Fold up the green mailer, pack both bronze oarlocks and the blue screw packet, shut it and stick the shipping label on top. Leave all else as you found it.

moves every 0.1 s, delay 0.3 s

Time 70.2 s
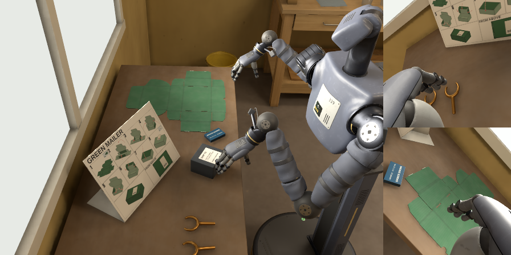C540 R565756658500600500402500479096t515488623i521606624m504606625r487607622l472604602e645743626 L535751502500600500598500522096t515512623i521394624m504394625r487393622l472396602e595756458

hold
R491494490500498501500 L500499492500502501500
R478485475500496501500 L500496480500506502500e504499477
R469478464500495501500 L500495471500509502500e503494460
R467477461499494502500 L499495468501509502500e502488450
R467477461499493502500 L499495469501509502500e506488453
R468478462499494502500 L500494471501509502500e512491463
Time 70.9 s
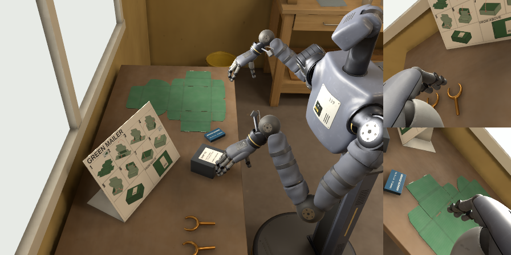C540 R558752651499600500403499475096t515488623i521606624m504606625r487607622l472604602e642743628 L535750496498600500599502516096t515512623i521394624m504394625r487393622l472396602e596756454

R468480462499494503500 L500494472500509502500
R469482461498493503500 L500495471500509502500
R469484458498492502500 L500496470501509502500
R470486456499492502500 L500495470501509502500
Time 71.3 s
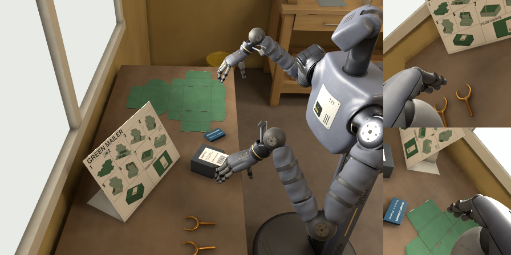C540 R544742634496600499406496466096t515488623i521606624m504606625r487607622l472604602e632741634 L534748483495600501600505502096t515512623i521394624m504394625r487393622l472396602e599751434

R472489455499491503500 L500495470500509502500
R473492454498490503500 L500495470500509503500
R474495453498490503500 L500495470501509503500
R476498452498490503500 L500495470501509502500
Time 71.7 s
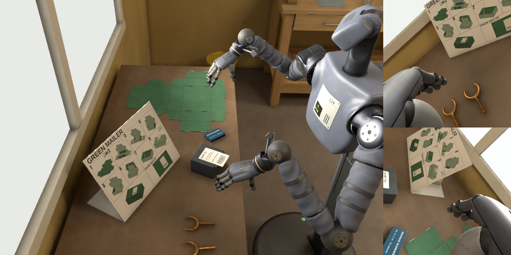C540 R530735615494600497411493455096t515488623i521606624m504606625r487607622l472604602e618736641 L534745470492600503599508488096t515512623i521394624m504394625r487393622l472396602e607748422

R478501451498489503500 L499495470500509502500
R479504450498489503500 L499495470500509502500
R480507450497488502500 L500495471501509502500
R482509450497488502500e463502487 L500495471501509502500
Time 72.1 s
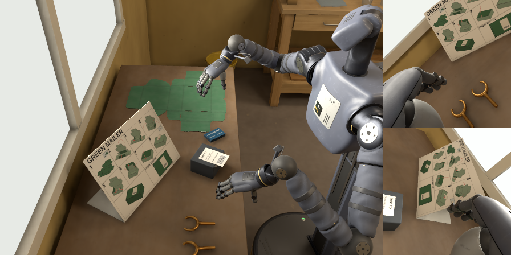C540 R518734591491599493421489440096t515488623i521606624m504606625r487607622l472604602e600727646 L534743455488599505595512472096t515512623i521394624m504394625r487393622l472396602e618742409

R483510449497488503500e463515477 L500495470500509503500
R482510448497488503500e464521470 L500495470500508503500
R487507461498490502500 L500496478501506502500
R494503482 L500498490
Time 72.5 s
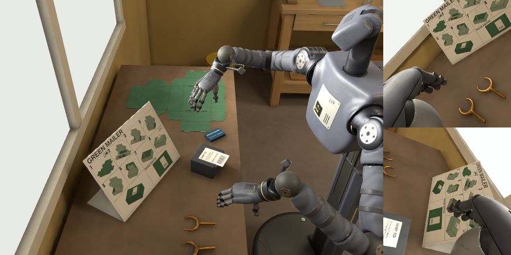C540 R512737572491599490431486429096t515488623i521606624m504606625r487607622l472604602e588724644 L534741444486599507591515461096t515512623i521394624m504394625r487393622l472396602e624738404

hold
R501500501499500501500
hold
hold
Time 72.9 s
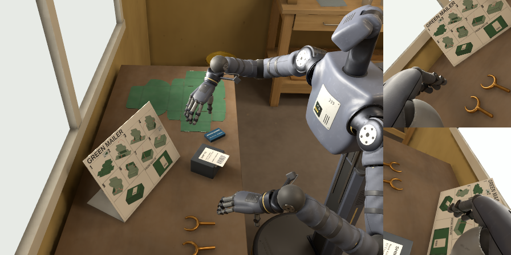C540 R507739559490599487440484422096t515488623i521606624m504606625r487607622l472604602e577730635 L534740436484598509587518455096t515512623i521394624m504394625r487393622l472396602e628735401

L499501499
R499500499
L500501500
hold
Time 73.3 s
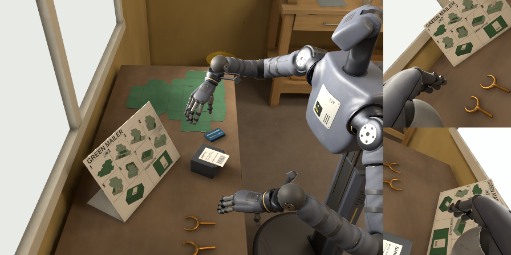C540 R507739559490599486440483422096t515488623i521606624m504606625r487607622l472604602e577731635 L534739437484598508587518455096t515512623i521394624m504394625r487393622l472396602e628735401

hold
hold
B500500498
B500500494
B500500488
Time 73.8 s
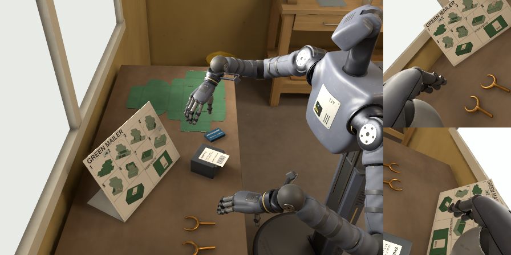C540 R507739559489598486440483422096t515488623i521606624m504606625r487607622l472604602e577731634 L534740437484598508587518455096t515512623i521394624m504394625r487393622l472396602e628735401

B501500481
B501500475
R500500501 L499500501 B501500470
B501500464
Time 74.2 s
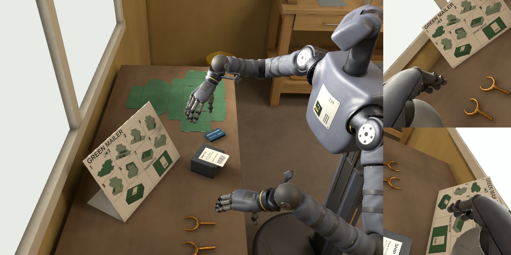C540 R508739562489599487438483423096t515488623i521606624m504606625r487607622l472604602e579731636 L532740439484598509586518453096t515512623i521394624m504394625r487393622l472396602e626735401

R501500501 B502500459
B502500454
R500500501 L500500501 B502500449
L500500501499501500500 B502500443
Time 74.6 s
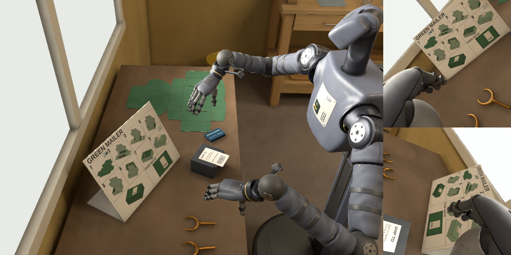C540 R512739575488599488431483430096t515488623i521606624m504606625r487607622l472604602e588731641 L523740451485598510581518444096t515512623i521394624m504394625r487393622l472396602e614735403

B502500439
B503500435
B503500432
B503500428
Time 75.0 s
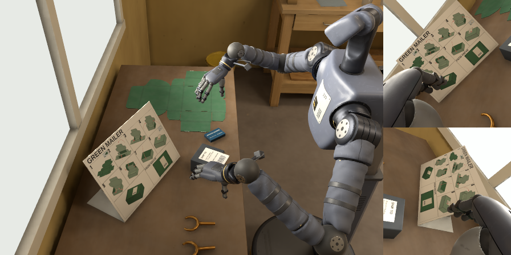C540 R521740596486599490420483442096t515488623i521606624m504606625r487607622l472604602e606731648 L512740471487598512570518431096t515512623i521394624m504394625r487393622l472396602e595735409

B503500425
R501500501 L500499501 B503500422
B503500420
B503500418
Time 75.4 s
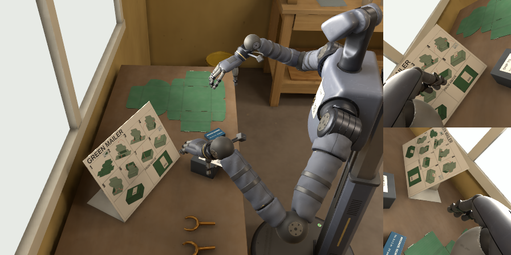C540 R537740620484599493410483460096t515488623i521606624m504606625r487607622l472604602e631731653 L502740500490598514554517418096t515512623i521394624m504394625r487393622l472396602e571735421

B503500417
R500499499500501500500 B503500416
B503500415
R501500500 B504500415
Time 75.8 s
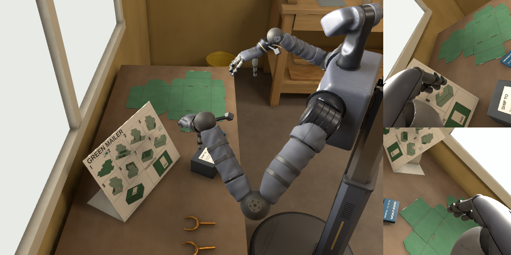C540 R563740643483598497403483483096t515488623i521606624m504606625r487607622l472604602e661730651 L499740535494598516533517407096t515512623i521394624m504394625r487393622l472396602e546735441

B504500415
B503500416
B503500417
B503500419
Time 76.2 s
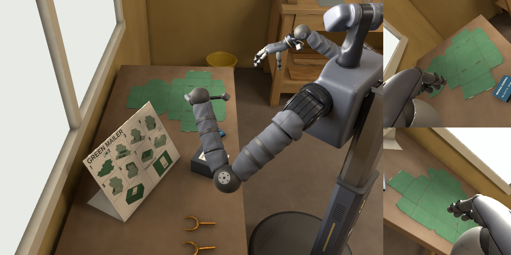C540 R594740659483598502402483510096t515488623i521606624m504606625r487607622l472604602e692731642 L505740571498598517508517402096t515512623i521394624m504394625r487393622l472396602e527735469

B503500420
B503500423
B503500426
L500500499 B503500430
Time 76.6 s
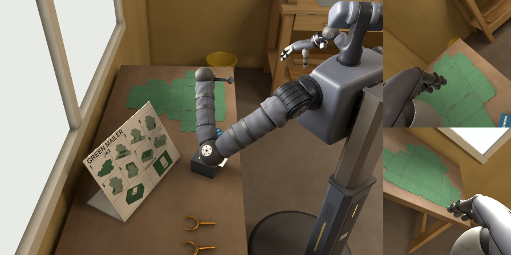C540 R632740667484598506409483536096t515488623i521606624m504606625r487607622l472604602e724730621 L522740608503598517480517404096t515512623i521394624m504394625r487393622l472396602e513735507

B503500433
B503500437
R499500500 B502500442
B502500447
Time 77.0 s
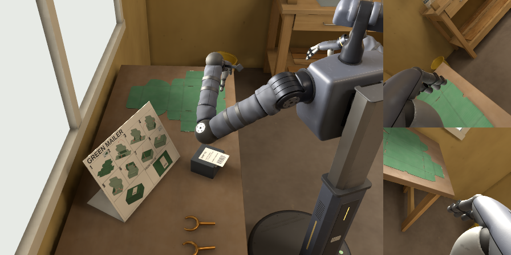C540 R658740667485598509417483553096t515488623i521606624m504606625r487607622l472604602e738730606 L539740629506598516462517409096t515512623i521394624m504394625r487393622l472396602e511735529

B502500451
B502500456
R499499500 B502500462
L499500499 B502500468
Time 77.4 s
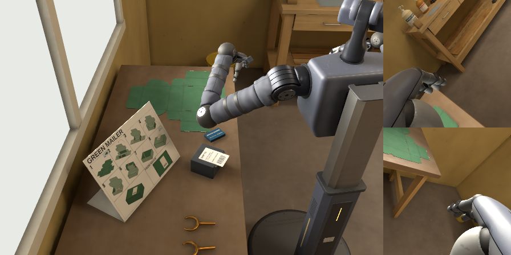C540 R682740662487598512428483567096t515488623i521606624m504606625r487607622l472604602e750731588 L558740645509598515447517417096t515512623i521394624m504394625r487393622l472396602e513735552

R499500500500499500500 B501500473
B501500479
B501500485
R499500500 L499500500 B500500491
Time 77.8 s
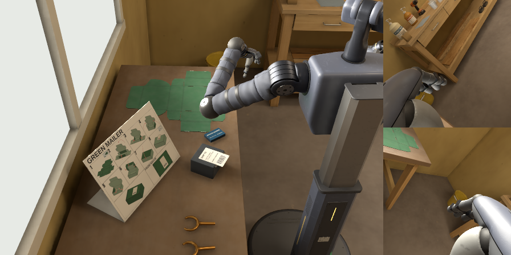C540 R696740657489598513435483574096t515488623i521606624m504606625r487607622l472604602e756731574 L571740654511598514438517424096t515512623i521394624m504394625r487393622l472396602e517735567

B500500496
B505500500
B512500501
B520500500
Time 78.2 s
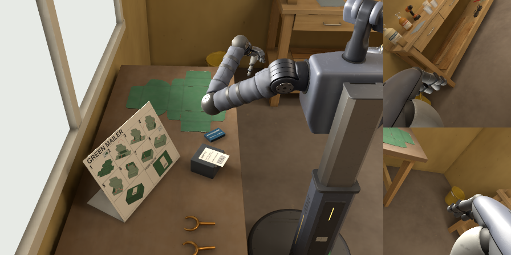C540 R701740654489598513438483577096t515488623i521606624m504606625r487607622l472604602e758731569 L576740657511598513435517426096t515512623i521394624m504394625r487393622l472396602e518735573

L500502503499499500500 B528500499
B536500499
B543500499
L500500501 B549500499
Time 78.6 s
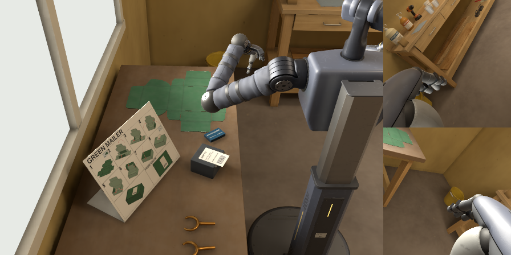C540 R700739660489598514438482576096t515488623i521606624m504606625r487607622l472604602e758731574 L575740662511598514435518426096t515512623i521394624m504394625r487393622l472396602e518735578

B554500499
B559500499
B564500499
B567500499
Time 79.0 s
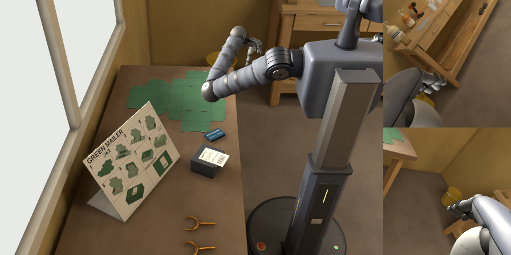C540 R701739680489598514438483576096t515488623i521606624m504606625r487607622l472604602e758731592 L576740682511599513436517425096t515512623i521394624m504394625r487393622l472396602e519734596

B569500499
B570500500
B570500500
B569500500
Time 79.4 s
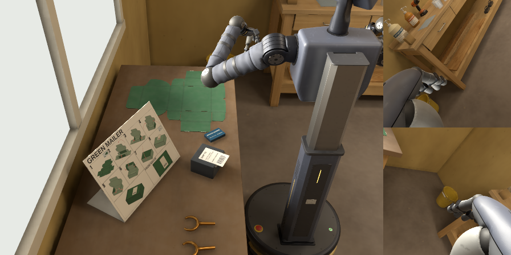C540 R702740712489598513438483577096t515488623i521606624m504606625r487607622l472604602e759731627 L577740715511599513435517426096t515512623i521394624m504394625r487393622l472396602e520734632

B568500499
B566500499
B562500500
B557500500
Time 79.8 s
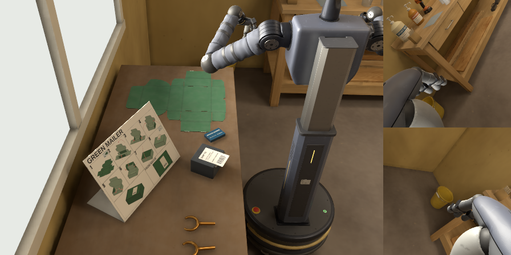C540 R703740739489598513438483577096t515488623i521606624m504606625r487607622l472604602e760731650 L577740742511599513435517426096t515512623i521394624m504394625r487393622l472396602e520734655

B552500500
B546500499
B540500500
B533500500
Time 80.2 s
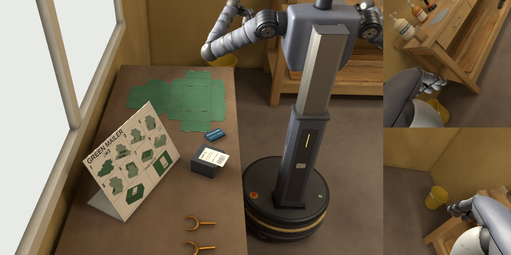C540 R703740769489599513438483577096t515488623i521606624m504606625r487607622l472604602e760731682 L578740771511599513435517426096t515512623i521394624m504394625r487393622l472396602e521734688

B525500500
B517500500
B509500500
B503500502
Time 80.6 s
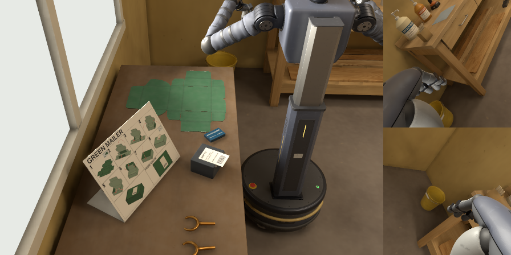C540 R704740782489599513438483577096t515488623i521606624m504606625r487607622l472604602e761731695 L579740785511599513435517426096t515512623i521394624m504394625r487393622l472396602e521734701

B500500507
R500499499 B501500514
B502500521
R499500502 B503500528
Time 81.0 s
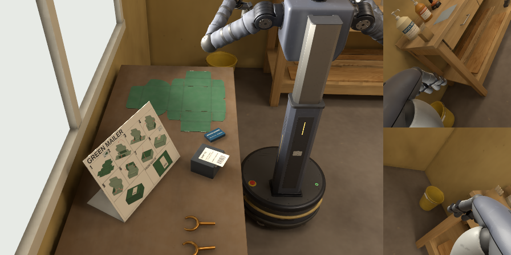C540 R704740786489598513438483577096t515488623i521606624m504606625r487607622l472604602e761731700 L579740788511599513435517426096t515512623i521394624m504394625r487393622l472396602e521734706

B504500534
R499500500 L499500499 B504500540
B505500546
B506500552
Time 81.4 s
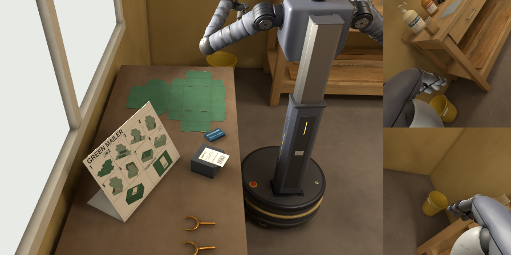C540 R695740791488598513433483572096t515488623i521606624m504606625r487607622l472604602e758731707 L570740785510599514441517421096t515512623i521394624m504394625r487393622l472396602e519734700

R499500500 L499500500 B506500556
B506500561
B507500566
R499499499 B508500570
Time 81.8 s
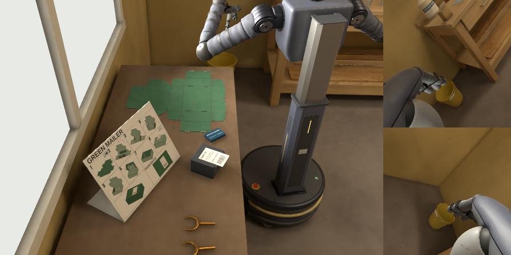C540 R675740800486598511423483562096t515488623i521606624m504606625r487607622l472604602e751731726 L553740775508599515453517414096t515512623i521394624m504394625r487393622l472396602e515734685

B509500574
L499500500 B509500577
B509501580
L500500499 B509501582
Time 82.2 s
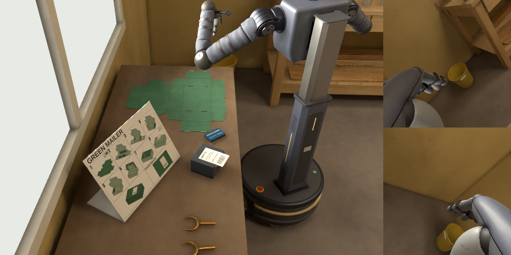C540 R646739808484598508412483545096t515488623i521606624m504606625r487607622l472604602e735731750 L531740759505599516471517406096t515512623i521394624m504394625r487393622l472396602e512734663

B509501583
L500500499 B509501583
R500500500 B509501584
B510501584
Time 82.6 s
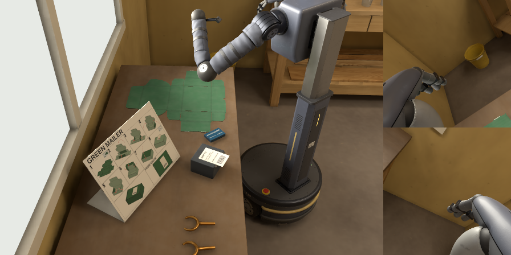C540 R610740809483598504404483522096t515488623i521606624m504606625r487607622l472604602e711731775 L510740733501599517495517402096t515512623i521394624m504394625r487393622l472396602e515734636

B510501583
B509501581
B508501579
B508501576
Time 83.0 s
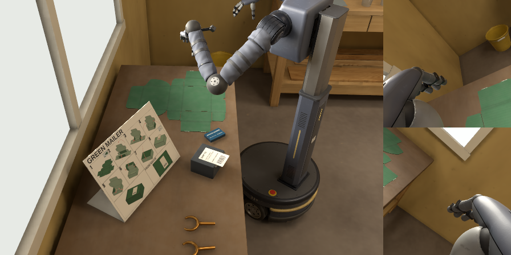C540 R568740800483598499402483494096t515488623i521606624m504606625r487607622l472604602e671731797 L494740698496599517523517404096t515512623i521394624m504394625r487393622l472396602e529734604

B508501573
B508501570
B508501566
B507500561
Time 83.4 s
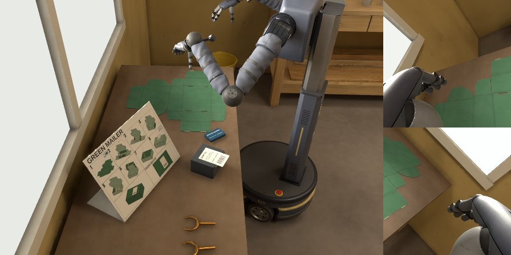C540 R541739785483599495405483474096t515488623i521606624m504606625r487607622l472604602e646731803 L490740671493599515543517411096t515512623i521394624m504394625r487393622l472396602e541734588

B506500555
L501499501 B506500551
B505500546
R500500501 B504500540
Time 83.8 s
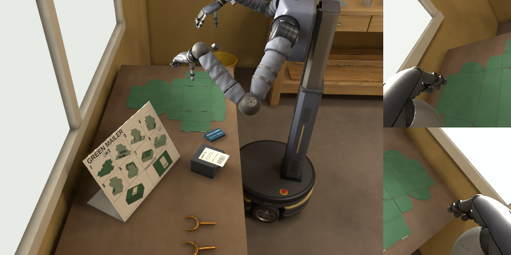C540 R518740767485599492412483456096t515488623i521606624m504606625r487607622l472604602e617731805 L490740645490599514559517421096t515512623i521394624m504394625r487393622l472396602e558734573

R501500501 B503500533
B503500526
L500500501 B502500520
B502500513
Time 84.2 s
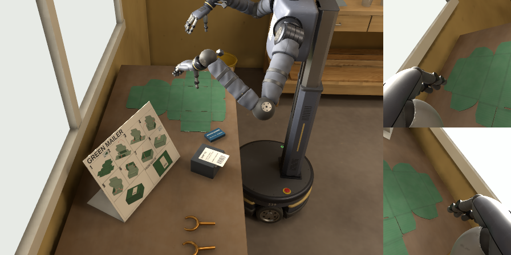C540 R505740752486599490419483444096t515488623i521606624m504606625r487607622l472604602e597731803 L494740627488599512569517430096t515512623i521394624m504394625r487393622l472396602e571734565

R500500501 L500500501 B501500507
hold
R501500501
hold
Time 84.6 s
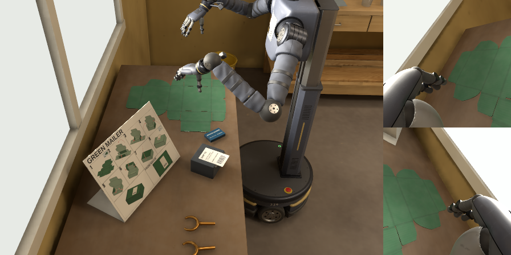C540 R501739746486598489422483440096t515488623i521606624m504606625r487607622l472604602e588731801 L495740621487599512573517434096t515512623i521394624m504394625r487393622l472396602e577734562

hold
hold
R500501500 L500501500
R500506500e500506500 L500506500e500506500
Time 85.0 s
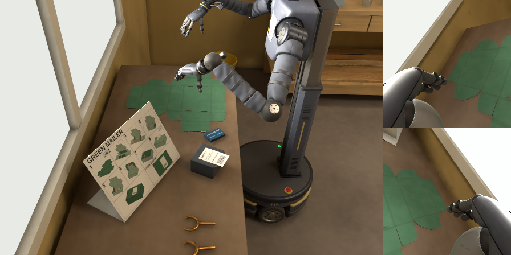C540 R501740746486598489422483440096t515488623i521606624m504606625r487607622l472604602e588731801 L496740621487599511573517434096t515512623i521394624m504394625r487393622l472396602e577734562

R500514500e500515500 L500514500e500515500
R500522500e500521500 L500522500e501521500
R500525500e502523500 L500526500e502523500
R500525500e501522500 L500525500e502522500
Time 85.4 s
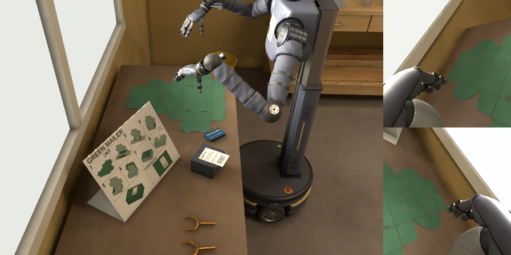C540 R501742746486598489422483440096t515488623i521606624m504606625r487607622l472604602e588732801 L496742621487599511573517434096t515512623i521394624m504394625r487393622l472396602e577735562

R500521500e500521500 L500521500e500521500
R500517500e499520500 L500517500e498520500
R500511500e497516500 L500511500e497516500
hold
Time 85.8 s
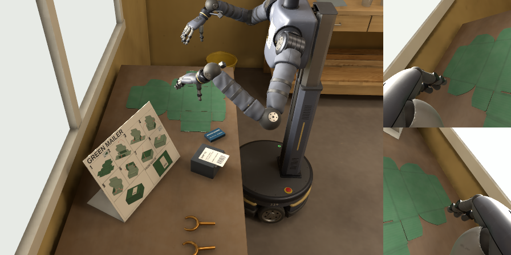C540 R501753746486599489422483440096t515488623i521606624m504606625r487607622l472604602e588741801 L496753621487599511573517434096t515512623i521394624m504394625r487393622l472396602e578745562

hold
hold
hold
hold
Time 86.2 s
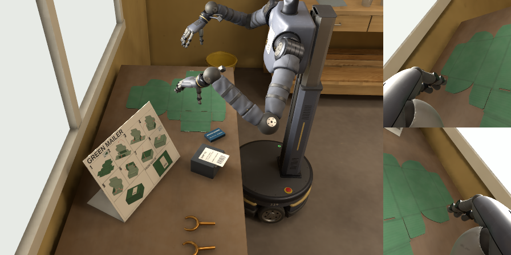C540 R501756746486598489422483440096t515488623i521606624m504606625r487607622l472604602e588748801 L496757621487599511573517434096t515512623i521394624m504394625r487393622l472396602e577752562

hold
Li498500500m500512501r500507501l500501500
Li496500500m500543488r500533498l502518507
Li495500500m501558464r502561474l505549500
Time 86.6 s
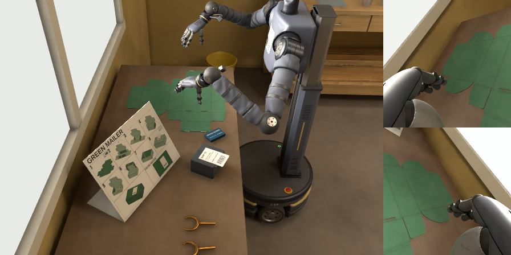C540 R501756746486598489422483440096t515488623i521606624m504606625r487607622l472604602e588747801 L496757621487599511573517434096t515512623i521394624m504394625r487393622l472396602e577751562

Lm502542455r502553453l507562474
Li498500500m502518467r504528453l505541454
Lr502506474l503514463
Lm500502493r500501492l500499483
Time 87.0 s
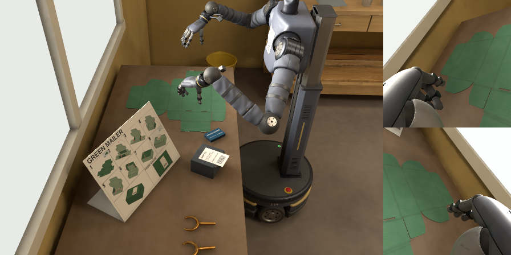C540 R501756746486598489422483440096t515488623i521606624m504606625r487607622l472604602e588747801 L496757621487599511573517434073t515512623i516396624m505453592r489455595l476448600e577751562

Lm500500496r500500495l501499493
Rm500499500
Ri498500500m500488501r500494501l500499500 Lr500500498l500500498
Ri496500500m500457488r500467498l502482507 Lr500499499
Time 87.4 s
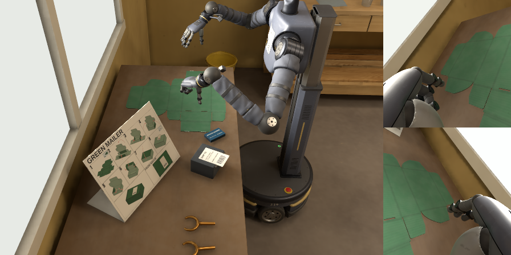C540 R501756746486598489422483440096t515488623i521606624m504606625r487607622l472604602e588747801 L496757621487599511573517434072t515512623i515394624m506457575r490460569l479461562e577751562

Ri495500500m501443464r502439474l505451500
Rm502458455r502446453l507438474
Ri498500500m502482467r504472453l505458452
Rm501496487l503486463
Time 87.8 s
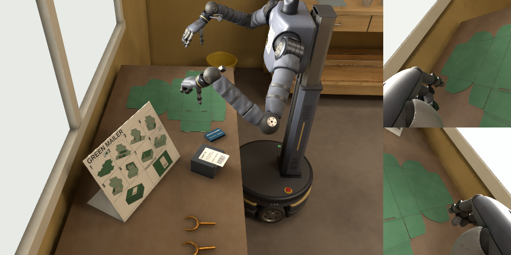C540 R501756746486598489422483440086t515488623i518605624m504573619r487582622l473592607e588747801 L496757621487599511573517434072t515512623i515394624m506457575r490460566l479461560e577751562

Rm500498493r500499492l500502484
Rm500500495r500500498l500501496
R501505492501500499500m500500497r500500498l500501497 L498501502500502500500t500493502i500507502
R504514474502499498500r500501496l501500497 L493504506500506500500t500488502i500511502
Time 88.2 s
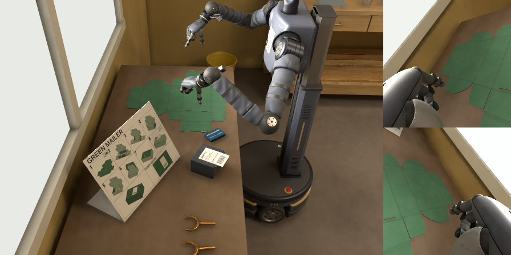C540 R501756746486598489422483440072t515488623i515605624m506544578r490539570l478538563e588747801 L496757621487599511573517434072t515512623i515394624m506457575r490459566l478461560e577751562

R506522460502499497500r500500498 L489507509500508500500t500489501i500512501
R506524456502499496500r500500498 L488508510500509500500t500490499i500511495
R507524456503499496500r500500499 L489507510499510500500t500492494i500510490
R507524457503499497500 L489507511499510500500t500490488i501512483
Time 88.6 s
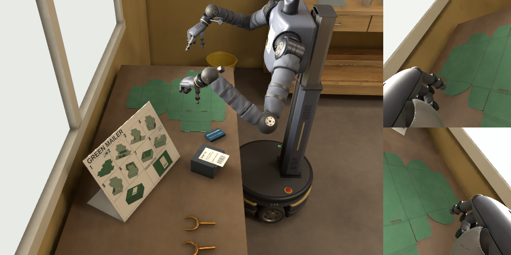C540 R502761739489599491422486439072t515488623i515606624m506544574r490540567l479539560e586749799 L494758623488599512569517430058t515503625i515404626m506457575r490459566l478461560e576752563

R507524457503499497500 L489507510500509500500t501489484i501509487
R507524457503499497500 L489508510500509499500t500494490i500503493
R507524457503499497500 L489508509499510500500t500495493i500501498
R507524457502499497500 L489509510500510500500t499495498i500504499m500500499r500500499l500500499
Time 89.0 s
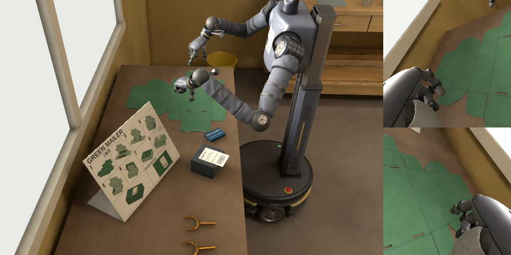C540 R505771720494600495422492437072t515488623i515606624m506544574r490540566l479539559e579757789 L489761627490599512558516420036t516490616i516421611m506457575r490459566l478461560e569752567

R506520465502500497500 L489511510500509500500t500499498i500501500r500501500l501500500
R503510482 L489513511500509500500t500500499
L488515511499509500500
L488518510499509500500
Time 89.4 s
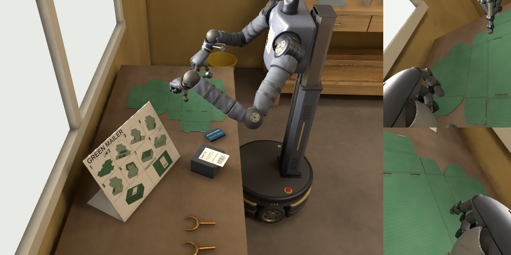C540 R509782701499600499423499436072t515488623i515606624m506544574r490540566l479539559e573765776 L484765631493599513546515412027t516482607i516425607m506456574r490460566l478461559e562753572

L489521509500508500500r500499500
L490523508500507500500
L492525506500505500500
L493526504500503500500
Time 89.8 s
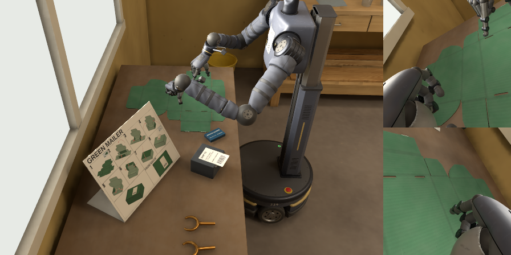C540 R509783699500600500423500437072t515488623i515606624m506544574r490540566l479539559e572766772 L478774636496599514532514406028t516483607i516424608m506457574r490460566l479461560e555753580

L495526503
L496527502
L497522501
L499511500
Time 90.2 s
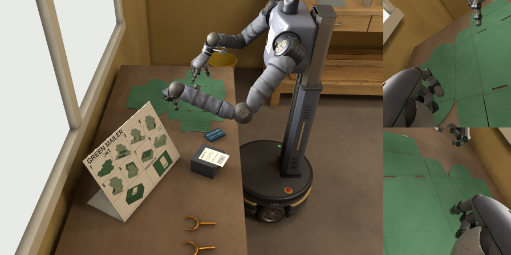C540 R509783699500600500423500437072t515488623i515606624m506544574r490540566l479539559e572766772 L475785638497599514527514405028t516483607i516424608m506457574r490460566l479461560e553755584

hold
hold
hold
hold
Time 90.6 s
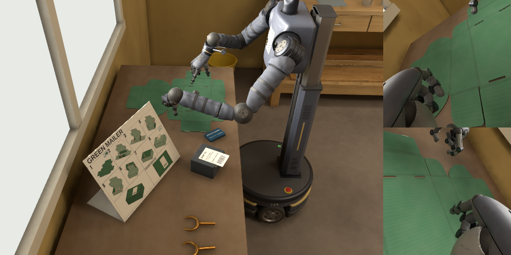C540 R509783699500600500423500437072t515488623i515606624m506544574r490540566l479539559e572766772 L474791639497599514527514405028t516483607i516424608m506457574r490460566l479461560e554757586

hold
L500499500
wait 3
R499514497 L500515501
R498528494 L500529502
R499533492 L500533503
R499531493 L499528503
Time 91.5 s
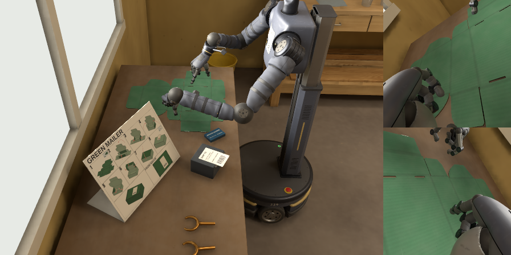C540 R509783699500600500423500437072t515488623i515606624m506544574r490540566l479539559e572766773 L474791639496599514527514405028t516483607i516424608m506457574r490460566l479461560e554757586

R499528495 L500523501
R499524496 L500516501
R499519498 L500508500
R500515499 L500505500499501500500
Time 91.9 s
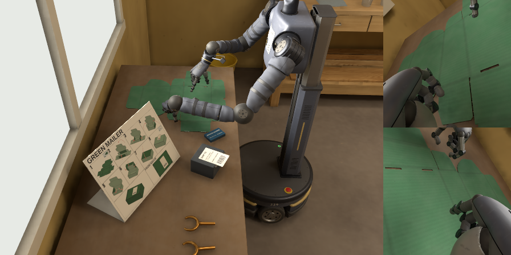C540 R508796696500600500423500436072t515488623i515606624m506544574r490540566l479539559e576770770 L474804640497599514527514405028t516483607i516424608m506457574r490460566l479461560e555760589

R500510500
hold
Rt501502501
Rt501503501
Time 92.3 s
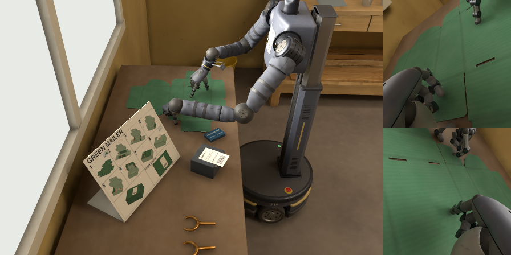C540 R508804694499600500423499437073t515486622i515605624m506544574r490540566l479539559e578771769 L474807640496599513526514405028t516482606i516424608m506457574r490460566l479461560e554760591

hold
L499503503t501501500
Rt501504501 L499502506
Ri501501500 L499502508501500500500
Rt502504502 L500501507t501500500
Rt502504502 L500501505
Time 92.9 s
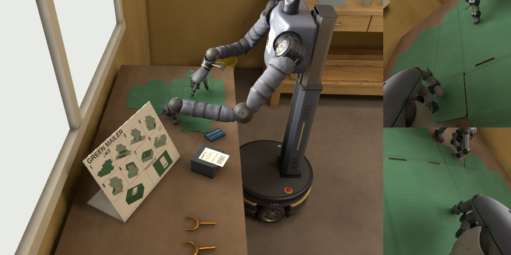C540 R508804694499600500423499437073t514486622i515605624m506544574r490540566l479539559e578771769 L474807640496599512526513404028t516483606i516424608m506457574r490460566l479461560e554760591

Rt502505502 L500500504
hold
hold
Rt502506502i502501500
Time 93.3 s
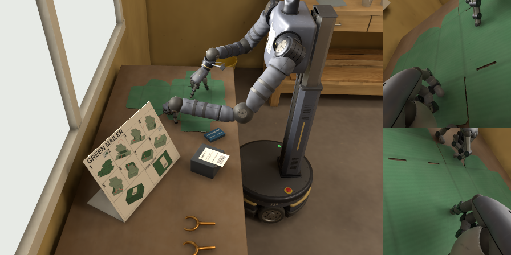C540 R508804694499600500423499437073t515486622i515605624m506544574r490540566l479539559e578771769 L474807642496599513526513404029t516484607i516424608m506457574r490460566l479461560e554761591

Rt502507502 L499499503
L499494503t502498500
L499488504
Ri501501500 L500484506498500499500t502498499
Rt502508503 L500483510494500498500
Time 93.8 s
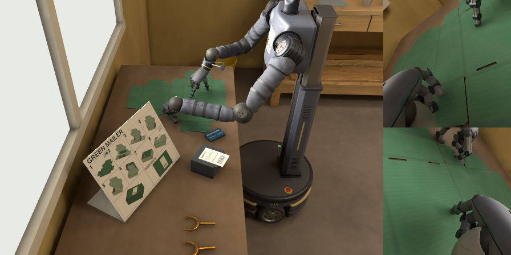C540 R508804694499600500423499436073t515486622i515606624m506544574r490540566l479539559e578771769 L474807642496599513526513404029t516484607i516424608m506457574r490460566l479461560e554761592

L500482514492500497500t502497498
L500481518491499497500
Rt502509503 L500484523491500497500
L500487526491500497500
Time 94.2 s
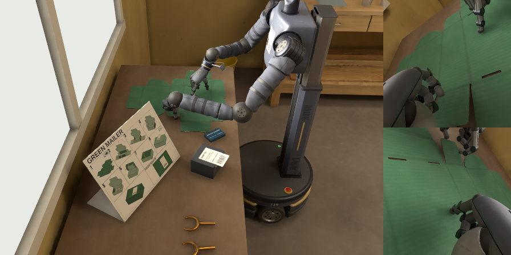C540 R508804694499600500423499437073t515486622i515606624m506544574r490540566l479539559e578771769 L474799644498600507526507404029t516484607i516424608m506457574r490460566l479461560e551758591

L501490529494500498500t501498499
Ri501501500 L501494530
R500509500 L501498529502500500500
L501502528505500501500
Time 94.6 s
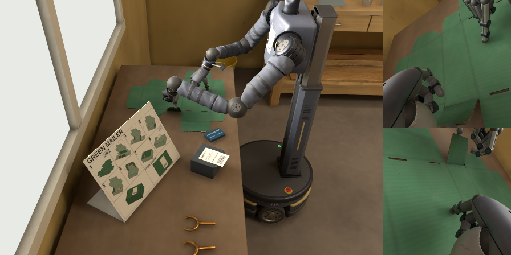C540 R508804695499600500423500437072t515487623i515606624m506544574r490540566l479539559e578771769 L474792650501600495527495404027t517482606i516424608m506457574r490460566l479461560e546755595

L501508526507500501500t500501500
L501513522507499502500t499502501
Ri500499500 L500516517508499502500
Rt501509502 L500517514508500502500
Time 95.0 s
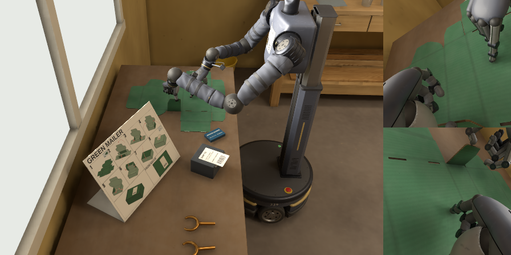C540 R508804695500600500423500437073t515487623i516606623m506544574r490540566l479539559e578771769 L475790663501600496526496404025t517480605i516424608m506457574r490460566l479461560e544755601

L499519509508500502500t499501500
L499519505507500502500
L499518501507500502500
Rt502510503 L499515498506500502500t500501500
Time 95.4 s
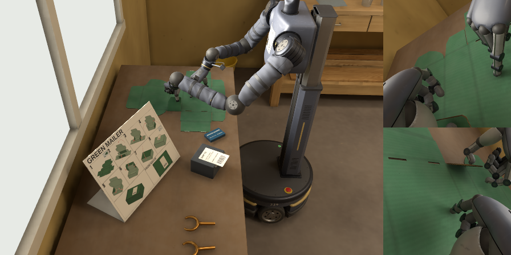C540 R508804695500600500423500437073t515487623i515606623m506544574r490540566l479539559e578771769 L475796671498600507527508404027t516482606i516424608m506457574r490460566l479461560e547760604

L499513498504500501500
L499506499503500500500
Ri501498500 L499488496
Rt502511503i501497501 L498469490
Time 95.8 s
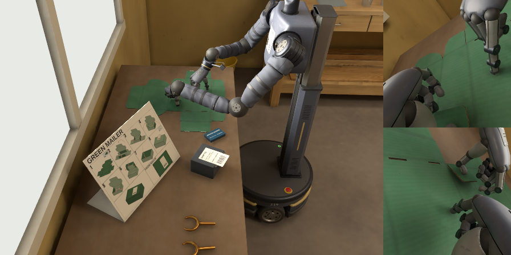C540 R508804695500600500423500436073t515487622i515606623m506544574r490540566l479539559e578771769 L476803673495598517526518405028t516483606i516424608m506457574r490460566l479461560e551763605

Ri501495502 L498457488
Ri500493502 L500455488
Ri501491502 L508459485
Ri501490503 L520468479499500499500t500499500
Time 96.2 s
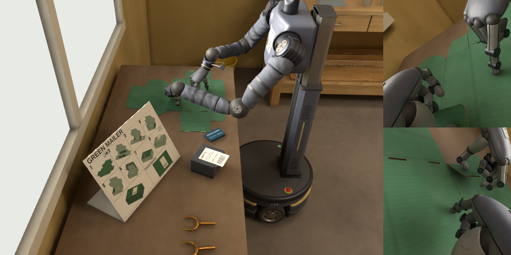C540 R508804695500600500423500436073t515487623i515606623m506544574r490540566l479539559e578771769 L475797670495598520526521406028t516483607i516424608m506457574r490460566l479461560e551763603

Rt501512503i500488503 L532483475498500499500
Ri500487504 L540497473498500499500
Ri501486504 L543503473498501499500
Rt502513504 L543503473498501499500
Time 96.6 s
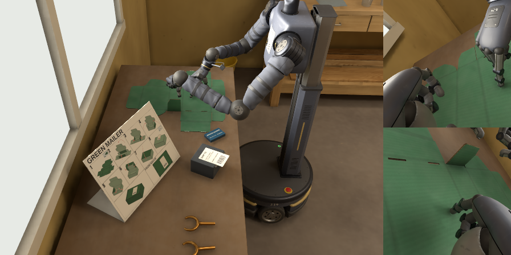C540 R508804694499600500423499436073t515486622i515605623m506544574r490540566l479539559e578771769 L480780663494598519526520406028t516483607i516424608m506457574r490460566l479461560e552760594

Rt502514504 L543503473498500498500
Rt502513504 L543506473498500498500
L541514475
Rt502513504 L538524478499500499500
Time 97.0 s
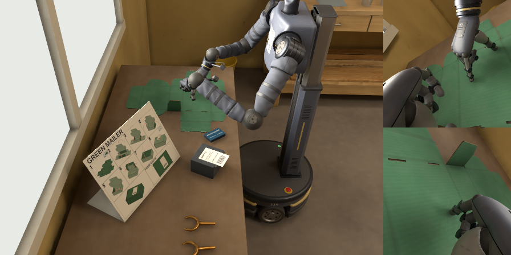C540 R508804694499600499423499436072t515486622i515603624m506544574r490540566l479539559e578771769 L499778652494599516526517405027t516482607i516424608m506457574r490460566l479461560e566762579

L533534483
Rt502514504 L527540488
Rt501514504 L518542493
L510539497
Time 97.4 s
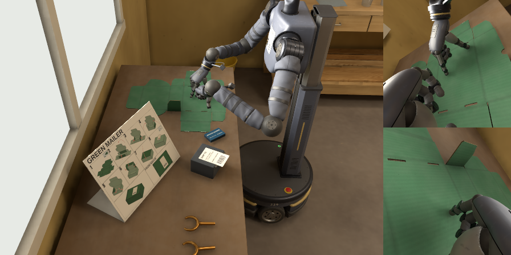C540 R508804694499600499423499437072t515486622i515603625m506544574r490540566l479539559e578771769 L517784641495599514527515405027t516482607i516424608m506457574r490460566l479461560e585759566

L503532500
L500523502
Rt502514504 L499512504
Rt502515504 L499503506
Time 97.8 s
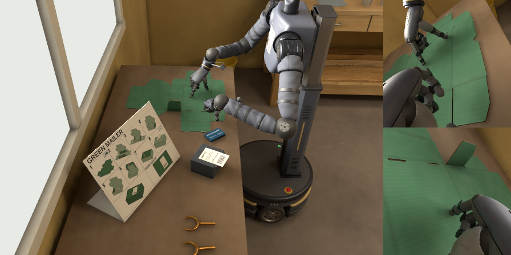C540 R508804694499600499423499437071t515487623i515603625m506544574r490540566l479539559e578771769 L526801637496599514527515405027t516482607i516424608m506457574r490460566l479461560e597760564

L499502507t501501500
L499501506t501501500
L500501505
L500500505
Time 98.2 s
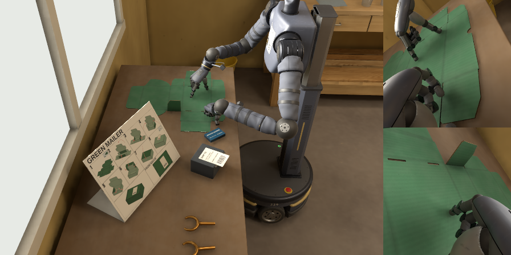C540 R508804694499600499423499437071t515487623i515603625m506544574r490540566l479539559e578771769 L526807638496599514527514405027t515482606i516423608m506457574r490460566l479461560e598762566

hold
Rt502515504
Lt502498499
L500501503500500499500
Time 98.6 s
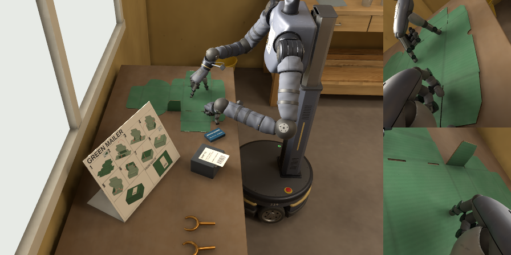C540 R508804694499600500423499437071t515487623i515603625m506544574r490540566l479539559e578771769 L526807640496599513526514405029t515484607i516424608m506457574r490460566l479461560e597763567

Rt502515504 Lt503497499
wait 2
Ri501490502 Lt502497499
Rt502513503
L499500503
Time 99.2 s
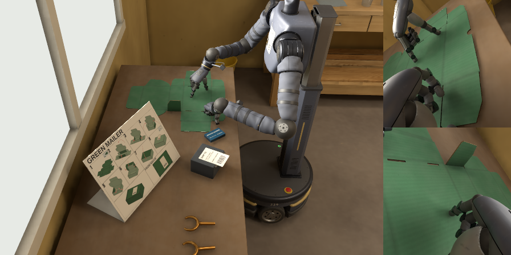C540 R508803694499600499423499437068t515489623i515601625m506544574r490540566l479539559e578771769 L526807640496599513526513404029t516484607i516424608m506457574r490460566l479461560e597763567

L499496503t502497498
Rt502512503 L499491503
L499486505499500500500
L499484509496500499500
Rt503511502 L500482513494500498500e485504507
Rt503510502 L500481517492499497500t500498499
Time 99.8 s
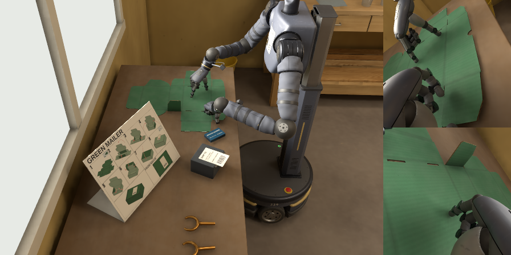C540 R508803694499600499423499437067t515490624i515600625m506544574r490540566l479539559e578771769 L526805640496599513526513404028t517482607i516424608m506457574r490460566l479461560e597762566

L499482518490499497500t499501500
Rt503509502i501491502 L499483520490500497500t498502501
L499486522492500498500
Rt503509503 L500489524
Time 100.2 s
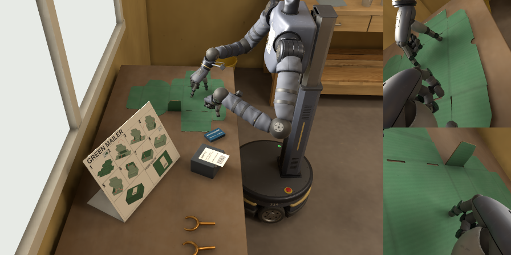C540 R507803694499600499423499436067t515490623i516600625m506544574r490540566l479539559e578771769 L527796645499600502527502404025t518480605i516423608m506457574r490460566l479461560e588764570

Rt503508503 L500492526500500500500t500501500
L500496527503500500500
L500502526506500501500
Rt503507502 L501508524507500502500
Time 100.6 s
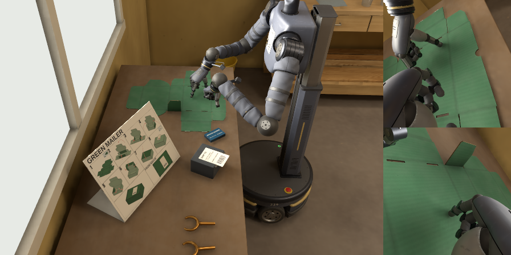C540 R507803694499600499423499436067t515490623i516600625m506544574r490540566l479539559e578771769 L527791653501600493527493404027t516482606i516423608m506457574r490460566l479461560e579766576

L501513520507500502500
Rt502506502 L500516516508500502500
L500518511508500502500
Rt502505502 L499519506508500502500
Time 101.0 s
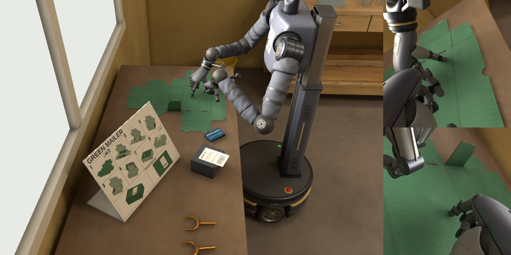C540 R507803694499600499423498436067t515490624i516600625m506544574r490540566l479539559e578771769 L528792666499600501527502404028t516483606i516423608m506457574r490460566l479461560e579771584

L499518502507500502500
L499516499506500502500
Rt502504502 L499513498505500501500e514502498
L499510499504500501500
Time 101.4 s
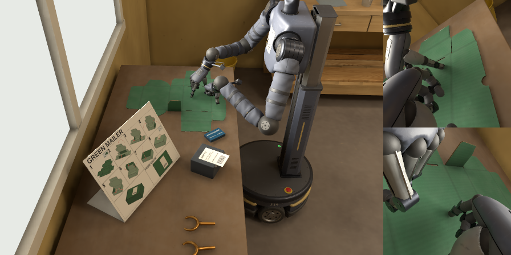C540 R507803694499600499423498436067t515490624i516600625m506544574r490540566l479539559e578771769 L528800670497599513526513404028t516483606i516423608m506457574r490460566l479461560e586773584

L500498498
Rt502504501i500492502 L499478493
L498462490
Rt503503501 L498456489
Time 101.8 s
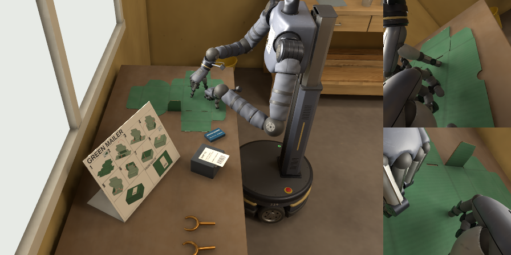C540 R507803694498600499423498436067t515489623i516600625m506544574r490540566l479539559e578771769 L528804670495598520526520406028t516483606i516423608m506457574r490460566l479461560e590773583

L495457485
Ri501493501 L491462478
R502510502501500498500t503503501 L486473469499500499500
Ri501494501 L480489461498500499500e497484481
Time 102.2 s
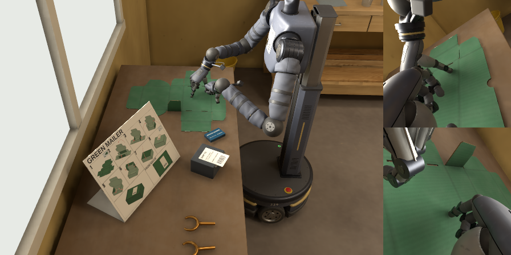C540 R507803694498600499423498436068t515489623i515599626m506544574r490540566l479539559e578771769 L528790666494598520526521406028t516483606i516423608m506457574r490460566l479461560e586770579

L476499456498500499500
L475503455498500498500
Ri501493502 L475503455497500499500
Rt503502501 L475504455497500499500
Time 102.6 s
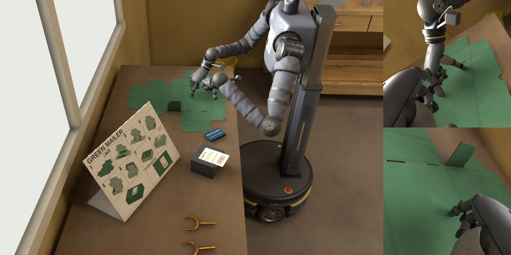C540 R507803694499600499423498436068t515488623i515599625m506544574r490540566l479539559e578771769 L522778653494598518526519405028t516483606i516423608m506457574r490460566l479461560e583763571

Ri501492502 L475510458
L474520464498500500500
Ri500493501 L475530470
Rt502502501i501494501 L476537476
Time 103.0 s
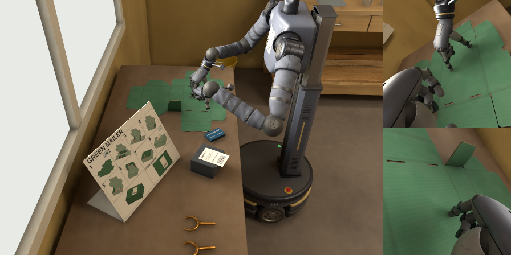C540 R507803694498600499423498436068t515489623i515599626m506544574r490540566l479539559e578771769 L512779633496599515526515405028t516483606i516423608m506457574r490460566l479461560e582756564

L481539483
L488539492
L495534498
Rt502501501 L498526500
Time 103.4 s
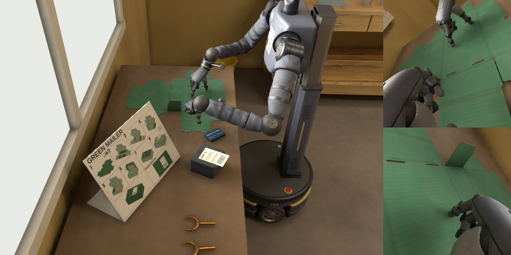C540 R507803694498600499423498436068t515488623i515599625m506544574r490540566l479539559e578771769 L500793618496599514526514405028t516483606i516423608m506457574r490460566l479461560e579757566

Ri501493502 L499516502
L500507505
L500502507
L500501507
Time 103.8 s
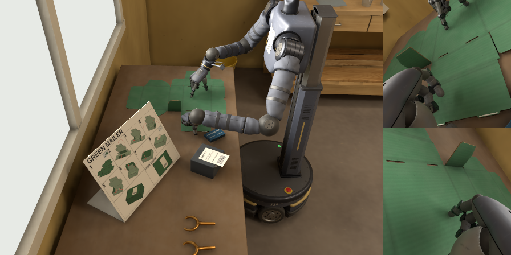C540 R507803694498600499423498436068t515488623i515599625m506544574r490540566l479539559e578771769 L498806617496599513526514405028t516483606i516423608m506457574r490460566l479461560e579760569

L499501506
Ri501494501 L499500504
L499500504
Ri501495501
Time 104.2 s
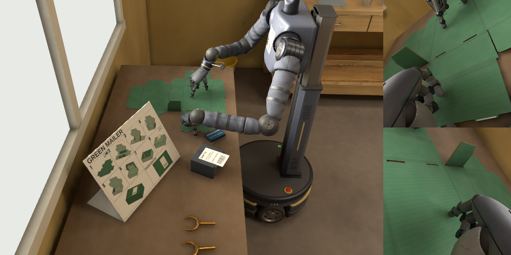C540 R507803694498600499423498436068t515488623i515599626m506544574r490540566l479539559e578771769 L499807619496599513526513404028t516483606i516423608m506457574r490460566l479461560e579761570

Rt502501500 Lt500499500
hold
Lt500498499
hold
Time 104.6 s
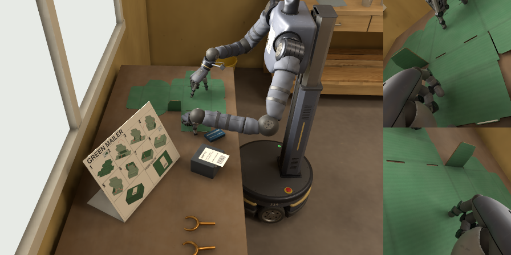C540 R507803694498600499423498436068t515488623i515599625m506544574r490540566l479539559e578771769 L498807619496599513526513404029t516484607i516423608m506457574r490460566l479461560e579761570

hold
Lt501497499
Rt502502500
Rt503503500
Rt503504501i501494501
Rt504504501
hold
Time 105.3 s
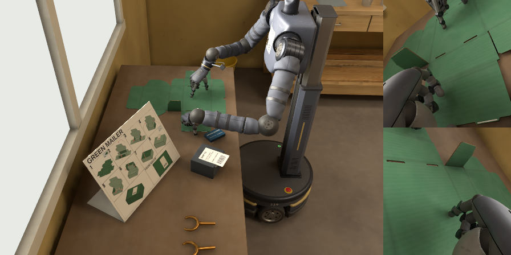C540 R507803694498600499423498436069t515488622i515600625m506544574r490540566l479539559e579771769 L499807619496599513526513404028t516483607i516423608m506457574r490460566l479461560e579761570

Rt503504501i501493502
Rt503504501i501492502
Ri501491502 Lt501497498
hold
hold
Lt500497498
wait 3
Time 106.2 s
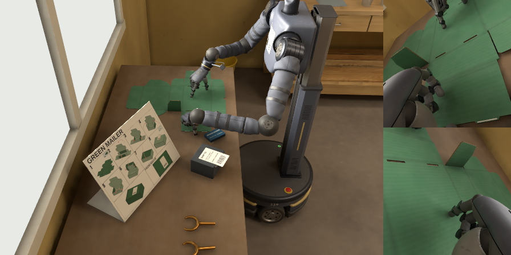C540 R507803694498600499423498436068t515488622i515600625m506544574r490540566l479539559e578771769 L499807619496599513526513404027t516482606i516423608m506457574r490460566l479461560e579761570

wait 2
Rt502503500
Lt500498498
Rt502504501
hold
L500499504
Rt502505501 L501498505
L501494505t501499499
L500488505500499499500
Rt502504500 L499484508498499499500
L500483511496499498500t503499499
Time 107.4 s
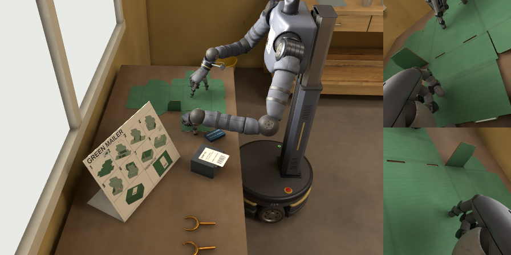C540 R507803694498600499423498436068t515488622i515599625m506544574r490540566l479539559e578771769 L499807619496599513526513404027t515482606i516423608m506457574r490460566l479461560e579761570

L500482514494500498500
Rt503503501 L500482517492500497500
L501484520492500497500
Ri502492502 L501486522492499497500t503498499
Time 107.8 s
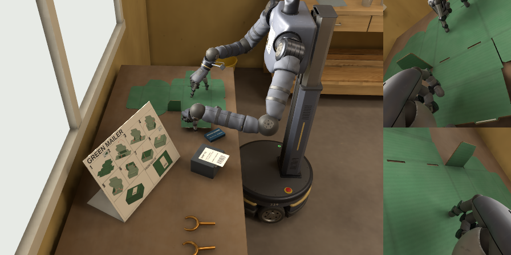C540 R507803694499600499423498436068t515489622i515600625m506544574r490540566l479539559e578771769 L499800621497600508527509404028t515483606i516423608m506457574r490460566l479461560e577758568

L501489524494499498500
L501492523496500498500t503499499
L501495521
L501497517
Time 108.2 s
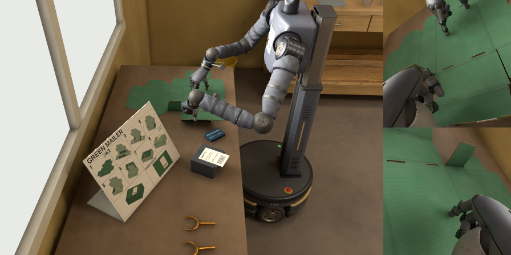C540 R507803694499600499423498436068t516489622i515599625m506544574r490540566l479539559e578771769 L499792627501600496527496404027t516482606i516423608m506457574r490460566l479461560e570756570

L502495501t502501500
L502491482
L510490469t499501500
Ri500492502 L520493466t498501500
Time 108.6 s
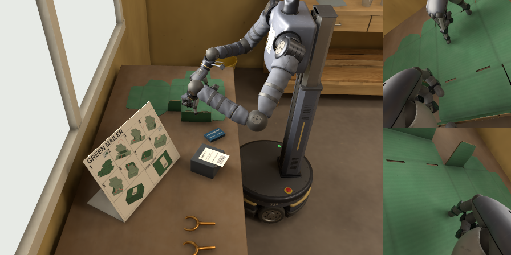C540 R507803694499600499423498436068t516489622i516600625m506544574r490540566l479539559e578771769 L499789634502600493527493404026t517481606i516423608m506457574r490460566l479461560e567757573

L516496477e521494483
L506499492
L499501501t499501500
Ri501493501
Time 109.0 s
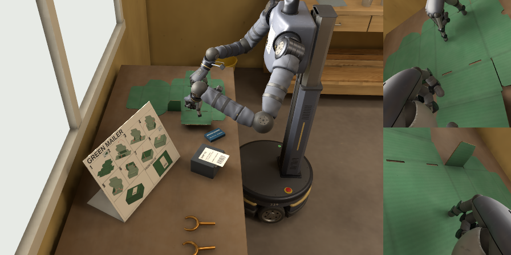C540 R507803694499600499423498436068t516489622i516599626m506544574r490540566l479539559e578771769 L504786623502600493527493404027t517482606i516423608m506457574r490460566l479461560e574753565

hold
Ri501494501
hold
L498502500
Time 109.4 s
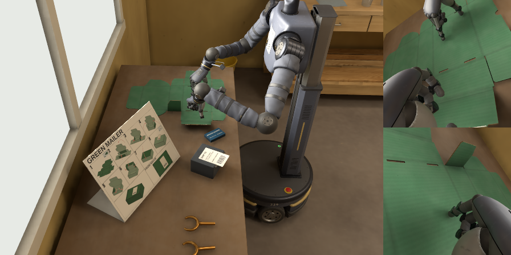C540 R507803694499600499423498436067t516489622i516599626m506544574r490540566l479539559e578771769 L506785621502600494527493404028t516482606i516423608m506457574r490460566l479461560e576753564

Ri501493502
Ri501492502
hold
hold
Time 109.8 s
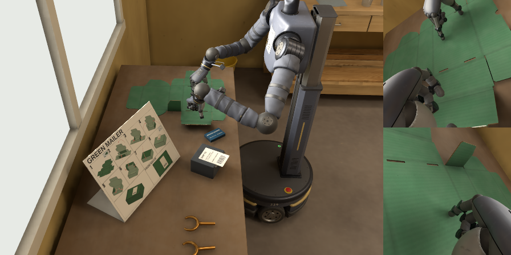C540 R507803694499600499423498436068t516489622i516600625m506544574r490540566l479539559e578771769 L506786621502600494527493404028t516483606i516423608m506457574r490460566l479461560e576753564

hold
Ri500492501 L515502508506500502500
L531504517512500504500
L537509522513500504500
Ri500492502 L534515524511500503500
L527524524507500501500
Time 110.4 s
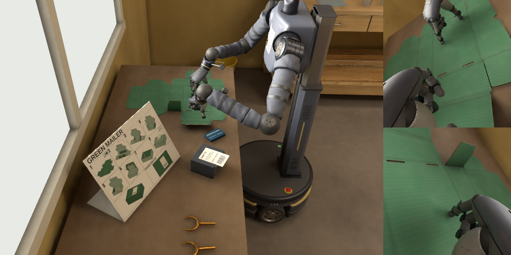C540 R507803694499600499423498436068t516489622i516599625m506544574r490540566l479539559e578771769 L510786624500600500527500404028t516483606i516423608m506457574r490460566l479461560e579753563

L520530522
Ri501492502 L511533515
L505532508
L501526504
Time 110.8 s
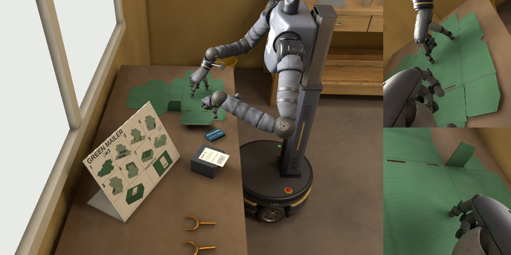C540 R507803694499600499423498436067t516489622i515599625m506544574r490540566l479539559e578771769 L525796636496599513527514405028t516483606i516423608m506457574r490460566l479461560e596758563

L500519502
L499510503
Ri501493501 L499503506
L500503507
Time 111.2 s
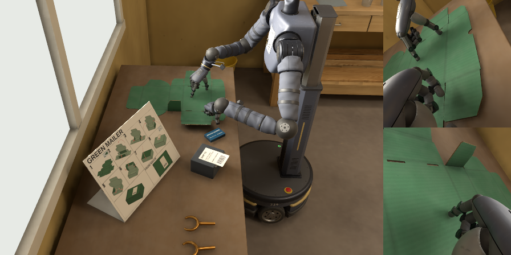C540 R507803694499600499423498436067t516489622i515599626m506544574r490540566l479539559e578771769 L526807638496599513527514405028t516483606i516423608m506457574r490460566l479461560e598762566

L500502506
L500502505
Ri501492502 L499501504t501500500
hold
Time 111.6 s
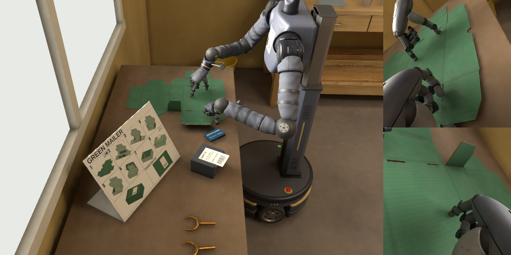C540 R507803694499600499423498436068t516489622i515600625m506544574r490540566l479539559e578771769 L527807640496599513527513405028t515482606i516423608m506457574r490460566l479461560e598763567

Lt502499500
Ri501492502
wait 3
L500501503
L500500503t501498499
L500495504
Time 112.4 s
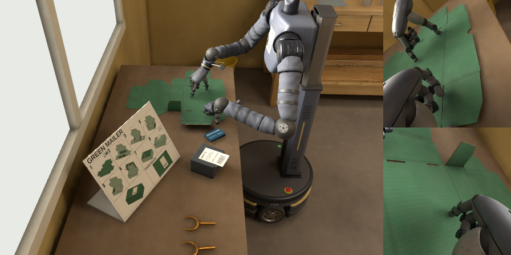C540 R507803694499600499423498436067t516489622i515599626m506544574r490540566l479539559e578771769 L526807640496599512527513405029t516484607i516423608m506457574r490460566l479461560e597763567

Ri501493501 L500489504e499501501
L500485507498499499500
L500483510495500498500t502498499
L499482514493500497500
L499482517491500497500t502497499
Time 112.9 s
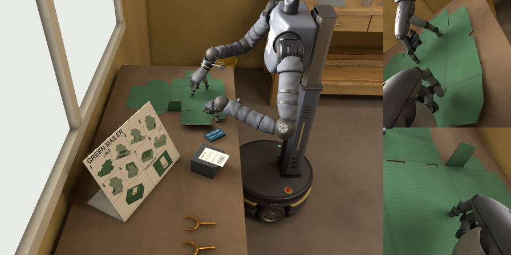C540 R507803694499600499423498436068t516489622i515599625m506544574r490540566l479539559e578771769 L526804641496599512527513405028t516483607i516423608m506457574r490460566l479461560e597763567

Ri502493502 L500482522490500497500
L500485525491500497500
L500488528494500498500
L500492529498499499500
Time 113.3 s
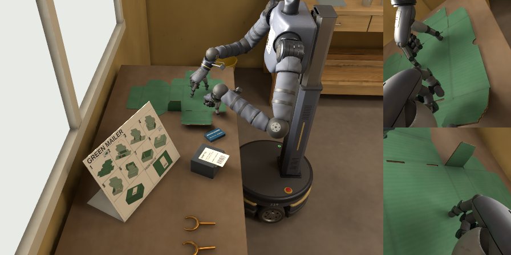C540 R507803694498600499423498436067t516489622i515599625m506544574r490540566l479539559e578771769 L527795646500600498527498404028t516483607i516423608m506457574r490460566l479461560e586764571

L500496528502499500500t500499499
L501499527505500501500t499500500
L501505525507500502500t499501500
L500510522507500502500
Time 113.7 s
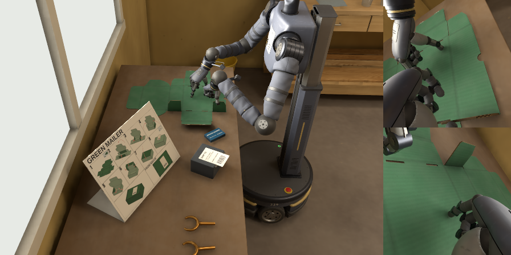C540 R507803694499600499423498436067t517489622i516599626m506544574r490540566l479539559e578771769 L527791657502600493528493404026t518481606i516423608m506457574r490460566l479461560e578767578

Ri500493501 L500515517507500502500e514510509
L500517513508500502500t499501500
L500519508508500502500
L499519505507500502500t500502500
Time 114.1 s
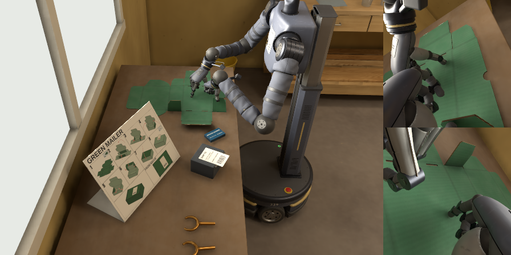C540 R507803694499600499423498436067t517489622i516599626m506544574r490540566l479539559e578771769 L527793667499600503527503404026t517481606i516423608m506457574r490460566l479461560e579771584

Ri501492502 L499518501507500502500
L499515499506500502500
L499512498504500501500t500501500
L499506498503500501500
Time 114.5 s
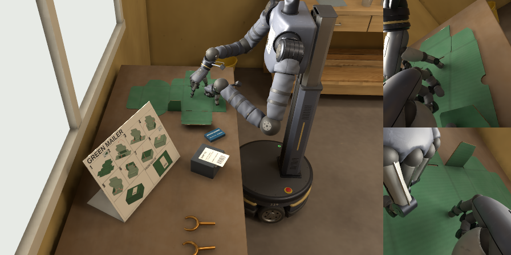C540 R507803694499600499423498436067t516489622i515599625m506544574r490540566l479539559e578771769 L528801671496599514527514405027t516482606i516423608m506457574r490460566l479461560e586774586

L499489495
L499472491
Ri501493501 L498460490
L498458489
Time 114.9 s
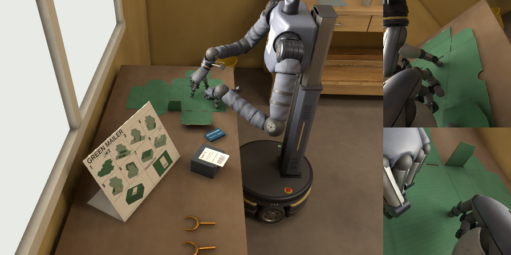C540 R507803694499600499423498436067t516489622i515599626m506544574r490540566l479539559e578771769 L528804670494598520527520406027t516482606i516423608m506457574r490460566l479461560e590774584

L495459484e487489489
L490464477e488487487
L484478468
L479492460
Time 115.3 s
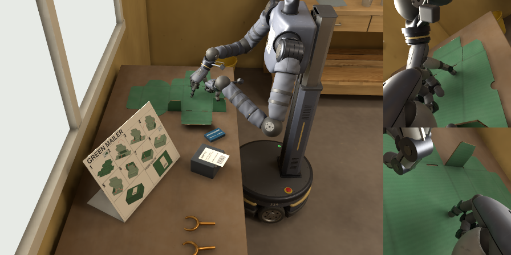C540 R507803694499600499423498436067t516489622i516599625m506544574r490540566l479539559e578771769 L527787665494598520527521406028t516483607i516423608m506457574r490460566l479461560e586770579

L477499456
L476501456
Ri500492502 L476502457
L475503458500499500500e500491491
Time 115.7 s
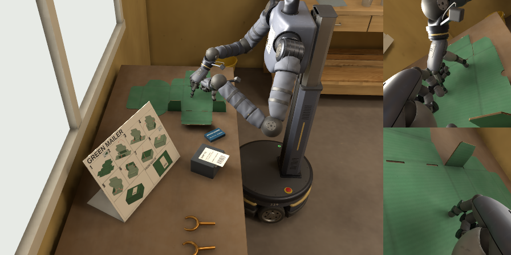C540 R507803694499600499423498436067t516489622i516599625m506544574r490540566l479539559e578771769 L521778650494598520527521406028t516483607i516423608m506457574r490460566l479461560e584763571

L473507459501498500500
L472511460501498500500
L471512462501498500500
Ri501493501 L472512465502498500500
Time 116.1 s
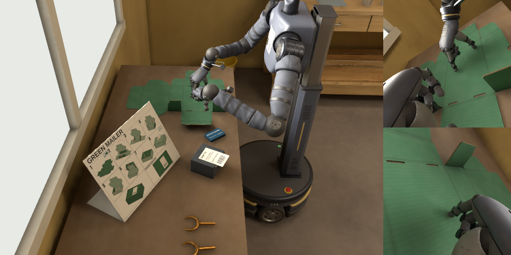C540 R507803694499600499423498436067t516489622i515599626m506544574r490540566l479539559e578771769 L509780629494598521528522406028t516483607i516423608m506457574r490460566l479461560e584757564

L483509479
L494503493
L499501500
hold
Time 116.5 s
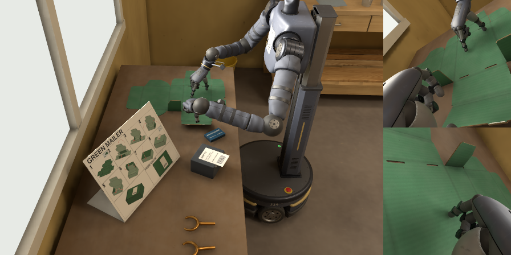C540 R507803694499600499423498436067t516489622i515599625m506544574r490540566l479539559e578771769 L499784615493597524530525408028t516483607i516423608m506457574r490460566l479461560e581756564

hold
hold
L499501501
hold
L498500501
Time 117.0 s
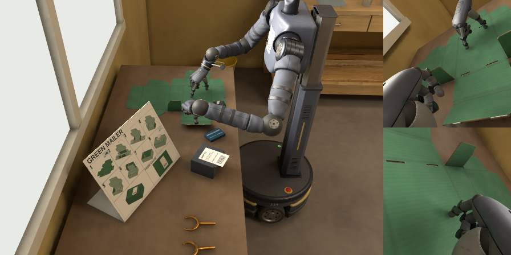C540 R507803694499600499423498436067t516489622i515599625m506544574r490540566l479539559e578771769 L499784615493597523530524408028t516483607i516423608m506457574r490460566l479461560e581756564

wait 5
Lt501501504i500497506m500500505r500501501
Lt503509512i500488514m499497521r500502512l500501504
Lt500518517i502478516m498477542r498492537l500500525
Lt497524511i504477508m498445543r496454553l497477545
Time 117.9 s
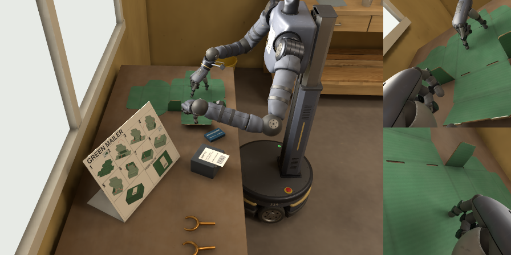C540 R507803694499600499423498436067t516489622i515599625m506544574r490540566l479539559e578771769 L498784615493597523530524408028t516483607i516423608m506457574r490460566l479461560e581756564

Lt498518504i505487502m499448527r496436539l492442538
Lt499511499i503494499m500464507r499446514l493438515
Lm500484500r501475499
Lr501491498l500486494
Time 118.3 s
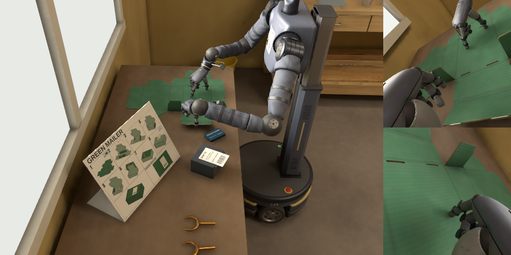C540 R507803694499600499423498436067t516489622i515599625m506544574r490540566l479539559e578771769 L498784615493597523530524408082t516505624i519397624m504419624r487434618l478450600e581756564

Lt499501500l500495497
L500501501504499502500l500498499
L500501501511498504500l500499500
Ri501492502 L500502500515497505500
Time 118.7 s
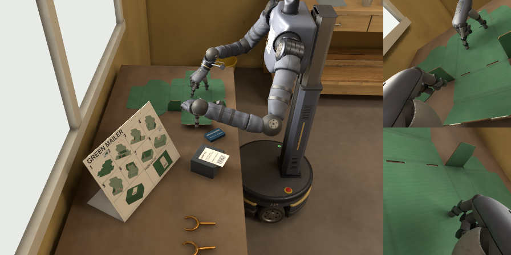C540 R507803694499600499423498436067t516489622i515599625m506544574r490540566l479539559e578771769 L498784615493597523530524408096t516512623i521397625m504394626r487394622l472397603e581756564

L500502500516497506500
L501503501516497506500
L501504501515497506500
L500510502514497505500
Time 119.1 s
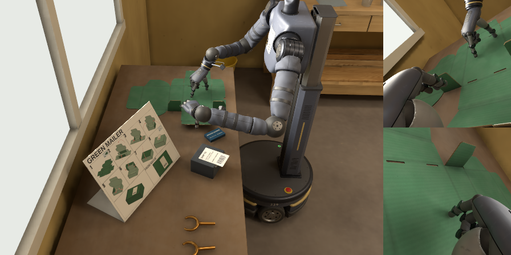C540 R507803694499600499423498436067t516489622i515599625m506544574r490540566l479539559e578771769 L498784616486591539531541414096t515512623i521397625m504394626r487393621l472396602e585759566

L501517506513497505500
L501520518510498503500
L500519532
L500512542
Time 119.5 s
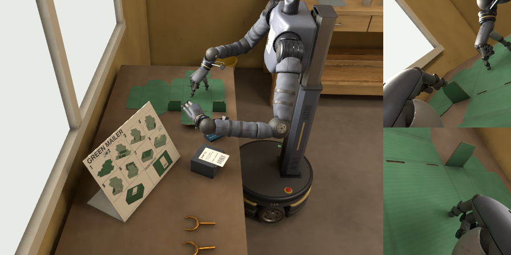C540 R507803694499600499423498436067t516489622i515599626m506544574r490540566l479539559e578771769 L499786618476579557530562427096t515512623i521397625m504394626r487393621l472396602e592766572

L501503547
L501493541t501499500
L500483527
L499476519499500500500
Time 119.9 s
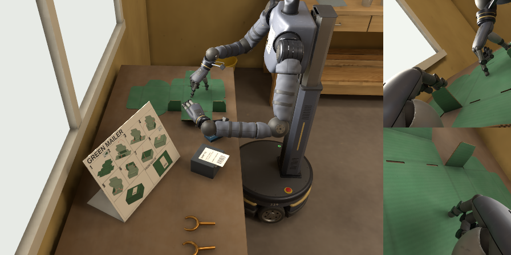C540 R507803694499600499423498436067t516489622i515599626m506544574r490540566l479539559e578771769 L499792632474574562529567432096t514513623i521397625m504394626r487393621l472396602e594773581

L499473521497500499500t503495502
L499474527496500498500t504494503
L499478533496500498500t504492503
Ri502493501 L499484537496500498500t505490504
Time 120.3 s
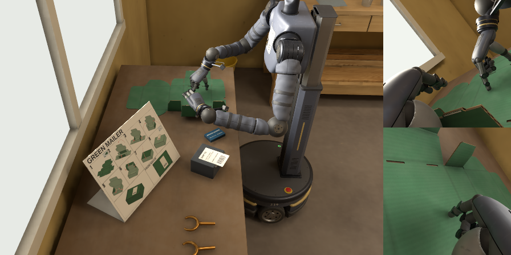C540 R507803694498600499423498436067t516489622i515598626m506544574r490540566l479539559e578771769 L500782645474576559530564429096t512517621i521397625m504394626r487393621l472396602e592773582

L499491539496500497500t506489504
Ri502493502 L499498538496500497500t506490504
L499504534496500498500
L499506529496500498500t502498501
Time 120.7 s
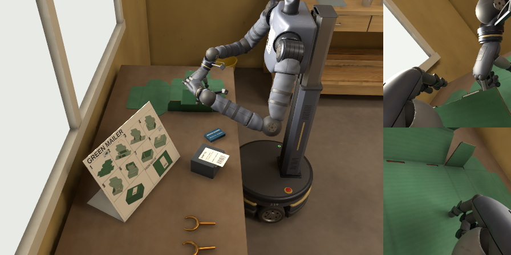C540 R507803694498600499423498436067t516489622i515599625m506544574r490540566l479539559e578771769 L500775657476581553531558425096t514514622i521397625m504394626r487393621l472396602e586772582

L499507523496499498500t501500500
L499496516t500501500
Ri501494501 L499479508499500499500t500501500
L499468504t499502500
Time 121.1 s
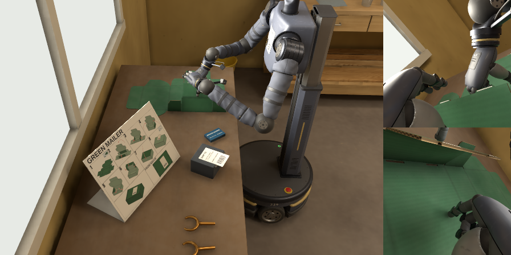C540 R507803694499600499423498436067t517489622i516598626m506544574r490540566l479539559e578771769 L500776671480586547533551421096t517508625i521397625m504394626r487393621l472396602e579773588

Rt501505502i500494501 L499465503500500500500t499502499
R505504508t499515503i499489501 L498465504t499502499
R509494518t499519496i499488495 L498466504
R509484525t498515493 L500475504t499501500
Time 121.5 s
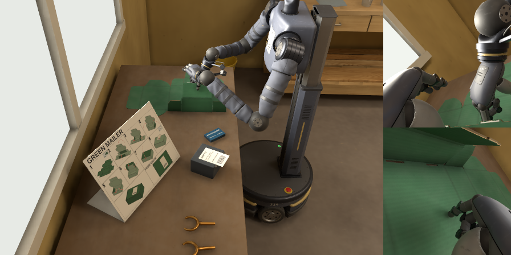C540 R507803694499600499423498436067t517489622i516599626m506544574r490540566l479539559e578771769 L500766674480587546534550420096t517510624i521397625m504394626r487393621l472396602e573772590

R507477527t499510487i500491485 L501488502t499501500
R501478527t500508489i501491487 L503502500497497499500
R492482528t500512497i501489499m500500498r500501498l500500499 L506512500493492496500
R484486529t500505495i500499496m500500499r500501500l500500501 L508517501490489494500
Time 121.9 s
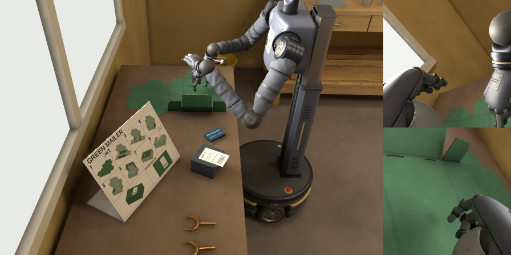C540 R510799702500600500423500436041t515509618i515585621m506544574r490540566l479539559e580769775 L500754676480587546534550420096t515512623i521397625m504394626r487393621l472396602e565768591

R480490529t500503498i500498498l500500501 L509517502489488493500t500499500i501500500m500501500r500502500
R479492528500499500500t501510496i502490494m500500498r500500498l500500498 L509519502489488493500t500495501i500503500m500505499r500506500l500503502
R479493527t500498498i500501498m500500501r500499500l501500500 L508521501489489493500i500502500m500505500
R478496523499496501500t501503496i501497496m500500501r500500499l500500499 L508527501489490493500t500496501i500499499m500499500l500503502e503507513
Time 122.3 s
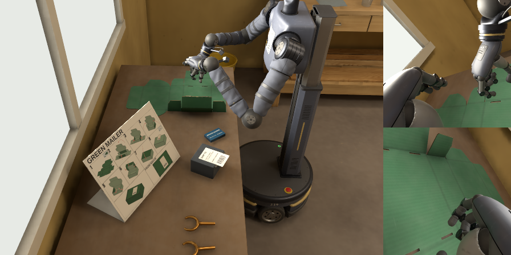C540 R506791714500600500423500436026t516519610i516576611m506544573r490540566l479539559e580763783 L502759676481592533547538420096t515512623i521397625m504394626r487393621l472396602e566769592

R477500518498492501500t500494499i499506499m500500502r500500501l500500501 L507534501489490492500t500492502i500497500m500500501
R478503513498489502500r500500501 L506542502490492492500t500499500i500495498m500502500
R482505508497488502500r500500501 L505546502490493492500i500497499
R485507504497488502500 L504546502492495493500
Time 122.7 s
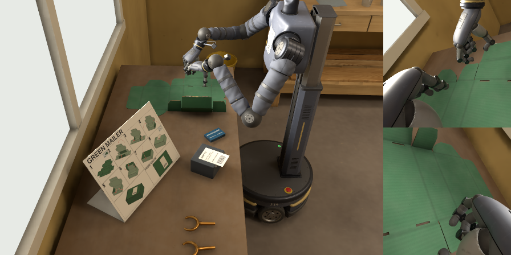C540 R496789725499600499426499433021t516522606i517572607m506544574r490540565l479539559e577758788 L506770676488598515563519425092t515507624i521403627m504397625r487399621l472399604e566771596

R485507503498488502500 L502543502495497496500
R485507503498488502500 L501538502497498498500i500501500
R485507504497489502500 L500533502
R485507504497489502500 L500527502
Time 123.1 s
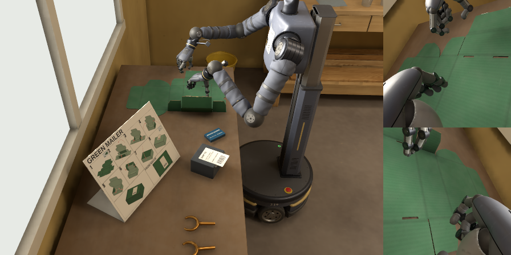C540 R488792729497600494441494419027t516518607i516576607m506544574r490540566l479539559e571756786 L509792676499600501572501430092t515506624i521399626m504399625r487399621l472400605e571775600

R485508504498488502500 L500520501
R486512503498488502500 L500513500
R487519502498490502500
R491523501499494501500
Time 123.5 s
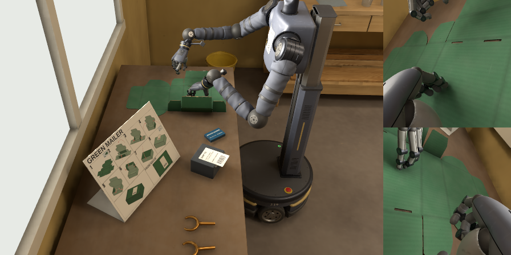C540 R482794730496599490455489412027t516518607i516576607m506544574r490540566l479539559e567755783 L508802677499600500572501431091t515506624i521400626m504400625r487399621l472400605e574776601

R495522500
R498519499500499500500 Lm500497502
R499515499 Lt500499501
R499509498
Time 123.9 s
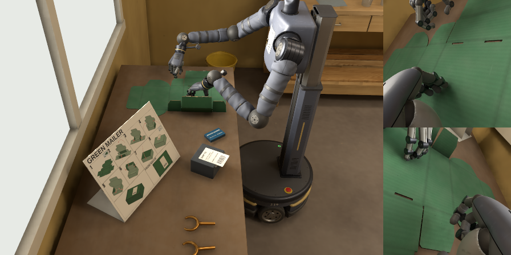C540 R477803730495599487466486407027t516518607i516576607m506544574r490540566l479539559e561756776 L508803677498600501572502431092t515507624i521400626m504401624r487399621l472400605e575777601

R499504496 Lm501496501
R499503494
R498502493 Lm501495501
R498502494
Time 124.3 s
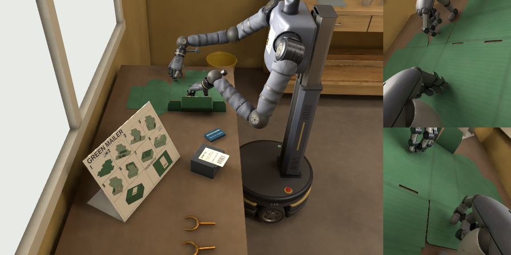C540 R477807730495599487467486407027t516517607i516576607m506544574r490540566l479539559e561757775 L508803677497600501572503431091t515507625i521400626m504401625r487399621l472400605e575777601

R499501496t501500500
R499501497 Lm501495501
Lm501494501
hold
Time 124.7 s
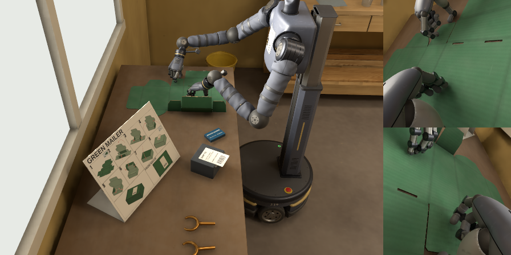C540 R477807728495599487467487407028t515517607i516576607m506544574r490540566l479539559e560757774 L508803677497600501573502431091t515506625i521400626m504401625r487399621l472400605e575777601

Lt500500499m501493501
Rt502501499
hold
R498502497
R498498497 Lm500492500
R498492496
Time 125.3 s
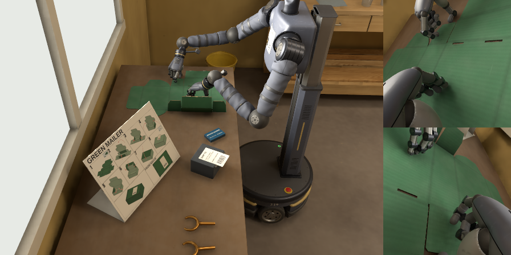C540 R477807728495599487467486407028t515517607i516576607m506544574r490540566l479539559e560757774 L508803677497600501573503431092t515507624i521400626m504401625r487399621l472400605e575777601

R498487494501500499500
R498485491504500498500t502502499 Lt500499501
R498484487507500498500 Lm501491500
R498482484508501497500
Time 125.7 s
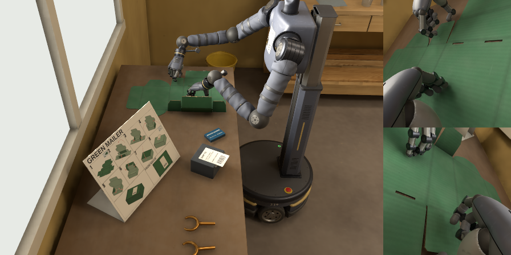C540 R477805727496599487467487407028t516516607i516576607m506544574r490540566l479539559e560757774 L508803677497600501573503431092t515507624i521400626m504401625r487399621l472400605e575777601

R498482479509501496500t501503498
R498485474509500496500
R498489471507500497500 L500511498
R498494470
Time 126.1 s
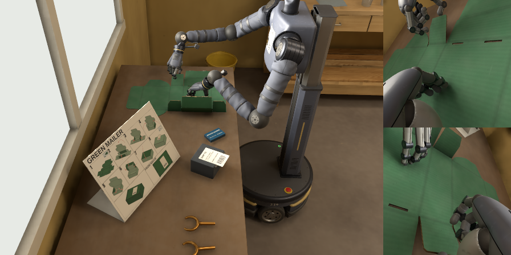C540 R477795723500600500466500406028t517517607i516576607m506544574r490540566l479539559e555752774 L508803677498600501573502431092t515507624i521400626m504399625r487399621l472400605e575777601

R498498470499500499500
R498503471496500500500 Lt501501500
R498508474494500502500t500499500 Lm500494501
R499511477493500503500t499498500
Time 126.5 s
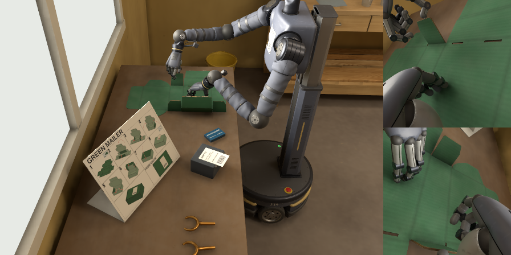C540 R477790713502600506467507406025t517520605i516576607m506544574r490540566l479539559e550750769 L508803677498600501573502431092t515506625i521400626m504398625r487399621l472400605e575777601

R499513481493500503500
R499517484493500502500t499498500 Lm499494501
R498519489493501502500 Lm499494500
R498520494492501503500t500498500 Lt500497501i500502501m499499500
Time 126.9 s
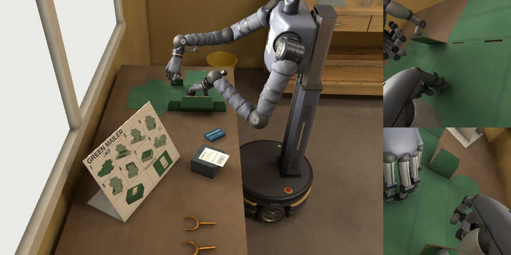C540 R476793702499600498467498406026t517519606i516576607m506544574r490540566l479539559e550753764 L508803677497600501572503431092t515506625i521400626m505399626r487399621l472400605e575777601

R499519498493500503500 Lt500492502i500504501m500501500
R499517501494500502500t500498500 Lt500487502i500507501m500503500
R499514502495500501500 Lt500484502i500507501m500504501
R498511502497500501500
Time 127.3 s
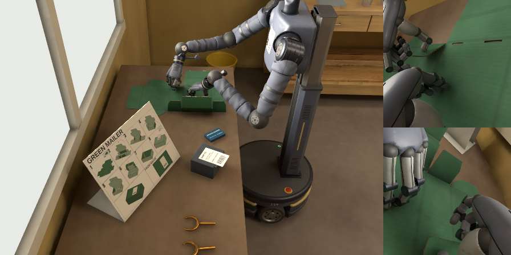C540 R476800697495599487467486407027t516518606i516576607m506544574r490540566l479539559e553758761 L508803677498600501572502431091t515506625i521401626m504399625r487399621l472400605e575777601

R499496503498500501500 Lt500486502i500504501
R499478508 Lt500489502i500502501m500504501
R498461511 Lt500492502i500501500m500503501
R498454511 Lt500493501
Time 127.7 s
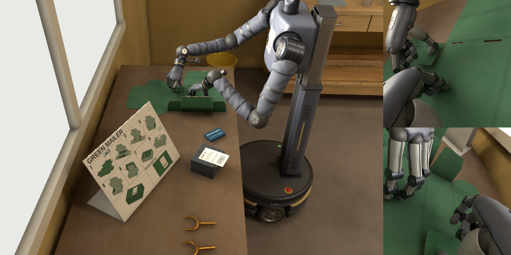C540 R476804697493598481467480408028t516517606i516576607m506544574r490540566l479539559e556761761 L508803677498600501572502431089t515505625i521404626m504398625r487399621l472400605e575777601

R506457514t500501500 Lt500492501
R516463518501500499500 Lt500488501i500502500m500504500
R528476521 Lt500489502m500503501
R538492522502500498500 Lt500492502i501500500
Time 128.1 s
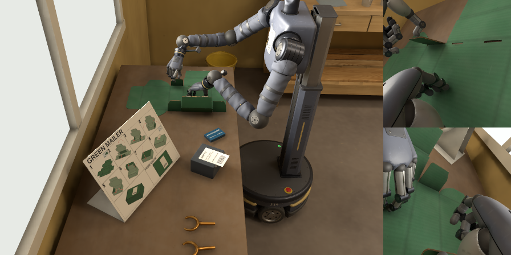C540 R477787702492598480467479408028t516517607i516576607m506544574r490540566l479539559e556758766 L508803677498600501572502431088t515505625i520405627m504399625r487399621l472400605e575777601

R544501523502499498500 Lt500494501i500499500
R546503524502499498500 Lt500496501i500498500m500502501
R546504524502500498500 Lt500497501
R546505524502500498500 Li500498500
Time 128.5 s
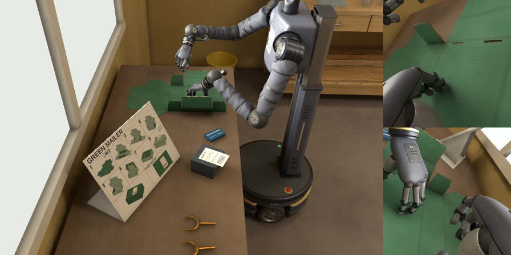C540 R491778711493598483467482408027t516518607i516576607m506544574r490540566l479539559e563756779 L508803677498600501572502431088t515505625i521405626m504399625r487399621l472400605e575777601

R544511522 Lt500496501
R541520519501500499500 Lt500491501i500502500m500503501
R536531515 Lt500489501i500503500
R530539512 Lt500487502i500504501m500504501
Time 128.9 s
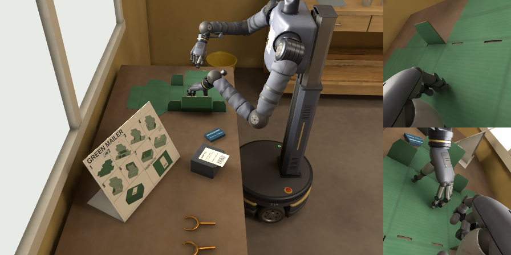C540 R512780722494599486467485407027t516518607i516576607m506544574r490540566l479539559e581755793 L508803677498600501572502431089t515505625i521403626m504399625r487399621l472400605e575777601

R522542507 Lt501489502i500502501m500504501
R512542503 Lt501492501i500501500m500503501
R505536500 Lt500495501i500500499m500502501
R501527499
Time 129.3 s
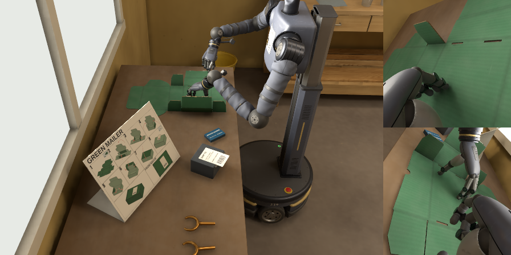C540 R528796729495599486466485407027t516518607i516576607m506544574r490540566l479539559e602751801 L508803677498600501572502431089t515505625i520404627m504399625r487399621l472400605e575777601

R499516498 Lt500496501i500499500
R498506495 Lt500497501i500498500
R499504493 Lt500498500
R499504493 Lt501499500m500501501
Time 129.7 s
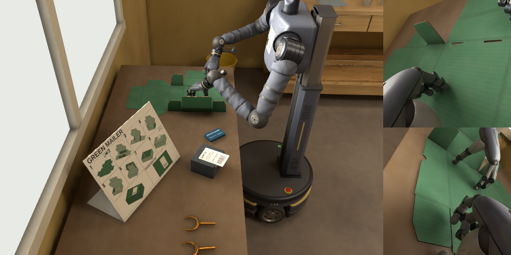C540 R529807729495599486466485407027t516518606i516576607m506544574r490540566l479539559e604754799 L508803677498600501572502431090t515506625i521403626m504399625r487399621l472400605e575777601

R499503494t501499500 Lt501498500
R499503495
R499502496 Lt501498501i500499500
Lt500499501
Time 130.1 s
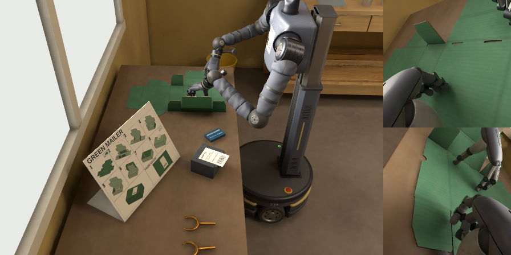C540 R529807727495599487466486407027t515518606i516576607m506544574r490540566l479539559e603755798 L508803677498600501572502431091t515506624i521402626m504399625r487399621l472400605e575777601

hold
hold
Lt501494501i500502500m500502501
R499502497t502501500 Lt501490502i500504501m500503501
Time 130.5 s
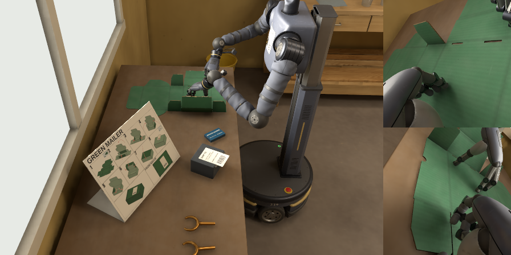C540 R529807726495599487467486407028t515517607i516576607m506544574r490540566l479539559e603756798 L508803677498600501572502431091t515506625i521401626m504400625r487399621l472400605e575777601

R499501496
R500496496 Lt501493501i500501500m500502501
R500490495500500499500 Lt501494501
R499486493502500498500t502502499
R498484490505500498500t502502498 Lt501495501i500499500
R498482486507500497500t502503498 Lt501497501m500501501
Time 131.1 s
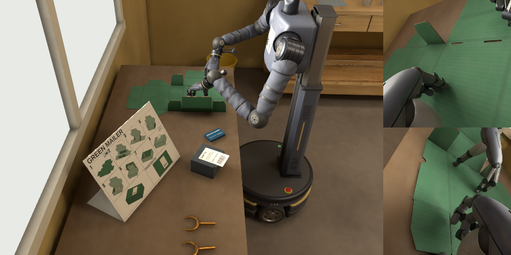C540 R529806726495599487467486407029t515516607i516576607m506544574r490540566l479539559e603756798 L508803677498600501572502431090t514506625i521403626m504400624r487399621l472400605e575777601

R498481483508500496500 L501511498
R498482480509500496500 Lt502498501i501499500
R497484479510500497500t499499500
R497487477 Lt502498500
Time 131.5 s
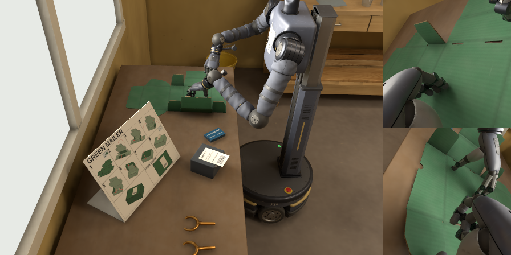C540 R530797721499600497467497406026t518518606i516576607m506544574r490540566l479539559e595756796 L508803677498600501572502431090t513507624i520402626m504400624r487399621l472400605e575777601

R498489475 Lt502494501i500501500m500501501
R498494474498501500500 Lt502493501
R498499474496500501500 Lt502494501
R498505476494500502500 Lt502496501i500499500
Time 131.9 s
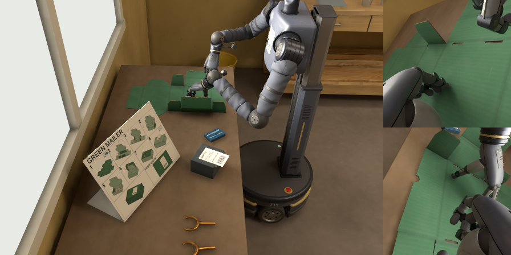C540 R529791711502600506467506406027t517518606i516576607m506544574r490540566l479539559e585760789 L508803677498600501572502431091t513507624i521402626m504400624r487399621l472400605e575777601

R498510478493500502500 Lm500501501
R499515482493500503500 Lt502497501
R499518486492500503500 Lt502498501
R499519491492500503500 Li500499499m500500501
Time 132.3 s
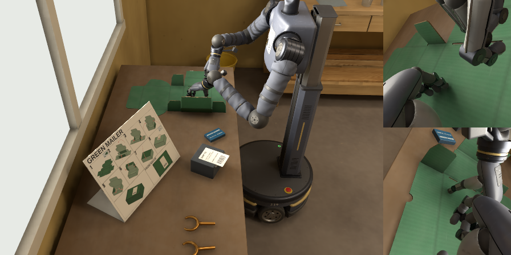C540 R529793700500600498467498406027t517518606i516576607m506544574r490540566l479539559e584765783 L508803677498600500572502431091t513507624i521402626m504400624r487399621l472400605e575777601

R499518496493500503500
R499517500494500502500
R499515502494500502500 Lt502499500
R499512502495500501500 Li500499500
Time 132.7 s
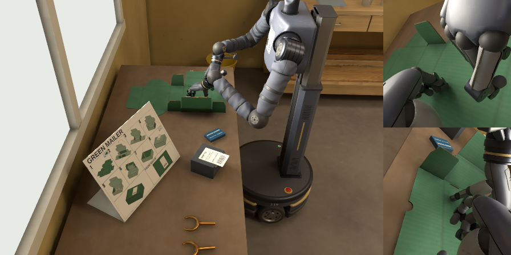C540 R529799696496599488467488406027t517518606i516576607m506544574r490540566l479539559e588768781 L508803677498600501572502431091t513507624i521402626m504400624r487399621l472400605e575777601

R499506502497500501500
R499487505
R499468508
R499458510
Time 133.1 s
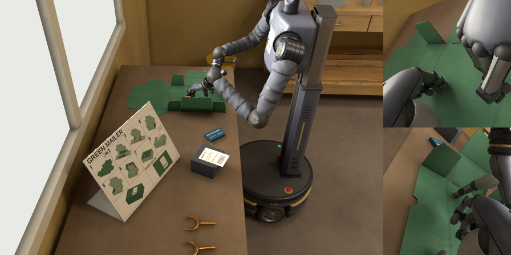C540 R529805696493598481468479408027t517518606i516576607m506544574r490540566l479539559e594768783 L508803677498600500572502431092t513507624i521401625m504400624r487399621l472400605e575777601

R499456513
R495459519
R491465527501500499500
R485481536502500498500e499481518
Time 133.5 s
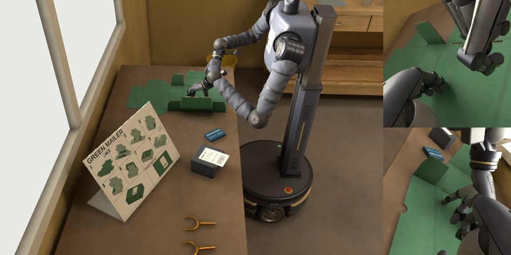C540 R529791699492598480468479408027t517518606i516576607m506544574r490540566l479539559e592764787 L508803677498600501572502431092t513507624i521401625m504400624r487399621l472400605e575777601

R481495543502500498500
R479502547502500499500
R478503548502500499500
R478504547502500499500
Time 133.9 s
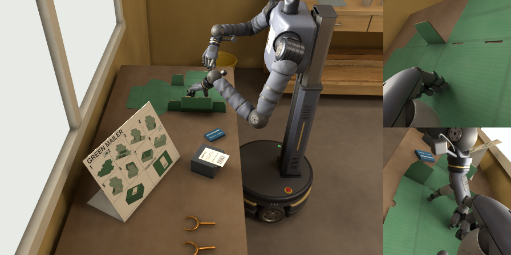C540 R524779713494598482467481407027t517518606i516576607m506544574r490540566l479539559e589756795 L508803677498600501572502431092t513507624i521401625m504400624r487399621l472400605e575776601

R478506546503500499500
R478516541
R477527535
R477535529
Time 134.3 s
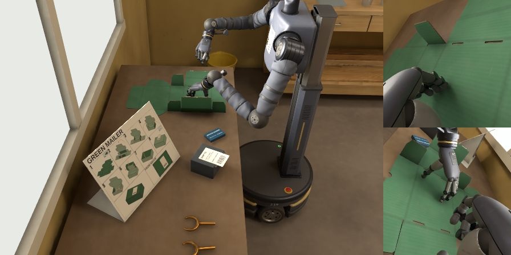C540 R515780734495599485467484407027t517518606i516576607m506544574r490540566l479539559e591749801 L508803677498600501572502431092t513507624i521401625m504400624r487399621l472400605e575776601

R480539523
R486540514
R492538506
R496531501
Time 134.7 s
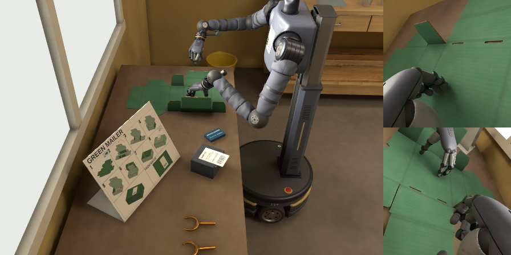C540 R506792749495599486467485407027t517518606i516576607m506544574r490540566l479539559e589749800 L508803677498600501572502431092t513508624i521401625m504400624r487399621l472400605e575776601

R498522499501500500500
R499511497
R499505494
R499504492
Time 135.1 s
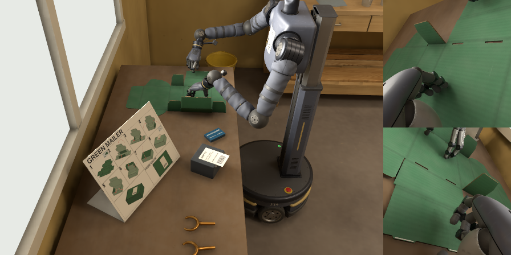C540 R503806751495599486467485407027t517518606i516576607m506544574r490540566l479539559e587755795 L508803677498600501572502431092t513508624i521401625m504400624r487399621l472400605e575776601

R499504493t500499500
R499503494 L501511498
R499502495
hold
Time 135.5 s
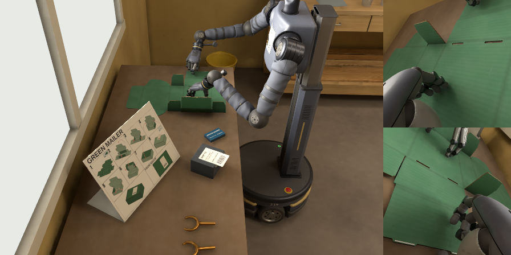C540 R503807749495599487467486407027t516518606i516576607m506544574r490540566l479539559e586756794 L508803677498600500572502431092t513507624i521400625m504400624r487399621l472400605e575776601

R500503498
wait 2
R501501497t501500500
R503499496
R502494496499501499500
R501488496500502499500
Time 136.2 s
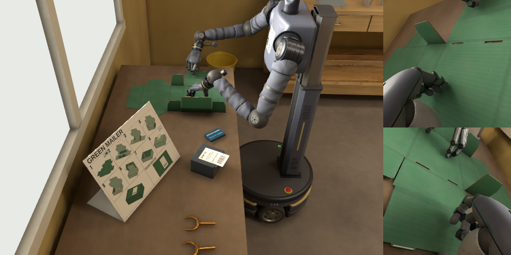C540 R503807748495599487467486407028t516517606i516576607m506544574r490540566l479539559e586756794 L508803677498600500572502431092t513507624i521400625m504400624r487399621l472400605e575776601

R499484493502501499500
R498483490505500498500t503502499
R498482487507500497500
R499482484507501497500
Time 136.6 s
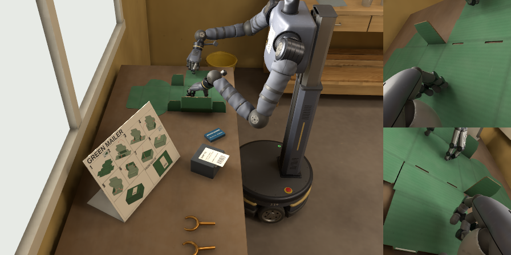C540 R504804748496599488466487407029t515516607i516576607m506544574r490540566l479539559e587754795 L508803677498600500572502431092t513508624i521401625m504401624r487399621l472400605e575776601

R499483480507501497500t502504498
R499486478508500496500
R498489476506500497500
R498493477503500498500t502503499
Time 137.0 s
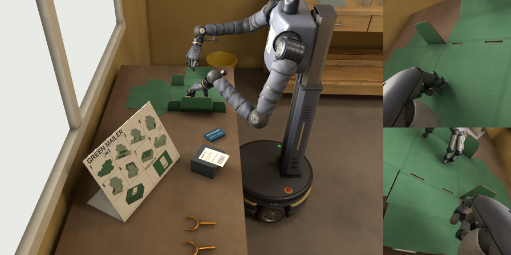C540 R503797745498600497465497406030t516515607i516576607m506544574r490540566l479539559e583752796 L508803677498600500572502431092t513508624i521401625m504401624r487399621l472400605e575776601

R499496479501500499500
R500498485
R501495502t501500500
R504491520
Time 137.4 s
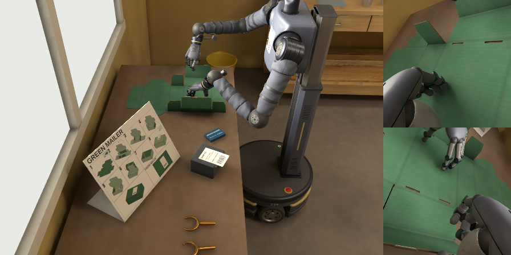C540 R503790737502600506466507406027t517518606i516576607m506544574r490540566l479539559e576751793 L508803677498600500572502431092t513507624i521400625m503400624r487399621l472400605e575776601

R514490531t499498500
R523493530t499498501
R517497518
R505500506t499499500
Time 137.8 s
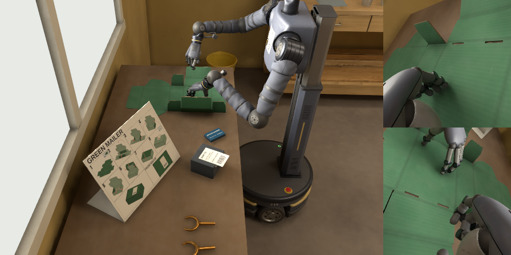C540 R504787738502600507466507406026t518519606i516576607m506544574r490540566l479539559e577750795 L508803677498600501572502431092t514508624i521400625m504400624r487399621l472400605e575776601

hold
hold
hold
hold
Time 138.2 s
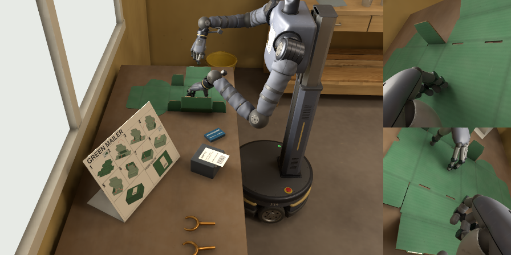C540 R511785746502600506465506406027t516517606i516576607m506544574r490540566l479539559e585746801 L508803677498600501572502431092t513507624i521400625m504400624r487399621l472400605e575776601

hold
R498501501
hold
R499501500
hold
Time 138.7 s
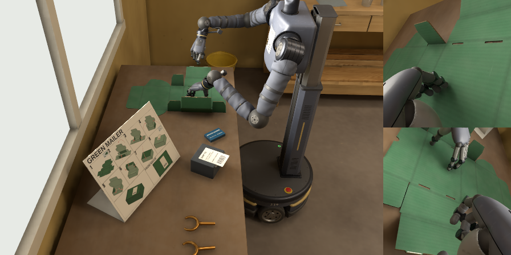C540 R511786746502600506466507406027t516518606i516576607m506544574r490540566l479539559e585746801 L508803677498600501572502431092t513507624i521400625m504400624r487399621l472400605e575776601

hold
R514502490494500502500
R529505479488500504500
R534509475487500505500
R531515474489501504500
R525523474493500502500
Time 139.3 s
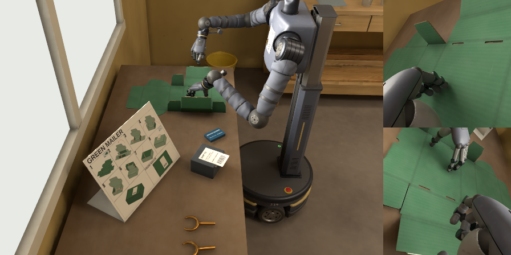C540 R513786744501600503465503406027t516518606i516576607m506544574r490540566l479539559e588746802 L508803677498600501572502431093t514508624i521400625m504401624r487399621l472400605e575776601

R518530476
R509533483
R503532491
R500526496
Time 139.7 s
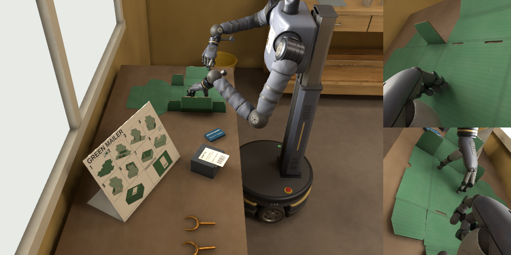C540 R527792733495599487465486407027t516518606i516576607m506544574r490540566l479539559e601747804 L508803677498600501572502431092t513507624i521400625m504400624r487399621l472400605e575776601

R500519498
R499510497
R498503494
R499503493
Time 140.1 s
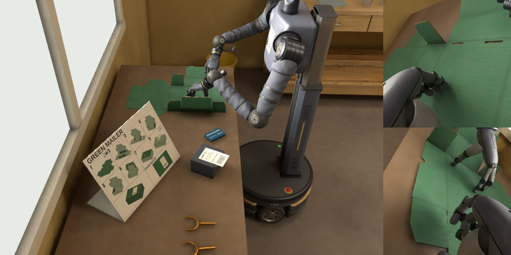C540 R530806728495599487466486407027t516518606i516576607m506544574r490540566l479539559e604754799 L508803677498600501572502431092t513508624i521400625m504400624r487399621l472400605e575776601

R499502494
R499502495
R499501496t501499500
R499501497
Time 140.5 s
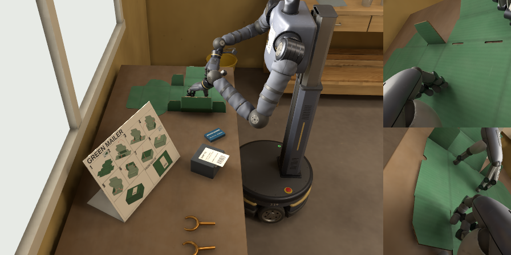C540 R530807726495599487466486407027t515518606i516576607m506544574r490540566l479539559e603755798 L508803677498600500572502431092t513507624i521400625m504400624r487399621l472400605e575776601

R499501497t502500500
hold
hold
hold
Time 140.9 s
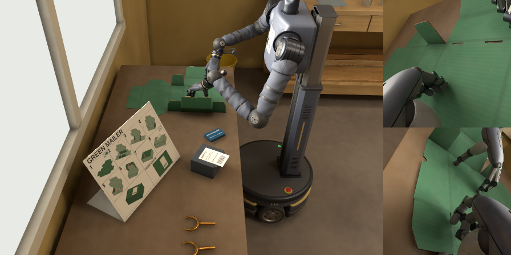C540 R530807725495599487466486407028t515517607i516576607m506544574r490540566l479539559e603756798 L508803677498600500572502431092t513508624i521400625m504400624r487399621l472400605e575776601

R500500497
R500495496t502501500
R499490495500501499500
R498486493502501499500
R499484490505500498500t502502499
R499483486507500496500
R498482483509500496500t502503499
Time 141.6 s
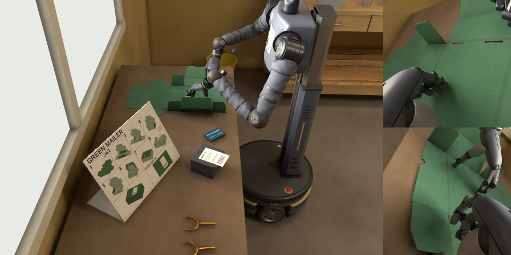C540 R530805724495599487465487407029t516516607i516576607m506544574r490540566l479539559e602755798 L508803677498600500572502431093t513508624i521400625m504401624r487399621l472400605e575776601

R498482480510500496500t501503499
R498485477509500496500
R497488474
R497492472t500502499
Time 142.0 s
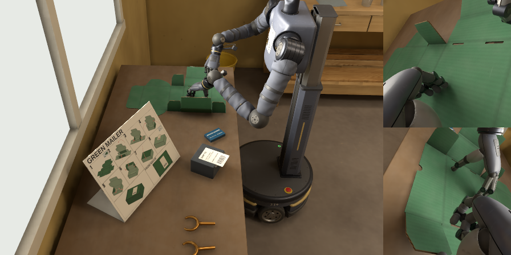C540 R530797721499600498465498406029t517516607i516576607m506544574r490540566l479539559e595756796 L508803677498600500572502431093t513508624i521400625m503401624r487399621l472400605e575776601

R497496472499501500500
R498499473496501501500
R498505476494500502500t499500500
R498511479493500503500
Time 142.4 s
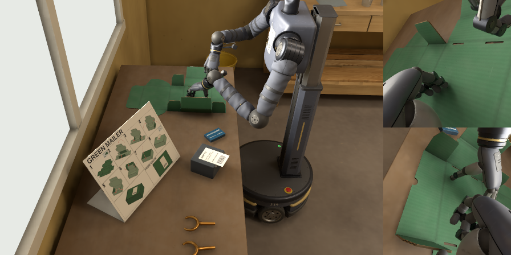C540 R529791711502600506466506406026t517519606i516576607m506544574r490540566l479539559e584760789 L508803677498600501572502431093t513508624i521400625m504401624r487399621l472400605e575776601

R498514482493500503500t499499500
R499517486493500503500
R499518492492500503500
R499518496492500503500t500499500
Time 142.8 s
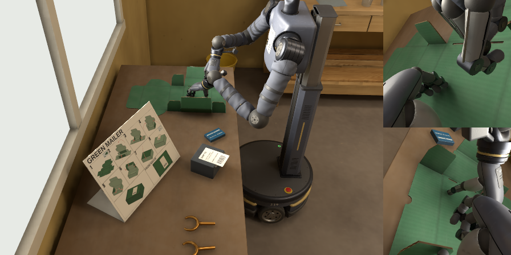C540 R529794698499600497465497406026t516519606i516576607m506544574r490540566l479539559e585766782 L508803677498600501572502431093t513508624i521400625m504401624r487399621l472400605e575776601

R499517500494500502500t500498501
R499515502494500502500
R499512502
R499506502497500501500
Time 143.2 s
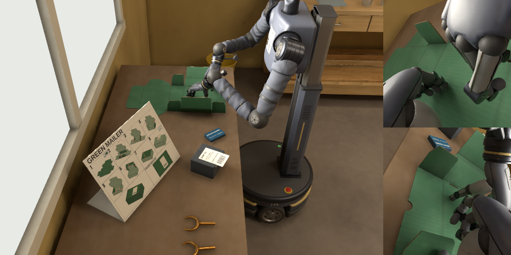C540 R528800695495599487466486407026t516518606i516576607m506544574r490540566l479539559e590768781 L508803677498600501572502431093t513508624i521400625m504401624r487399621l472400605e575776601

R499488504e503498504
R499471509
R499459510
R499456511
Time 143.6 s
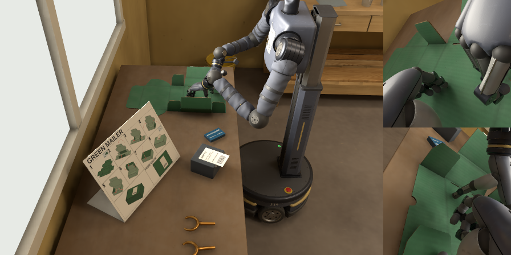C540 R529804695493598480466479408028t516517607i516576607m506544574r490540566l479539559e594767783 L508803677498600501572502431093t513508624i521400625m504401624r487399621l472400605e575776601

R499458517501499499500
R498464526502498499500t500501499
R497477537504496499500
R496490545505495498500
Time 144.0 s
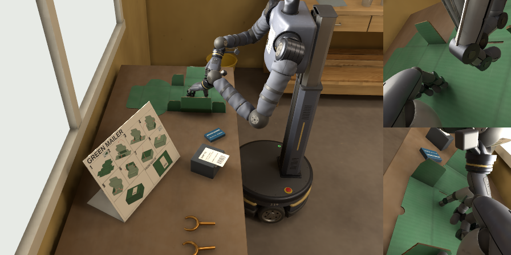C540 R529788699493598480466479408028t516517607i516576607m506544574r490540566l479539559e591763788 L508803677498600501572502431093t513508624i521400625m504401624r487399621l472400605e575776601

R496497548505495497500e509475523
R496498545505495498500e510478518
R497499528503496499500
R498500510t500499500
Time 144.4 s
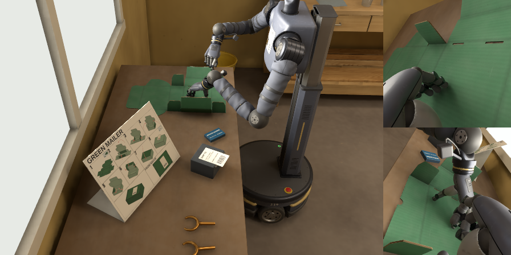C540 R528777715495599485471484406027t516518606i516576607m506544574r490540566l479539559e590752798 L508803677498600501572502431093t513508624i521400625m504401624r487399621l472400605e575776601

R499501501501500499500
hold
hold
hold
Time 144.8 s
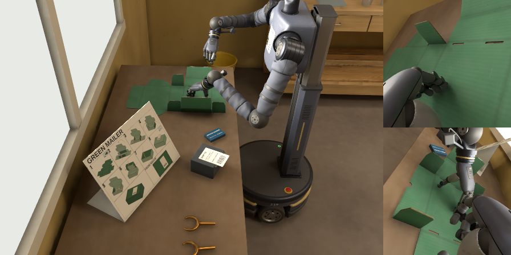C540 R528776728497599489475489404027t516518606i516576607m506544574r490540566l479539559e593746803 L508803677498600501572502431093t513508624i521400625m504401624r487399621l472400605e575776601

Rt501498504i500503506m500500504r500500501
Rt503491512i500512514m499503520r500499514l501498505
Rt500482517i502523516m498525542r498511539l501501526
Rt497477512i504524509m498548543r497544552l497524546
Rt499482504i505514502m499556526r496560539l491559538
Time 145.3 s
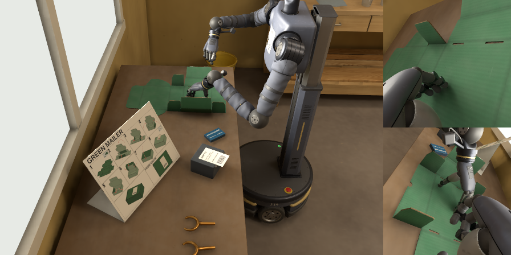C540 R528776727497599490475490404030t517516609i516579612m506543578r490540567l479539560e593746803 L508803677498600501572502431093t513508624i521400625m504401624r487399621l472400605e575776601

Rt499490499m500532509r500548514l492559515
Rt500495499m500518500r501526500l497534497
Rr501512498l501512495
Rt499504501i500499501m500501499r500502499l501502499
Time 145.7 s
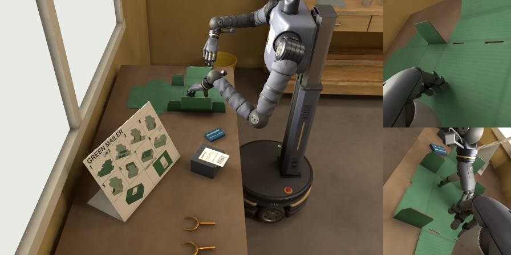C540 R528776727497599490475490404089t516493624i520605624m504588625r487579622l475565609e593746803 L508803677498600501572502431093t513508624i521400625m504401624r487399621l472400605e575776601

R502499495500499500500t500511502i500490501m500489500r500490499l501490504
R507498489500497500500t500514501i500488500m500488500l500490504
R511497485501495500500t500512500i500489500m500488500r500489500l500490503
R512497483502495501500t500509500i500490500m500488500r500488500l500489501
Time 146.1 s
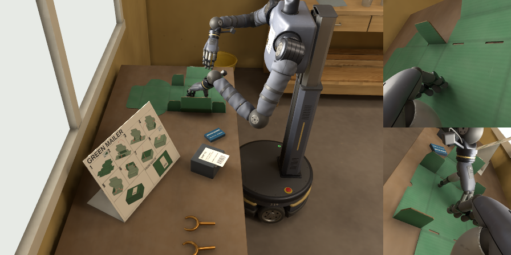C540 R528776727497599490475490404096t515491624i521602625m504603625r488603622l472600605e593746803 L508803677498600501572502431093t513508624i521400625m504401624r487399621l472400605e575776601

R511498484502496502500t500511500i500488500m500488500r500488500l500487500
R510500486502496503500t500512500i500489500m500488500r500489500l500488500
R508501488503496504500t500510500i500489500m500488500r500488500l500496500
R506502490503496505500t500509500i500489500m500489500r500488500l500495500
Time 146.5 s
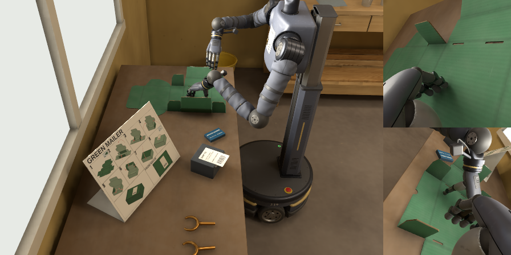C540 R533775721496600492482491402065t515506625i521586626m504586625r488587622l473583609e591748802 L508803677498600501572502431093t513508624i521400625m504401624r487399621l472400605e575776601

R505504492502497506500t500509500i500494500m500495500r500495500l500497500
R504505494502497506500t500504500i500496500m500497500r500496500
R504506495503497506500m500499500
R503507495503498506500t500504498i500496499m500497499
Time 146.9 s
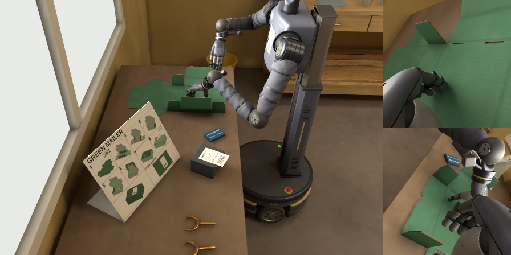C540 R536775716491599495487494401040t515518625i521573626m504573626r488573622l472575609e590749800 L508803677498600501572502431093t513508624i521400625m504401624r487399621l472400605e575776601

R503509495503498506500t500502500i500499500m500499500
R502512496502498505500i500501500
R502514496502498504500
R501514497
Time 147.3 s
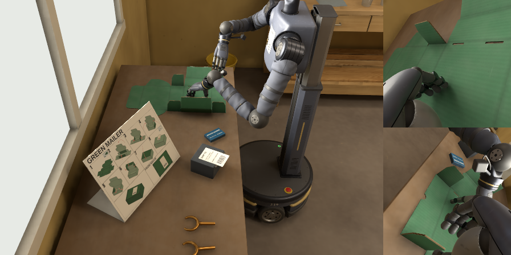C540 R538777714482598499492497400031t515523624i521569625m504570625r488570622l472572609e592750800 L508803677498600501572502431093t513508624i521400625m504401624r487399621l472400605e575776601

R500513499501499502500
R499513500
R499512500
R499512500
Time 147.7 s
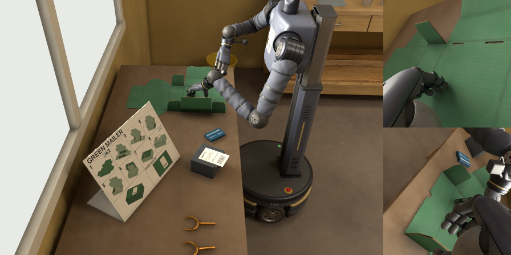C540 R539783712476597501494500400030t515524625i521569625m504569625r488570622l472572609e594753799 L508803677498600501572502431093t513508624i521400625m504401624r487399621l472400605e575776601

R499511500
R499511500
R499508500
R499504500
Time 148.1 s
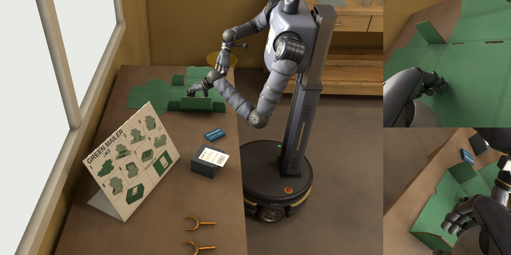C540 R539788712474597501495500400030t515524625i521570625m504569625r488570622l472572609e596753798 L508803677498600501572502431093t513508624i521400625m504401624r487399621l472400605e575776601

hold
Rt500503500i500498500m500498500r500498500l500498500
Rt500506500i500495500m500495500r500495500l500495500
Rt500506500i500495500m500495500r500495500l500495500
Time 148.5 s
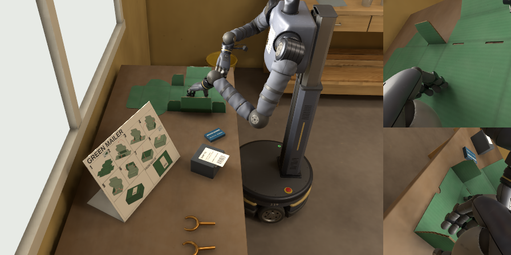C540 R540791712474597501495500400030t515524625i521570625m504569625r488570622l472572609e597754798 L508803677498600501572502431093t513508624i521400625m504401624r487399621l472400605e575776601

Rt500506500i500495500m500495500r500495500l500495500
Rt500506500i500495500m500495500r500495500l500495500
Rt500505500i500495500m500495500r500495500l500495500
Rt499506500i500494500m500494500r500494500l500495500
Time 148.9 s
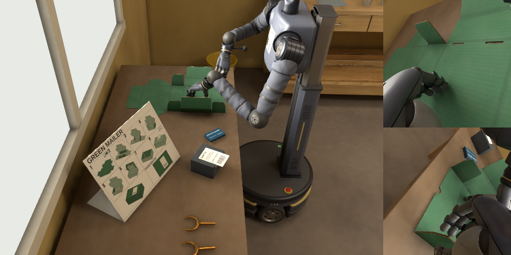C540 R540791712474597501495500400018t515531625i521564625m504564625r488564622l472567609e597754798 L508803677498600501572502431093t513508624i521400625m504401624r487399621l472400605e575776601

Rt499506500i500494500m500494500r500494500l500495500
Rt500506500i500494500m500494500r500494500l500495500
Rt500506500i500494500m500494500r500494500l501494500
Rt501506498i500498499m500499499r500495500l501493500
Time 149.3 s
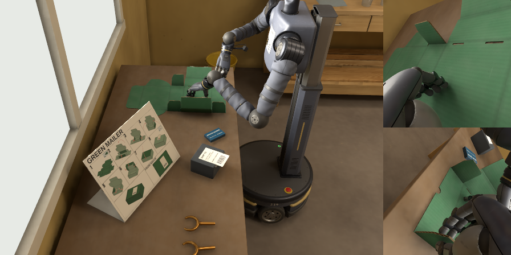C540 R540791712474597501495500400006t515537625i521558626m504558626r488558622l472561609e597754798 L508803677498600501572502431093t513508624i521400625m504401624r487399621l472400605e575776601

Rt501512495i500496497m500499498
Rt502518492i500494496m500498497r500497498
Rt502518493i500493497m500496498r500496498
hold
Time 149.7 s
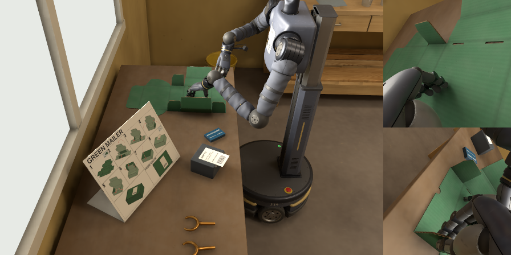C540 R540791712474597501495500400000t515540625i521554625m504554625r487552623l473552609e597754798 L508803677498600501572502431093t513508624i521400625m504401624r487399621l472400605e575776601

Rt502516494r501496498
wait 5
R499499499
hold
R499500500
hold
R497498500500501499500
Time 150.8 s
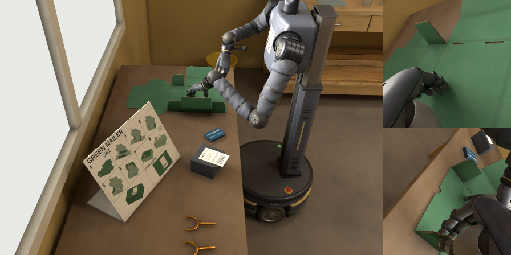C540 R539791712474597502495500400000t515541624i521554625m504554625r487553622l473551609e597754798 L508803677498600501572502431093t513508624i521400625m504401624r487399621l472400605e575776601

R491494498500501497500t501515495i499494498m501497499
R484491497499500495500
R478490499499500493500t501514495
R473492501500501492500
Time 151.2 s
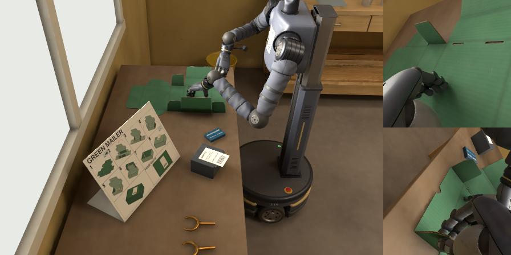C540 R539791712475597502495500400000t515541624i521554625m504554625r487553622l473551609e597754798 L508803677498600501572502431093t513508624i521400625m504401624r487399621l472400605e575776601

R469494501500501492500i499495498
R467497502499500492500
R467503502499500492500t498514494m500497498r501494497
R468507501499501491500
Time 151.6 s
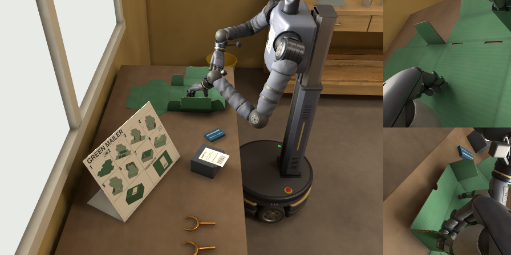C540 R532788712485599501495500400000t516540625i521554625m505554625r487554623l473551609e587756794 L508803677498600500572502431092t513507624i521400625m503400624r487399621l472400605e575776601

R472512501500501491500t497513495m500496498r501497499
R475514502500500493500
R480515502500500494500t497512496r500501501
R485514502500501495500t499507498i500496499m500496498r500501500
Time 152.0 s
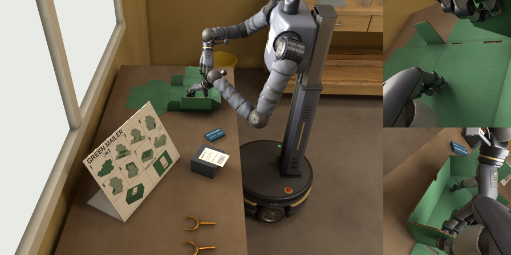C540 R520787712498600500495500400000t517541624i520554625m505555626r488551621l473551609e575756788 L508803677498600500572502431092t513507624i521400625m503399624r487399621l472400605e575776601

R491509501t500502500i500499500m500499500r500500499
Rt501499500i500501500m500501500r500500499l500501500
Rt501498500i500502500m500503500r500502500l500503500
R499503501t500497499i500503499m500504499r500504501l500504500
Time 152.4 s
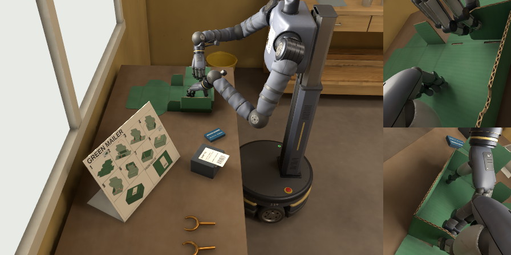C540 R513792712508600499495500400000t515542624i520555625m504556626r488550621l473551609e569757783 L508803677498600500572502431092t513507624i521400625m503399624r487399621l472400605e575776601

Rt500494500i500505500m500505500r500508501l500507500
Rt499488500i500510500m500509500r500511500l500515500
Rr500509500
Rt499493500m500504499r499510501l500509500
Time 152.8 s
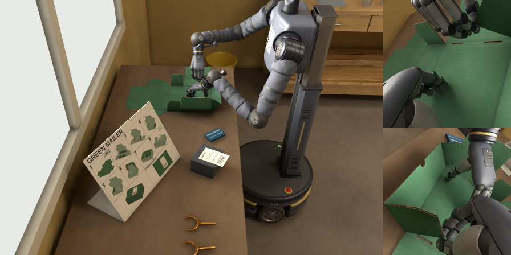C540 R512793713509600499494500400004t516539624i520557625m504559626r488552620l473554609e569757782 L508803677498600500572502431092t513507624i521400625m503400624r487399621l472400605e575776601

hold
hold
Rt500499500
R498496500t500494500i500505500m500505500r500505500l500505500
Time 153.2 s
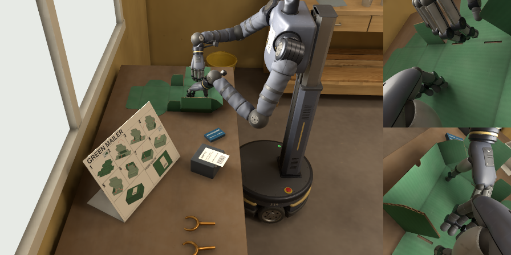C540 R512793713509600500494500400024t515528624i521566625m504567626r488564621l473569609e569757782 L508803677498600500572502431092t513507624i521400625m503400624r487399621l472400605e575776601

R496481501
R490469502500500499500t500496500
R477471503500500497500
R464479503500500495500l500501500
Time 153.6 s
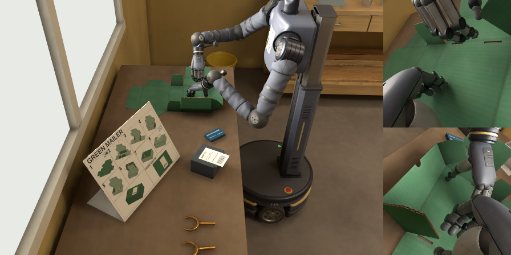C540 R512793713509600500494500400028t515525624i521568625m504568625r487569622l473571609e569757782 L508803677498600500572502431092t513507624i521400625m503400624r487399621l472400605e575776601

R455488503500500494500
R452495503499500494500
R454501504500500495500
R460507503500500496500
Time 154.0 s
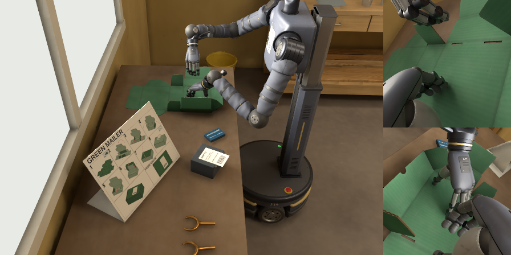C540 R503781714512599499494500400035t515522624i521572625m504572625r487572622l473574609e559752779 L508803677498600500572502431092t513507624i521400625m503400624r487399621l472400605e575776601

R471515502
R480521501
R485524501
R489522501
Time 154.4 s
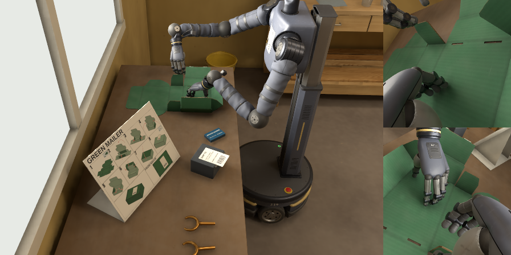C540 R483781715521598498494499400035t515521624i521572625m504572625r487572622l473575609e543743765 L508803677498600500572502431092t513507624i521400625m503400624r487399621l472400605e575776601

R494513501
hold
hold
Rt500505500i500496500m500495500r500495500l500496500
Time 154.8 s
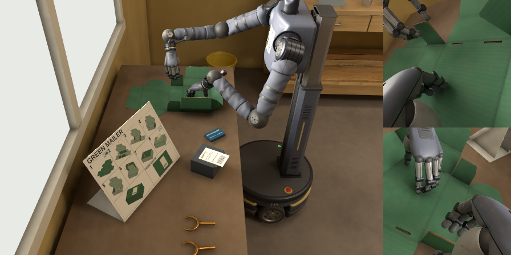C540 R478790715521598499494500400035t515521624i521572625m504572625r487572622l473575609e540742759 L508803677498600500572502431093t513507624i521400625m503400624r487399621l472400605e575776601

hold
Rt500505500i500496500m500495500r500495500l500495500
Rt500504500i500496500m500495500r500495500l500495500
Rt500504500i500496500m500495500r500495500l500495500
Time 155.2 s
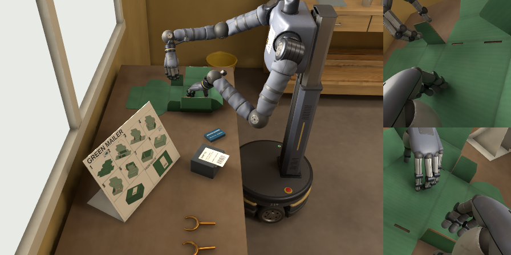C540 R477790716521598499494500400033t515522624i521571625m504571625r487571622l472574609e541743760 L508803677498600500572502431092t513507624i521400625m503400624r487399621l472400605e575776601

Rt500504500i500496500m500495500r500495500l500495500
Rt500504500i500496500m500495500r500495500l500494500
Rt500504500i501496500m500495500r500495500l500494500
Rt500504500i501496500m500495500r500494500l500494500
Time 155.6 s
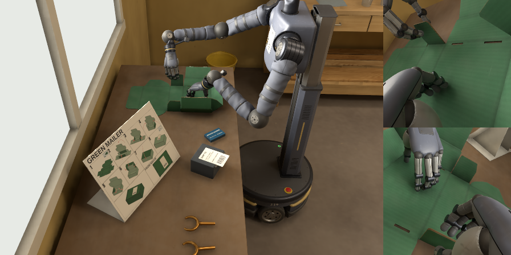C540 R477790716521598499494500400020t515529624i520565625m504563625r487563622l472567609e541743760 L508803677498600500572502431092t513507624i521400625m503400624r487399621l472400605e575776601

Rt500504500i500496500m500495500r500494500l500494500
Rt500504500i500495500m500495500r500494500l500494500
Rt500504500i500495500m500495500r500495500l501495500
Rt500505500i500495500m500496500
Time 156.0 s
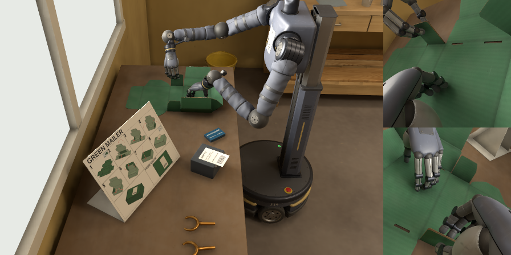C540 R477790716521598499494500400009t515534624i521560625m504557625r487557622l472559610e541743760 L508803677498600500572502431093t513507624i521400625m503400624r487399621l472400605e575776601

Rt500500499i500495500m500499500r500499499
Rt500504498i500499499m500499499r501498499l500497500
Rt501509497i499498498m500498498r501497499
Rt501514496i499497498m500496498r501498499
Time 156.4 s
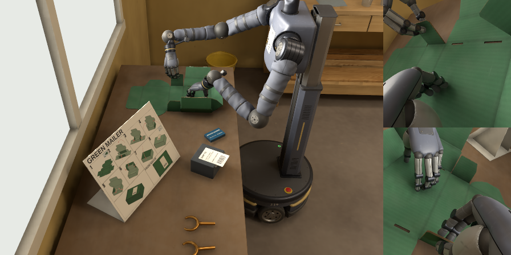C540 R477790716521598499494500400002t515536625i521554625m504552626r487552622l473553610e541743760 L508803677498600500572502431092t513507624i521400625m503400624r487399621l472400605e575776601

Rt501514495i500496498r500497499
Rt501513496
Rt501512496m500495498
Rr501496498
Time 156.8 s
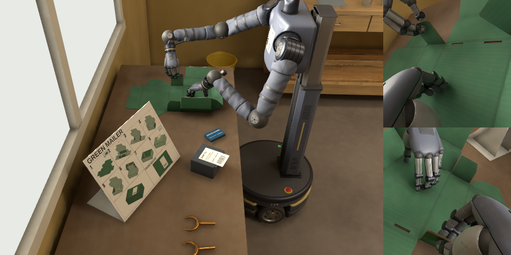C540 R477790716521598499494500400000t515538624i520552624m504553625r488553622l473551610e541743760 L508803677498600500572502431092t513507624i521400625m503400624r487399621l472400605e575776601

Ri499496499
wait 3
R498501500
hold
hold
R505498498501500507500
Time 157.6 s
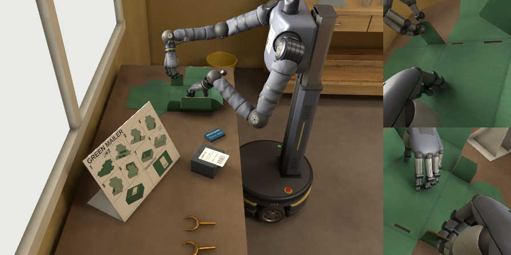C540 R477790716521598499495500400000t515538624i521552624m504552626r487552622l473550610e541743760 L508803677498600500572502431093t513507624i521400625m503400624r487399621l472400605e575776601

R512495496501500515500
R516495497501500518500
R516496499501501518500
R515497499501500518500
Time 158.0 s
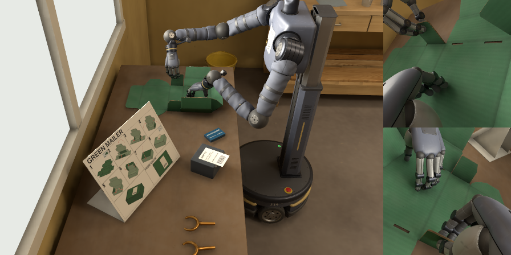C540 R479789715513599500495500400000t515538624i521552624m504552626r487552622l473550610e542744762 L508803677498600501572502431093t514508624i521400625m503400624r487399621l472400605e575776601

R514498498500500518500
R514499498500500518500
R515499498501500518500
R515501499501500518500m501495497r500498499
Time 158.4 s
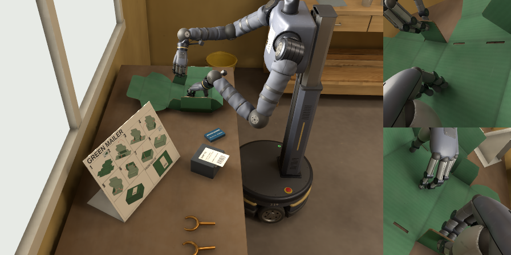C540 R484788714485599501495501400000t514538624i520552625m504552626r488552622l473550610e555752774 L508803677498600501572502430093t513509624i521400625m505401624r487399621l472400605e575776601

R515502499501500518500
R514503498501500517500
R514505498500500515500
R516507498500500509500
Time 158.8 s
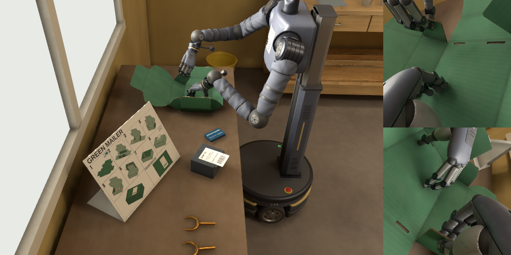C540 R490788714455589503494500400000t514538624i520552625m504552625r487552622l473550610e571757784 L508803677498600501572502430093t513509623i521400625m505401624r487399621l472400605e575776601

R518509498
R518513498
R517515499t504512496i500495498m500497498r500499500
R514516499
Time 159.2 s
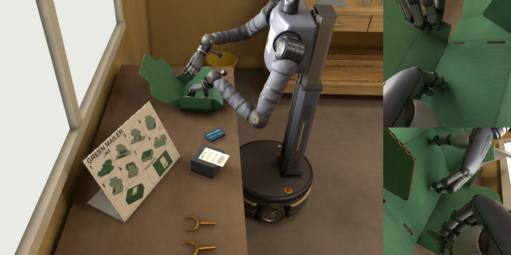C540 R495789714442582503494500400000t514538624i520552625m504552625r487552621l473550610e579759787 L508803677498600501572502430093t513509623i521400625m505401624r487399621l472400605e575776601

R510516500
R506512500
Rt506512496m500497499l500499499
hold
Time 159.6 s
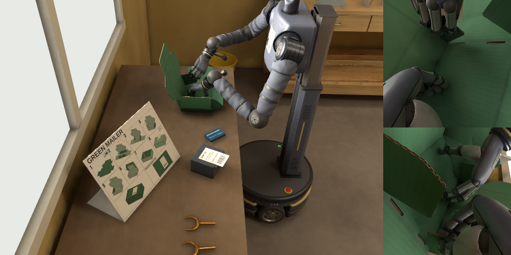C540 R502793713442581503494500400000t513538624i521552625m504552624r487552622l472551610e585760789 L508803677498600501572502430093t513509624i521400625m505401624r487399621l472400605e575776601

hold
R503511502500500499500t506518493i499492496m500495498r501498499
R505515503t507520492i499491496 L500508497
R504513503 L501493497t502499501i500498500m499498501r500498500l500499499
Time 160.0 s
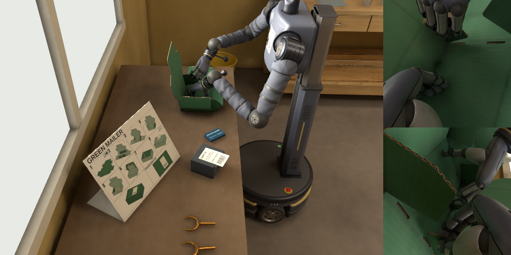C540 R503795713442581503495500400000t514538624i521552625m504552624r487552622l472551609e587761789 L508803677498600501572502430093t513509624i521400625m505401624r487399621l472400605e575776601

Ri500491496r500498499 L502475498t502502500i500496499m499496501r500496500l500497498
L505460502500496499500t501505499i500495499m500495501r500495500l500495497
Ri500490496 L511458504500493499500i500496499m500496500r500496500
L516464507500489500500
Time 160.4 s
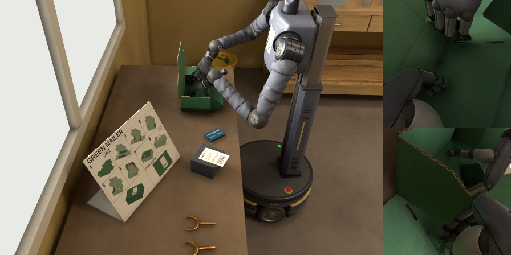C540 R505797713442581503495500400000t514539624i520552624m504552624r488551622l472551609e589761790 L509800677499600500572500431094t514508624i521399625m504399625r487398621l472401605e575776601

L519472510500485500500
L518484512499483499500e498504521
L514493512499482499500e494501516
L512498512500482500500e493499513
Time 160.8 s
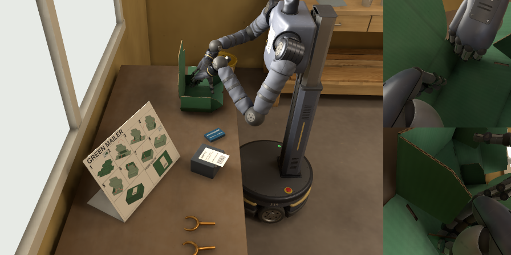C540 R505797713442581503495500400000t514539624i522552625m504552624r487551621l473551609e589761790 L514784679499600500581501441096t515512623i521394624m504394625r487393621l473398603e571776605

L512500512500483500500l499498499e494499513
L514502513500483500500e500502519
L516505513499484500500e507505522
L519516514499488500500e515507517
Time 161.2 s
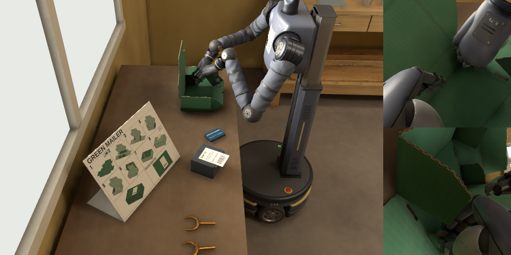C540 R505797713442581503495500400000t514539624i522552625m504552624r487551621l473551609e589761790 L521781684500600500594500465096t515512623i521394624m504394625r487393621l473398603e570777612

L520527515500492500500e520508508
L514535510
Rt508520492i498490495r500499500l499499500 L503534505
L489518502
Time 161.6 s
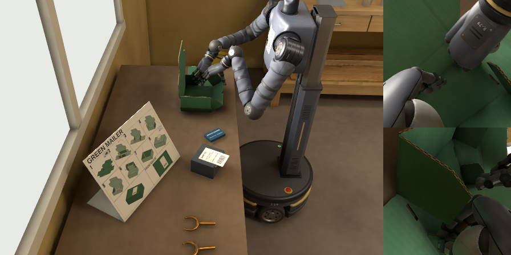C540 R505797713442581503495500400000t514539624i522552625m504552624r487552621l473551609e589761790 L528785690500600500599500485096t515512623i521394624m504394625r487393621l472396602e572779620

L479499502
L473489502
L472487503
L474490502500499500500t501495502
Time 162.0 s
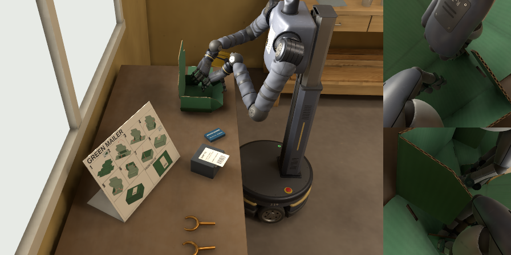C540 R505798713442581503495500400000t515539624i520552624m504551624r487552622l472551609e589761790 L528795692500600500599500487096t515513623i521394624m504394625r487393621l472396602e578781619

L477494502t502493503
L483498501t502491503
Rt506519493i500488495r500499500l501499500 L488500501t502490503e492496499
R501505500501501504500 L493501500t502491503
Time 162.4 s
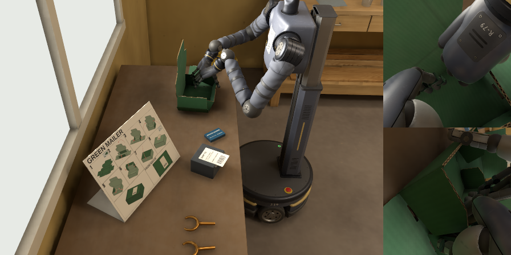C540 R504798714442581503495500400000t515539624i520553624m504551624r487551622l472550609e589761790 L517790693500600500599500487096t514518621i521394624m504394625r487393621l472396602e571778623

R502507500501501510500 Lt502492503
R503507500501501512500t505518493i500487494m501496499r501497499 Lt502493502
R502506500501501512500
R502507500501501512500
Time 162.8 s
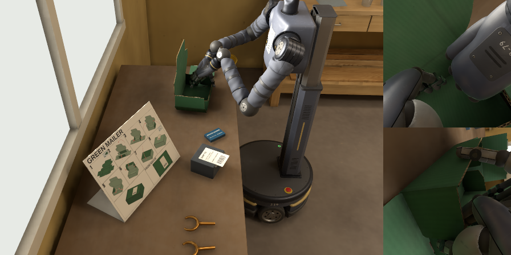C540 R504798714438578504494500400000t516540624i520553625m504551624r487550622l473549609e590761790 L513790693500600500599500487096t515513623i521394624m504394625r487393621l472396602e567776623

R502508500501501511500 Lt502492503
R501508500501500507500
R501507501
hold
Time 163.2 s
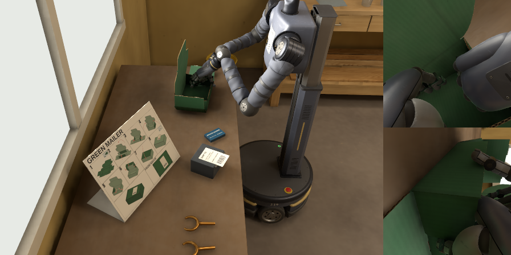C540 R505798714424565505493500400000t516539624i522552625m504551625r488550622l472550609e598764789 L513789693500600500599500487096t515512622i521394624m504394625r487393621l472396602e567776623

Lt502495501
L500499499t501496501i500504501m500505500r500505500l500503502
Rt503519492l502500499 L503481496500502501500t500499500i500512501m500512500r500513500l501509505
L506462491501504502500t500501500i500513501m500512500r500513500
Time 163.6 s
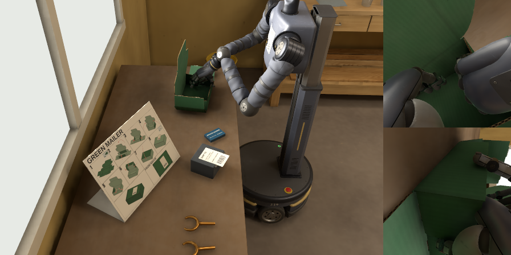C540 R505798714422562505493499400000t517539624i522552625m504551625r488550622l472550609e600765788 L513790693500600500599500487096t515511624i521394624m504394625r487393621l472396602e567776623

L507458483502509504500i500511500m500512500r500512500l500509504
L506464476502514506500i500511500m500512500r500513500l500508503e488492468
Rl500501500 L505473474502516507500i500511500m500512500r500512500l500509502e491491459
L503479474503516507500t500494501i500499500m500499500r500504500l500505501
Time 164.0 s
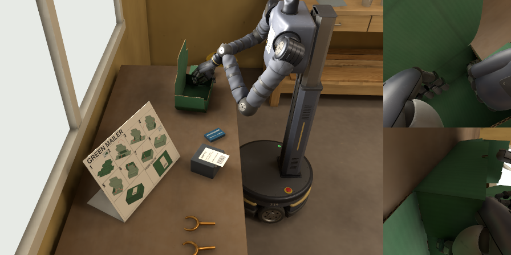C540 R505798714422562505493499400000t516539624i522552624m504551625r488550622l474550609e601765788 L515779690498600501598503483088t515510624i521407626m504406625r487406621l473404607e565775623

L502482475503517506500t500485502i500501500m500499500r500501500l500504500
Rl499501500 L502483475503517506500t499492500i500504500m500504500r500502500l500504500
L500485475504516507500t500491499i500504500m500505500
L499487474504516508500t500493499i500504500m500505500
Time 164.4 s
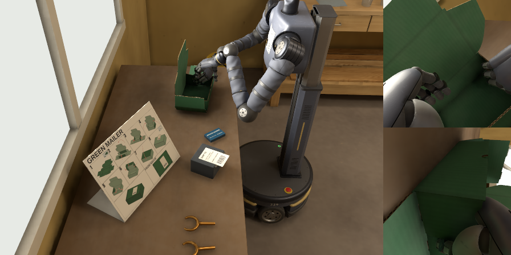C540 R505798714422562505493499400000t516539624i522552624m504551625r488550622l474551609e601765788 L516767679488599507591514460076t516506625i521415626m504415625r487418621l472414609e563772607

L497489474504516508500t500489500
L495491474504515508500t500495500i500504499m500503499
L494493474505515508500t500488499i500508499m500504499
Rt502518493i498487494r500497498 L492494474505515509500t500499500i500499500m499500500
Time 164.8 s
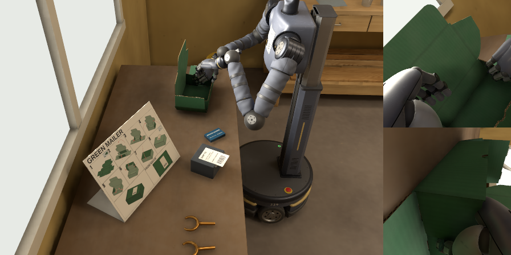C540 R505798714422562505493499400000t516539624i522552624m504551625r488550622l473552609e601765788 L516760667478596517573528438056t515491624i521420626m504420625r487420621l472418609e570766582

L491496474506515509500t500499500
L490497474506514509500
L490497474506514509500
L489497474505515509500
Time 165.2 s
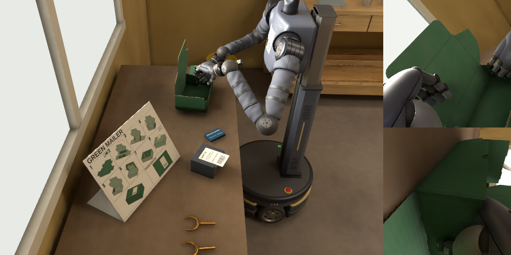C540 R505798713422562505493499400000t516539624i523552624m504551625r487550621l473552609e601765788 L513757657471592528555540427048t515485624i521423625m504422625r487420621l472418609e578757567

L488497473505514509500
L488496474506514509500
L489497475506515509500
L489497475506515510500
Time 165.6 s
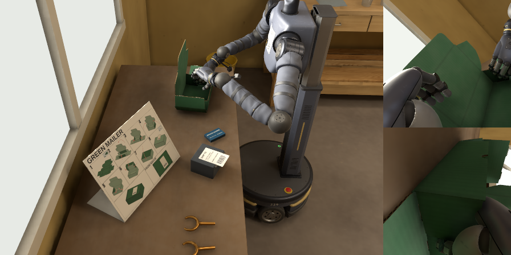C540 R505798713422562505493499400000t516539624i523552624m504551625r487549621l473552609e601765788 L508755644466584543529553420050t515486624i521421625m503421625r487420621l472418609e587740551

L489497475505515510500
L490499475505514509500
L488512475505509505500
L486528474504504501500
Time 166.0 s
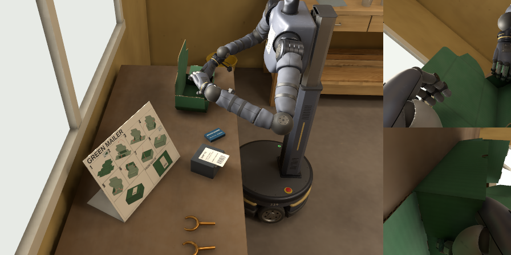C540 R505798713422562505493499400000t516539624i523552624m504551625r487549621l473552609e601765788 L503753633466574557504562422050t515486624i521421625m503421625r487420621l472418609e588747555

L486535475504501500500e494512511
L487536479504500500500
L491536487502500499500
L495535496501500499500
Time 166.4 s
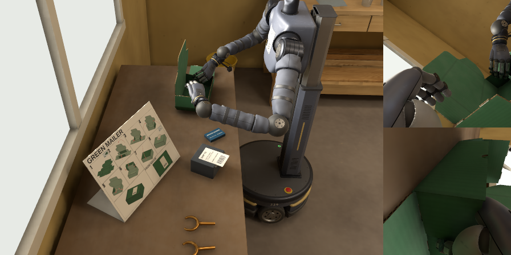C540 R505798713422562505493499400000t516539624i523552624m504551625r487549621l473552609e601765788 L499761623467569565494567426050t515486624i521421625m503421625r487420621l472418609e586752559

Ri497486493 L498533501501500500500
L499530504
L500519503
hold
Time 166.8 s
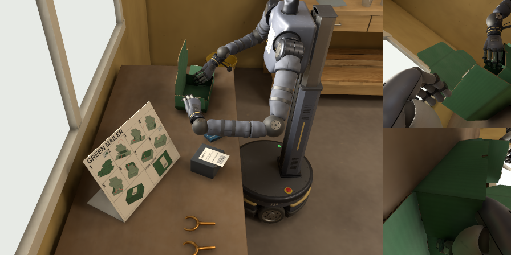C540 R505798714422562505493499400000t516539624i523552624m504551625r487549621l473552609e601765788 L495778618467565568495571429050t515486624i521421625m503421625r487420621l472418609e584759566

L500501500
hold
hold
hold
L500499500
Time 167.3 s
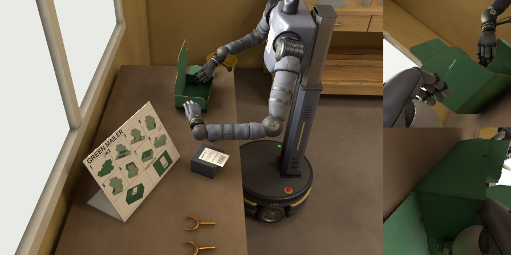C540 R505798714422562505493499400000t516538624i524551624m504551625r487549621l473552609e601765788 L495783619467566568495570429050t515486624i521421625m503421625r487420621l472418609e584761568

hold
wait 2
Rt501521491i496485492m500496497 L492499511501503500500
Ri496484492 L484499521501506499500
Ri498485493m500495497r501497499 L480499526501506499500e469500515
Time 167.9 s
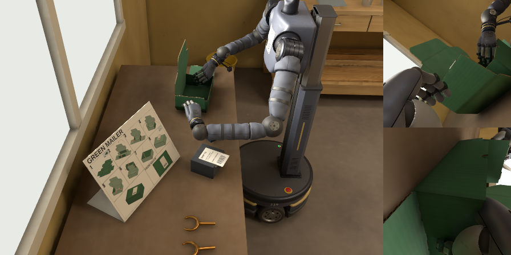C540 R505798714422562505493499400000t516538624i524551624m504551625r487549621l473552609e601765788 L495782619467566568495570429050t515486624i521421625m503421625r487420621l472418609e584761568

Ri502488495 L483499527501506500500
L492498530504504500500
L502496533506501499500
Rt503521492i499486493 L506496534506500498500
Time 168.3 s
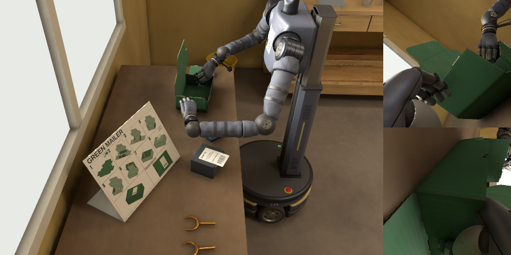C540 R505798713422563505493499400000t514539624i517551624m504551625r487550621l473552609e601765788 L490782627472565571490572431050t515486624i521421625m503421625r487420621l472418609e575761573

L506497533506500499500m501499500
L505498530505500499500
Ri503489495 L504500526503499500500t500501500i501499500m500499500r500499500l500499500e503507508
L504503523
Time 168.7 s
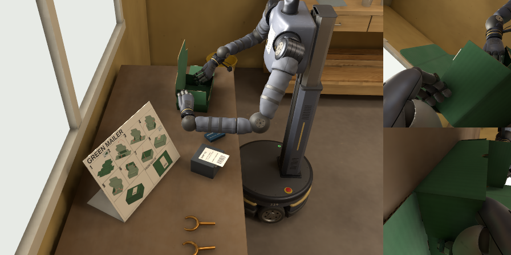C540 R505798713422563505493499400000t515539624i519552624m504551625r488550622l473552609e601765788 L490780640476560576489576436050t515486624i521421625m503421625r487420621l472418609e572765579

L504506522498500500500i500498500
Ri500486494 L503507519491500501500
L502508516485500503500
L501509512481500504500
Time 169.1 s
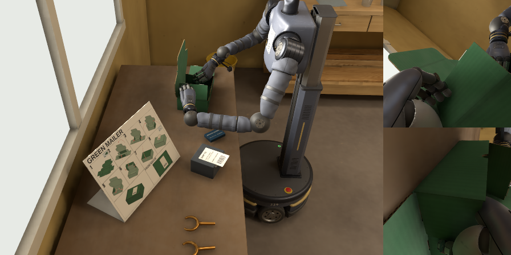C540 R505798713422563505493499400000t515539624i519552624m504551625r488550622l473552609e601765788 L492780652475556579490580440051t515486624i521420625m504420625r487419621l472417609e573768584

L501510508480500504500t500496500i500504500m500504500r500504500l500503500
L501509504484499504500t500494500i500503500m500501500r500506500l500506500
L501508503488498505500t500492499i500504500m500501500
L501507503489498506500t501493499i500505500m500501500r500503500l500504500
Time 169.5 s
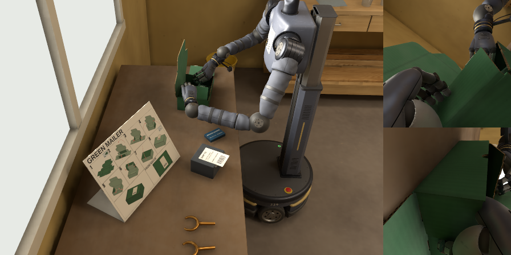C540 R505798713422563505493500400000t514539624i518552624m504551625r488550622l473552609e601765788 L493785659473572564486563423052t515487624i521419625m504420625r487419621l472417609e571765581

L501508503489498507500i500506500r500502500e500494491
L501512502488497509500t502496500
L502517500488496511500t502495500i500506499m500502500r500502500l500502500
R499506502 L502520497493496510500
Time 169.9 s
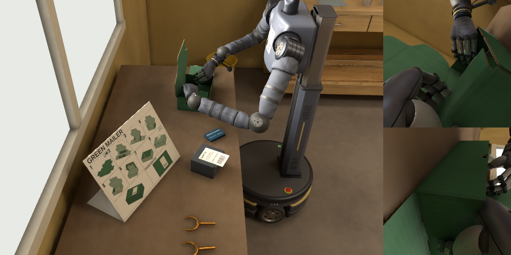C540 R505798713422563505493500400000t514539624i518552624m504551625r488550622l473552609e600765788 L493787660465580548484545412045t514481624i521421625m504423625r487425621l472424609e571763577

R499505502 L501520496498497509500t501496500i500503500m500503500r500503500l500503500
R499504501 L498515496497498509500t501496500i501503500
R499503501 L497510497493498509500t500495499i501504500m500503500r500503500l500503500
L498506499488498510500t500494499i500505500m500503500
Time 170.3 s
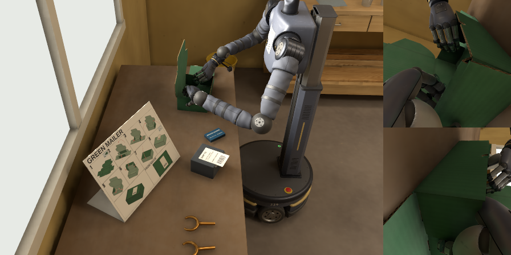C540 R505798713422563505493500400000t514539624i518552624m504551625r488550622l473552609e600765788 L493793659452580535484531406038t515478624i520426625m504424625r487427621l472425609e574763575

L500505501485498510500t500494499i500506500m500503500r500503500l500503500
L501504501483499508500t500494499i500507499m500503499
L500504500483500505500t501493499i500508499m500503500r500503500l500503500
L499503499489500502500t501492498i500509498m500504499
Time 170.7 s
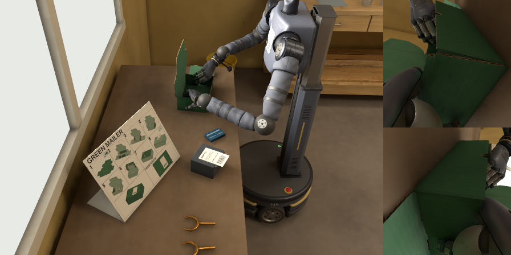C540 R505798713422562505493500400000t514539624i518552624m504551625r488550622l473552609e601765788 L492798658440576526483519403030t515472623i521427625m504428625r487431621l472429609e577764574

Lt501492498i500509499r500502500l500502500
Lt500491497i500510498m500503499r500502500l500502500
Lt501490497i500510498m500503500
L500504500t501489497i500511498m500503500r500502500l501502500
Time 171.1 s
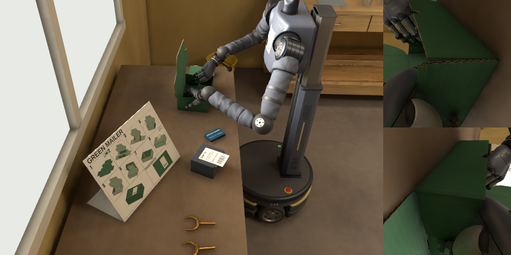C540 R505798714422562505493500400000t514539624i518552624m504551625r488550622l473552609e601765788 L492798657433574509483497402022t516468623i521429625m504432624r487434621l472432609e575764576

L500505500t501488497m500503500
L500506500t502486496i500511498m500504499l500502500
Rt502521492i502486493m501496498 L499508500t502484495i500511497m500504499r500502500
L499509500t503483494i500512497m500504499l500502500
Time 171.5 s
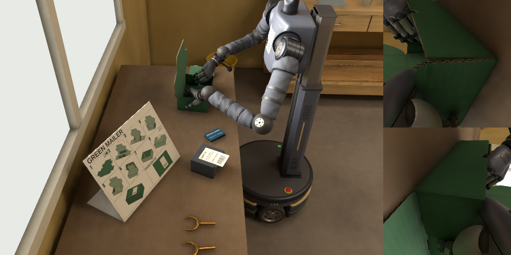C540 R505798713422562505493500400000t514539624i518552624m504551625r488550622l473552609e601765788 L492799657433574509483497402019t515466622i521432625m504434624r488436621l472434609e575764576

L500510500t504483494m500504499r500502500
L500511501
L500512501
L500514500
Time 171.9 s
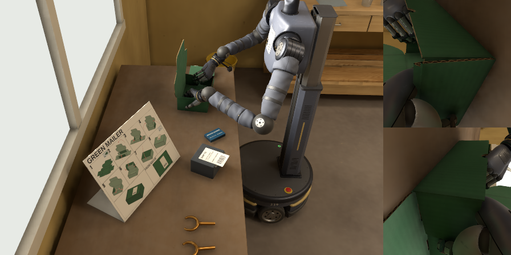C540 R505798713422562505493500400000t515539624i520552624m504551625r488550622l473552609e601765788 L492799657433574509483496401013t514464622i521436624m504437624r488438621l472436609e575764576

L500515500t504483494i500509497
L500517500
L500518500
hold
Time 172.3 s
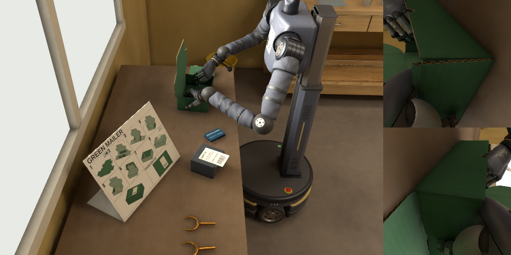C540 R505798714422562506493500400000t515539624i520552624m504551625r488550622l473552609e601765788 L492800657433574508484496401011t513464622i521438624m504439624r488439621l473437609e575764576

hold
hold
R498502501t502520492i500488494m500497499 L500519500t505485495i500505499
R498501501t502518493r500497499 L500521500t505487496i500504499
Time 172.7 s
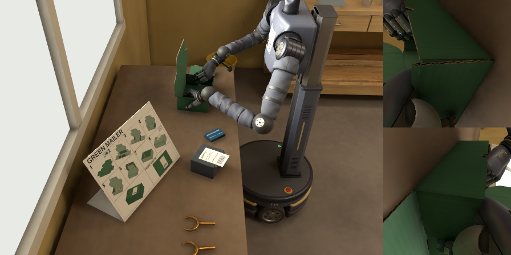C540 R505798714422562506493500400000t515539624i520552624m504551625r488550622l473552609e601765788 L492800657434575507485496401009t512464622i521440623m504440623r488439621l473437609e575764576

Rt501516494i499489495m500498499r500498499 Lt504488496i500502499m500499500
Rt501515495i498490496 Lt504489497
Ri499491496
Rt501514495 Lt505490497i500500501
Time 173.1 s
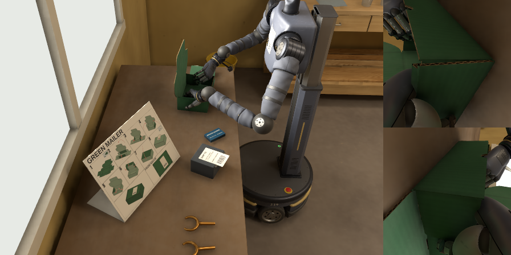C540 R506798714422562506492500400000t516538624i522552624m504551625r487550622l473552609e601765788 L492801657434575506485496401008t512464622i521443623m504440623r488439621l473437609e574764577

R496502500t501513495 Lt505488497i500501501m500501501r500502500l500502500
L500519499t504491498i500501500m500501500
Ri499491496 L500520499t501497499r500500501l500500499
L499521499t500501499i500499499m500499499r500498500l500498500
Rl500501500 L499521498m500499500
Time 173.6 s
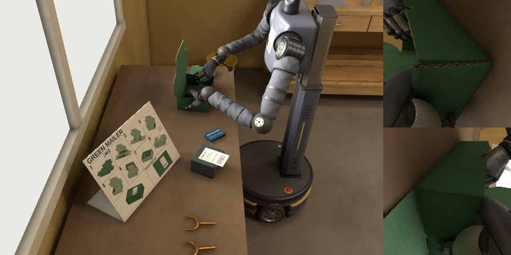C540 R506798714422562506492500400000t516538624i521552624m504551625r487550622l473552609e601765788 L492801657435576506485495401009t512465623i521442624m504439624r488440621l472438609e574764577

Lt501499500i500499500
Li500501500
Lt501497500
hold
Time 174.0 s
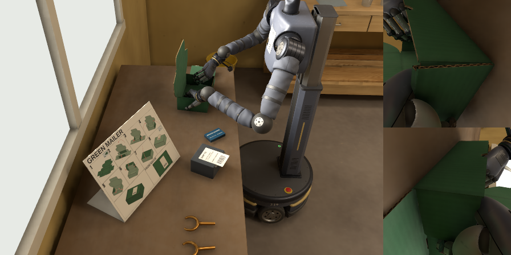C540 R505798714422562506492500400000t516538624i522552624m504551625r487550622l473552609e601765788 L492801658436577507484496401013t511468623i521442623m504439623r488439621l472436609e574764577

Lt501496499
hold
Lt501495499
Lt504501501i500496503m500501502r500504500l500505500
L499515497t504503501i500497503l500506500
L499511497i500499502m500503501r500505500l500506500
L499506497i500504500m500505500r500505500l500506500
L499501498i500505500m500505500r500505500l500505500
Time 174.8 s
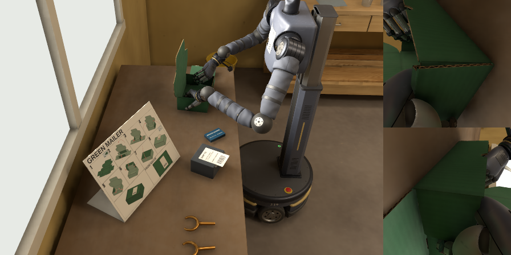C540 R505798714422562506492500400000t516538624i522552624m504551625r487550622l473553609e601765788 L493801658437577506484495401014t514469624i521440625m504439625r488442621l472440610e573764577

L499497498i500505500m500505500r500505500
L499494499i501500500m500505500r500500499
L500495499t500499500i500502499m500500499r500501500l500502500
L500498500t501489497i499506497m501502498r500502499
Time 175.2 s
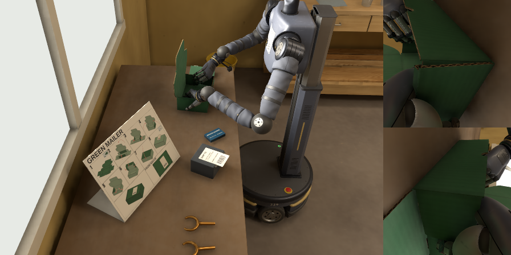C540 R505798714422562506493500400000t515538624i521552624m504551625r487550622l473553609e601765788 L492800657435576507484495401011t515471624i521444626m504445625r487447622l472447610e574764576

Lt502478493i499512496m501505497
Rt500513496i499492497r501497498 Lt503473490i499514494m501507497r501504498
hold
Lt503474490i499513495m500507498l501502499
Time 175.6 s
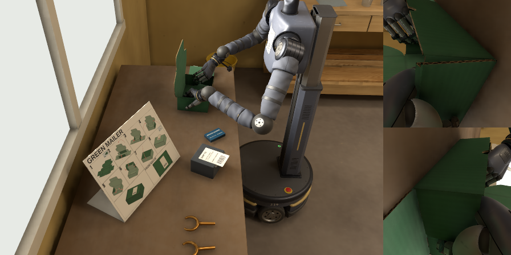C540 R505798714422562506493500400000t515538624i521552624m504551625r487550622l473553609e601765788 L492799657434574508483496401005t515467623i521447624m504447624r487448621l472448610e574763575

Lm500506497
Ll501502499
Lt502474489
L500501500
L500503500
L500504500
L500504500
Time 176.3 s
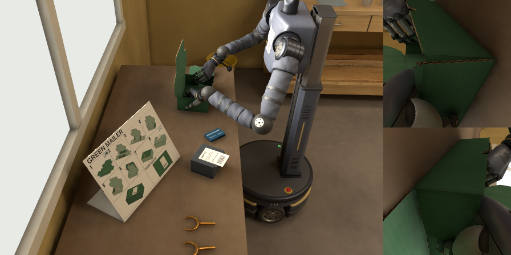C540 R505798714422562506493500400000t515538625i521551624m504551625r488550621l473553609e601765788 L492799657434574508483496402004t515467624i521448625m504448624r488448621l472449609e574763575

L500506500
L501507499
L501508499
L500510499
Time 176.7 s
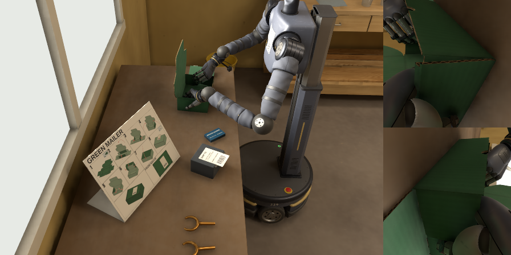C540 R505798714422562506493500400000t515538625i521551624m504551625r488550621l473553609e601765788 L492800657434574509483496402004t515466624i521448625m504448624r488448621l472449609e575763575

L500511499
L501512498
hold
L500512498
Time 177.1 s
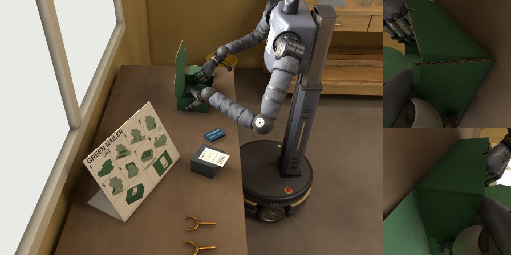C540 R505798714422562506492500400000t515538625i521551624m504551625r488550621l473553609e601765788 L492800657433574509483496401004t515467624i521448625m504448624r488448621l472449609e575763575

hold
hold
L500514498t503477491i499511495m500505498r500502499l501501500
Rr500498499 L500515498t503480493i499510496
L500517498t503481493i500509496m500504498r500501500
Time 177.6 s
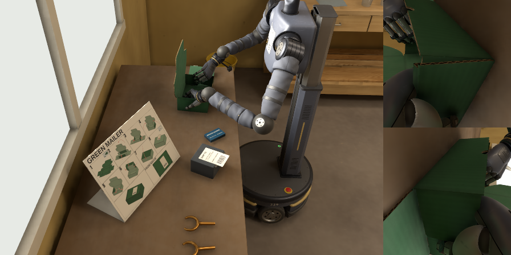C540 R505798714422562506492500400000t515538625i521551624m504551625r488550621l473553609e601765788 L492800657433574509483496401004t514467624i521448625m504448624r488448621l472449609e575764575

L500518498t503482494
L500519498t503483495i500508497m500503499
L500520498t503484495i499507497
hold
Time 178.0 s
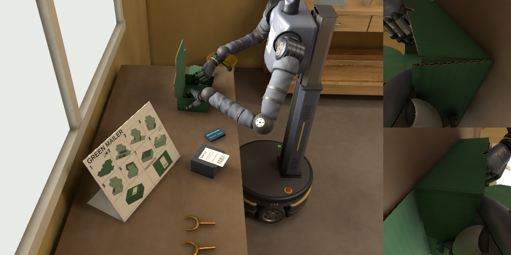C540 R505798714422562506492500400000t515538625i521551624m504551625r487551621l473553609e600765788 L492800657433574509484497401004t514467623i521448625m504448624r487448621l472449609e575764576

hold
hold
hold
hold
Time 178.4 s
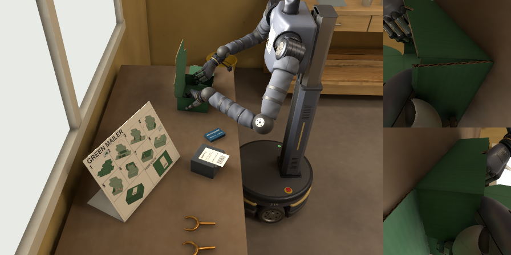C540 R505798714422562506492500400000t515538625i521551624m504551625r487551621l473553609e600765788 L492801657434575508484496401005t513468624i520449624m504448624r488448621l472450609e575764576

L500521497t502492498i500503499m500501499
L500522497t501500500i500501500m500501500r500501500l499500500
L500522497t500501500i500498500m500498500r500498500l500498500
Lt501502500i500497500m500497500r500496500l500498500
L499520496t501502500i500496500m500495500r500495500l500496500
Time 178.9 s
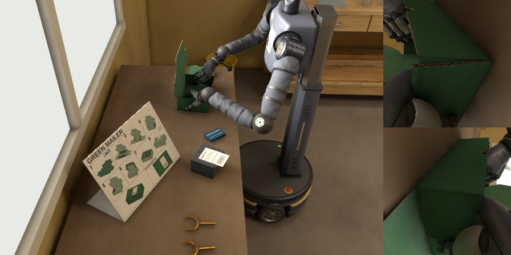C540 R505798714422562506492500400000t515538625i521551624m504551625r487551621l473553609e600765788 L492801657434575508484497401005t512468624i520449624m504448624r488448621l472450609e575764576

Lt502504500i500490501m500490501r500491500l500492500
Lt502504500i500491501m500491501r500491500l501486500
Lt502501501i501491501m500493501r500492500
R499502498 Lt501497500i501492501l500493500
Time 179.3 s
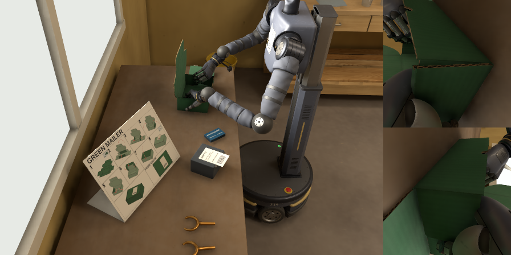C540 R505798714422562506492500400000t515538625i521551624m504551625r487551621l473553609e601765788 L493802657436577508484497401013t512472624i520445625m504444624r488444621l471446609e574764576

R499502499 Li501492501l500497500
Li501492501
hold
L498520496501501506500i502493502
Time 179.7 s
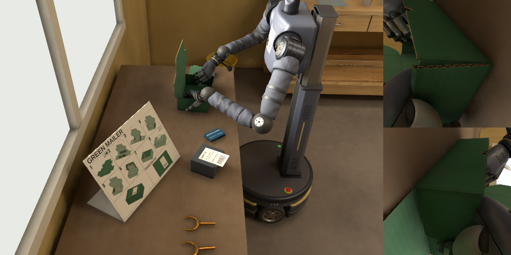C540 R505798714422562506492500400000t515538625i521551624m504551625r487551621l473553609e601765788 L493802657436577508484496401021t514473624i520438624m503435625r488435621l472433609e574764576

L497521496501501508500i501492502
L497522496501501508500t501495499i500498500m501501499
L497523495501501507500t501490498i500503500m501503499
Lt501487497i500506499m500504499r500505500l500505500
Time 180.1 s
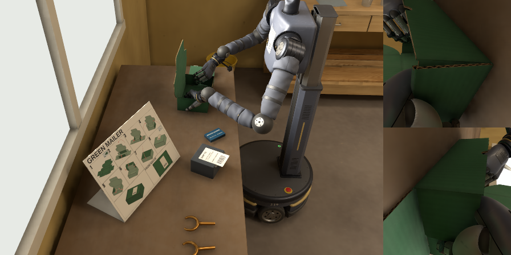C540 R505798714422562506492500400000t515538625i521551624m504551625r487551621l473553609e601765788 L493802657435576507485497401021t515472624i521436624m503435625r488435621l472433609e574764576

L498523495501502506500t501487496
Lt501490498m500502500r500505500l500505500
Lt500504501i500496501m500496501r500496500l501496500
hold
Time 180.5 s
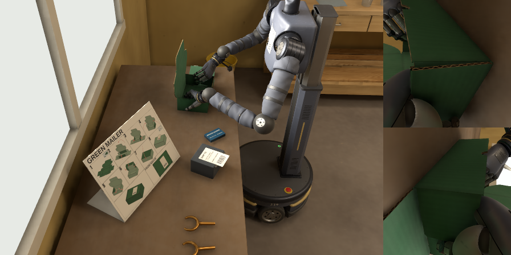C540 R505798714422562506492500400000t515538625i521551624m504551625r487551621l473553609e601765788 L492801657433574507486496401016t515469624i521438625m504438624r487436621l472434609e575765577

Lt500504501i500496501
Rt501510496i499494497m500498499 L498522496t500506500i500494501m500495500r500495500l500495500
R497502497t500503499i500498499m500499500r500499500 L499518495t500508500i500490501m500494500r500494500l500494500
R497502496t500499500i500501500m500501500r500501500l500501500 L499513495t500508500i500490501
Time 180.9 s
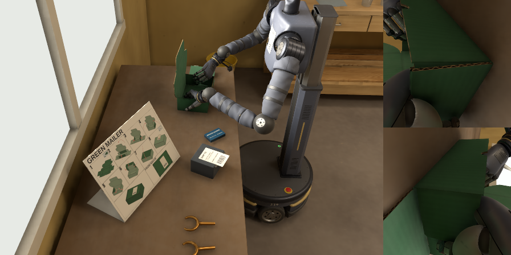C540 R505798714422562506492500400000t515538625i521551624m504551625r487551621l473553609e601765788 L492801657433574506486496401019t515471624i521437625m504436625r487436621l473434609e575765577

R497502495t500498500i500502500m500503500r500503500l500502500 L500509495t500503500i500492500r500498500l500498500
R498502495t500497500i500503500m500504500r500504500l500504500 L500504495t500499500
Rt500496500i500504500m500505500r500505500l500505500 L501499495t500497500i500501500
R499501498t500496500i500506501m500507500r500509500l500507500 L502493496502501504500t500499500i500501500m500498500r500498500l500498500e507499495
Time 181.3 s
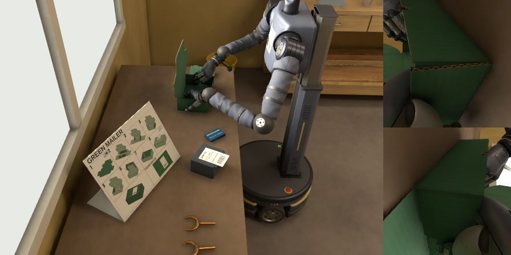C540 R505798714422562506492500400000t515536625i521552624m504552626r487551622l473553609e601765788 L492801657433574507486496401034t515479625i521430625m504430625r487429621l473427609e575765576

R499504499t500498500i500506501m500506500l500507501 L506481497502501498500t500501500i500501500e502495494
R500507501 L510469497501501492500i500501500
R501509501t500501500 L512462496501500490500
R501511501l500501500 L513462496501499489500
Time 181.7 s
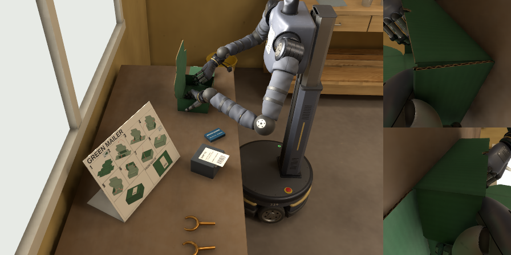C540 R504798712422562506493500400012t515532625i521558625m504559625r487559621l473560609e600766787 L493799656431572508485497401035t515478625i521427625m504428625r487428621l473426609e577764574

L513464500501498489500
R501509501t500498500i500503500m500503500r500503500l500503500 L512467505501495489500t500504500i500496500m500496500r500496500l500496500
R500506500t501497499 L508478509502492487500t500512500i500488500m500488500r500488500l500488500
R501499499501501503500t501496499i500504500m500503500r500503500l500503500 L503489511503491486500
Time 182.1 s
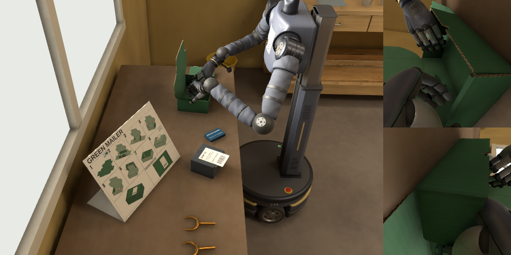C540 R504799712422563505493499400014t515532625i521561625m504561625r487562621l473563609e600766787 L498784654441581509485500401036t515479625i521428625m504428625r487427621l473425609e573759571

R507484497500502501500t500495500i500504500m500504500r500504500l500504500 L500495512503490485500
R514467495499504498500t500497500e508505495 L499497511503490484500
R519459495499505496500e504505494 L500498511503490485500
R519458499500505495500t500497500i500504500m500504500r500504500l500504500e498501498 L501499511503489485500
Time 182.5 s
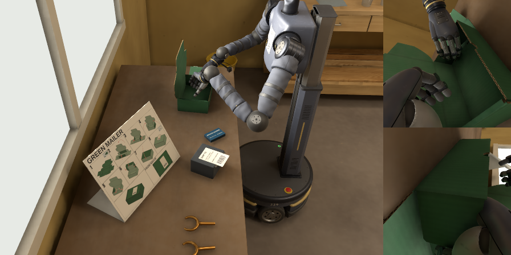C540 R505799712424564506492500400020t515529624i521564625m504564625r487565621l472566609e599766787 L503775657457590507495505400055t515488625i521418625m504418625r487417621l472415610e567757573

R515460512500503495500t500488500i500512500m500512500r500512500l500512500e496489512 L500502512502489486500
R510464527499502497500i500512500 L499505513502488487500
R507473538495500497500 L499508513501487488500
R505481542491498495500 L500512513500485489500
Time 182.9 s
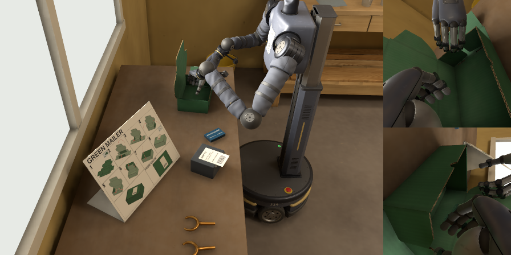C540 R512783711428569510486500401028t515525624i521568625m504568625r487569621l472570609e601767785 L504774662478597506513509401060t515491625i521416625m504416625r487415621l473413609e561759580

R502490536487497493500e518448540 L500519512499484493500
R500498529485497492500l500501500e515453529 L500526512498483496500
R499502526484497492500e513463520 L499533511497483498500
R498503525483497492500e515486507 L499538510497485499500
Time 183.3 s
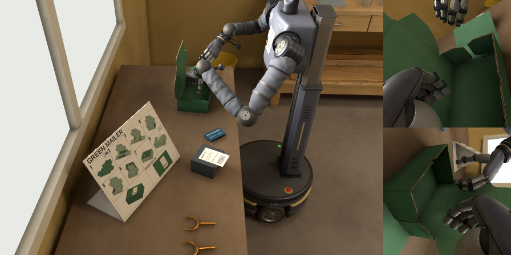C540 R516771725433574505486494401050t515514624i521579625m504579625r487580621l472581609e604751802 L504777668496600505534506406060t515491625i521416625m504416625r487415621l473413609e559762587

R499504524483498492500e515507496 L500538508498491499500
R500504523483497492500 L500534505499497500500
R499505523483497492500 L500528502
R498506522483498492500 L500521500
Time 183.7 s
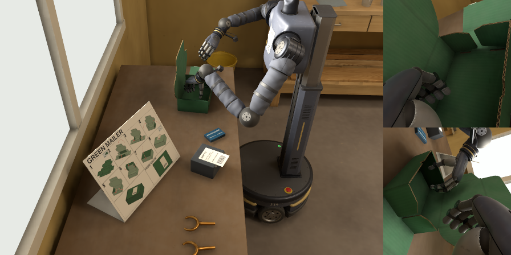C540 R516771738444580481488469406051t515514624i521580625m504579625r487580621l472582609e612738809 L504793673500600501558500418060t515491625i521416625m504416625r487415621l473413609e565769594

R497509521484501491500 L500511500
R495512520485504490500
R493516517486506489500 L500509499i500499500
R492519515488509489500 Li501498500
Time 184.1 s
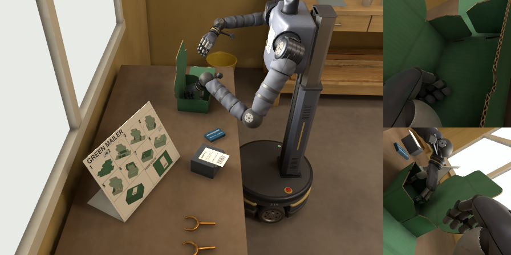C540 R516773747454579458486447416051t515514624i521580625m504579625r487580621l472582609e615747804 L503802674500600501559501419060t515491624i521417625m504416625r487415621l473413609e567771595

R492520514489510489500
R492519512490510490500e500507495 Lt501498500m500498501
R494511507494507494500e500503498 Li500497500
R497504502
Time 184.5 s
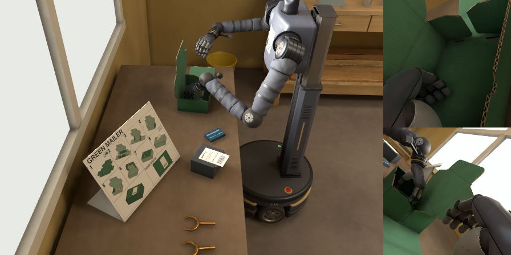C540 R514779753461576448471436429051t515514624i521580625m504579625r487580621l472582609e615751801 L503802674500600500559501419060t515492624i521417625m504417625r487415621l473413609e567771595

Lt500497500m500497501
Li500497500
R499503499
R498518493 Lt500497500m500497501
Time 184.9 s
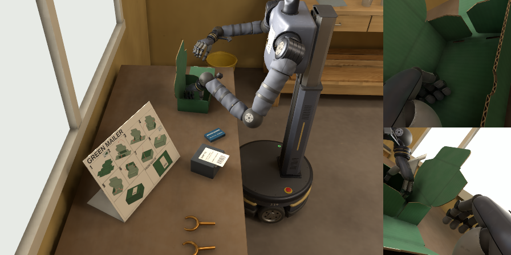C540 R512784756462574444458433439051t515514624i521580625m504579625r487580621l472582609e615754799 L503802674499600501559501419061t515492624i521416625m504417625r487415621l473413609e567771595

R498533485
R496532473 Lt501496501i500500501
R493522463e493514486 Lm500496502
R491509455
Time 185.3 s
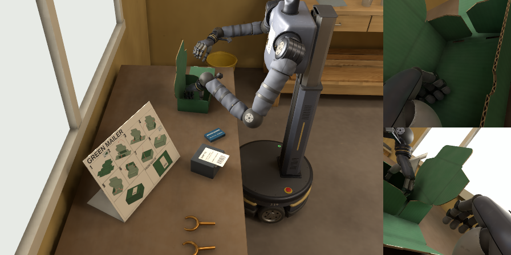C540 R512787755462574445458433439051t515514624i521580625m504579625r487580621l472582609e615755798 L503802674499600500559501419062t515492624i521414625m504417625r487415621l473413609e567771595

R492499454501499500500 Lt501496500m500496501
R494488465500497500500 L501509499t500494500m500499500
R496479478501495499500 Lt501489499i500504499m500502499
R495475481506496496500t502504500 Lt501483498i500507499m500504499
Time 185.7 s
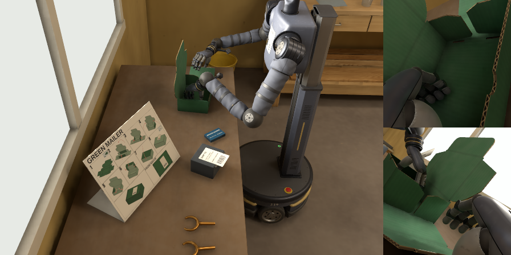C540 R510797740463574444458433439051t515514624i521580625m504579625r487580621l472582609e612762791 L503802674499600501559501419061t515492625i521415626m504416626r487415621l473413609e567771595

R494476477511498492500t503507501
R493480473514500491500t503509501 Lt501487499i500507500m500501500
R493484471514500491500t504511501 Lt501497500i500505500m500499500
R493489469513500491500t505512500e460484503 L501508497t500502501i500503501m500498501
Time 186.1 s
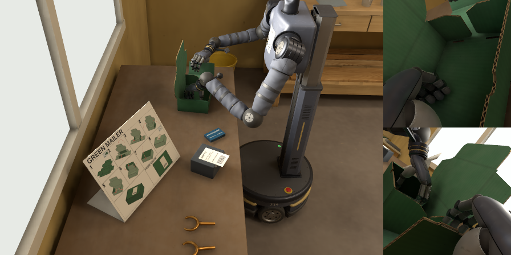C540 R508788728469580448459439432057t513508624i521580625m504579625r487580621l472582609e602756797 L503802674500600500559500419055t515487624i521416625m504419625r487415621l473413609e567771595

R492494469513500491500t504505500i500499500m500499500r500497500l500501500 Lt500504501i500501500
R492499470514500490500t503508500i499496500m500498500r500494500 Lt500505501m500498500
R493501475513500491500t503506500 L500509497499500499500t500506501
R497494493504498496500 Lt500507501i500499500
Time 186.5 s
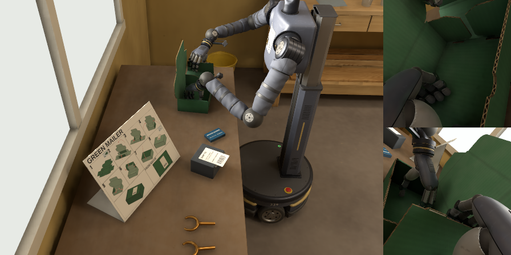C540 R506781718479591465454459421054t513510624i521580625m504579625r487580621l472583609e589748801 L503802675499600501559501419048t515481623i521417625m504419625r487415621l473413609e567771595

R501484513495495501500t502505500i500499500 L501509498
R503477523491494504500t501507500i500496500m500496500r500496500 Lt499508500
R503476523490493505500t500499500i500503500m500502500r500506500l500499500
R503476522491492504500 Lt500508501
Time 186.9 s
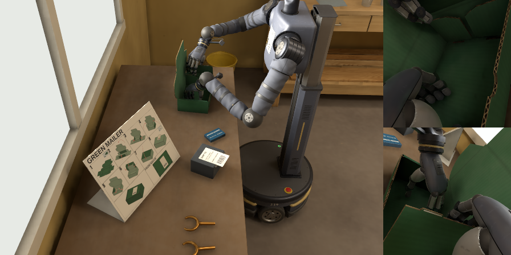C540 R505779710489597480452477415048t514513624i521576625m504578625r487574622l473584609e576748796 L503802674500600501559501419049t516481624i521418625m504417625r487415621l473413609e567771595

R503479523491493504500l500499500
R503490529491496508500
R503503535491499512500 Lm500499501
R503509537490500514500
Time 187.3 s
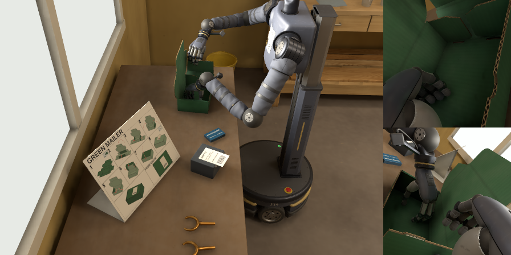C540 R507767720485592464465461415049t515514624i521578625m504579625r487579622l473582609e585741804 L503802675499600501559501419050t515482623i520418625m504417625r487415621l473413609e567771595

R503510536491500514500
R502510536491500515500 Lm500499500
R502512535491500514500
R502521528493501511500
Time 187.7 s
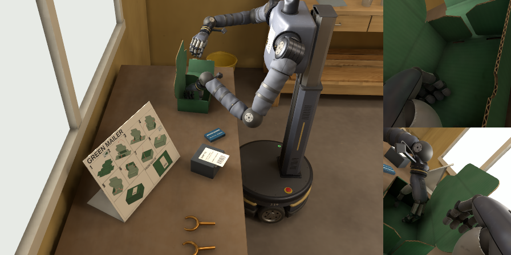C540 R508766733472583452474445420050t515514624i521579625m504579625r487580622l472582609e597742806 L503802675500600500559501419050t515482624i520418625m504417625r487415621l473413609e567771595

R500530518495501508500e508522484
R499535507497500504500e501519485
R499534500e497515487
R499521498
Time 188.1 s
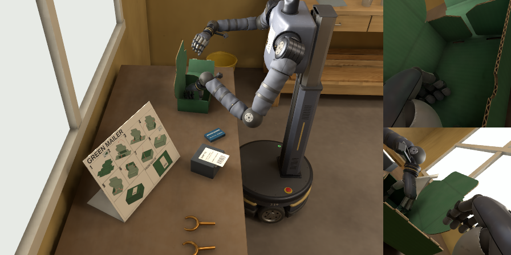C540 R508771748455569443486432428050t515514624i521579625m504579625r487580622l472582609e607751801 L503802675500600500559501419050t515482624i520418625m504417625r487415621l473413609e567771595

hold
R499501499501500500500
R499501500
hold
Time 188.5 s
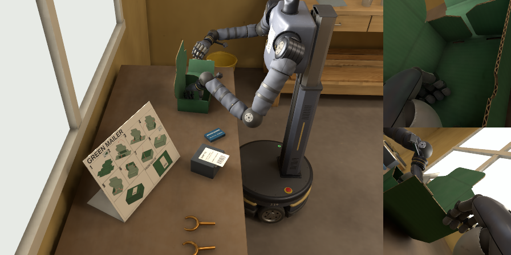C540 R508784749453565441489429431050t515514624i521579625m504579625r487580622l472582609e607757796 L503802675500600500559501419050t515482624i520418625m504417625r487415621l473413609e567771595

R499500498
R498498491
R497497483499500500500
R496496479
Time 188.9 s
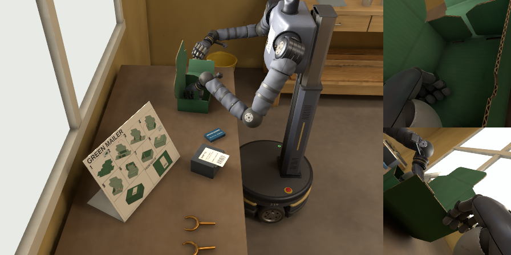C540 R508784749452566441489429430050t515514624i521579625m504579625r487580622l472582609e607757796 L503802675500600500559500419050t515482624i520418625m504417625r487415621l473413609e567771595

R496496478498500500500
R495496472496500500500
R494496466494500501500e493512488
R493496465494500501500
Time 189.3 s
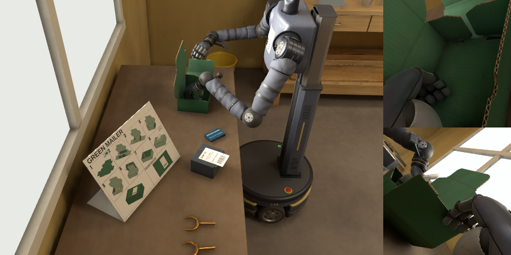C540 R507782741452564440489428431050t515514624i521579625m504580625r487580622l472582609e606760794 L503802675500600500559500419050t515482624i520418625m504417625r487415621l473413609e567771595

R494497468494500501500i501501500
R494499471495500501500i501502500
R495501474497500501500t500499500m500501500r500501500l500501500
R496503476500500500500i500503500
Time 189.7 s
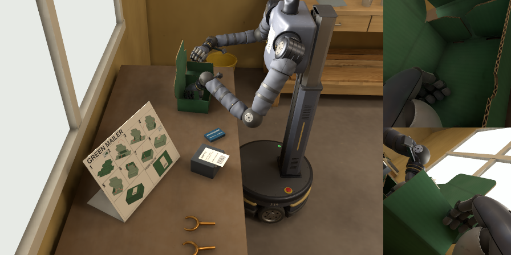C540 R505780728452559435490423437050t515514624i520579625m504580625r487580622l472582609e604764790 L503802675500600500559500419050t515482624i520418625m504417625r487415621l473413609e567771595

R496505477502500499500
R496507480509500498500e489494506
R496509483516500498500e485484518
R497510489519500497500
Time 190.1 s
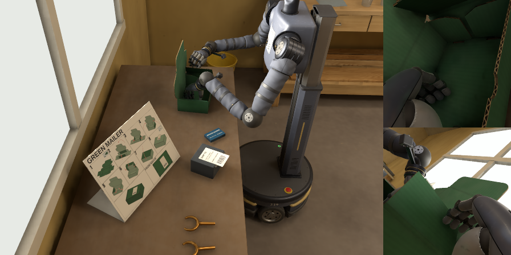C540 R503781717452557434490421439052t515513624i521580625m504580625r487581621l472583609e602768784 L503802675500600500559500419050t515482624i520418625m504417625r487415621l473413609e567771595

R498511493519500497500t500505500i500496501m500496500r500496500l500497500
R499509496517501499500i500495500l500496500
R500507497514502501500i500495500m500496500l500496500
R500506498512502502500t501506499i500497499m500499499r500497500l500496500
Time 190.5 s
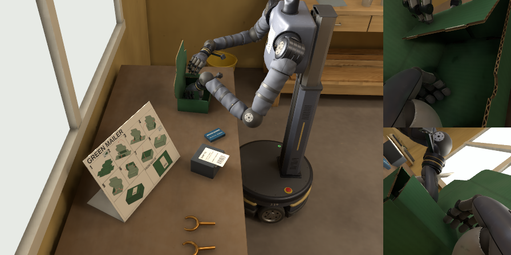C540 R502785711454572449488437423053t515513624i521582625m504580625r487581621l472583609e595763789 L503802675500600500559500419050t515482624i520418625m504417625r487415621l473413609e567771595

R500507498512502502500 L501509497
R501512499515503504500t501506500i500495500m500499500r500496500l500496500
R501516500516504506500
R501519502510504508500t500503500i500495500m500498500r500497500l500497500
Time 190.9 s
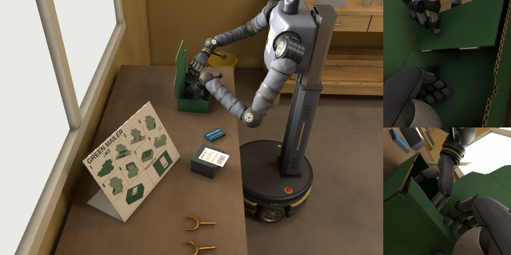C540 R502788711451581468486456411042t515520624i521579625m504576625r487576622l473577609e589755796 L503802675500600500559500419050t515482624i520418625m504417625r487415621l473413609e567771595

R501519503505503508500t500504499i500496500m500497500r500496500l500497500
R500515504506502507500t500504499i500496500m500496500l500497500
R498510504510502506500t500505499i500495500
R498507501514502506500t500505499i500495499m500497499r500498500l500498500
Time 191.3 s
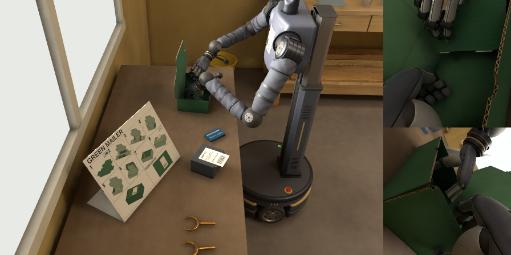C540 R503795712442580483485469406036t515524624i520576625m504575625r487572622l473574609e590756795 L503802675500600500559500419050t515482624i520418625m504417625r487415621l473413609e567771595

R498505499518501505500t500506499i500494499m500496499r500497500l500498500
R499505500520501502500t501505499i500493499l500498500
R499505501518501499500t501505499m500496500l500498500
R498505501511501498500t500506499i501492499m500496500r500499500l500498500
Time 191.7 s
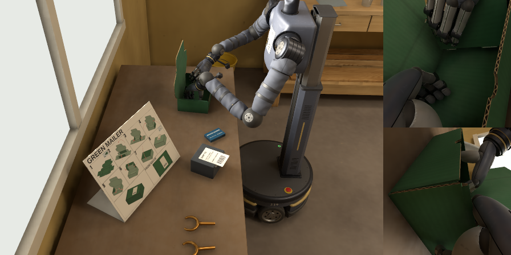C540 R502798713434575497485483403027t515530623i520573625m504571625r487569622l473571609e594761792 L503802675500600500559501419050t515482624i520417625m504416625r487415621l473413609e567771595

R498504502505500498500t500507499i501492499r500498500l500498500
Rt500508498i500491499m500496500l500498500
Rt501509497i500490498m500496499r500497500l500498500
Rt501510497i500489498m500495499l500498500
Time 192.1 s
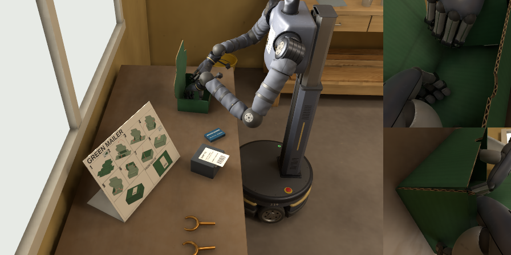C540 R502798713434574513484503401020t516534622i520570625m504568624r487567622l473568609e592765786 L503802675500600500559501419050t515482624i520417625m504416625r487415621l473413609e567771595

Rt501511497m500495499l500498500
Rt501512496i500489498m500495499r500499500
Rt502514495i500489497m500494498r500498500l500498500
Rt502515495i500488497m500494498
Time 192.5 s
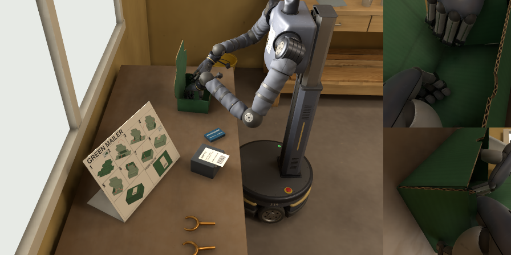C540 R502798713434574513485503401016t515536622i521568625m504566625r487563622l473566609e592765786 L503802675500600500559500419050t515482624i520417625m504416625r487415621l473413609e567771595

Rt502516494i500487497m500493498
Rt502517494r501497499l500499500
Rt503518493i499487496m501493498r501496499
Rt503519493i499486496m501493498l500499500
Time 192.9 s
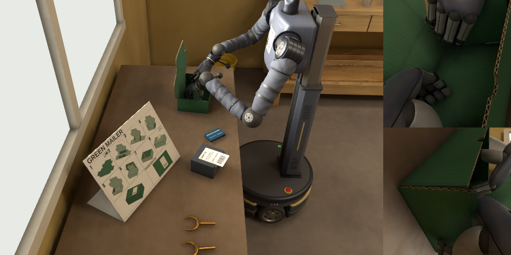C540 R502799713434574513484504401014t515537622i521567625m504565625r487562622l473564609e592765786 L503802675500600500559500419050t515482624i520417625m504416625r487415621l473413609e567771595

R498504500t503521491i499485495m500492497l500499500
R498505500t504522491l500499500
R499506500t504523490i500485495m500492497r500497499l500499500
R498507500t505524489m501492497
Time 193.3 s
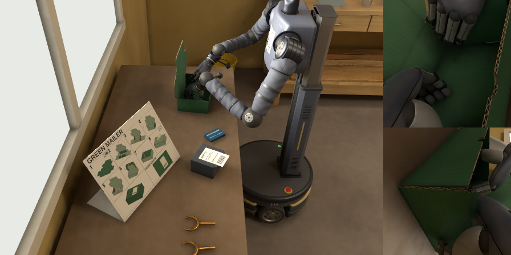C540 R502799713434574513484504401012t515537622i520565625m504564625r488561622l473563609e592765786 L503802675500600500559500419050t515482624i520417625m504416625r487415621l473413609e567771595

R498509500i500485495m501491497r500496499
R498510500t506525489i500485495
hold
R498509499t505525488i499485495r500496499 L501509497
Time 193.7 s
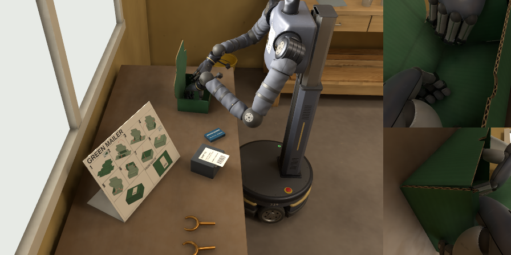C540 R502799714434574513484504401009t514539622i521563624m504562624r488560621l473562609e592765786 L503802675499600500559501419050t515482624i520417625m504416625r487415621l473413609e567771595

Li501499500
hold
R498509499
hold
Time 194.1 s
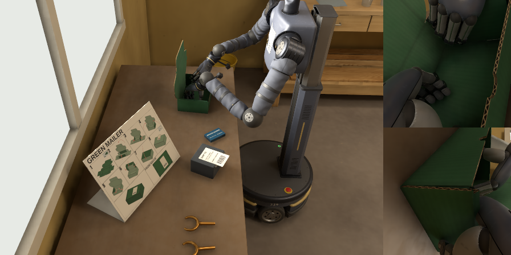C540 R502799714434574514484504401007t513539622i520561624m504561624r487559621l473562609e592765786 L503802675499600500559501419050t515482624i520417625m504416625r487415621l473413609e567771595

hold
R498510499
R498512499
R498514499
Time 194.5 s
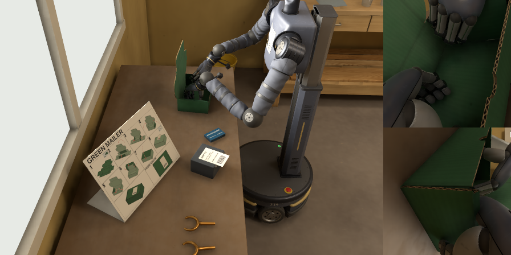C540 R502799714434574514484504401007t513539621i520561624m504560624r487559621l473562609e592765786 L503802675499600500559500419051t515482624i521417625m504416625r487415621l473413609e567771595

R498515499
Rr501496499
hold
hold
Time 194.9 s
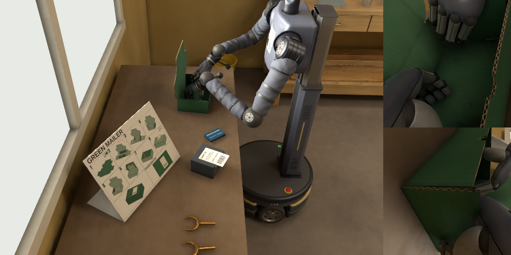C540 R502800714434574514483504401005t513539621i520559624m504559624r487559621l473562609e592765785 L503802675499600500559501419051t515482624i521416625m504416625r487415621l473413609e567771595

Rr500498499
R498515500t506523490i500490496m500496498
R498517499t506521491i501491496
R498519499t505519493i501493497m500497499
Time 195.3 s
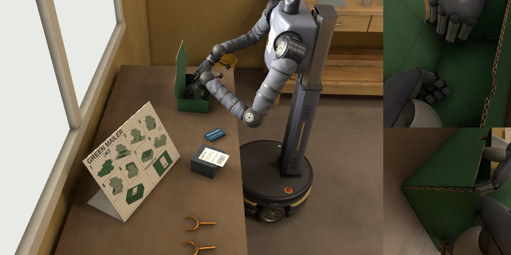C540 R502800714435575514483504402005t512539621i520558624m504559624r488558621l473562609e592766785 L503802675499600500559500419051t515482624i521416625m504416625r487415621l473413609e567771595

R498521499t505518493m500498499
R498522500t505517493i500495498
Rt505517494
Ri499496499
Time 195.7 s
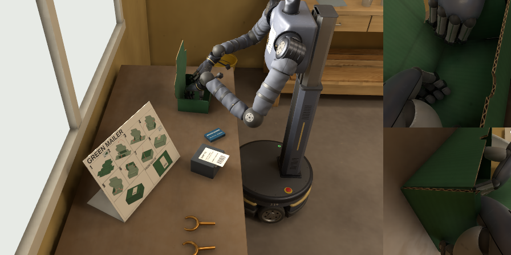C540 R502800713435575514483504402004t512538622i521557623m504558623r487558621l473562609e592766785 L504802675499600500559501419050t515482624i521416625m504416625r487415621l473413609e567771595

Rt506517494i499497499
R498519501t506517494
hold
Rm500500501
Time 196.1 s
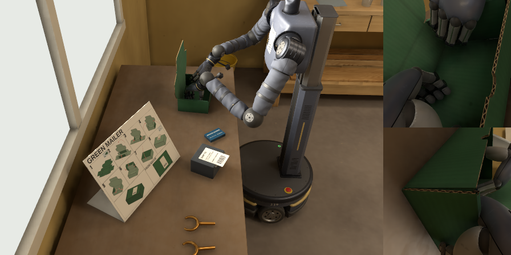C540 R502801713436576514483504402005t511537622i520557623m504557623r487557621l473562609e591766785 L504802675499600500559501419050t515482624i521416625m504416625r487415621l473413609e567771595

Rt504512496i500498499m500500501
R498521501t501503499i500499500m500500499r501500500
R498523501t500499500i500501500m500501499r500501500l500501500
Rt500499500i500503500m500503500r500503500l500503500
Rt501500499
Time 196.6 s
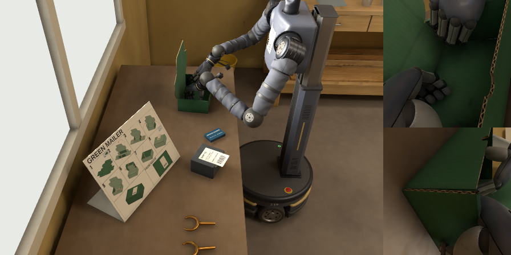C540 R502801713436576514483504402006t511536622i520557623m504558624r487557620l473562609e591766785 L504802675499600500559501419050t515482624i521416625m504416625r487415621l473413609e567771595

R497520505502499506500i500500501
R496521505502499508500i500499500
R496522505502498508500t501503500
R496523506502498508500t501504500 L499509498
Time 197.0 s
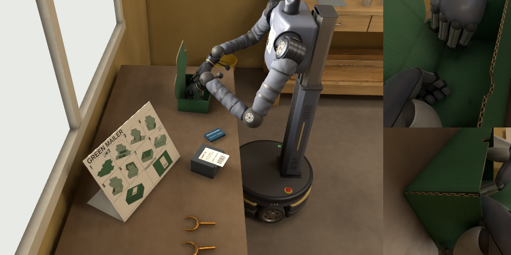C540 R502802712437577513484503401013t510531623i520559623m504560623r488559620l473564609e591766784 L504802674499600500559501419050t515481624i521416625m504416625r487415621l473413609e567771595

R496523506t501505499
Rt500506499
Rt500507498
hold
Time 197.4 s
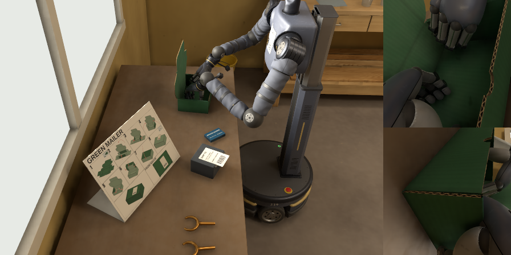C540 R502802712435574513484503401014t511530623i520558623m504560623r488560620l473565609e591766784 L504802674499600500559501419050t515481624i521416625m504416625r487415621l473413609e567771595

Rt500508498
hold
R497522506t500501499i500506501m500506500r500508500l500508500
R497518506t502498500i500509502m500508501r500510501
R498513506t503496501i501509502m500508502r500509501
R498508506t504496501i501506501
R499504505t502495501i501504501l500501500
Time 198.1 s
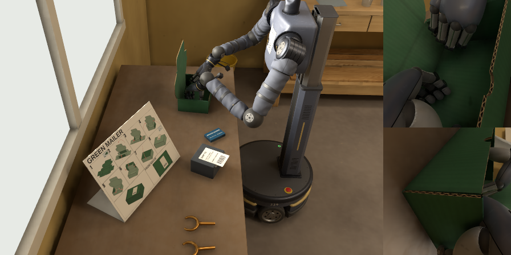C540 R502802712435575514484504401017t511530623i520561624m504564623r488564621l473569610e591766784 L504802674499600500559501419050t515481624i521416625m504416625r487415621l473413609e567771595

R500500504m500501500
R501494504t500495500i500503500m500503500r500502500l500502500 L501504497
R506481503497498499500e502493509 L502488496
R510469501495499493500t500498500r500502500 L503470493
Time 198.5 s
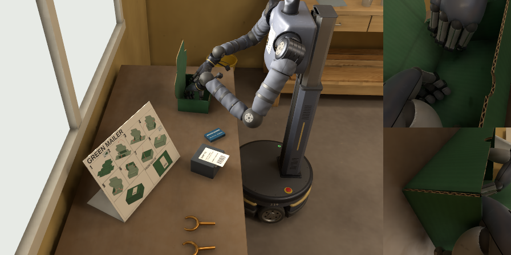C540 R502801712434573515484505401028t515526624i521569625m504569625r488570621l473572609e592766784 L503802675500600500559500419050t516482624i521417625m504417625r487415621l473413609e567771595

R513463499496499491500 L504457488502497502500t500503500
R514462500496500491500r500498500l500498500 L505456481504493503500
R516460502495502493500t500505500i500498500m500499500r500497500 L506457474505490504500e510496481
R515461505494505494500t500503500i500497500m500497500 L507459468506488505500
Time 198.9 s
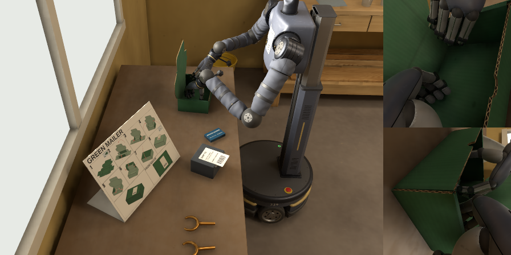C540 R504793713436576512484502401035t515522624i521572625m504572625r488572621l473574609e592764787 L504796673500600500559500419058t515489625i521416625m504416625r487415621l473413609e565770594

R511472510492509493500t500505500m500498500 L507460466506486506500
R506482515491511492500t500499500i500501500m499500500 L507464469506487506500
R504488518490512491500t500505499i500498499m500499499 L504479482503493503500
R503490518489512491500t500498500i500499500m500499500
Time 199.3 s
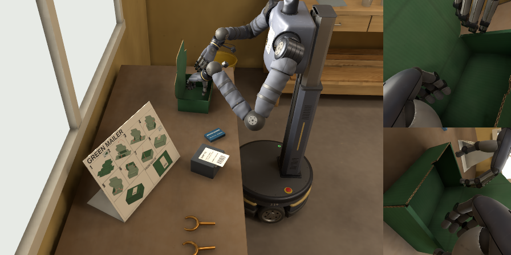C540 R511776714446584508481497402031t515525624i521570625m504571625r488570621l473573609e588758792 L506777663493600507569510429060t515491625i521416625m504416625r487415621l473413609e569767585

R503491519489512492500
R503491519490512492500t500497501i500501501 L499501501500500500500
R503491518490512491500
R503490518490512491500e514494507
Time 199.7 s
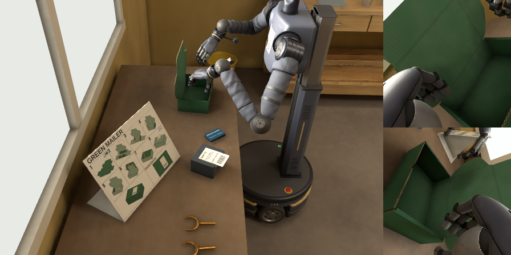C540 R514770721458591503463486408027t515527624i521568625m504570625r488570621l473572609e593755797 L508767654486598511576517438060t515491625i521416625m504416625r487415621l473413609e573765579

R503491518490512492500
R504491519490512492500 L500501500
R504491519489512492500
R503492517491511492500
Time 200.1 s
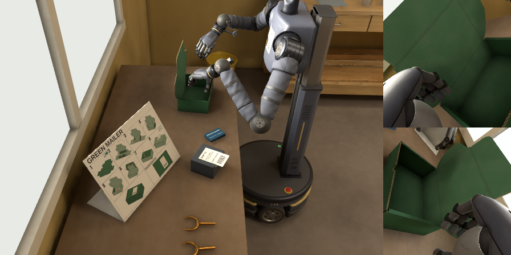C540 R516765729470595495445478420030t515524625i521569626m504569625r488570621l473572609e599751801 L508767654486598511577518438060t515491625i521416625m504416625r487415621l473413609e573765579

R502495509495507495500
R500499503
R499501500500500500500
hold
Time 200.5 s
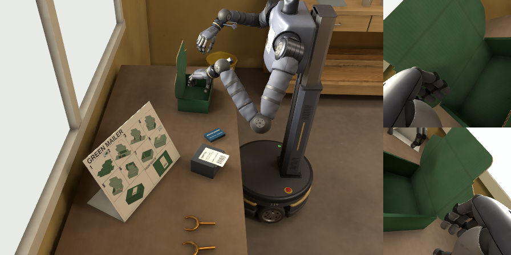C540 R518761737480597484429474435030t515524625i521569626m504569625r488570621l473572609e605747804 L508767654486598511576517438060t515491625i521416625m504416625r487415621l473413609e573765579

R500500500 Li500499500
Lt500503500i499496501m500506498r500502500
Lt500510500i497490501m500525487r500517495l501508501
Lt500515500i495483499m501535469r501535479l504532493
Lt500517499i495484498m502530456r502539456l507547470
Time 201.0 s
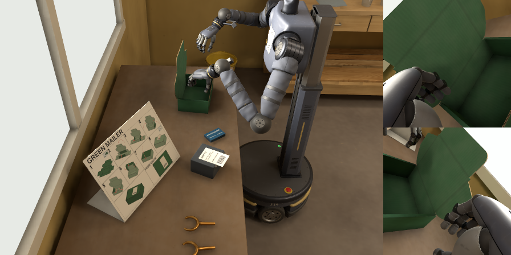C540 R518761737481597483427474436030t515524625i521569626m504569625r488570621l473572609e605747804 L508767654486598511576517438060t515491625i521416625m504416625r487415621l473413609e573765579

Lt500511498m502514466r503524454l505534454
Lt500506499r501508470l501513462
Lm500501494l500500484
Lr500499497l501500496
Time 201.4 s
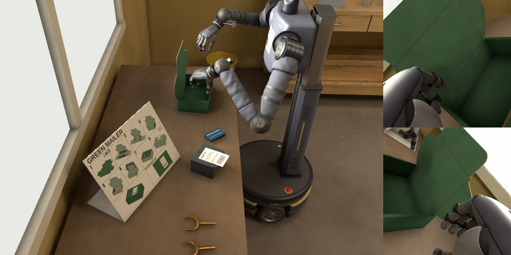C540 R518761737481597483427475436030t515524625i521569626m504569625r488570621l473572609e605747804 L508767654486598511576517438066t515506625i517398625m505453592r489452597l477449600e573765579

R501500501 Lt500495501i500505501m500500499r500500499l501499496
R507500515501505499500 L500499484500496500500t500486501i500515501r500500499
R515500534502512497500e532488507 L499498461500491499500t500485499i500516497l500499498
R522499544502515495500e542492502 L497498449499486499500t500488495i500513492
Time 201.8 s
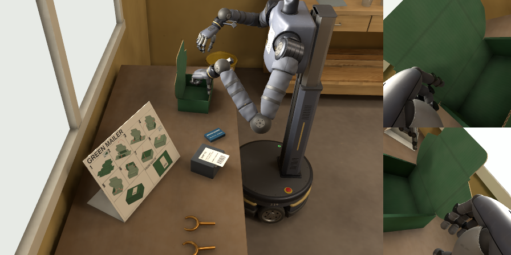C540 R518761737481597483427475436030t515524625i521569626m504569625r488570621l473572609e605747804 L508767654486598511576517438072t515512623i515395624m506457574r490460567l479462563e574765579

R524499546502516495500e542499495 L493501448499483498500t500490489i501513483
R524500547503516495500e540505489 L490503449499481498500t501489485i501511487
R524500547502516495500t500503500i500497500m500499500r500499500l500499500 L488503451499481498500t501488487i501510492
R527499546502516495500t500506500i500494500m500495500r500495500l500496500 L490503452499481499500t501489493i500503498
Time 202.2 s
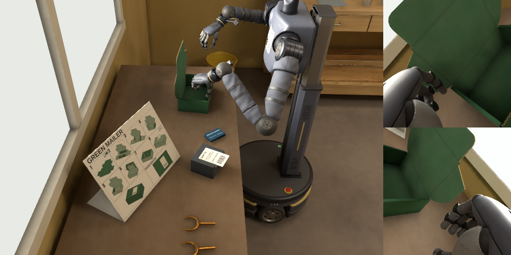C540 R523761750483598488418479447030t515524625i521569626m504569625r488570621l473572609e617744806 L507766640486599509584516448046t515495622i515414621m506456574r490460566l479461560e580762571

R530499545502516495500i500494500l500495500 L493503452499481499500t500497498i501504500e517496492
R531498543502516495500t500505500i500494500m500495500r500495500l500495500 L496503452499481498500t500496500i500503500e516497494
R532498542502515496500t500505500i500494500m500495500r500495500l500495500 L498503452500481498500t500498500e516497494
R533499542501515496500t500505500i500494500m500495500r500495500l500495500 L500503452500481498500
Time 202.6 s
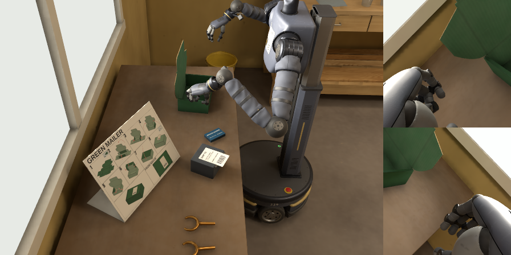C540 R536761773487599494405486471023t515528625i521565626m504566625r488567622l473570609e638748797 L502768616487599504596514477023t517480607i516427608m506456574r490460566l479461560e590758564

R535499541501514496500t500505500i500493500m500495500r500495500l500495500 L502504452500481498500t500500499i500503499r500500499l500500499
R537498539501514496500t500505500i500493500m500495500r500495500l500495500 L504503453500481499500t500501500i500500499r500499500l500501500
R538497538500514496500t500505500i500493499m500495500r500495500l500494500 L506503453500481498500t500499500i500499500r500499500l501500500
R538497538500514496500t500505500m500495500r500495500l500494500 L508503453500482498500r500500501l501500500
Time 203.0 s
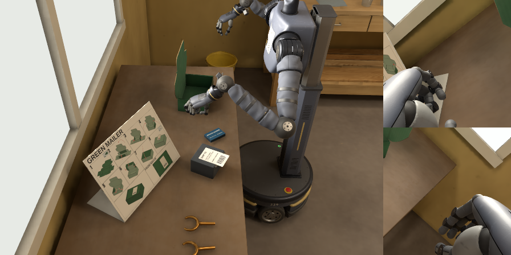C540 R548760790491600498401491490011t515533625i521559626m504561625r488561622l473564609e647750791 L502769597489599502599511502020t517477607i517429608m506456574r490460566l479461560e596757562

R538497537500514497500t500505500m500495500r500495500l500494500 L508503453500482498500
R538497537500514497500t500504499i500498500m500499500r500496500 L508503453500481498500
R538498536500513497500t501509497i499495499m500498499 L508503453500481498500
R527499526500509497500t501513495i499492497m500497498 L508503453500481498500
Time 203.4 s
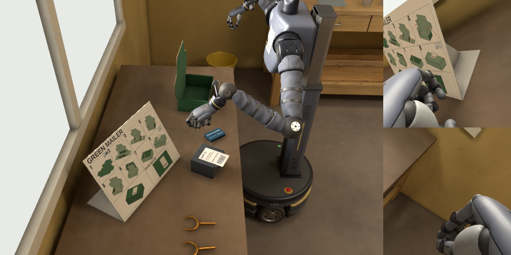C540 R565758807496600500401496511000t515539625i521551625m504555625r488555622l473557610e655750783 L505770576491600500595509530019t517477607i517429607m506456574r490459566l479461560e603756561

R511500511t500504499i499496499m500499500 L508503453500481498500
R501500502t501503499 L507503453500481499500
L507503453501481499500
L508504453501481498500
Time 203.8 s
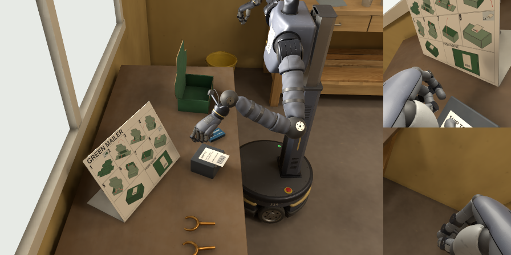C540 R580757822500600500404500530000t514543624i521551626m504551624r488551622l473553610e660748779 L509772553494600499581505559019t517476607i517429607m506456574r490460566l479461559e605756560

L508503453500481498500
Ri500497499 L507505453500482498500e492492494
L506507452500482499500e491492493
L505512452500482499500e488493495
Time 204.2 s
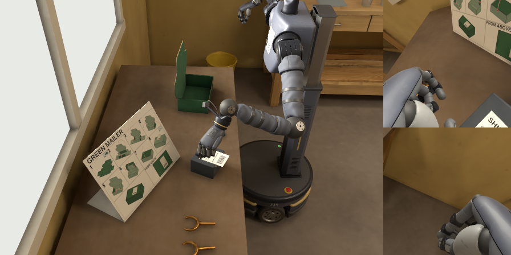C540 R580757822500600500404500530000t514542624i521552626m504552625r488551622l473553610e660748779 L512773534497600500563503577019t517476607i517429607m506456574r490460566l479461559e604756560

L503515454500483499500
L501519457500485499500
R500500500 L499524461499486499500
L497527465499488500500
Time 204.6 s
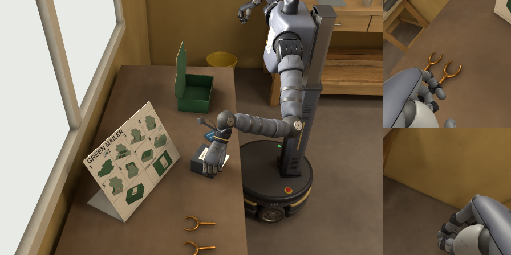C540 R580757822500600500404500529000t514542624i521552626m504552625r488551622l473553610e660748779 L515777513499600500540500592019t517476607i517429607m506456574r490460566l479461559e600753558

Ri500497499 L496529468499490500500
L496521478499494500500
L498509491
hold
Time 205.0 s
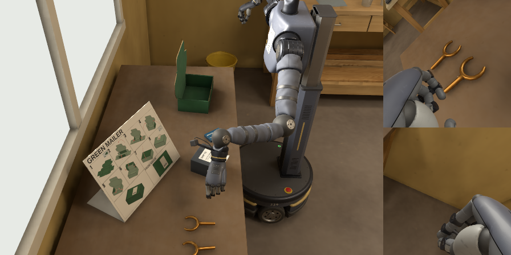C540 R580757822500600500404500529000t514542624i521552626m504552625r488551622l473553610e660748779 L515788494500600501517499598019t517476607i517429607m506456574r490460566l479461559e588750557

hold
hold
hold
hold
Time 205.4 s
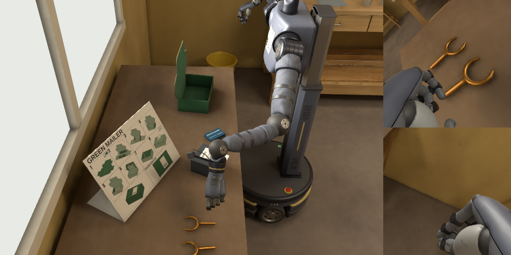C540 R580757821500600500404500529000t514542624i521552626m504552625r488551622l473553610e660748779 L515792490500600500514500599019t517476607i517429607m506456574r490460566l479461559e587750557

R501499500
hold
hold
hold
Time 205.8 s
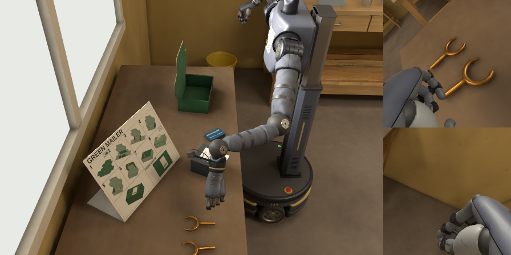C540 R580757821500600500404500530000t514542624i521552626m504552625r488551622l473553610e660748779 L514792490500600500514500599019t517476607i517429607m506456574r490460566l479461559e587750557

B500500502
B500500508
B501500519
R499500500 B501500532
L501501499500499500500 B501500544
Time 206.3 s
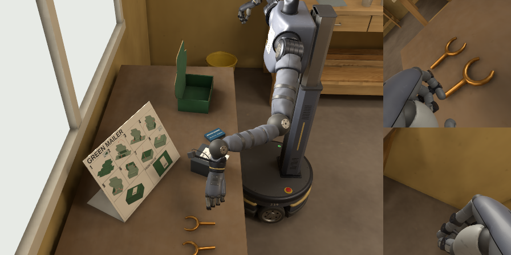C540 R580757821500600500404500529000t514542624i521552626m504552625r488551622l473553610e660748779 L515792490500600500514500599019t517476607i517429607m506456574r490460566l479461559e587750557

R499500499 B501500553
B501500561
L501499500 B502500568
B502500573
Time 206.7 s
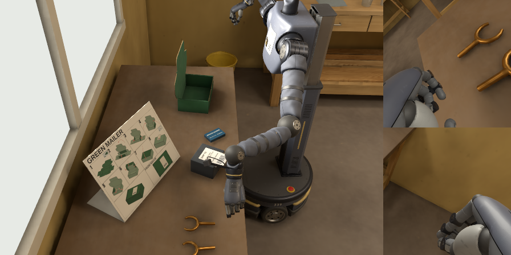C540 R561757814500600500401500517000t514542624i521552626m504552625r488551622l473553610e646748783 L540792477500600500500500600019t517476607i517429607m506456574r490460566l479461559e602750554

R499500499 L501500499 B502500576
B502500576
B502500575
B501500572
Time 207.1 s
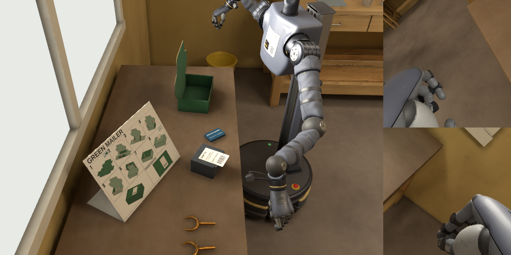C540 R536757800500600500400500498000t514542624i521552626m504552625r488551622l473553610e629748785 L579792465500600500481500598019t517476607i517429607m506456574r490460566l479461559e622750552

B501500568
Rt500503499 B502500561
R500500501 L499500500 B502500552
L498500500 B501500542
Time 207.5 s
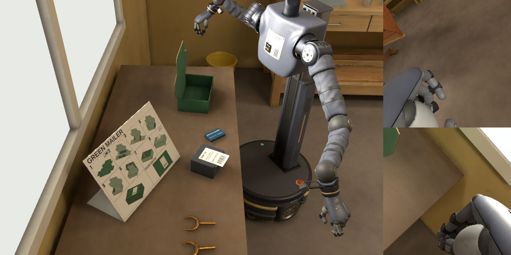C540 R510757777500600500403500475000t514542624i521552626m504552625r488551622l473553610e603748784 L627792460500600500460500592019t517476607i517429607m506456574r490460566l479461559e650750555

R500500501 B501500532
L499499501 B501500520
R501500501
R501500501 L498500500 B505500493
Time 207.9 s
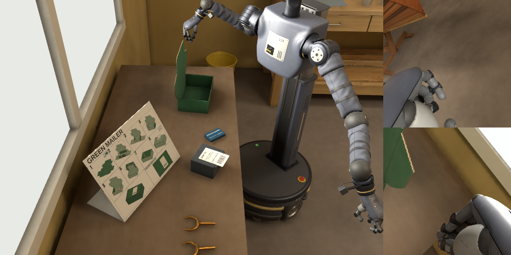C540 R496757759500600500408501461000t514542624i521552626m504552625r488551622l473553610e586748779 L659792463500600500447500585019t517476607i517429607m506456574r490460566l479461559e669750561

B514500478
L497500499 B525499464
R497501499 L495501498 B534499452
R497501500 B542498442
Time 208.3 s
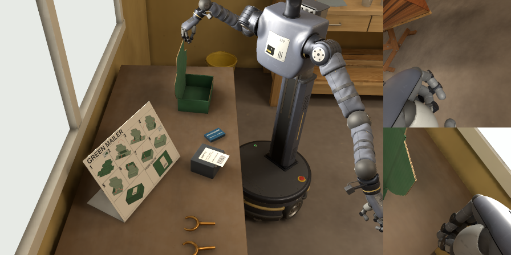C540 R495757758500600500408500460000t514542624i521552626m504552625r488551622l473553610e582748778 L660792463500600500446500584019t517476607i517429607m506456574r490460566l479461559e672750562

L498501500500501500500 B547497434
R500501501500501500500 L498500500500501500500 B550497429
R500501501t501503499 B551497429
B551497430
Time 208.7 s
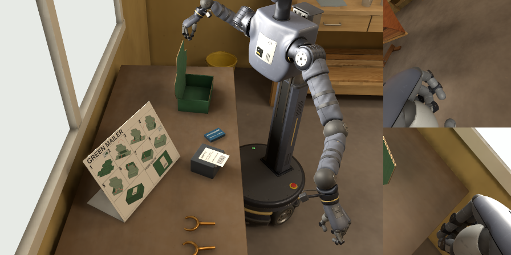C540 R496757769500600500402500478000t514542624i521552626m504552625r488551622l473553610e586748772 L603792449500600500463500593019t517476607i517429607m506456574r490460566l479461559e632750543

L500499501 B547497434
B541498442
L502498501 B534498453
L504498500 B526499465
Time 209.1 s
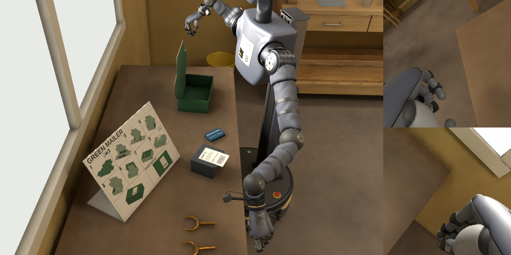C540 R499757780500600500400500498000t514542624i521552626m504552625r488551622l473553610e588748767 L544792445500600500481500598019t517476607i517429607m506456574r490460566l479461559e596750534

R501499500 B515499479
L503500499
R502499499500499501500 L504500499
L504499500
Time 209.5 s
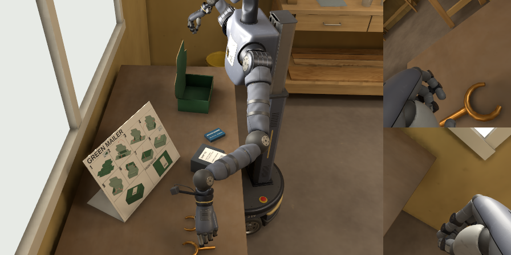C540 R502757788501600500401501511000t514542624i521552626m504552625r488551622l473553610e589748762 L501792450501600500495500600019t517476607i517429607m506456574r490460566l479461559e559750530

R500500500500500500500
hold
Rt501504499
hold
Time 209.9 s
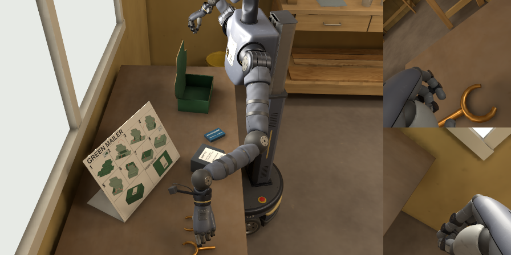C540 R503757788500600500401500510000t514542624i521552626m504552625r488551622l473553610e589749762 L503792450500600500495500600019t517476607i517429607m506456574r490460566l479461559e560750530

hold
hold
hold
L504513497
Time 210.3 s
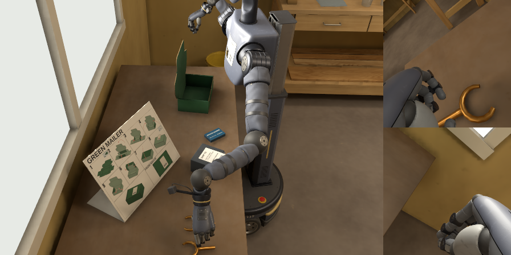C540 R503757788500600500401500511000t514542624i521552626m504552625r488551622l473553610e589748762 L502792450500600500495500600019t517476607i517429607m506456574r490460566l479461559e560750530

L507525493
L507528494
L504525496
L502523498
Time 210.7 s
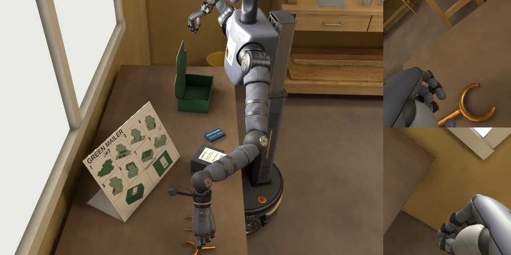C540 R502757788500600500401500511000t514542624i521552626m504552625r488551622l473553610e590748762 L503796449500600500495500600019t517476607i517429607m506456574r490460566l479461559e560750531

L501519500
L501511500
L500503500
hold
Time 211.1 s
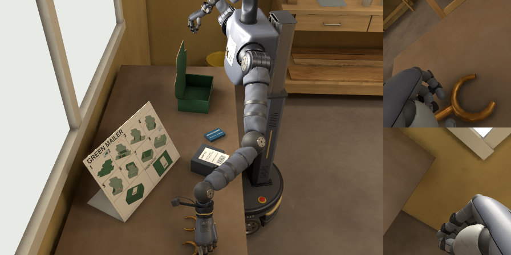C540 R503757788500600500401500511000t514542624i521552626m504552625r488551622l473553610e590748762 L505807448500600500495500600019t517476607i517429607m506456574r490460566l479461559e558752532

Lt501496500i500503501
Lt501495500i500504501
hold
Li500505501
Rt501503499
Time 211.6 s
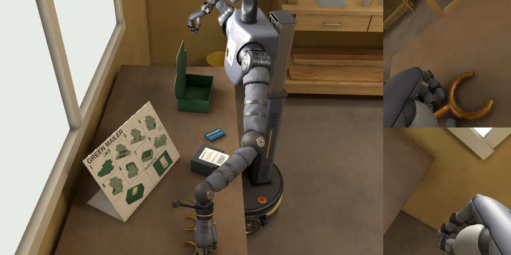C540 R503757788500600500401500511000t514542624i521552626m504552625r488551622l473553610e590748762 L505808448500600500495500600018t517476606i517430607m506456574r490460566l479461559e557753533

Lt500499500i501505500
Lt500498500i501505500
Lt500497500i501505500
Lt500497500i500504501
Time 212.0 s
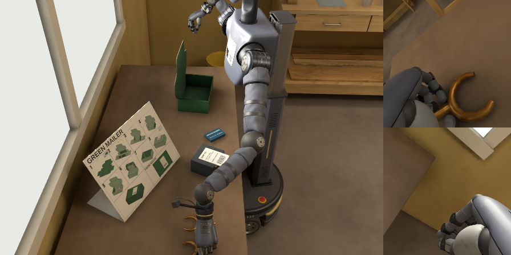C540 R503757788500600500401500511000t514542624i521552626m504552625r488551622l473553610e589748762 L505808447500600500495500600011t518471606i518436608m506456574r490460566l479461559e558753533

Lt500497500i500504501
Lt500497500i500499500
Lt500498498i500503498r500500499
Lt501490494i502510494m500500497r500500497l500500498
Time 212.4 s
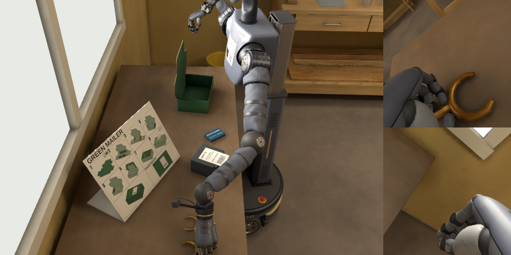C540 R503757788500600500401500511000t514542624i521552626m504552625r488551622l473553610e589748762 L505808447500600500495500600005t517469606i518440608m506456574r490460566l479461559e557753533

Lt502484491i503517490l500500497
L500501501t503482490i504518489m500500497r500500497
L500496501i503518490m500500497r500500497l501500497
L500488500t503482490m500500497r500500497
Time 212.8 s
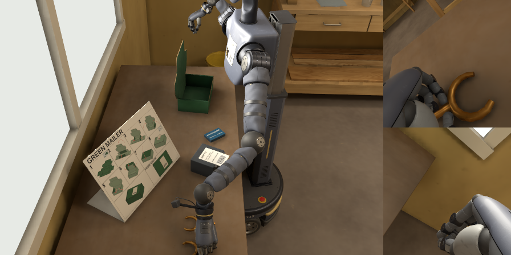C540 R503757788500600500401500511000t514542624i521552626m504552625r488551622l473553610e590748762 L505808448500600500495500600002t517466605i518442607m506456573r490460565l479461559e557753533

L500477499m500500497r500500497l501499498
L500468500m500500497r500500497l500500498
L500456500
L500447500i503518488m500500497r500499497l500499498
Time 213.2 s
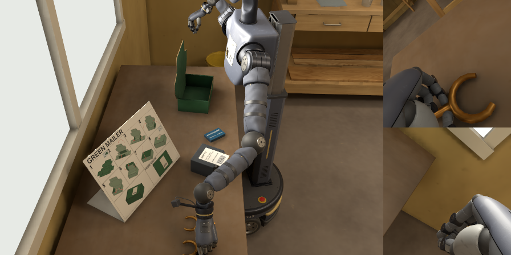C540 R502757788500600500401500511000t514542624i521552626m504552625r488551622l473553610e589748762 L505806448500600500495500600001t518465606i519443607m506456569r490460561l479461555e558752532

L500444500
L500448500
L500467500i503518488m500499498r499499499l500499499
L500488500
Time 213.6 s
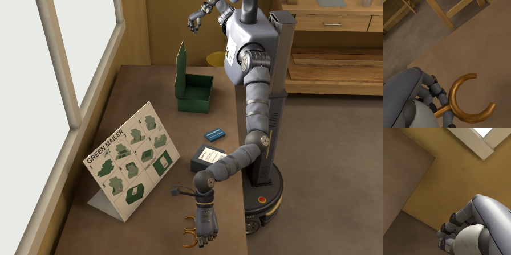C540 R503757788500600500401500511000t514542624i521552626m504552625r488551622l473553610e589748762 L505788448500600500495500600001t518465606i519443607m506456566r490460558l479460553e561749529

hold
Lr500498499
B499500499
B492500493
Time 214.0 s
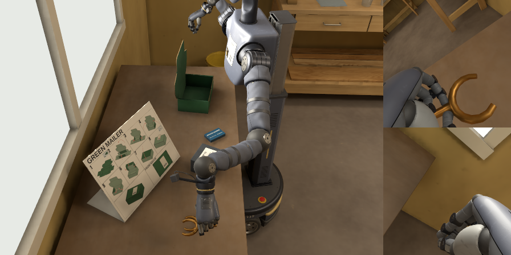C540 R503757788500600500401500511000t514542624i521552626m504552625r488551622l473553610e589748762 L505774448500600500495500600001t518465606i519443607m506455563r490459557l478459551e561744527

B479500481
L502498501 B465501464
R507499502 L503497502 B454503447
B446504440
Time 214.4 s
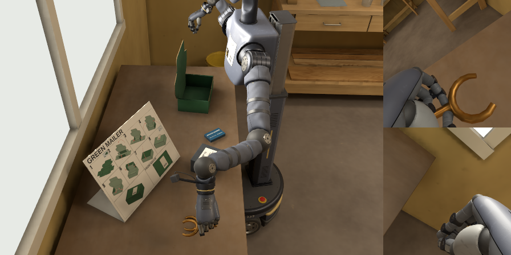C540 R503757788500600500401500511000t514542624i521552626m504552625r488551622l473553610e591748762 L506775448500600500495500600001t518465606i519443607m506455563r490457556l478459551e563744527

L500498501 B441505439
B441505441
B446505446
B454504456
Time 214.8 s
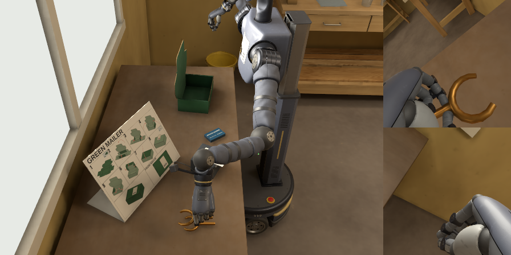C540 R545757799500600500403500524000t514542624i521552626m504552625r488551622l473553610e633748760 L500774462500600500508500600001t518465606i519443607m506455563r490457556l478459551e567744532

B465503468
L498501500 B479502482
R496501500 L498501499
R495501500 L499501499
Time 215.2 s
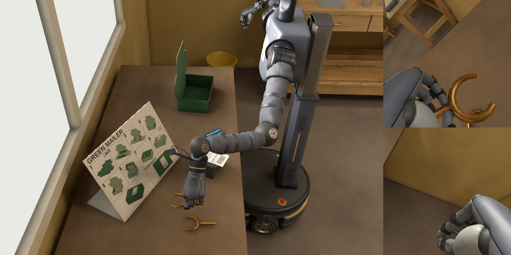C540 R589757803500600500408500538000t514542624i521552626m504552625r488551622l473553610e667748753 L494774477500600500523500597001t518465606i519443607m506455563r490457556l478459551e570744536

Le503498497
hold
hold
hold
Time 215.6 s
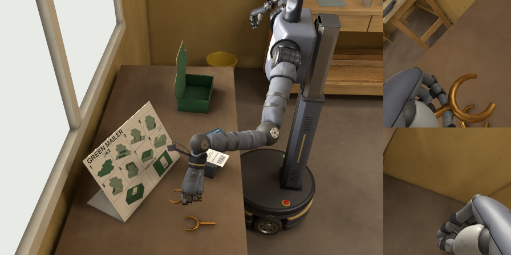C540 R594757803500600500408500540000t514542624i521552626m504552625r488551622l473553610e669749752 L493775478500600500525500597001t518465606i519443607m506455563r490457556l478459551e572744536

hold
R499500500
hold
hold
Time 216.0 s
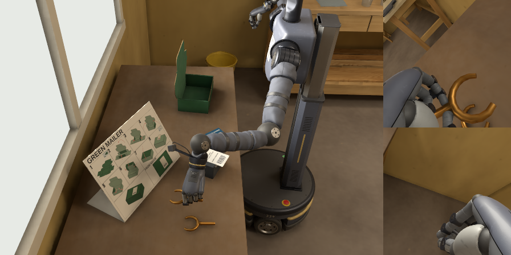C540 R595757803500600500408500540000t514542624i521552626m504552625r488551622l473553610e669749752 L494774478500600500525500597001t518465606i519443607m506455563r490457556l478459551e572744536

L502493522500504500500 B500500500
L503489544500507500500
L505490554500509500500
L505494555500511500500
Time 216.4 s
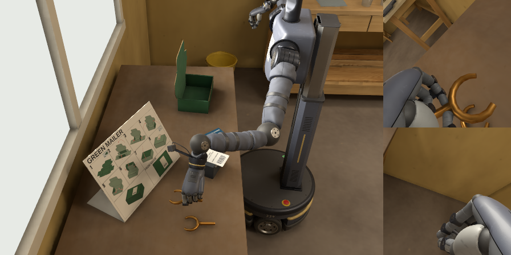C540 R594757803500600500408500540000t514542624i521552626m504552625r488551622l473553610e669749752 L494774478500600500525500597001t518465606i519443607m506455563r490457556l478459551e572744536

L504497555501511500500
L503498555501511499500e511512507
L503498555501511499500e509509506
R497501499500499500500 L504498556501511500500e507509506
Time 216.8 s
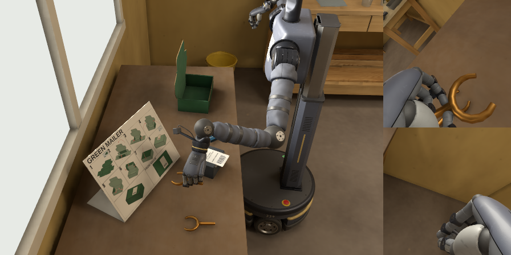C540 R594757803500600500408500540000t514542624i521552626m504552625r488551622l473553610e669749752 L495771499499600499538501593001t518465606i519443607m506455563r490457556l478459551e579751538

R480502492500494501500 L504498556501511500500
R461502483500489502500 L504498556500512499500
R452502479500487503500 L503498555500512499500
R451502479500487503500 L502499555501511500500
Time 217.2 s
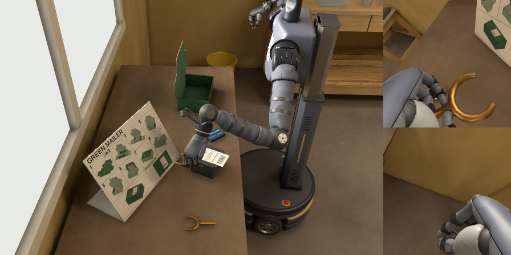C540 R594757803500600500408500540000t514542624i521552626m504552625r488551622l473553610e669748752 L497770523499600500552501585001t518465606i519443607m506455563r490457556l478459551e583755541

R452502478501487503500 L503498555501511500500
R453502477501487503500 L504497556501512500500
R454503475500487504500 L503498556501512500500e486505509
R455503473500488504500 L503498555501511500500e483504510
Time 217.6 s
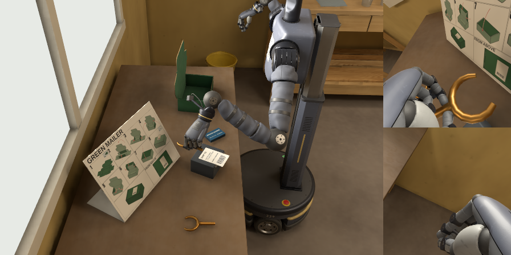C540 R575758795497600500403497523000t514542624i521552626m504552625r488551622l473553610e662749761 L498769547500600499566501575001t518465606i519443607m506455563r490457556l478459551e583759545

R457503471500488504500 L503498555501511499500
R458503468500488504500 L503498555501511499500
R461504465500488504500 L503497555500511500500
R464504463499489505500 L503497555501512500500e474499514
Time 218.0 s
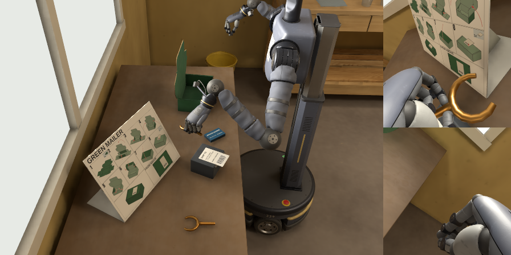C540 R554759784492600500400492503000t514542624i521552626m504552625r488551622l473553610e652747772 L499768571499600499578501563001t518465606i519443607m506455563r490457556l478459551e577762549

R468504459499490505500 L503497555501512500500e466482499
R472504455499491505500 L504498554501511500500e459471493
R476504453499492506500 L504498553501511500500e457470500
R480504456499493505500 L503498553501511499500e457474511
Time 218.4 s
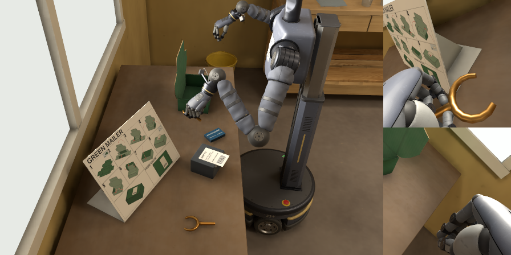C540 R537761769487599498402487486000t514542624i521552626m504552625r488551622l473553610e641743780 L500768595500600499587500549001t518465606i519443607m506455563r490457556l478459551e566764556

R489502472499496503500 L503498554501511499500e459479520
R496501490499498502500 L504497555501511500500e463484528
R500500499 L504497555501511500500e468489534
L504497555501511500500e473494539
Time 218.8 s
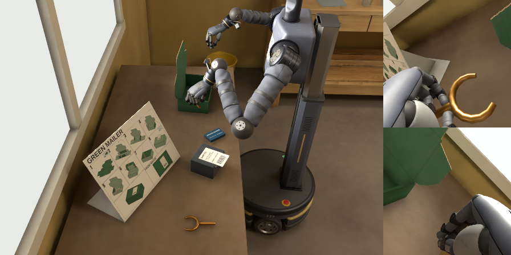C540 R525763747481598495406481473000t514542624i521552626m504552625r488551622l473553610e628740786 L502767622500600499595501531001t518465606i519443607m506455563r490457556l478459551e543750560

L503498555501511500500e478499543
L503498554501511500500e483501544
L502499554501511500500e487501544
L502500554501510500500e490499544
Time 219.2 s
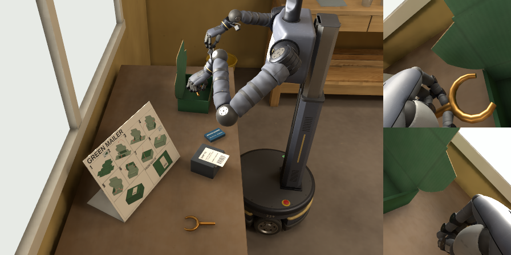C540 R525763746480598494406479472000t514542624i521552626m504552625r488551622l473553610e629740786 L503766646499600499599501515001t518465606i519443607m506455563r490457556l478459551e531747577

L501503554500509500500e492497544
L499506554501507500500e488486540
L496512552501504500500e486478537
L494515547501502500500e493485535
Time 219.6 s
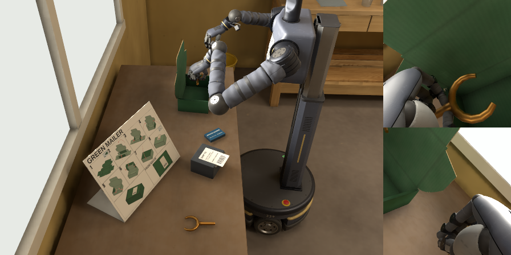C540 R525763746480598494406479472000t514542624i521552626m504552625r488551622l473553610e629741786 L504766667500600500600500501001t518465606i519443607m506455563r490457556l478459551e526747592

L496510528e499495522
L499503508
hold
L500499498
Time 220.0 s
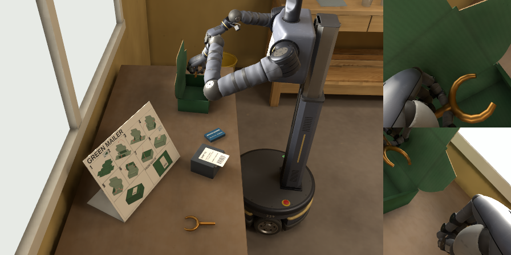C540 R525763747480598494406479472000t514542624i521552626m504552625r488551622l473553610e629741786 L502771690500600499600500494001t518465606i519443607m506455563r490457556l478459551e522741610

hold
hold
hold
R501500500
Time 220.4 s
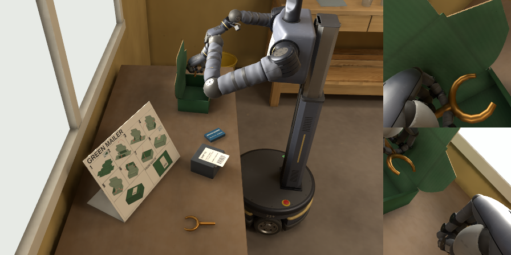C540 R525763746480598494406479472000t514542624i521552626m504552625r488551622l473553610e629741786 L502772692500600500600500494001t518465606i519443607m506455563r490457556l478459551e522741611

hold
hold
hold
L498522500
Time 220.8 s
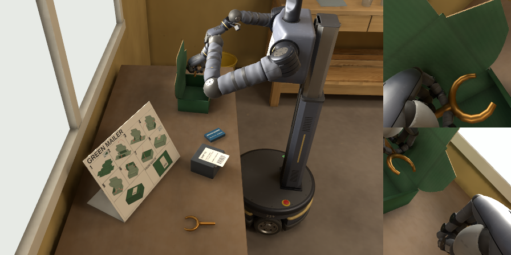C540 R525763747480598494406479472000t514542624i521552626m504552625r488551622l473553610e629741786 L502772692500600500600500494001t518465606i519443607m506455563r490457556l478459551e522741611

L497545500
L497554499
L498550499e511516496
L499543500e509513498
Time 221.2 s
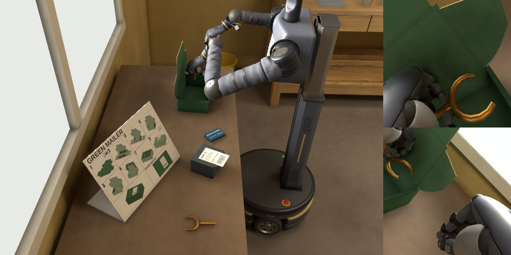C540 R525763747480598494406479472000t514542624i521552626m504552625r488551622l473553610e629741786 L502779692500600500600500494001t518465606i519443607m506455563r490457556l478459551e523742611

L500536500e508512499
L501529500
L500521500t502486492i503514491
L500512499t501495498i501505498
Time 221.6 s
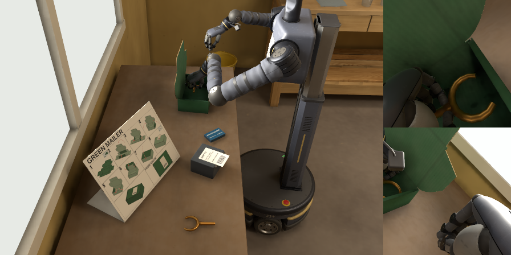C540 R525763747480598494406479472000t514542624i521552626m504552625r488551622l473553610e629740786 L501800692500600500600500494001t518465606i519443607m506455563r490457556l478459551e528750609

Lt500501500i500499500
Lt500502500i500498500
Lt500503501i500497500
Lt500504501i500496500
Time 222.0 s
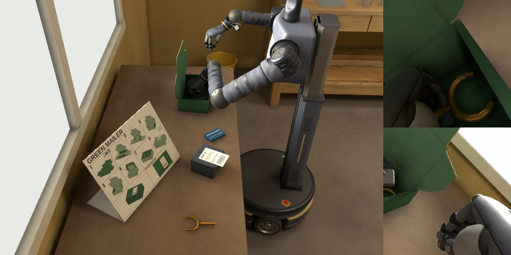C540 R525763747480598494406479472000t514542624i521552626m504552625r488551622l473553610e629741786 L501807692500600500600500494002t518466606i519443607m506455563r490457556l478459551e530753609

Lt499509501i498489501m500501505r500502504l500500503
Lt499510501i498489501m500502507r500501503l500501503
Lt499510501i498490500m500502507r500502506l501502506
Lt499506500m500500506r500500504
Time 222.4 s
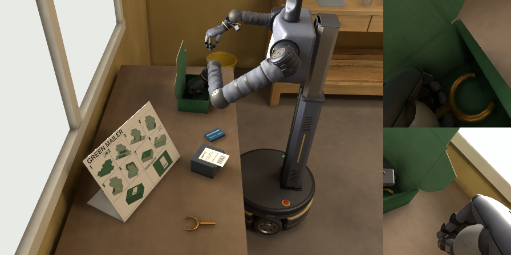C540 R525763747480598494406479472000t514542624i521552626m504552625r488551622l473553610e629741786 L501807692500600500600500494010t518471606i518437607m506456564r490458557l478459552e530754609

Lt500501500i500498501m500499505r500501506l501501505
Lt500494499i501506499m500499502r500501503l500500502
L500501500t501485496i502514496m500500498r500500499l500500499
Lt502479492i503519491m500500497r500500497
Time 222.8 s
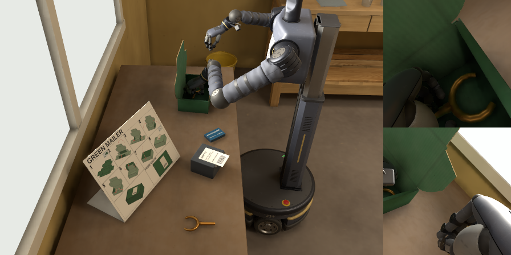C540 R525763747480598494406479472000t514542624i521552626m504552625r488551622l473553610e629741786 L501807692500600500600500494021t517479606i517428607m506457572r490459563l479461557e530753609

Lt502484494i503514494m500500497r500500497l501500497
Lt499509503i498490505m500500502r500500502l500500502
Lt499512503i498488505m500500502r500500502l500500502
Lt499514504i497487505m500500503r500500502
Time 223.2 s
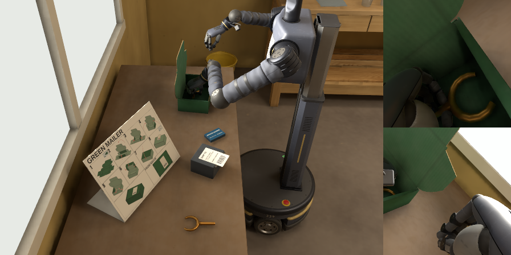C540 R525763747480598494406479472000t514542624i521552626m504552625r488551622l473553610e629741786 L501808692500600500600500494002t518465603i519441603m506457571r490460563l479461557e531754609

Lt500505501i498493502m500500502r500500502l500500501
Li499493502
L500487499
L501464499
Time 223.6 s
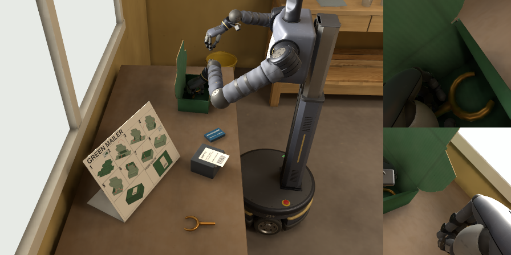C540 R525763747480598494406479472000t514542624i521552626m504552625r488551622l473553610e629741786 L501807692500600500600500494019t517477607i517431607m506457573r490460565l478461559e530754609

L501449498i500502499e486481499
L502445496i501504499e485478499
L501448488499498500500e488481495
L500452478499495500500e490484489
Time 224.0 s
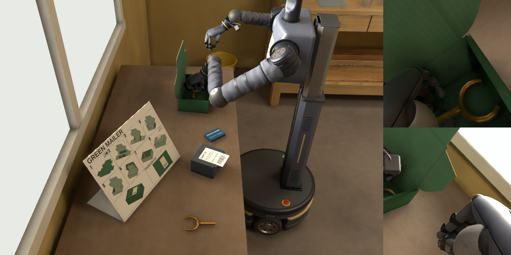C540 R525763747480598494406479472000t514542624i521552626m504552625r488551622l473553610e629741786 L501797692500600501600500494021t517477606i516425609m506457574r490460566l478461559e529752609

L499461466500492500500e488480478
L498472455500490499500e489479468
L497484448499489499500e496488461
L496493446499489500500e504497458
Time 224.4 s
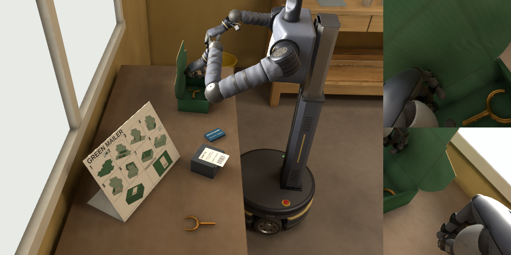C540 R525763747480598494406479472000t514542624i521552626m504552625r488551622l473553610e629741786 L502775685499600500600501499019t517477606i517429608m506457574r490460566l478461559e523743606

L496499445500488500500e508497456
L496501444500488499500e506485453
L496502444499488499500e505476452
L496502445499488500500e511481454
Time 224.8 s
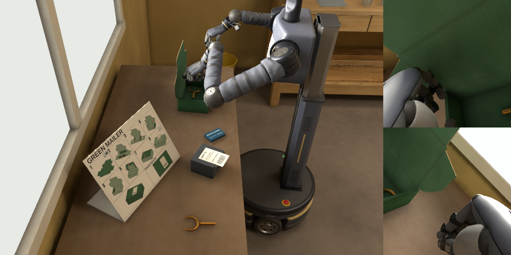C540 R525763747480598494406479472000t514542624i521552626m504552625r488551622l473553610e629741786 L500769663499600500599501515019t517477606i517429608m506457574r490460566l478461559e522738590

L496501446500488500500e518489456
L497501445500488499500e522491457
L496501445499488499500e524491460
L496501446499488500500e526488461
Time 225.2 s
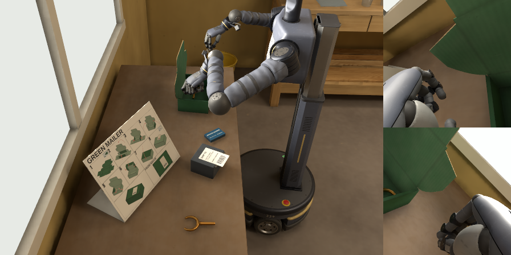C540 R525763747480598494406479472000t514542624i521552626m504552625r488551622l473553610e629741786 L499769638499600500595501533019t517477606i517429608m506457574r490460566l478461559e526731569

L496502446500488500500
L496501445500489500500
L496500445500489500500
L497501445499488500500
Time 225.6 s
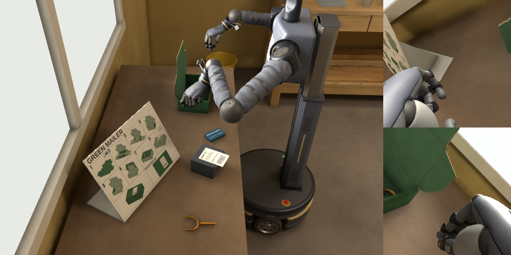C540 R525763747480598494406479472000t514542624i521552626m504552625r488551622l473553610e629741786 L497770611500600500586500551019t517477606i517429608m506457574r490460566l478461559e540725546

L496501445499488500500
L496501446500488500500
L496501446500488500500
L496501446500488500500
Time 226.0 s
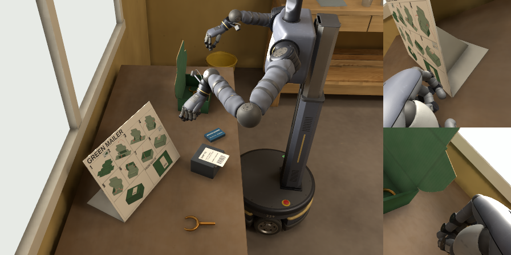C540 R525763746480598494406479472000t514542624i521552626m504552625r488551622l473553610e629741786 L496771590500600500577500564019t517477606i517429608m506457574r490460566l478461559e551720536

L497501445500488500500
L498501445499488500500
L499501446499488501500
L501501446500488501500
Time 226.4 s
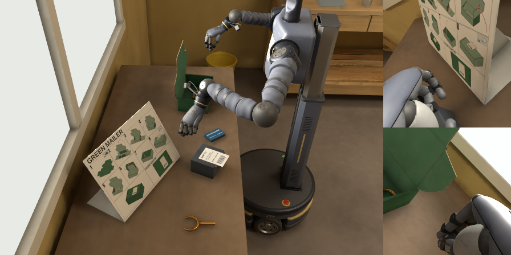C540 R525763746480598494406479472000t514542624i521552626m504552625r488551622l473553610e629741786 L494771563500600500562499578019t517477606i517429608m506457574r490460566l478461559e567711526

L502500445500488500500
L504501445500489500500
L506501446500489500500
L509501446499488500500
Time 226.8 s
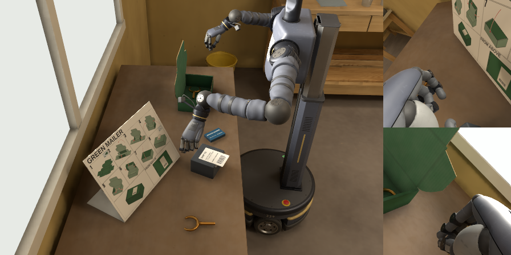C540 R525763747480598494406479472000t514542624i521552626m504552625r488551622l473553610e629741786 L494771542500600500549500587019t517477606i517429608m506457574r490460566l478461559e574706524

L510501447499488500500
L510501447500488500500
L511501447500488500500
L511502448499489500500
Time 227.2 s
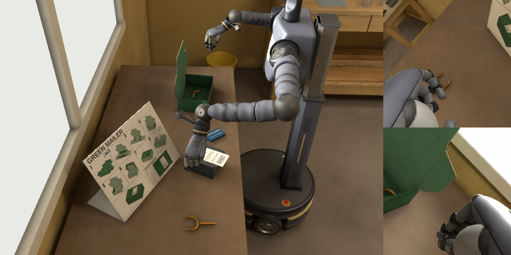C540 R525763746480598494406479472000t514542624i521552626m504552625r488551622l473553610e629741786 L497772518500600500533500594019t517477606i517429608m506457574r490460566l478461559e580701522

L510506449499489501500
L510510452500490501500
L509518458500491500500
L507528466499492500500
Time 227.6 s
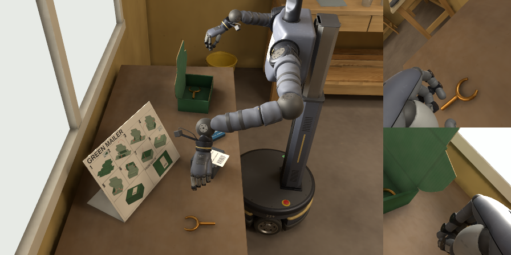C540 R525763746480598494406479472000t514542624i521552626m504552625r488551622l473553610e629741786 L502773495500600500516500599019t517477606i517429608m506457574r490460566l478461559e583699522

L503536479499495500500
L501540491
L501530498
L501513500
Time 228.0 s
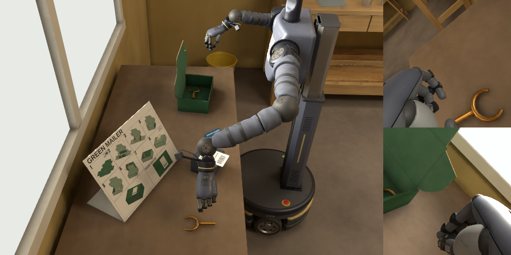C540 R525763746480598494406479472000t514542624i521552626m504552625r488551622l473553610e629741786 L505783478500600500503500600019t517477606i517429608m506457574r490460566l478461559e580702522

hold
hold
L500502501
L500512498500501500500
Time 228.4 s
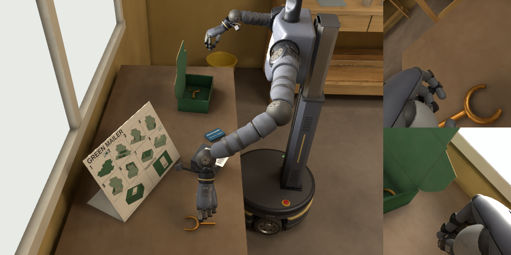C540 R525763746480598494406479472000t514542624i521552626m504552625r488551622l473553610e629741786 L506793476500600500502500600019t517477606i517429608m506457574r490460566l478461559e575708523

L501523497500502500500
L501526498500502500500
L500523498
L500520499
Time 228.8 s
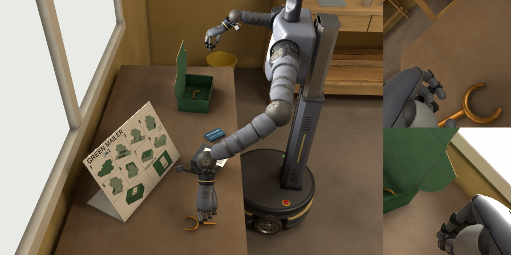C540 R525763747480598494406479472000t514542624i521552626m504552625r488551622l473553610e629741786 L506797476500600500503500600019t517477606i517429608m506457574r490460566l478461559e575709524

L500516500
L501509500e495502502
hold
hold
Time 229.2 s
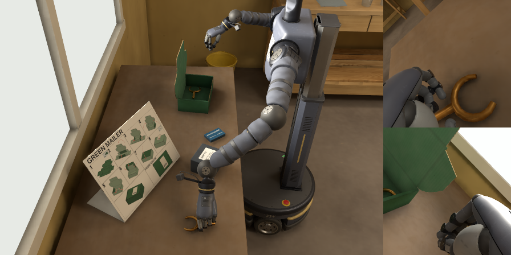C540 R525763746480598494406479472000t514542624i521552626m504552625r488551622l473553610e629741786 L506806475500600500505500600019t517477606i517429608m506457574r490460566l478461559e571714525

L500501500t500498500i500504500
Lt500497500i500505500
Lt500497500i500505500
Lt500497500i500505500
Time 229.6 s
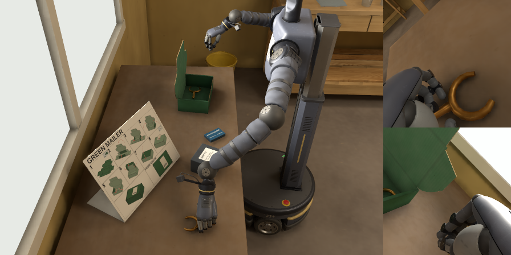C540 R525763747480598494406479472000t514542624i521552626m504552625r488551622l473553610e629741786 L506808475500600500505500600019t517477606i517429608m506457574r490460566l478461559e570715526

Lt500497500i500505500
Li501505500
Lt501497500i501505500
Lt501497500i501505500
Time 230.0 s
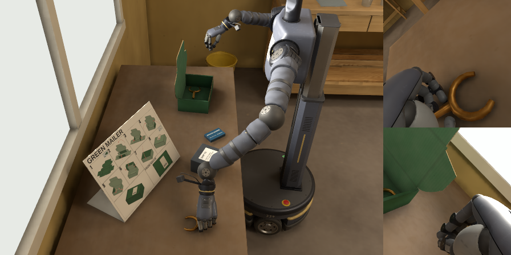C540 R525763747480598494406479472000t514542624i521552626m504552625r488551622l473553610e629741786 L506808475500600500505500600012t517473606i518436607m506457574r490460566l478461559e570715526

Lt500496500i499500500
Lt500496500
Lt499500500i500501500
Lt501495497i502508497m500500498r500500499l501500499
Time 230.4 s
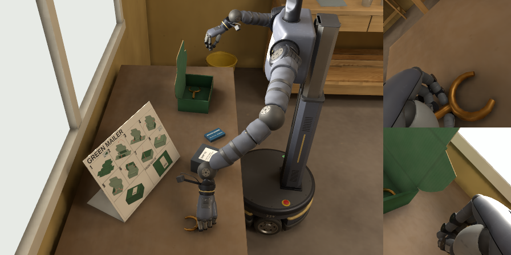C540 R525763746480598494406479472000t514542624i521552626m504552625r488551622l473553610e629741786 L506808475500600500505500600005t518468606i518441608m506457574r490460566l478461559e570715526

Lt502487493i503515492m500500497r500500497l501500497
Lt503481489i504518488m500500497
R500500500 L500499501i503517489m500500497r500500497l501500497
L500494501t502481490i503518489m500500497r500500497
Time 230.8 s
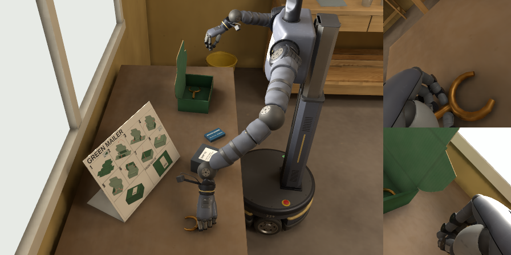C540 R525763746480598494406479472000t514542624i521552626m504552625r488551622l473553610e629741786 L506808475500600500505500600002t518466606i519443607m507457572r490460565l479461558e570715526

L500487500t502482490i504518489m500500497r500500497l500500498
L500477499m500500497r500500497l500500498
L500471499m500500497r500500497l500500498
L500480500
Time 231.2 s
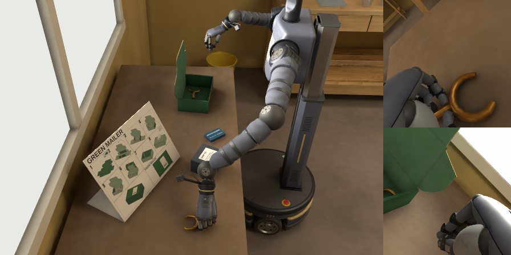C540 R525763746480598494406479472000t514542624i521552626m504552625r488551622l473553610e629741786 L506807476500600500505500600000t518465606i519443607m507457569r490460561l479461555e570714525

L501493501m500500497r500499498l500499498
hold
hold
L500476500m500499499r499499499l500499499
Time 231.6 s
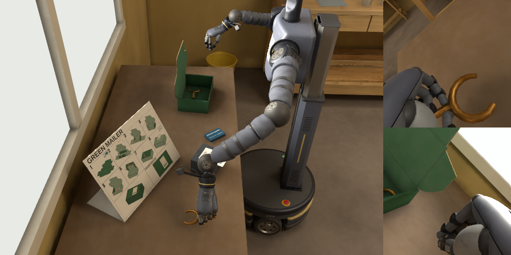C540 R525763746480598494406479472000t514542624i521552626m504552625r488551622l473553610e629741786 L506798475500600500505500600000t517465606i519443607m507457566r491460558l479461553e574709524

L499454503500501500500
L498447512500503500500
L495453524500506500500m500499499r500498499l500499500
L492465534500508500500
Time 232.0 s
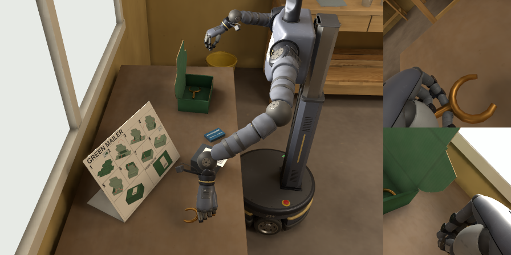C540 R525763746480598494406479472000t514542624i521552626m504552625r488551622l473553610e629741786 L506791475500600500505500600001t517465606i519443607m507456563r490459557l478459551e575708523

L489476543500510500500
L488486549501511500500
L488492551501512500500
L488496552500513500500
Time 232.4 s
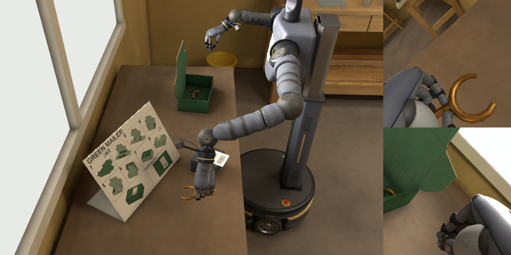C540 R525763746480598494406479472000t514542624i521552626m504552625r488551622l473553610e629741786 L503773490500600499517501599001t517465606i519443607m507455562r490457556l478458551e584698522

L488498552500512500500
L489498553501512500500
L491498552501512500500
L493498552501513500500
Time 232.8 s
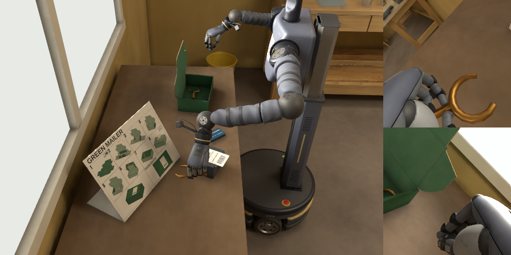C540 R525763746480598494406479472000t514542624i521552626m504552625r488551622l473553610e629741786 L498771510500600499533501595001t517465606i519443607m507455562r490457556l478458551e584698522

L495498553500513500500
L497498553500512500500
L498498553501512500500
L500498553501513500500
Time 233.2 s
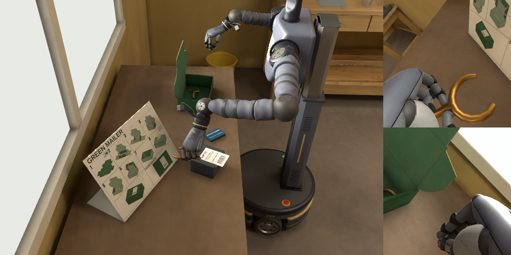C540 R525763746480598494406479472000t514542624i521552626m504552625r488551622l473553610e629741786 L494770532500600500550500587001t517465606i519443607m507455562r490457556l478458551e580702522

L502498553500513500500
L503498553500512500500e478513508
L503498554501512500500
L503497553500512500500
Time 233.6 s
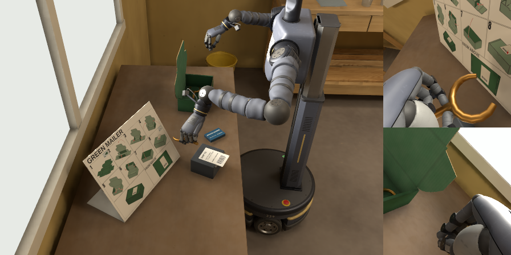C540 R525763746480598494406479472000t514542624i521552626m504552625r488551622l473553610e629741786 L494769556500600500565500576001t517465606i519443607m507455562r490457556l478458551e573707524

L504498553500512499500
L504498553501513500500
L504498553501513500500
L504498553500512500500
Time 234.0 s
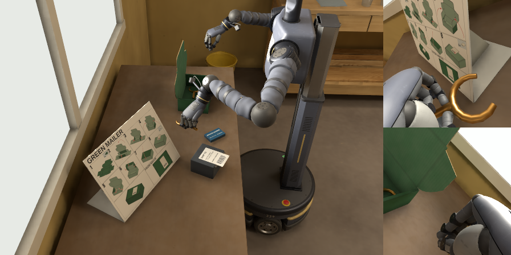C540 R525763746480598494406479472000t514542624i521552626m504552625r488551622l473553610e629741786 L495768579500600499578501563001t517465606i519443607m507455562r490457556l478458551e563713528

L503498553500512500500e467515528
L504498553500512500500e468512530
L504498553500513500500e469512534
L504498553501513500500
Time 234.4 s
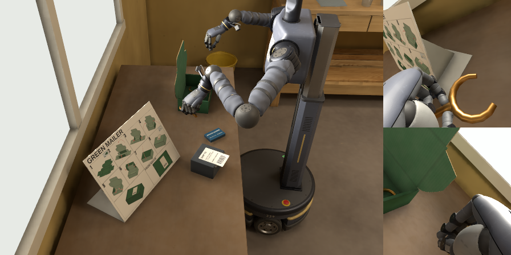C540 R525763746480598494406479472000t514542624i521552626m504552625r488551622l473553610e629741786 L496768603500600500588500547001t517465606i519443607m507455562r490457556l478458551e550722537

L504497553501512500500
L504498553500512500500
L503498553500512500500e476506541
L503499553501513500500e479502541
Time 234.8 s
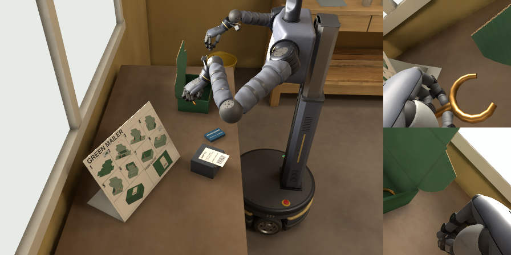C540 R525763746480598494406479472000t514542624i521552626m504552625r488551622l473553610e629741786 L498767626500600500596500529001t517465606i519443607m507455562r490457556l478458551e536728552

L504501552501513500500
L504506550500512500500
L503514547500511500500
L502525538501509500500
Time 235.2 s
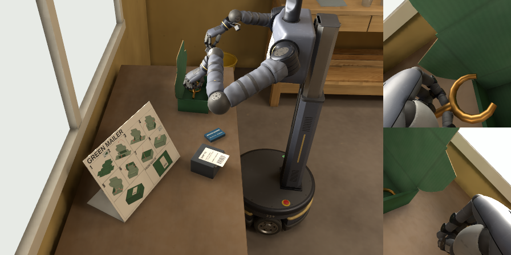C540 R525763747480598494406479472000t514542624i521552626m504552625r488551622l473553610e629741786 L499767650500600500599500510001t517465606i519443607m507455562r490457556l478458551e525731570

L501535528501506500500e502514518
L500541515501503500500e505515509
L500543505e509518501
L500541499e510517498
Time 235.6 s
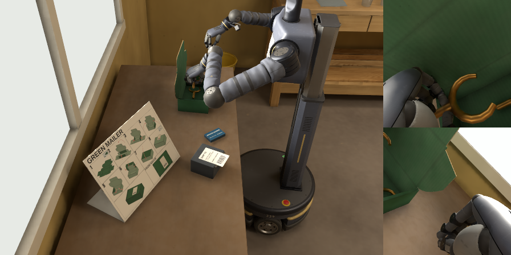C540 R525763747480598494406479472000t514542624i521552626m504552625r488551622l473553610e629741786 L500777670500600499600500495001t517465606i519443607m507455562r490457556l478458551e522737587

L499538498e509514498
L499533499
L500528500
L500523500
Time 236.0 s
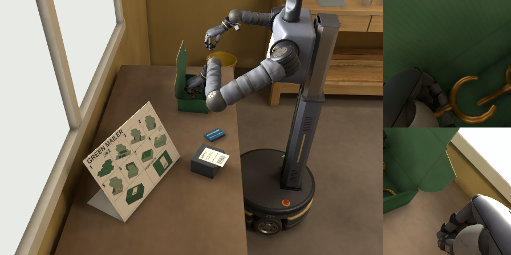C540 R525763746480598494406479472000t514542624i521552626m504552625r488551622l473553610e629740786 L500793671501600500600499494001t517465606i519443607m507455562r490457556l478458551e524742588

L500520499500500501500t503486493i503515491
L500511499t501495498i501506498
Lt500501500i500499500
Lt500502500i500498500
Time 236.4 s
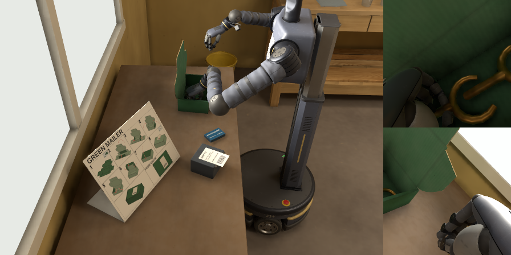C540 R525763747480598494406479472000t514542624i521552626m504552625r488551622l473553610e629740786 L499806671500600500600500494001t517465606i519443608m507455562r490457556l478458551e528747589

Lt500503500i500497499
Lt500504500i499496500
Lt499508499i498489500m500501505r500502503l501502502
Lt499510500i498488500m500502507r500503504l500501502
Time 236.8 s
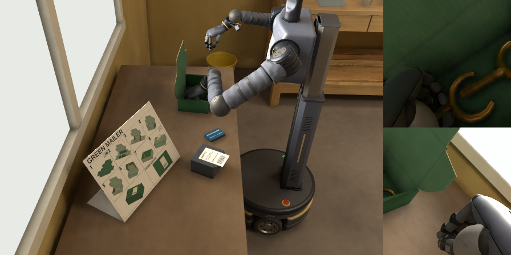C540 R525763746480598494406479472000t514542624i521552626m504552625r488551622l473553610e629741786 L499807671499600500600501494005t517468606i519441607m507455562r490457556l478458551e528749589

Li498490501m500501508r500502507l500502505
Lt500500501i499494501m500500506l500500504
Li500499501m500500505r500500506l501501506
Lt501494499i501506499m500500502r500500502l501501503
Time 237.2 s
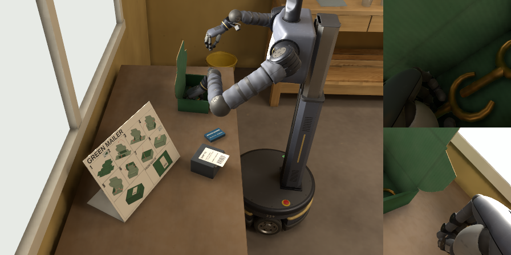C540 R525763746480598494406479472000t514542624i521552626m504552625r488551622l473553610e629741786 L500807671499600500600501494018t517477606i517431607m507457568r490459559l478460553e528749589

Lt501486496i502515495m500500498r500500498l501500499
Lt502481492i504519491
L500498500t500504501i499496502m500500502r500500502l500500501
L501487500t500510503i498490505r500500502l500500502
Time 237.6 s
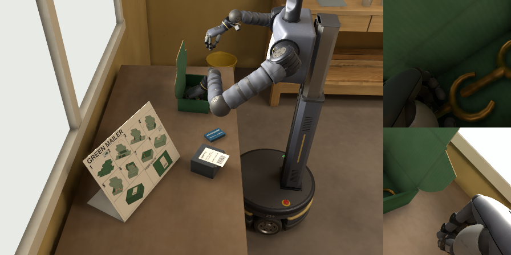C540 R525763746480598494406479472000t514542624i521552626m504552625r488551622l473553610e629741786 L500807671500600500600500494014t517473606i517432606m507457573r490460565l479461559e528749589

L501475500t499512503i497489505r500500502e492488498
L502469498t499505502i499496502r500500501l500500501
Rt501504499 L503466497t500500501i500500499
L505464496t500498500i500502499
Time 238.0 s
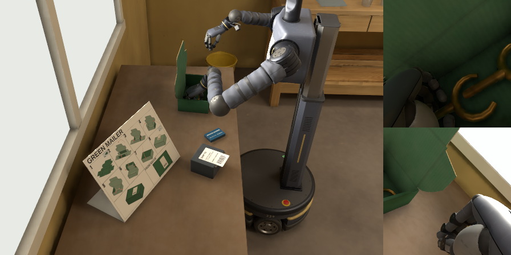C540 R525763746480598494406479472000t514542624i521552626m504552625r488551622l473553610e629741786 L500802671499600500600501494016t517475606i517431608m507457574r490460565l479461559e527746588

L506462496
L507460495e491483497
L507462495e491482498
L504476497
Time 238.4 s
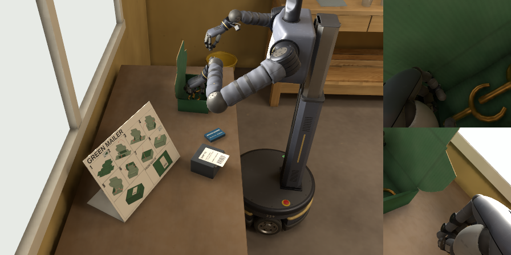C540 R525763746480598494406479472000t514542624i521552626m504552625r488551622l473553610e629741786 L502786669499600500600501494016t517475606i517432607m507457575r490460566l479461559e524741586

hold
hold
hold
hold
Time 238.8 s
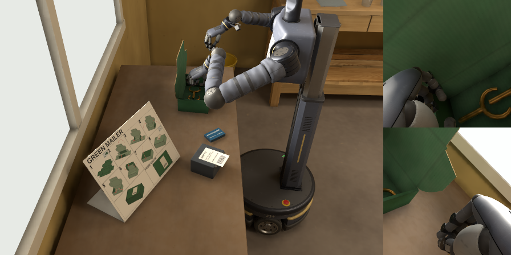C540 R525763747480598494406479472000t514542624i521552626m504552625r488551622l473553610e629741786 L504776668499600500600501494016t517475606i517432607m507457575r490460566l479461559e522736586

hold
L501500500
hold
hold
Rt501503499
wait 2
Lt500502504i499496506m499500504r500500501
Lt501512513i500485515m499497520r500502512l501502505
Lt502525517i501471516m498475542r498488541l501500525
Lt501531511i503470508m498452542r497454553l497476545
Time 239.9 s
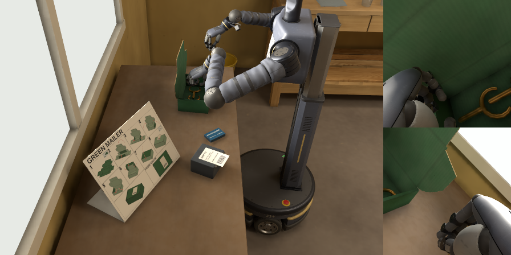C540 R525763746480598494406479472000t514542624i521552626m504552625r488551622l473553610e629741786 L504776668500600500600500494017t517475607i517431609m506457576r490460566l479461559e522736586

Lt498524503i505481501m499444526r497436538l492441538
Lm500468509r499448512l493439515
Lt497505500i502498500m500482501r501477499l497465497
Lt498502500r501491498l500486493
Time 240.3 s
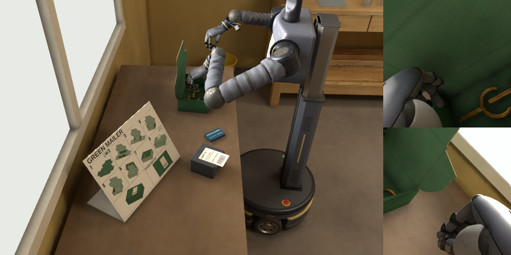C540 R525763746480598494406479472000t514542624i521552626m504552625r488551622l473553610e629741786 L504776668500600500600500494079t518504624i518398625m504422622r487432619l477450600e522736586

L500500499500501500500t499496501i500502501m500500499r500500499l500499500
L498498485500506500500t500488501i500509501m500510499r500509500l500503501
L494496464500512500500t500493501i500511501m500511500r500511500l500506503
L492494451500516500500i500505500m500505500r500505500
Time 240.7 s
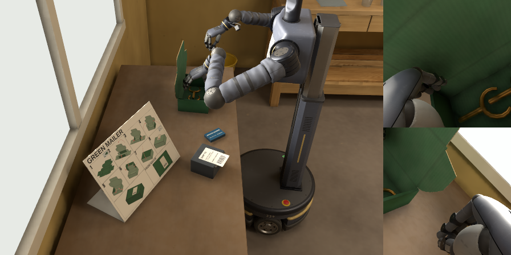C540 R525763747480598494406479472000t514542624i521552626m504552625r488551622l473553610e629741786 L504776668500600500600500493096t515512623i521395625m504395626r488394622l472399604e522736586

L492494448500517499500i500503499m500503500r500503500l500503502e525478434
L492495449500517499500i500501500e530474437
L492495451500517500500t500499499m500501500
L495495452501518500500t500496500
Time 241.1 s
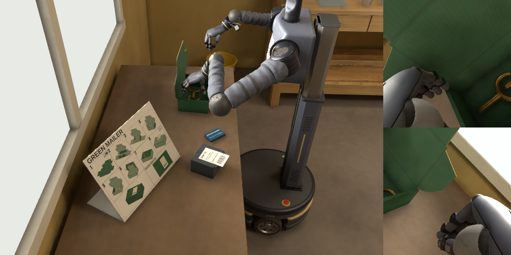C540 R525763746480598494406479472000t514542624i521552626m504552625r488551622l473553610e629741786 L501774652500600500597500475083t515503626i521405626m504405625r488404622l472404606e526732568

L498494452501518500500t500495501i500504500m500502500
L506495453500517500500t500501500i500500499m500501500
L513495456500517500500t500495500i500501500m500501500
L524495463500517500500t500500499i500498500m500499500
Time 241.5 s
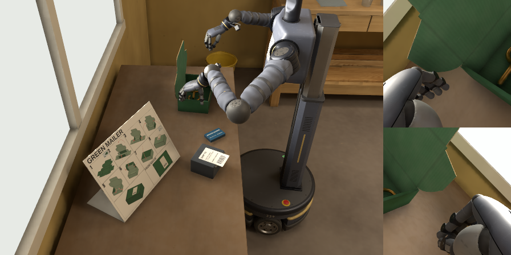C540 R525763747480598494406479472000t514542624i521552626m504552625r488551622l473553610e629741786 L499772628500600500585500447078t515500625i521407626m504407625r488406622l472406607e547719538

L534496469500516500500
L540501476500514499500
L542507481500512499500t500501500
L536519486500509499500
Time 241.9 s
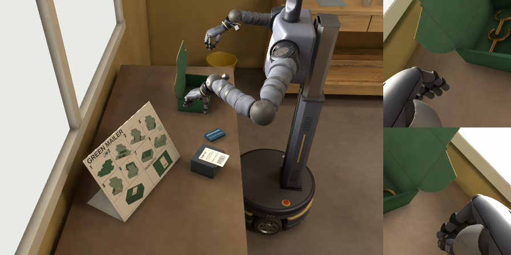C540 R525763746480598494406479472000t514542624i521552626m504552625r488551622l473553610e629741786 L507770613499600500571501430076t515498624i521407625m504407625r488406622l472406607e562711528

L525529491500506500500
L514536495499504500500
L505539498
L501528500500500499500
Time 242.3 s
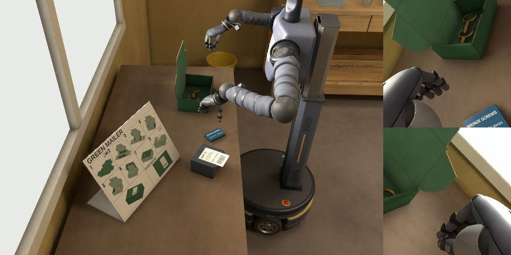C540 R525763746480598494406479472000t514542624i521552626m504552625r488551622l473553610e629741786 L523775605499600500559501419078t515500624i521407625m504407625r488406622l472406607e579703522

L501511500
hold
hold
hold
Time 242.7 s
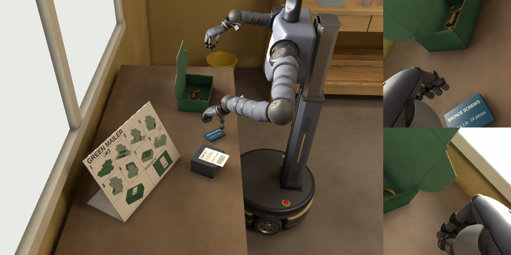C540 R525763746480598494406479472000t514542624i521552626m504552625r488551622l473553610e629741786 L525788604500600500557500418078t515500624i521407625m504407625r488406622l472406607e577706523

L499500500
L499500500
L498500500
hold
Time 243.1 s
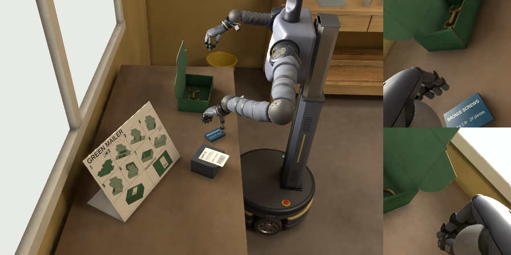C540 R525763746480598494406479472000t514542624i521552626m504552625r488551622l473553610e629741786 L526788604500600500557500418078t515500624i521407625m504407625r488406622l472406607e577706523

hold
L500512501
L500524501
L500526501
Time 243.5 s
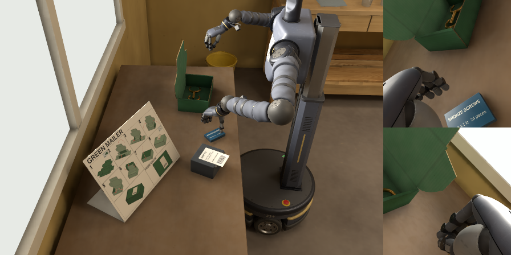C540 R525763746480598494406479472000t514542624i521552626m504552625r488551622l473553610e629741786 L525788604500600500557500418078t515500624i521407625m504407625r488406622l472406607e577706523

L500523500500499500500
L500520500
L501517500
L501510500
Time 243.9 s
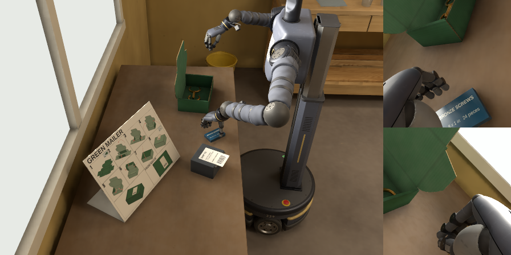C540 R525763746480598494406479472000t514542624i521552626m504552625r488551622l473553610e629741786 L525799605500600500557500418078t515500624i521407625m504407625r488406622l472406607e573711524

hold
hold
Lt500495500i500504500m500504500r500504500l500503501
Lt500494500i500505500m500505500r500505500l500504501
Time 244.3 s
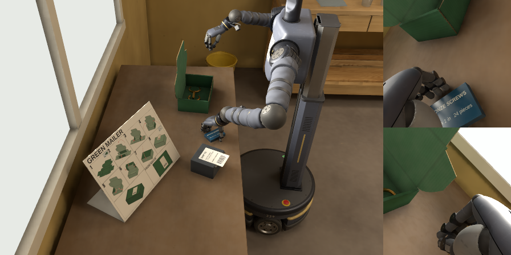C540 R525763746480598494406479472000t514542624i521552626m504552625r488551622l473553610e629741786 L525803605500600500558500418078t515500624i521407625m504407625r488406622l472406607e571713525

Li500505500m500505500r500505500l500504501
Lt500495500i500505500m500505500r500505500l500508501
Lt500495500i500505500m500505500r500505500l500508501
Lt500495500i500505500m500505500r500505500
Lt500495500i500505500m500505500r500505500l500505500
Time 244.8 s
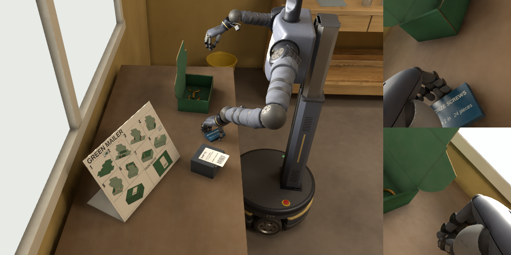C540 R525763746480598494406479472000t514542624i521552626m504552625r488551622l473553610e629741786 L525803605500600500558500418069t515495624i521411625m504411625r488411622l472410608e571713525

Lt500495500i500505500m500505500r500505500l500504500
Lt500496500i500505500m500505500r500505500l500504500
Lt500501500i500501500m500505500r500505500l500505500
Lm500504500r499500500
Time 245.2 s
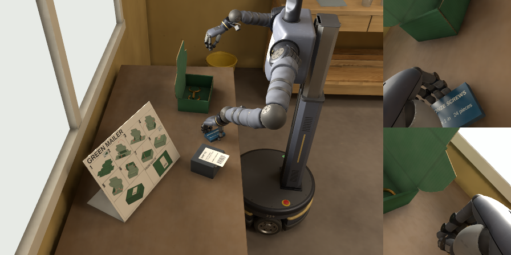C540 R525763746480598494406479472000t514542624i521552626m504552625r488551622l473553610e629741786 L525803605500600500558500418057t515489624i521418625m504416625r488417622l472419609e571713525

Li500499500m500505500r500499500l500504500
Lt500495500i500502500m500500501r500501500l500499500
Lt501486499i500506500m500501500
Lt501477497i500511499m500503499r500503500
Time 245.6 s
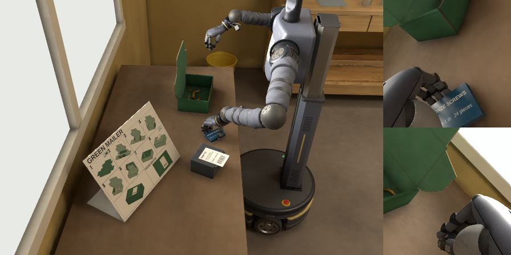C540 R525763746480598494406479472000t514542624i521552626m504552625r488551622l473553610e629741786 L525803605500600500558500418054t515489624i521420625m504421625r487421622l472425609e571713525

Lt501477496i500511498m500505498r500503499
L500500500t500478496i500513498m500508498r500504499l500501500
L500495500
L500487500i500514498
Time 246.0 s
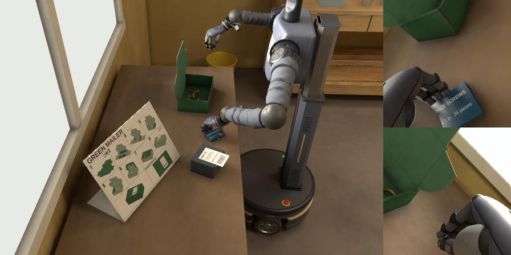C540 R525763746480598494406479472000t514542624i521552626m504552625r488551622l473553610e629741786 L525803605500600500558500418050t516486624i521421626m504421625r488421622l472424609e571713525

L500478500
L499473500
L500481501
hold
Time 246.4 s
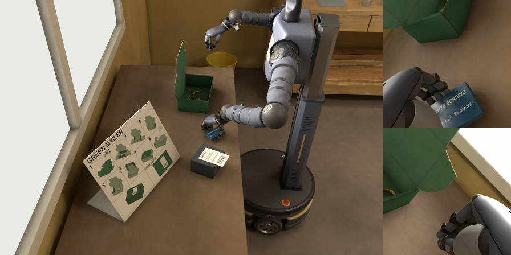C540 R525763746480598494406479472000t514542624i521552626m504552625r488551622l473553610e629741786 L525799605500600500558500418050t516486624i521421625m504421625r487422621l472425609e572712525

hold
hold
hold
hold
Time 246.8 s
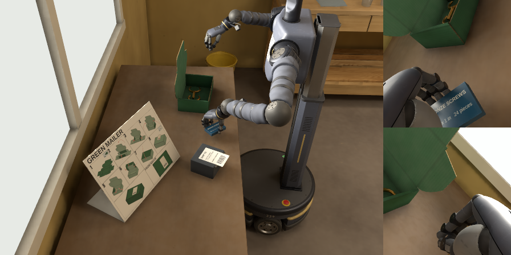C540 R525763747480598494406479472000t514542624i521552626m504552625r488551622l473553610e629741786 L525793605500600500558500418050t516486624i521421625m504421625r487422621l472425609e575709524

L501499500
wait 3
L500478500
L498456501
L492450505500498500500
L483455510500496500500
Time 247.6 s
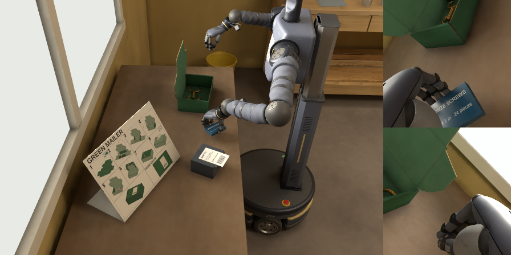C540 R525763746480598494406479472000t514542624i521552626m504552625r488551622l473553610e629741786 L525792605500600500558500418050t516486624i521421625m504421625r487422621l472425609e576707523

L471466517500494500500
L462477522500492500500t499478496i499513498e461513512
L459487527500489500500
L461493532500488500500
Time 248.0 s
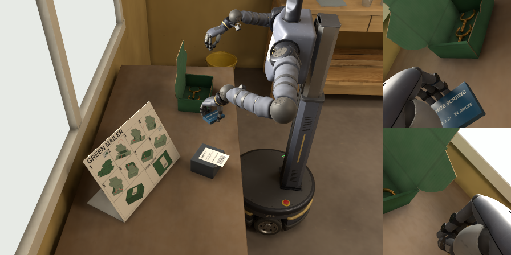C540 R525763746480598494406479472000t514542624i521552626m504552625r488551622l473553610e629741786 L520772608499600500561500421050t516486624i521421625m504421625r487422621l472425609e574706524

L470497539500487500500
L477496545500486501500
L487496549500486501500
L495496551500486501500
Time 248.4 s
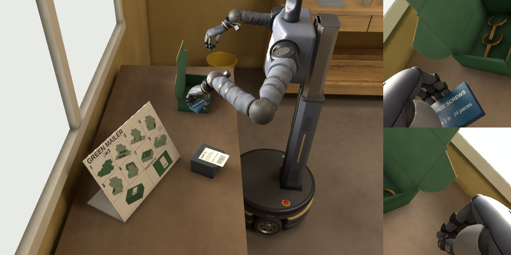C540 R525763746480598494406479472000t514542624i521552626m504552625r488551622l473553610e629741786 L505767618500600500571499430050t515486624i521421625m504421625r487422621l472425609e558711530

L502496551500486501500e458514549
L506496551500486500500e461511554
L508496552500486500500e465511559
L508498551500487500500e471511562
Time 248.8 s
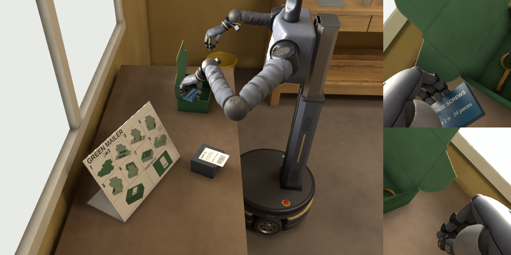C540 R525763746480598494406479472000t514542624i521552626m504552625r488551622l473553610e629741786 L498765639500600500585500447050t515486624i521421625m504421625r487422621l472425609e537719547

L508501550500487501500e477509563
L508506548500487501500
L507516543500489500500
L505527536500491500500
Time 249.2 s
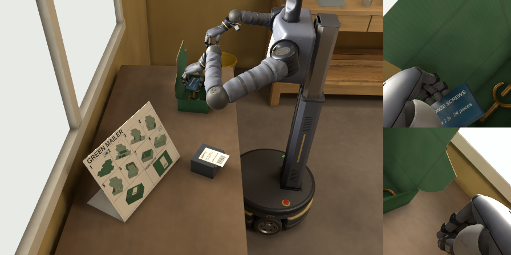C540 R525763746480598494406479472000t514542624i521552626m504552625r488551622l473553610e629741786 L501764662500600500594500465050t515486624i521421625m504421625r487422621l472425609e522724572

L503535522500494500500
L501540510e507518510
L499540502e507516501
L499537500e507515498
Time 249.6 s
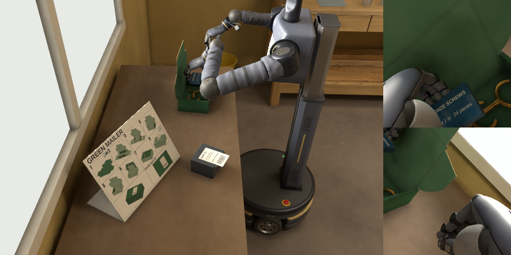C540 R525763747480598494406479472000t514542624i521552626m504552625r488551622l473553610e629741786 L503771681500600500598500482050t515486624i521421625m504421625r487422621l472425609e518730596

L500532499e507514498
L500527500e506511499
L500523500e505510500
L500519500t499483497i500510499m501506499r500502500e504508500
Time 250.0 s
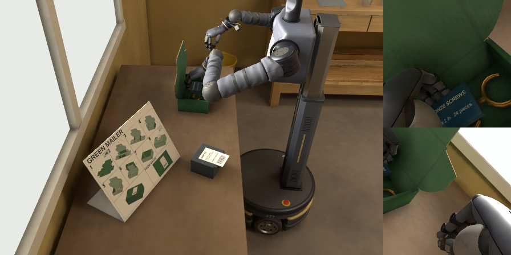C540 R525763746480598494406479472000t514542624i521552626m504552625r488551622l473553610e629741786 L503788683500600499599500484050t515486624i521421625m504421625r487422621l472425609e521738598

L500511499t499494500i500503500m500502500r500501500
Lt500501500i500499500m500499500r500499500l500499500
Lt501502500i500498500m500498500r500498500l500497500
Lt501502500i500496500m500496500r500496500l500496500
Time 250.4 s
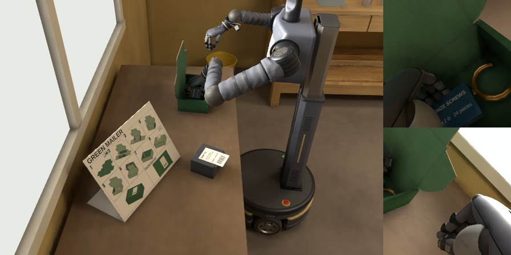C540 R525763747480598494406479472000t514542624i521552626m504552625r488551622l473553610e629741786 L503799683500600500599500484050t515486624i521421625m504421625r487421621l472425609e523742599

Lt500503500i500496500m500496500r500495500l500495500
Lt500507500i500493500m500493500r500492500l500487499
Lt500505500
hold
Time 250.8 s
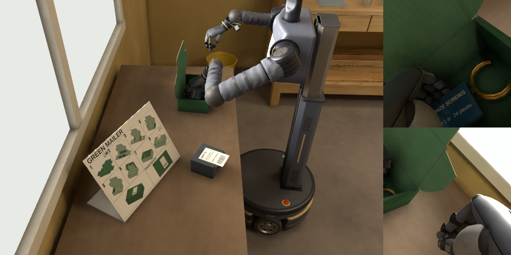C540 R525763747480598494406479472000t514542624i521552626m504552625r488551622l473553610e629741786 L503799683500600500599500484055t515489624i521419625m504419625r487419621l472422609e523743598

hold
hold
hold
hold
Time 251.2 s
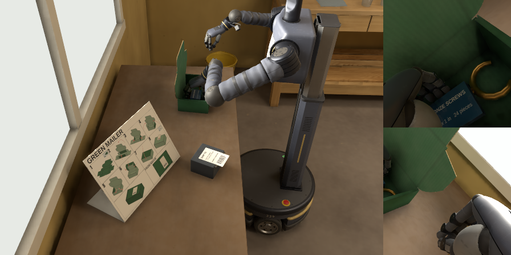C540 R525763747480598494406479472000t514542624i521552626m504552625r488551622l473553610e629741786 L503799683500600500599500484068t515495624i521412625m504412625r487411621l472409608e523743598

hold
R500500499i500498499
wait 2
Ri500497499
R500499500
R499497497 L500497500
R492485485500501501500 L502479500
R485473471500502502500 L504460499
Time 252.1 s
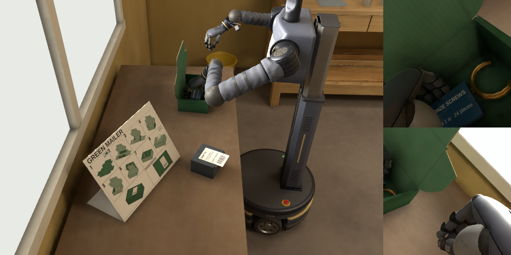C540 R525763746480598494406479472000t515542624i522552626m504552625r488551622l473553610e629741786 L503799683500600500599500484068t515495624i521412625m504412625r487411621l472409608e523743598

R481467465500503503500e450508501 L505452497e490480499
R480466464499502503500i499497499e443518491 L505453494e490478498
R480465463499502503500e436517486 L504464481500500500500e494483483
R480464463499502503500e432510481 L502478464e500488465
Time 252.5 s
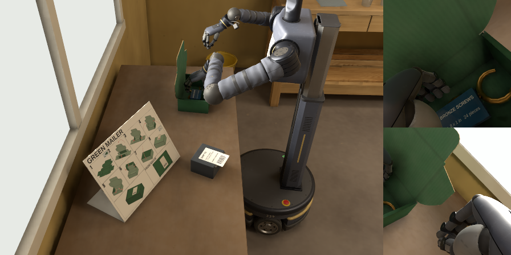C540 R521755738478597495406478474000t515542624i522552626m504552625r488551622l473553610e621739788 L504788683500600500599500484068t515495624i521412625m504412625r487411621l472409608e522740598

R479464461499502503500 L502489452e506493452
R479464461500502503500 L501494448500501500500e511492448
R478466464500502503500 L501503453e514495451
R476469467499502502500 L500511461e516498458
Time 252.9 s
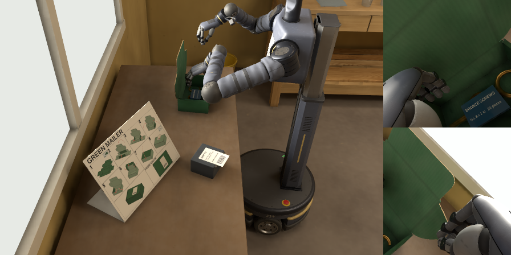C540 R512740722474596494406473478000t515542624i521552626m504552625r488551622l473553610e593746782 L506774672499600500599501484068t515495624i521412625m504412625r487411621l472409608e519732590

R473477473499502502500 L500520477
R470484478 L498525493
R468491484 L498525501
R468495489 L500519502
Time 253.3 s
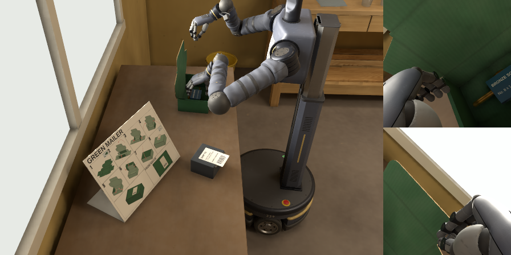C540 R501726706471595494406470481000t515542624i521552626m504552625r488551622l473553610e565743769 L506776653499600500599501483068t515495624i521412625m504412625r487411621l472409608e525730569

R479498495 L501511500
R492500498 L501511499
hold
L501511498t502498501
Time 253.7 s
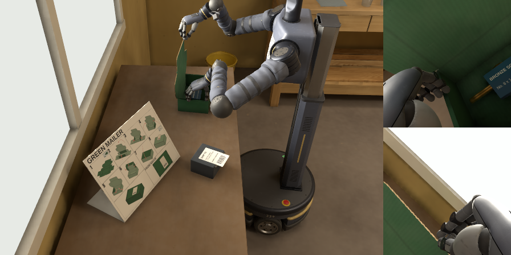C540 R488722700470595494407470481000t515542624i521552626m504552625r488551622l473553610e554739760 L505783653500600500599500483069t514496624i521412625m504412625r487411621l472409608e528734567

Lm501499501
Lt503497501
R498501500
R497501500
hold
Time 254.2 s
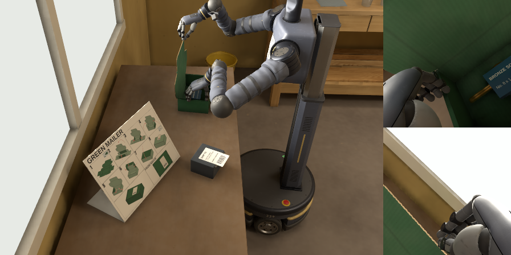C540 R488722700470595494407469481000t515542624i521552626m504552625r488551622l473553610e553739759 L505783653501600500599499483069t514496624i521412625m504412625r487411621l472409608e528734567

R497500500 Lt503497501
Lm500499501
Lt503496500
R498503500
R497508501
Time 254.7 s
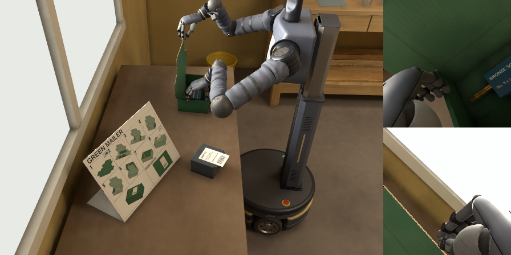C540 R487722700470595494407469481000t515542624i521552626m504552625r488551622l473553610e553739759 L505783653501600500599500483069t514496625i521412625m504412625r487411621l472409608e528734567

R495513501 Lt504496501
R495515501
R499513500 Lm500499501
R508507499
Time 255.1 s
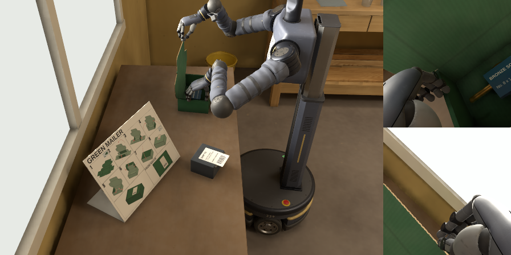C540 R487724700470595494407469481000t515542624i521552626m504552625r488551622l473553610e554740759 L505783653500600500599500483069t514496624i521412625m504412625r487411621l472409608e528734567

R517504497 Lt504495501
R522506496
R521509496
R518512497
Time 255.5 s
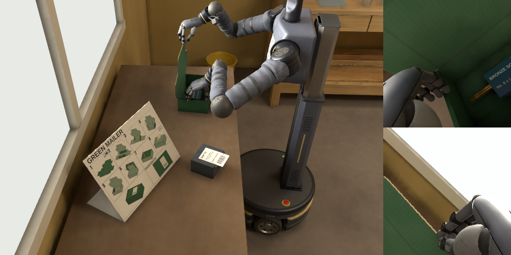C540 R489728699469595494407468481000t515542624i521552626m504552625r488551622l473553610e556742760 L505783653500600500599500483069t514495624i521412625m504412625r487411621l472409608e528734567

R514516498
R511522498
R507528499 Lt505497500
R503534500 Lm500501500
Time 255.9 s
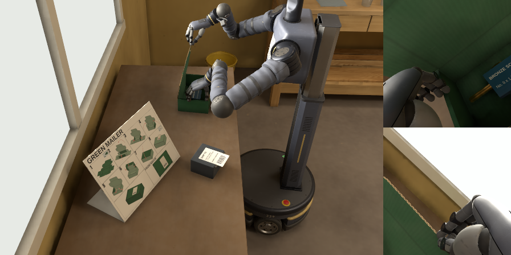C540 R499729698468594493407467482000t515542624i521552626m504552625r488551622l473553610e559745761 L506783653500600500599500483068t514494625i521412625m504411626r487411621l472409608e528734567

R500533500
R500529500t501503498 Lm500501500
R501527502500500501500i500497499r500496500l500496500
R500526506499498506500t501505498i500497499r500499500l500499500
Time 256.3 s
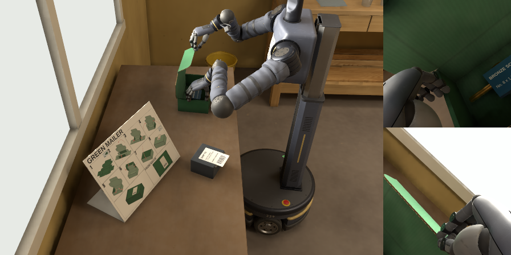C540 R503738697469595494407468481000t514542624i521551625m504552625r488551622l473553610e565750763 L506783653500600500599500483068t515495624i521412625m504411625r487411621l472409608e528734567

R498527509498497510500t501508497i499495498m500499499r500501500l500501500
R496527507497498512500t501510497i499493497r500498500l500499500
R494526504497499512500t501508498i499494498r500499500
R491524502497500511500t502509498m500499500r500502500l500501500 Lm499501500
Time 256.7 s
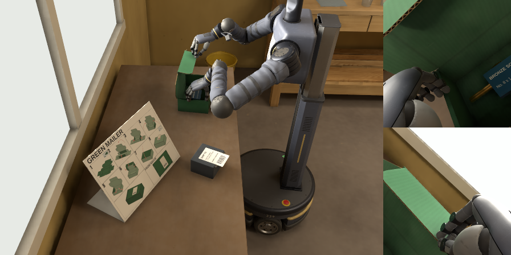C540 R504750699461592491410460480000t514542623i522551626m504551624r488550622l473552610e580756768 L505783653500600500599500483069t515495624i521412625m504411625r487411621l472409608e528734567

R489521502497500510500t502510497
R488517503498500509500t502511496i499492497
R490513502498500506500t502512496m500498499e512505498
R493508501499500503500t503513495i499491496 Lt505495501
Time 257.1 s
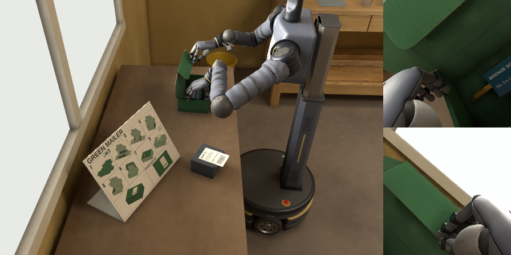C540 R501758699448584488418446481000t514543624i521551626m504551624r488548621l473552610e591761769 L505783653500600500599500483069t515495624i521412625m504411625r487411621l472409608e528734567

R499499501500499500500t503511496
R506484503501495496500t501502499i499497499m501500500 Lm500501501
R510472506502491493500t501499499i500499499m500501500
R509468511502488493500t501494500i500504500m500505500r500505501l499506500
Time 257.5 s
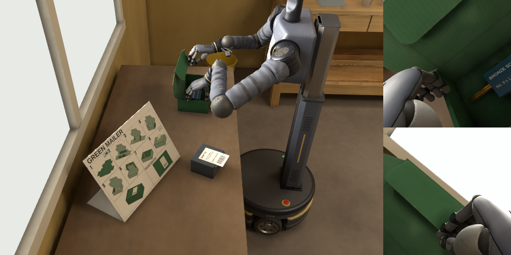C540 R498761700442580486422440481000t514545623i522551626m504551625r488550621l473553610e597763768 L505783653501600500598500483069t515495624i521412625m504411625r487411621l472409608e528734567

R506470515502485493500t501487501i501512501m500512501r499510501l499510500 Lt506495501
R503474520502483494500t500485501i500516501m500510500r500514500l500513500
R500481525501483496500i499511500m500511501r500511500l500507500
R498491529499484499500t500494500m500507501r500507500l501506499 Lt506494500
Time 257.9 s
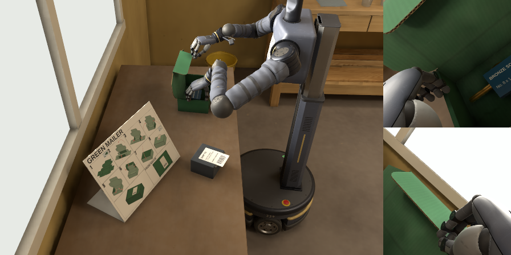C540 R503750703451585481421447468000t514540623i522554626m504554624r488553621l472556610e593751778 L505783653500600500599500483069t515495624i521412625m504412625r487411621l472409608e528734567

R498499531498485501500t501498500i499500499m500504500
R498503532497487502500t501500500m500501500e523477511
R497505531497488502500m500499500l500501500e517494504
R496506531497487503500e511510498
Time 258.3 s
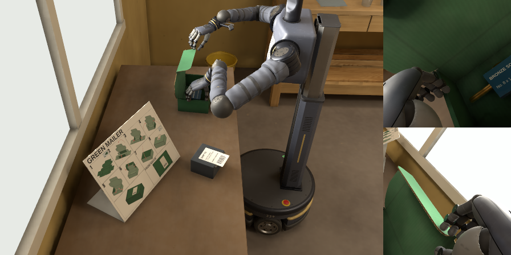C540 R504743715461587470431451447025t515527624i521567626m504567625r487566622l473568609e600726793 L505783653500600500598500483069t515495624i521412625m504412625r487411621l472409608e528734567

R496507535496485504500e506521494 Lt506494501
R498508534495486501500
R498509522495494494500
R498509511496501486500
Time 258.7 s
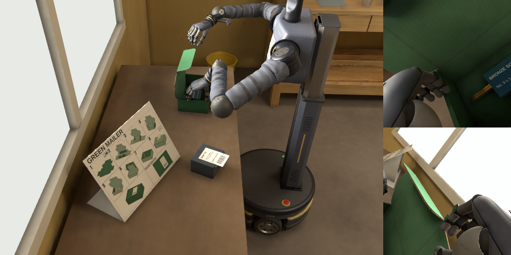C540 R504745727463584460443446439024t515527624i521566625m504566625r487567622l473569609e605726793 L505783653500600500598500483069t515495624i521412625m504412625r487411621l472409608e528734567

R498510506496504483500 Lt506493501
R498510507495505483500
R498510507495506482500
R497510508496505482500
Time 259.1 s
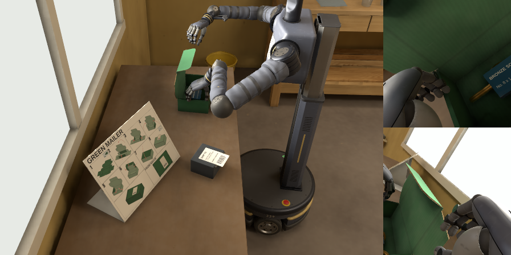C540 R504749736478585451438449440024t515527624i521566625m504566625r487567622l473569609e603731792 L505783653500600500598500483068t515495624i521412625m504412625r487411621l472409608e528734567

R497510507496505483500
R497510507495505483500
R498510508495505483500
R498510508495505483500 Lt506493500
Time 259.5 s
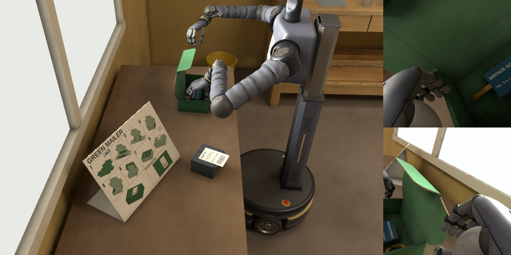C540 R504753739494584447424462448024t515527624i521566625m504566625r487567622l473569609e601730792 L505783653500600500598500483068t515495625i521412625m504412625r487411621l472409608e528734567

R497510507495506483500 Lm499500500
R495512507495506484500
R494513507494506485500
R493515506493507486500
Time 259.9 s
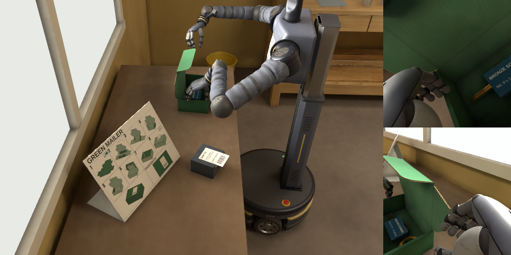C540 R505757742511579440412480457024t515527624i521566625m504566625r487567622l473569609e598730791 L505783653500600500598500483068t515495624i521412625m504412625r487411621l472409608e528734567

R490518503491509488500
R484520500490510491500e493509494 Lm500501500
R474520494490510495500
R468516486492508497500 Lt507493501
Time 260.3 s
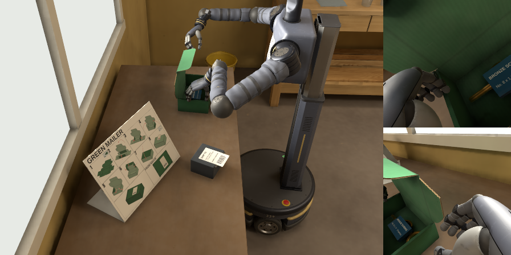C540 R503762744521569431406496467024t515527624i521566625m504566625r487567622l473569609e594732789 L506783653500600500598500483068t515495624i521412625m504411625r487411621l472409608e528734567

R473511472
R482505468500502500500 Lm500502501
R492501479 L501511499500500501500
hold
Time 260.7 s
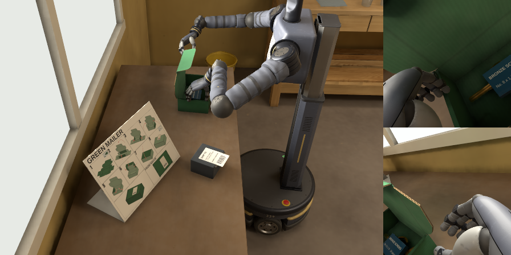C540 R491769737517557420402500480024t515527624i521566625m504566625r487567622l473569609e585740783 L505784653501600500598499483069t515495624i521412625m504411625r487411621l472409608e528734567

Lt506492501
hold
hold
R507501499
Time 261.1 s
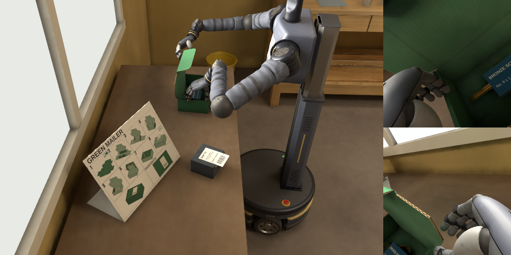C540 R490769732516558420402500481024t515527624i521566625m504566625r487567622l473569609e584740782 L506783653501600500598500482068t515495624i521412625m504411625r487411621l472409608e528734567

R515501498 Lt506493500
R515501498
R511501498
R510502498
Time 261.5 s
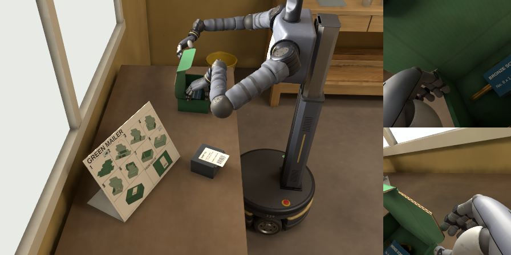C540 R492769732516558420402500481024t515527624i521566625m504566625r487567622l473569609e586740783 L505783653501600500598499482068t515495625i521412625m504411625r487411621l472409608e528734567

R510502497
R510502496
R509501496i500498500
R509501494i501497500
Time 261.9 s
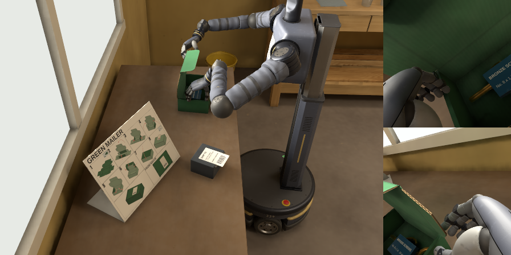C540 R498769730515558420402500481024t515527624i521568626m504566625r487567622l473569609e593739786 L505783653500600500598500482068t515495624i521412625m504411625r487411621l472409608e528734567

R508501492
R508501490i501496499
R508501488e505495503 Lt506492500m500502501
R507500486i500497499
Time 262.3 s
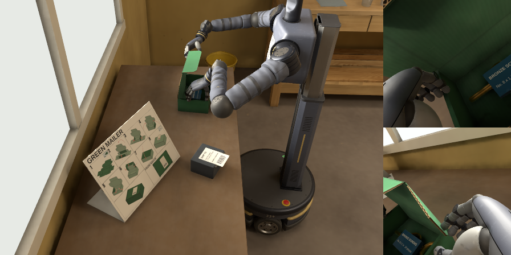C540 R502770729515558420402500481024t515527624i521568626m504566625r487567622l473569609e595738787 L505783653500600500598500482068t515495624i521412625m504411625r487411621l472409608e528734567

R506499485
R504500483
R502500481
R499499480 Lt506492501
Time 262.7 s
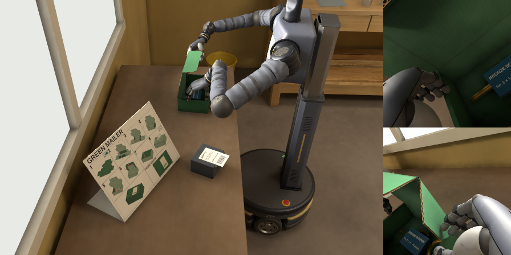C540 R506769724515558420402500481023t515527624i521566625m504566625r487567622l473569609e598737788 L505783653500600500598500482069t515495624i521412625m504412625r487411621l472409608e528734567

R497500480
R495500481 Lt506491501
R493501482i500501501
R491501484i500503501
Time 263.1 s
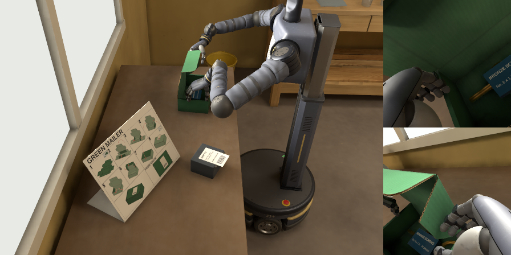C540 R507769716516558420402500481023t515527624i521564625m504566625r487567622l473569609e597737788 L506783653500600500598500482068t515495624i521412625m504411625r487411621l472409608e528734567

R490501486
R493501491i500503500
R498501499
R508501516m500502500 Lt505492501m500503500
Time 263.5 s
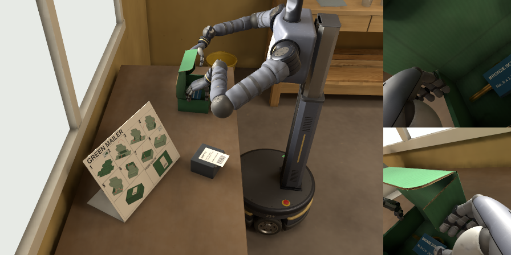C540 R504769709516558420402500481022t515527624i521565625m504565625r487567622l473569609e593739786 L506783653500600500598500482068t515495624i521412625m504411626r487411621l472409608e528734567

R517501531m500502500
R523501530505497501500
R523501520510494502500
R517500510513493504500
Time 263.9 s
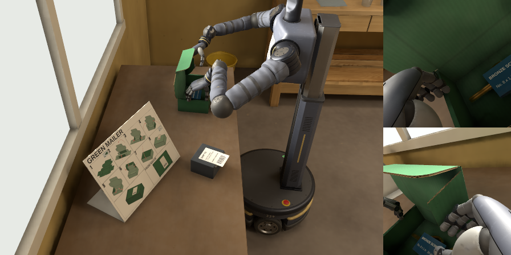C540 R506769712515558420402500481024t515527624i521566625m504566625r487567622l473569609e594739786 L505783653500600500598500482068t515495625i521412625m504412625r487411621l472409608e528734567

R511501503515492504500 Lt506492500
R509501500516491504500
R507501498516493504500t500495500i500505500m500504500r500505500l500505500 L502508498
R504502496515500502500t500486500i500513500m500513500r500512500l500513500 L510492492
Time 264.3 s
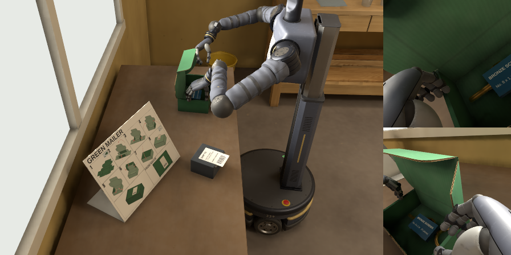C540 R516769720518570431404499473024t515527624i521567625m504567625r487567622l473569609e603732791 L506783653501600500598499482068t515495625i521412625m504411625r487411621l472409608e528733567

R500502493514507501500t500483500i500516500m500516500r501513500l500514500 L516475485502501500500e504487482
R500501491514510501500m500512500r500513500e493495501 L510469480506506498500t498502500m500499500e512478466
R500500491514510502500m500507500 L502477477509511496500t495506500m500498500e523475454
R499501491513510502500i500502500m500504500l500502500 L494487478511514495500t495507500e530478453
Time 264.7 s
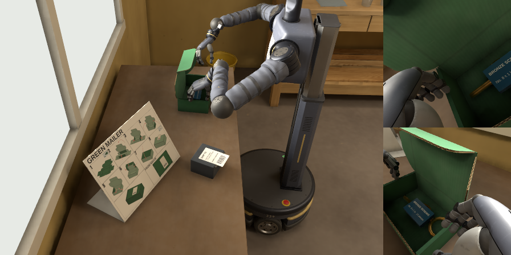C540 R518771720518585450405502469042t515519624i521576625m504576625r487575622l473578609e602728792 L508781651501600500598499482060t520488625i521412625m504414625r487411621l472409608e528733566

R498503491513511502500m500504500r500501500l500502500 L490493479511514494500m500499500
R497503492514511501500l500502500 L489495481512514493500
R497504492514511501500 L488495482512514494500
R498505491514511501500m501501500 L488496481512513494500
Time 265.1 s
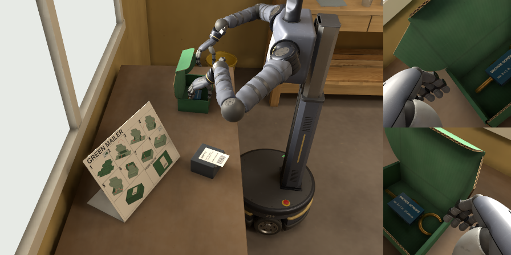C540 R518771717509594466401504485059t515510624i521584625m504584625r487585622l473585609e598727792 L509772642508599513594497465066t516494625i521412625m504412625r487411621l472409608e537724549

R499506491514510502500 L488497481512513494500
R498511491514510501500 L486497482512512494500
R497516491512509501500m500500501 L483497483513510493500t500498500i500504500m500504500r500504500l501506501
R497522493508506500500m500499501 L480498485515506492500t500490500i500512500m500512500r500512500l501515501
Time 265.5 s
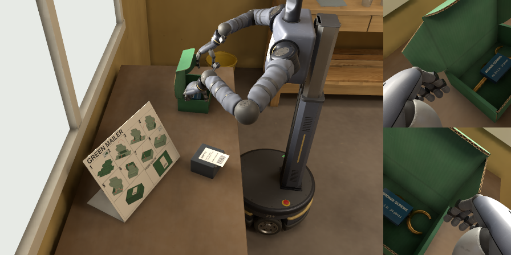C540 R517773714502599488400502504061t515509624i521584625m504586625r487585622l473587609e586737785 L504770633523593528583496444068t515495625i521412625m504412625r487411621l472409608e550716535

R498526496 L477499489516502492500i500512500m500512500r500512500
R499523499501500500500m500498500 L476500494515497492500t500490500i500512500m500512500r500512500l500510500
R500518500 L475501497513493491500t500491500i500511500m500512500r500512500l500509500
R501512500 L475501498513491490500t500490500i500505500m500506500r500505500l500504500
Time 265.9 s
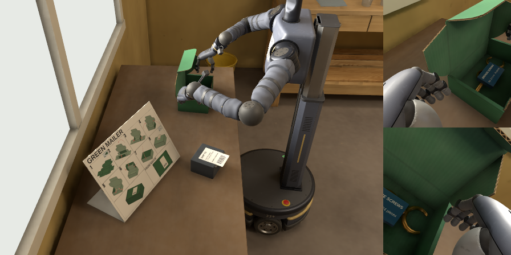C540 R515780711500600499401500514061t515509624i521584625m504586626r487585622l473587609e580743779 L497769628535584542577500436054t515489625i521420625m504420626r487419622l473420610e552716534

Rm500499499 L473503500513491490500t500494500i500502500r500505500l500504500
R501512501 L468504508511492492500t500495498i500505499m500503499e486514515
Rt501502501 L466505517508493493500t500496500i500503500m500502500e480513521
Rt502502501 L478504530505496496500t500494499i500502500m500502500e480510521
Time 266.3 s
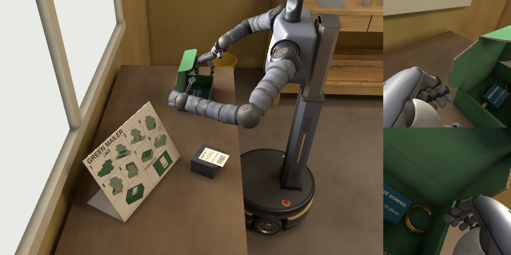C540 R515783711500600499401500514061t514508624i521584625m504585626r487585622l473587609e580745778 L487768627540568562583502444031t515477625i521431625m504432626r487431622l473429610e550722537

Rt502503501 L492502537t501487497i500505499m500503499
R502512502 L499501526t500501500i500499500m500500499
Rt503503501 L500500510499499500500t500504501i500498500m500499500
Rm500500501 L499501501
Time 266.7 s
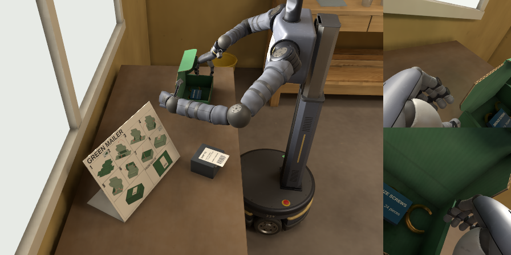C540 R515784711501600499401501514061t514508624i521584625m504584625r487585622l473587609e580745777 L476769636540557572587500451022t515471624i521434625m504434625r487433622l473431610e543728545

Rt503503501
Rt503503501m500501501
Rt503504501 L499500501
L498500501
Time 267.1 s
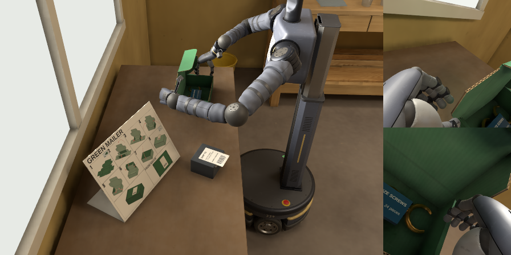C540 R515783711501600499401501514061t514508624i521584625m504584625r487585622l473587609e580745778 L476769640539558572588500452024t515472624i521434625m504434625r487433622l473431610e540728547

L498501502
L498501502
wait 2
Rt503504500 L508501499
L516501497
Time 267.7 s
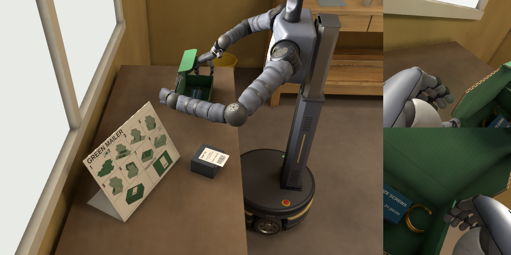C540 R515783711501600499401501514060t514509625i521584625m504584625r487585622l473587609e580745778 L476769641539558572588500452024t515472624i521434625m504434625r487433622l473431610e540728548

Rt504505500m499502500 L516501497
L512501498
L510502499
L510502500i501503500
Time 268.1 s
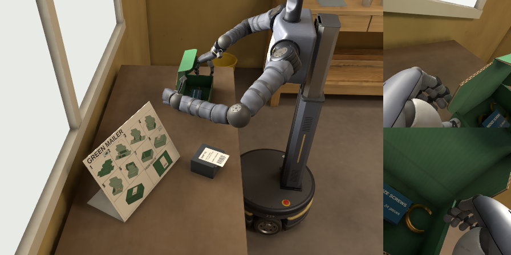C540 R515783711501600499401501513060t515509624i521584625m504584625r487585622l473587609e580745778 L481769640539558572588500452024t515472624i521433625m504434625r487433622l473431610e542728545

L510502501i501504500
L510502502i500505500
L510502504i500506499
Rt504504501 L511502505
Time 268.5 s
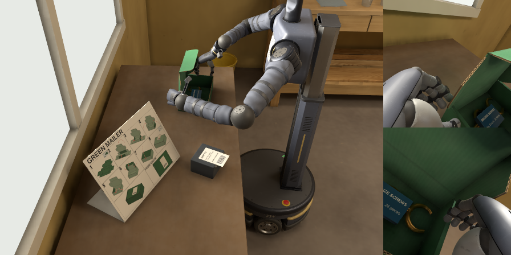C540 R515784711501600499401501513060t515509624i521584625m504585625r487585622l473587609e580745778 L486769639539558572588500452025t515472624i521430626m504434625r487433622l473431610e546727541

L511502506i500506498
L512502508
Rm501500500 L511502512
Rt505504501 L510501514
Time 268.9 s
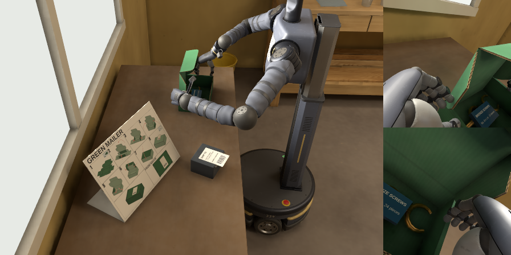C540 R515784711501600499401501513060t515509624i521584625m503585625r487585622l473587609e580745778 L490770640539558572588500452024t515472624i521433626m504434625r487433622l473431610e548726540

Rm501499501 L509500516
L507499518i500502500e492495504
Ri499501500m500499500 L505499519
L503499520i500499501
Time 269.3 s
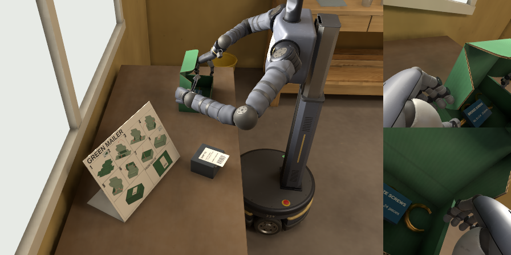C540 R515783711501600499401501513060t514509625i522584625m504585625r487585622l473587609e580745778 L495770645539558572588500452023t515472624i521436625m504434625r487433622l473431610e548726540

L501500520
L499501520i500497501
L496501519i500497501
Ri498501500 L495501517i500497500
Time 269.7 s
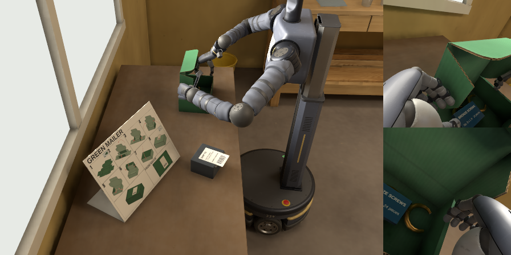C540 R515783711501600499401501513060t514509625i521584625m504584626r487585622l473587609e580745778 L498769652539558572588500452022t515472624i521438625m504434625r487433622l473431610e544724542

Rt505504500 L496500510i500497500
Rm500500499 L498501501
L498501483m500498501
R502510500i500500501 L496501466t500505500i500494500m500495500r500495500l500496500
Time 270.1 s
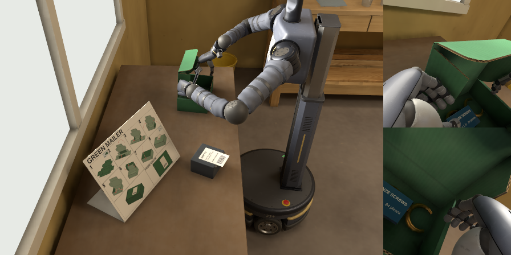C540 R515783711501600499401501514060t516509625i520585625m503584626r487585622l473587609e580745778 L497769659539558572588500452023t515472624i521435625m504435625r487433622l473431610e539724546

R508498503501499502500t503505500m501501500 L488500457498502501500t500513500i500484500m500487500r500489500l500487500
R513484507501497503500t503500500i501504500m501505500r500504500l500502500 L480499458495503503500t500520500i500473499m500480500r500482500l500480499
R512475515500492505500t499494500i500505499m501507500r500505500e519475522 L481498466491505506500t500518500i500481500m500483500e503488494
R510474520499487506500t497493500i501504499m501506500 L487496475488507508500i500492500m500490500r500488500l501493499
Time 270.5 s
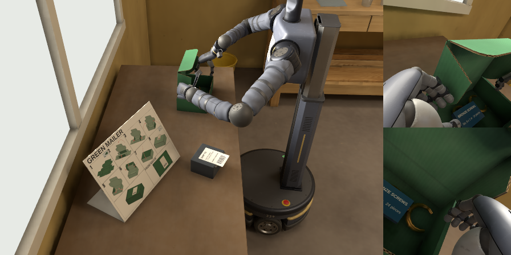C540 R516783711501600499401501513059t517511624i520585626m503584625r487585622l473587609e580745778 L496769650539558571587500452030t515475624i521431625m504431625r487431622l473429610e544725543

R507478522499484507500t497495500i500501500m500502501 L491492485489506512500i500501500
R505483522499484507500t498497500m499499501 L493489493492505516500
R504484522499484507500m499498500 L494488497493505517500
R504484522499484506500t499499500 L494488497494505517500
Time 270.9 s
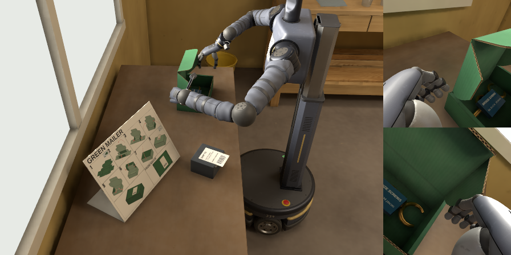C540 R520773719493600499400493496070t516506624i521590625m505591625r487590622l473589609e592732789 L488768635536573558583503444070t515495624i521409625m504411625r487411622l473411609e547720539

R505484522499484506500 L495488497494504518500
R502484522498484507500 L496488498494504518500
R485485519497484508500 L496489498494505517500
R465486517496485508500 L496490498493505517500
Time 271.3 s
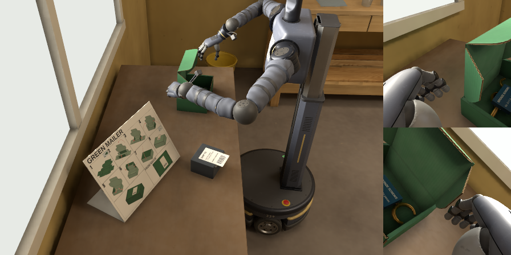C540 R521767727485599496404485475070t515504624i521590626m504589625r487590622l473589609e605720795 L485764633522585549577516438070t515496624i521411625m504411625r487410622l473411609e547718538

R455487516495485507500 L495491498493504517500
R454488515496486507500 L493491500494504517500
R454489508497488506500 L490491504493505516500
R455491499499490503500 L487492510492505515500
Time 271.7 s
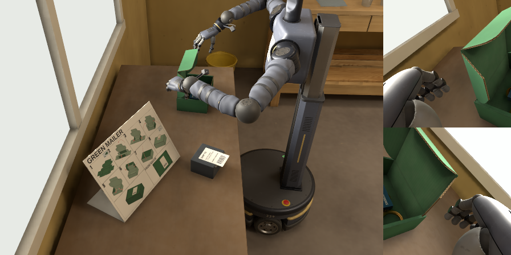C540 R512760735476596486415473454070t515504624i521590626m504589625r487590622l473589609e611712797 L483759632501592539566529431070t515496624i521411625m504411625r487410622l473411609e549715536

R461496483501494499500 L483496524493503508500e475499519
R470500468502498497500 L483500538494501501500
R483501461e468506488 L493500545
R494500462501501500500 L505500542
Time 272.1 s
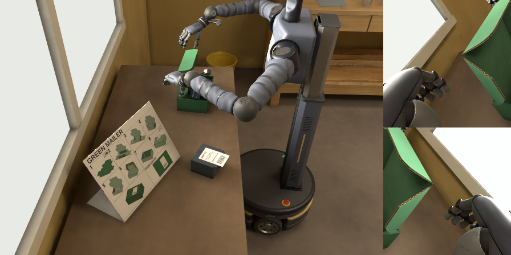C540 R492755737474594479426466442070t515504624i521590626m504589625r487590622l473589609e597720794 L477755635482594529554534423070t515496624i521411625m504411625r487410622l473411609e547714537

R500499475 L508499525
R502499490
L501500500
hold
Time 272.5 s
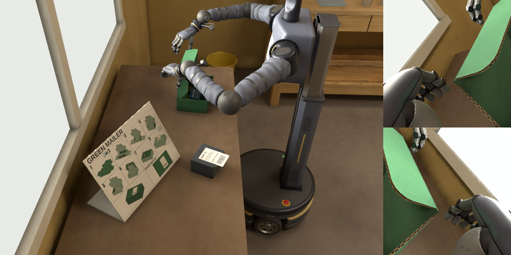C540 R486756721477595480425469441070t515504624i521590626m504589625r487590622l473589609e582724788 L475755653483595525553531421070t515496624i521410625m504411625r487410622l473411609e534715549

hold
hold
R501500500 L501500499
R502500500 L502500499
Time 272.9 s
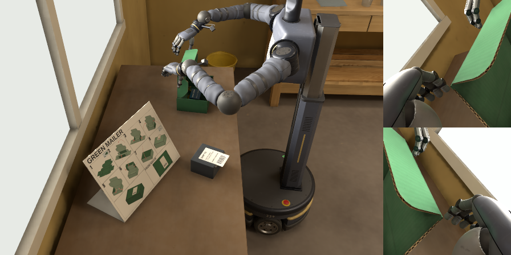C540 R486756720476595480425469441070t515504624i521590626m504589625r487590622l473589609e581725788 L476755653482595525554531422070t515496624i521410625m504411625r487410622l473411609e533716550

hold
hold
hold
R510501490 L509502509
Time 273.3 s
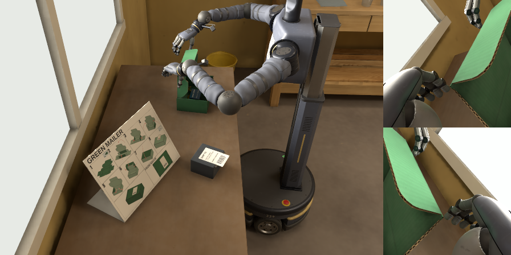C540 R486756720476595480425469441070t515504624i521590626m504589625r487590622l473589609e581725788 L476755653482595526554531422070t515496624i521410625m504411625r487410622l473411609e533716550

R519502480 L518503518
R521504477 L524504520
R519505478 L525504517
R518508480 L523507514
R517510482 L521509510
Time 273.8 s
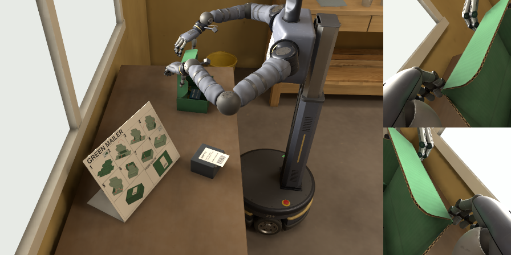C540 R490756716476595480425469441070t515504624i521590626m504589625r487590622l473589609e582725788 L480756657482595526554531421070t515496624i521410625m504411625r487410622l473411609e533717551

R516512488 L519512504
R516514494 L517514500
R515515497t502501500 L515515498
R514517497i501498500 L514517497t502499500
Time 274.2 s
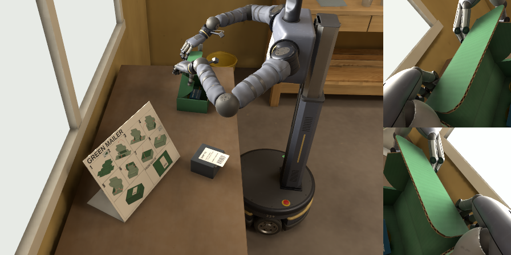C540 R498759707476595481425469441070t514504624i521590626m504589625r487590622l473589609e584728788 L490759663482595525554531422071t514496624i521410625m504411625r487410622l473411609e532722554

R514521499i501497500 L513520496
R513524501t503501500 L512524494
R510526501i501496500 L509525496e508510496
R507525500 L507524498i500502501
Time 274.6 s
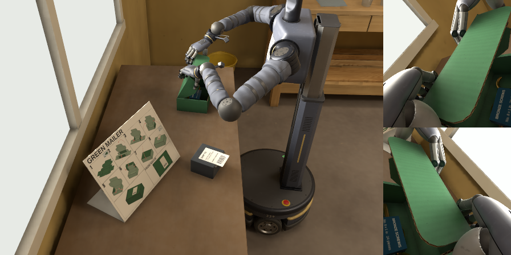C540 R504766705476595480425469441071t514504624i520591625m504589625r487590622l473589609e588730788 L496766662482595526554531421071t514496624i521410625m504411625r487410622l473411609e535727552

R503517500i501496500 L503516500
Rt500501500i500496500
Lt501498500
hold
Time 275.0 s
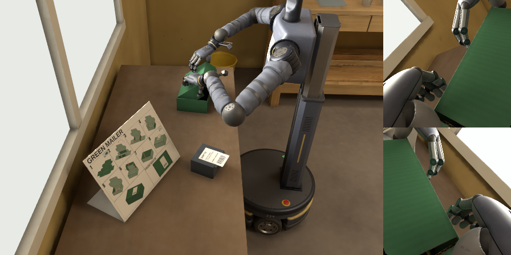C540 R509776705476595480425468441071t516504624i522591625m504589625r487590622l473589609e592733789 L501776661482595526553531422071t515496624i521410625m504411625r487410622l473411609e539731550

R500501502t500498500i499500500m500504500r500503500l500503499
R500496505501504500500t500496500i499503501m500505500r500505500l500504499 Lt501498501i500502500
R501491509501508500500t500495500i499503501 L500500500
R502488510500510500500t499497500i500503500l500503499 Lt501497501
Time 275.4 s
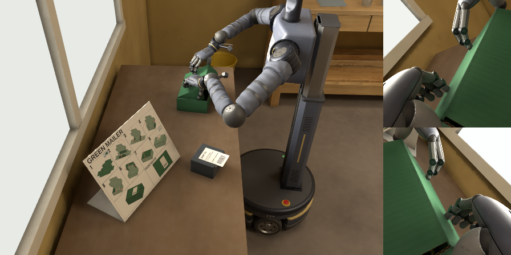C540 R509777705476595480425468441071t516504624i522590625m504589625r487590622l473589609e593734788 L501777661482595526553531422071t515496624i521410626m504411625r487410622l473411609e539732551

R504488509500510500500l500503499 Lt500498500i500501500r500502500l499500500
R511484502501513498500i500501500 L500501500t500493500i500504500m500502500r500505500l499503500
R519481494502516496500 Li500504500
R521481489502517496500 Lm500502500
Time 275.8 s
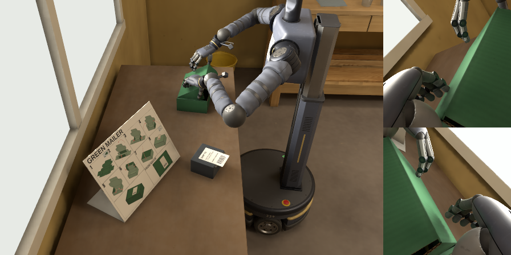C540 R510774709474595483419469450080t515499624i521593625m504594625r487594622l473594608e595733789 L501777661482595526553531422071t515496625i521410626m504411625r487410622l473411609e539732550

R519484487502517496500e480514489 Lt500495500i500505500m500502500r500503500l500502500
R513491484502516495500e471521481 Lm500503500
R506498481501515495500e466528472 Lr500502500
R502502479501515495500 Lt501497500r500502500l500501500
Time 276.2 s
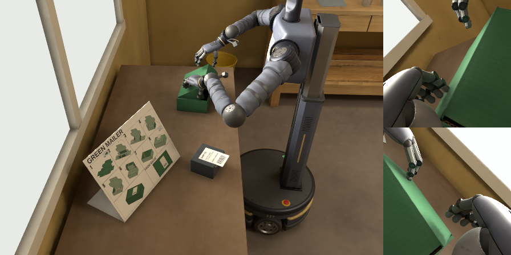C540 R519765706476597492407475473080t515499624i521594626m504594625r487595622l473596607e593738787 L501777661482595526554531422066t515492625i521410625m504413625r487416622l472414609e539732550

R501505477501515495500 Lt501499500
R500507478501514495500 Lt501500500i500503500
R498508481501513495500 Lm500499500
R493509488501510496500 Lt500501500
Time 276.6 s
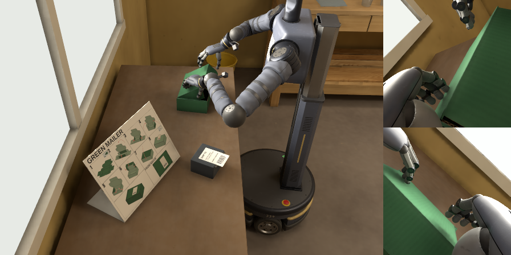C540 R521765699481598497402481493080t515499624i521594626m504594625r487595622l473596607e582747777 L501777661482595526554531422063t515491625i521411625m504415625r487418622l472416609e539732551

R488511494500507496500
R486513498500505496500
R484514500500504496500 Lt501500500
R483514500500503496500 Li500503501
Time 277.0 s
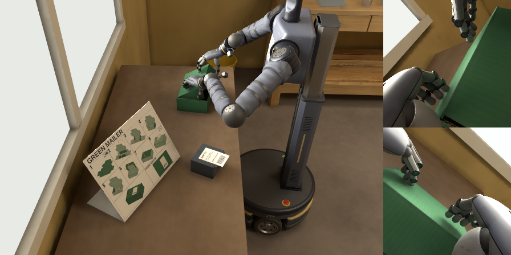C540 R519769693487599501401487510080t515499624i521594626m504594625r487595622l473596607e571755762 L501777661482595526554531422065t515493625i521410625m504415625r487419622l472416609e539732551

R484514500499503498500t501502501
R493516500500502503500t502504501 Lt501500500i500502500
R502518500501501507500e512505505
R504514499501500506500r500498500l500498501
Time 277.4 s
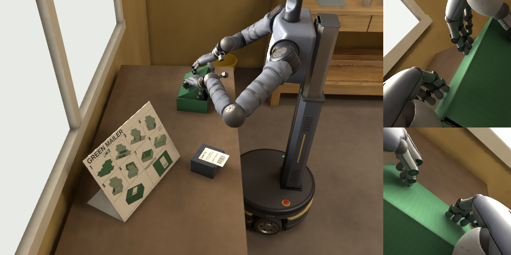C540 R512775692494600501401493516083t513496624i521594625m504594625r487595622l473596607e569757758 L501777661482595526554531421066t514494625i521411625m504415625r487419622l472416609e539732551

R502508500t501509502i500496501m500496501r500495500l500495502 Lt501502500i500498500m500496500r500492500l501495500
R500505500500500499500t500508501r500495500
Rt499508501
Rt499506500m501496500
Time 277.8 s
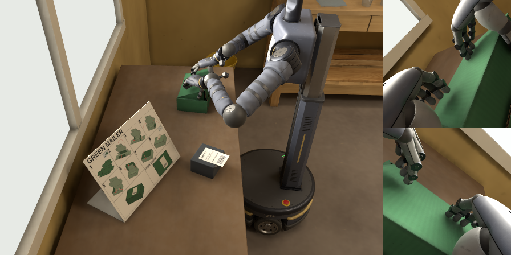C540 R512780692485599502403485517083t515497624i521595626m504596625r487592622l473593608e572759759 L501778660482595526553531421068t514496624i521412625m504414625r487417622l473414609e539732550

hold
Lt502499500
R501504500
Rm500497501 Le503506501
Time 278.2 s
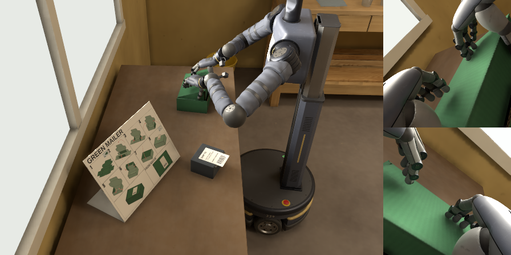C540 R511780692484599503403484518079t514499624i521593626m504595625r487590622l473591609e572759759 L501777661482595526553531421071t514497624i521411625m504411625r487411622l473411609e539732551

Lt502498500e508516502
Le511522503
Le512523504
Rt499504501m501497500 Lt502498500e513524505
Rt499503501i501498500 Le514524507
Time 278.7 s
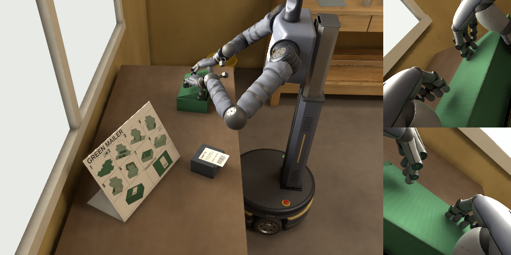C540 R512780692484599503403484518079t514500624i521593626m504595625r487590622l473591609e572759759 L501778660482595526553531421071t515497624i521411625m504411625r487411622l473411609e541735551

Rt499504500i501497500m501496500 Le514524508
Rt499505500 Lt502497501e511518507
hold
R501504500m500497501
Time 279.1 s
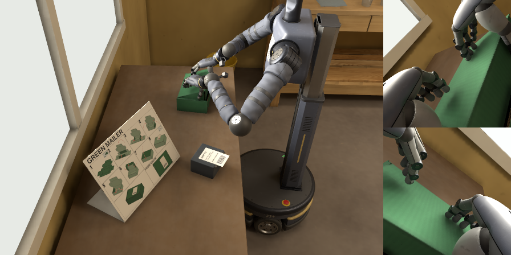C540 R511780692485599503403484518080t514499625i521593626m504595625r487589622l473591609e572759759 L501777660482595526553531421071t515497624i521411625m504411625r487411622l473411609e546746553

hold
Rt499504501
Rt499502500i500499500m500498500 Lt501499500i500502500m500502500r500501500l499501500
L498490489501499500500t500501500i500510500m500510500r500510500l499511500
Rt500503500i500498500m500497500 L495476472502497502500i500512500m500512500r500512500l499513500
R506501499500500499500t500502500i500499500m500499500 L496475464504493505500i500512500m500512500r500512500l500511500
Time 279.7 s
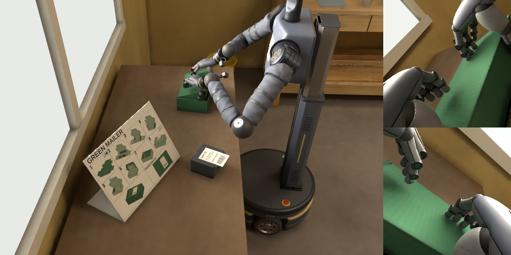C540 R511780692485599503403484518079t513500624i521593626m504595625r487589622l473591609e572759759 L501777660482595526553531421071t515496625i521411625m504411625r487411622l473411609e549750554

R512498498500500500500t500501500i500501500m500500501 L499485466506489507500t500501500i500512500m500512500r500512500l500506500
R516496497t500499500i500501500m500501500r500502500l500502499 L501495472508487508500t500499500i500502500m500502500r500506500l500502500
R517495497500500501500 L503500477508486509500t500491500i500502499m500500499r500504500l500502500
R516494497500500502500 L504503480508486510500t500497500i500505500m500505500r500504500l500504500
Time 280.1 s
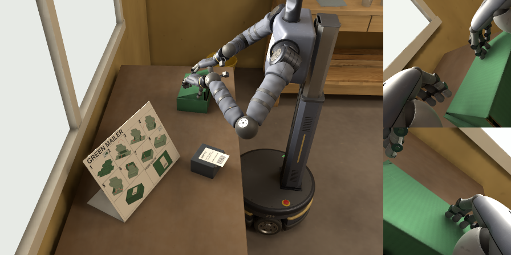C540 R512780692484599503403484518081t513499624i521594625m504596625r487590622l473591609e572759759 L499770651477593528556536426059t515497625i521423625m504423626r487423622l472424609e554744545

R516493497500500502500 L504505480508487510500t500491499i500504500m500505500
R516493497501500502500 L505506476508486509500t500488499i500504500m500505500
R515494497501500502500t501500500i500501500m500501500r500506500l499507497 L507506471508486509500t500486500
R512499498t501499500e501501500 L510506463506487508500t500487500m500502500
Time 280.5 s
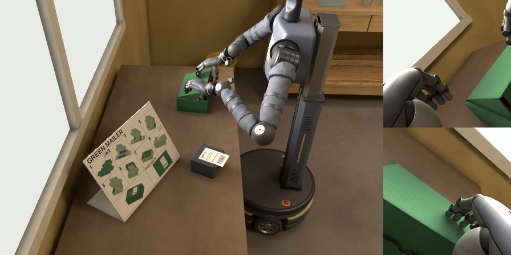C540 R519777691482598503403482518084t513498624i521596625m504597625r487591622l473589609e574760759 L500768640459585532564552443049t515492625i521429625m504428625r487430622l472428609e570747539

R510506499t501499500i500501500r500505500e503501502 L513506455505489506500t500495500i500504500m500503500
R508511499t501499500l499506498 L515504450503493503500t500499500i500500501m500501500
R508513498m500499501 L516503448500497500500t500497500i500501500
R507514498 L517501449499499498500t501488498i500504499m500502499
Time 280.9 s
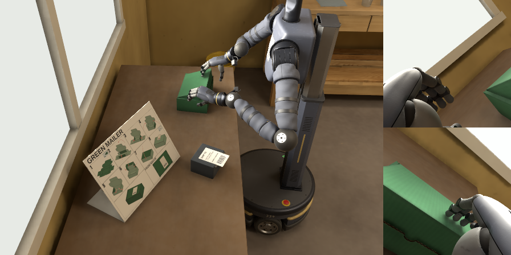C540 R525775690480598504404479518084t514498624i521596625m504597625r487596622l473592608e575761758 L502770627442575532565566462030t515478624i521433625m504433625r487433622l472431609e595754539

R505515499i500498501m500497501 L516501449499499498500t500497500i500499500m500499500
R504515500m500496501 L516501449498500498500i500498500
R504515500m500495500 L516501449499500498500t499504501
R502507501m500495500 L513500458499500498500
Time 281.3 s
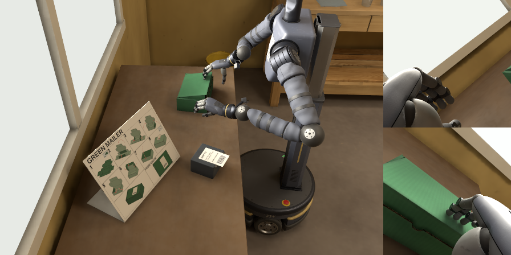C540 R528780689479598504404479518088t515497624i521598625m504600625r487598622l473596606e578763759 L509771605440574530566567468022t516472624i521436625m504435625r487433622l472431609e618743535

R501496502500499500500 L508499471
R500489503 L505500480e515500508
R499487504m500501500 L505501481499499499500e516507512
R499487504500499500500m500502500 L506501481e513505510
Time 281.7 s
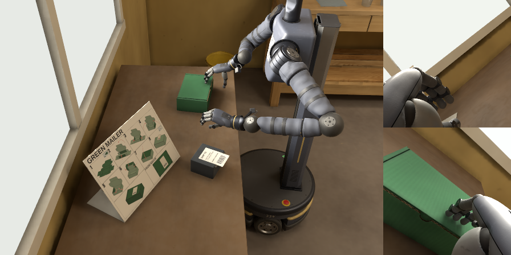C540 R529786689479598504404479518086t515497624i521597626m504597625r487598622l473596606e581764760 L516771585442576529568565466024t515473624i521434625m504434625r487433622l472431609e631729534

R498487505500497499500t500506500i500496500m500495500r500495500l500495502 L508501479500500498500e513503509
R492483510500492498500m500495500 L511500467500500498500e516503512
R487480516501486498500t500506500i500496500m500495500r500495500l500495502 L514499455499500498500e518507516
R485483518501482498500t500505500i500497500m500495500r500495500l500495501 L516499451499501498500e515515518
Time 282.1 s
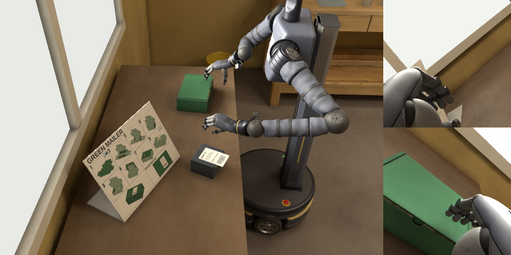C540 R529780691479598503404479516085t515497624i521597626m504596625r487598622l473596606e580762761 L519771576442577528569564466024t515473624i521434625m504434625r487433622l472431609e637729537

R484488517500481497500t500506500i500496500m500495500r500495500 L517500450499501498500e508521517
R482491517500482497500t500505500m500495500r500495500l499496500 L516500450499500498500e502523515
R482493516500482497500t500505500i500496500m500495500r500495500l499496500 L516500450499500497500e495524511
R482493516500481497500t500505500i500496500m500495500r500495500l500496500 L516500450498501497500e489524507
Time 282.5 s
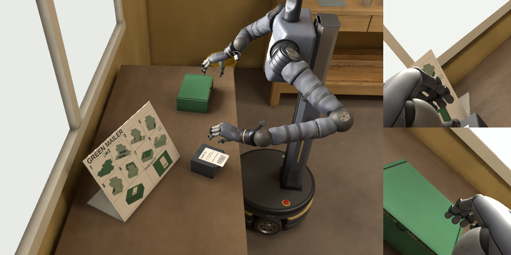C540 R525773696482598501402482497072t515504624i521592626m504590625r487591622l473589609e580752772 L525771559445579528570562465024t515473624i521434625m504434625r487433622l472431609e643733544

R483493516500481497500t500505500i500496500m500495500r500495500l500496500 L514499455e485520503
R484493515500482497500t500504500i500496500m500495500r500495500l500496500 L508499473499500499500e490511501
R486495514501482498500t500504500i500496500m500495500r500495500l500497500
R488497512501481498500t500504500i500496500m500495500r500495500l500496500
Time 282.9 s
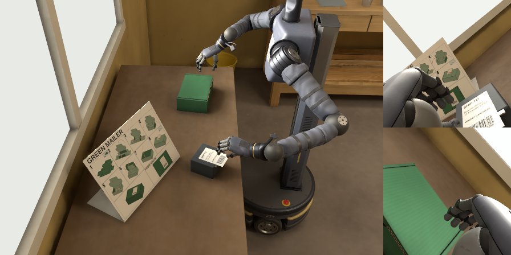C540 R517770703487599498406487470059t515510624i521587626m504583625r487585622l472583610e584739783 L533771537448581527572558463024t515473624i521434625m504434625r487433622l472431609e642744549

R489498509501481498500t500504500i500495500m500495500r500495500l500496500
R491498507501482498500t500504500i500495500m500495500r500495500l500496500
R492499506501482499500t500504500i500495500m500495500r500495500l500496500
R493500506501481499500t500504500i500494500m500495500r500495500l500496500
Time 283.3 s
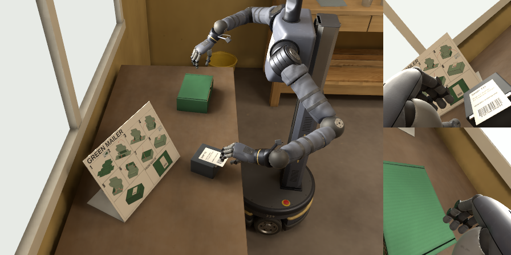C540 R510767710493600496420492441047t515516624i521581626m504576625r487578622l473577609e584729787 L535770530449582526573557462024t515473624i521434625m504434625r487433622l472431609e640746550

R494501505502481499500t500504500i500494500m500495500r500495500l500496500 L500500500
R494501505502481499500t500504500i500494500m500495500r500495500l500496500
R494502505502481498500t500504500i500494500m500495500r500495500l500495500
R495501504502481498500t500504500i500494500m500495500r500495500l500495500
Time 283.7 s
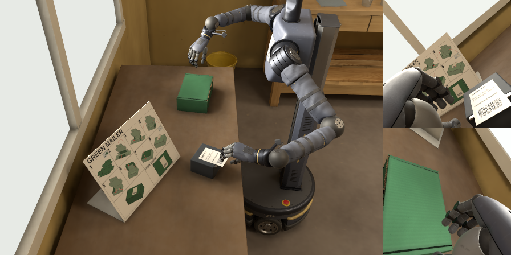C540 R507767712496600496439494421036t515521624i521574626m504569625r487571622l473572609e581728787 L535770530449582526573557462024t515473624i521434625m504434625r487433622l472431609e640746550

R495501504502482499500t500504500i500494500m500495500r500495500l500495500
R495502504502482499500t500504500i500493500m500495500r500495500l500494500
R496501503501483499500t500505500i500493500m500495500r500494500l500494500
R498501502501490499500t500505500i500493500m500495500r500494500l500494500
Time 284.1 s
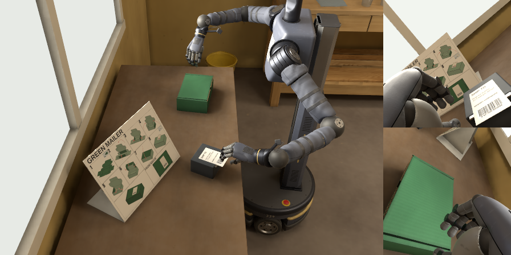C540 R505767714499600498461498408025t515525624i521567626m504564625r487565622l473567610e576728784 L535771530449582526573557462024t515473624i521434625m504434625r487433622l472431609e640746550

Rt500505500i500493500m500495500r500494500l500494500
R500500500t500505500i500493500m500494500r500494500l500494500
Rt500505500i500494499m500494500r500494500
Rt500505500
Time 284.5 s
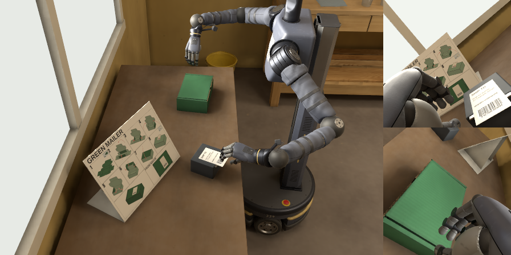C540 R503768715500600500482500402012t515531624i521559626m504557626r487558622l473559610e571729781 L534771530449582526573557462024t515473624i521434625m504434625r487433622l472431609e640746550

Rt500505500
Rt500505500
R500500500t500505500
Rt500505498i500497499m500499499
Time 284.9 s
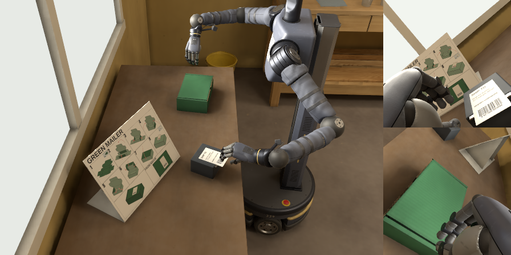C540 R503768715500600500482500402000t515537624i521551625m504551626r487551622l473554610e571729781 L535771530449582526573557462024t515473624i521434625m504434625r487433622l472431609e640746550

Rt501510496i499494498m500498498
Rt501508497m500498499
Rt500503499i499497499m500499500
Ri500497499m501500500 L504506504503500504500
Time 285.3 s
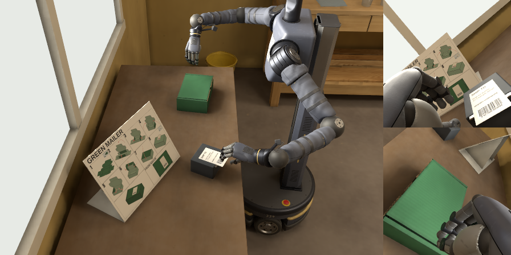C540 R503768715500600500482500402000t515541624i521551625m504550625r487551622l473553610e571729781 L535771530449582526573557462024t515473624i521434625m504434625r487433622l472431609e640746550

Rm500500499 L511515510506500510500
R500500500 L515520515508500515500
L515521517508500517500
Rm500499500 L510523515508500516500
L504526513508500514500
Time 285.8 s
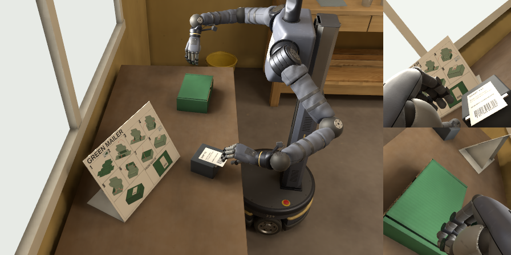C540 R503768715500600500482500402000t515541624i521551626m504550625r487551622l473553610e571729781 L537774533441575530567567466024t515473624i521434625m504434625r487433622l472431609e641755559

L496523511506500511500
L488516510504501507500
L484508509502501503500
R500500500 L483503509e489508504
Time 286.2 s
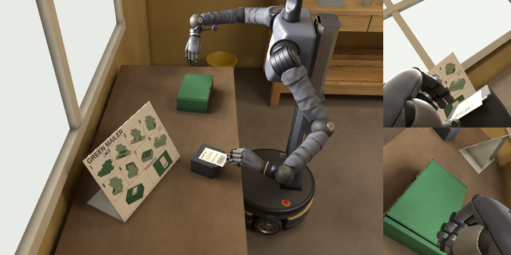C540 R503768715500600500482500402000t515541624i521551626m504549625r487551622l473553610e571729781 L540783539427557537551582474024t515473624i521434625m504434625r487433622l472431609e638764569

L487500507500500500500e493506504
hold
hold
Lt500499500m500501500r500502500l500501500
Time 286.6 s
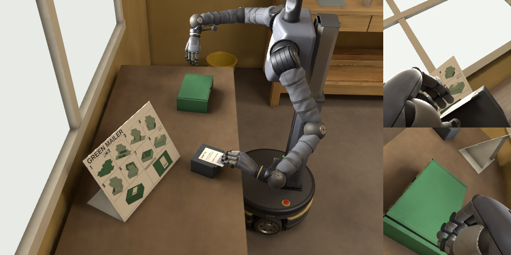C540 R503768715500600500482500402000t515541624i521551626m504549625r487551622l473553610e571729781 L534787543423550540545587477024t515473624i521434625m504434625r487433622l472431609e631769571

Lt500494500i500504500m500505500r500506500l500505500
hold
Lt500495500i500504500m500505500r500506500l500505500
Lt500496500i500504500m500505500r500506500l500505500
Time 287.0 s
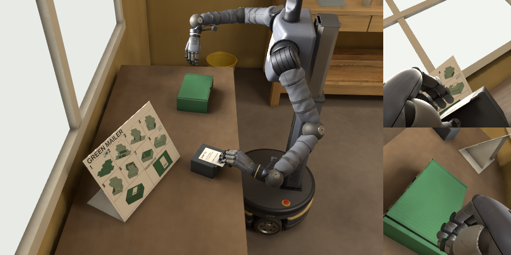C540 R503768715500600500482500402000t515541624i521551626m504549625r487551622l473553610e570729781 L533787544423550540545587477023t515472624i521434625m504434625r487434622l472431609e631770572

L500500500t500496500i500504500m500505500r500506500l500505500
Lt500495500i500505500m500505500r500506500l500505500
Lt500495500i500505500m500505500r500506500l501505500
Lt500495500i500505500m500505500l501505500
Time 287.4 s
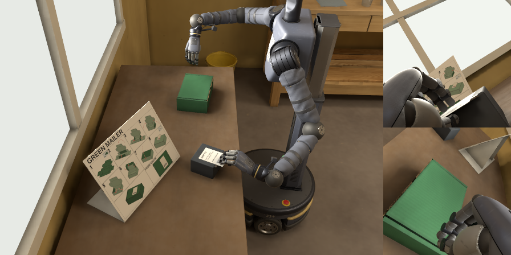C540 R503768715500600500482500402000t515541624i521551626m504549625r487551622l473553610e570729781 L533787544423550540545586477010t515465625i521439625m504441625r487442622l472438609e631769572

Lt500495500i500505500m500501500r500502499l500505500
Lt500497499m500502499r501502499l500504500
Lt501482493i500507497m501506497r501504498l500504500
Lt503469485i499514493m501510495
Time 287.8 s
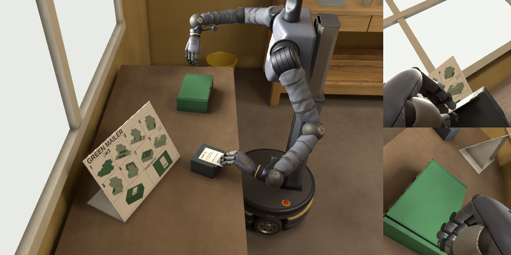C540 R503768715500600500482500402000t515541624i521551626m504549625r487551622l473553610e570729781 L533787544423550540545587477002t515463625i521445626m504445626r487447623l473445609e631769572

Lt505462479i499518490m501512494r501506497
Lt505466481i498519490m501513493
hold
Lt505468482i500518491
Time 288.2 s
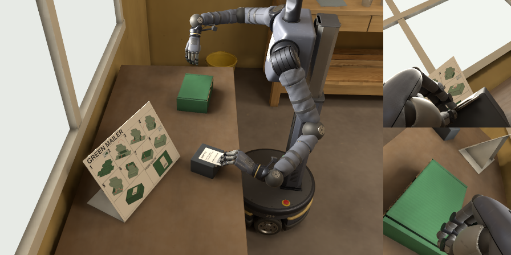C540 R503768715500600500482500402000t515541624i521551626m504549625r487551622l473553610e570729781 L533786544423550540544587477000t515458624i521446625m504446626r487448622l472449609e631769572

hold
hold
L502499500
L503493499
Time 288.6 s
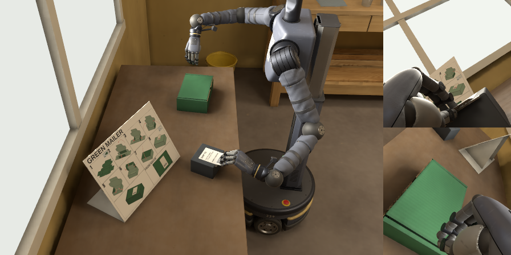C540 R503768715500600500482500402000t515541624i521551626m504549625r487551622l473553610e570729781 L532786544423549540544587477000t516457624i522447625m506446625r487448622l472449609e631770572

L507486497
L510481495
L513481494
L517481492
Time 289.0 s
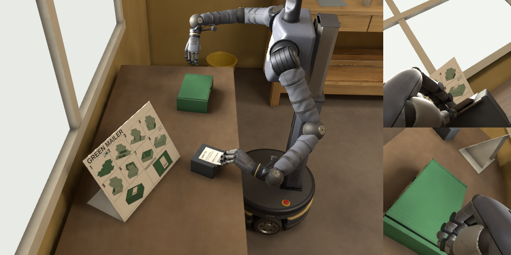C540 R503768715500600500482500402000t515541624i521551626m504549625r487551622l473553610e571729781 L533784543423550540544587477000t516457623i522447625m506447625r488449621l472449609e631769571

L521481489
L526482486t504470483i498520490
L521488489
L509495495
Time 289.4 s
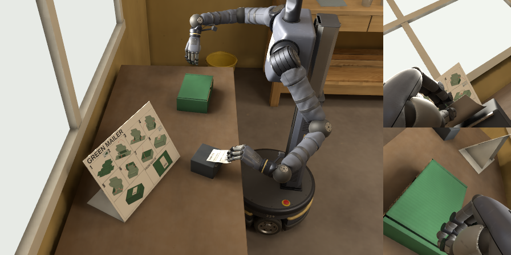C540 R503768715500600500482500402000t515541624i521551626m504549625r487551622l473553610e570729781 L540776540423550540545586477000t516455623i522446625m506447625r488454619l472449609e637765570

hold
hold
Lt504471484
hold
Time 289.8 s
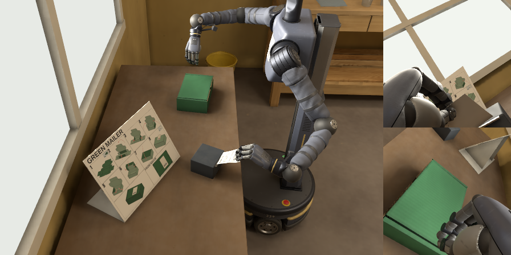C540 R503768715500600500482500402000t515541624i521551626m504549625r487551622l473553610e570729781 L546771536423550540545586477000t516455623i520446625m506447625r488454619l472449609e641761569

L501496501t503474487i500517492m499510495r500499501
L501479502t502480491i500514494m499509496e505497502
L499463506t502484493i500512495m499508496r500498501
L490461514500499500500t502487495i500510496
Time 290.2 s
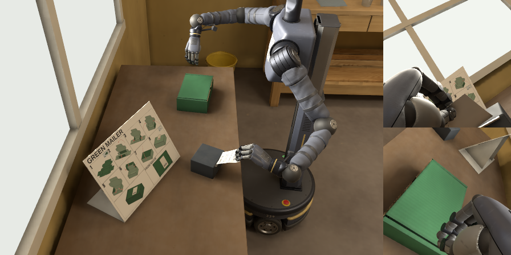C540 R503768715500600500482500402000t515541624i521551626m504549625r487551622l473553610e570729781 L546771537423550540545587477000t516455623i520446625m505447625r488453619l472449609e641761569

L479467523t501489496i500509496m501507496
L469479530500499501500t501491497i500508497m501506497
L462490534500498501500t501491497i499509496m501505497r500499500
L459496536t501492497i499509497e488511502
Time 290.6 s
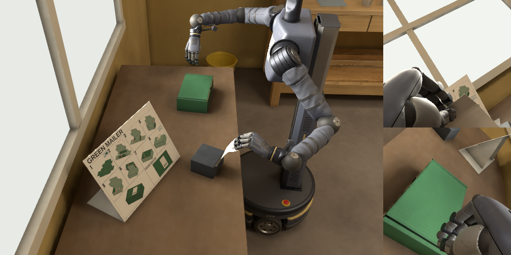C540 R503768715500600500482500402000t515541624i521551626m504549625r487551622l473553610e570729781 L543757541423551539545586477000t516456623i521446625m503447625r488452620l472449609e644759569

L459498536500498500500i499508497e485511500
L461499538500498500500t500493498r499499501e485510498
L463499540500497500500m500504498
L468500544500497500500
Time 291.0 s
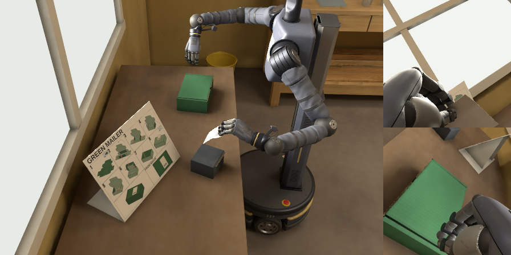C540 R503768715500600500482500402000t515541624i521551626m504549625r487551622l473553610e570729781 L527753556422550538545586478000t516457624i521446625m504447625r488451620l472449609e641761569

L474500548500497500500
L481501551500497500500i500507497r500501500
L487501551500497500500e495498493
L492501543500497500500t500493497e495494487
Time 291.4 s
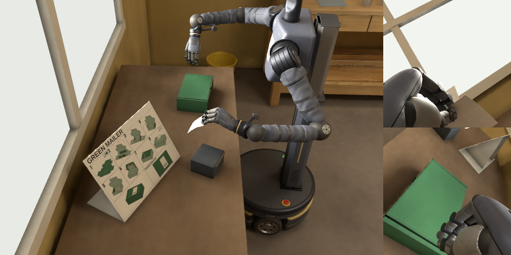C540 R503768715500600500482500402000t515541624i521551626m504549625r487551622l473553610e570729781 L511753574421550535547586480000t516457624i521446625m504447625r487450621l472449609e635764567

L495501535499497501500r500501500e491483468
L496500532500498501500e478464442
L495500537501498501500e455458434
L493502545500497500500e440479456
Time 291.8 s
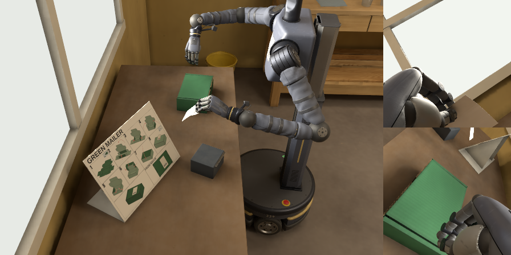C540 R503768715500600500482500402000t515541624i521551626m504549625r487551622l473553610e571728781 L506752594419550531547586483000t516458624i521446625m504447625r487451621l472449609e633763562

L492504551499496499500e441509488
L493503554499496499500e451531515
L495502555499497500500e462542534
L497502555500497500500e471545546
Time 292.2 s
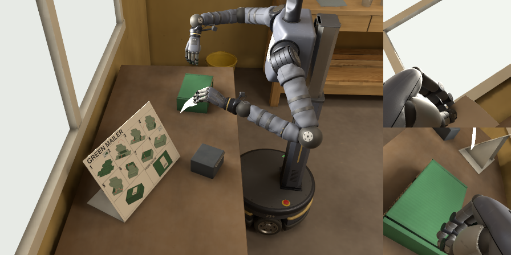C540 R503768715500600500482500402000t515541624i521551626m504549625r487551622l473553610e570729781 L503753611418549528547587485000t516458624i522446625m504447625r487451621l472449609e616750539

L499502556500497499500e477542554
L501502557500498499500e483537558
L503501557500498500500e489531560
L504501556500498500500e492525560
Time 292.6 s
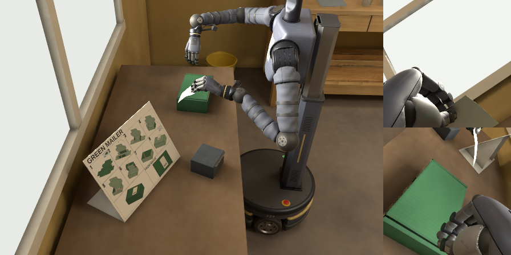C540 R503768715500600500482500402000t515541624i521551626m504549625r487551622l473553610e570729781 L501754638416550522549586487000t516458624i522446625m504447625r487451621l472449609e595771558

L504502554500498500500e492518557
L504503553500498500500e484510548
L504504550e484505542
L504506544501499500500e493504540
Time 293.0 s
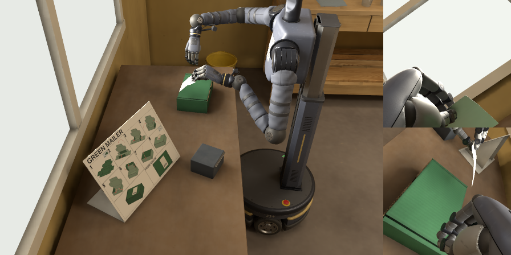C540 R503768715500600500482500402000t515541624i521551626m504549625r487551622l473553610e570729781 L502755660416550519549586489000t516458624i522446625m504447625r487451621l472449609e592781579

L504510538501499500500e499502534
L504513532e500500526
L504511522500500500500
L502506509
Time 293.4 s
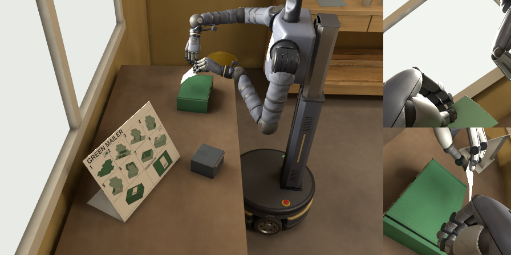C540 R503768715500600500482500402000t515541624i521551626m504549625r487551622l473553610e570729781 L503757681415550517549586491000t516458624i522446625m504447625r487451621l472449609e587784599

hold
hold
hold
L500500500
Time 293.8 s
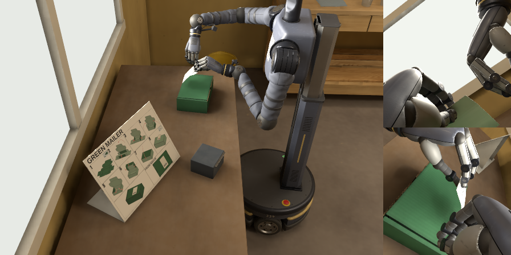C540 R503768715500600500482500402000t515541624i521551626m504549625r487551622l473553610e570729781 L504761689415550517549587491000t516458624i522446625m504447625r487451621l472449609e587784607

L500501500
L501508498
L503516497
L506519497
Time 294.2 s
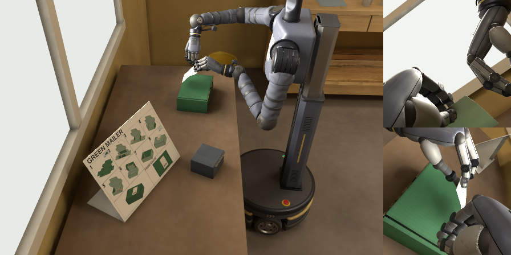C540 R503768715500600500482500402000t515541624i521551626m504549625r487551622l473553610e570729781 L504761688415550517549586491000t516458624i522446625m504447625r487451621l472449609e587784607

L508518497
L510517497
R499500497 L511516498
R496500481 L511516498
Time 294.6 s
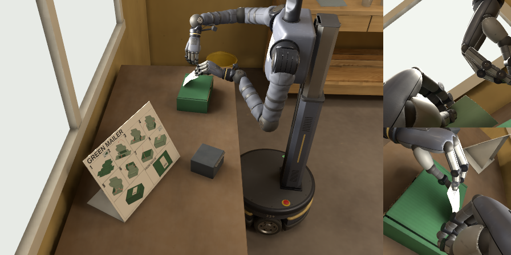C540 R503768715500600500482500402000t515541624i521551626m504549625r487551622l473553610e570729781 L506768687415550517549587491000t516458624i522446625m504447625r487451621l472449609e589784604

R493501464e480503485 L511517498
R491502456e475503480 L511517497
R490505456e476505478 L509515497
R492514462 L506510499
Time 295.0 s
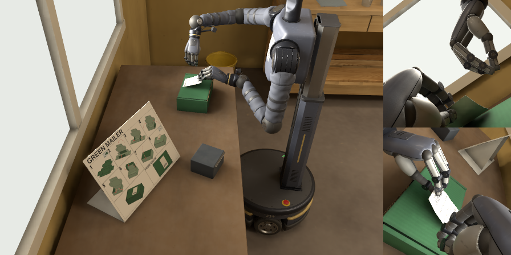C540 R502768710500600500482500402000t515541624i521551626m504549625r487551622l473553610e569729779 L511775687415550517549587490000t516458624i522446625m504447625r487451621l472449609e592785601

R495524471
R497529483 Li499507497r501502499
R499529494
R500524500
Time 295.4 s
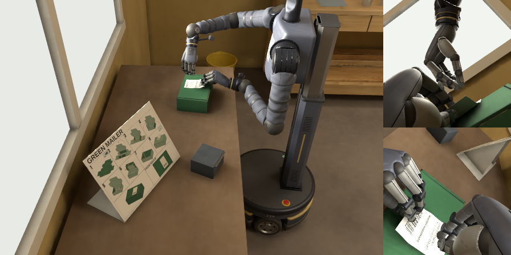C540 R498773692501600500482500402000t515541624i521551626m504549625r487551622l473553610e558732770 L514780686415550517549587491000t516458624i521447625m504447625r487451622l472449609e594784599

R501517501
R501511501 Lr499500500
hold
Rt502510497i499496499m500499500
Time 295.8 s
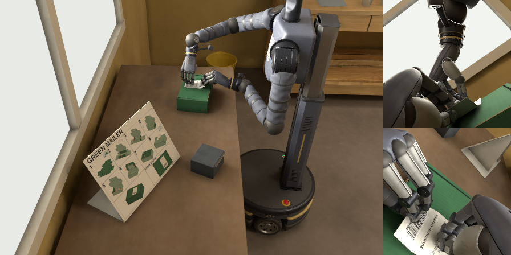C540 R498783689500600499482499402000t514540624i521549625m504549625r487551622l473553610e558738766 L514780686415550517549586490000t516459624i521448624m504448625r488452621l472449609e594784599

Rt502515494i499493497m500497498 Lt501491497i499505498r501502499
Rt503516494 Lt501493498i500504499m500502499
Lt500498500i500501500m500501500r500501500
Lt500501500i500499500m500499500r499499500l500499500
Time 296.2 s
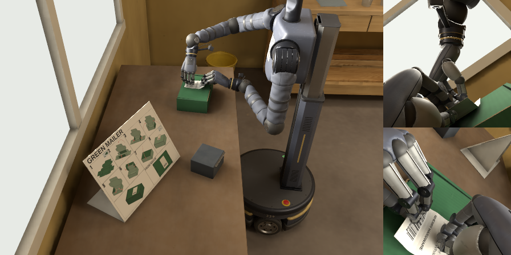C540 R498783689500600499482499402000t514540624i521548625m504549625r487551622l473553610e558738766 L514780686415550517549586490000t516459624i521448624m504448625r487451621l472449609e594784599

Rm501498499 Lt500502500i500498500m500498500r499498500l500497500
Rt503514495 Lt500502499i500496500m500496500r500496500l500496500
Lt500502499i500495500m500495500r500495500l500495500
Lt499504499i500495500m500493500r500489500l500491500
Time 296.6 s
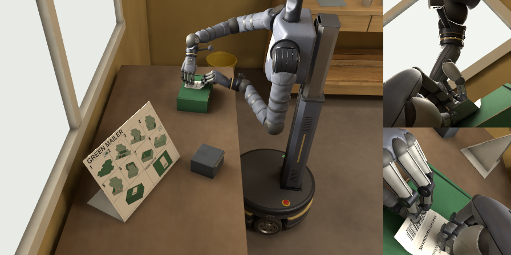C540 R498784689500600499482499402000t514542623i521549625m504549624r487551622l473553610e558738766 L514780686415550517549586490000t516462625i521448624m504447625r487451622l472449609e594784599

Lt499503499i500496501r501492500
Lt499503499i500497501r501494500l500493500
Li500498501
Lt499503499i500496500m500497500r500496500l500495500
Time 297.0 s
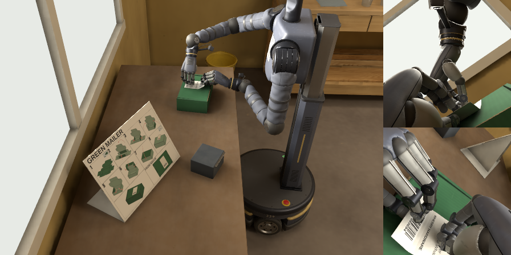C540 R498784689500600499482499402000t514542624i521549625m505549624r487551622l473553610e558738766 L514780686415550517549587491012t516468625i521442624m504440625r487442621l472441609e594784599

L501497500i500496500l500497500
L503494499
L508492498t498499500
L514491498t498497500
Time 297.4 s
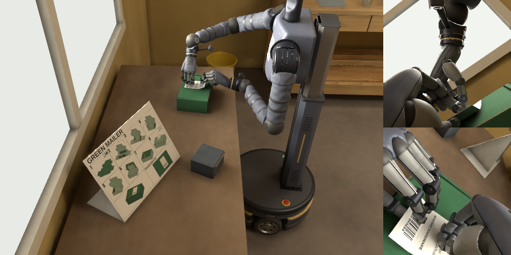C540 R498784689500600499482499402000t514542624i521549625m505549624r487551622l473553610e558738766 L514780686415550517549587491020t516472624i521438625m504437625r488437621l472434609e594784599

L516490498
L515490498t499493499
L512492499t499491498
Lt500490497
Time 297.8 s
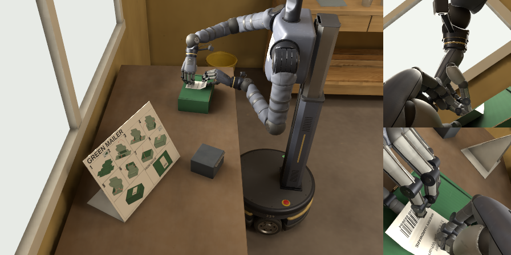C540 R498784689500600499482499402000t515543623i521550625m505549624r487551622l473553610e558738766 L518777685415550517549587491026t514477625i521436625m504436625r487435622l472433609e596784598

Lt500490497
Lt501497499
Lt501502501
hold
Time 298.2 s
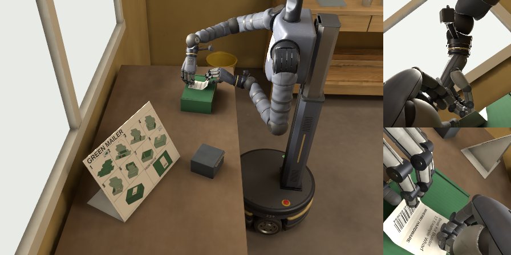C540 R498783689500600499482499402000t514543623i521550625m505549624r487551622l473553610e558738766 L521775685415550517549587491019t514470623i521436625m504436625r487435622l472433609e598784597

L497501501
L496502501
L496502501
hold
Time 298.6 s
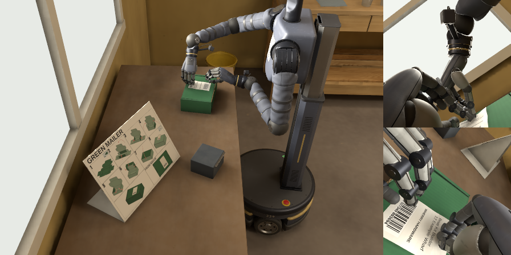C540 R498783689500600499482499402000t514543623i521550625m505549624r487551622l473553610e558738766 L521775685415550517549587491019t515470624i521436625m504436625r487435622l472433609e599784597

hold
hold
L498502501499499494500t500496500i500505500m500504500r500505500l500505500
L497503502498498489500
L497503503497497487500t500496500i500505500m500504500r500505500l500505500e509500517
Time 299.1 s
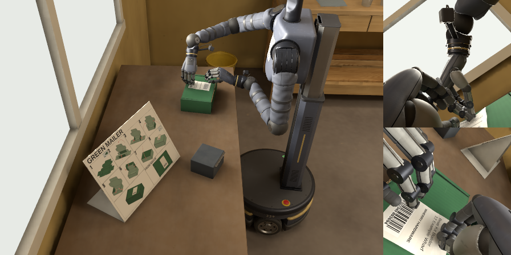C540 R498783689500600499482499402000t514543623i521550625m505549624r487551622l473553610e558738766 L520775685415550517549587491020t515470624i521436625m504436625r487435622l472433609e598784598

L497504503497497486500t500497500i500505500m500504500r500505500l500506500
L495507503498498488500t500497500i500505500m500504500r500505500l500506500
L494511503498498490500t500497500i500505500m500504500r500505500l500506500
L494514502t500497500i500506500m500505500r500505500l500505500
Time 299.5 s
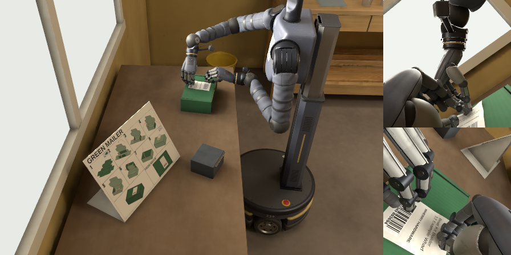C540 R498783689500600499482499402000t514543623i521550625m505549624r487551622l473553610e558738766 L520776685422561513560579490011t515467624i521441625m504440625r487440622l472438609e601784602

L495514501t500496500m500505500r500504500
L496513500t500496500m500505500
R499509502 L499512500t500496500m500503500
R498507501 L502510500500500499500t500498501
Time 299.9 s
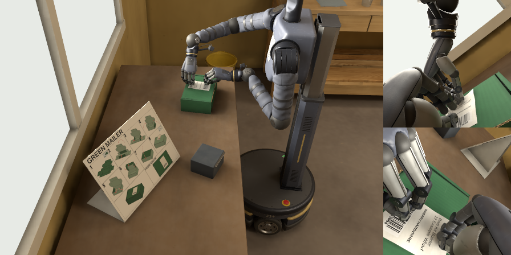C540 R498783689500600499482499402000t514543623i521550625m505549624r487551622l473553610e558738766 L519781686431572510571570490002t515463624i521447626m504445625r487446622l472446609e603784608

R496506500 L504508499t500501500i499505498
R495505501 L505506499t501498499i499509497m500503498
R496505501 L506505499t501496498i499511496m500504498
R503505500
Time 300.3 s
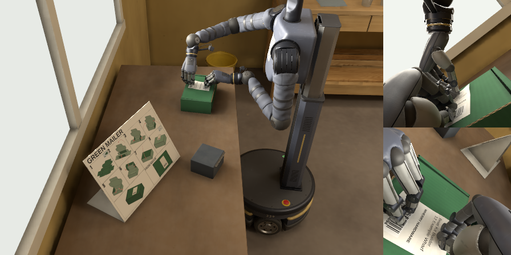C540 R498783689500600500482500402000t514543623i521550625m505549624r487551622l473553610e558738765 L519784686431571510571570490000t515453623i522445627m504448626r487449622l472447609e603784606

R512505500 L502504500t500497498
R518505499 Li499509496
R520505498 Lt500498498i499509497
R520505498 Lt500502500r500504500l501504500
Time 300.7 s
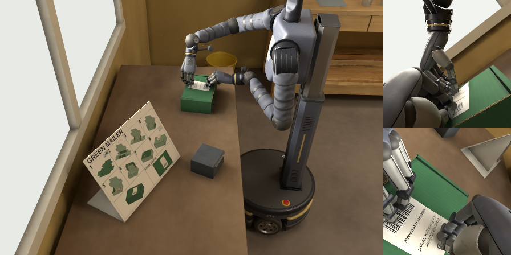C540 R498783688500600500482500402000t514543623i521550625m505549624r487551622l473553610e558738765 L521785686431572510571570490000t515452622i522446627m504449625r487449622l472447609e604784606

R520505498 Lt500501501
R520505498 Li499509497
R518505499 Lr500499500l500500499
R512504499e505499505 Lt501499500i499508497r500497500l500496500
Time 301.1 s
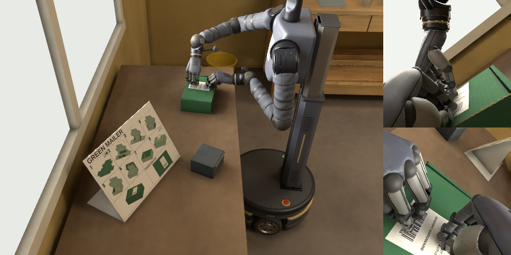C540 R505784687499600500482500402000t514543623i521550625m505549624r487551622l473553610e561739768 L521785686431572510571570490000t515453621i522446626m503449625r487450622l472448610e605784606

Re502498503 Lt501498500i499509497r500497500
R502504501 Lt501497500
Lt501496499i498510496
R500504502
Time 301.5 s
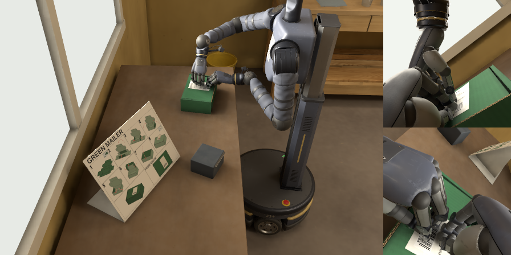C540 R512784686500600500482500402000t514543623i521550625m505549624r487551622l473553610e564738771 L521785686431572510571570490000t515452621i522446626m504450625r487451622l473449609e605784606

R494504508 L499504500
R487504515 Lt501501501i499511497r500504500l500504500
R481504518
R480504518
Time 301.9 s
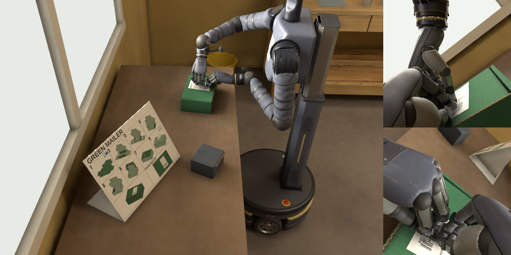C540 R512784687500600500482500402000t514543623i521550625m505549624r487551622l473553610e564738771 L521785686431572510571570490000t515452622i521445627m503449625r487449622l473447609e605784606

R480504514 Lt501501500i499509497r500497500l500497500
R481504509 Lt501500500
R484504500 Lt501498499
R487504491 Lt501496498i499510496
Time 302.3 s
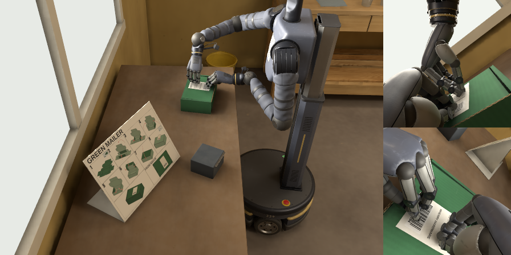C540 R504784693500600499482499402000t514544623i521550625m505549624r487551622l473553610e563737771 L521785686431572510571570490000t515452622i522446627m503449625r487453622l473451610e605784606

R491505483 Lm501503498
R495505479 Lt501500500i499511496m501503499r500504500l500504500
R497505478 Lt501501501
R498505479 Li498510497
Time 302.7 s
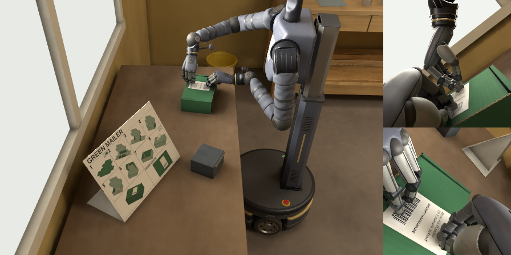C540 R498783691500600500482500402000t514543623i521550625m505549624r487551622l473553610e560737768 L521785686431572510571570490000t515452621i522446627m503449625r487449622l472447610e605784606

R499505487
Lt501500500i498508497r500496500l500496499
R500505499 Lt501498500i499509497
Lt501497499m500503498
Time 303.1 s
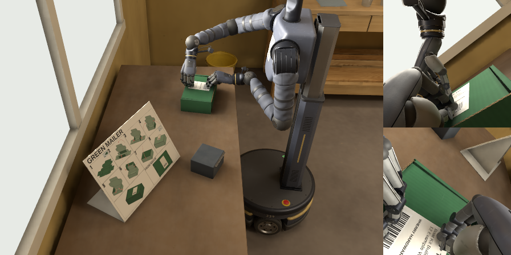C540 R497783683500600500482500402000t514543623i521549625m505549624r487551622l473553610e555738762 L521785686431572510571570490000t515452622i522446627m504449626r487453622l472451610e605784606

R500502500i499493497r500501500 L499502499i499506498
R500490503t502504498i500501500m499504501r500507501l499506501 L500490497t501503500i499501499m500498499r500495500l499495501
R502475508t502486501i501514502m499515502r500518501l498517501e500486510 L501478491500500500500t501515502i500495500m500493499r500487501l499489501
R506468518t501474501i500523500m500527502r500520500l499520500 L499474478500500502500t501520502i500487499m500479502r500482501l500487501
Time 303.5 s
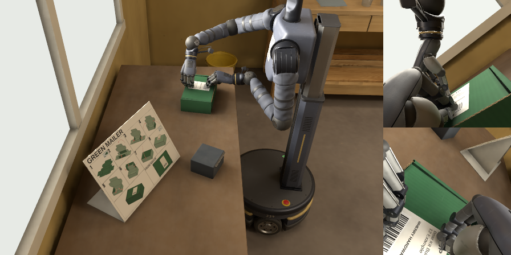C540 R497783682500600500482500402000t514543623i521550625m505549624r487551622l473553610e555738761 L521785686431572510571570490000t514452622i522447626m504449625r487449622l472447609e605784606

R511472530t500475502i499522500m500518500r500519499l501517499 L497479463500500504500t501518502i500484501m500484501r500488499l502491500e498500468
R513481539t500485500i499515499m500513499l501511499 L494486453501500505500i499486499m500490500r500493499l501492499e497498455
R514489545m500505499l501506499 L492490450501500506500t500504500i500493499l500494499e499493449
R515493547 L492491449501500506500e500489448
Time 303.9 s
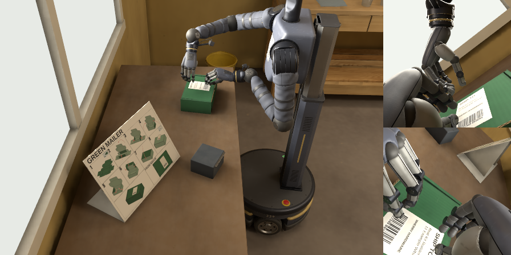C540 R500772690500600500482500402035t515522625i521571626m504573626r487572622l471574610e558733769 L521775676429570510569571490022t515472624i521438626m504433626r487433622l472434610e605784599

R517494547 L492491449501499506500e500485447
R517493547 L492491449501499506500e499481447
R516493548 L492492449501500506500
R516494547 L492492449500500505500
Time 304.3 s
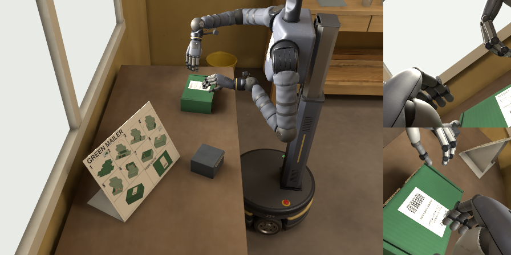C540 R505768708500600500482500402046t515517624i521578625m504577625r487578622l472580609e567730778 L517771657424564511564576491030t515475624i521431625m504431625r487430622l472428609e605781582

R515494544 L493492453500499505500
R509496527 L496495471
R503499509
hold
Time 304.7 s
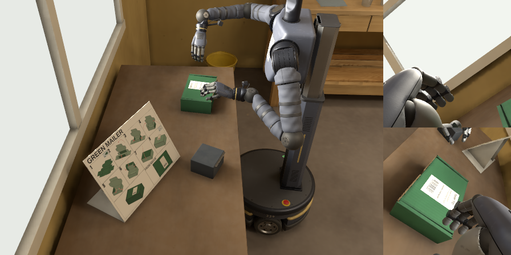C540 R513765731500600500482500402046t515516624i521578625m504577625r487578622l472580609e585724789 L514767632419557512557582492030t515476624i521431625m504431625r487430622l472428609e606767554

hold
L499500500500500501500
hold
L500500500500500500500
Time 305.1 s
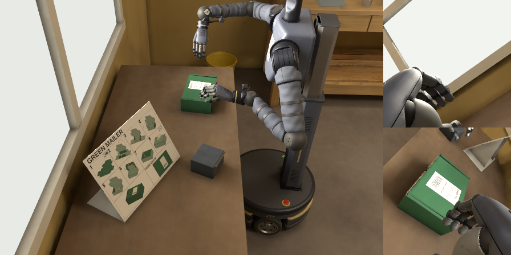C540 R514765733500600500482500402046t515516624i521578625m504577625r487578622l472580609e586723790 L513766630418557511556582492030t515476624i521431625m504431625r487430622l472428609e606765552

hold
L500500500
hold
hold
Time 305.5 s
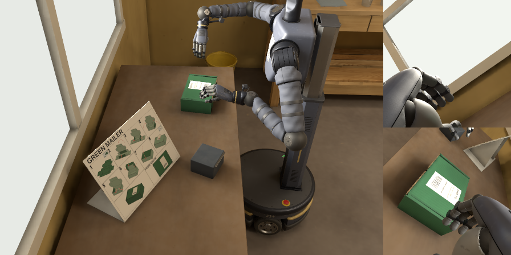C540 R514765733500600500482500402046t515516624i521578625m504577625r487578622l472580609e586723790 L513766630418556512556583492030t515476624i521431625m504431625r487430622l472428609e606766552

hold
hold
hold
hold
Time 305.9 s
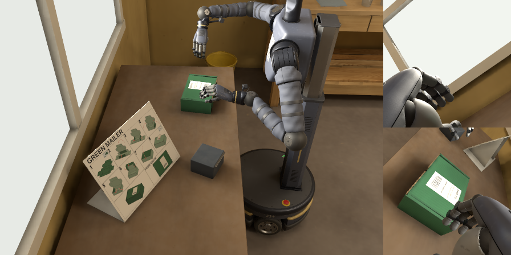C540 R514765733500600500482500402046t515516624i521578625m504577625r487578622l472580609e586723790 L513766630418556512556583492030t515476624i521431625m504431625r487430622l472428609e606766552

hold
hold
hold
hold
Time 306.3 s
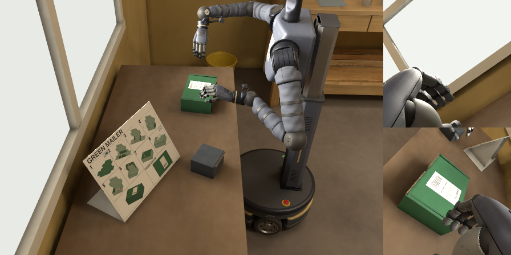C540 R514765733500600500482500402046t515516624i521578625m504577625r487578622l472580609e586723790 L513766630418556512556583492030t515476624i521431625m504431625r487430622l472428609e606766552

done
